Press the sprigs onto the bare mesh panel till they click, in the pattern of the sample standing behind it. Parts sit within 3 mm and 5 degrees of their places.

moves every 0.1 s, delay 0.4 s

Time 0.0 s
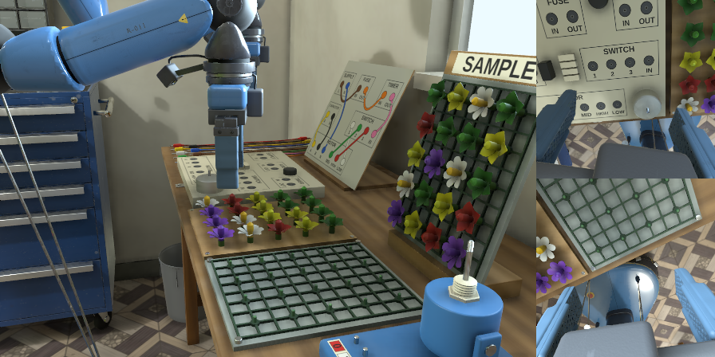C518 R486551413500600500499500400094e408510404 L488541528500600500499500400094e414508514

hold
B502501503
B507503510
B513506519
B519509528
B524512535
B528514541
B530515544
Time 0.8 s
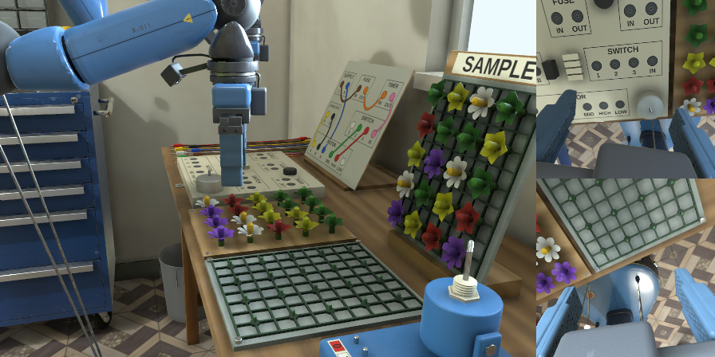C518 R487551415500600500500500400094e410510405 L488540530500600500500500400094e414508516

B530514544
B528514543
B525513540
B522511534
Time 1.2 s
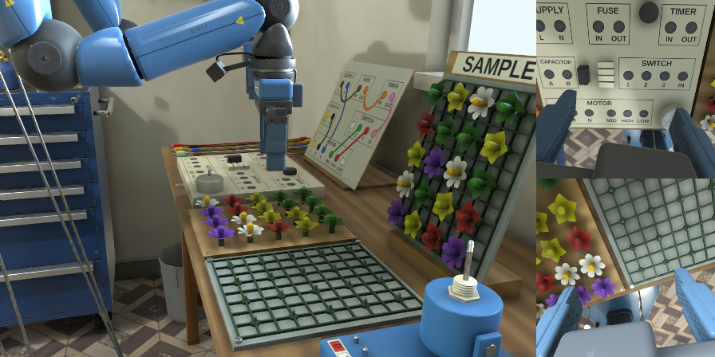C518 R503552438500600500512500401094e425510416 L490541552500600500512500401094e417508527

B517508526
R499499499 B511505517
B505502508
hold
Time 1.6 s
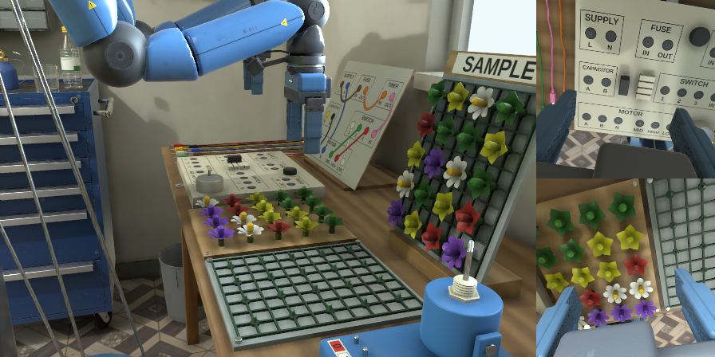C518 R516552464500600500525500403094e442510432 L488541575500600500525500403094e420508541

L498497497
hold
hold
hold
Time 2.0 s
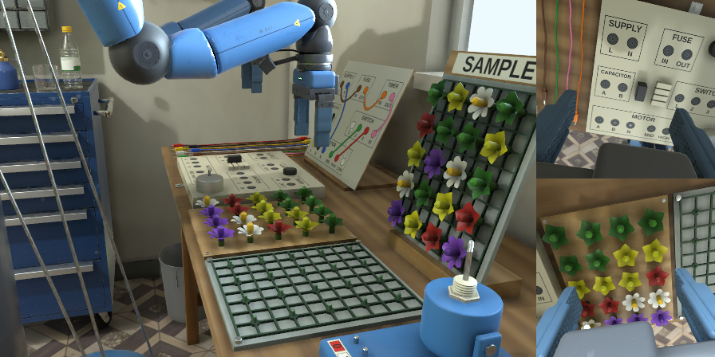C518 R520552473500600500529500404094e449510440 L487542584500600500529500404094e420508547

R499505494500500500460
R496509484500501500460
R494510480500502500460
R494510480
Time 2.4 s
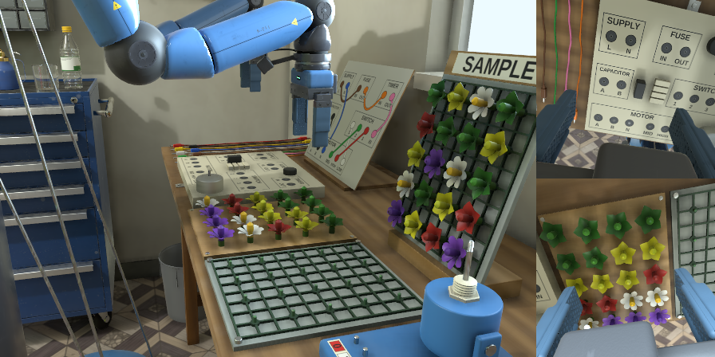C518 R519551472500600500529500404094e448510440 L487541582500600500529500404094e420508547

R494510480500501500460
R495511480500501500460
R495511481499501500471
R496510483
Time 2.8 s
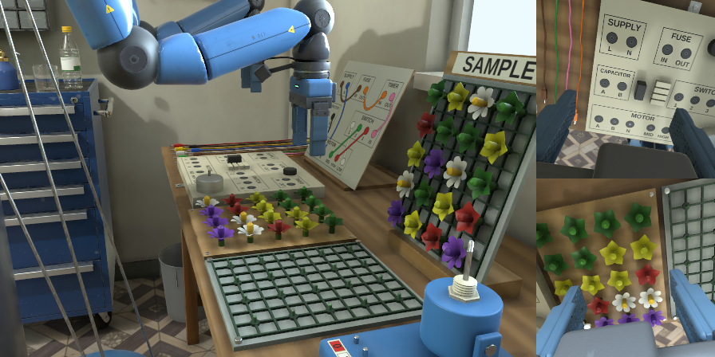C518 R518555466500600500527500404077e445511437 L487541583500600500529500404094e420508547

R497506490
hold
hold
hold
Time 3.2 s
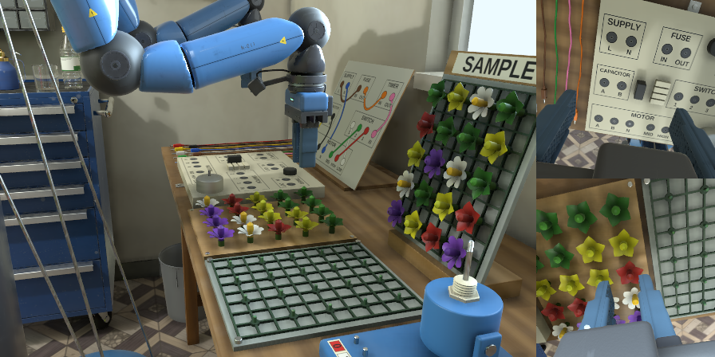C518 R515560457500600500526500404027e441513433 L487541583500600500529500404094e420508547

R511507505
R523515510
R525519511501499500500
R523521510
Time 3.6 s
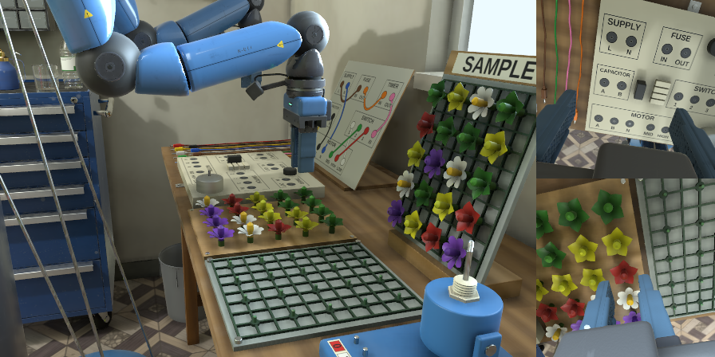C518 R515561456500600500526500403027e439513432 L487541583500600500529500404094e420508547

R520524509
R516526508
R511530506
R507532504
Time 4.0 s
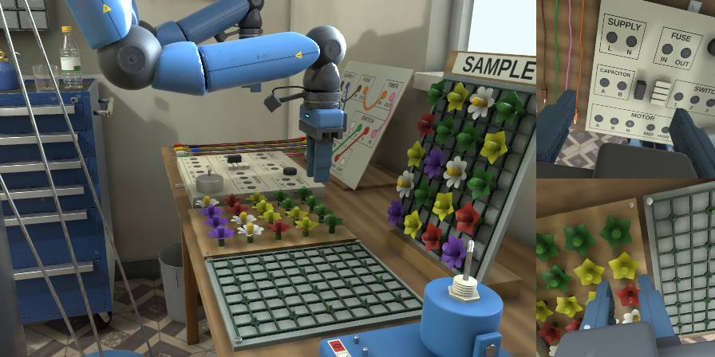C518 R524568459500600500527500404027e447511435 L487541583500600500529500404094e420508547

R504529501
R501522500500499500500
R500511500
R499503500
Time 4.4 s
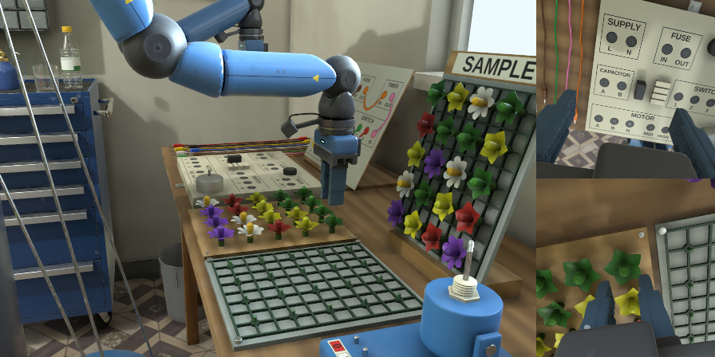C518 R530581462500600500527500404027e455507438 L487541583500600500529500404094e420508547

hold
hold
hold
hold
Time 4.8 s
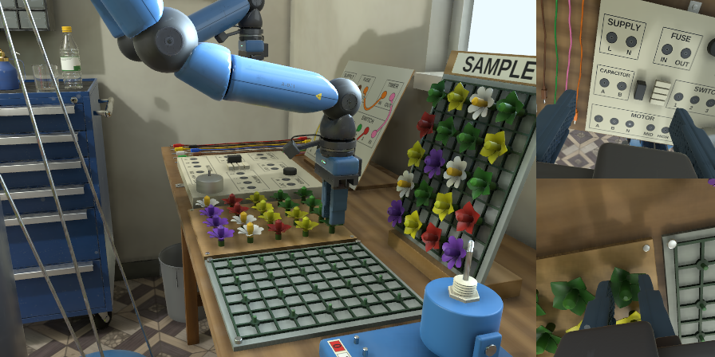C518 R531589463499600500528500404027e459505439 L487541583500600500529500404094e420508547

hold
hold
R500499499
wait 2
R499500500
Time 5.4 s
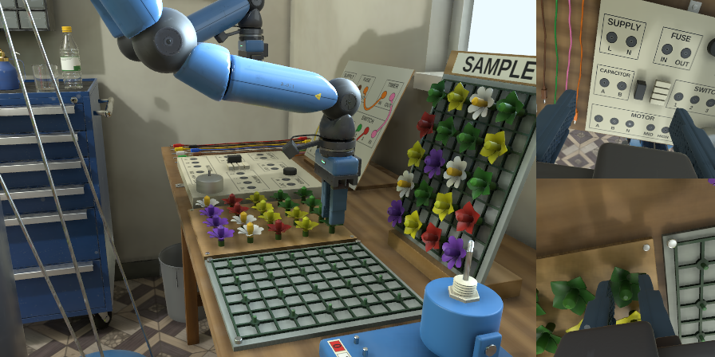C518 R531589463500600500528500404027e459505439 L487541583500600500529500404094e420508547

R499500500500500500480
hold
hold
R500500500
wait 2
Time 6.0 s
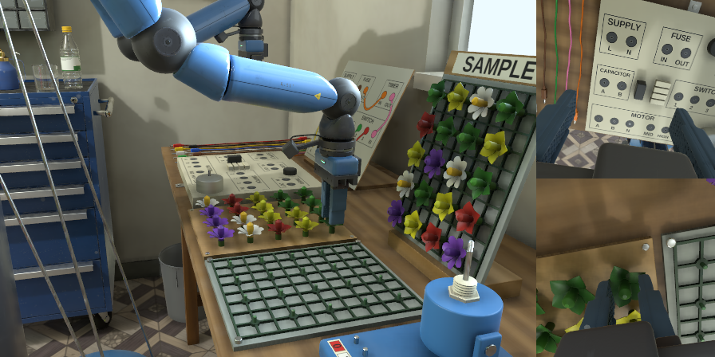C518 R531589462500600500528500404027e459505439 L487541583500600500529500404094e420508547

hold
hold
R500494500
R500484500
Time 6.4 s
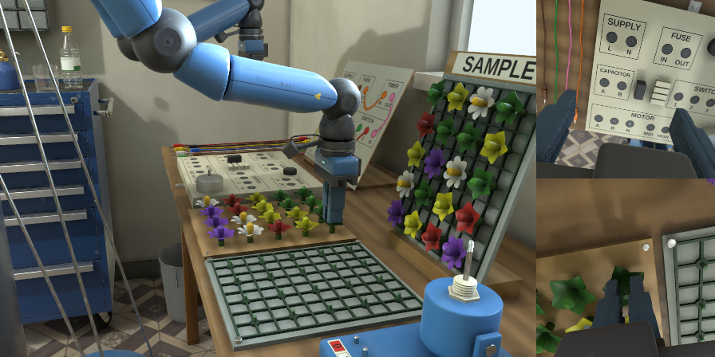C518 R531589462500600500528500404011e459505439 L487541583500600500529500404094e420508547

R501476495500500500496
R504471485
R507476476
R508488472
R509501469
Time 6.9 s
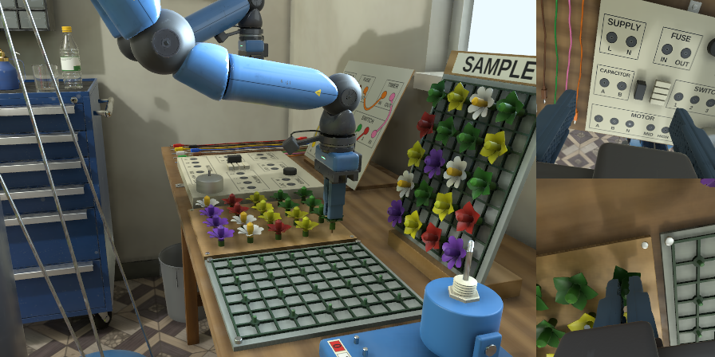C518 R531585462500600500528500404009e458506438 L487541583500600500529500404094e420508547

R510510467
R508516474
R504518486
R501514495
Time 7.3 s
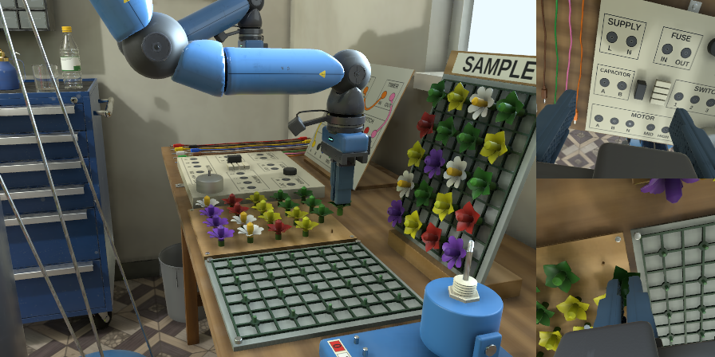C518 R533576453500600500528500404009e457507435 L487541583500600500529500404094e420508547

R500506499
R500501500
hold
hold
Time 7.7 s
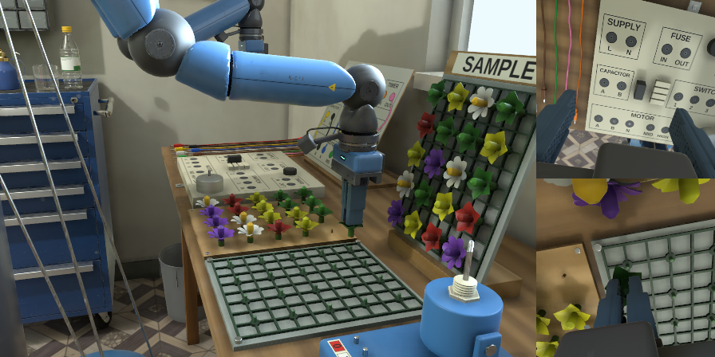C518 R537582442499600500528501404009e460505431 L487541583500600500529500404094e420508547

R499504500
R499509500
R500512500
R500512500
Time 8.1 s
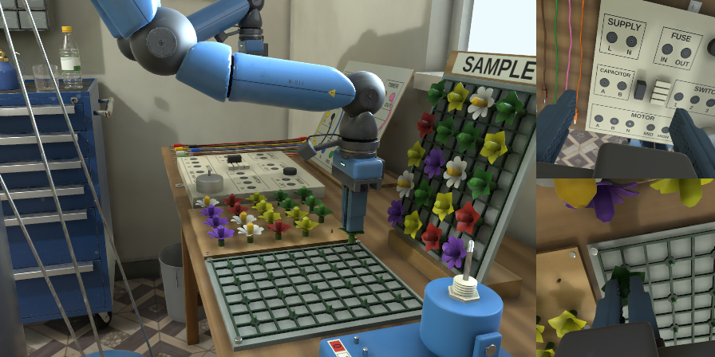C518 R537584442500600500528500404011e460505431 L487541583500600500529500404094e420508547

R500508500
R500505499
R500501499
R500498499
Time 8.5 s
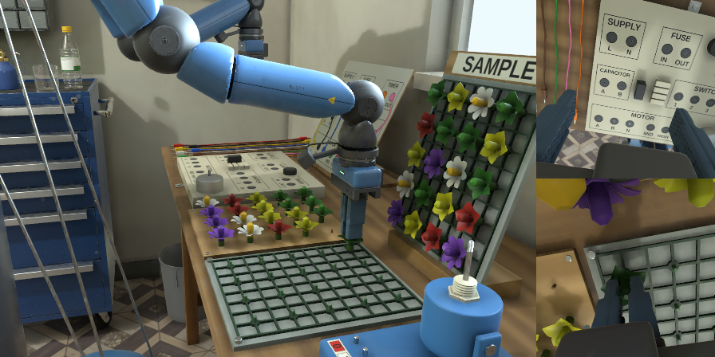C518 R537588442499600500528500404011e461504431 L487541583500600500529500404094e420508547

R500497499
hold
hold
R500498499500500499515
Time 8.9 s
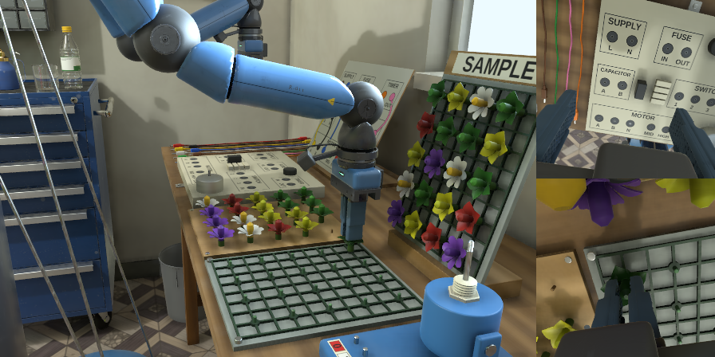C518 R537588442500600500528500404011e462504431 L487541583500600500529500404094e420508547

R500499499
hold
hold
hold
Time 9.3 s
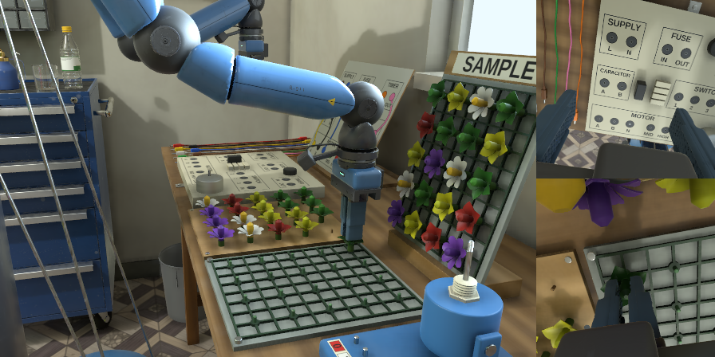C518 R537588442500600500528500404011e461505431 L487541583500600500529500404094e420508547

hold
hold
hold
R500489501
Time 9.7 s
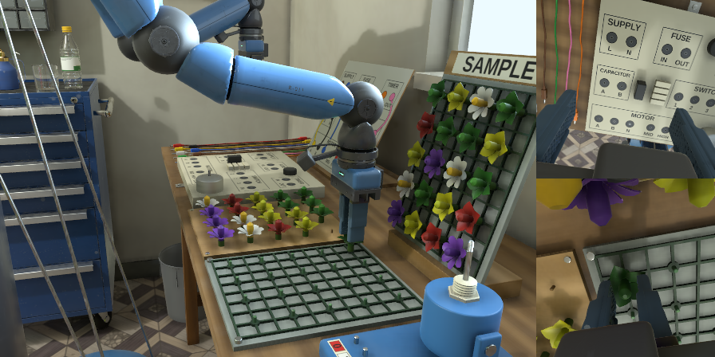C518 R537588442500600500528500404026e461505431 L487541583500600500529500404094e420508547

R499479503
R495482515
R491490529
R489496538
R488499542
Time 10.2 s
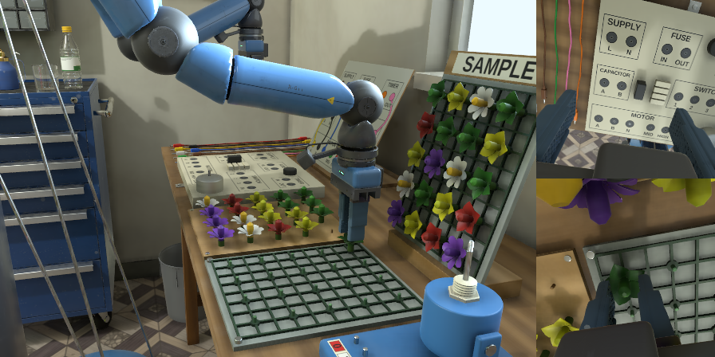C518 R537586442500600500528500404026e460505431 L487541583500600500529500404094e420508547

R488500543
R488501542
R489506537500501500500
R491511530
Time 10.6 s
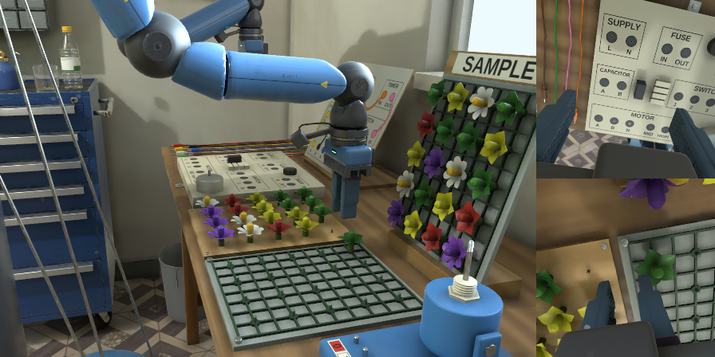C518 R533581453500600500528500404026e457506435 L487541583500600500529500404094e420508547

R494515517
R498518505
R500512500
hold
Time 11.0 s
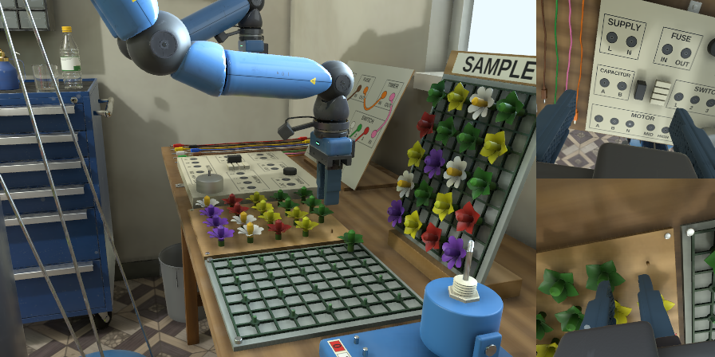C518 R528582471500600499527499404026e456506442 L487541583500600500529500404094e420508547

hold
hold
R500500500500500500480
R500500500
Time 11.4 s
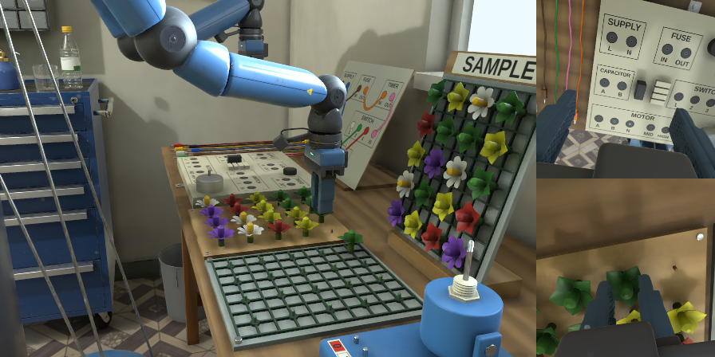C518 R527589476500600500527500404026e458504444 L487541583500600500529500404094e420508547

hold
hold
hold
hold
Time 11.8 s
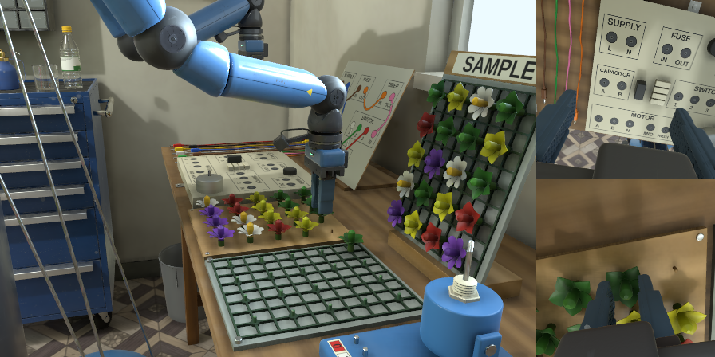C518 R527589476500600500527500404026e458504444 L487541583500600500529500404094e420508547

hold
hold
hold
hold
R500498500
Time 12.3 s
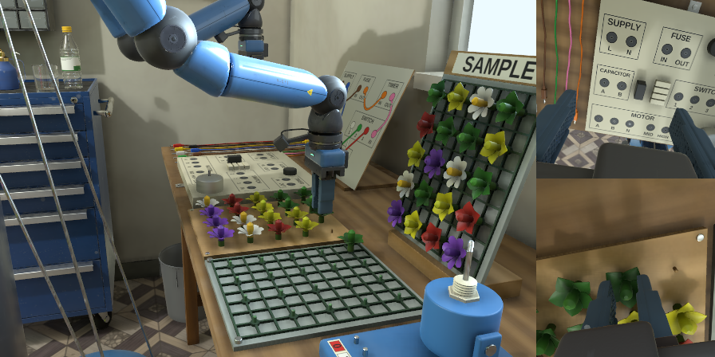C518 R527589476500600500527500404017e458504444 L487541583500600500529500404094e420508547

R500489500
R500479498500500500497
R503472489500500500497
R507472477500500500497
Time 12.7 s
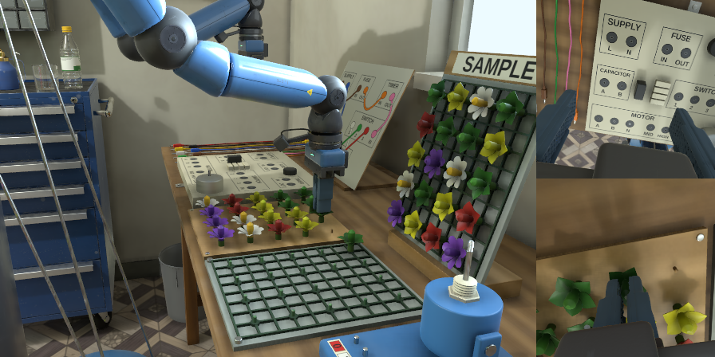C518 R527589476500600500527500404009e458504444 L487541583500600500529500404094e420508547

R511482463
R514493451
R515499447
R516501447
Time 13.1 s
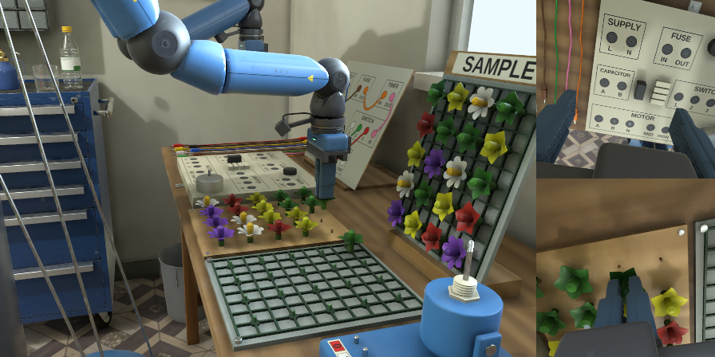C518 R528579473500600500527500404009e456506442 L487541583500600500529500404094e420508547

R516500448
R515499448
R515499448
R516500448
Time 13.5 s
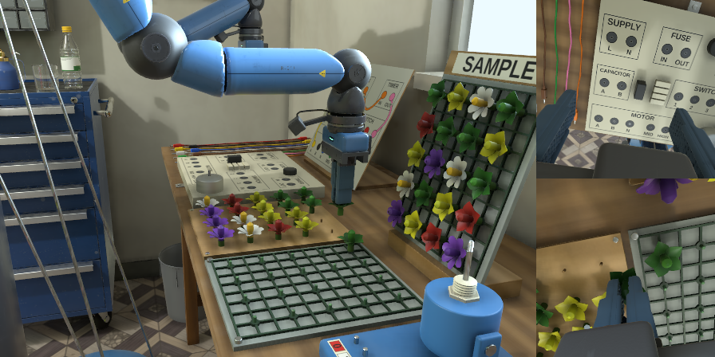C518 R534576451500600500527500404008e456507435 L487541583500600500529500404094e420508547

R516500447
R516500449
R513506455
R510513464
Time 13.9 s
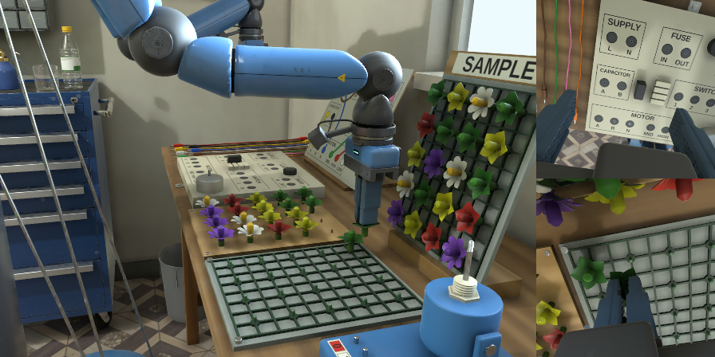C518 R541576428500600500527500404008e461505427 L487541583500600500529500404094e420508547

R506518478
R503518492
R501511499
hold
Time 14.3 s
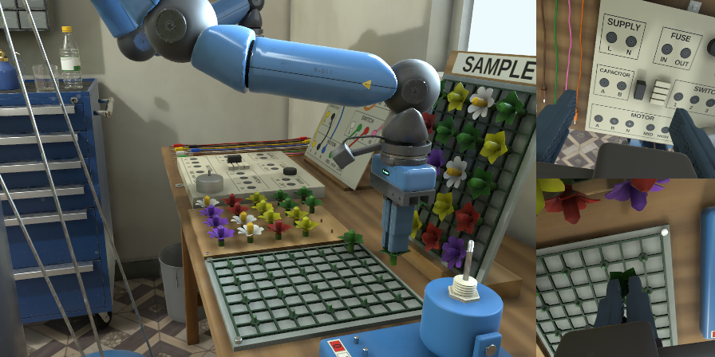C518 R547578406500600500527500404008e469499418 L487541583500600500529500404094e420508547

hold
hold
R499504500
R499508500
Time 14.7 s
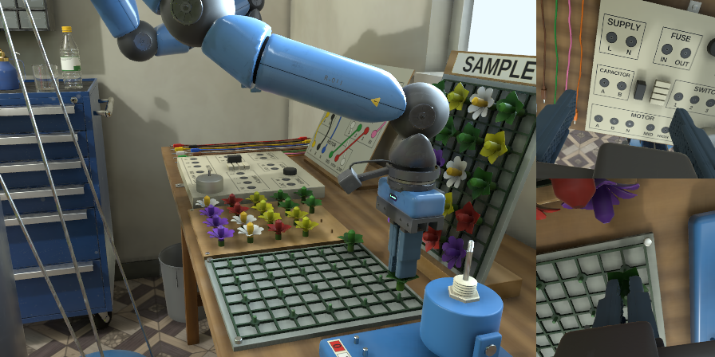C518 R548584402500600500527500404010e475494415 L487541583500600500529500404094e420508547

R499511500
R500513500
R500509500
R499504500
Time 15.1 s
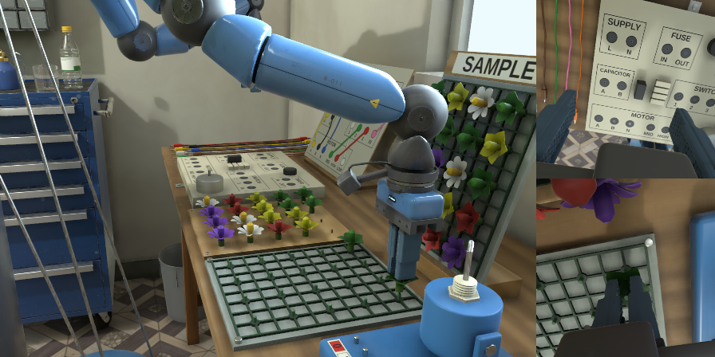C518 R548586403500600500527500404011e476494415 L487541583500600500529500404094e420508547

R499501500
R499498500
R499497500
hold
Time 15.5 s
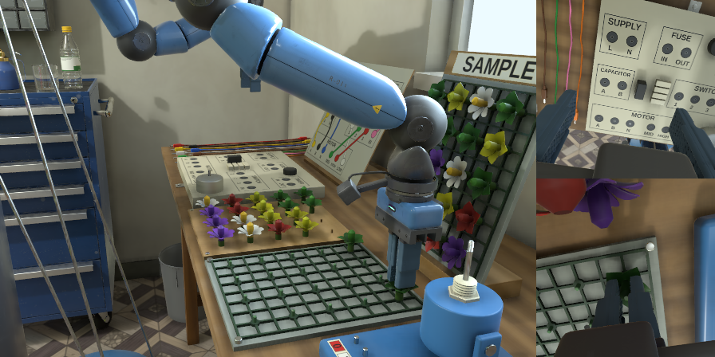C518 R548588403500600499527499404011e481489414 L487541583500600500529500404094e420507547

hold
R499498500500500500515
R499499500
hold
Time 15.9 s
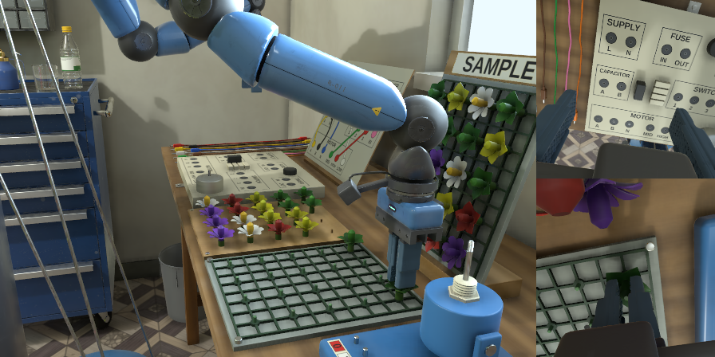C518 R548588403500600500527500404011e478492414 L487541583500600500529500404094e420508547

hold
hold
hold
hold
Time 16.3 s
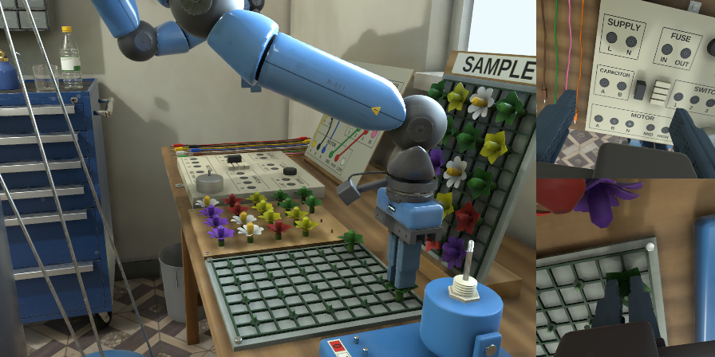C518 R548588403500600500527500404018e478491414 L487541583500600500529500404094e420508547

hold
R500489500
R499479503
R495481515
R491489529
R488495540
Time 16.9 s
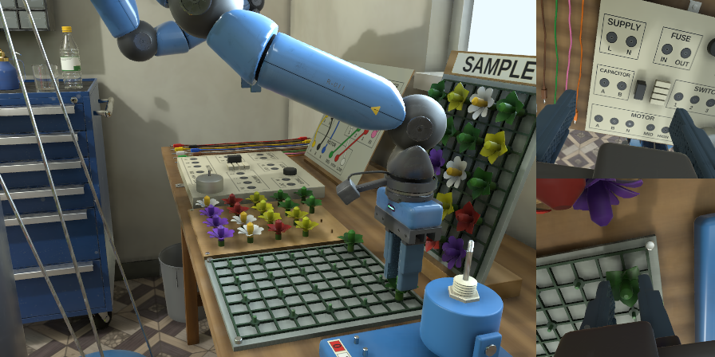C518 R548588403500600500527500404026e478491414 L487541583500600500529500404094e420508547

R487499545
R486500546
R486500546
R486500546
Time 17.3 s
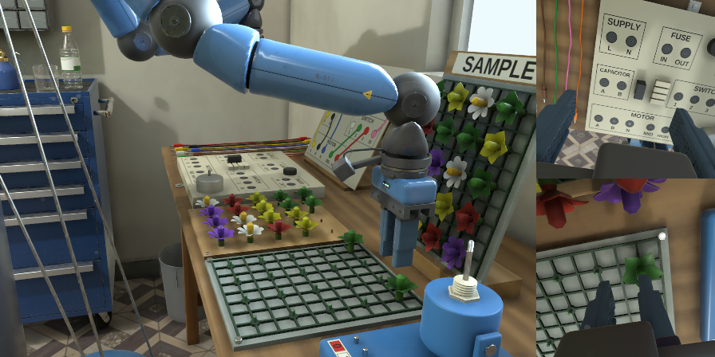C518 R546581409500600500527500404026e470499418 L487541583500600500529500404094e420508547

R486500545
R486500546
R486500546
R487500545
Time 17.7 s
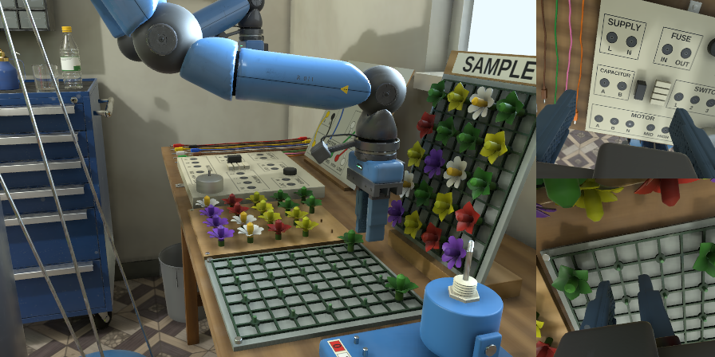C518 R540581430500600499527499404026e462504427 L487541583500600500529500404094e420508547

R487500545
R486500546
R486500546
R487499545
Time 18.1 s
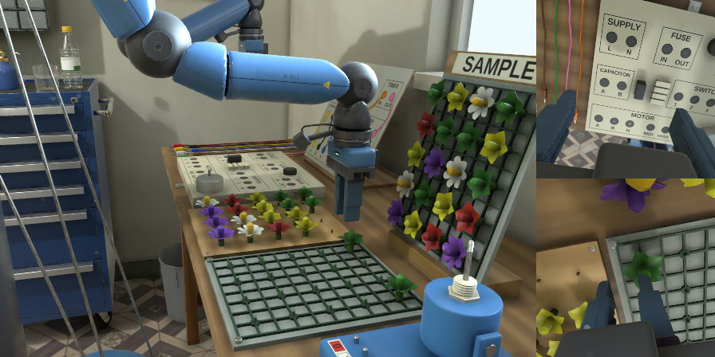C518 R534581450500600499527499404026e458506434 L487541583500600500529500404094e420508547

R487500544
R488505539
R490512531
R495516517
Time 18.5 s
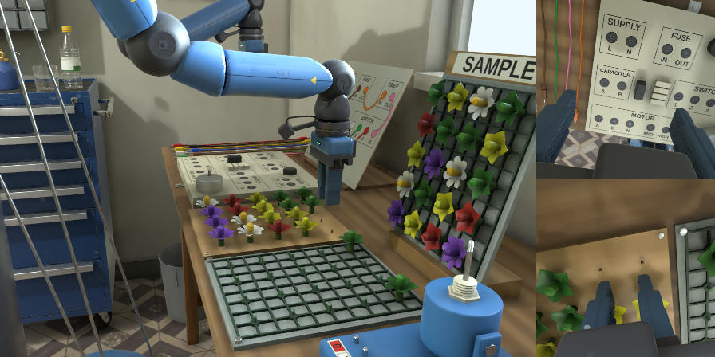C518 R529581471500600499527499404026e456506441 L487541583500600500529500404094e420508547

R499518505
R500511500
hold
R500500499
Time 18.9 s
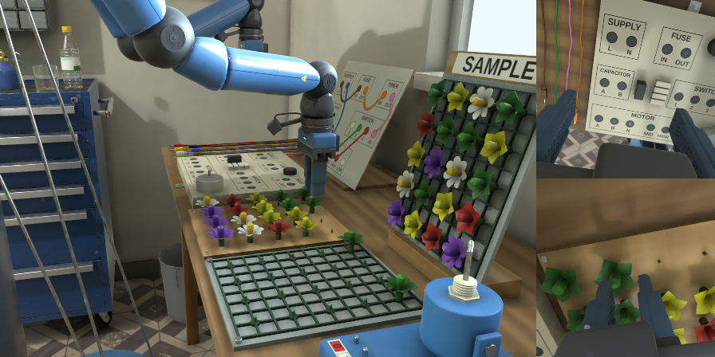C518 R524584488500600499527499404026e457503449 L487541583500600500529500404094e420508547

hold
R500499500500500500480
hold
R500500500
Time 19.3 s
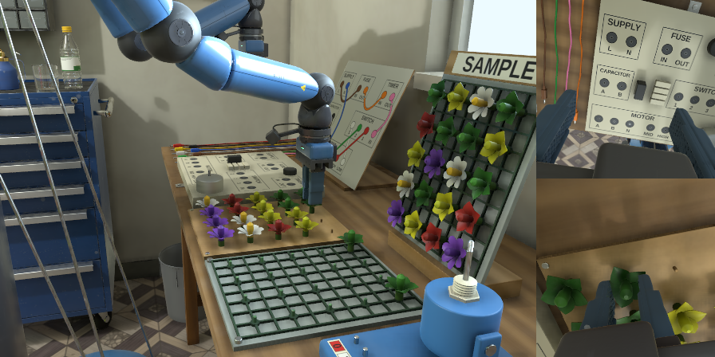C518 R523589489500600500527500404026e459502451 L487541583500600500529500404094e420508547

hold
hold
hold
R500498500
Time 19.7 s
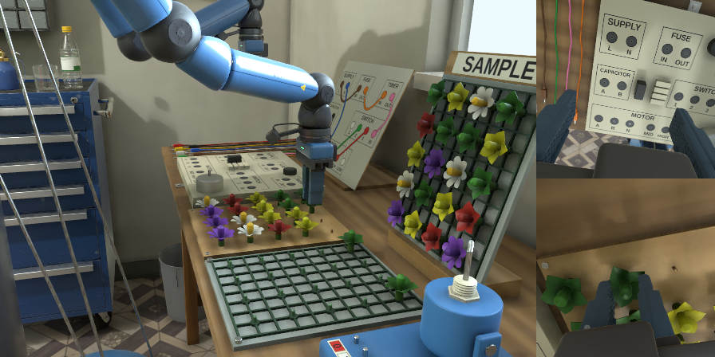C518 R523589489500600500527500404026e459502451 L487541583500600500529500404094e420508547

R500489500
R500479498500500500497
R500473488500500500497
R501472476500500500497
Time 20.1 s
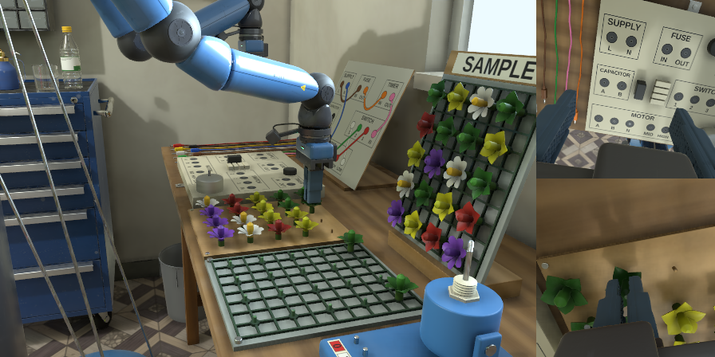C518 R523589489500600500527500404009e459502451 L487541583500600500529500404094e420508547

R503482461
R504494450
R504499445
R504500444
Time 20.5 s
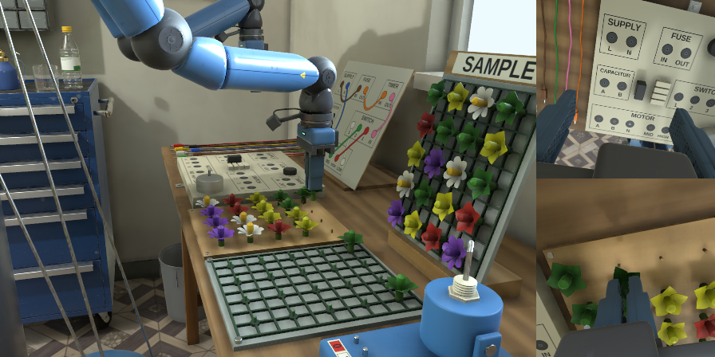C518 R524579486500600500527500404009e456504448 L487541583500600500529500404094e420508547

R504500445
R504500445
R503500445
R503501447
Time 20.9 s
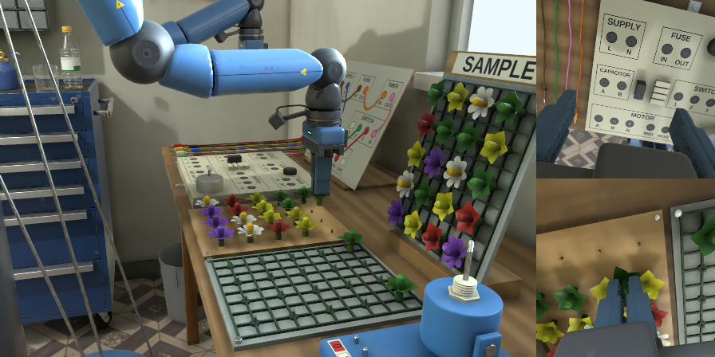C518 R525576464500600500527500404008e450509438 L487541583500600500529500404094e420508547

R503507453
R503513462
R502517478
R501518491
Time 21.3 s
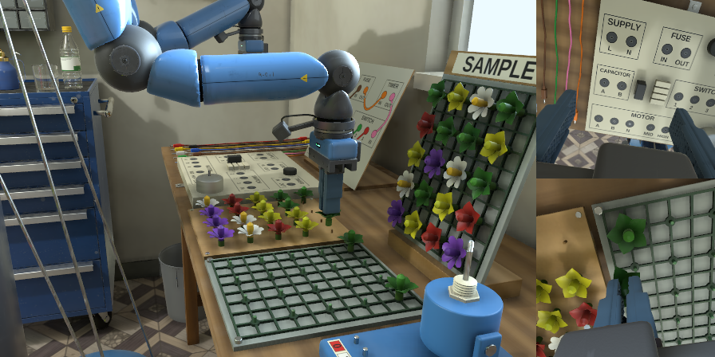C518 R526576439500600500527500404008e447511430 L487541583500600500529500404094e420508547

R500511498
R500503500
hold
hold
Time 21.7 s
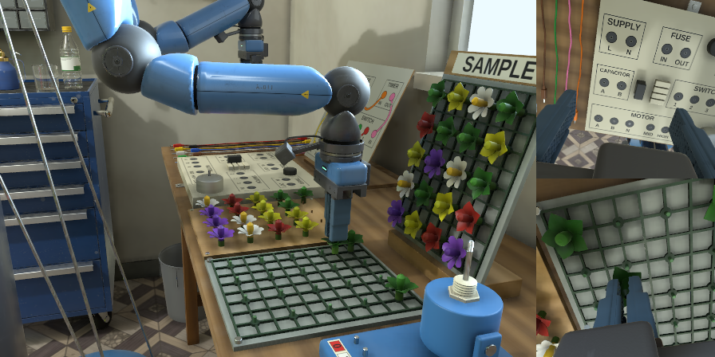C518 R527582425500600500527500404009e448511425 L487541583500600500529500404094e420508547

R499504500
R499509500
R500512501
R500513501
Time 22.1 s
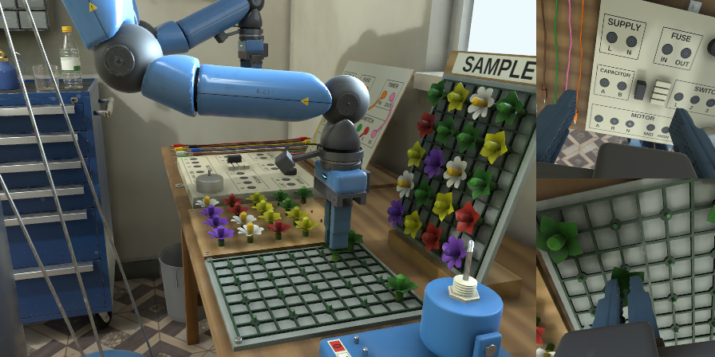C518 R527584425500600500527500404011e448511425 L487541583500600500529500404094e420508547

R499514500
hold
R498509499
R498506500
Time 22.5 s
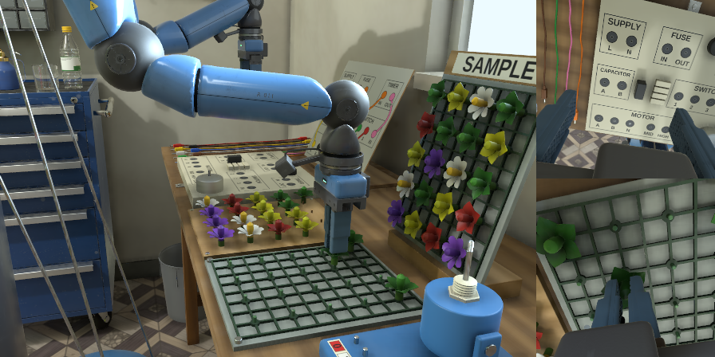C518 R527586425501600500527499404011e449510425 L487541583500600500529500404094e420507547

R498505500
hold
hold
hold
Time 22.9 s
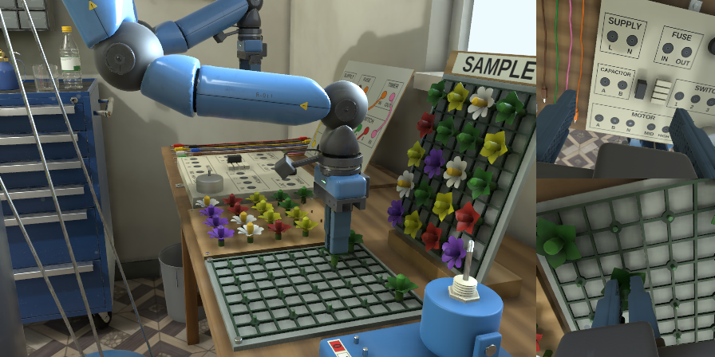C518 R527586425501600500527499404011e449510425 L486541583500600500529500404094e420508547

hold
hold
hold
R498504499
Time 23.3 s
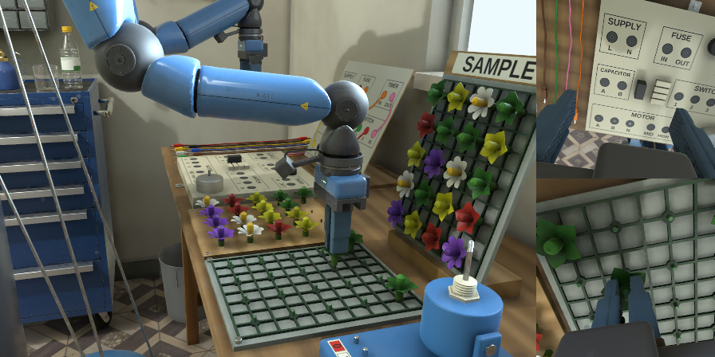C518 R527586425501600500527499404011e449511425 L487541583500600500529500404094e420508547

R497504500
R497503501
R498503501
R499504501
hold
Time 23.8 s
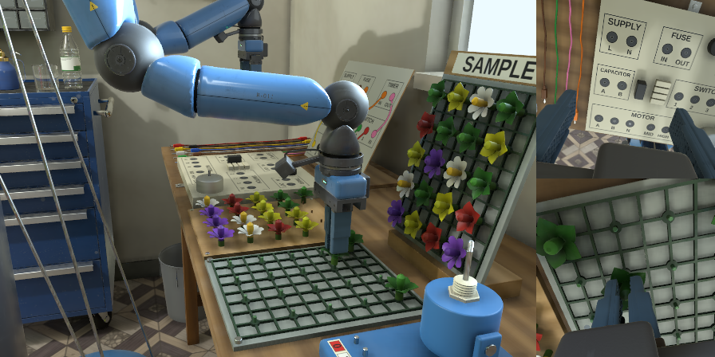C518 R527586425501600500527499404011e449511425 L487541583500600500529500404094e420508547

hold
R500503500
hold
R500503499
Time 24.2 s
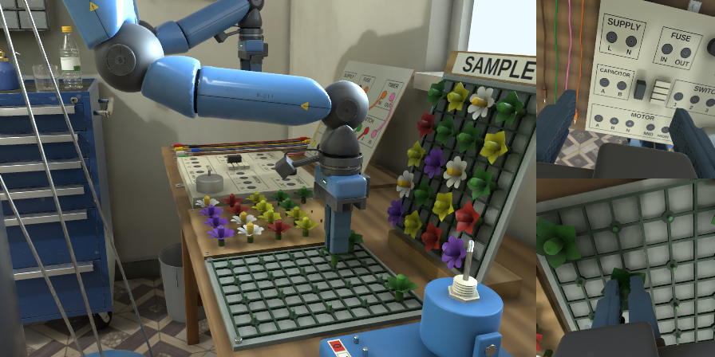C518 R527586425501600499527499404011e449511425 L487541583500600500529500404094e420508547

R499504498
R499503499
R499503498500500500500
R498503498
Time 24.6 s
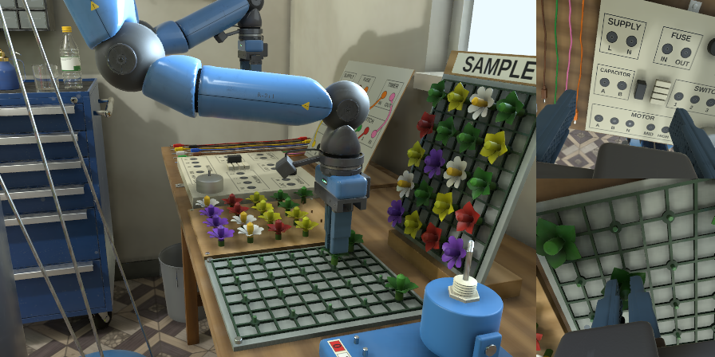C518 R528586425500600499527499404011e449510425 L487541583500600500529500404094e420508547

R497503499
R497504499
R496504499
R496503500
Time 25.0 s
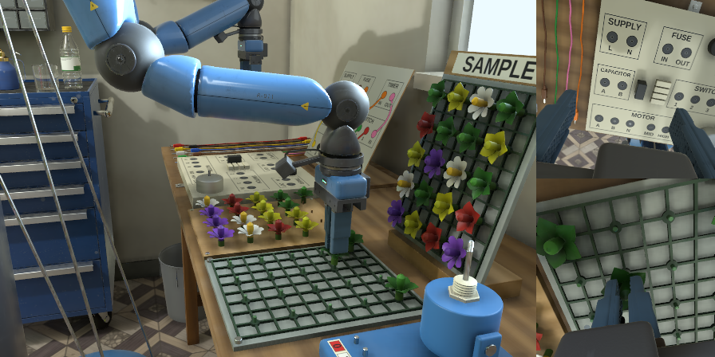C518 R527586425501600500527500404011e449511425 L487541583500600500529500404094e420508547

R496504501
R498504502
R499504502
R499504503
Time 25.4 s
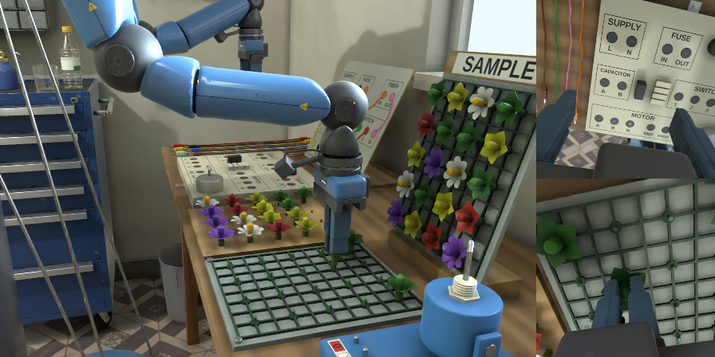C518 R527586425501600500527500404011e448511425 L487541583500600500529500404094e420508547

R500504503
R502503503
hold
R503503501
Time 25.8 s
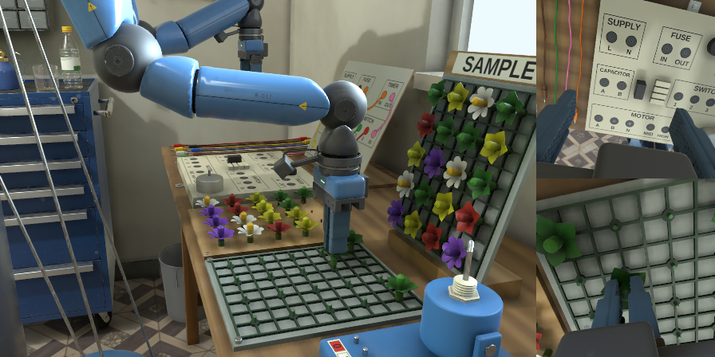C518 R527586425501600499527499404011e449511425 L487541583500600500529500404094e420508547

R504503500
R505503500
R502503499
R502503497
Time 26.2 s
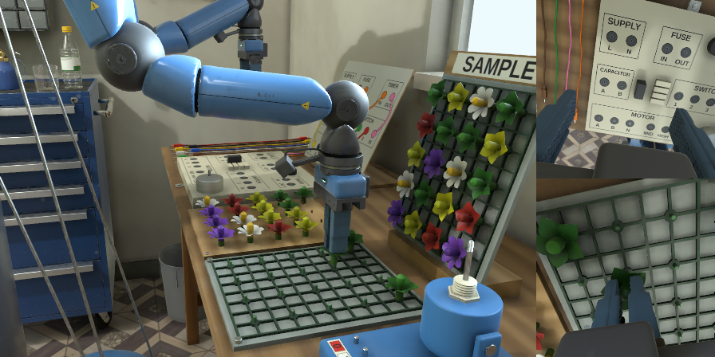C518 R527586426500600499527499404011e450510425 L487541583500600500529500404094e420508547

R500503499
R500503500
hold
hold
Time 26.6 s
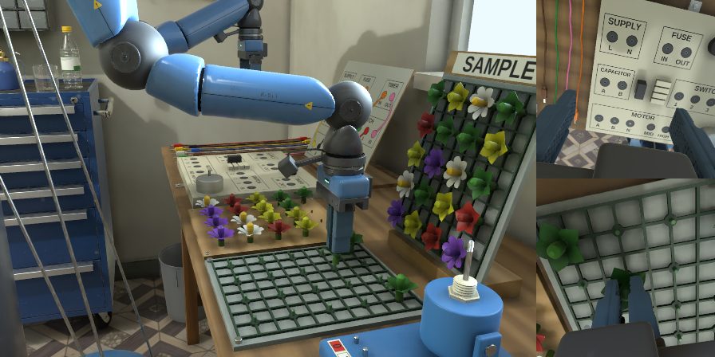C518 R528586426500600500527500404011e451510425 L487541583500600500529500404094e420508547

hold
R499504500
R498504498
R498503497
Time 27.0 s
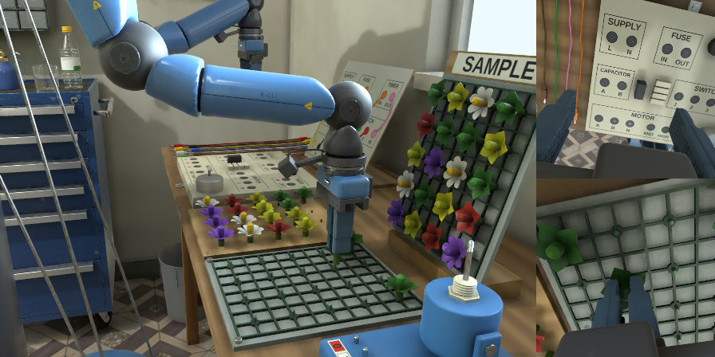C518 R528586426500600500527500404011e450510425 L487541583500600500529500404094e420508547

R497503496
R495504495
R495504495
hold
R499503498
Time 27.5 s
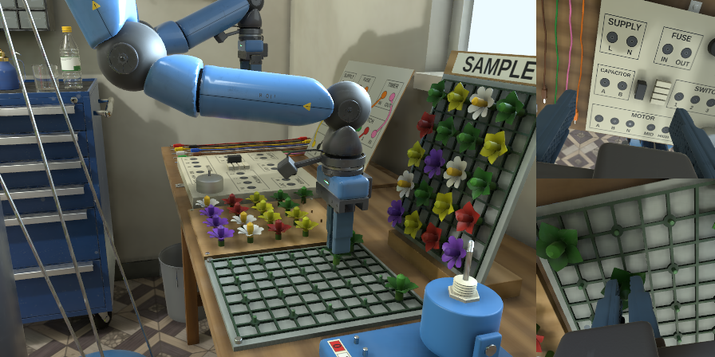C518 R528586426501600501527500404011e450510425 L487541583500600500529500404094e420508547

R499503499
hold
hold
R499504499
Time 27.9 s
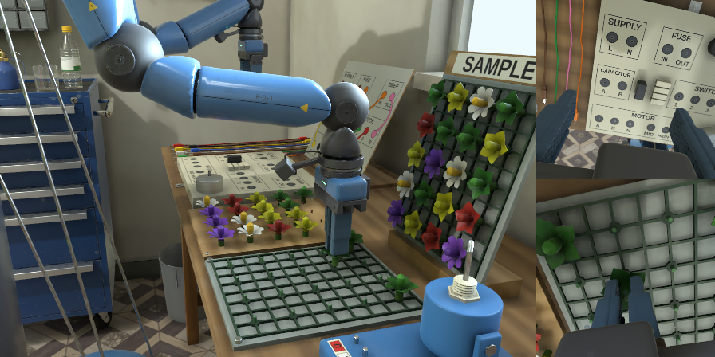C518 R528587425501600501527501404011e449511425 L487541583500600500529500404094e420508547

hold
hold
R500501499500501500500
R500502500
R500503500
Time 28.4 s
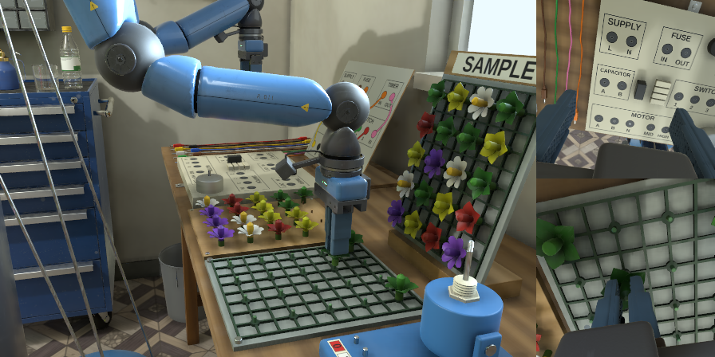C518 R528587425501600501527500404011e449510425 L487541583500600500529500404094e420508547

R500503500
R500505500501500500500
R500505500
hold
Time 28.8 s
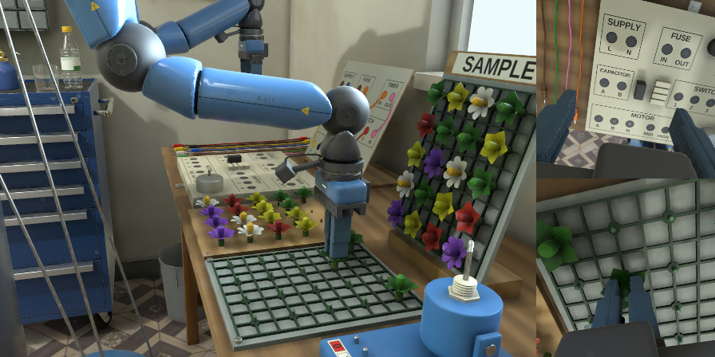C518 R527588425500600501526500404011e449510425 L487541583500600500529500404094e420508547

R500506500
hold
R499507500
R499506500
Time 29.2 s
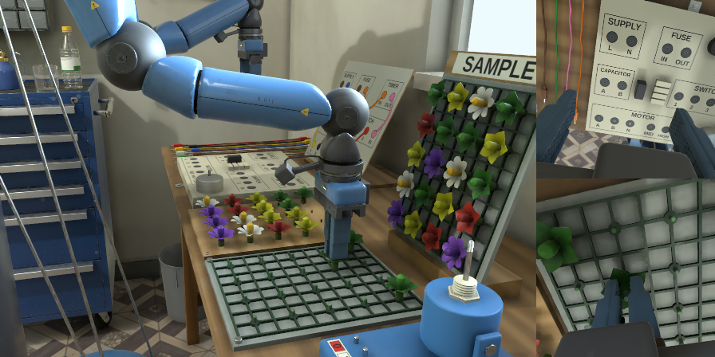C518 R527589425501600501526501404011e450510425 L487541583500600500529500404094e420507547

hold
R501501500
hold
hold
hold
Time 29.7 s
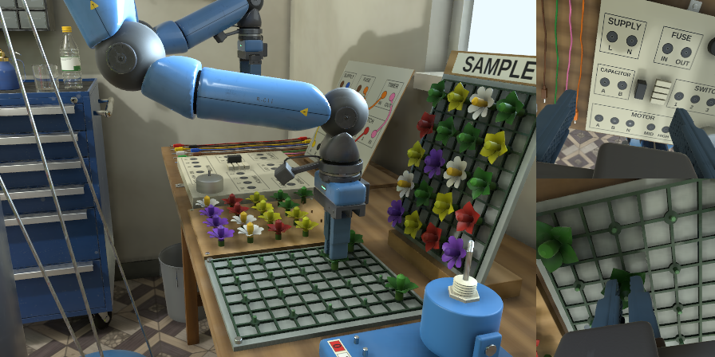C518 R527589425501600501526501404011e450510425 L487541583500600500529500404094e420508547

hold
R501499500
R501498500
hold
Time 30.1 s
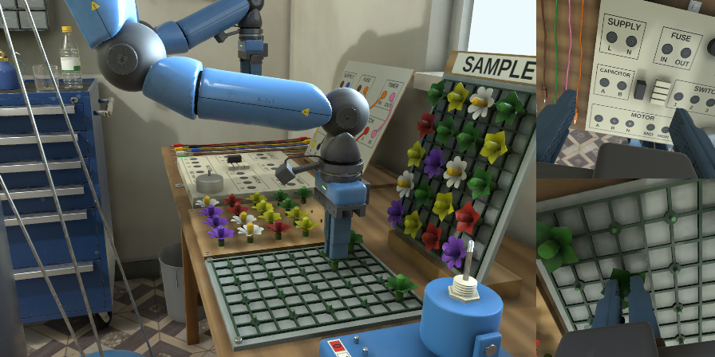C518 R527589425500600501526501404011e450510425 L487541583500600500529500404094e420508547

hold
hold
R501499500500500499515
R501500500
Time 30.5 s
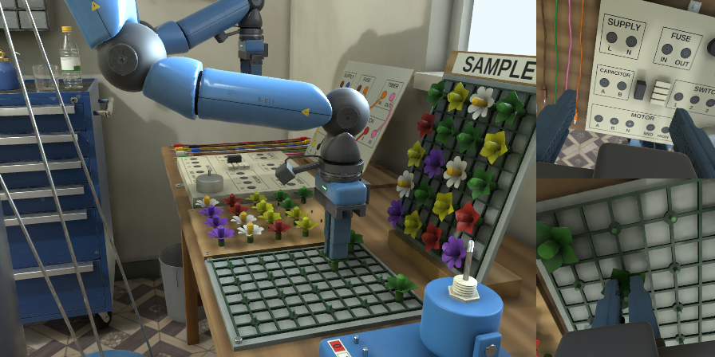C518 R527589425500600501526501404011e450510425 L487541583500600500529500404094e420508547

hold
hold
hold
hold
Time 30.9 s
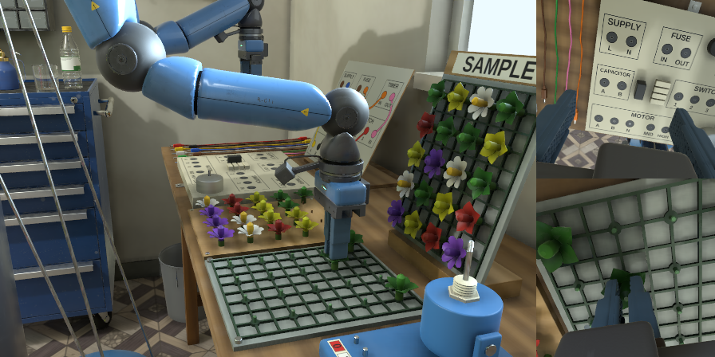C518 R527589425501600501526501404011e450510425 L487541583500600500529500404094e420508547

hold
hold
hold
R500489500
R500479502
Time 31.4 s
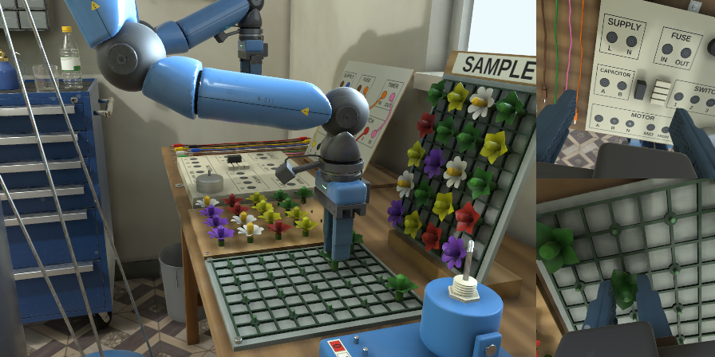C518 R528589425501600501526500404026e450510425 L487541583500600500529500404094e420508547

R498481515
R496489530
R495495540
R495498546
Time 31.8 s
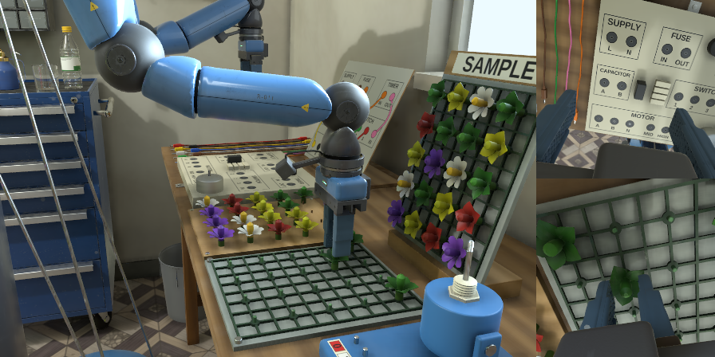C518 R528585425501600501526501404026e449511425 L487541583500600500529500404094e420508547

R495500548
R495500548500499500500
R494500548
R494500548
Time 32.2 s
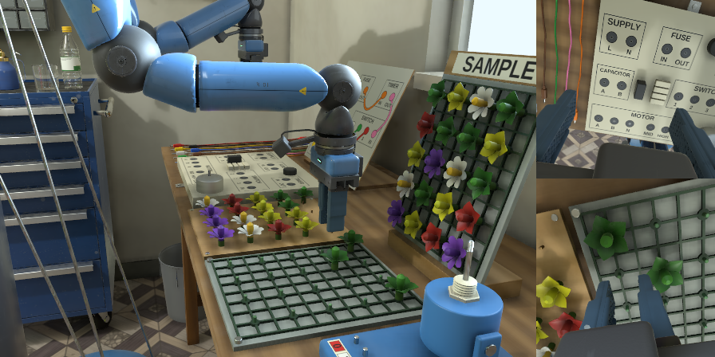C518 R526581439501600501526500404026e447511428 L487541583500600500529500404094e420508547

R495499547
R495499548
R495500548
R495500548
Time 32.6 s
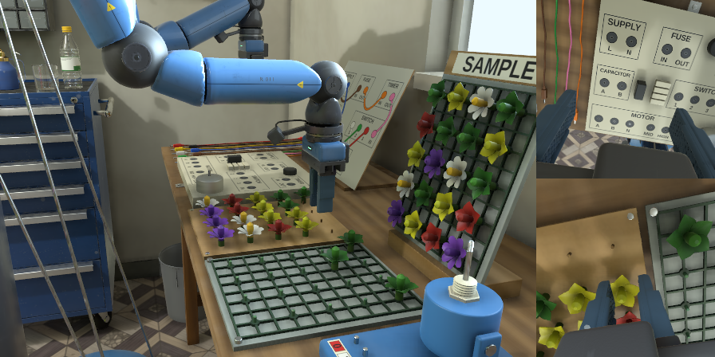C518 R524581461501600500527500404026e448510435 L487541583500600500529500404094e420508547

R495499547
R495500546
R495505540
R496511532500499500500
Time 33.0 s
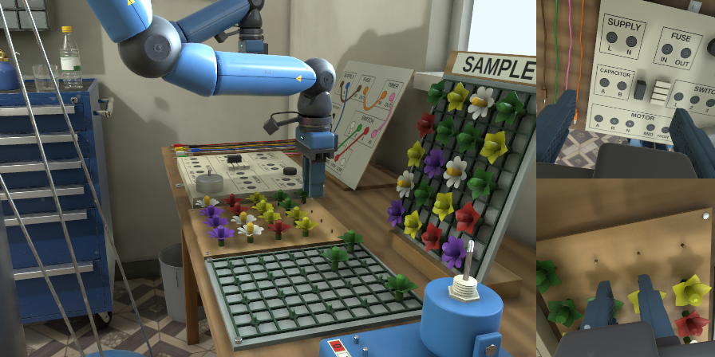C518 R522581482501600500527500404026e452507443 L487541583500600500529500404094e420508547

R498516518
R499518505
R500512499
hold
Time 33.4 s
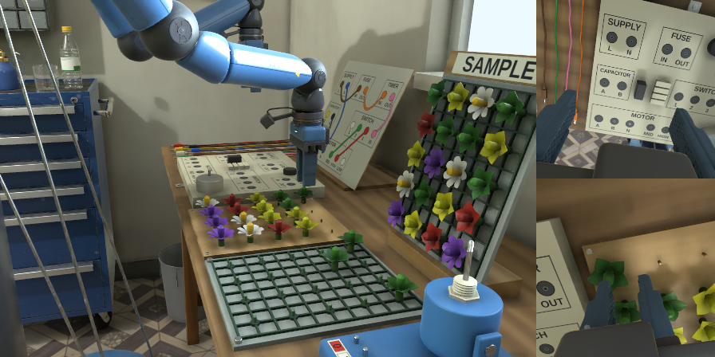C518 R520583501501600500527500404026e458501455 L487541583500600500529500404094e420508547

hold
hold
R500499500500500500480
hold
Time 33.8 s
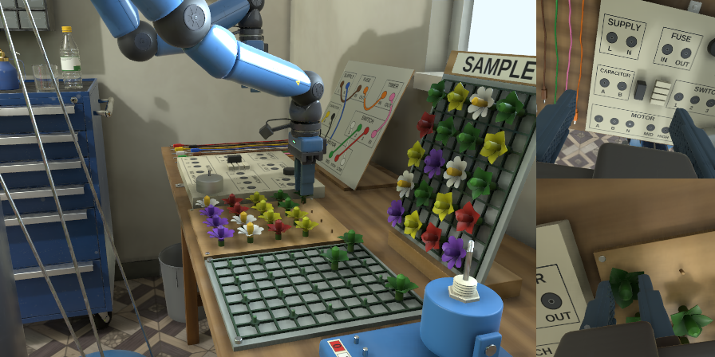C518 R520589504501600500528500404026e462496460 L487541583500600500529500404094e420508547

hold
R500500500
hold
hold
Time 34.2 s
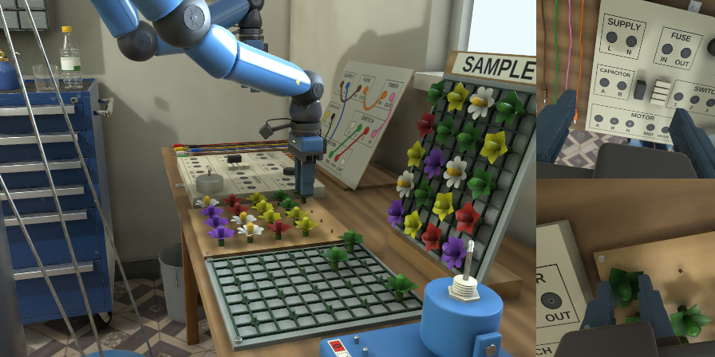C518 R520589504501600500528500404026e462496460 L487541583500600500529500404094e420508547

R500498500
R500489500
R500479498500500500497
R501473489500500500497
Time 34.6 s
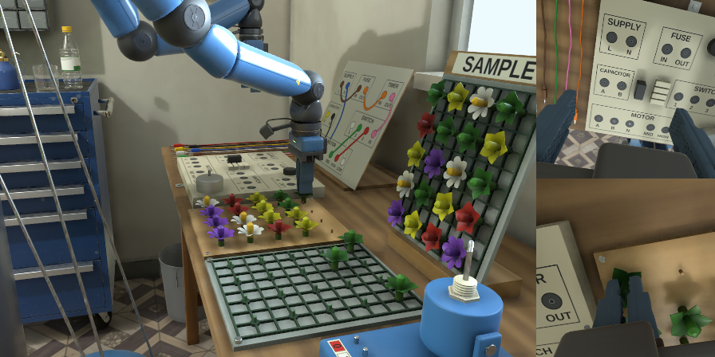C518 R520589504501600500528500404009e462496460 L487541583500600500529500404094e420508547

R502472477
R504482464
R506493454
R506499450
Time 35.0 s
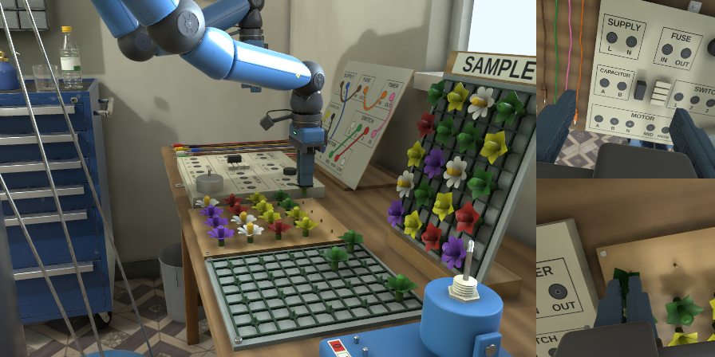C518 R520582504501600500528500404009e460498458 L487541583500600500529500404094e420508547

R507501449
R507501450
R506500451
R506499450
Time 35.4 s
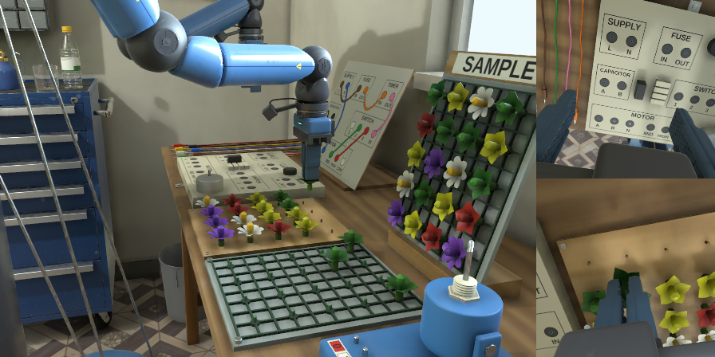C518 R522576487501600501528500404008e454505448 L487541583500600500529500404094e420508547

R507500450
R507500450
R506500450
R507500450
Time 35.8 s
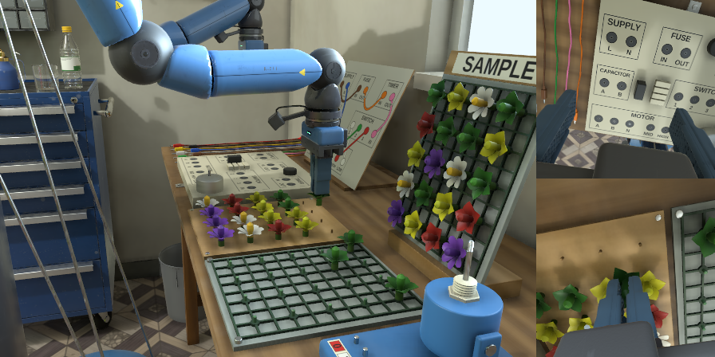C518 R525576464501600501528500404008e450509438 L487541583500600500529500404094e420508547

R507500451
R507499451
R506500452
R506507457
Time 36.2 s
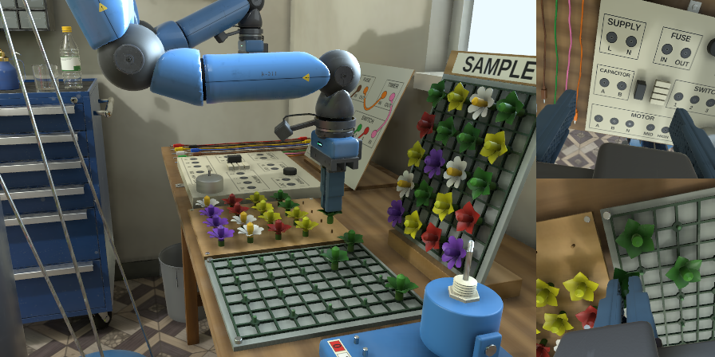C518 R528576442501600501528500404008e448511431 L487541583500600500529500404094e420508547

R505514464
R503518478
R501518491
R500511498
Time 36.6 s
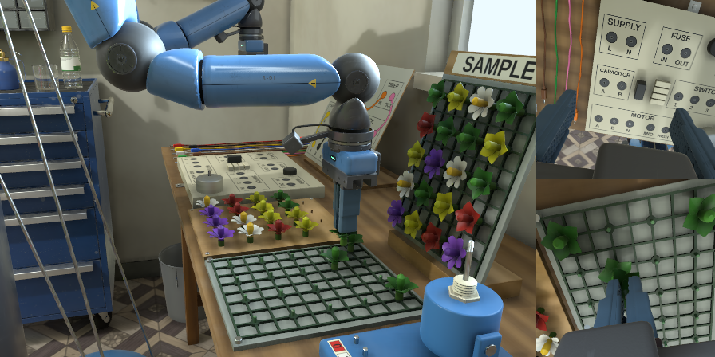C518 R530576420501600501528500404008e450510424 L487541583500600500529500404094e420508547

hold
hold
hold
R499504500
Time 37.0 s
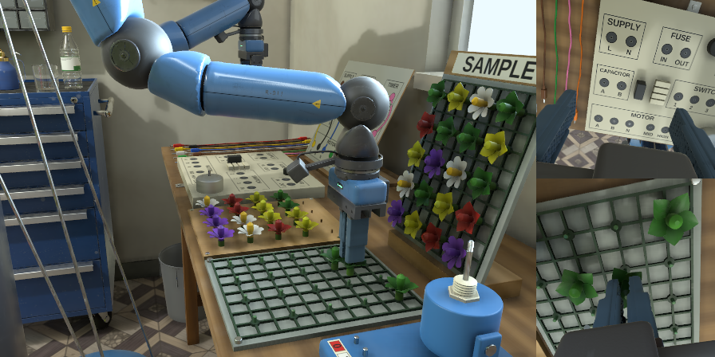C518 R531584412501600500528500404010e453509421 L487541583500600500529500404094e420508547

R499509500
R500512500
R500512500
R500507500
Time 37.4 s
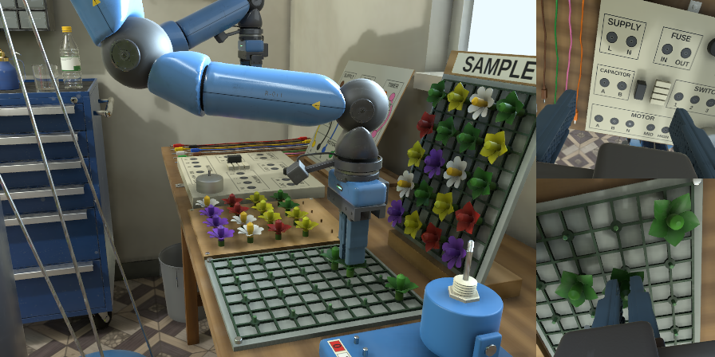C518 R531584412501600500528500404011e453509421 L487541583500600500529500404094e420508547

hold
R500502500
R500498500
hold
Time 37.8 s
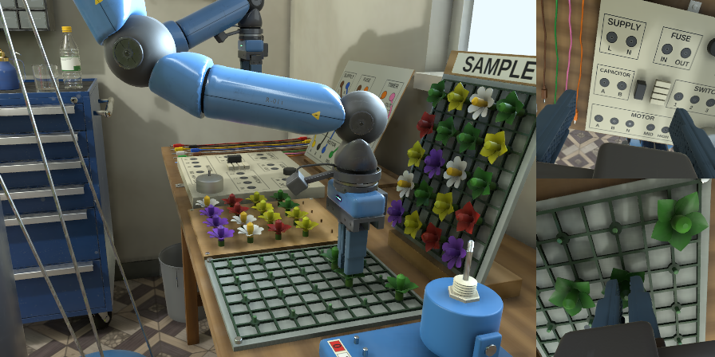C518 R531588412501600500528500404011e454508421 L487541583500600500529500404094e420507547

hold
hold
R500499500501500500515
hold
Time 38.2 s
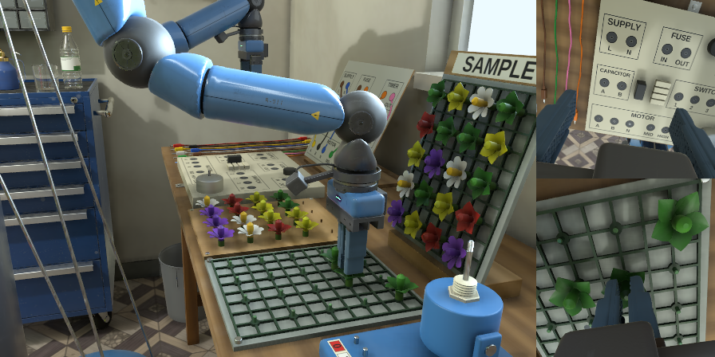C518 R531588412501600500528500404011e454509421 L487541583500600500529500404094e420508547

R500500500500500500500
hold
hold
hold
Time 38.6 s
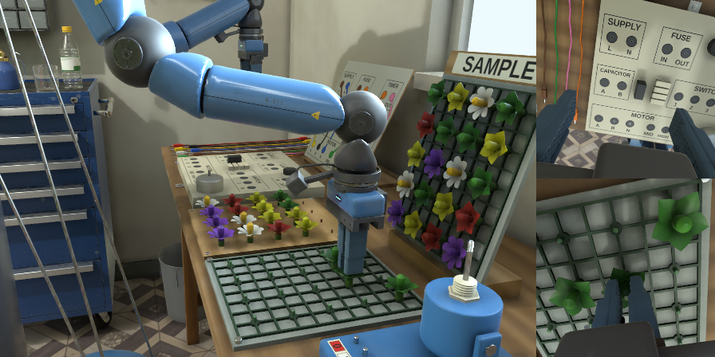C518 R531588412501600501528500404012e454508421 L487541583500600500529500404094e420508547

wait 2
R500488500
R499478503
R495482515
R490490529
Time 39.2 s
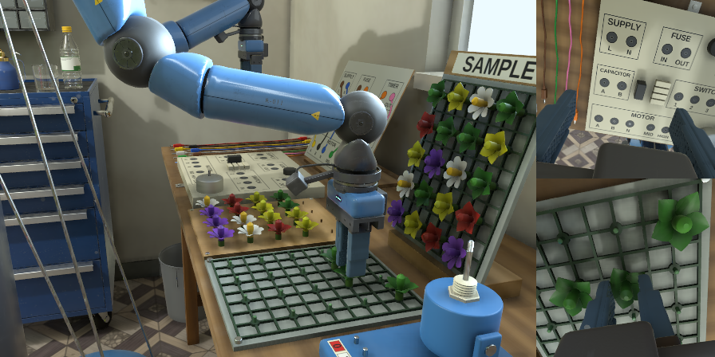C518 R531588412501600500528500404026e454508421 L487541583500600500529500404094e420508547

R487496540
R486499546
R486500548
R486500548
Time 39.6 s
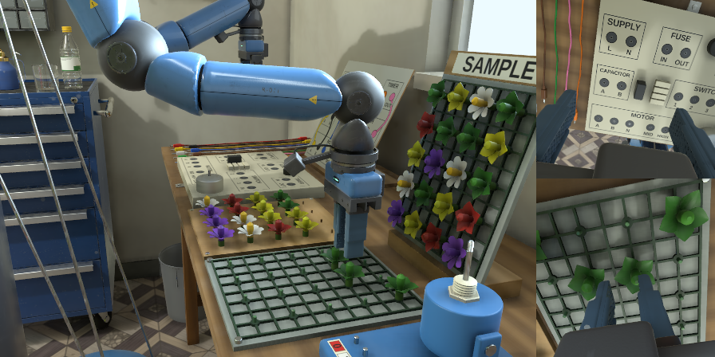C518 R530582417501600500528500404026e451510422 L487541583500600500529500404094e420508547

R485500548
R485501546
R488506540
R491511532
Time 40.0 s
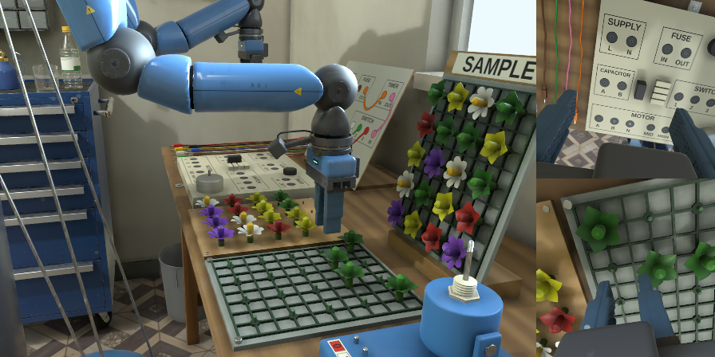C518 R524581437501600500528500404026e445512427 L487541583500600500529500404094e420508547

R495516517
R499518505
R500512500
hold
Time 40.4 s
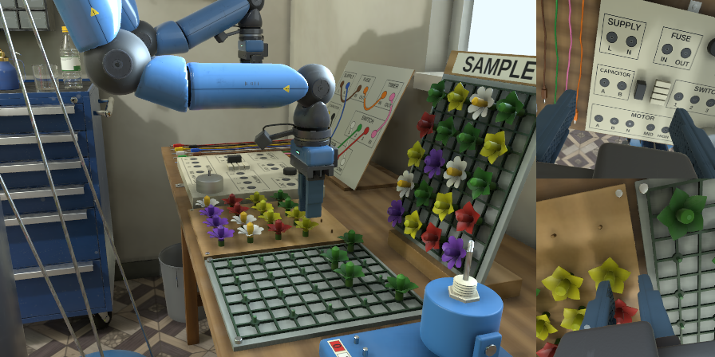C518 R519582454501600500528500404026e442513432 L487541583500600500529500404094e420508547

hold
hold
R500500500500500500480
R500500500
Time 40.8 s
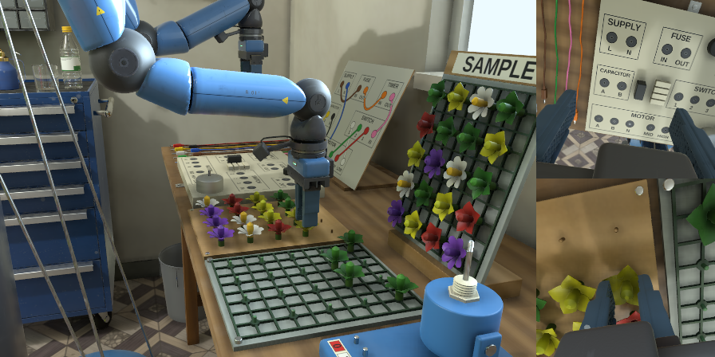C518 R518589459501600500528500404026e443512434 L487541583500600500529500404094e420508547

hold
hold
hold
hold
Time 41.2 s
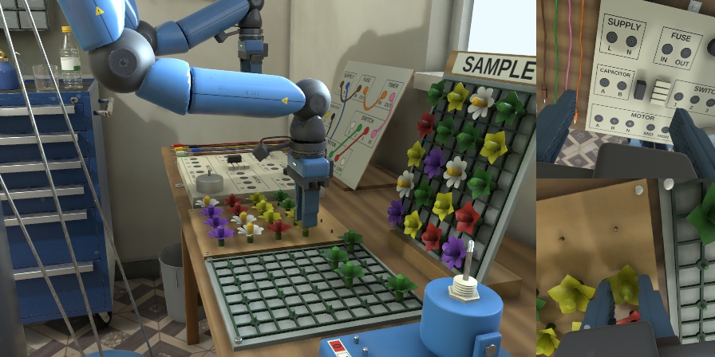C518 R518589459501600500528500404026e443512434 L487541583500600500529500404094e420508547

R500498500
R500489500
R501479498
R506473491500500500497
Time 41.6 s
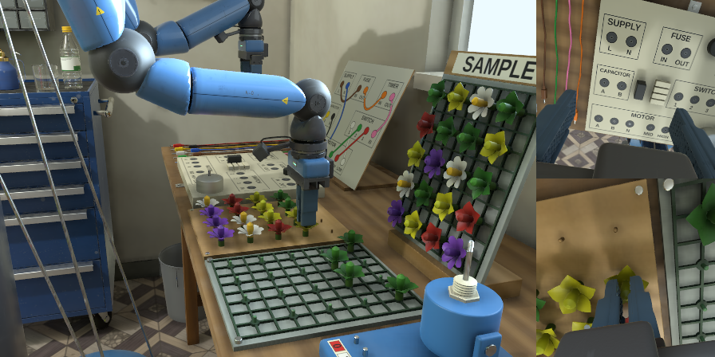C518 R518589459501600500528500404011e443512434 L487541583500600500529500404094e420508547

R514472483500500500497
R523481472500501500497
R529493463500500501497
R532499459
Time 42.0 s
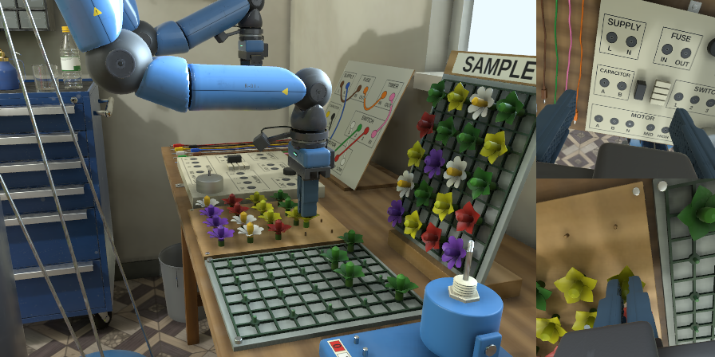C518 R518583458501600500528500404009e442512434 L487541583500600500529500404094e420508547

R532501459
R528507464
R522513471
R513517483
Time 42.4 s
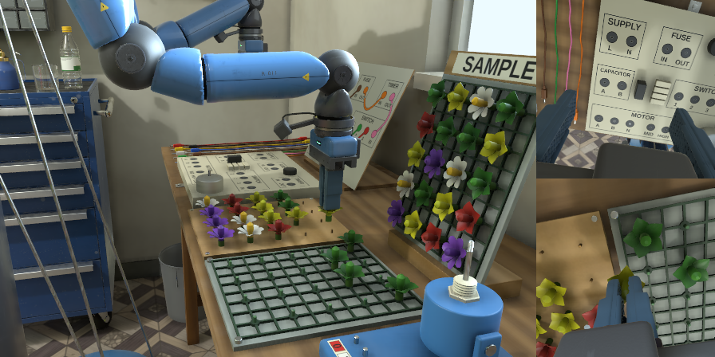C518 R529576445500600501528501404009e449511431 L487541583500600500529500404094e420508547

R505517494
R501511499
hold
hold
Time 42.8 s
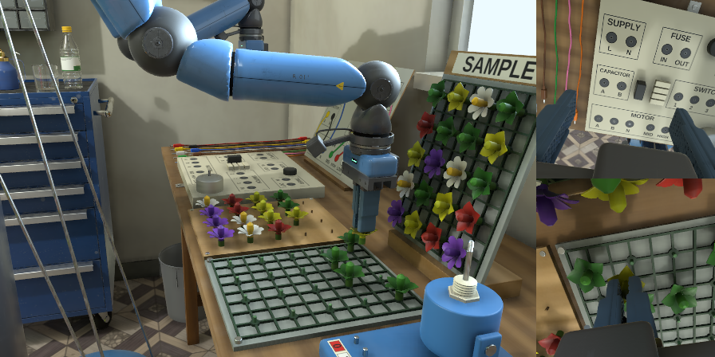C518 R540580430500600501528501404009e461505427 L487541583500600500529500404094e420508547

hold
R500504500
R500509500
R500512500
R500512500
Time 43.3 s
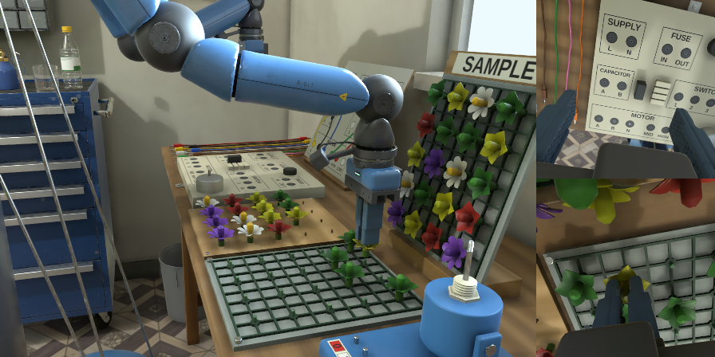C518 R541584429500600500528500404011e464503426 L487541583500600500529500404094e420508547

R500507500
hold
R499501500
R499498500
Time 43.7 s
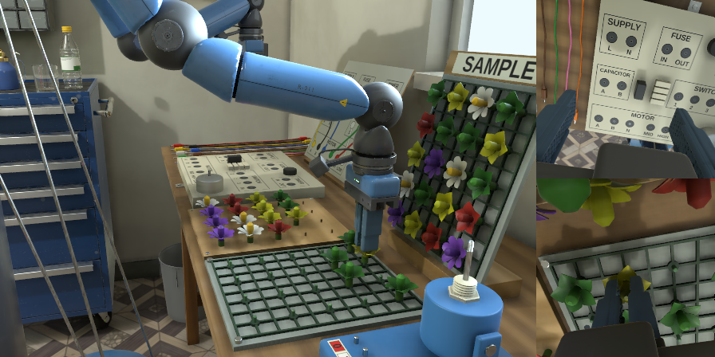C518 R541588429500600500528500404011e465502426 L487541583500600500529500404094e420508547

R499497500
hold
hold
R500498500500500500515
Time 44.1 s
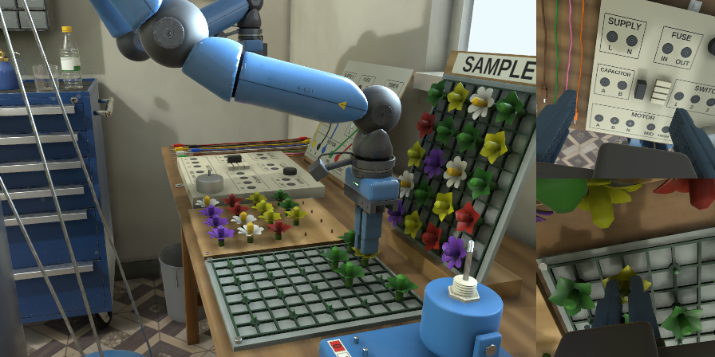C518 R541588429501600500528500404011e465502426 L487541583500600500529500404094e420508547

R500499500
hold
hold
hold
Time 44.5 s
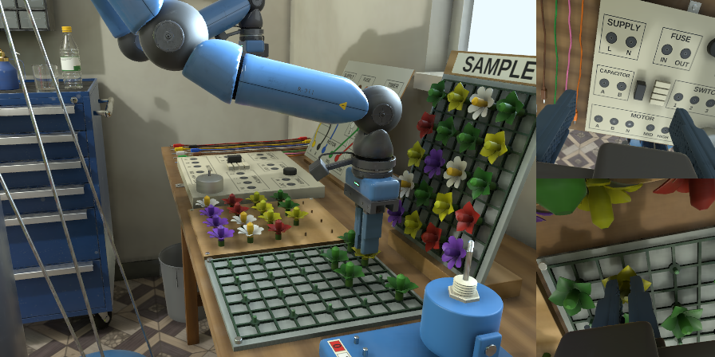C518 R541588429501600500528500404011e465503426 L487541583500600500529500404094e420508547

R499500500
hold
hold
R499489500
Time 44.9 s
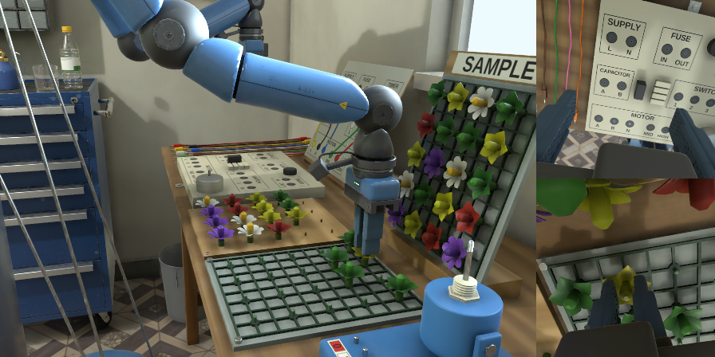C518 R541588429500600500528500404025e465502426 L487541583500600500529500404094e420508547

R498479502
R492482513
R483490526
R476495537
R473499543
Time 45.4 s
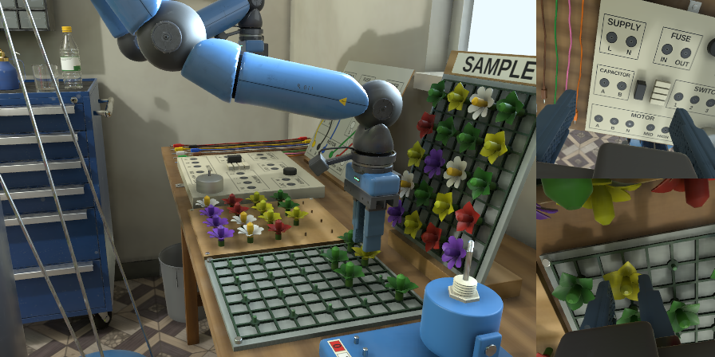C518 R540585429500600500528500404026e464503426 L487541583500600500529500404094e420508547

R471500545
R472500545
R472501544
R472502543
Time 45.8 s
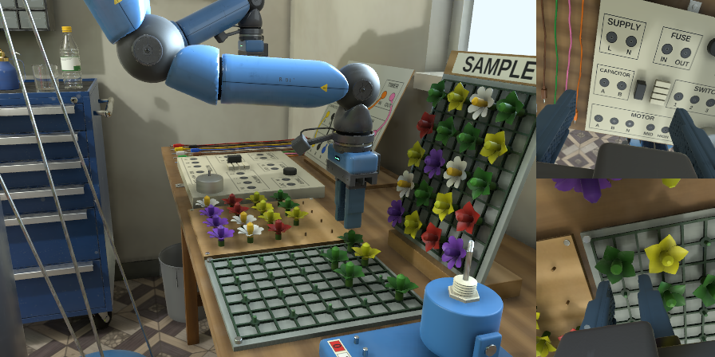C518 R533581442500600500528500404026e456508430 L487541583500600500529500404094e420508547

R476506536
R482511527
R491516515
R497518505
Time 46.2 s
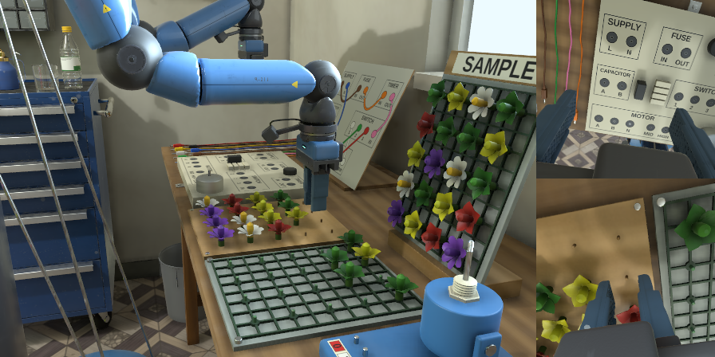C518 R522581460501600500528500404026e446511435 L487541583500600500529500404094e420508547

R500512500
hold
hold
hold
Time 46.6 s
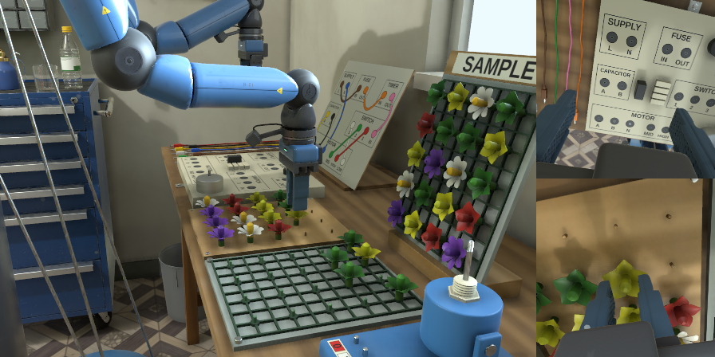C518 R514587472500600500528500404026e443512438 L487541583500600500529500404094e420508547

R500499500500500500480
hold
R500500500
hold
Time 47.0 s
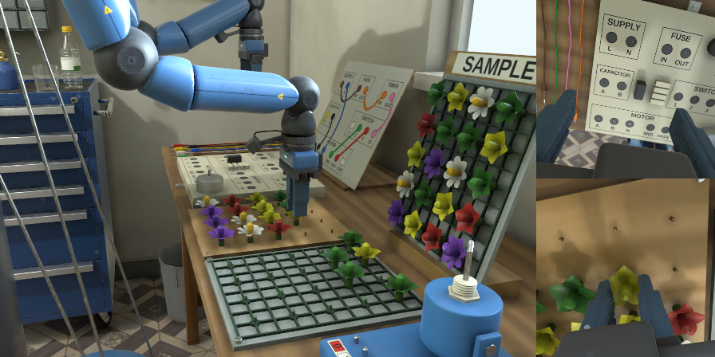C518 R514589472500600501528500404026e444511438 L487541583500600500529500404094e420508547

hold
hold
R500498500
R500489500
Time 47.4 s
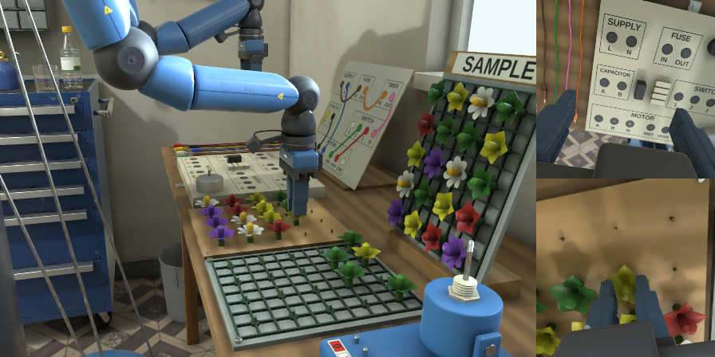C518 R514589472500600501528500404021e444511438 L487541583500600500529500404094e420508547

R500479498
R503473489500500500496
R507472477
R511482463
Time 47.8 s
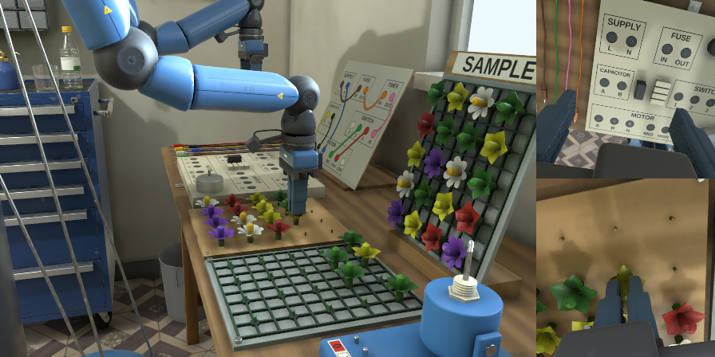C518 R514588472500600501528500404009e444511438 L487541583500600500529500404094e420508547

R514493452
R516499447
R516500447
R516500447
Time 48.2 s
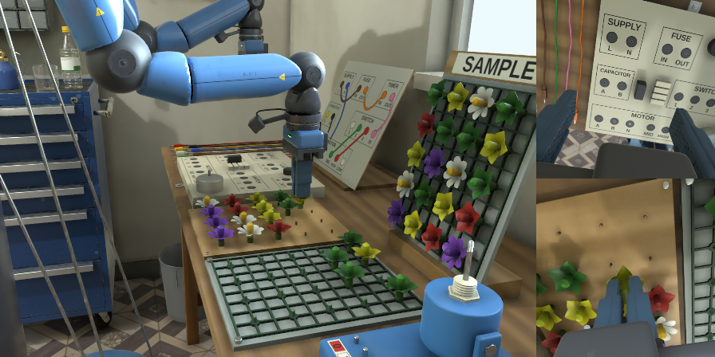C518 R516577465501600501528501404009e442512436 L487541583500600500529500404094e420508547

R516500447
R515500448
R515500448
R516499447
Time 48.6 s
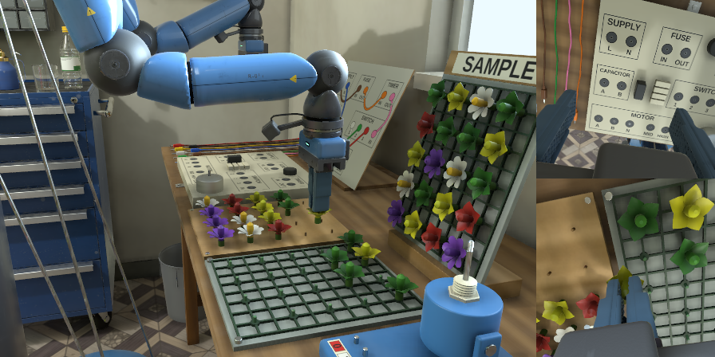C518 R523576442500600501528501404008e443513430 L487541583500600500529500404094e420508547

R516500448
R514507455
R511514464
R506518479
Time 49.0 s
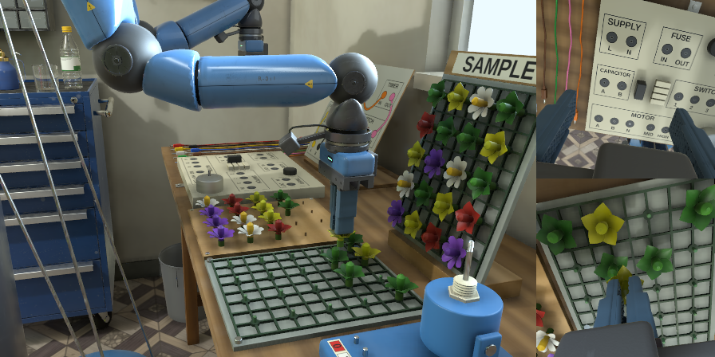C518 R529576418500600501528501404008e449511424 L487541583500600500529500404094e420508547

R502518492
R500511499
hold
hold
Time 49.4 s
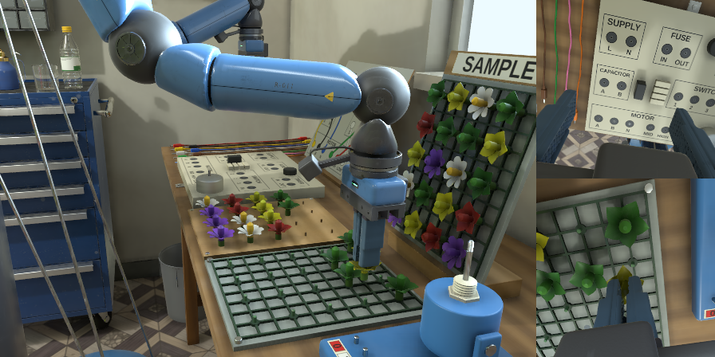C518 R535580400500600501528501404009e457507416 L487541583500600500529500404094e420508547

hold
hold
hold
R500504500
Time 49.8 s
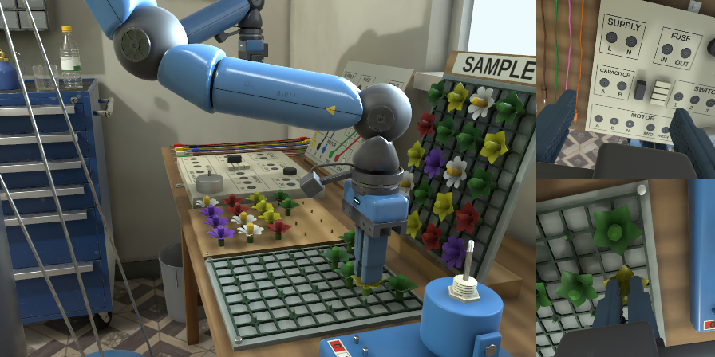C518 R535584399500600500528500404011e459505415 L487541583500600500529500404094e420508547

R500508500
R500511500
R500513500
R500508500
R500505500
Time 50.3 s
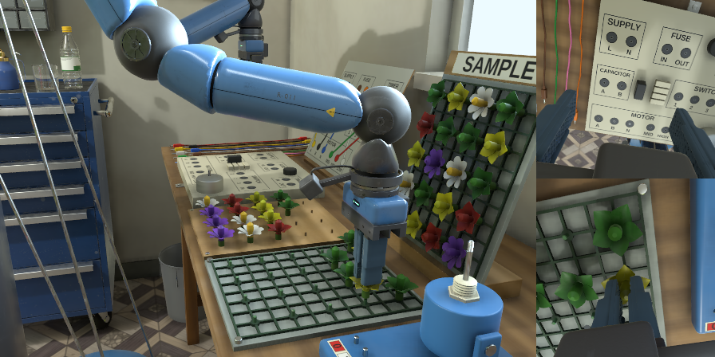C518 R535586399500600500528500404011e459505415 L487541583500600500529500404094e420508547

R500502500
R500499500
R500498500
hold
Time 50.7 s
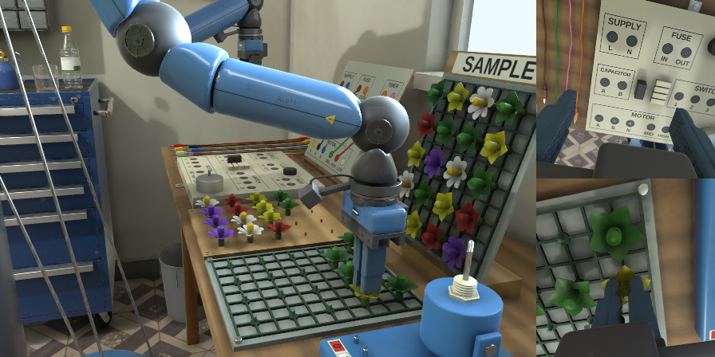C518 R535588399501600500528500404011e461504415 L486541583500600500529500404094e420507547

hold
R500499500500500499515
R500500500
hold
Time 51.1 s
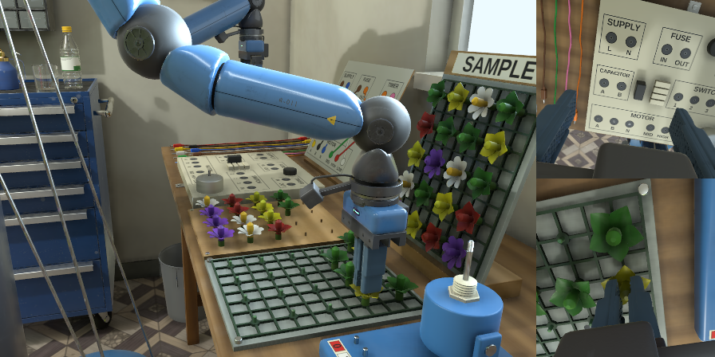C518 R535588399500600500528500404011e460505415 L487541583500600500529500404094e420508547

hold
hold
hold
hold
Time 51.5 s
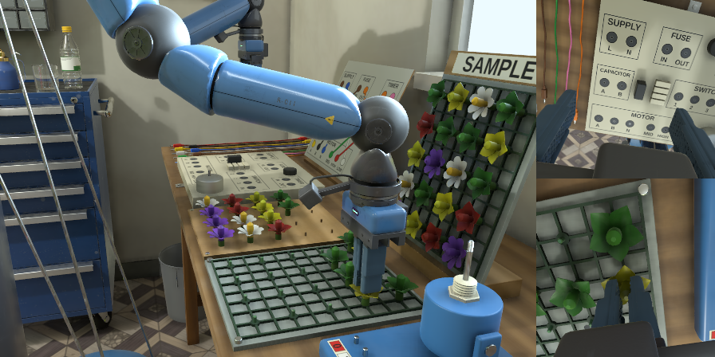C518 R535588399501600500528500404017e460505415 L487541583500600500529500404094e420508547

hold
R500488500
R499479503
R495482515
R490489529500500501500
R487495539
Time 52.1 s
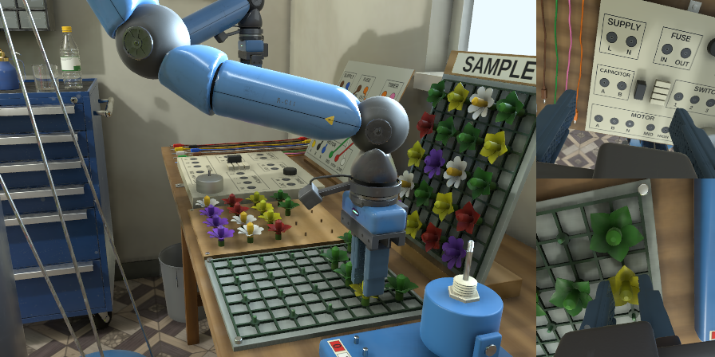C518 R535588399501600500528500404026e460505415 L487541583500600500529500404094e420508547

R487499544
R487501546
R486500546
R485500546
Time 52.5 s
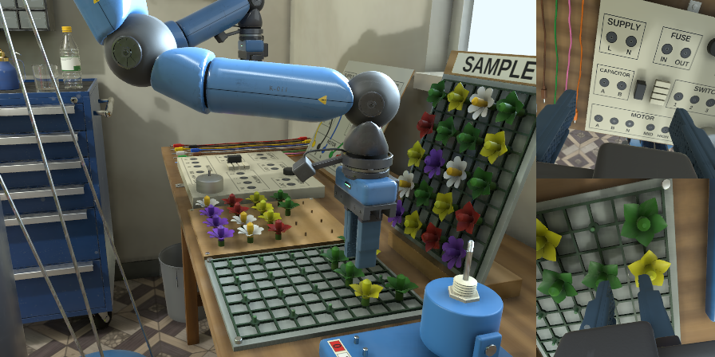C518 R532581408501600500528500404026e455508418 L487541583500600500529500404094e420508547

R486500545
R486500546
R486500546
R486500546
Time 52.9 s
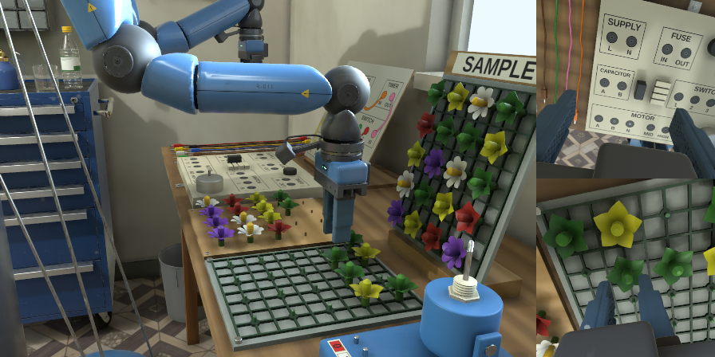C518 R527581428500600500528500404026e448511425 L487541583500600500529500404094e420508547

R487500545
R486500545
R486499546
R487499546
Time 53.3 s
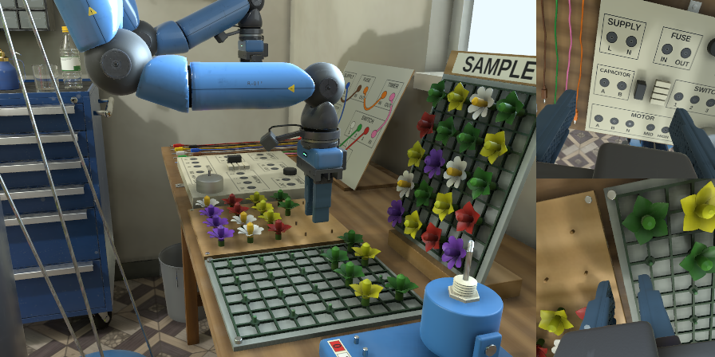C518 R520581449500600500528500404026e443512430 L487541583500600500529500404094e420508547

R487501545
R488506539
R491511531
R494516516
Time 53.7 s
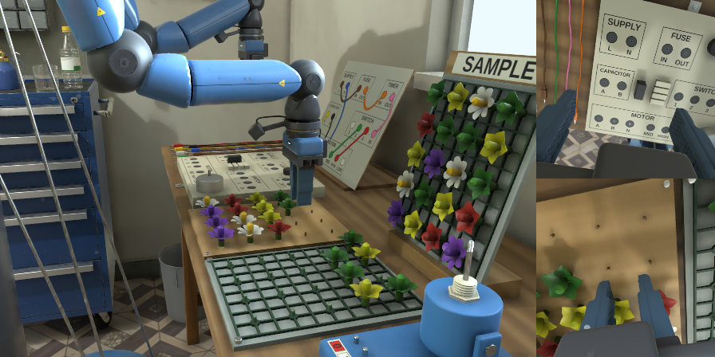C518 R515581469501600500528500404026e442512436 L487541583500600500529500404094e420508547

R498518504
R500511500
hold
R500500500
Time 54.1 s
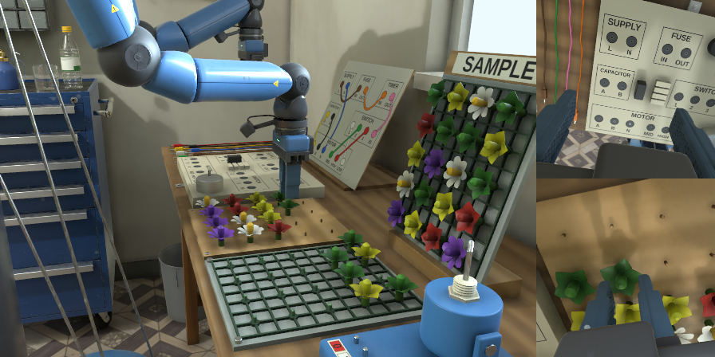C518 R510585485500600500528500404026e444511442 L487541583500600500529500404094e420508547

hold
R500500500500501500480
hold
hold
hold
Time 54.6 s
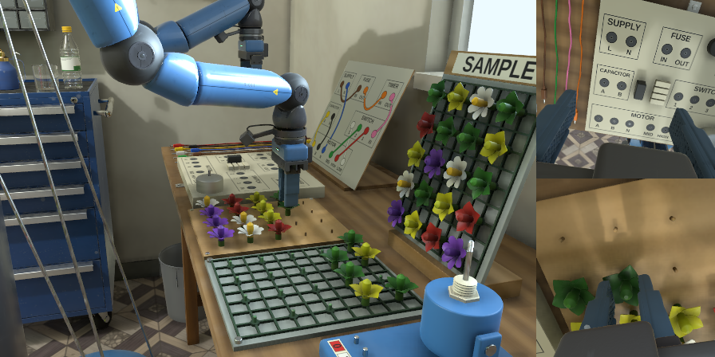C518 R510589485500600500528500404026e445510443 L487541583500600500529500404094e420508547

hold
hold
R499498500
R499489500
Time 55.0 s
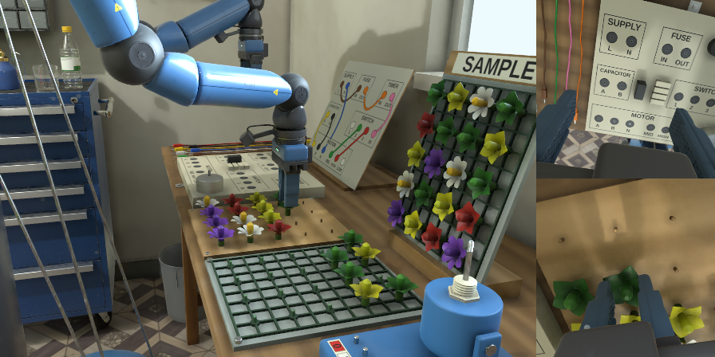C518 R510589486500600500527500404021e445510443 L487541583500600500529500404094e420508547

R500479498
R502473489500500500497
R503472477500500500497
R505482465500500500497
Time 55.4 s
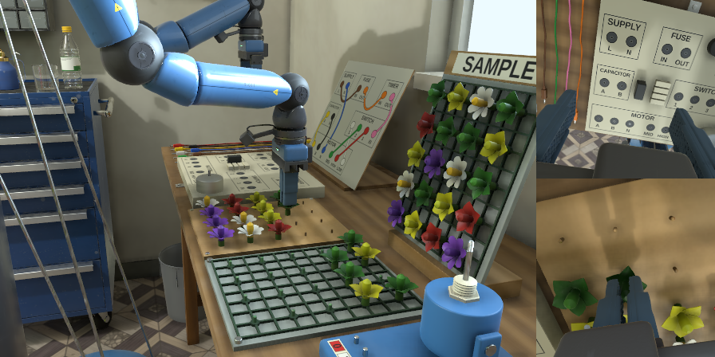C518 R510588485500600500527500404009e445510443 L487541583500600500529500404094e420508547

R506493456
R506499451
R507500450
R507500451
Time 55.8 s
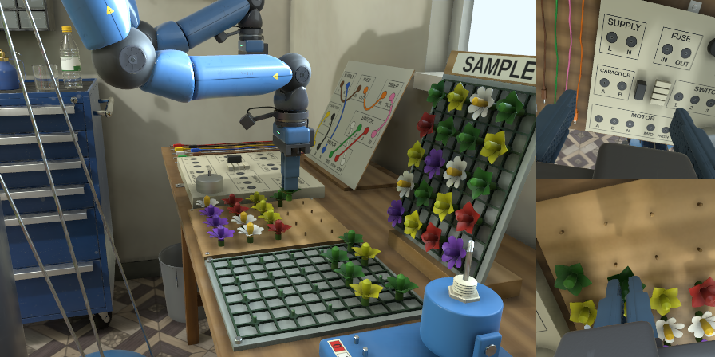C518 R511578480500600500527500404009e442512440 L487541583500600500529500404094e420508547

R507500452
R507500452
R507500452
R507500451
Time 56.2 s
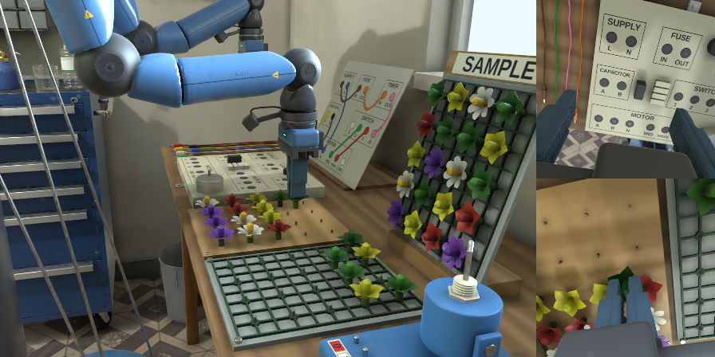C518 R513576460500600501527501404008e438514433 L487541583500600500529500404094e420508547

R507500451
R507500452
R507500452
R507499452
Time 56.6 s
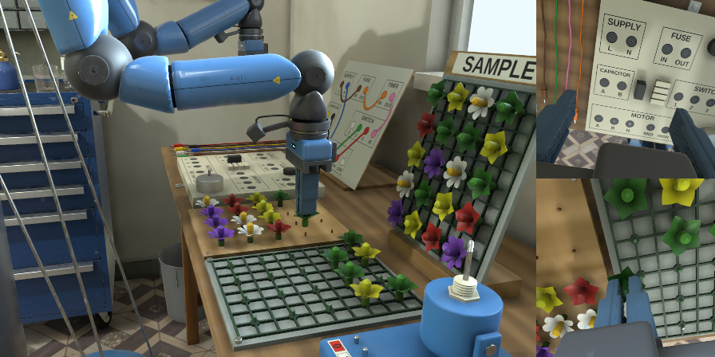C518 R516576438500600501527501404008e437514428 L487541583500600500529500404094e420508547

R507500453
R506506457
R505513464
R503518478
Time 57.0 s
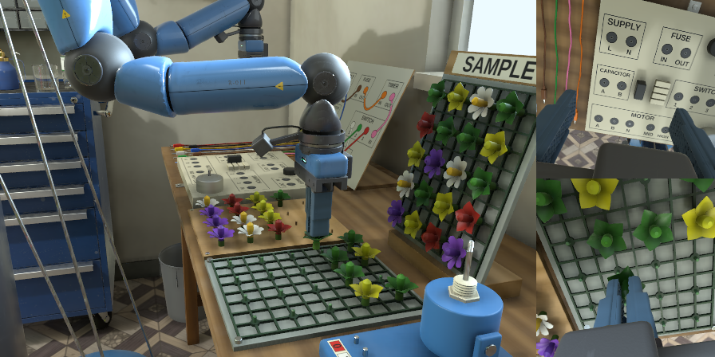C518 R519576416500600501527501404008e439514423 L487541583500600500529500404094e420508547

R501518491
R500510498
hold
R499500501
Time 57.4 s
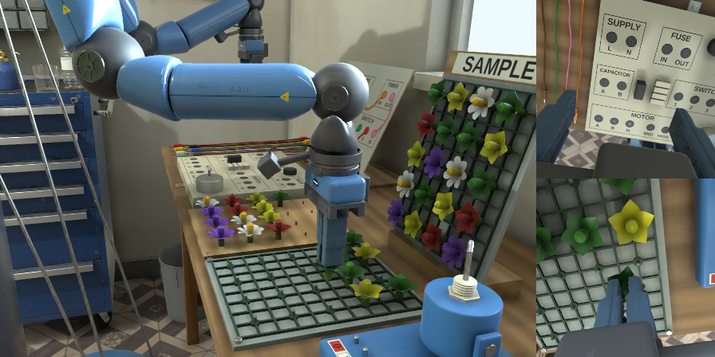C518 R522579397500600501527501404008e444512417 L487541583500600500529500404094e420508547

hold
hold
hold
R501500501
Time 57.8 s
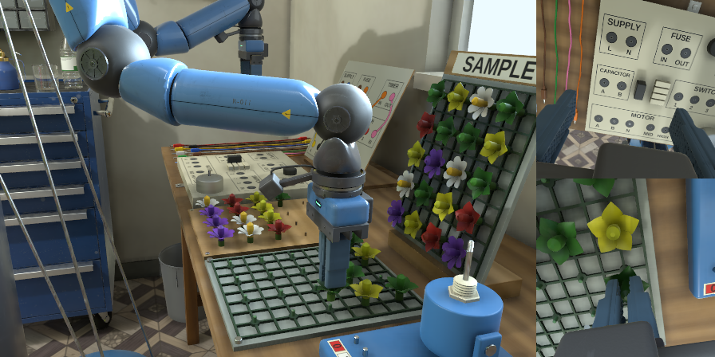C518 R522584395500600500527500404010e446511416 L487541583500600500529500404094e420508547

hold
hold
hold
R500503500
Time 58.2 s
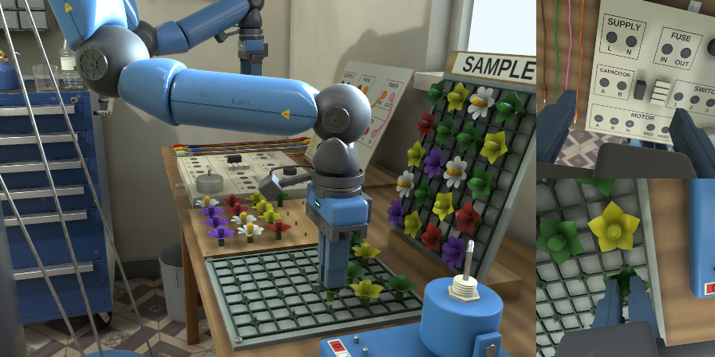C518 R522584395500600500527500404011e446511416 L487541583500600500529500404094e420508547

R499508500
R499512500
R500513500
R500508500
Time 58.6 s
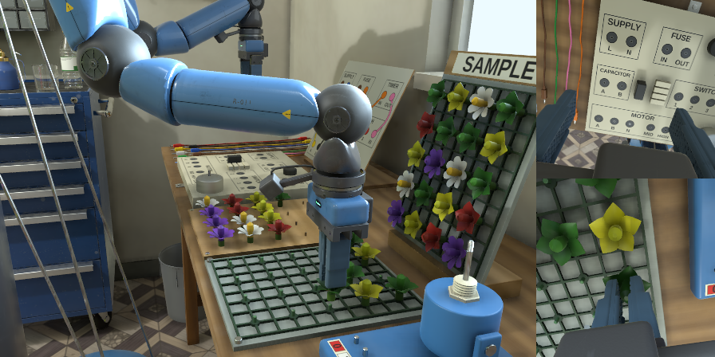C518 R522584395500600500527500404011e446511416 L487541583500600500529500404094e420508547

hold
R500501500
R500497500
hold
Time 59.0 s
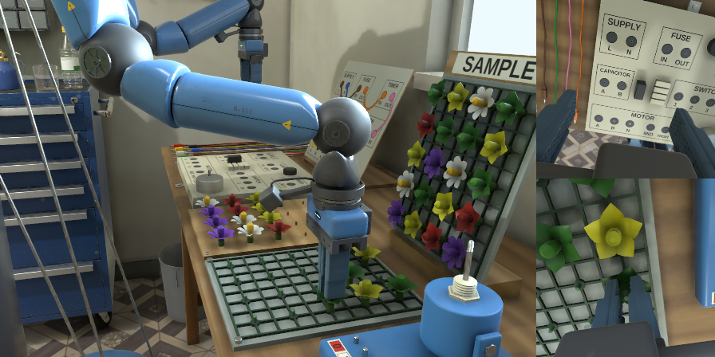C518 R522588395500600500527500404011e447511416 L487541583500600500529500404094e420508547

hold
hold
R500498500500500500515
hold
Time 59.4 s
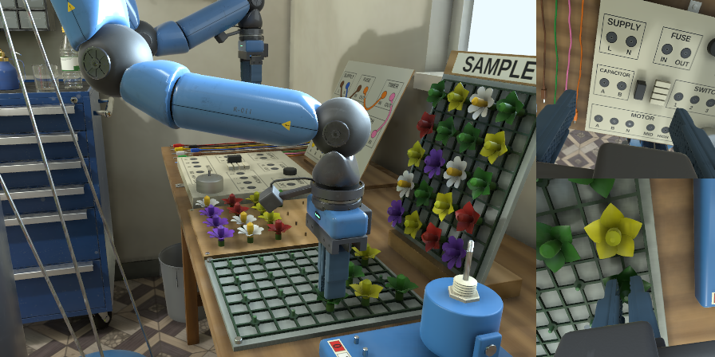C518 R522588395500600500527500404011e447511416 L487541583500600500529500404094e420508547

R500499500
hold
hold
hold
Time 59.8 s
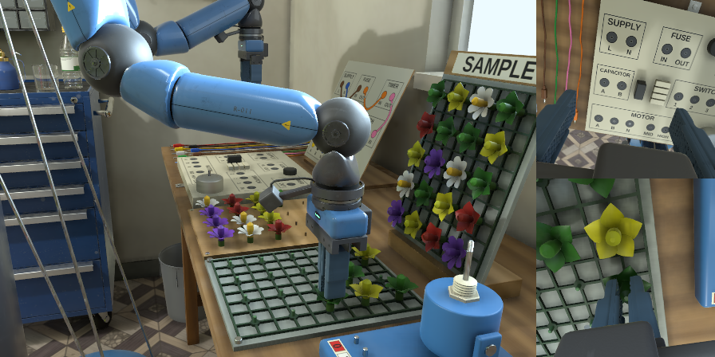C518 R522588395500600500527500404011e447511416 L487541583500600500529500404094e420508547

hold
hold
R499489500
R499479503
R497482516
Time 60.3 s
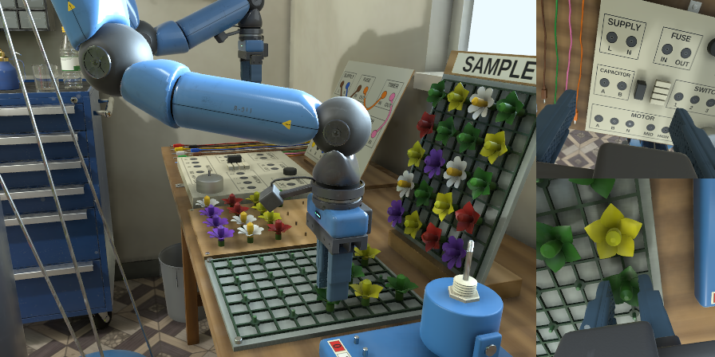C518 R522588395500600500527500404026e447511416 L487541583500600500529500404094e420508547

R495490531
R493496542
R492499547
R492500549
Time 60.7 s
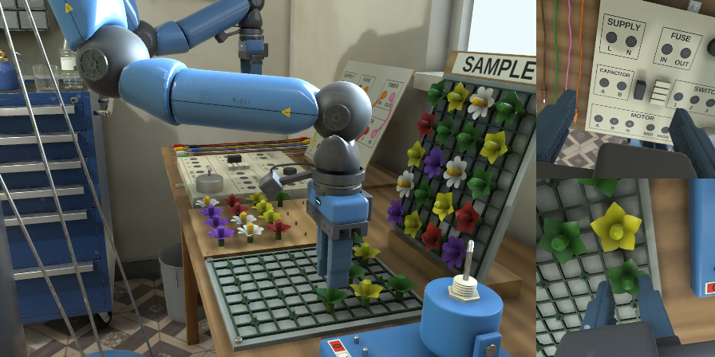C518 R522583396500600500527500404026e445511417 L487541583500600500529500404094e420508547

R492500550
R491500549
R492500549
R492500549
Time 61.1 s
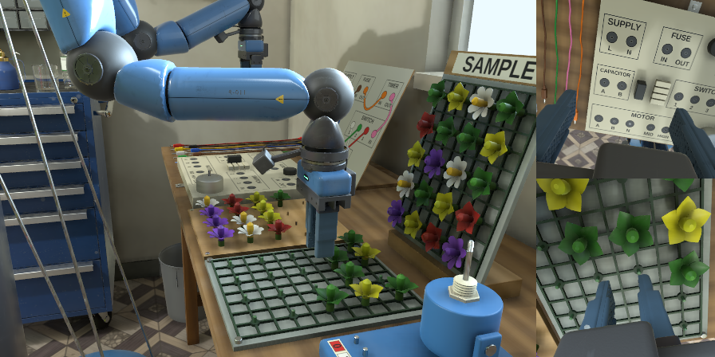C518 R519581415500600500527500404026e440513422 L487541583500600500529500404094e420508547

R492500549
R492500549
R492500549
R492500549
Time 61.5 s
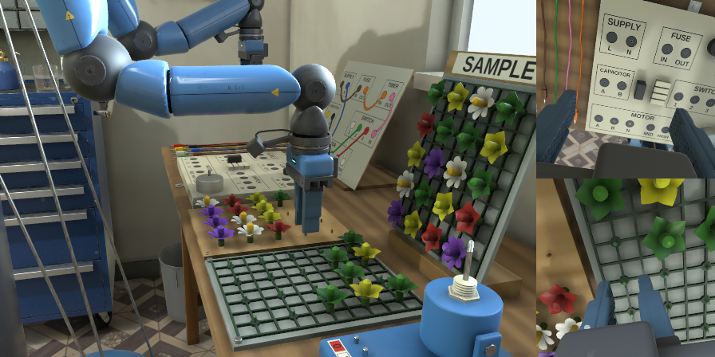C518 R516581438500600500527500404026e437514427 L487541583500600500529500404094e420508547

R493499550
R492500550
R492500549
R492499549
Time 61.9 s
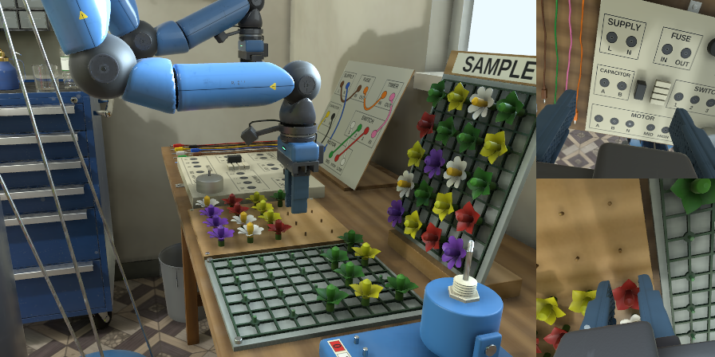C518 R512581460500600500527500404026e437514432 L487541583500600500529500404094e420508547

R493500548
R494505541
R495511532
R497516518
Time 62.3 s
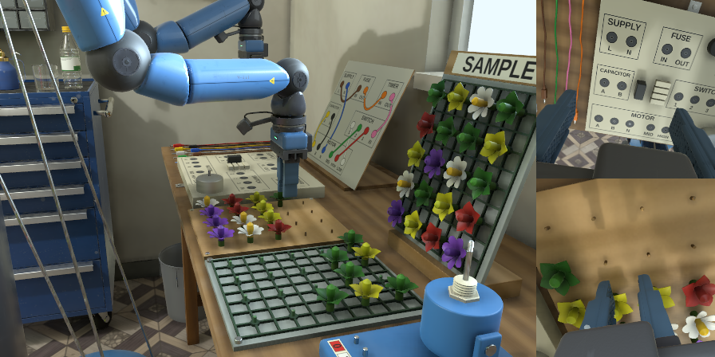C518 R509581482500600500527500404026e441512439 L487541583500600500529500404094e420508547

R499518505
R500511499
hold
R499500499
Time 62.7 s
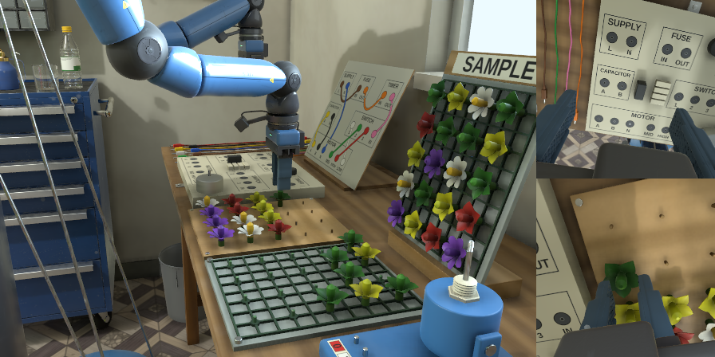C518 R507585499500600500527500404026e446509448 L487541583500600500529500404094e420508547

hold
R500500500
hold
R500500500500500500480
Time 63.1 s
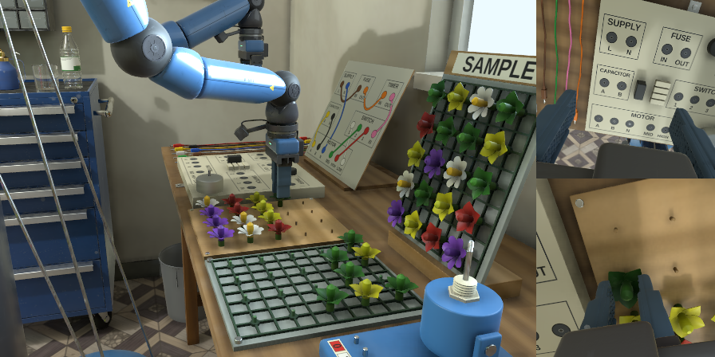C518 R507589499500600501527500404026e447508450 L487541583500600500529500404094e420508547

hold
hold
hold
hold
hold
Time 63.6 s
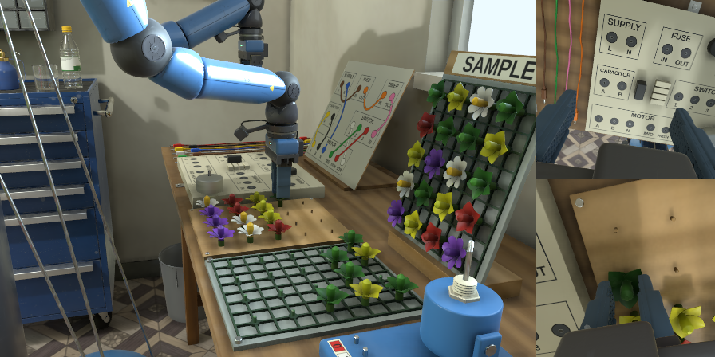C518 R506589499500600501527500404026e447508450 L487541583500600500529500404094e420508547

hold
hold
R500494499
R500483500500500500496
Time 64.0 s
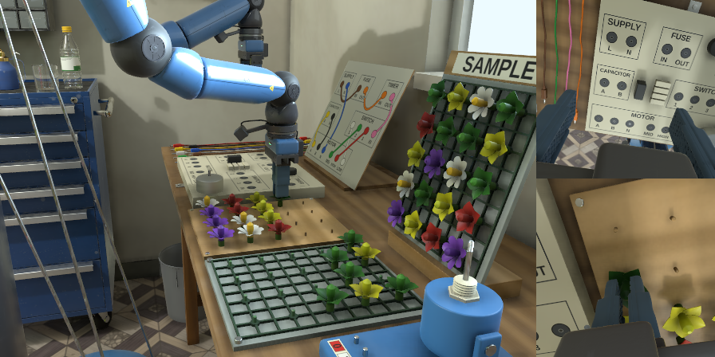C518 R506589499500600501527500404011e447508450 L487541583500600500529500404094e420508547

R499475494
R499471484
R498476471
R498488458
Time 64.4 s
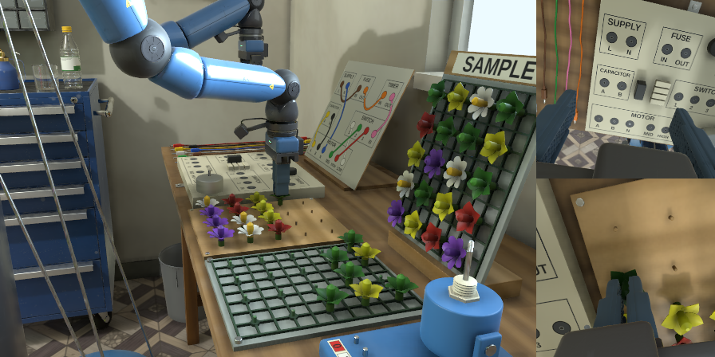C518 R506587499500600501527500404009e447508450 L487541583500600500529500404094e420508547

R497497451
R497500450
R497501450
R497500450
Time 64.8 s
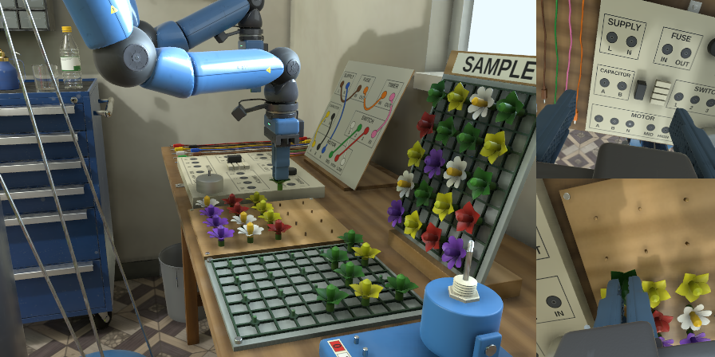C518 R506576490500600501527501404008e442511444 L487541583500600500529500404094e420508547

R497500450
R497500450
R497500450
R498500450
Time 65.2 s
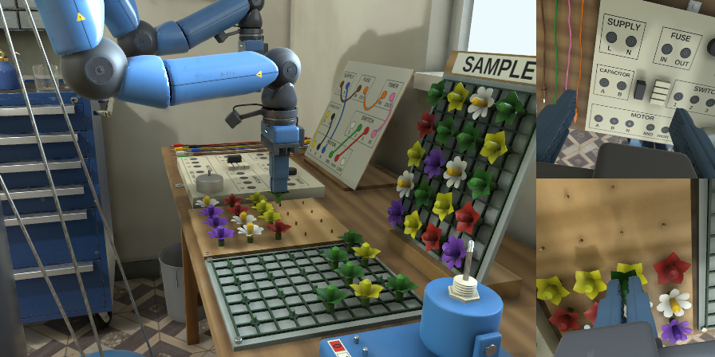C518 R505576470500600501527501404008e433515433 L487541583500600500529500404094e420508547

R498500450
R497500450
R498504454
R498511460
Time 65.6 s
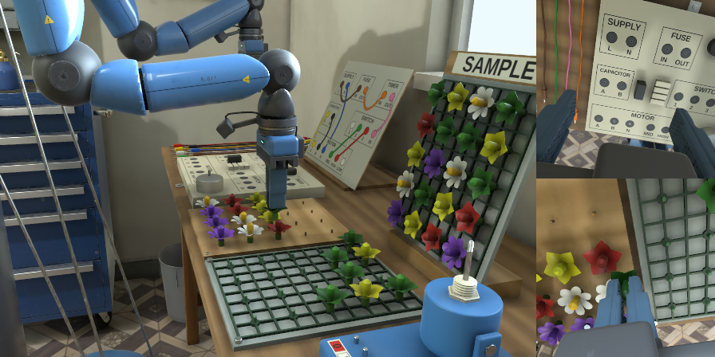C518 R503576445500600501527501404008e425516427 L487541583500600500529500404094e420508547

R499516470
R499519485
R500515495
R500507499
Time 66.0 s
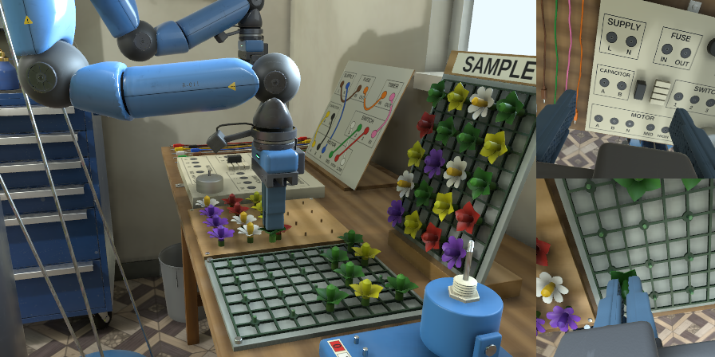C518 R501577424500600501527501404008e421517425 L487541583500600500529500404094e420508547

hold
hold
R500504500
R500509500
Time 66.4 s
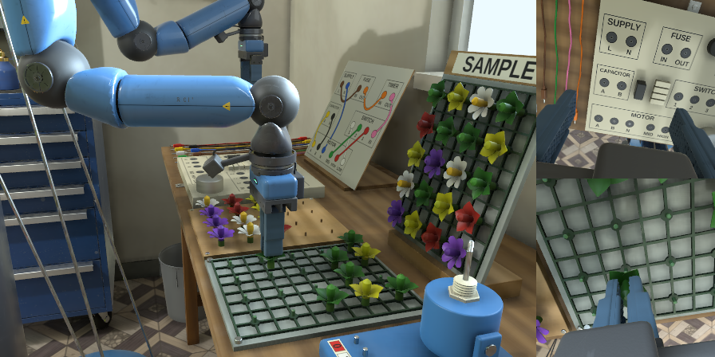C518 R501584418500600500527500404010e422517424 L487541583500600500529500404094e420508547

R501512500
R501512501
R500507501
hold
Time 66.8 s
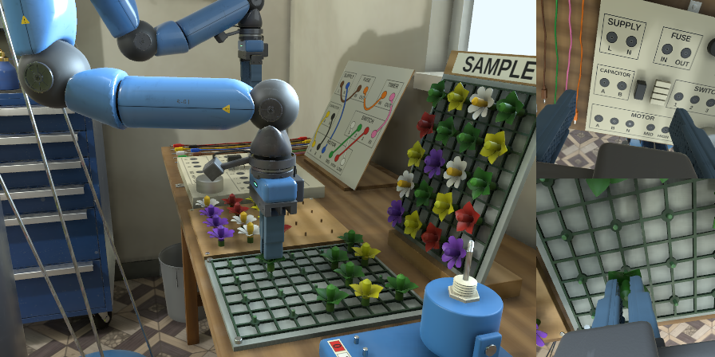C518 R501586418500600500527500404011e422517424 L487541583500600500529500404094e420508547

R500501500
R500498500
hold
R500497500
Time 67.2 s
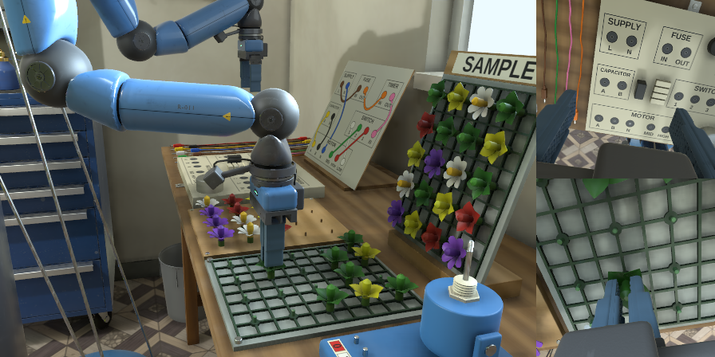C518 R501588418500600500527500404011e423516424 L487541583500600500529500404094e420507547

hold
hold
R500498500500500500515
R500499500
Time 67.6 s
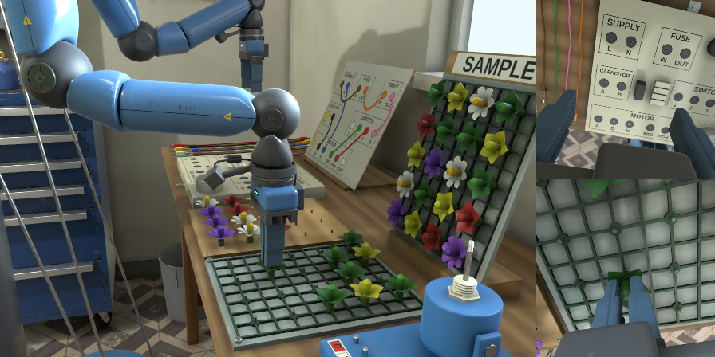C518 R501588418500600500527500404011e422517424 L487541583500600500529500404094e420508547

hold
hold
hold
hold
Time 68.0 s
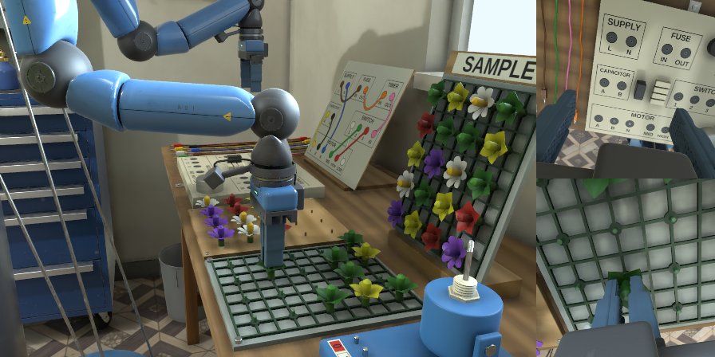C518 R501588418500600500527500404014e422517424 L487541583500600500529500404094e420508547

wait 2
R499489501
R500479503
R502482516
R503490531
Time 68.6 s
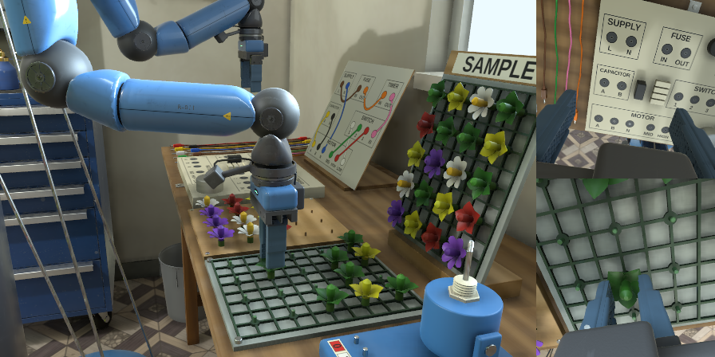C518 R501588418500600500527500404026e422517424 L487541583500600500529500404094e420508547

R504496542
R504499547500499500500
R504500550
R504500549
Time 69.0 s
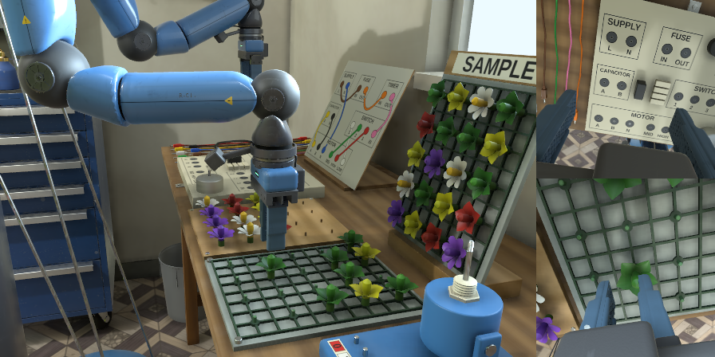C518 R501582423500600500527500404026e422517425 L487541583500600500529500404094e420508547

R503505542
R503512533
R502517518
R501518505
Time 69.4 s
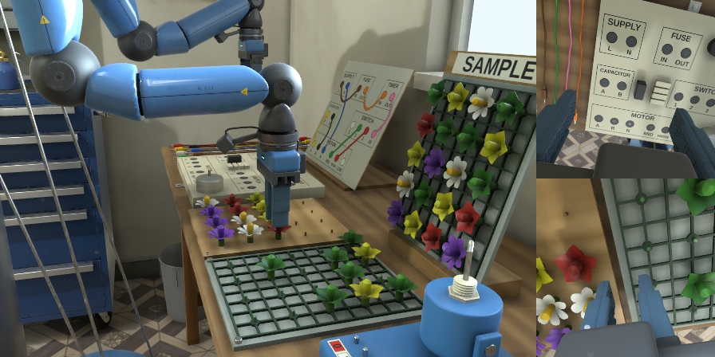C518 R504581444500600500528499404026e425516427 L487541583500600500529500404094e420508547

R500511500
hold
hold
hold
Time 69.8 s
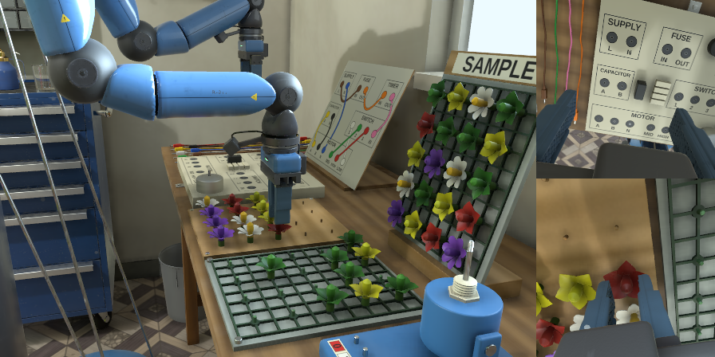C518 R505587455500600500528500404026e430516430 L487541583500600500529500404094e420508547

R500500500500500500480
hold
hold
hold
hold
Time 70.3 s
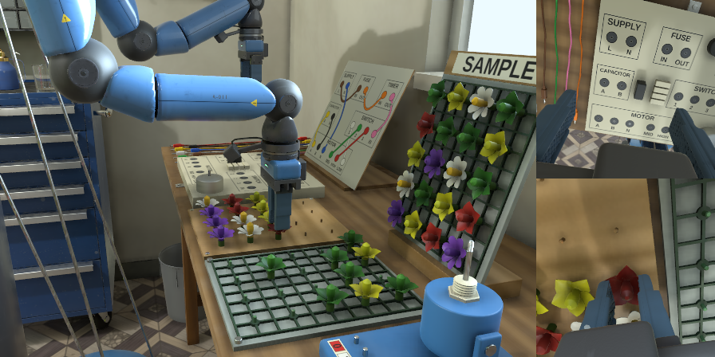C518 R505589455500600500528500404026e430516430 L487541583500600500529500404094e420508547

hold
R499498500
R499489500
R501479498
R508473493
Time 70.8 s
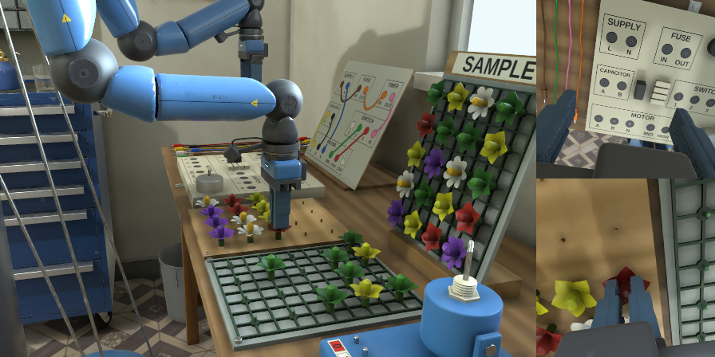C518 R505589455500600500528500404011e430516430 L487541583500600500529500404094e420508547

R517472486500500500497
R528482477500500500497
R534495471499500500497
R533506472499500500497
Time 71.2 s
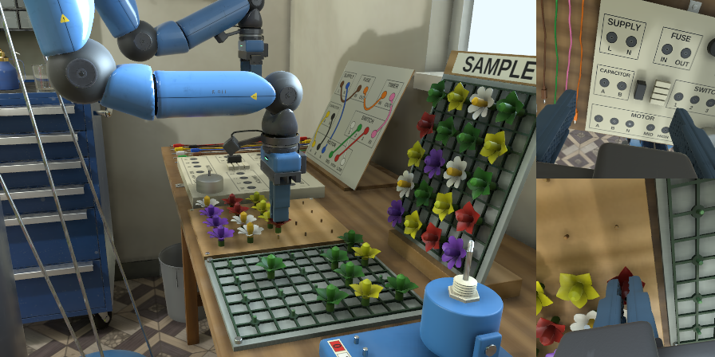C518 R505584455500600500528500404009e429516429 L487541583500600500529500404094e420508547

R528513477500500500497
R517517486
R506517494
R500511498
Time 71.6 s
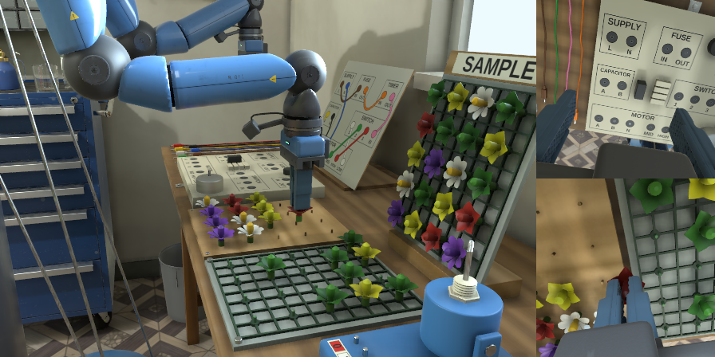C518 R516576446500600500528500404009e437514429 L487541583500600500529500404094e420508547

R500503500
hold
hold
R500504500
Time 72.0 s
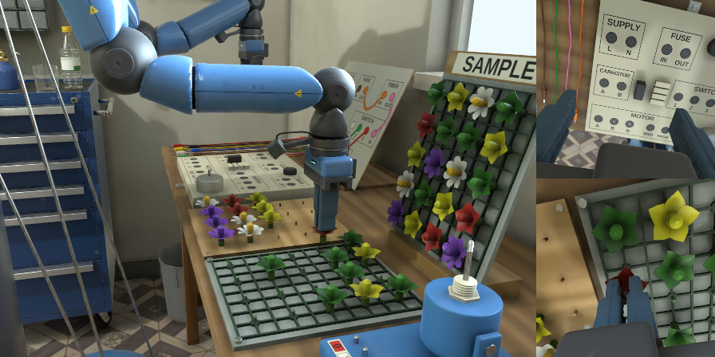C518 R524583439500600500528500404010e446512429 L487541583500600500529500404094e420508547

R499509500
R499512500
R500512501
R500507500
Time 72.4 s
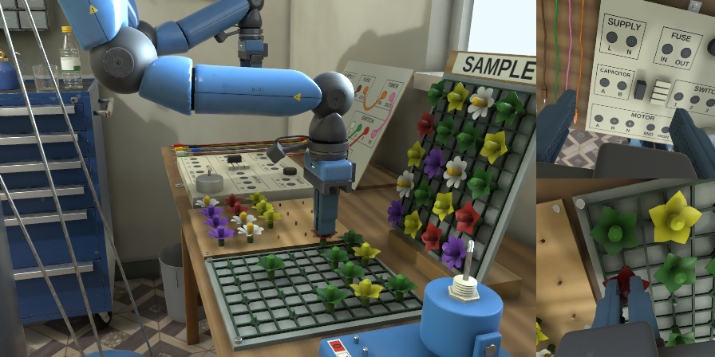C518 R524584439500600500528500404011e446512429 L487541583500600500529500404094e420508547

hold
R500501500
R500498500
R500497501
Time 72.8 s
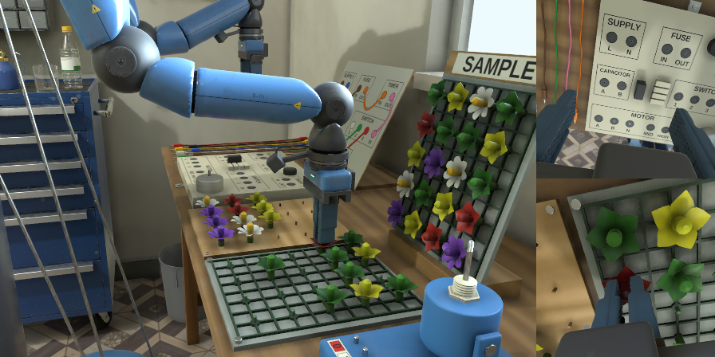C518 R524588439500600500527500404011e447511429 L487541583500600500529500404094e420507547

hold
hold
hold
R500498500500500500515
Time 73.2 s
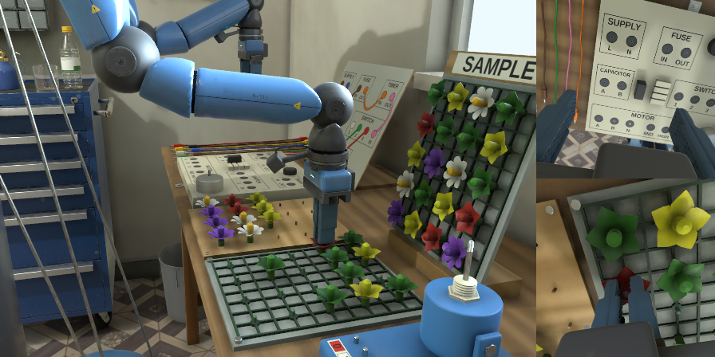C518 R524588439500600500528500404011e446512429 L487541583500600500529500404094e420508547

R500499500
hold
hold
hold
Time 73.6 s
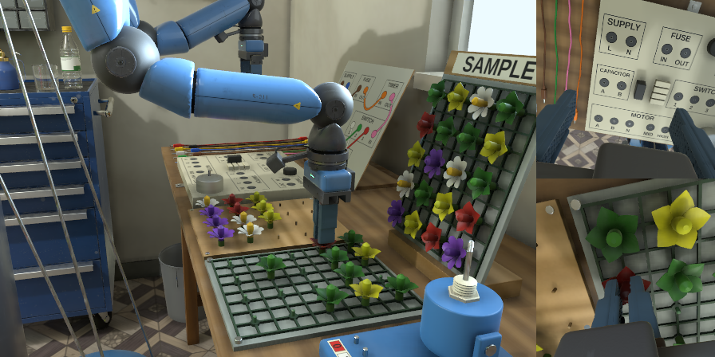C518 R524588439500600500527500404011e446512429 L487541583500600500529500404094e420508547

hold
hold
hold
hold
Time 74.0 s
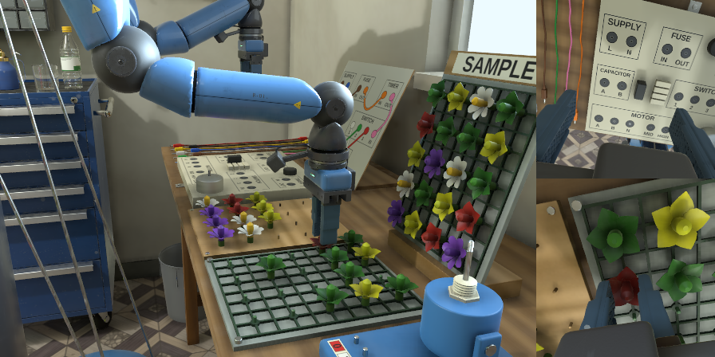C518 R524588439500600500528500404026e447511429 L487541583500600500529500404094e420508547

R499489500
R498479503
R490482513
R480491524
R473496533
R470499537
R469500539
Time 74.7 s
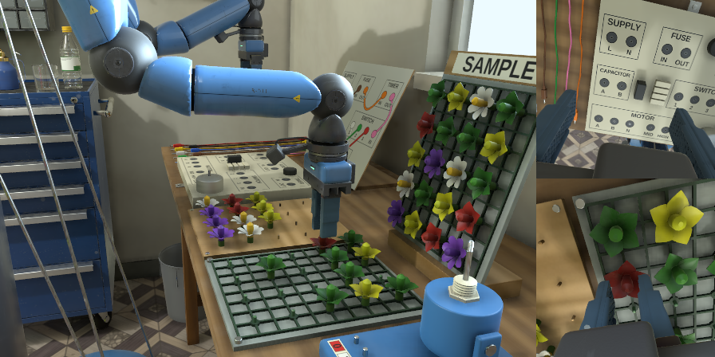C518 R524583439500600500527500404026e445512429 L487541583500600500529500404094e420508547

R469501538
R473506532
R479512525
R489517514
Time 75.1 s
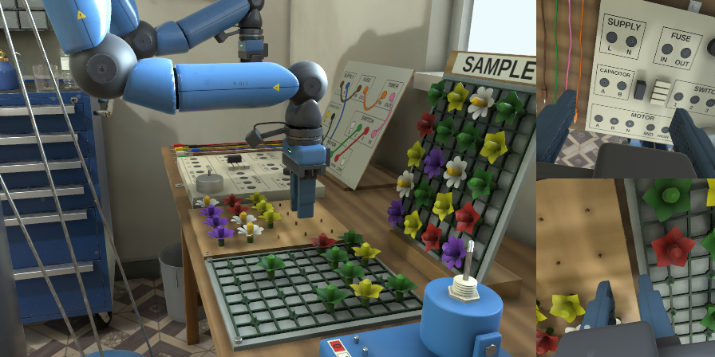C518 R513581453501600500528499404026e436514431 L487541583500600500529500404094e420508547

R497518504
R500511500
R501504500
R500500500
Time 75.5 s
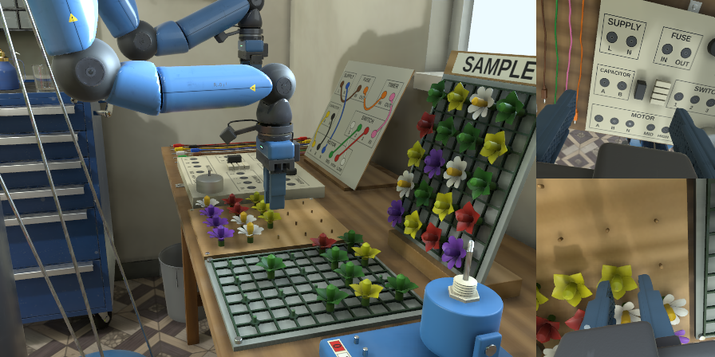C518 R502584467501600499528499404026e430515432 L487541583500600500529500404094e420508547

hold
R500499500500500500480
R500500500
hold
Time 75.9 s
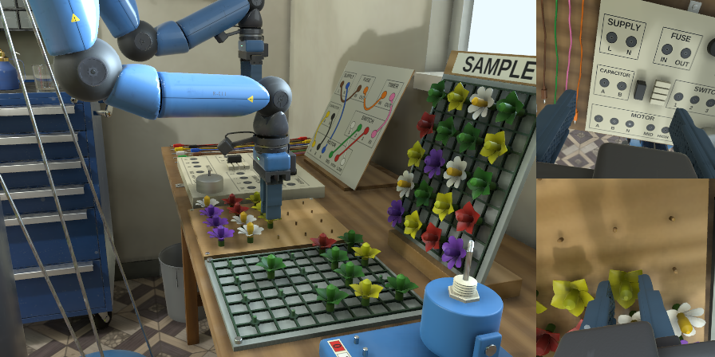C518 R501589468500600500527500404026e431515432 L487541583500600500529500404094e420508547

hold
hold
hold
R500498500
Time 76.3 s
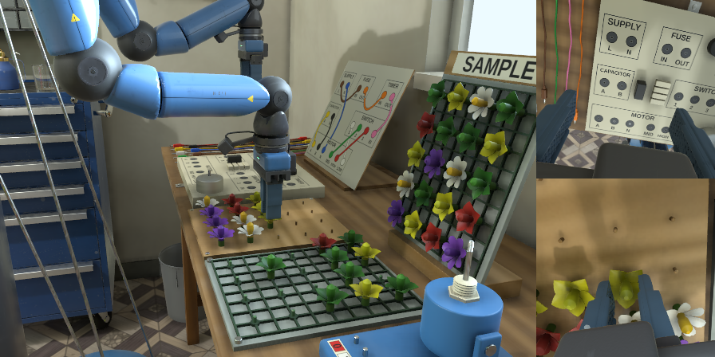C518 R501589468500600500527500404026e431515432 L487541583500600500529500404094e420508547

R500489500
R500479498
R503473490500500500496
R506472479
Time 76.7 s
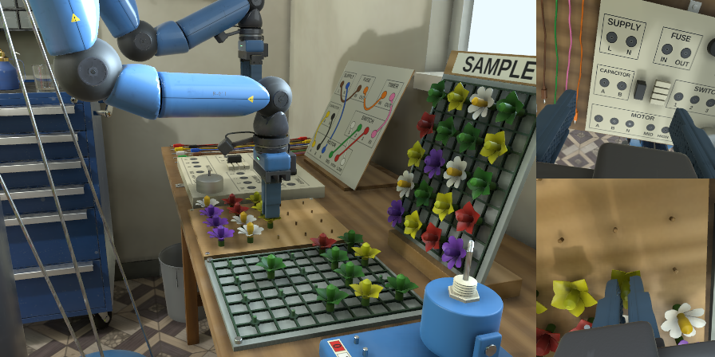C518 R501589468500600500527500404010e431515432 L487541583500600500529500404094e420508547

R509482467
R512493458
R514499455
R514501456
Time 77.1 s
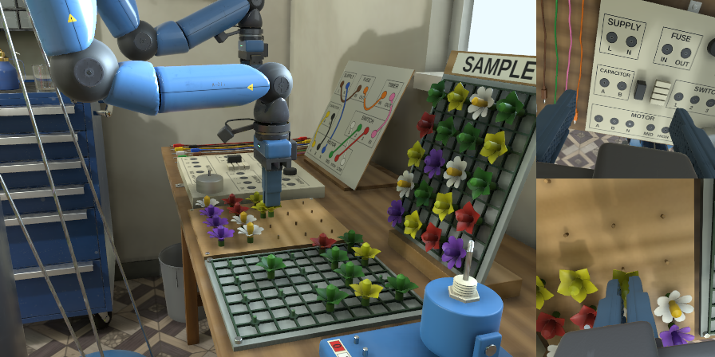C518 R502581467501600500528500404009e429516431 L487541583500600500529500404094e420508547

R513508461
R510515467
R506518479
R503518491
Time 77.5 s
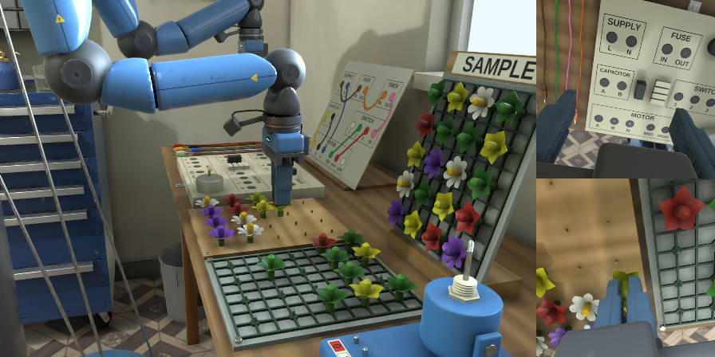C518 R506576450500600500527500404008e429516428 L487541583500600500529500404094e420508547

R501512498
hold
hold
hold
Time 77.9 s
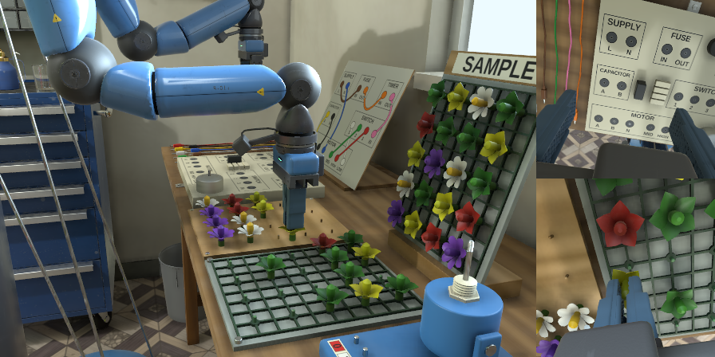C518 R510582435500600500527500404009e431515427 L487541583500600500529500404094e420508547

R499504500
R500508500
R500511500
R500512500
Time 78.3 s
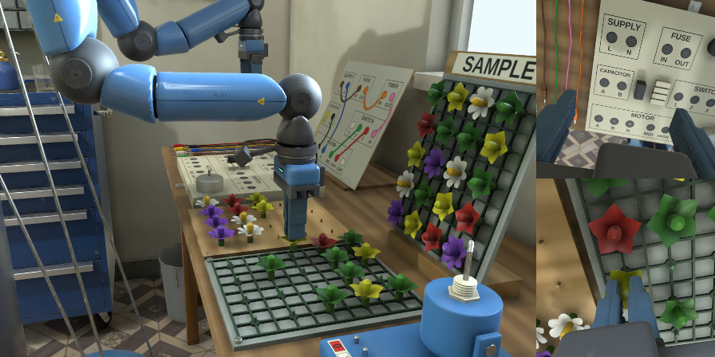C518 R511585435500600500527500404011e432515427 L487541583500600500529500404094e420508547

R500508500
R500506500
R500502500
R500499500
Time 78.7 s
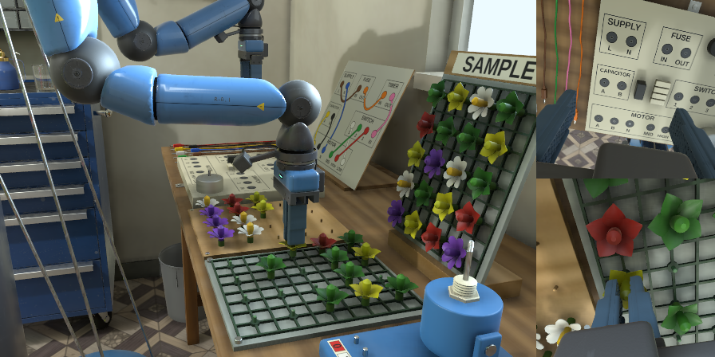C518 R511588435500600500527500404011e432515427 L487541583500600500529500404094e420508547

R500498500
hold
hold
R500499500500500500515
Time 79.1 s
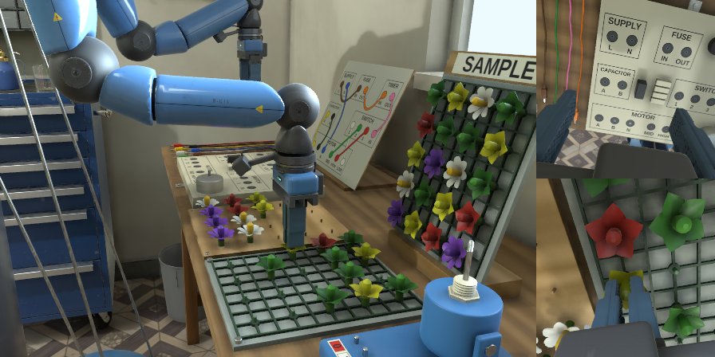C518 R511588435501600500527499404011e432515427 L486541583500600500529500404094e420508547

R501500500
hold
hold
hold
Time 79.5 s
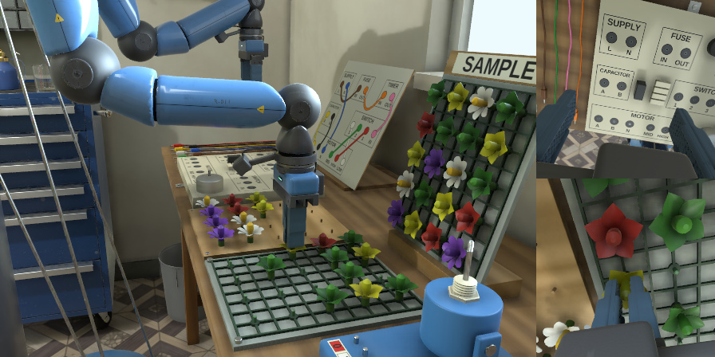C518 R511588435500600500527500404011e432515427 L487541583500600500529500404094e420508547

R499500500
hold
hold
hold
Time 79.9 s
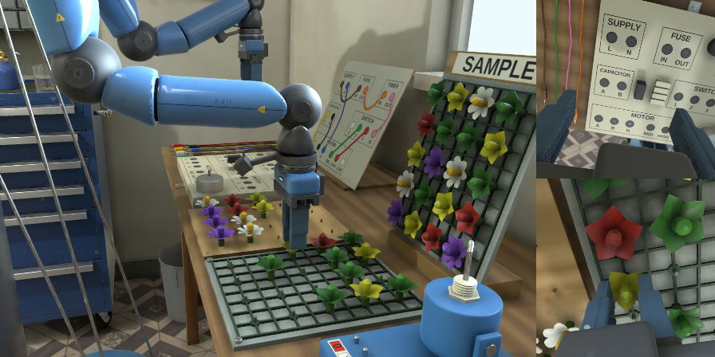C518 R511588435500600500527500404026e432515427 L487541583500600500529500404094e420508547

R500489500
R499479503
R495481515
R490489529
R487495540
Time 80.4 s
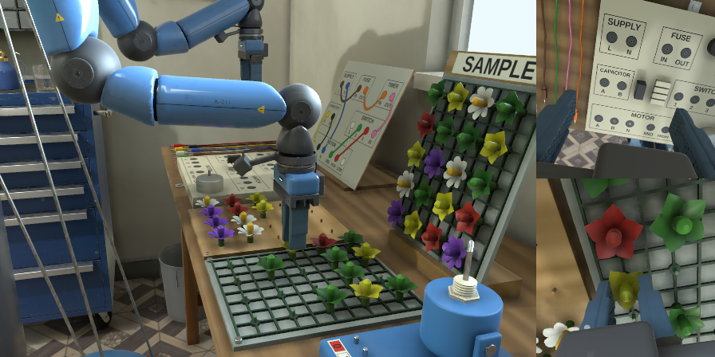C518 R511589435500600500527500404026e432515427 L487541583500600500529500404094e420508547

R486499546
R486500548
R486500548
R486500548
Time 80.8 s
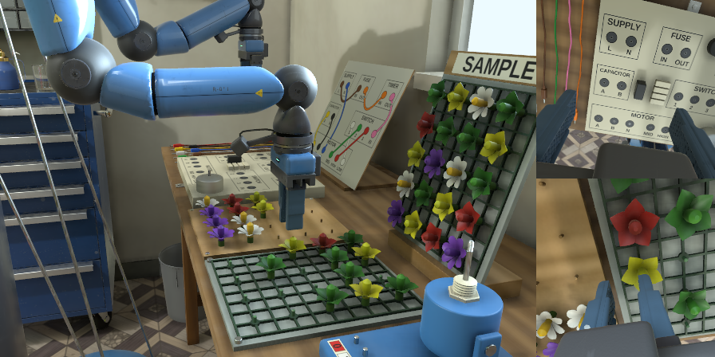C518 R509581441500600500527500404026e430516427 L487541583500600500529500404094e420508547

R486501547
R487506540
R490511531
R495516517
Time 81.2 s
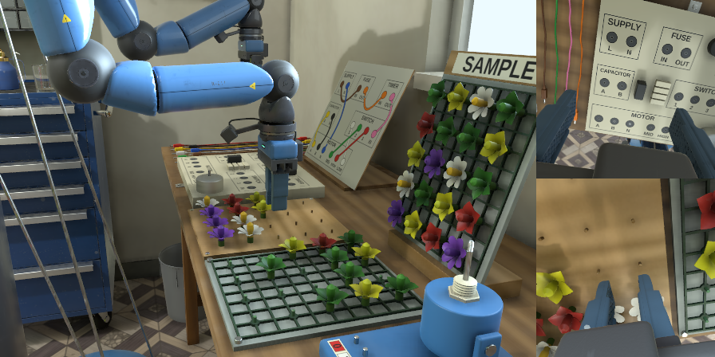C518 R503581463500600499527499404026e429516431 L487541583500600500529500404094e420508547

R499518505
R500512500
hold
hold
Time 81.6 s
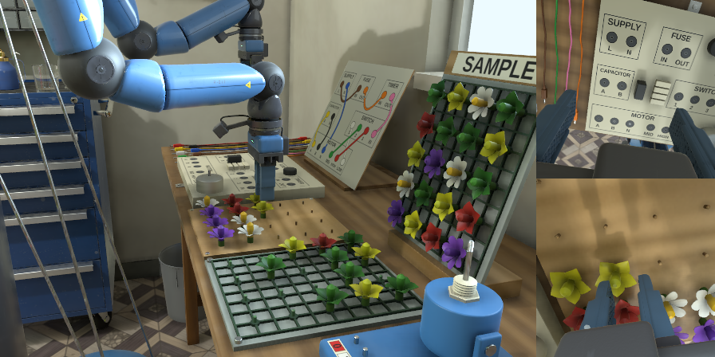C518 R497584480500600499527499404026e432515436 L487541583500600500529500404094e420508547

hold
R500499500500500500480
hold
R500500500
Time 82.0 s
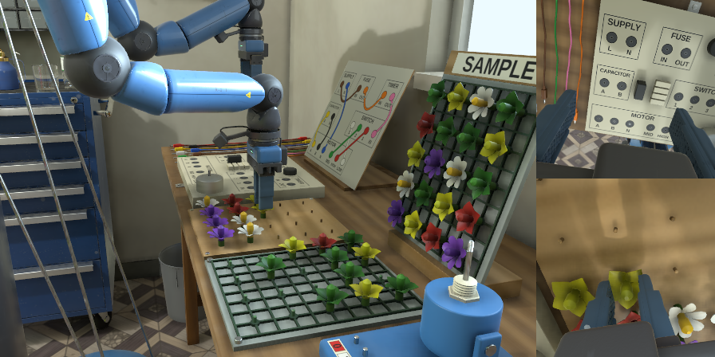C518 R497589482500600500527500404026e433514437 L487541583500600500529500404094e420508547

hold
hold
hold
R500498500
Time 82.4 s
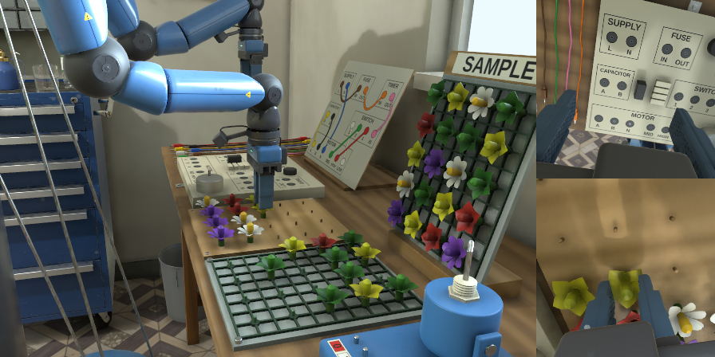C518 R497589482500600500527500404026e433514437 L487541583500600500529500404094e420508547

R500489500
R500479498
R501473489
R502472478500500500497
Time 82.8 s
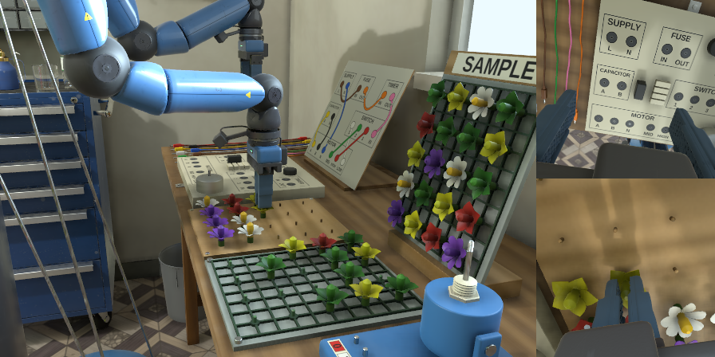C518 R497589482500600500527500404011e433514437 L487541583500600500529500404094e420508547

R504482466500500500497
R505494457500500500497
R505499453500500500497
R506500452499500500497
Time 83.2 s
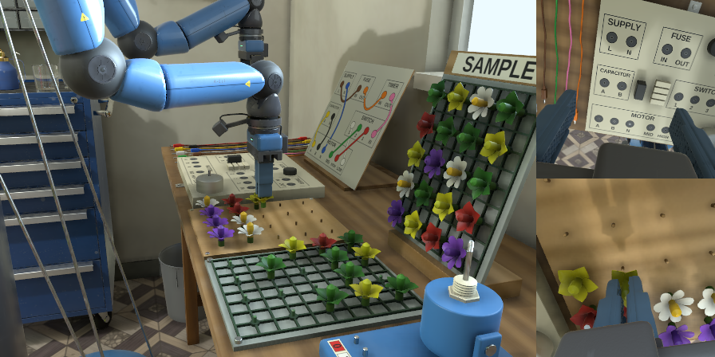C518 R497581480500600500527500404009e431515435 L487541583500600500529500404094e420508547

R505500453
R505500454
R505500453
R506500453
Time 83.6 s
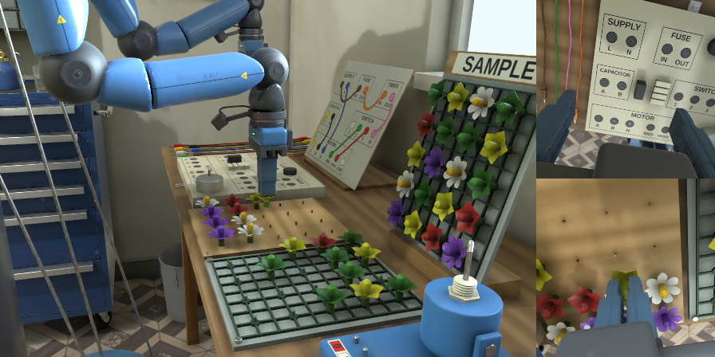C518 R499576462500600501527501404009e426516429 L487541583500600500529500404094e420508547

R506500453
R506500453
R506500453
R505501454
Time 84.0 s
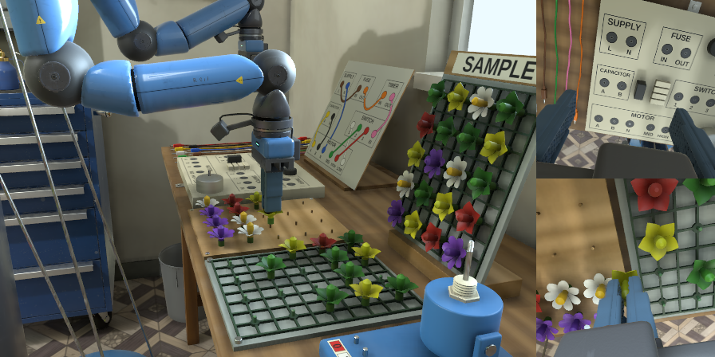C518 R501576441500600500527500404009e422517426 L487541583500600500529500404094e420508547

R505507458
R505514465
R503518478
R501518490
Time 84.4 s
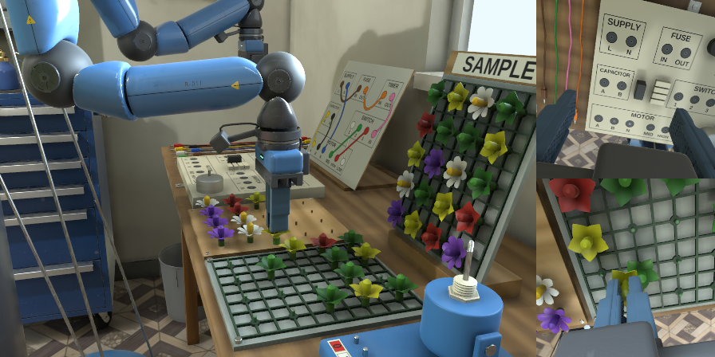C518 R503576420500600500527500404009e423516425 L487541583500600500529500404094e420508547

R501511498
R500503500500500500500
hold
hold
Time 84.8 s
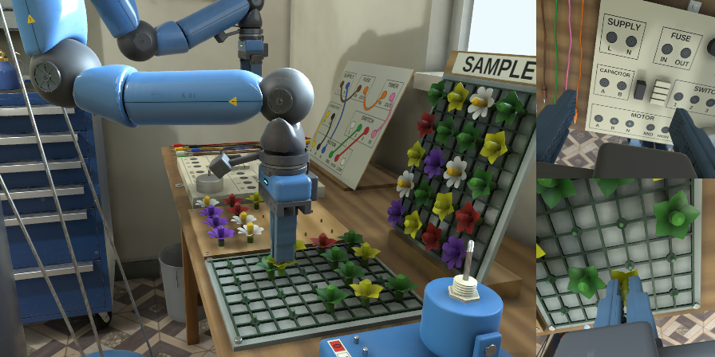C518 R505581405500600500527500404009e427516423 L487541583500600500529500404094e420508547

R500504500
R500509500
R500512501
R500513501
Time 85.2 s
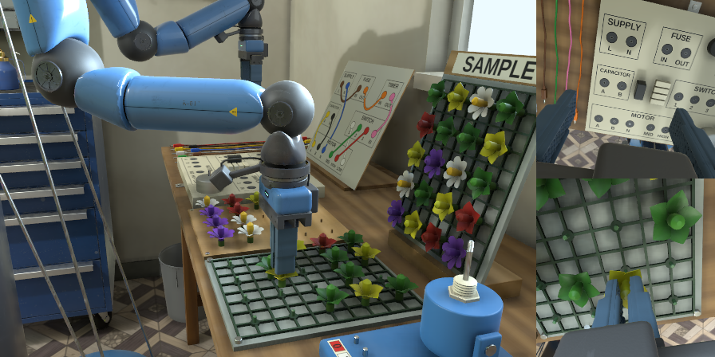C518 R505584405500600500527500404011e427516422 L487541583500600500529500404094e420508547

R500508500
hold
R500502500
R500499500
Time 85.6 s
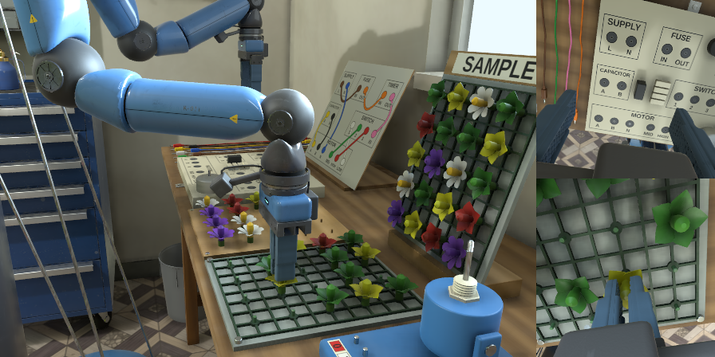C518 R505588405500600500527500404011e428516422 L487541583500600500529500404094e420508547

R500498501
hold
hold
R500499500500500500515
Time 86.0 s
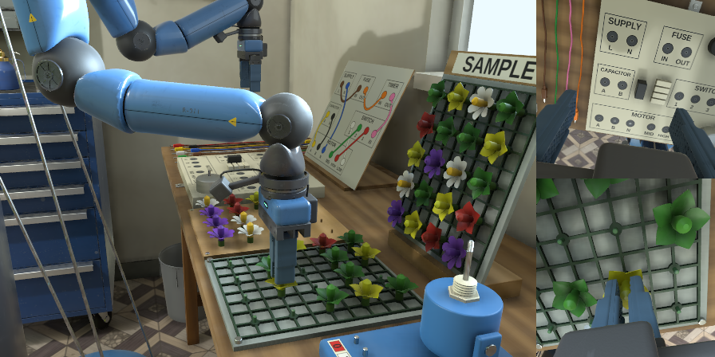C518 R505588405501600500527499404011e428516422 L486541583500600500529500404094e420508547

R500500500
hold
hold
hold
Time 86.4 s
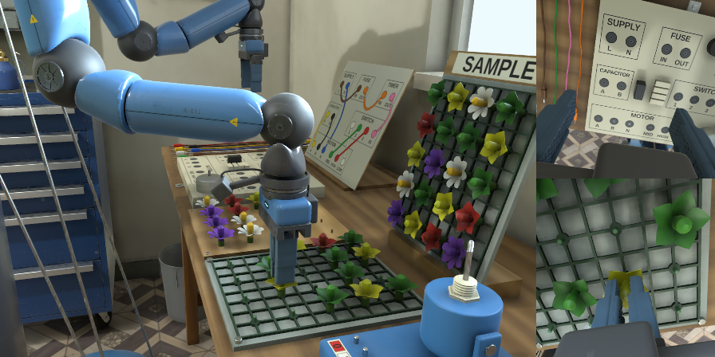C518 R505588405500600500527500404011e428516422 L487541583500600500529500404094e420508547

hold
hold
hold
R500489501
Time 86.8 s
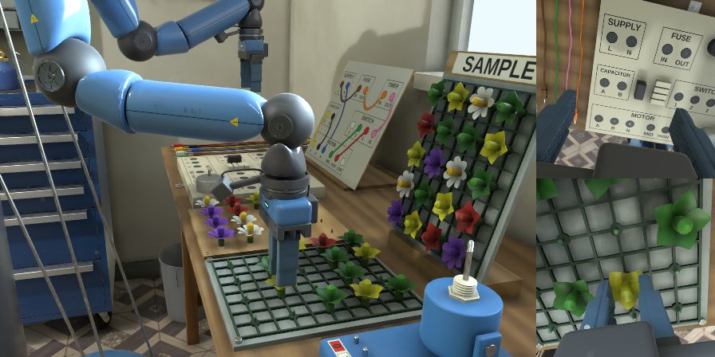C518 R505588405500600500527500404026e428516422 L487541583500600500529500404094e420508547

R500479503
R497482515
R495489530
R494495541
R493499546
R493500548
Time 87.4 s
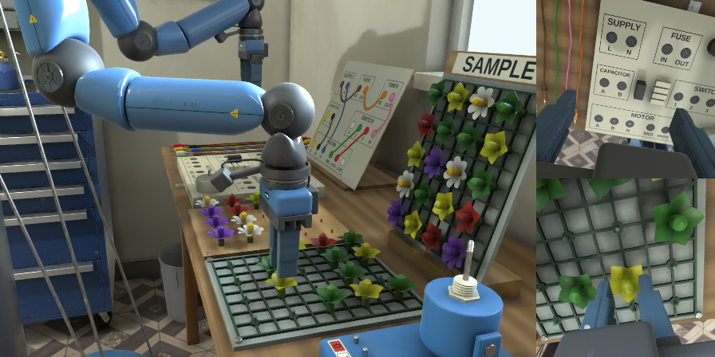C518 R505584405500600500527500404026e427516422 L487541583500600500529500404094e420508547

R494500548
R493500548
R492500548
R493500548
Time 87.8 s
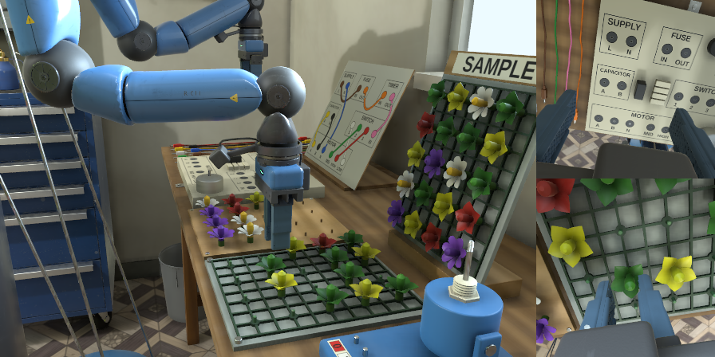C518 R503581422500600499527499404026e423516425 L487541583500600500529500404094e420508547

R493500548
R493500549
R494500549
R494500548
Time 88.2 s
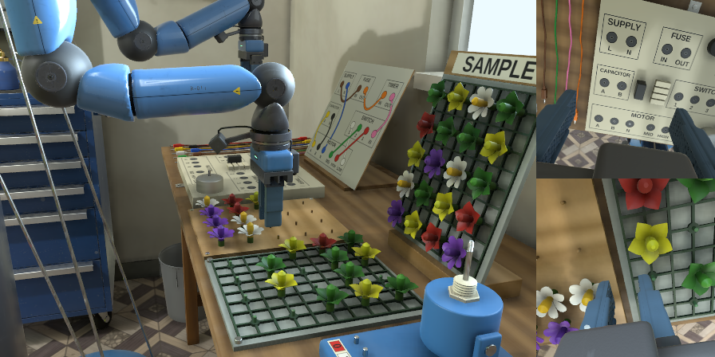C518 R500581443500600499527499404026e422517426 L487541583500600500529500404094e420508547

R494500548
R493500548
R493500547
R494505541
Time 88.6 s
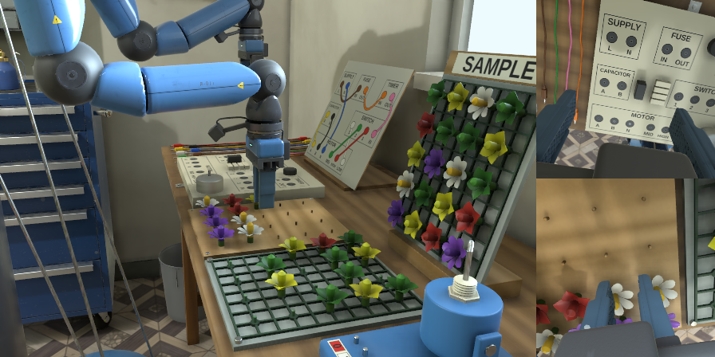C518 R497581465500600499527499404026e426516430 L487541583500600500529500404094e420508547

R496511532
R498516518
R499518505
R500512500
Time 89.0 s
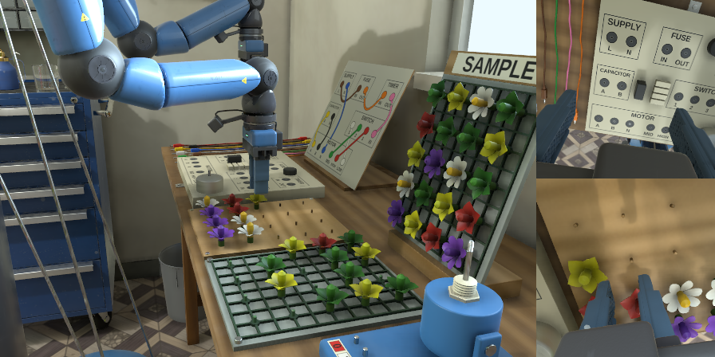C518 R494581486500600499527499404026e432515437 L487541583500600500529500404094e420508547

hold
hold
hold
R500500500500500500480
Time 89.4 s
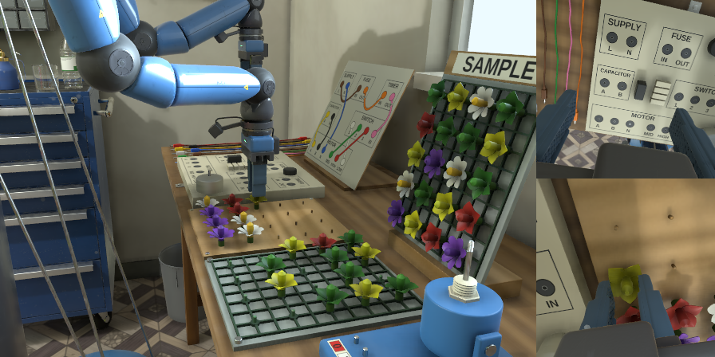C518 R493588495500600499527499404026e435513443 L487541583500600500529500404094e420508547

hold
hold
hold
hold
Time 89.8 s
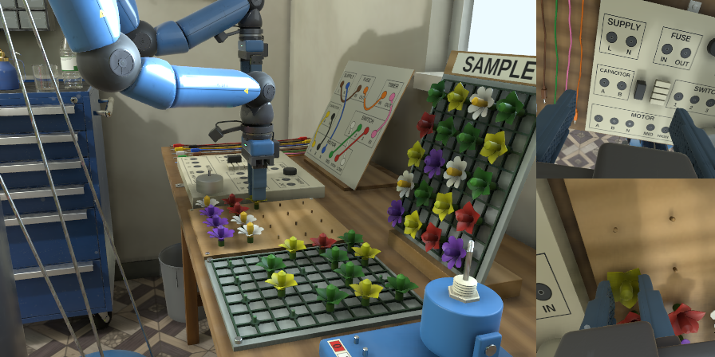C518 R493589495500600500527500404026e436513443 L487541583500600500529500404094e420508547

hold
R499498500
R499489500
R500479498500500499496
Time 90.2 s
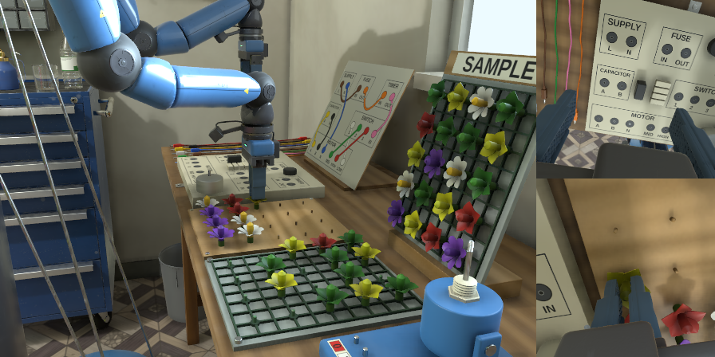C518 R493589495500600500527500404011e436513443 L487541583500600500529500404094e420508547

R499473488
R498472477
R498482464
R498493454
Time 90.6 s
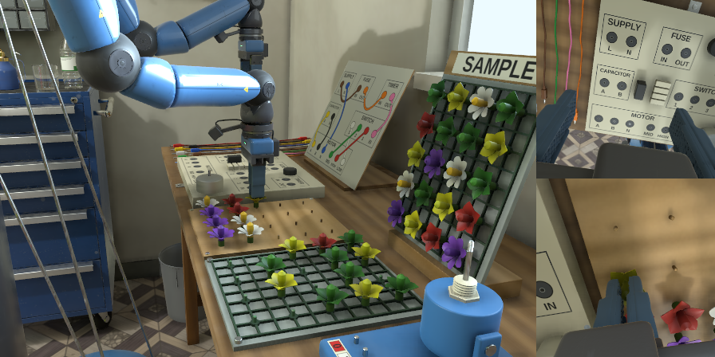C518 R493588495500600500527500404009e435513442 L487541583500600500529500404094e420508547

R497499450
R497500450
R498500450
R498500450
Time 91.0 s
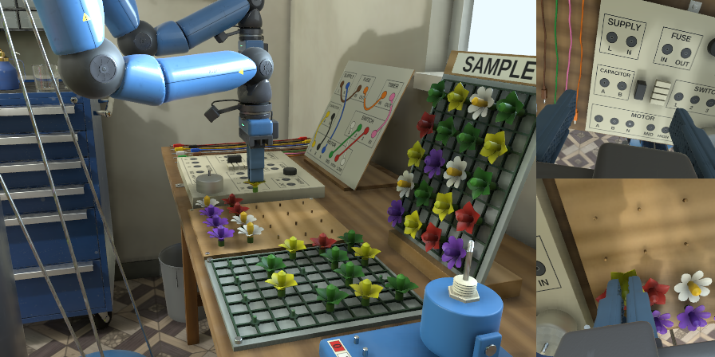C518 R493576486501600500527500404008e430515436 L487541583500600500529500404094e420508547

R497501451
R497501450
R497500450
R498500450
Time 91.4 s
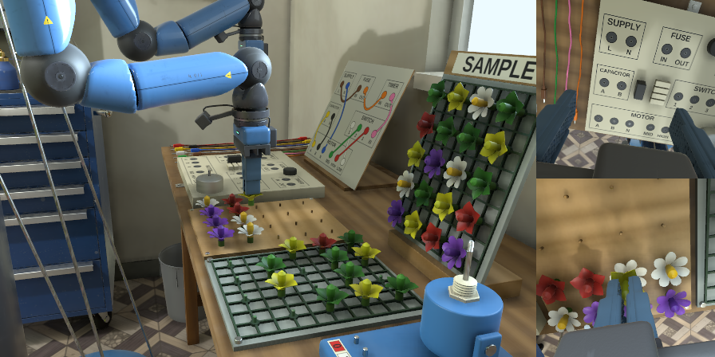C518 R491576463500600500527500404008e420517427 L487541583500600500529500404094e420508547

R498500450
R498501451
R498507456
R498514464
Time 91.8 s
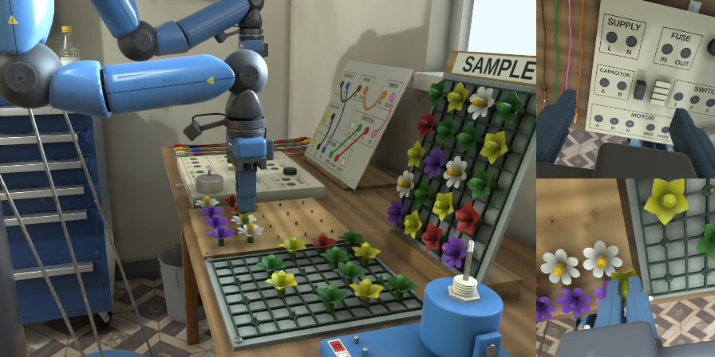C518 R490576441501600500527500404008e411517424 L487541583500600500529500404094e420508547

R499519478
R501519490
R501511497
R500503500500500500500
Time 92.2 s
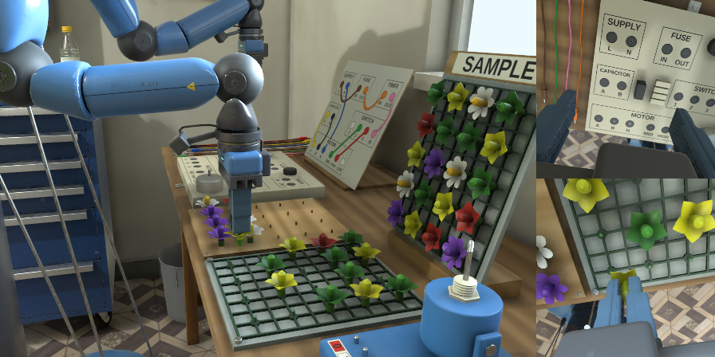C518 R488577420501600500527500404008e408516425 L487541583500600500529500404094e420508547

hold
hold
R500504500
R500509500
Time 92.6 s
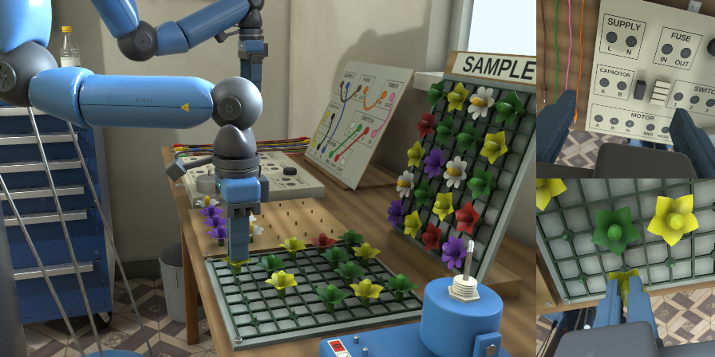C518 R488584414501600500527500404010e409516426 L487541583500600500529500404094e420508547

R500512500
R500512500
R500508500
R500505500
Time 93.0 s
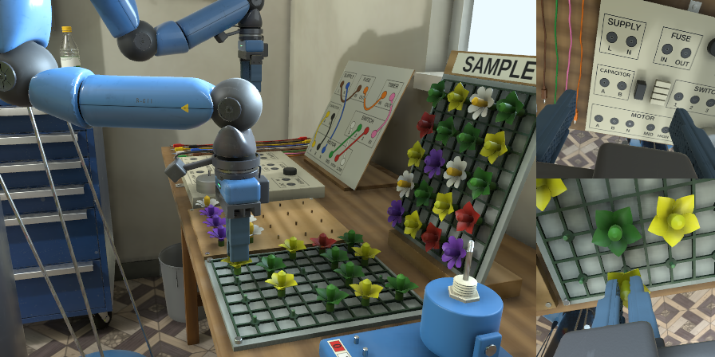C518 R488585414500600500527500404011e409516426 L487541583500600500529500404094e420508547

R500502500
R500498500
hold
hold
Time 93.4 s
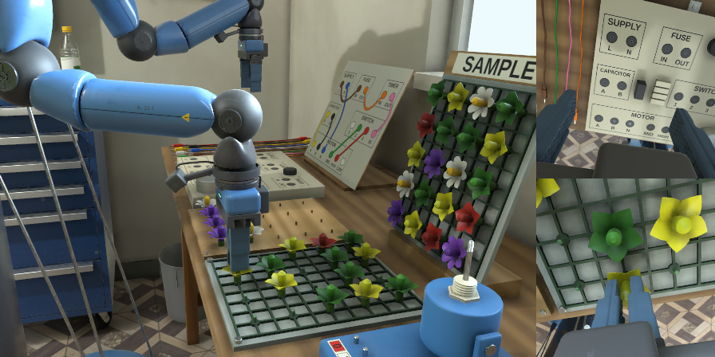C518 R488588414501600500527500404011e410516426 L487541583500600500529500404094e420507547

hold
R500499500500500500515
hold
R500500500
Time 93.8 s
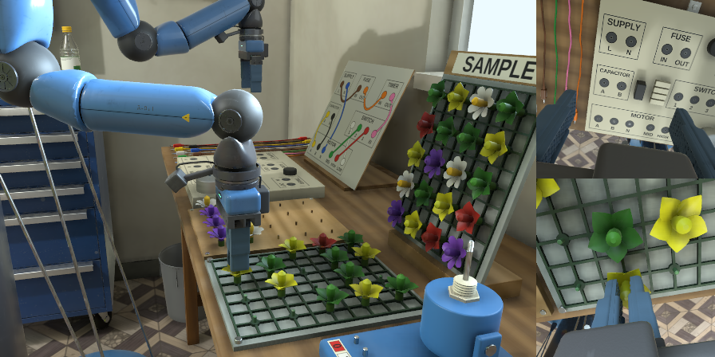C518 R488588414500600500527500404011e409517426 L487541583500600500529500404094e420508547

hold
hold
hold
hold
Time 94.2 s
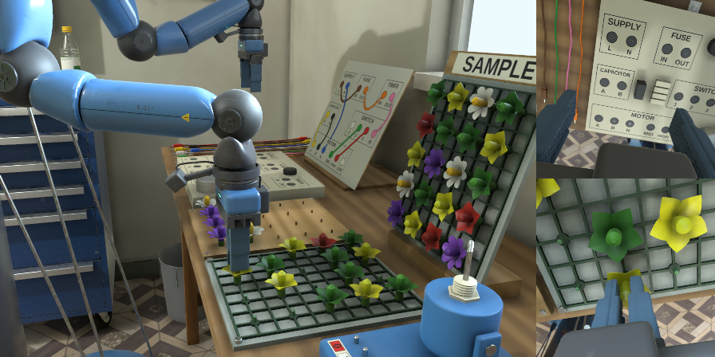C518 R488588414500600500527500404011e410517426 L487541583500600500529500404094e420508547

hold
R500488500
R500479503
R501482516
R502490531
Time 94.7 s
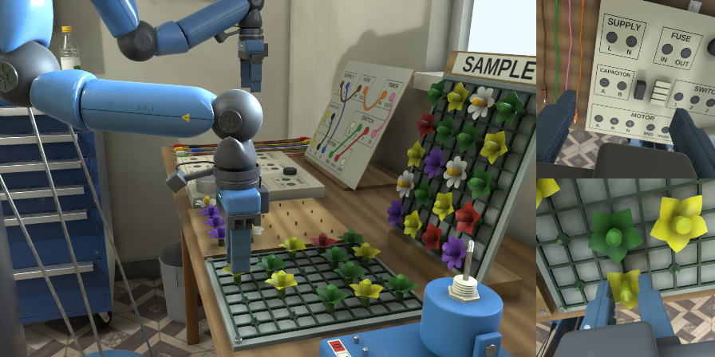C518 R488588414500600500527500404026e410517426 L487541583500600500529500404094e420508547

R502496542
R504499547
R504500549
R504501549
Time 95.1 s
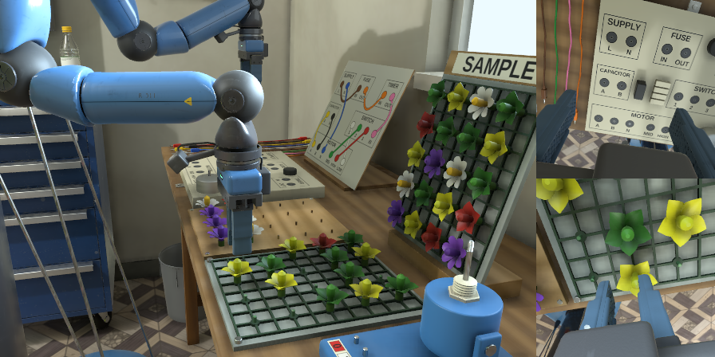C518 R489582419500600500527500404026e409516426 L487541583500600500529500404094e420508547

R503506542
R503511533
R502516518
R501518506
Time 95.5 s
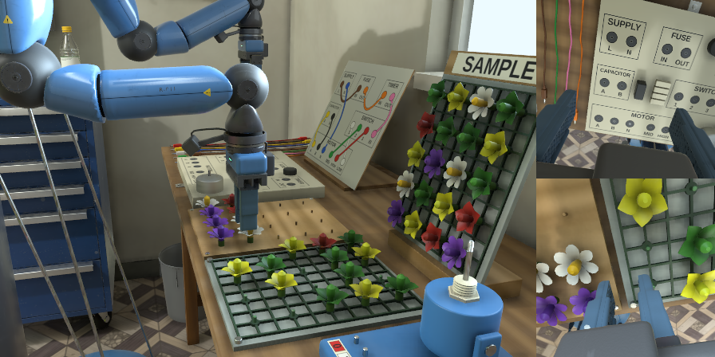C518 R490581440500600499527499404026e411517424 L487541583500600500529500404094e420508547

R500512500
hold
hold
hold
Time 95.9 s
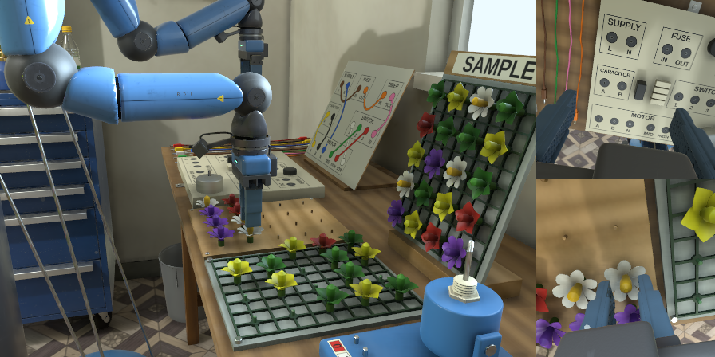C518 R491587452500600499527499404026e417517425 L487541583500600500529500404094e420508547

R500500500500500500480
hold
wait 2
R499499500
hold
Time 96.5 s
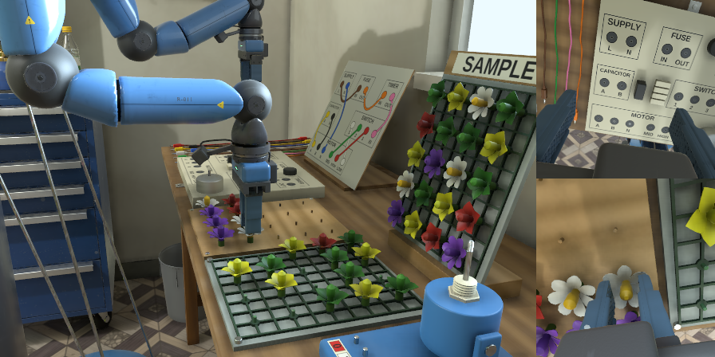C518 R491589451500600500527500404026e417517425 L487541583500600500529500404094e420508547

R500494500
R500484500
R505476496
R514471490500500500497
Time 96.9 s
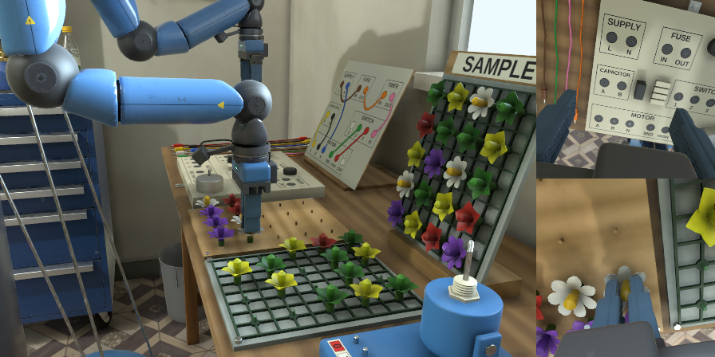C518 R491589451500600500527500404011e417517425 L487541583500600500529500404094e420508547

R526476483500500500497
R538488476
R545497472
R547500470
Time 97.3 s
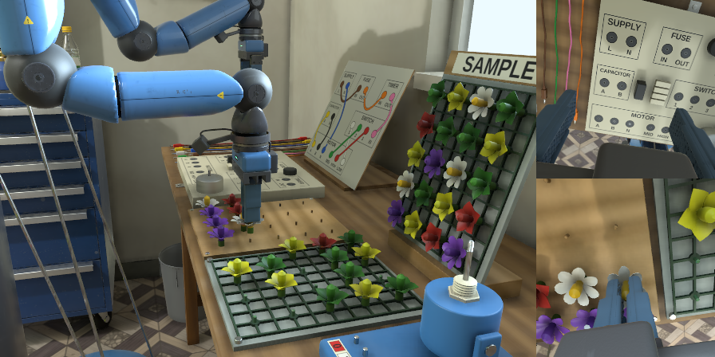C518 R492584451500600500527500404009e417517425 L487541583500600500529500404094e420508547

R547500470
R546499470
R545499470
R545499470
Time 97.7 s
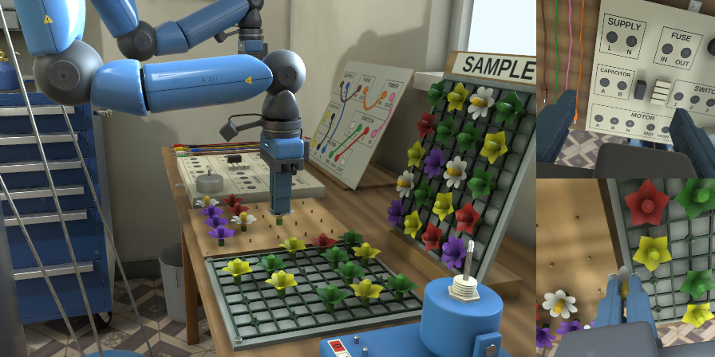C518 R507576441500600500527500404008e428516427 L487541583500600500529500404094e420508547

R543503473
R537510477
R526516484
R512518492
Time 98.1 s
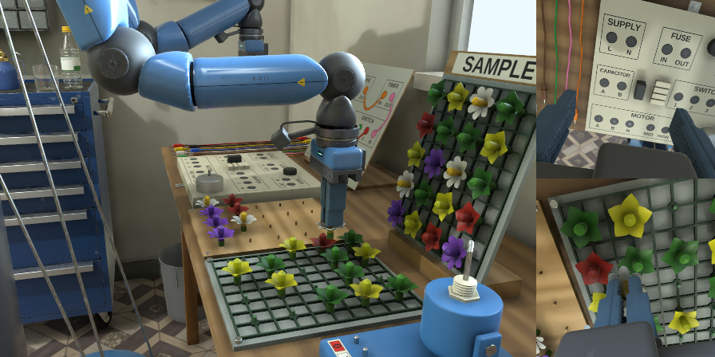C518 R528576427500600500527500404008e448511425 L487541583500600500529500404094e420508547

R503515498
R499507500
hold
hold
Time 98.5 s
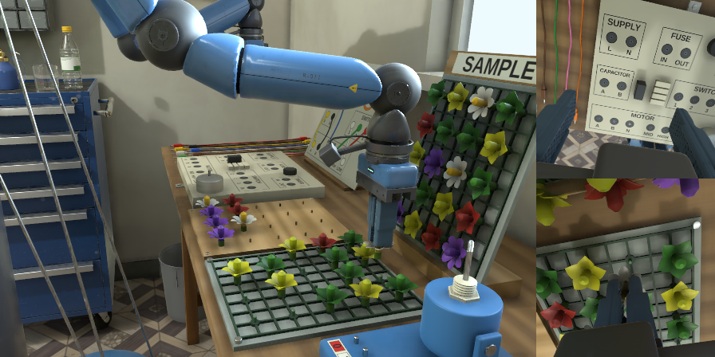C518 R544580417500600500527500404008e467501422 L487541583500600500529500404094e420508547

hold
R500504500
R500508500
R500511500
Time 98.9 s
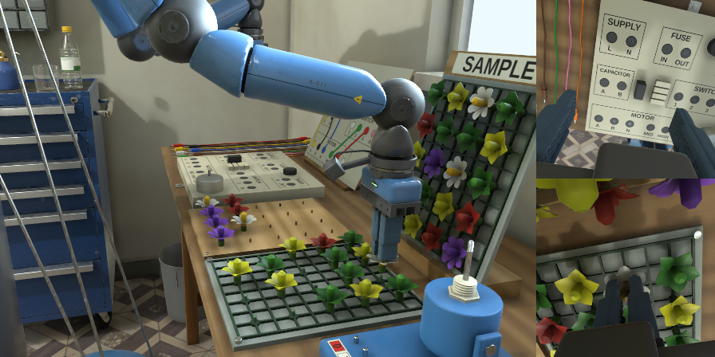C518 R545584416500600500527500404010e469500421 L487541583500600500529500404094e420508547

R500513500
R499508500
hold
R500501500
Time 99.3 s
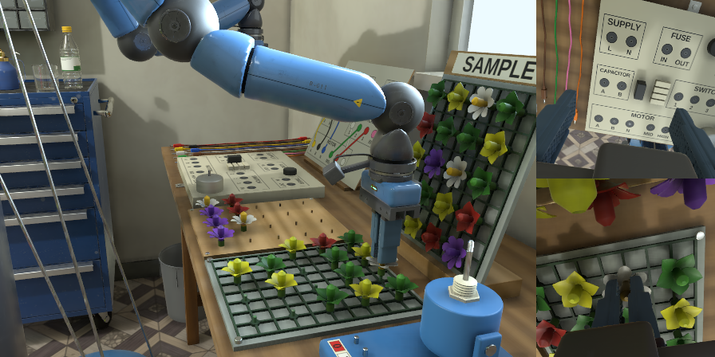C518 R545586416500600500527500404011e470499421 L487541583500600500529500404094e420508547

R500498500
R500497501
hold
hold
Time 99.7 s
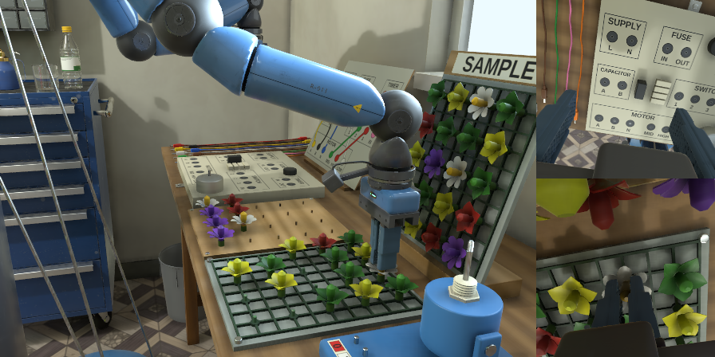C518 R545588416501600500527500404011e471498421 L486541583500600500529500404094e420508547

R500498500500500500515
R500499500
hold
hold
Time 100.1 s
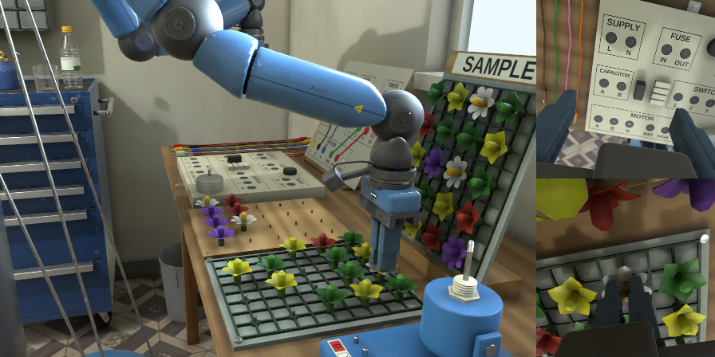C518 R545588416500600500527500404011e471499421 L487541583500600500529500404094e420508547

hold
hold
hold
hold
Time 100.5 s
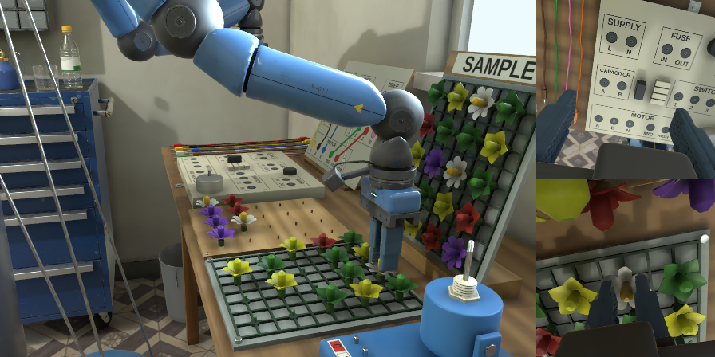C518 R545588416500600500527500404026e471498421 L487541583500600500529500404094e420508547

R500489500
R498479502
R487481510
R475489520
R465496528
R460499533
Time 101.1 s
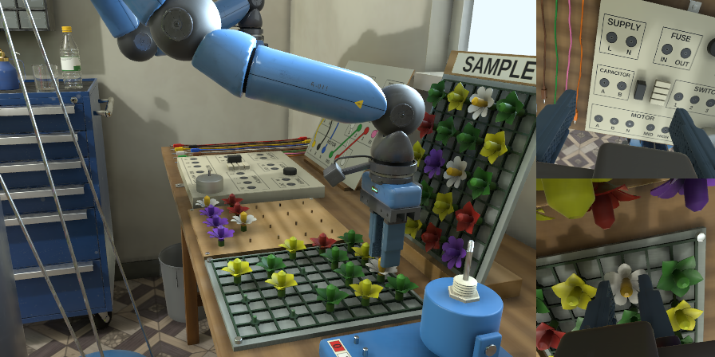C518 R545585416500600500527500404026e470499421 L487541583500600500529500404094e420508547

R458501535
R458501535
R458501535
R458501534
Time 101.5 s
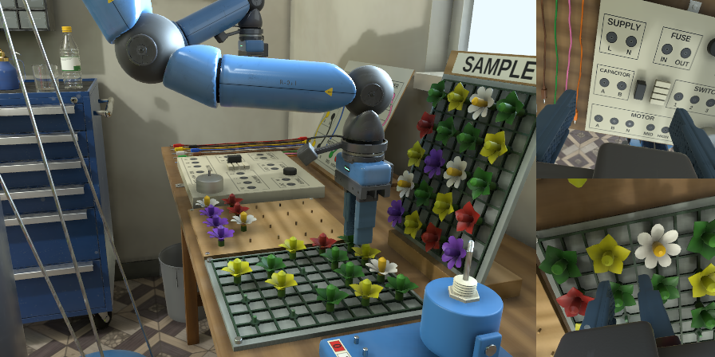C518 R533581426500600500527500404026e457507425 L487541583500600500529500404094e420508547

R458500534
R458500534
R459500534
R460502533
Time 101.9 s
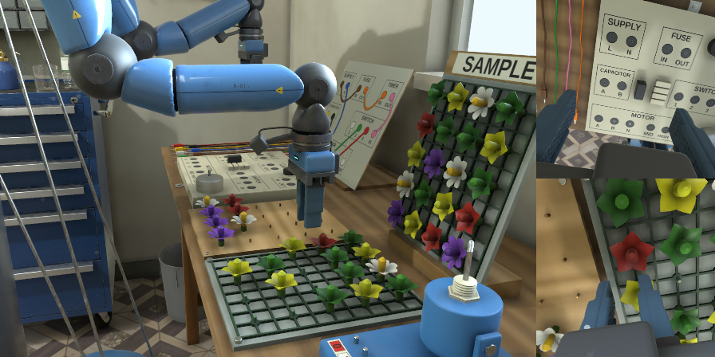C518 R515581442501600499527499404026e438514428 L487541583500600500529500404094e420508547

R466507528
R474512521
R486517512
R496519504
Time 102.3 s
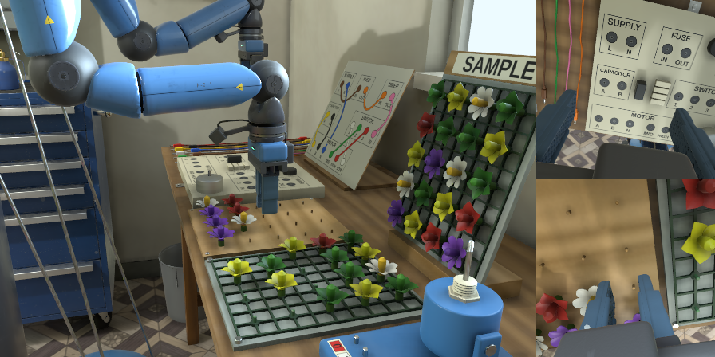C518 R497581457501600499527499404026e424516428 L487541583500600500529500404094e420508547

R501512500
R501503500
hold
hold
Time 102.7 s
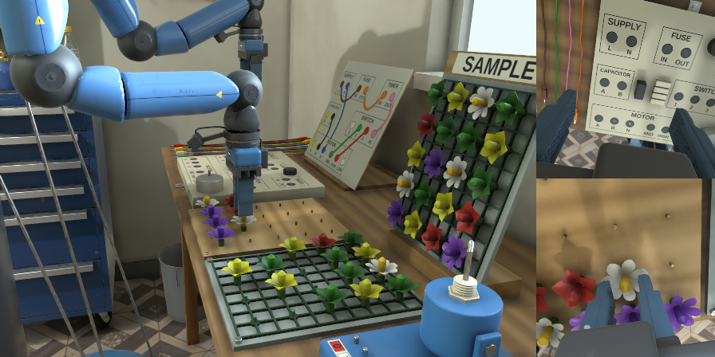C518 R487587465500600499527499404026e418517426 L487541583500600500529500404094e420508547

R499500500500500500480
hold
hold
hold
hold
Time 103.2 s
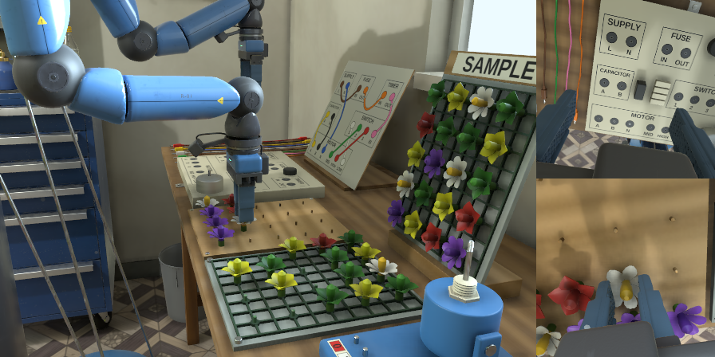C518 R488589465500600500527500404026e419517426 L487541583500600500529500404094e420508547

hold
R500498500
R500489500
R501479498
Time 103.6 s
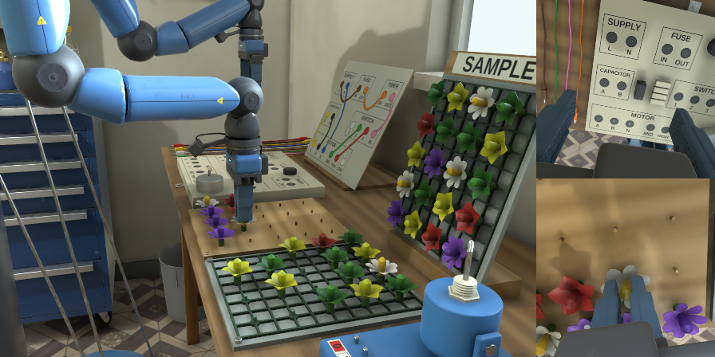C518 R487589465500600500527500404012e419517426 L487541583500600500529500404094e420508547

R506472489500500500496
R512472479
R519482467
R524493457
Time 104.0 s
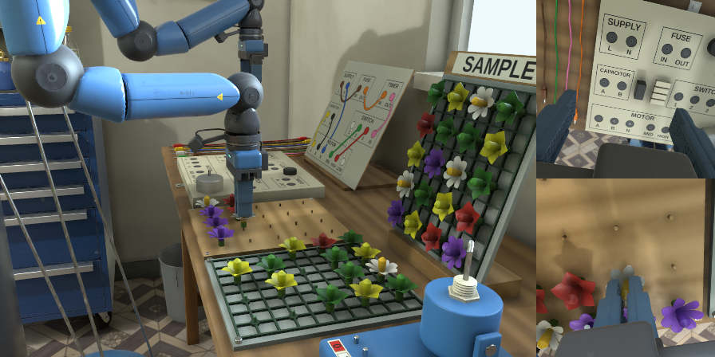C518 R488585465500600500527500404009e418517426 L487541583500600500529500404094e420508547

R527499452
R527501451
R527500451
R527500452
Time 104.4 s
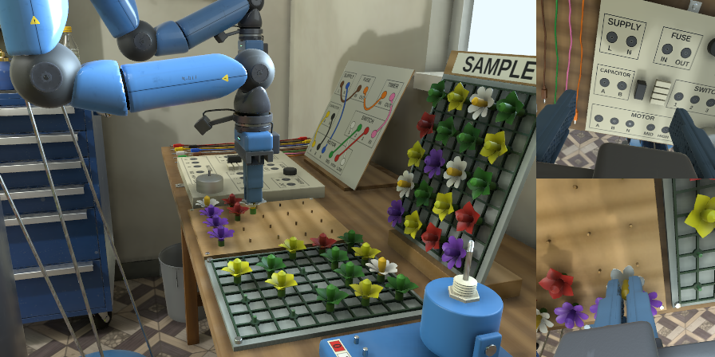C518 R494576453500600500527500404009e418517426 L487541583500600500529500404094e420508547

R528500452
R527501453
R523507458
R519514466
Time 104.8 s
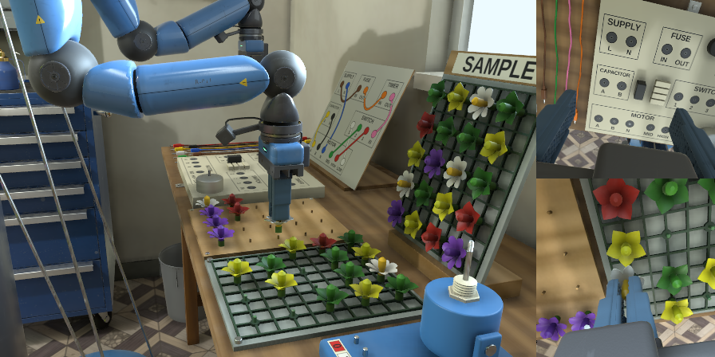C518 R506576432500600501527501404008e424516426 L487541583500600500529500404094e420508547

R512518480
R505518492
R500512498
hold
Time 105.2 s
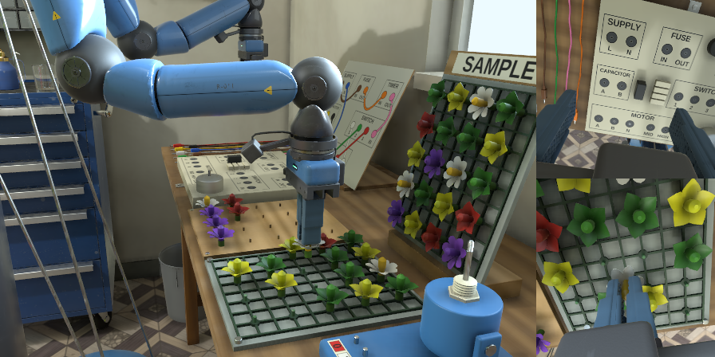C518 R516578412500600500527500404008e436515423 L487541583500600500529500404094e420508547

hold
hold
R500504500
R500509500
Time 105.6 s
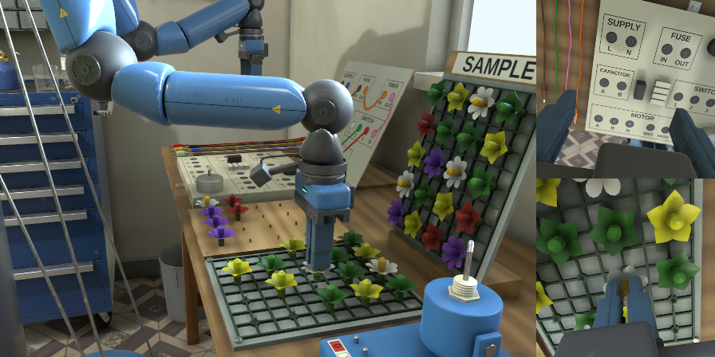C518 R518584408500600500527500404010e440513421 L487541583500600500529500404094e420508547

R500512501
R500512501
R500508500
R500505500
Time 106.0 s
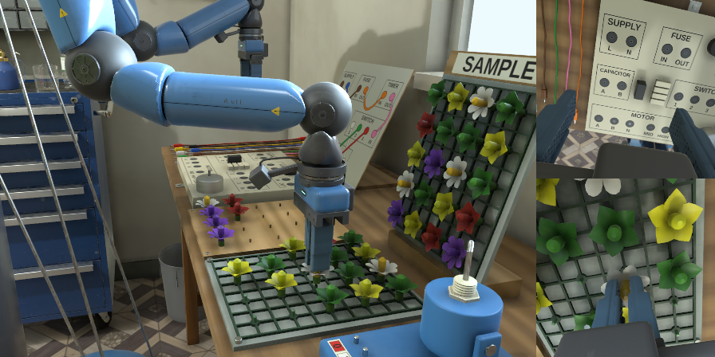C518 R518586408500600500527500404011e440513421 L487541583500600500529500404094e420508547

R500501500
R500498500
R500497500
hold
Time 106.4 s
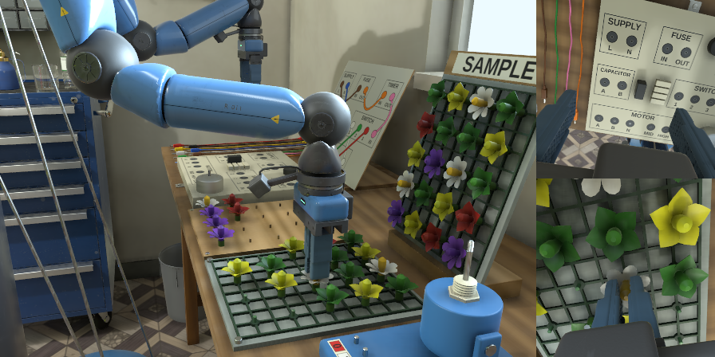C518 R518588408500600500527499404011e441513421 L486541583500600500529500404094e420507547

hold
R501498500500500500515
R501499500
hold
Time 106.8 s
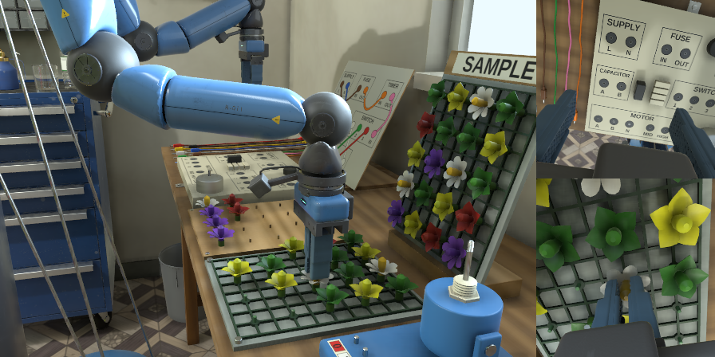C518 R518588408500600500527500404011e440513421 L487541583500600500529500404094e420508547

hold
hold
hold
hold
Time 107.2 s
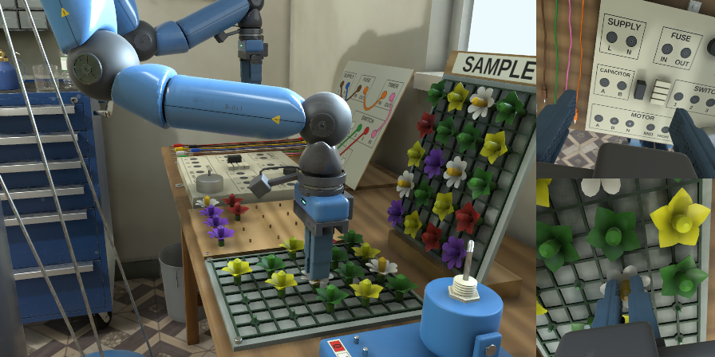C518 R518588408500600500527500404018e441513421 L487541583500600500529500404094e420508547

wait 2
R499489501
R498479503
R492482515
R485490529
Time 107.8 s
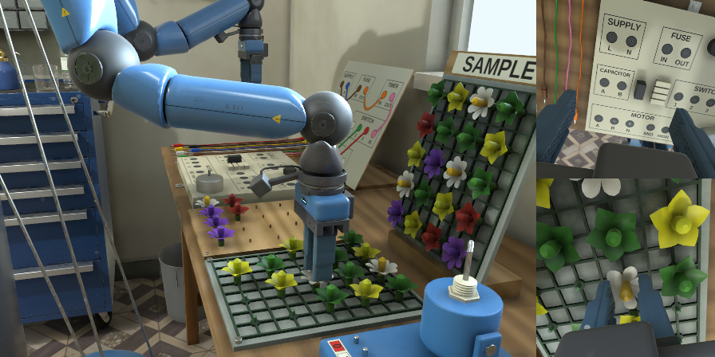C518 R518588408500600500527500404026e441513421 L487541583500600500529500404094e420508547

R479495541
R476499547
R474500549
R475500549
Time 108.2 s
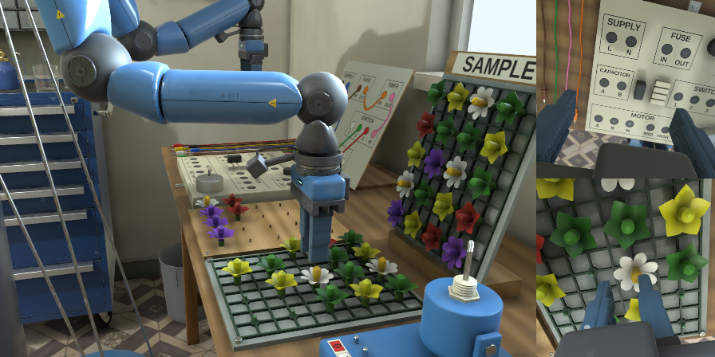C518 R516582413500600500527500404026e438514422 L487541583500600500529500404094e420508547

R475501549
R475501548
R475500548
R475500549
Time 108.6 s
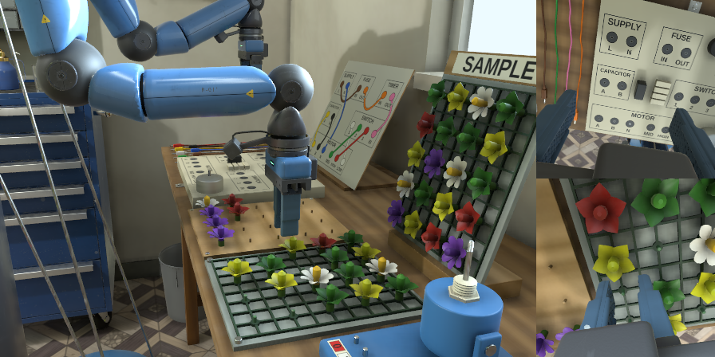C518 R506581434500600499527499404026e427516426 L487541583500600500529500404094e420508547

R475500550
R476501548
R479506541
R484512532
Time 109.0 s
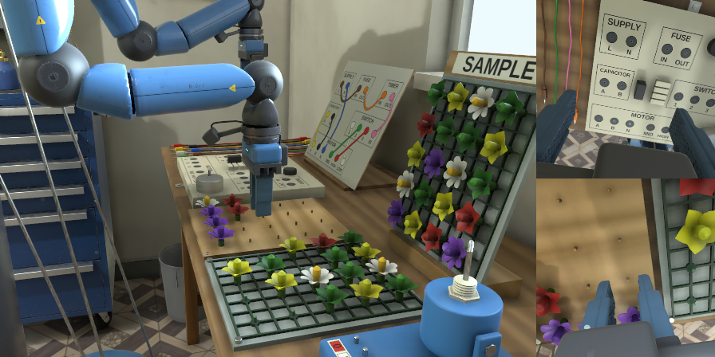C518 R495581455500600499527499404026e421517427 L487541583500600500529500404094e420508547

R492517518
R498518506
R500512501
hold
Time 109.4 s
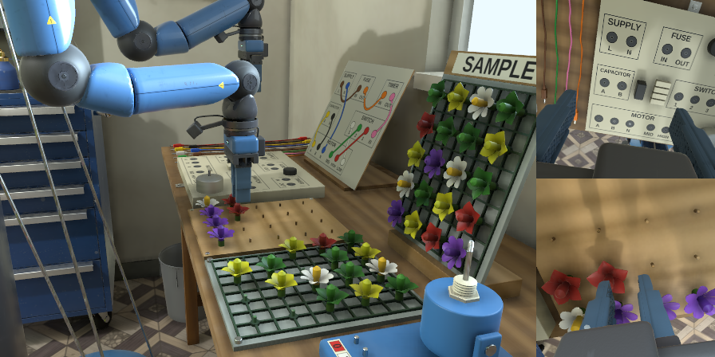C518 R485583475500600499527499404026e420517428 L487541583500600500529500404094e420508547

hold
hold
R499500500500500500480
hold
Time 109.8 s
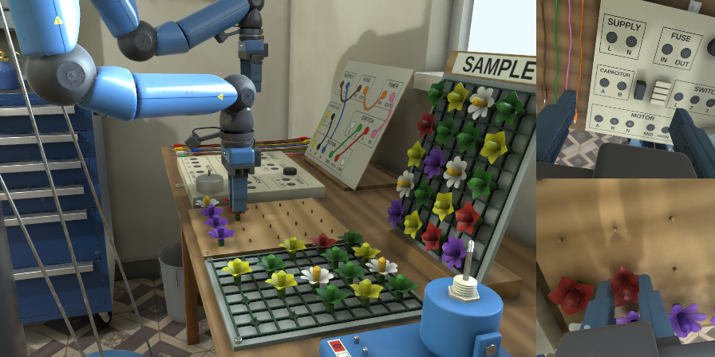C518 R484589478500600500527500404026e422516429 L487541583500600500529500404094e420508547

hold
hold
hold
hold
R500494500
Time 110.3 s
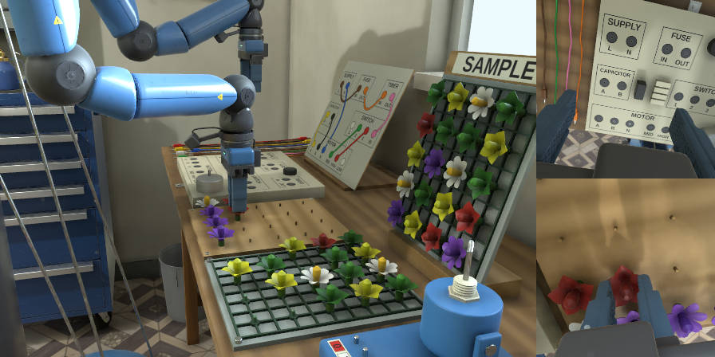C518 R484589478500600500527500404018e422516429 L487541583500600500529500404094e420508547

R500483500
R502475494500500500496
R505472484
R508477472
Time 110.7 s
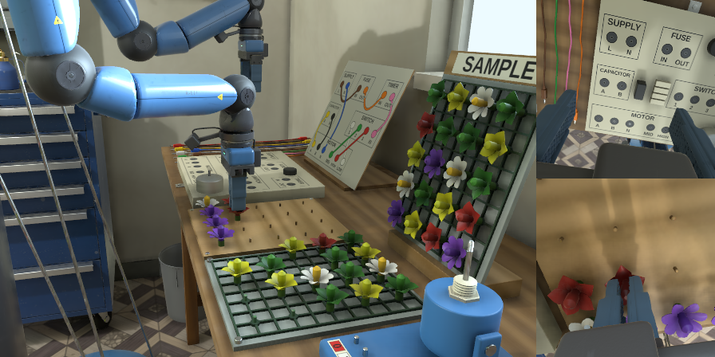C518 R484589478500600500527500404009e422516429 L487541583500600500529500404094e420508547

R511488461
R513497454
R514500453
R514500454
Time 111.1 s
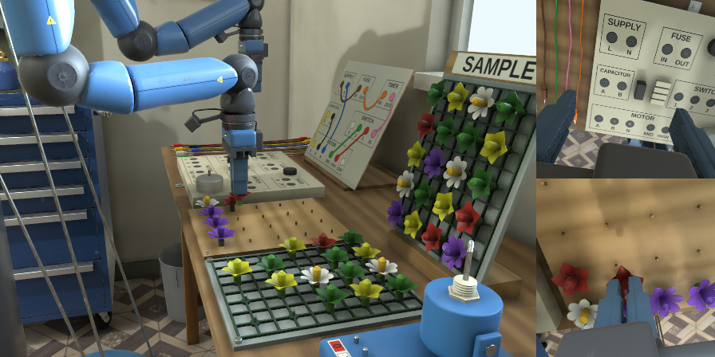C518 R485578473500600500527500404008e420517428 L487541583500600500529500404094e420508547

R514500453
R514500453
R514500453
R515501453
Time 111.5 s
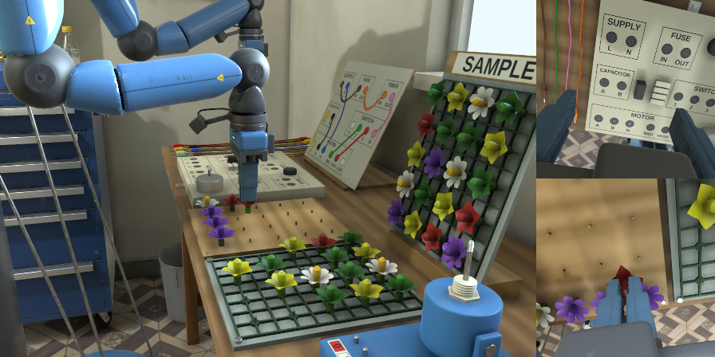C518 R491576453500600501527501404008e416517425 L487541583500600500529500404094e420508547

R515501453
R515500453
R514500453
R514500453
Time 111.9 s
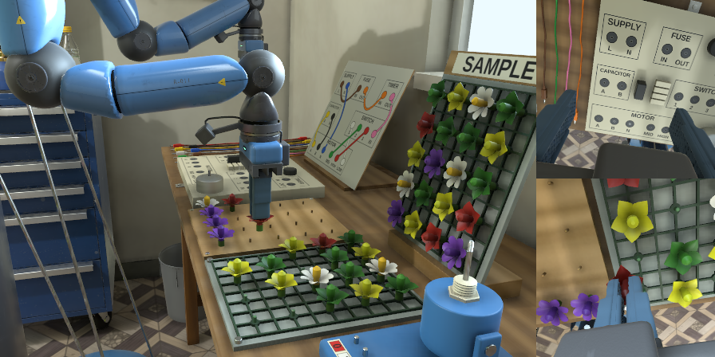C518 R497576433500600501527501404008e417517425 L487541583500600500529500404094e420508547

R515500453
R514504456
R512511461
R509516472
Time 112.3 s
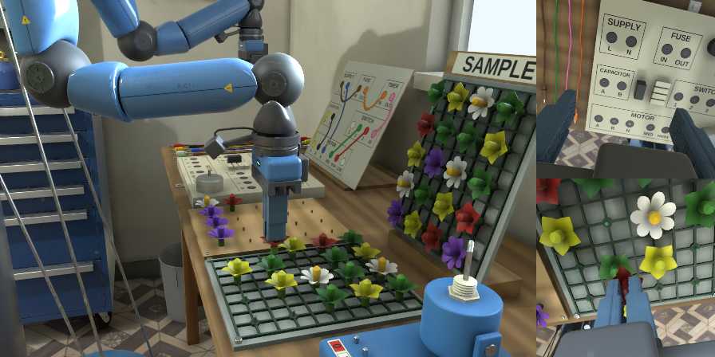C518 R502576412500600501527501404008e423517424 L487541583500600500529500404094e420508547

R505519486
R501515496
R500506499
hold
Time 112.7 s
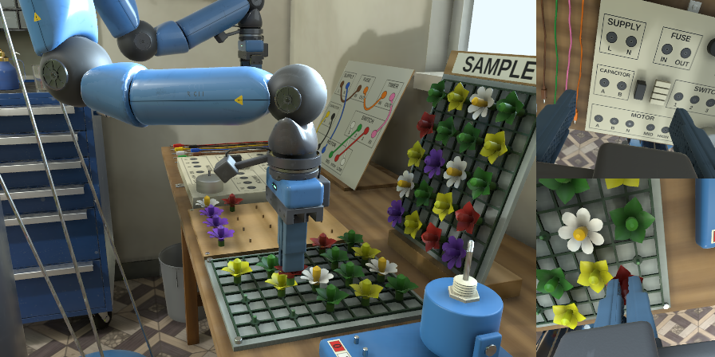C518 R508579394500600500527500404008e432515420 L487541583500600500529500404094e420508547

hold
hold
R500504500
R500509500
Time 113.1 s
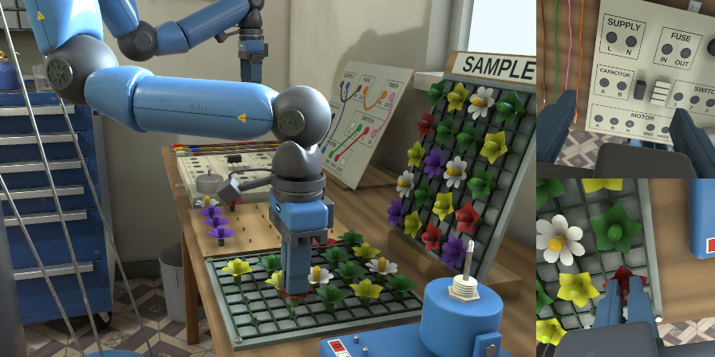C518 R509584391500600500527500404010e434515418 L487541583500600500529500404094e420508547

R500512500
R500512500
R500508500
R500505500
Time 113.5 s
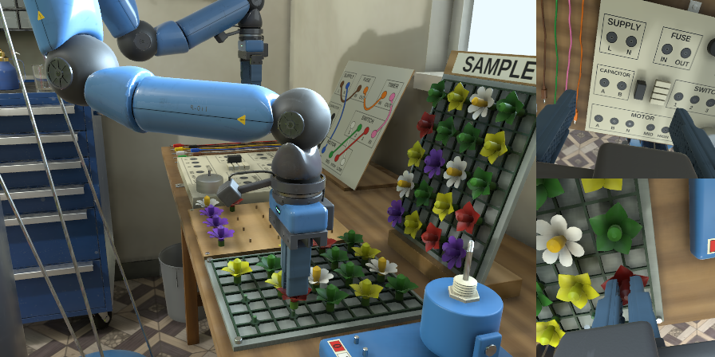C518 R509586391500600500527500404011e434515418 L487541583500600500529500404094e420508547

R500502500
R500498500
hold
hold
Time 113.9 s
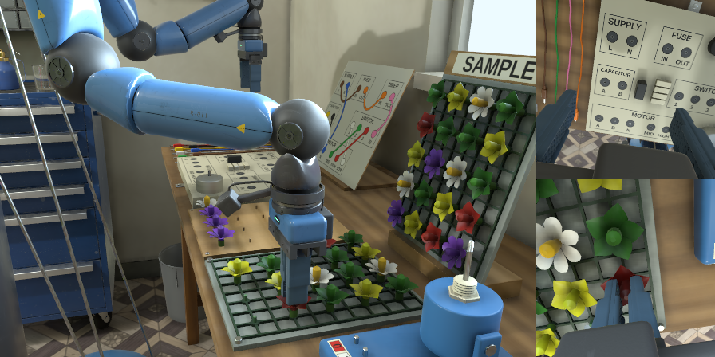C518 R509588391500600500527500404011e435514418 L486541583500600500529500404094e420507547

R500497500
hold
R500498500500500500515
hold
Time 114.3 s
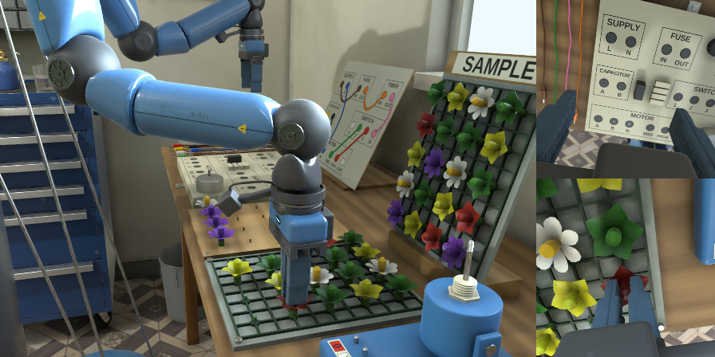C518 R509588391500600500527500404011e435515418 L487541582500600500529500404094e420508547

R500499500
hold
hold
hold
R500501500
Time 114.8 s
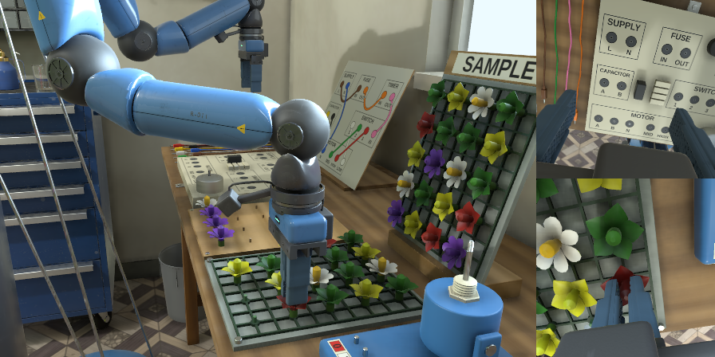C518 R509588391500600500527500404017e434515418 L487541583500600500529500404094e420508547

hold
hold
hold
R499488500
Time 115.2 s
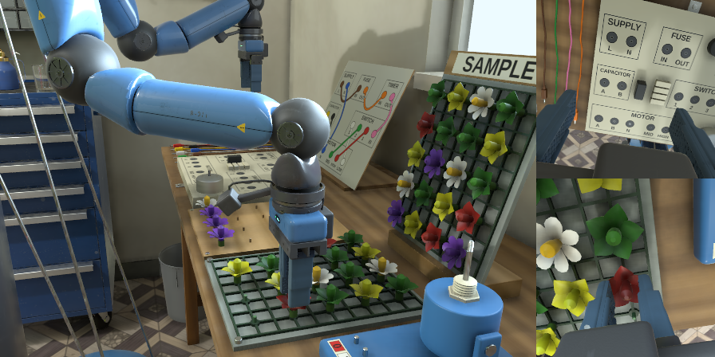C518 R509588391500600500527500404026e435515418 L487541583500600500529500404094e420508547

R499479503
R495482515
R491490529
R488495540
R486498546
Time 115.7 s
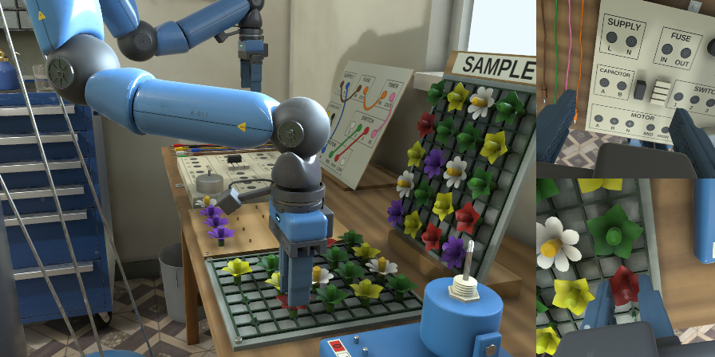C518 R509586391500600500527500404026e434515418 L487541583500600500529500404094e420508547

R485500547
R485501547
R486500548
R486500548
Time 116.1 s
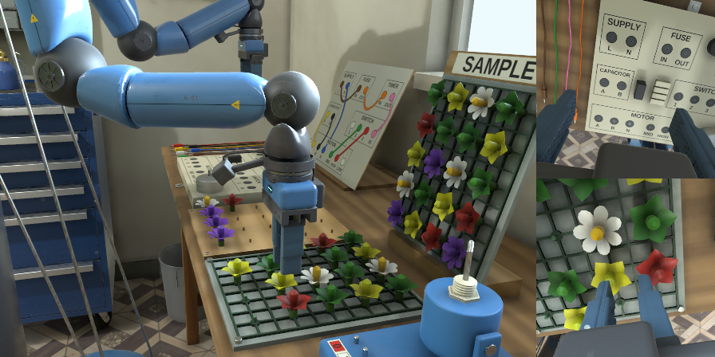C518 R505581403500600499527499404026e428516422 L487541583500600500529500404094e420508547

R485501547
R486500547
R486500548
R485500548
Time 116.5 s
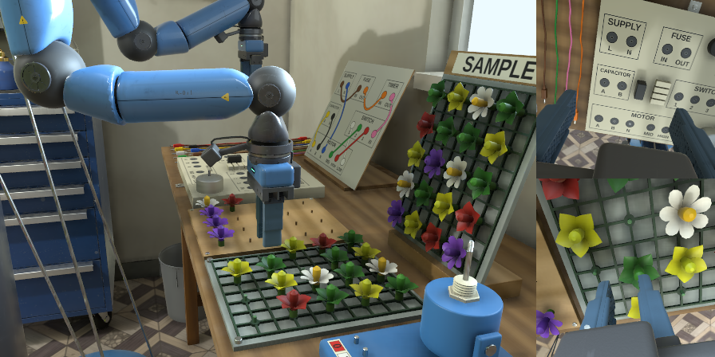C518 R499581424500600499527499404026e419517425 L487541583500600500529500404094e420508547

R486500548
R486500548
R486500548
R486500548
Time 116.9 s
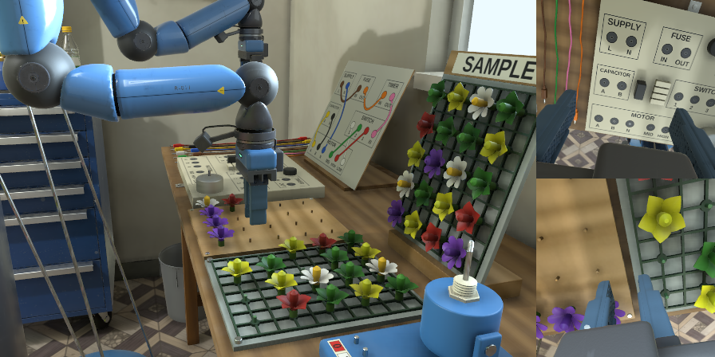C518 R493581445500600499527499404026e416517425 L487541583500600500529500404094e420508547

R486500549
R486501547
R489506541
R491512532
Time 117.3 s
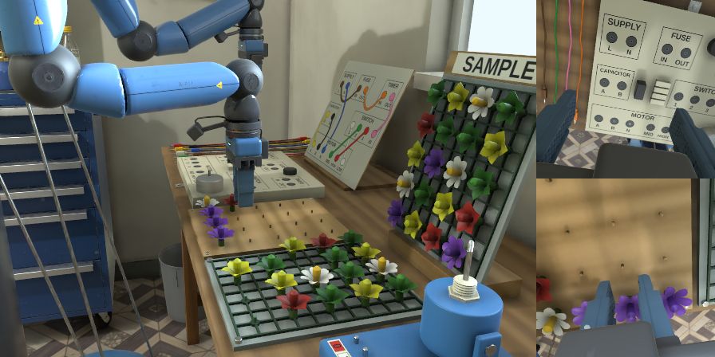C518 R487581466500600499527499404026e418517426 L487541583500600500529500404094e420508547

R495516518
R499517505
R500512500
hold
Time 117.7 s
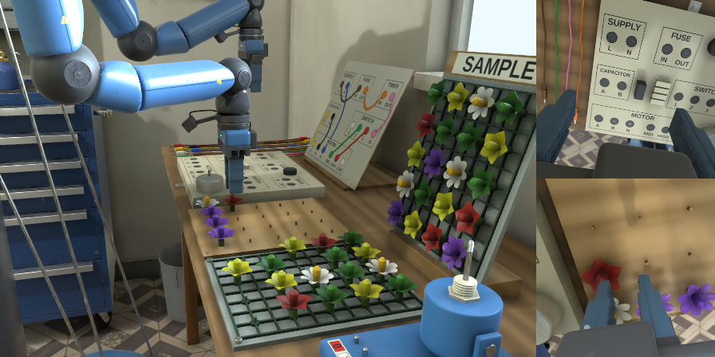C518 R481582486500600499527499404026e423516432 L487541583500600500529500404094e420508547

hold
hold
R500500500500500500480
hold
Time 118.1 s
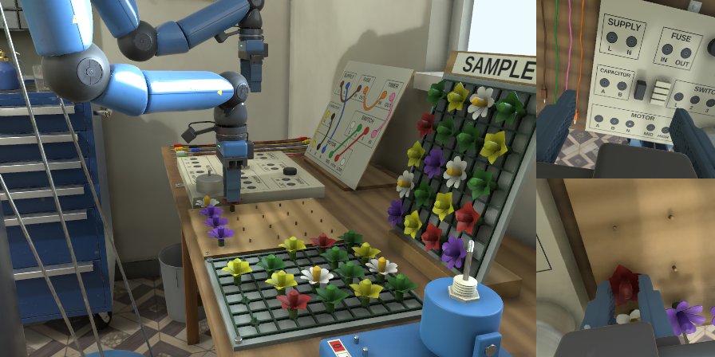C518 R480589491500600499527500404026e425516434 L487541583500600500529500404094e420508547

hold
hold
R500499500
hold
R500498500
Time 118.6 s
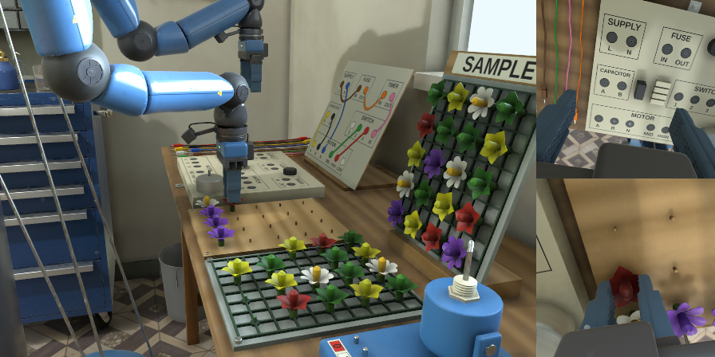C518 R480589491500600500527500404026e425516434 L487541583500600500529500404094e420508547

R500489500
R500479498
R501473489500500500497
R502473477500500500497
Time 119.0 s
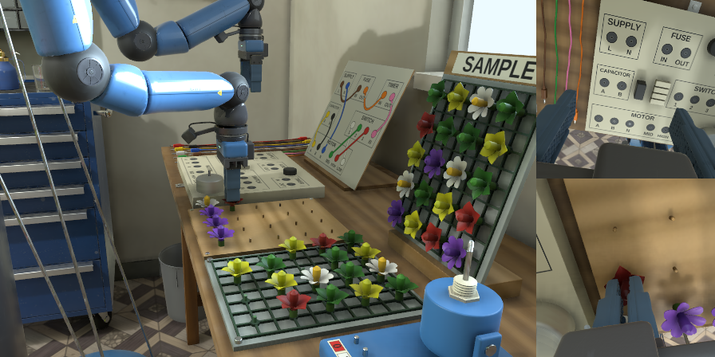C518 R480589491500600500527500404010e425516435 L487541583500600500529500404094e420508547

R504482464500500500497
R506493455
R507499451
R507501451
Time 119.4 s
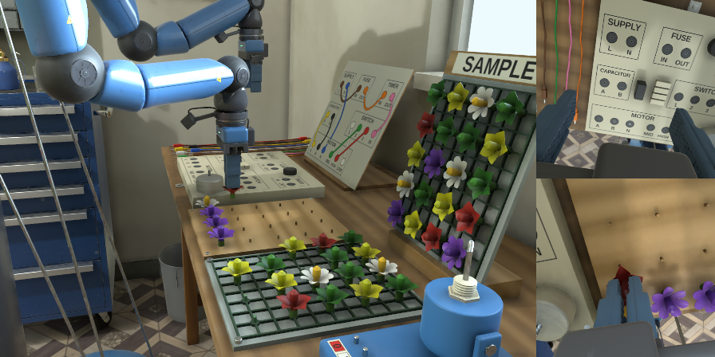C518 R480581489500600500527500404009e424516433 L487541583500600500529500404094e420508547

R507501451
R507500451
R506500451
R506500451
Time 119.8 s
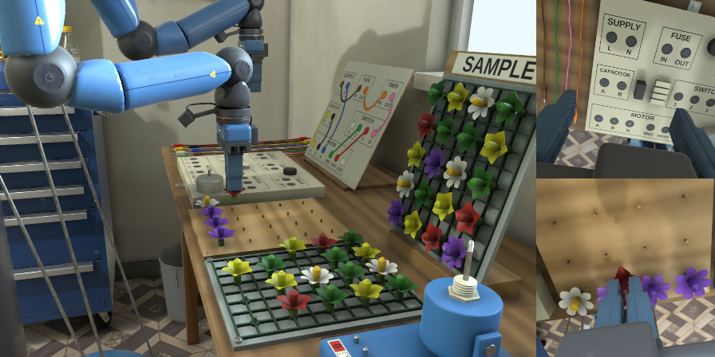C518 R483576468500600501527501404008e417517425 L487541583500600500529500404094e420508547

R507500451
R507501450
R507501450
R507500451
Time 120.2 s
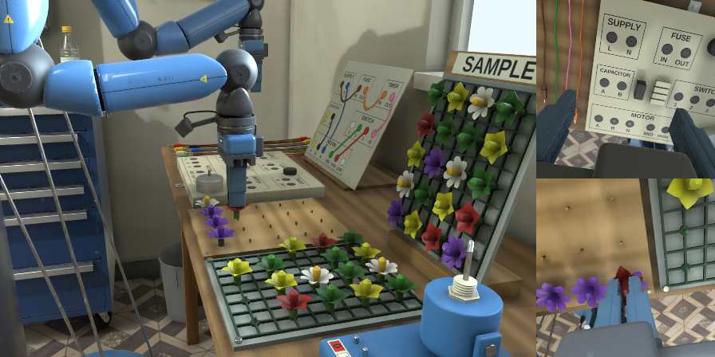C518 R485576447500600501527501404008e410516423 L487541583500600500529500404094e420508547

R508500451
R507502451
R506507456
R505514464
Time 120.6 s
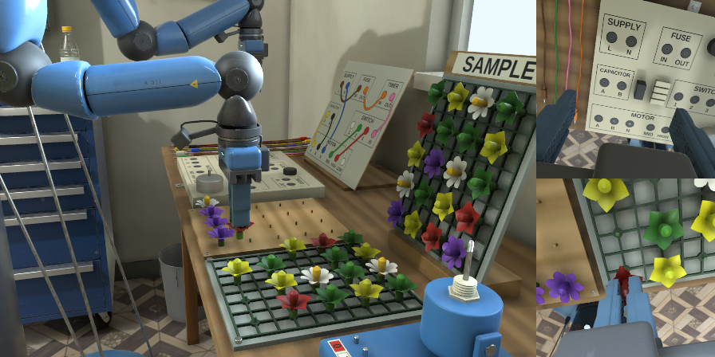C518 R488576425500600501527501404008e408516425 L487541583500600500529500404094e420508547

R504518477
R502519490
R501512497
R500503500
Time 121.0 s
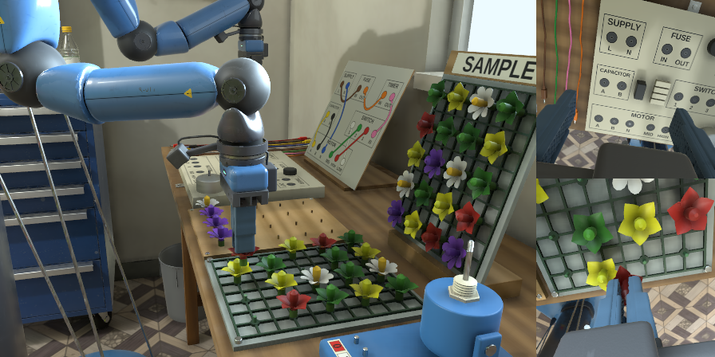C518 R491578405500600501527501404008e413517426 L487541583500600500529500404094e420508547

hold
hold
R500504500
R500509500
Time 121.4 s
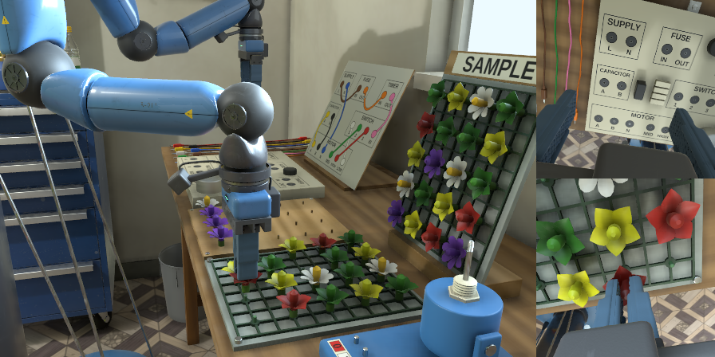C518 R492585401500600500527500404010e416517425 L487541583500600500529500404094e420508547

R500512500
R500512500
R500508500
R500505500
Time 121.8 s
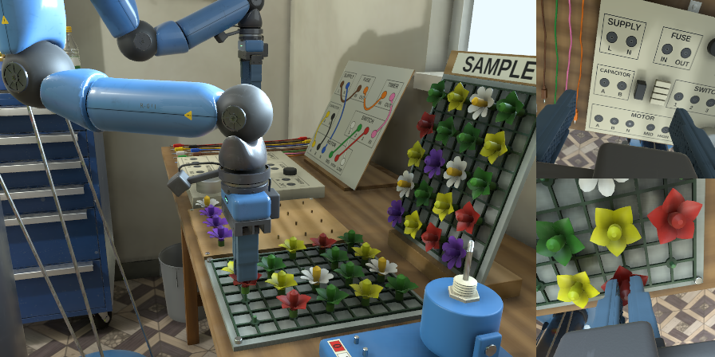C518 R491586401500600500527500404011e416517425 L487541583500600500529500404094e420508547

R500502500
R500498500
hold
hold
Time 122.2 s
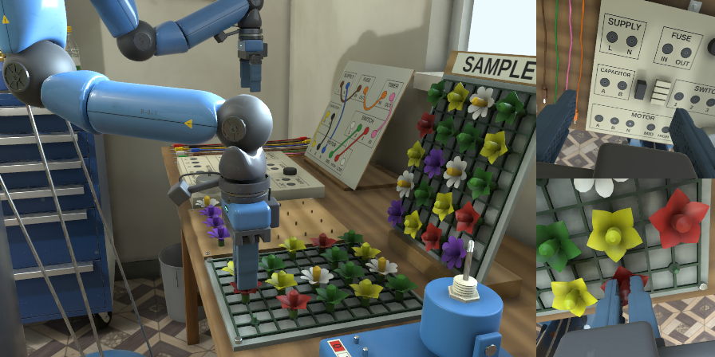C518 R491588401501600499527499404011e416517425 L486541583500600500529500404094e420507547

R500497500
hold
R500498500500500500515
hold
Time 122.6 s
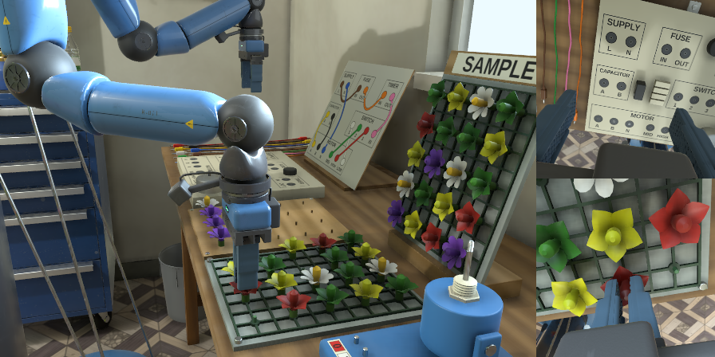C518 R491588401500600500527500404011e416517425 L487541582500600500529500404094e420508547

R500499500
hold
hold
hold
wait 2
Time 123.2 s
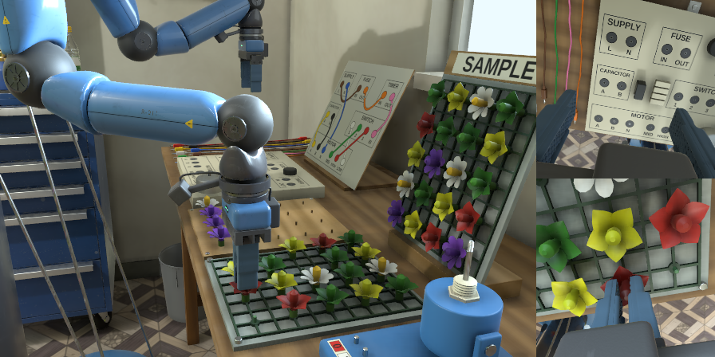C518 R492588401500600500527500404017e416517425 L487541583500600500529500404094e420508547

R499489500
R499479503
R496482515
R491490529
R487496540
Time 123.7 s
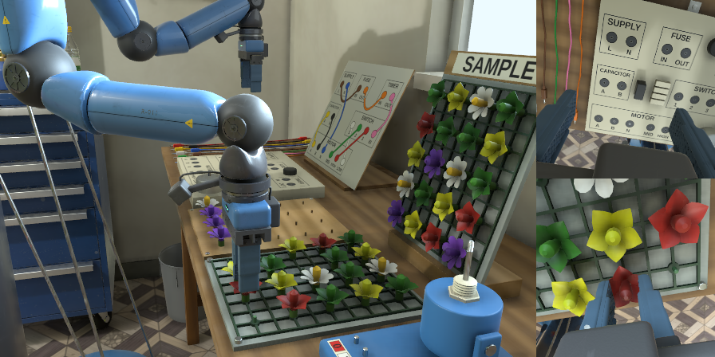C518 R491588401500600500527500404026e416517425 L487541583500600500529500404094e420508547

R486499546
R485500548
R485500549
R486500548
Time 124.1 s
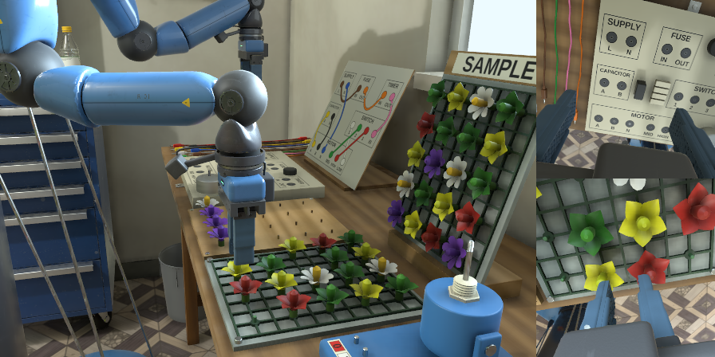C518 R489581410500600499527499404026e412517426 L487541583500600500529500404094e420508547

R487501547
R488506541
R490512532
R495517517
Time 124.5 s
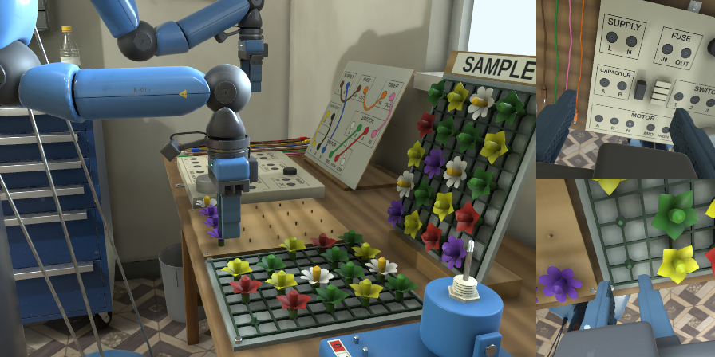C518 R483581431500600499527499404026e404516424 L487541583500600500529500404094e420508547

R499518505
R500512500
R500504500
hold
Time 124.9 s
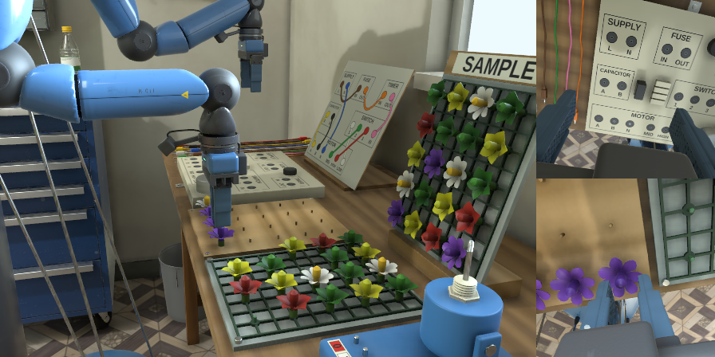C518 R478584447500600499527499404026e403516420 L487541583500600500529500404094e420508547

hold
R500500500500499500480
hold
R500500500500500500500
hold
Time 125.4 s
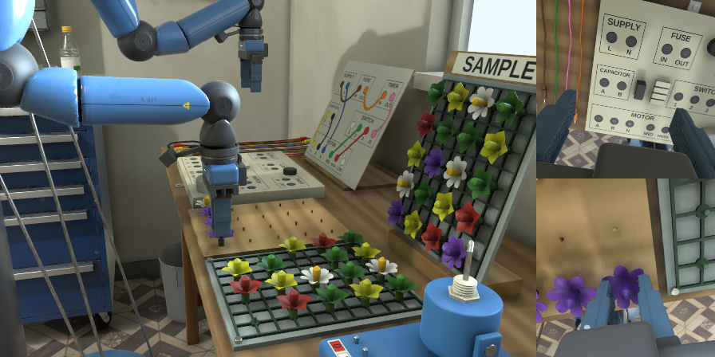C518 R478589448500600500527500404026e404516420 L487541583500600500529500404094e420508547

hold
hold
hold
hold
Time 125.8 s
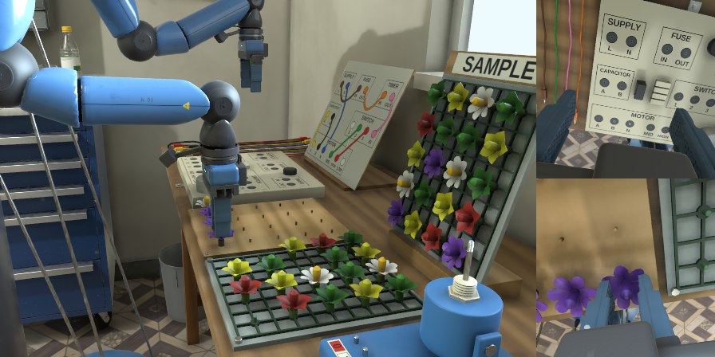C518 R478589448500600500528500404021e404516420 L487541583500600500529500404094e420508547

R500494500
R500483500500500500496
R505475496
R513471490
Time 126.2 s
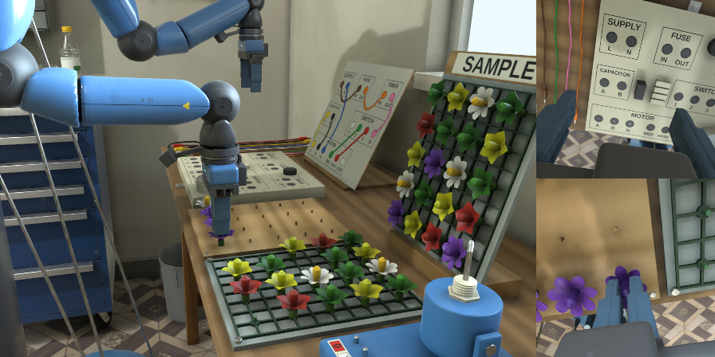C518 R478589448500600500528500404009e404516420 L487541583500600500529500404094e420508547

R523477484
R531489478
R536497475
R538499474
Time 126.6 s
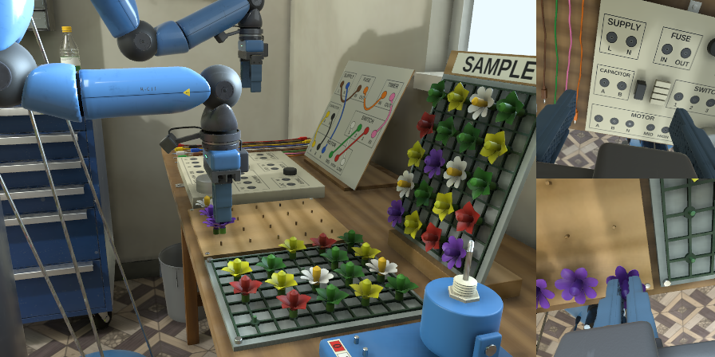C518 R480581446500600500528500404009e404516421 L487541583500600500529500404094e420508547

R537500474
R536499474
R534503475
R531510477
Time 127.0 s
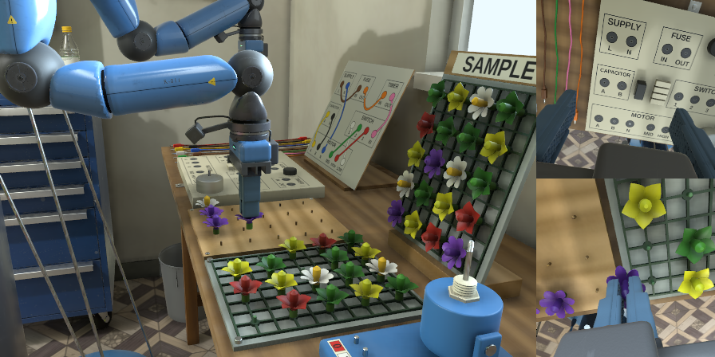C518 R494576436500600500528500404008e413517424 L487541583500600500529500404094e420508547

R524515483
R513518492
R504515498
R500507500
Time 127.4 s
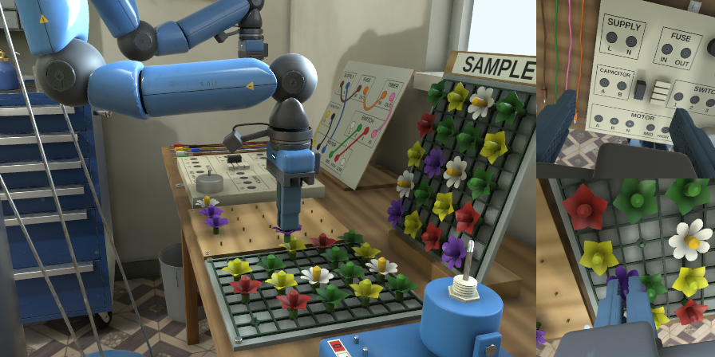C518 R509577425500600500528500404008e428516425 L487541583500600500529500404094e420508547

hold
hold
hold
R500504500
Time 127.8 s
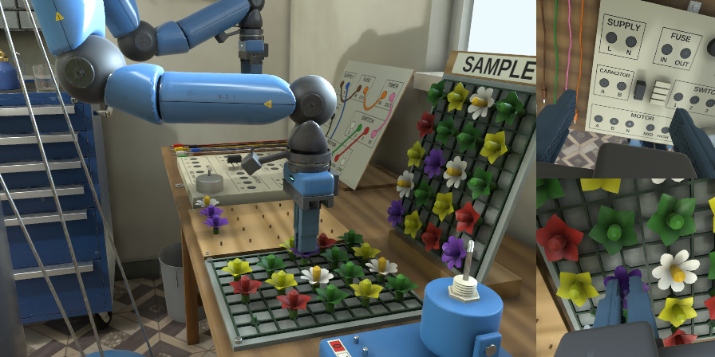C518 R514584421500600500528500404010e435515424 L487541583500600500529500404094e420508547

R500509500
R500512500
R500512500
R500507500
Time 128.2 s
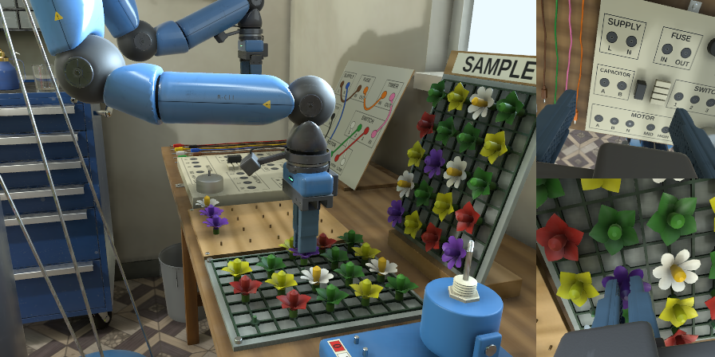C518 R514584421500600500528499404011e435515424 L487541583500600500529500404094e420508547

hold
R500501500
R500498500
R500497500
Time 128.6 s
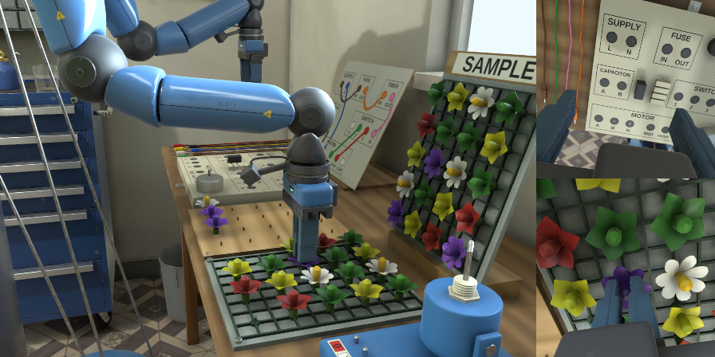C518 R514588421500600500528500404011e436515424 L487541583500600500529500404094e420507547

hold
hold
R500498500500500500515
R500499500
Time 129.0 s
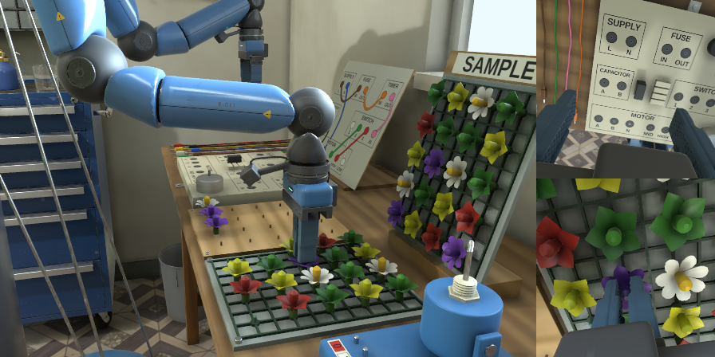C518 R514588421500600500528500404011e435515424 L487541583500600500529500404094e420508547

hold
hold
hold
hold
hold
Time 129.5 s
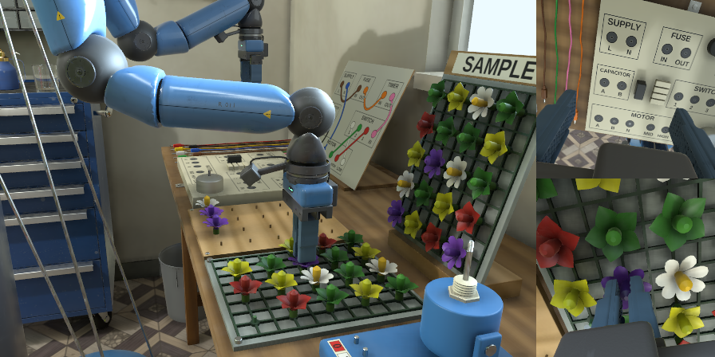C518 R514588421500600500528500404011e436515424 L487541583500600500529500404094e420508547

R500500500
hold
hold
hold
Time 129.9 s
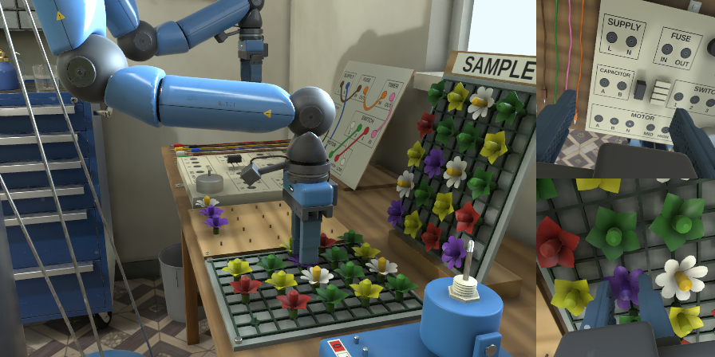C518 R514588422500600500528500404026e436515424 L487541583500600500529500404094e420508547

R499489500
R497479502
R488482511
R478490521
R471496528
R467499531
R466500532
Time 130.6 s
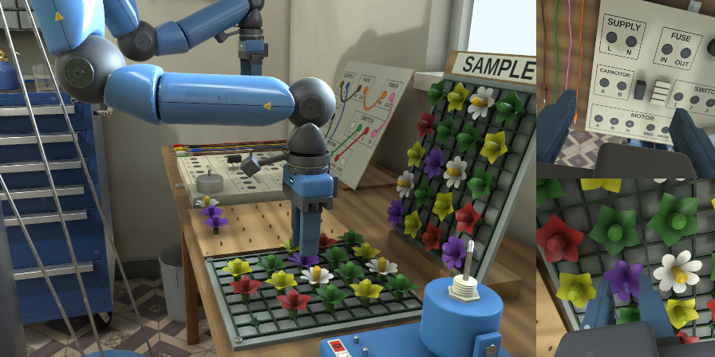C518 R514584422500600500528500404026e434515424 L487541583500600500529500404094e420508547

R467500531
R467500531501500500500
R467500531
R467500532
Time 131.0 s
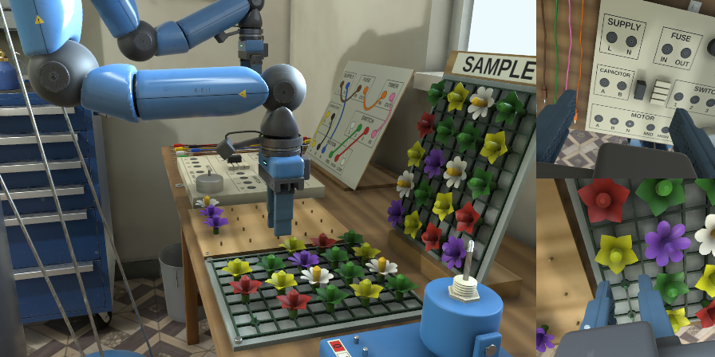C518 R504581432500600499528499404026e423516426 L487541583500600500529500404094e420508547

R468501531
R472506527
R477512522
R487517513
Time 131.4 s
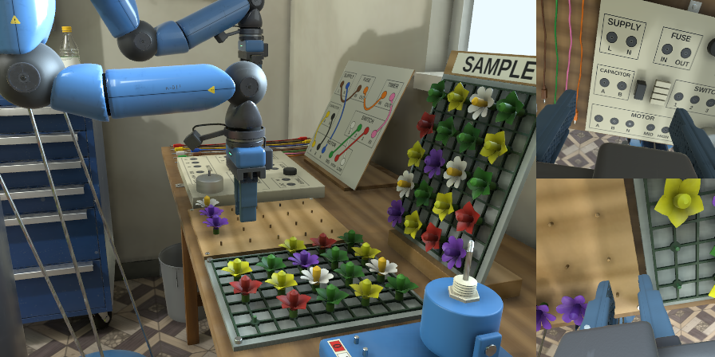C518 R488581448500600500528499404026e411517423 L487541583500600500529500404094e420508547

R496519504
R500512500
hold
hold
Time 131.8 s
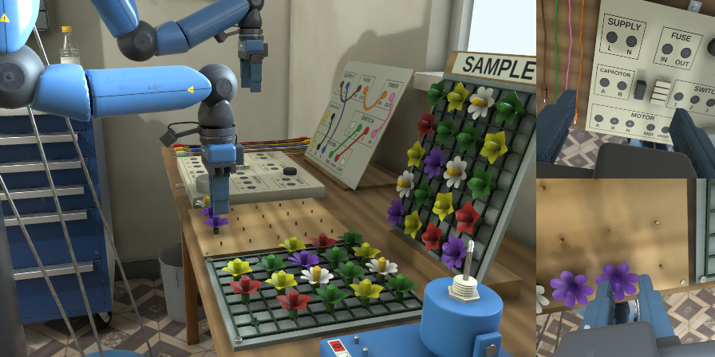C518 R475583460501600500528499404026e407516419 L487541583500600500529500404094e420508547

R500500500
R500500500500500500480
hold
hold
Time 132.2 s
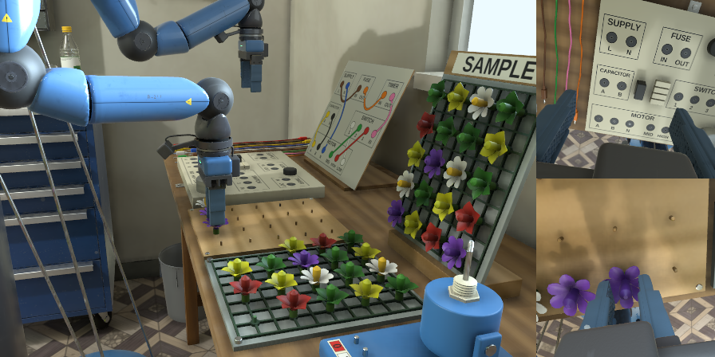C518 R474589461500600500528500404026e407516419 L487541583500600500529500404094e420508547

hold
hold
hold
R500498500
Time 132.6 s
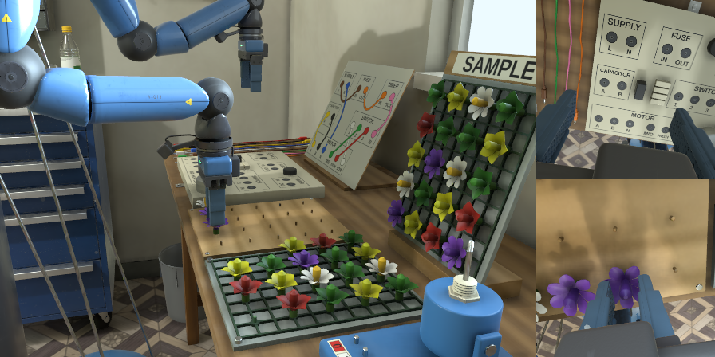C518 R474589461500600500528500404020e407516419 L487541583500600500529500404094e420508547

R500489500
R500479498
R502473489500500500497
R506473479500500500497
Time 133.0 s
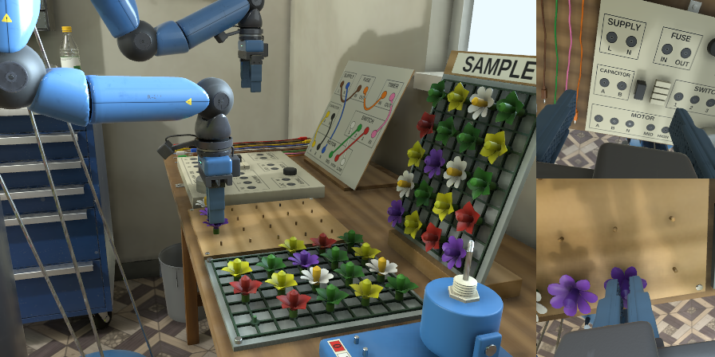C518 R474589461500600500528500404010e407516419 L487541583500600500529500404094e420508547

R510482468500500500497
R512493459500500500497
R513499456499500500497
R513502456
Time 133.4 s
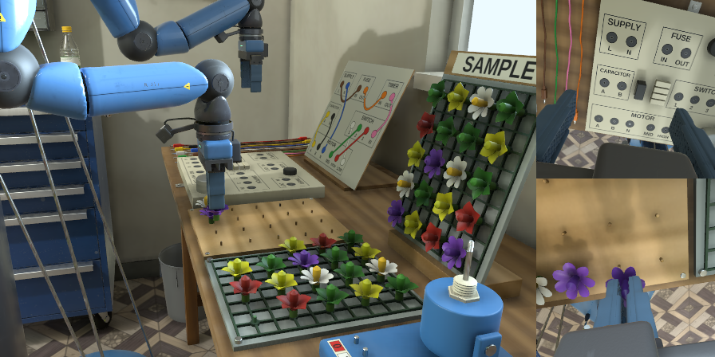C518 R475579457500600500528500404009e405516419 L487541583500600500529500404094e420508547

R512508460
R510514466
R507518478
R503518491
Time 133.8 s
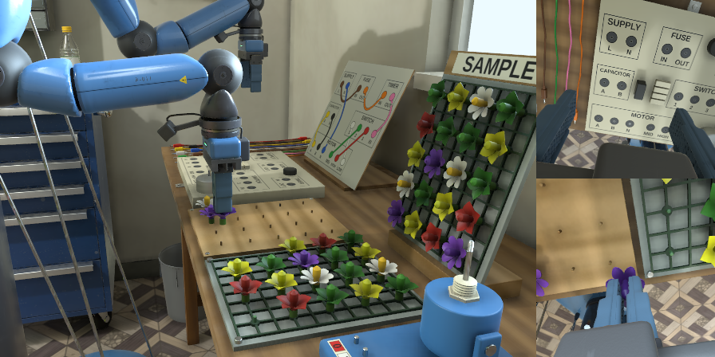C518 R480576440500600501528500404009e402516421 L487541583500600500529500404094e420508547

R501512497
hold
hold
hold
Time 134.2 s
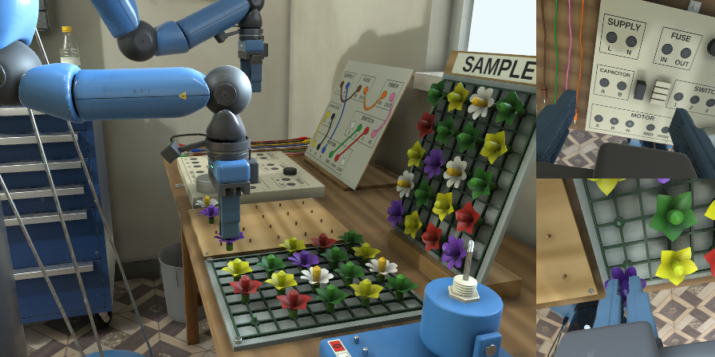C518 R484582427500600500528500404009e404516424 L487541583500600500529500404094e420508547

R500504501
R500508501
R500512500
R500513500
R500508500
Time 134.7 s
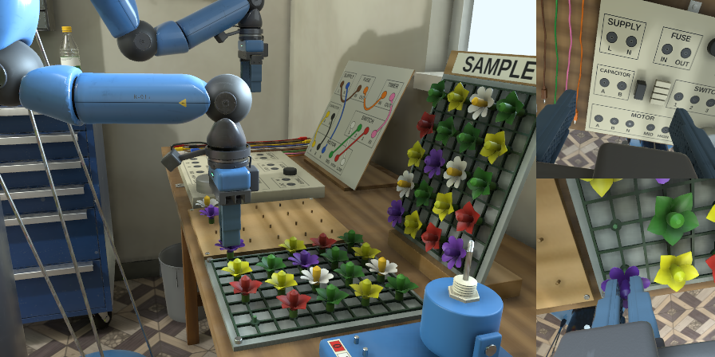C518 R484584427500600500528500404011e404516425 L487541583500600500529500404094e420508547

hold
R500501500
R500498500
R500497500
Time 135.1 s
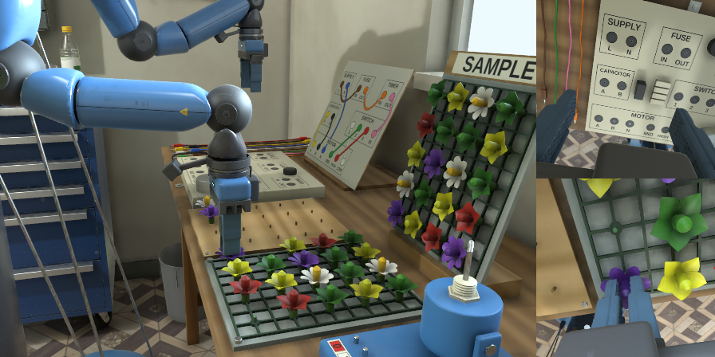C518 R484588427500600500528500404011e405516425 L487541583500600500529500404094e420507547

hold
hold
R500498500500500500515
R500499500
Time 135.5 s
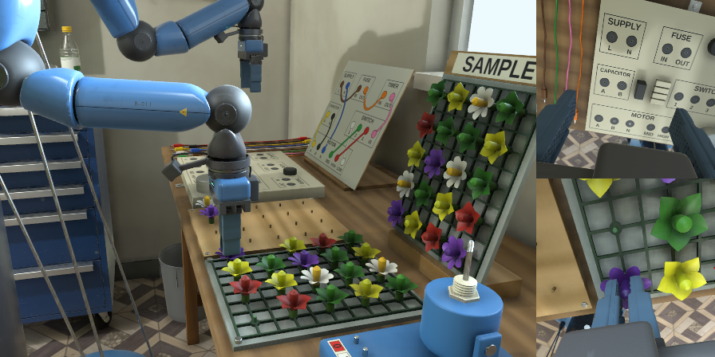C518 R484588427500600500528500404011e405516425 L487541583500600500529500404094e420508547

hold
hold
hold
hold
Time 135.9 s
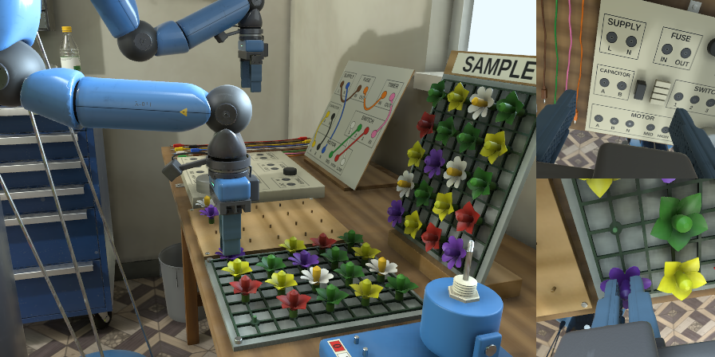C518 R484588427500600500528500404011e405516425 L487541583500600500529500404094e420508547

hold
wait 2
R500489500
R499479503
R495482515
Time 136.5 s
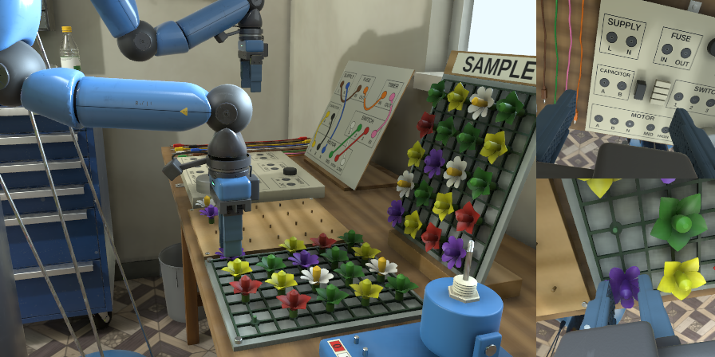C518 R484588427500600500528500404026e405516425 L487541583500600500529500404094e420508547

R491490529
R488496540
R486499546
R485500548
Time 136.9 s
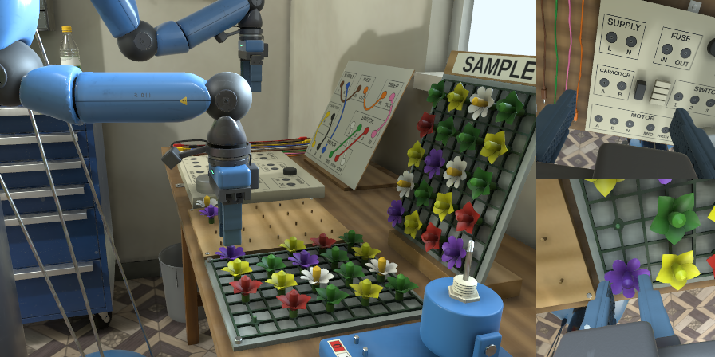C518 R484583429500600500528500404026e404516424 L487541583500600500529500404094e420508547

R486500548
R486500548
R486501547
R488506541
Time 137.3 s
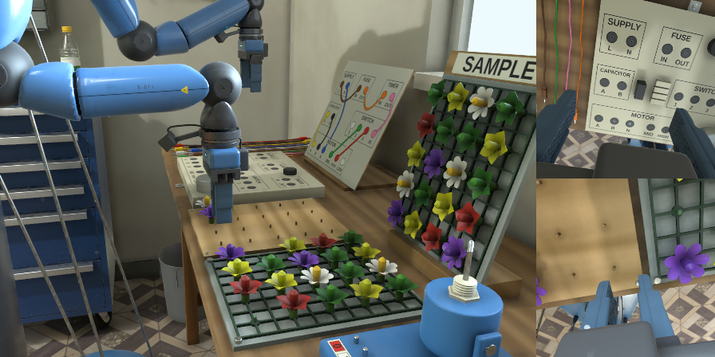C518 R478581447500600499528499404026e403516421 L487541583500600500529500404094e420508547

R491511532
R495516518
R498518506
R500512501
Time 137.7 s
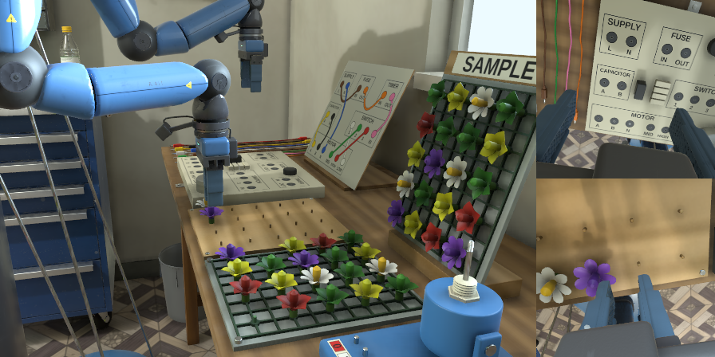C518 R472581467500600499528499404026e408516419 L487541583500600500529500404094e420508547

hold
hold
hold
R500500500500500500480
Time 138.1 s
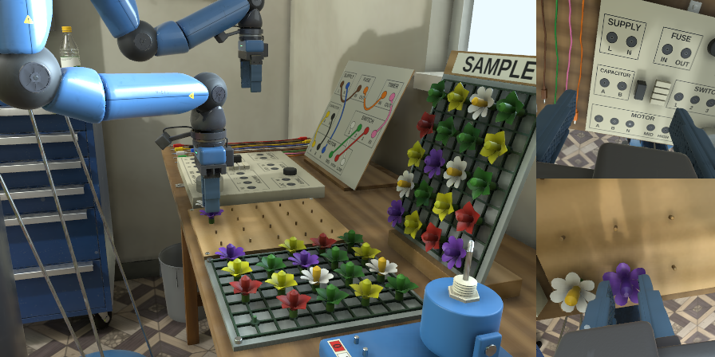C518 R470588474500600499528499404026e412517421 L487541583500600500529500404094e420508547

hold
hold
hold
hold
hold
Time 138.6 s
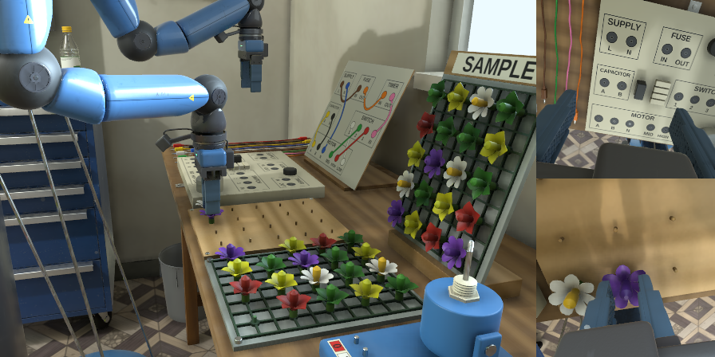C518 R471589474500600500528500404026e412517421 L487541583500600500529500404094e420508547

R500494500
R500484500
R501476494
R504471484500500500497
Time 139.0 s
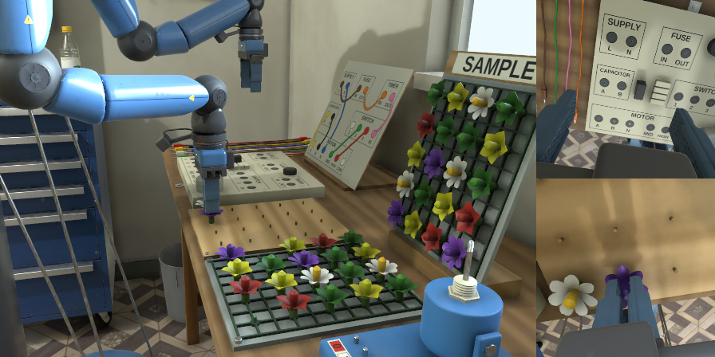C518 R471589474500600500528500404010e412517421 L487541583500600500529500404094e420508547

R508476472500500500497
R511488461500500500497
R513497455500500500497
R514500453500500500497
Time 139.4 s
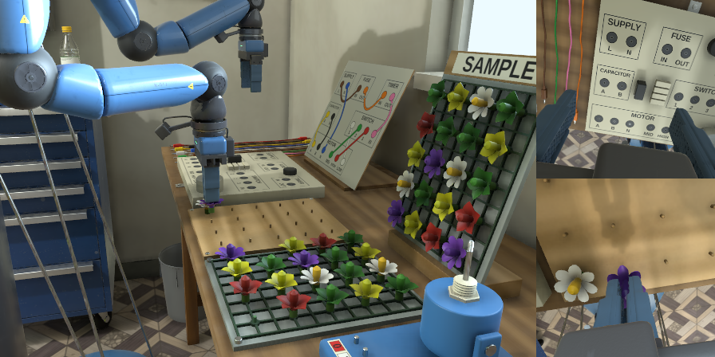C518 R471581472500600500528500404009e411516420 L487541583500600500529500404094e420508547

R515501453
R514501454
R514500454
R514500453
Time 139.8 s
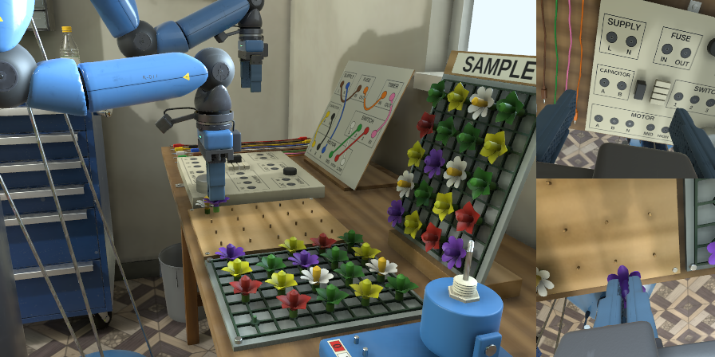C518 R476576455500600501528501404009e405516419 L487541583500600500529500404094e420508547

R515500452
R515501452
R515501453
R514500453
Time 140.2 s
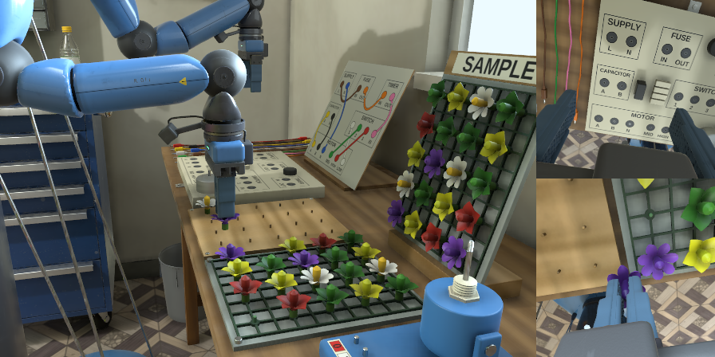C518 R482576434500600501528501404009e402516423 L487541583500600500529500404094e420508547

R514500453
R515500453
R514504455
R512510460
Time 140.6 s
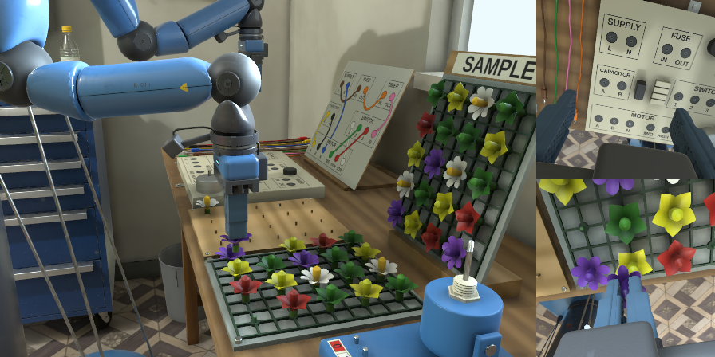C518 R488576414500600501528501404009e408516426 L487541583500600500529500404094e420508547

R509516471
R505519485
R501515495
R500507499
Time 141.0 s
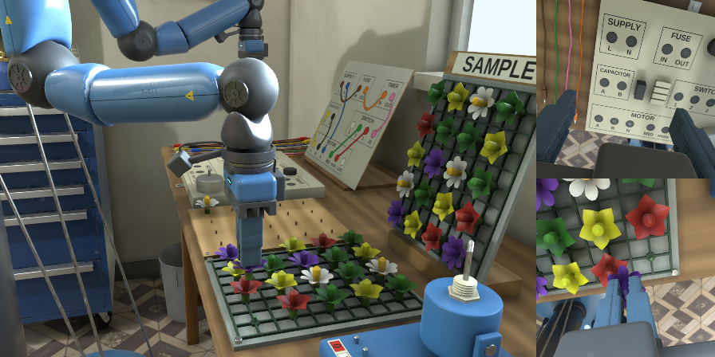C518 R494577394500600501528501404009e418517424 L487541583500600500529500404094e420508547

R500501500
hold
hold
R500504500
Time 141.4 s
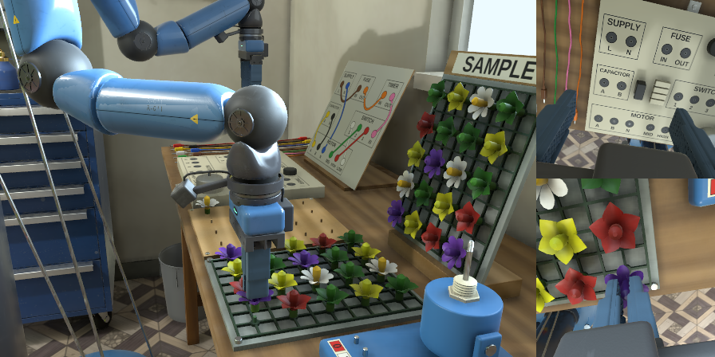C518 R495584387500600500528500404010e423516421 L487541583500600500529500404094e420508547

R500509500
R500512500
R500512500
R500508500
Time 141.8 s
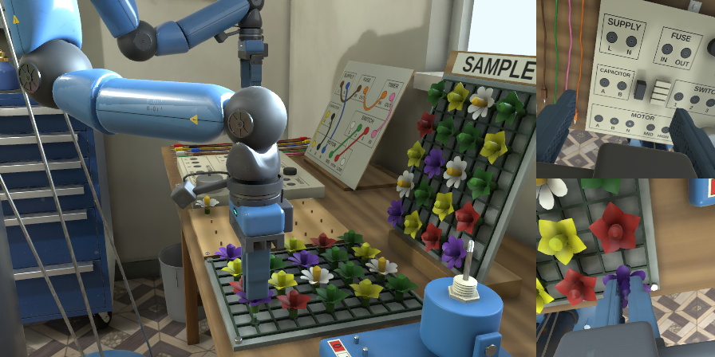C518 R495584388500600500528500404011e423516421 L487541583500600500529500404094e420508547

R500505500
R500502500
R500498500
hold
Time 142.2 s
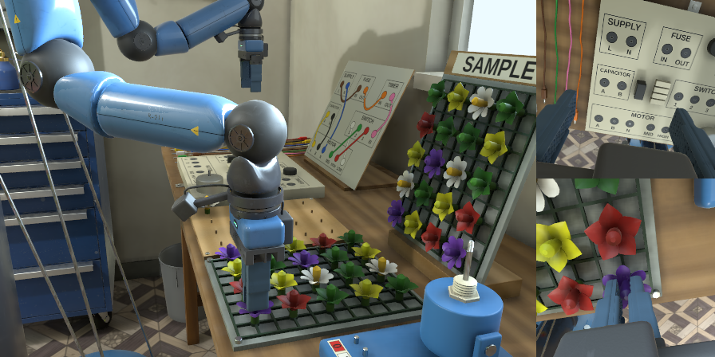C518 R495588387500600500528500404011e424516421 L487541583500600500529500404094e420507547

hold
hold
R501498500500500500515
R501499500500500500500
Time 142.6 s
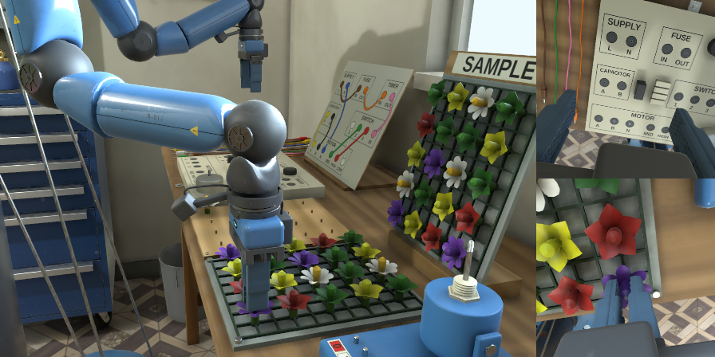C518 R495588387500600500528500404011e424516421 L487541583500600500529500404094e420508547

hold
hold
hold
hold
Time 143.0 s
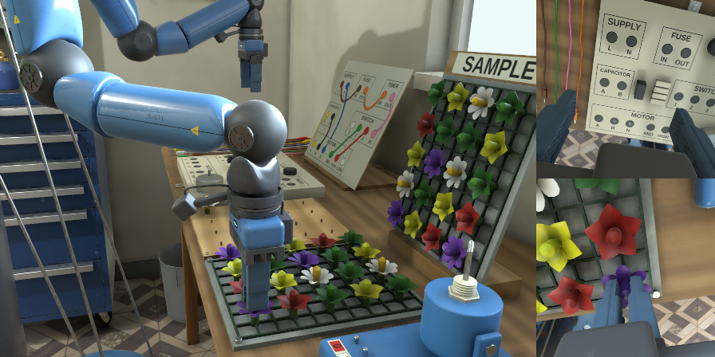C518 R495588387500600500528500404011e424516421 L487541583500600500529500404094e420508547

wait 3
R499489500
R499479503
R495482515
R491490529
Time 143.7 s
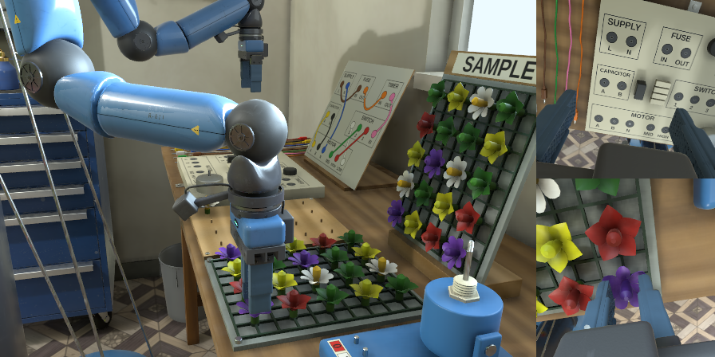C518 R496588387500600500528500404026e424516421 L487541583500600500529500404094e420508547

R488496540
R486499546
R485500548
R486500547
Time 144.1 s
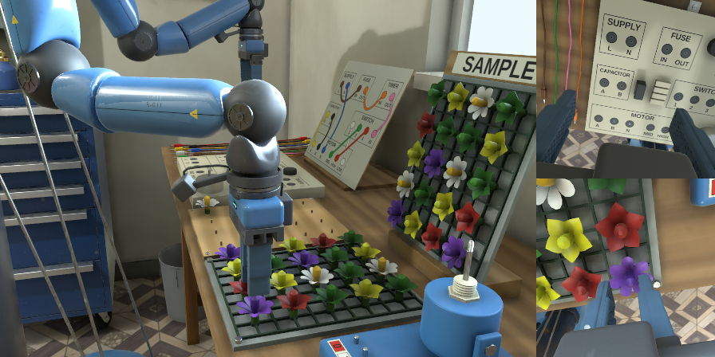C518 R495582390500600500528500404026e421517423 L487541583500600500529500404094e420508547

R486500547
R486500548
R486500548
R485501548
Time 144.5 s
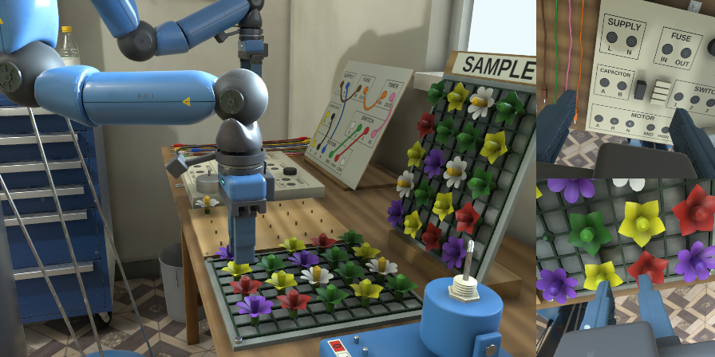C518 R489581410500600500528500404026e411517426 L487541583500600500529500404094e420508547

R486501548
R486500548
R486500548
R486500548
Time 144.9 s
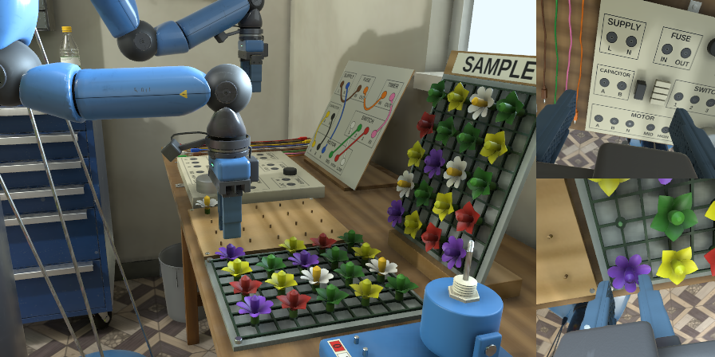C518 R483581431500600499528499404026e403516424 L487541583500600500529500404094e420508547

R486500548
R486500549
R486500549
R487501547
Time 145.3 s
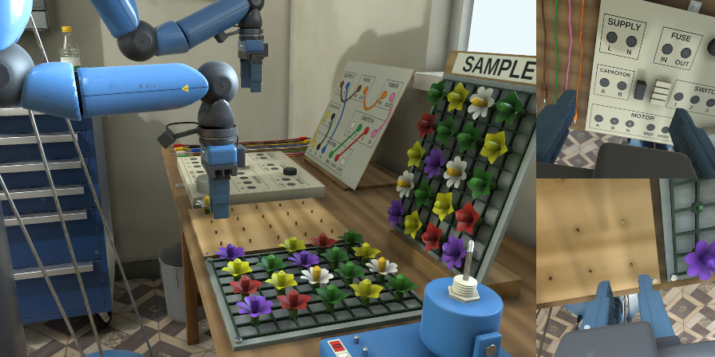C518 R477581450500600499528499404026e404516419 L487541583500600500529500404094e420508547

R488505541
R491511532
R496517518
R499518506
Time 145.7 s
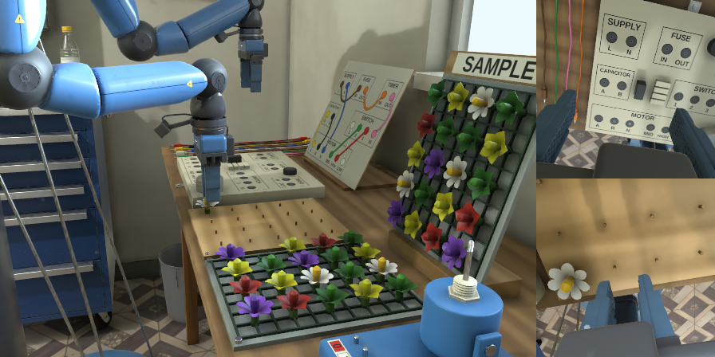C518 R470581473501600500528499404026e411516420 L487541583500600500529500404094e420508547

R500511501
R500503500
R500500500
hold
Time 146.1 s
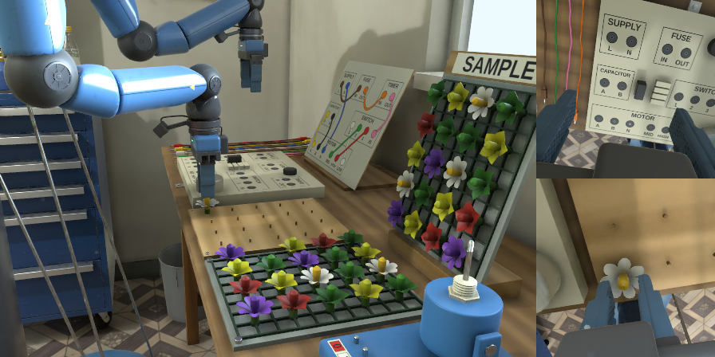C518 R467586487500600500528500404026e417517425 L487541583500600500529500404094e420508547

R500500500500500500480
hold
hold
hold
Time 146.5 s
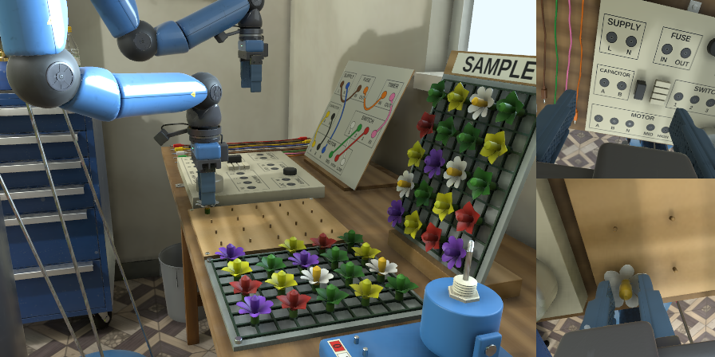C518 R467589487500600500528500404026e417517426 L487541583500600500529500404094e420508547

hold
hold
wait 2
R500498500
R500489500
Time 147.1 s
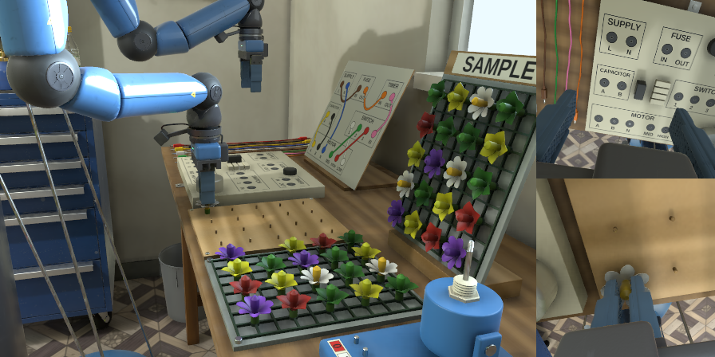C518 R467589487500600500528500404012e417517426 L487541583500600500529500404094e420508547

R500479498
R505473490500500500496
R511473479
R519482466
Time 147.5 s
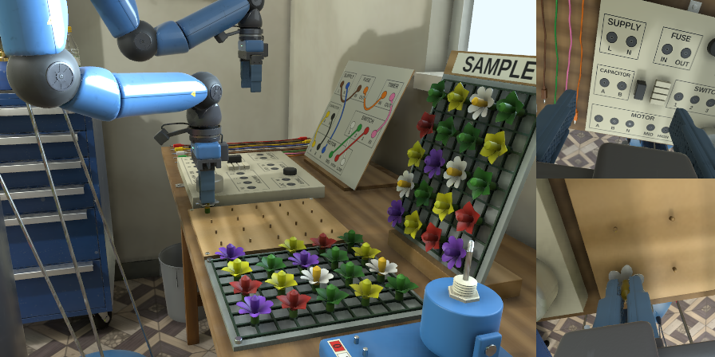C518 R467588487500600500528500404009e417517426 L487541583500600500529500404094e420508547

R525493456
R527499452
R527501452
R526501452
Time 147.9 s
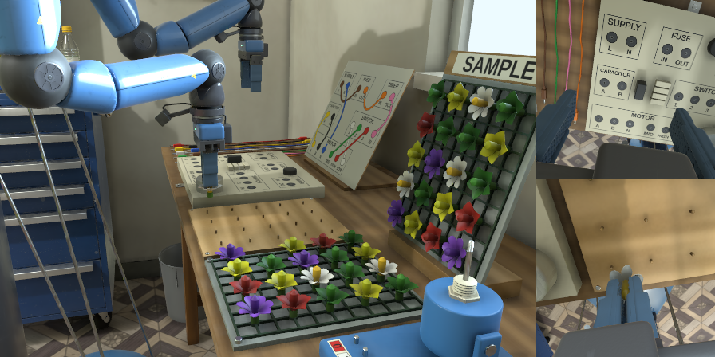C518 R470577481500600501528501404009e415517423 L487541583500600500529500404094e420508547

R527500452
R527500452
R527502452
R524507457
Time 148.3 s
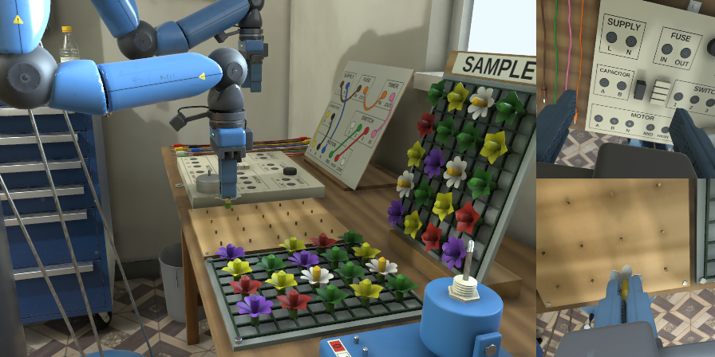C518 R482576460500600501528501404008e411517422 L487541583500600500529500404094e420508547

R520513466
R512518479
R505519491
R501512498
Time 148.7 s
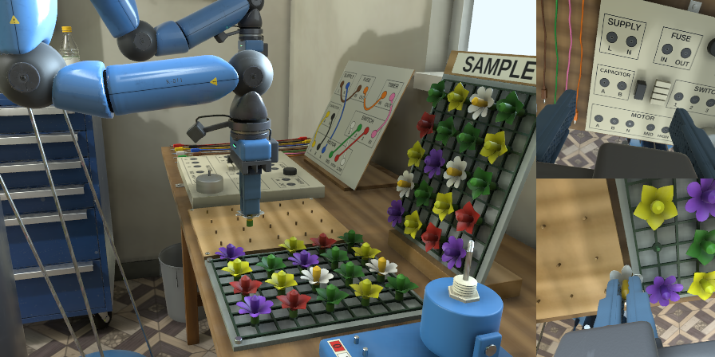C518 R493576439500600501528501404008e413517424 L487541583500600500529500404094e420508547

hold
hold
hold
R500504500
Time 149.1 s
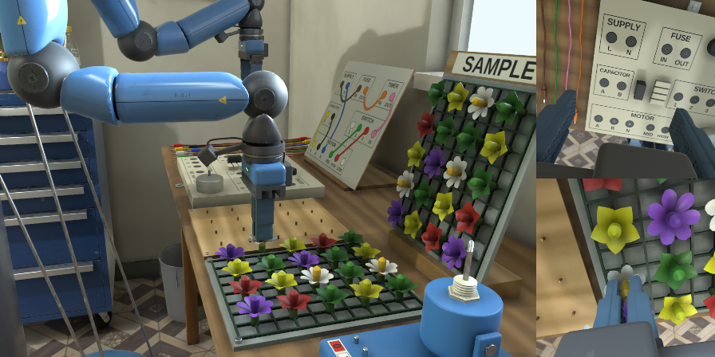C518 R497583431500600500528500404009e418517425 L487541583500600500529500404094e420508547

R500509500
R500512500
R500512500
R500508500
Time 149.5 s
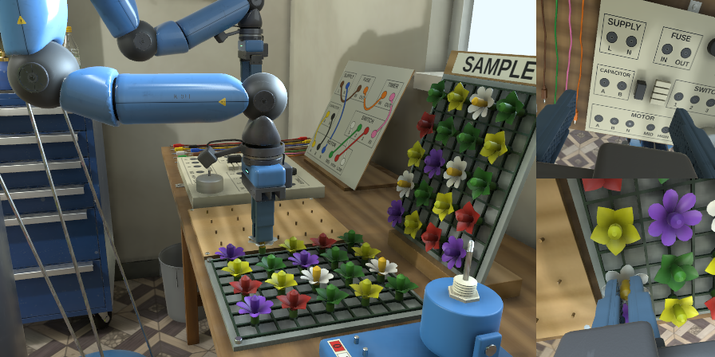C518 R497584431500600500528500404011e418517425 L487541583500600500529500404094e420508547

hold
R500501500
R500498500
R500497500
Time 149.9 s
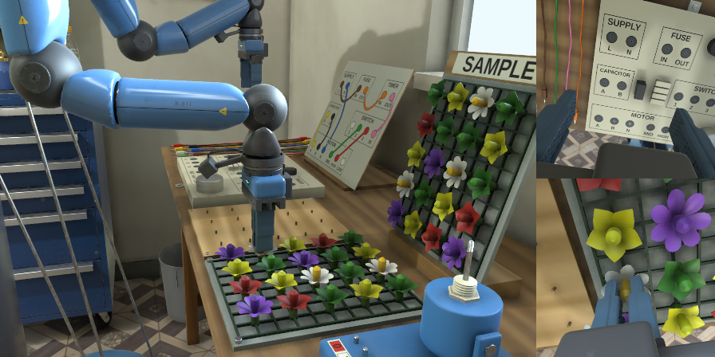C518 R497588431500600500528500404011e418517425 L487541583500600500529500404094e420507547

hold
hold
R500498500500500500515
R500499500
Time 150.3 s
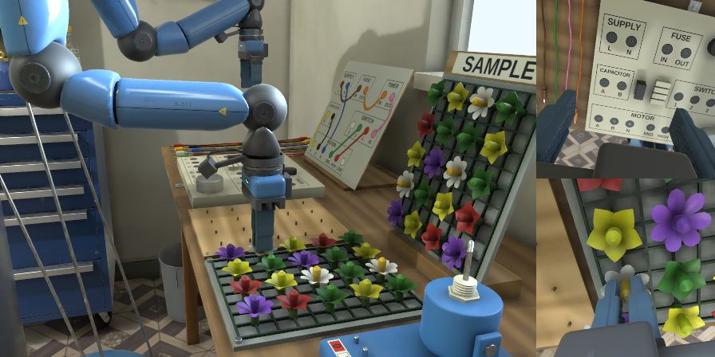C518 R497588431500600500528500404011e418517425 L487541583500600500529500404094e420508547

hold
hold
hold
hold
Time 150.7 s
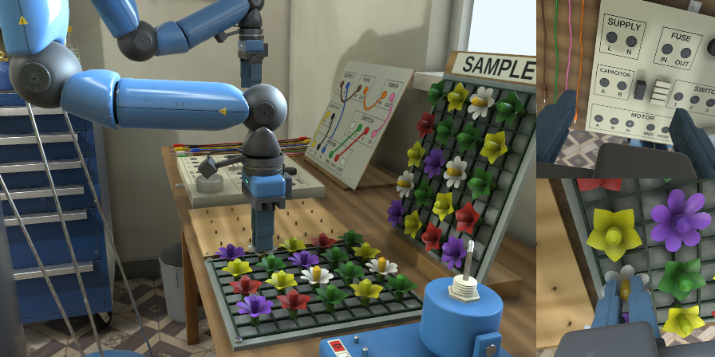C518 R497588431500600500528500404011e418517425 L487541583500600500529500404094e420508547

hold
hold
R500489500500500500520
R499476500
R496466499
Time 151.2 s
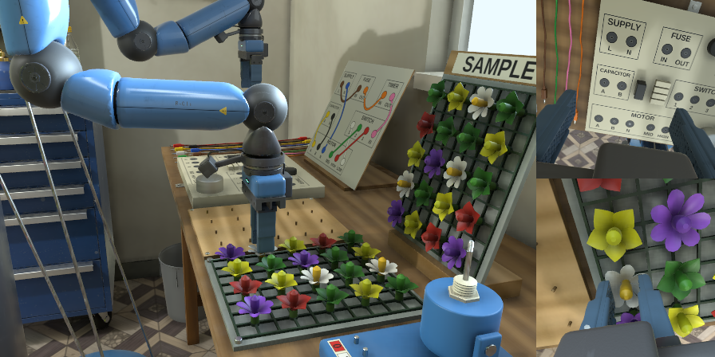C518 R497588431500600500528500404026e418517425 L487541583500600500529500404094e420508547

R491460497
R481458494
R471459491
R461466488
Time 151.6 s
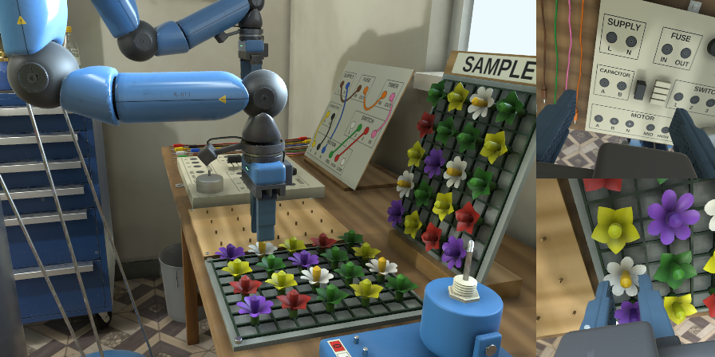C518 R497581431500600500528500404026e417517425 L487541583500600500529500404094e420508547

R455474487
R458483488
R467491490
R481496494
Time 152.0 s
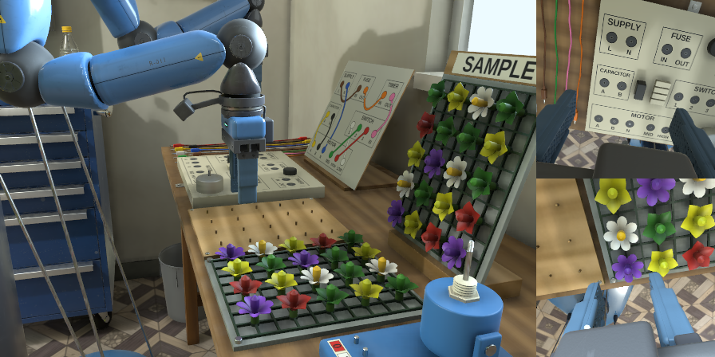C518 R487563428501600500528500404046e410517425 L487541583500600500529500404094e420508547

hold
hold
hold
hold
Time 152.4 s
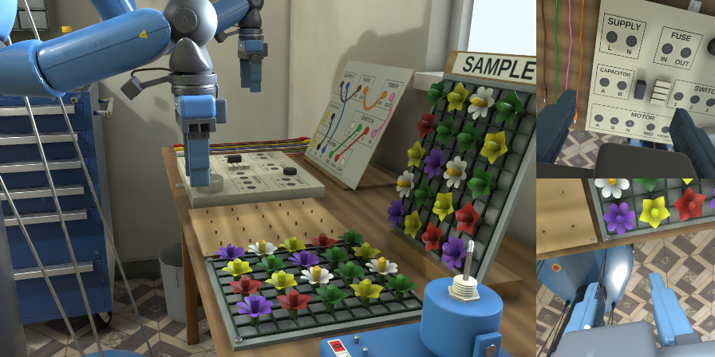C518 R471556423501600500528500404046e393514426 L487541583500600500529500404094e420508547

hold
hold
hold
hold
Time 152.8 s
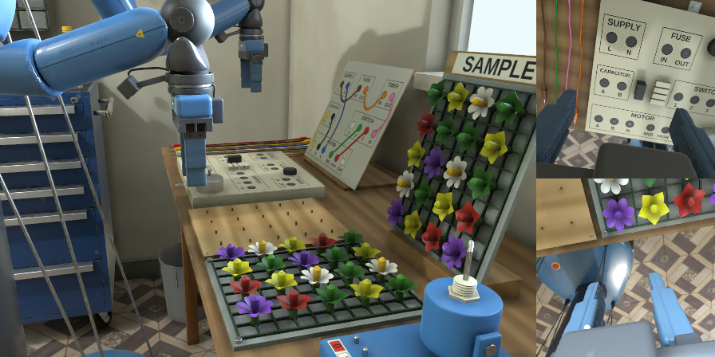C518 R471556423500600500528500404046e392513426 L487541583500600500529500404094e420508547

hold
hold
hold
hold
hold
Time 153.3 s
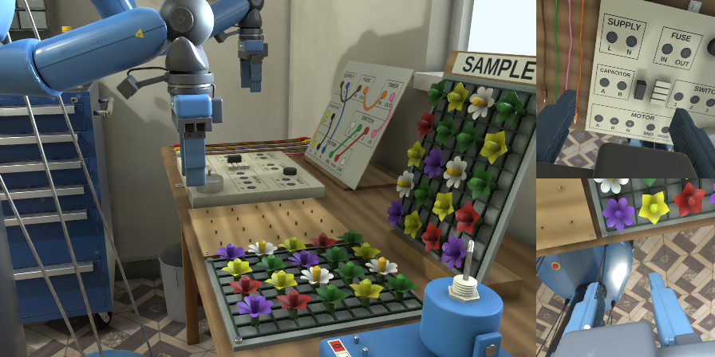C518 R470556423500600500528500404046e392514426 L487541583500600500529500404094e420508547

hold
hold
hold
hold
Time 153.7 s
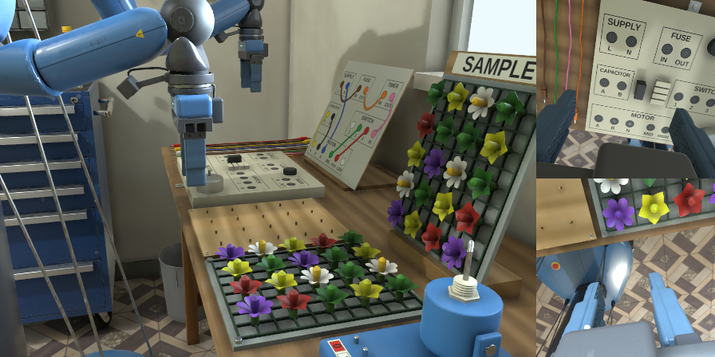C518 R471556423500600500528500404046e392514426 L487541583500600500529500404094e420508547

hold
hold
hold
hold
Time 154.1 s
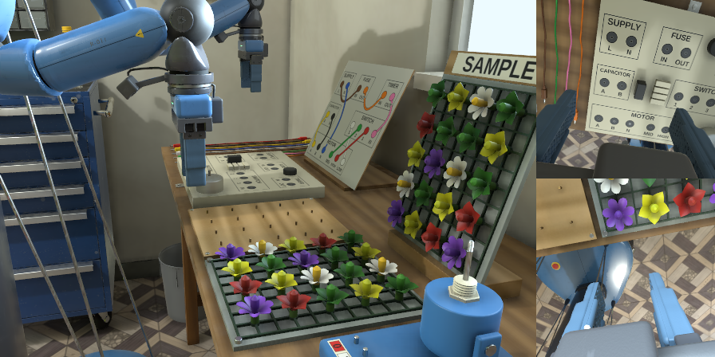C518 R471556423500600500528500404046e392514426 L487541583500600500529500404094e420508547

done
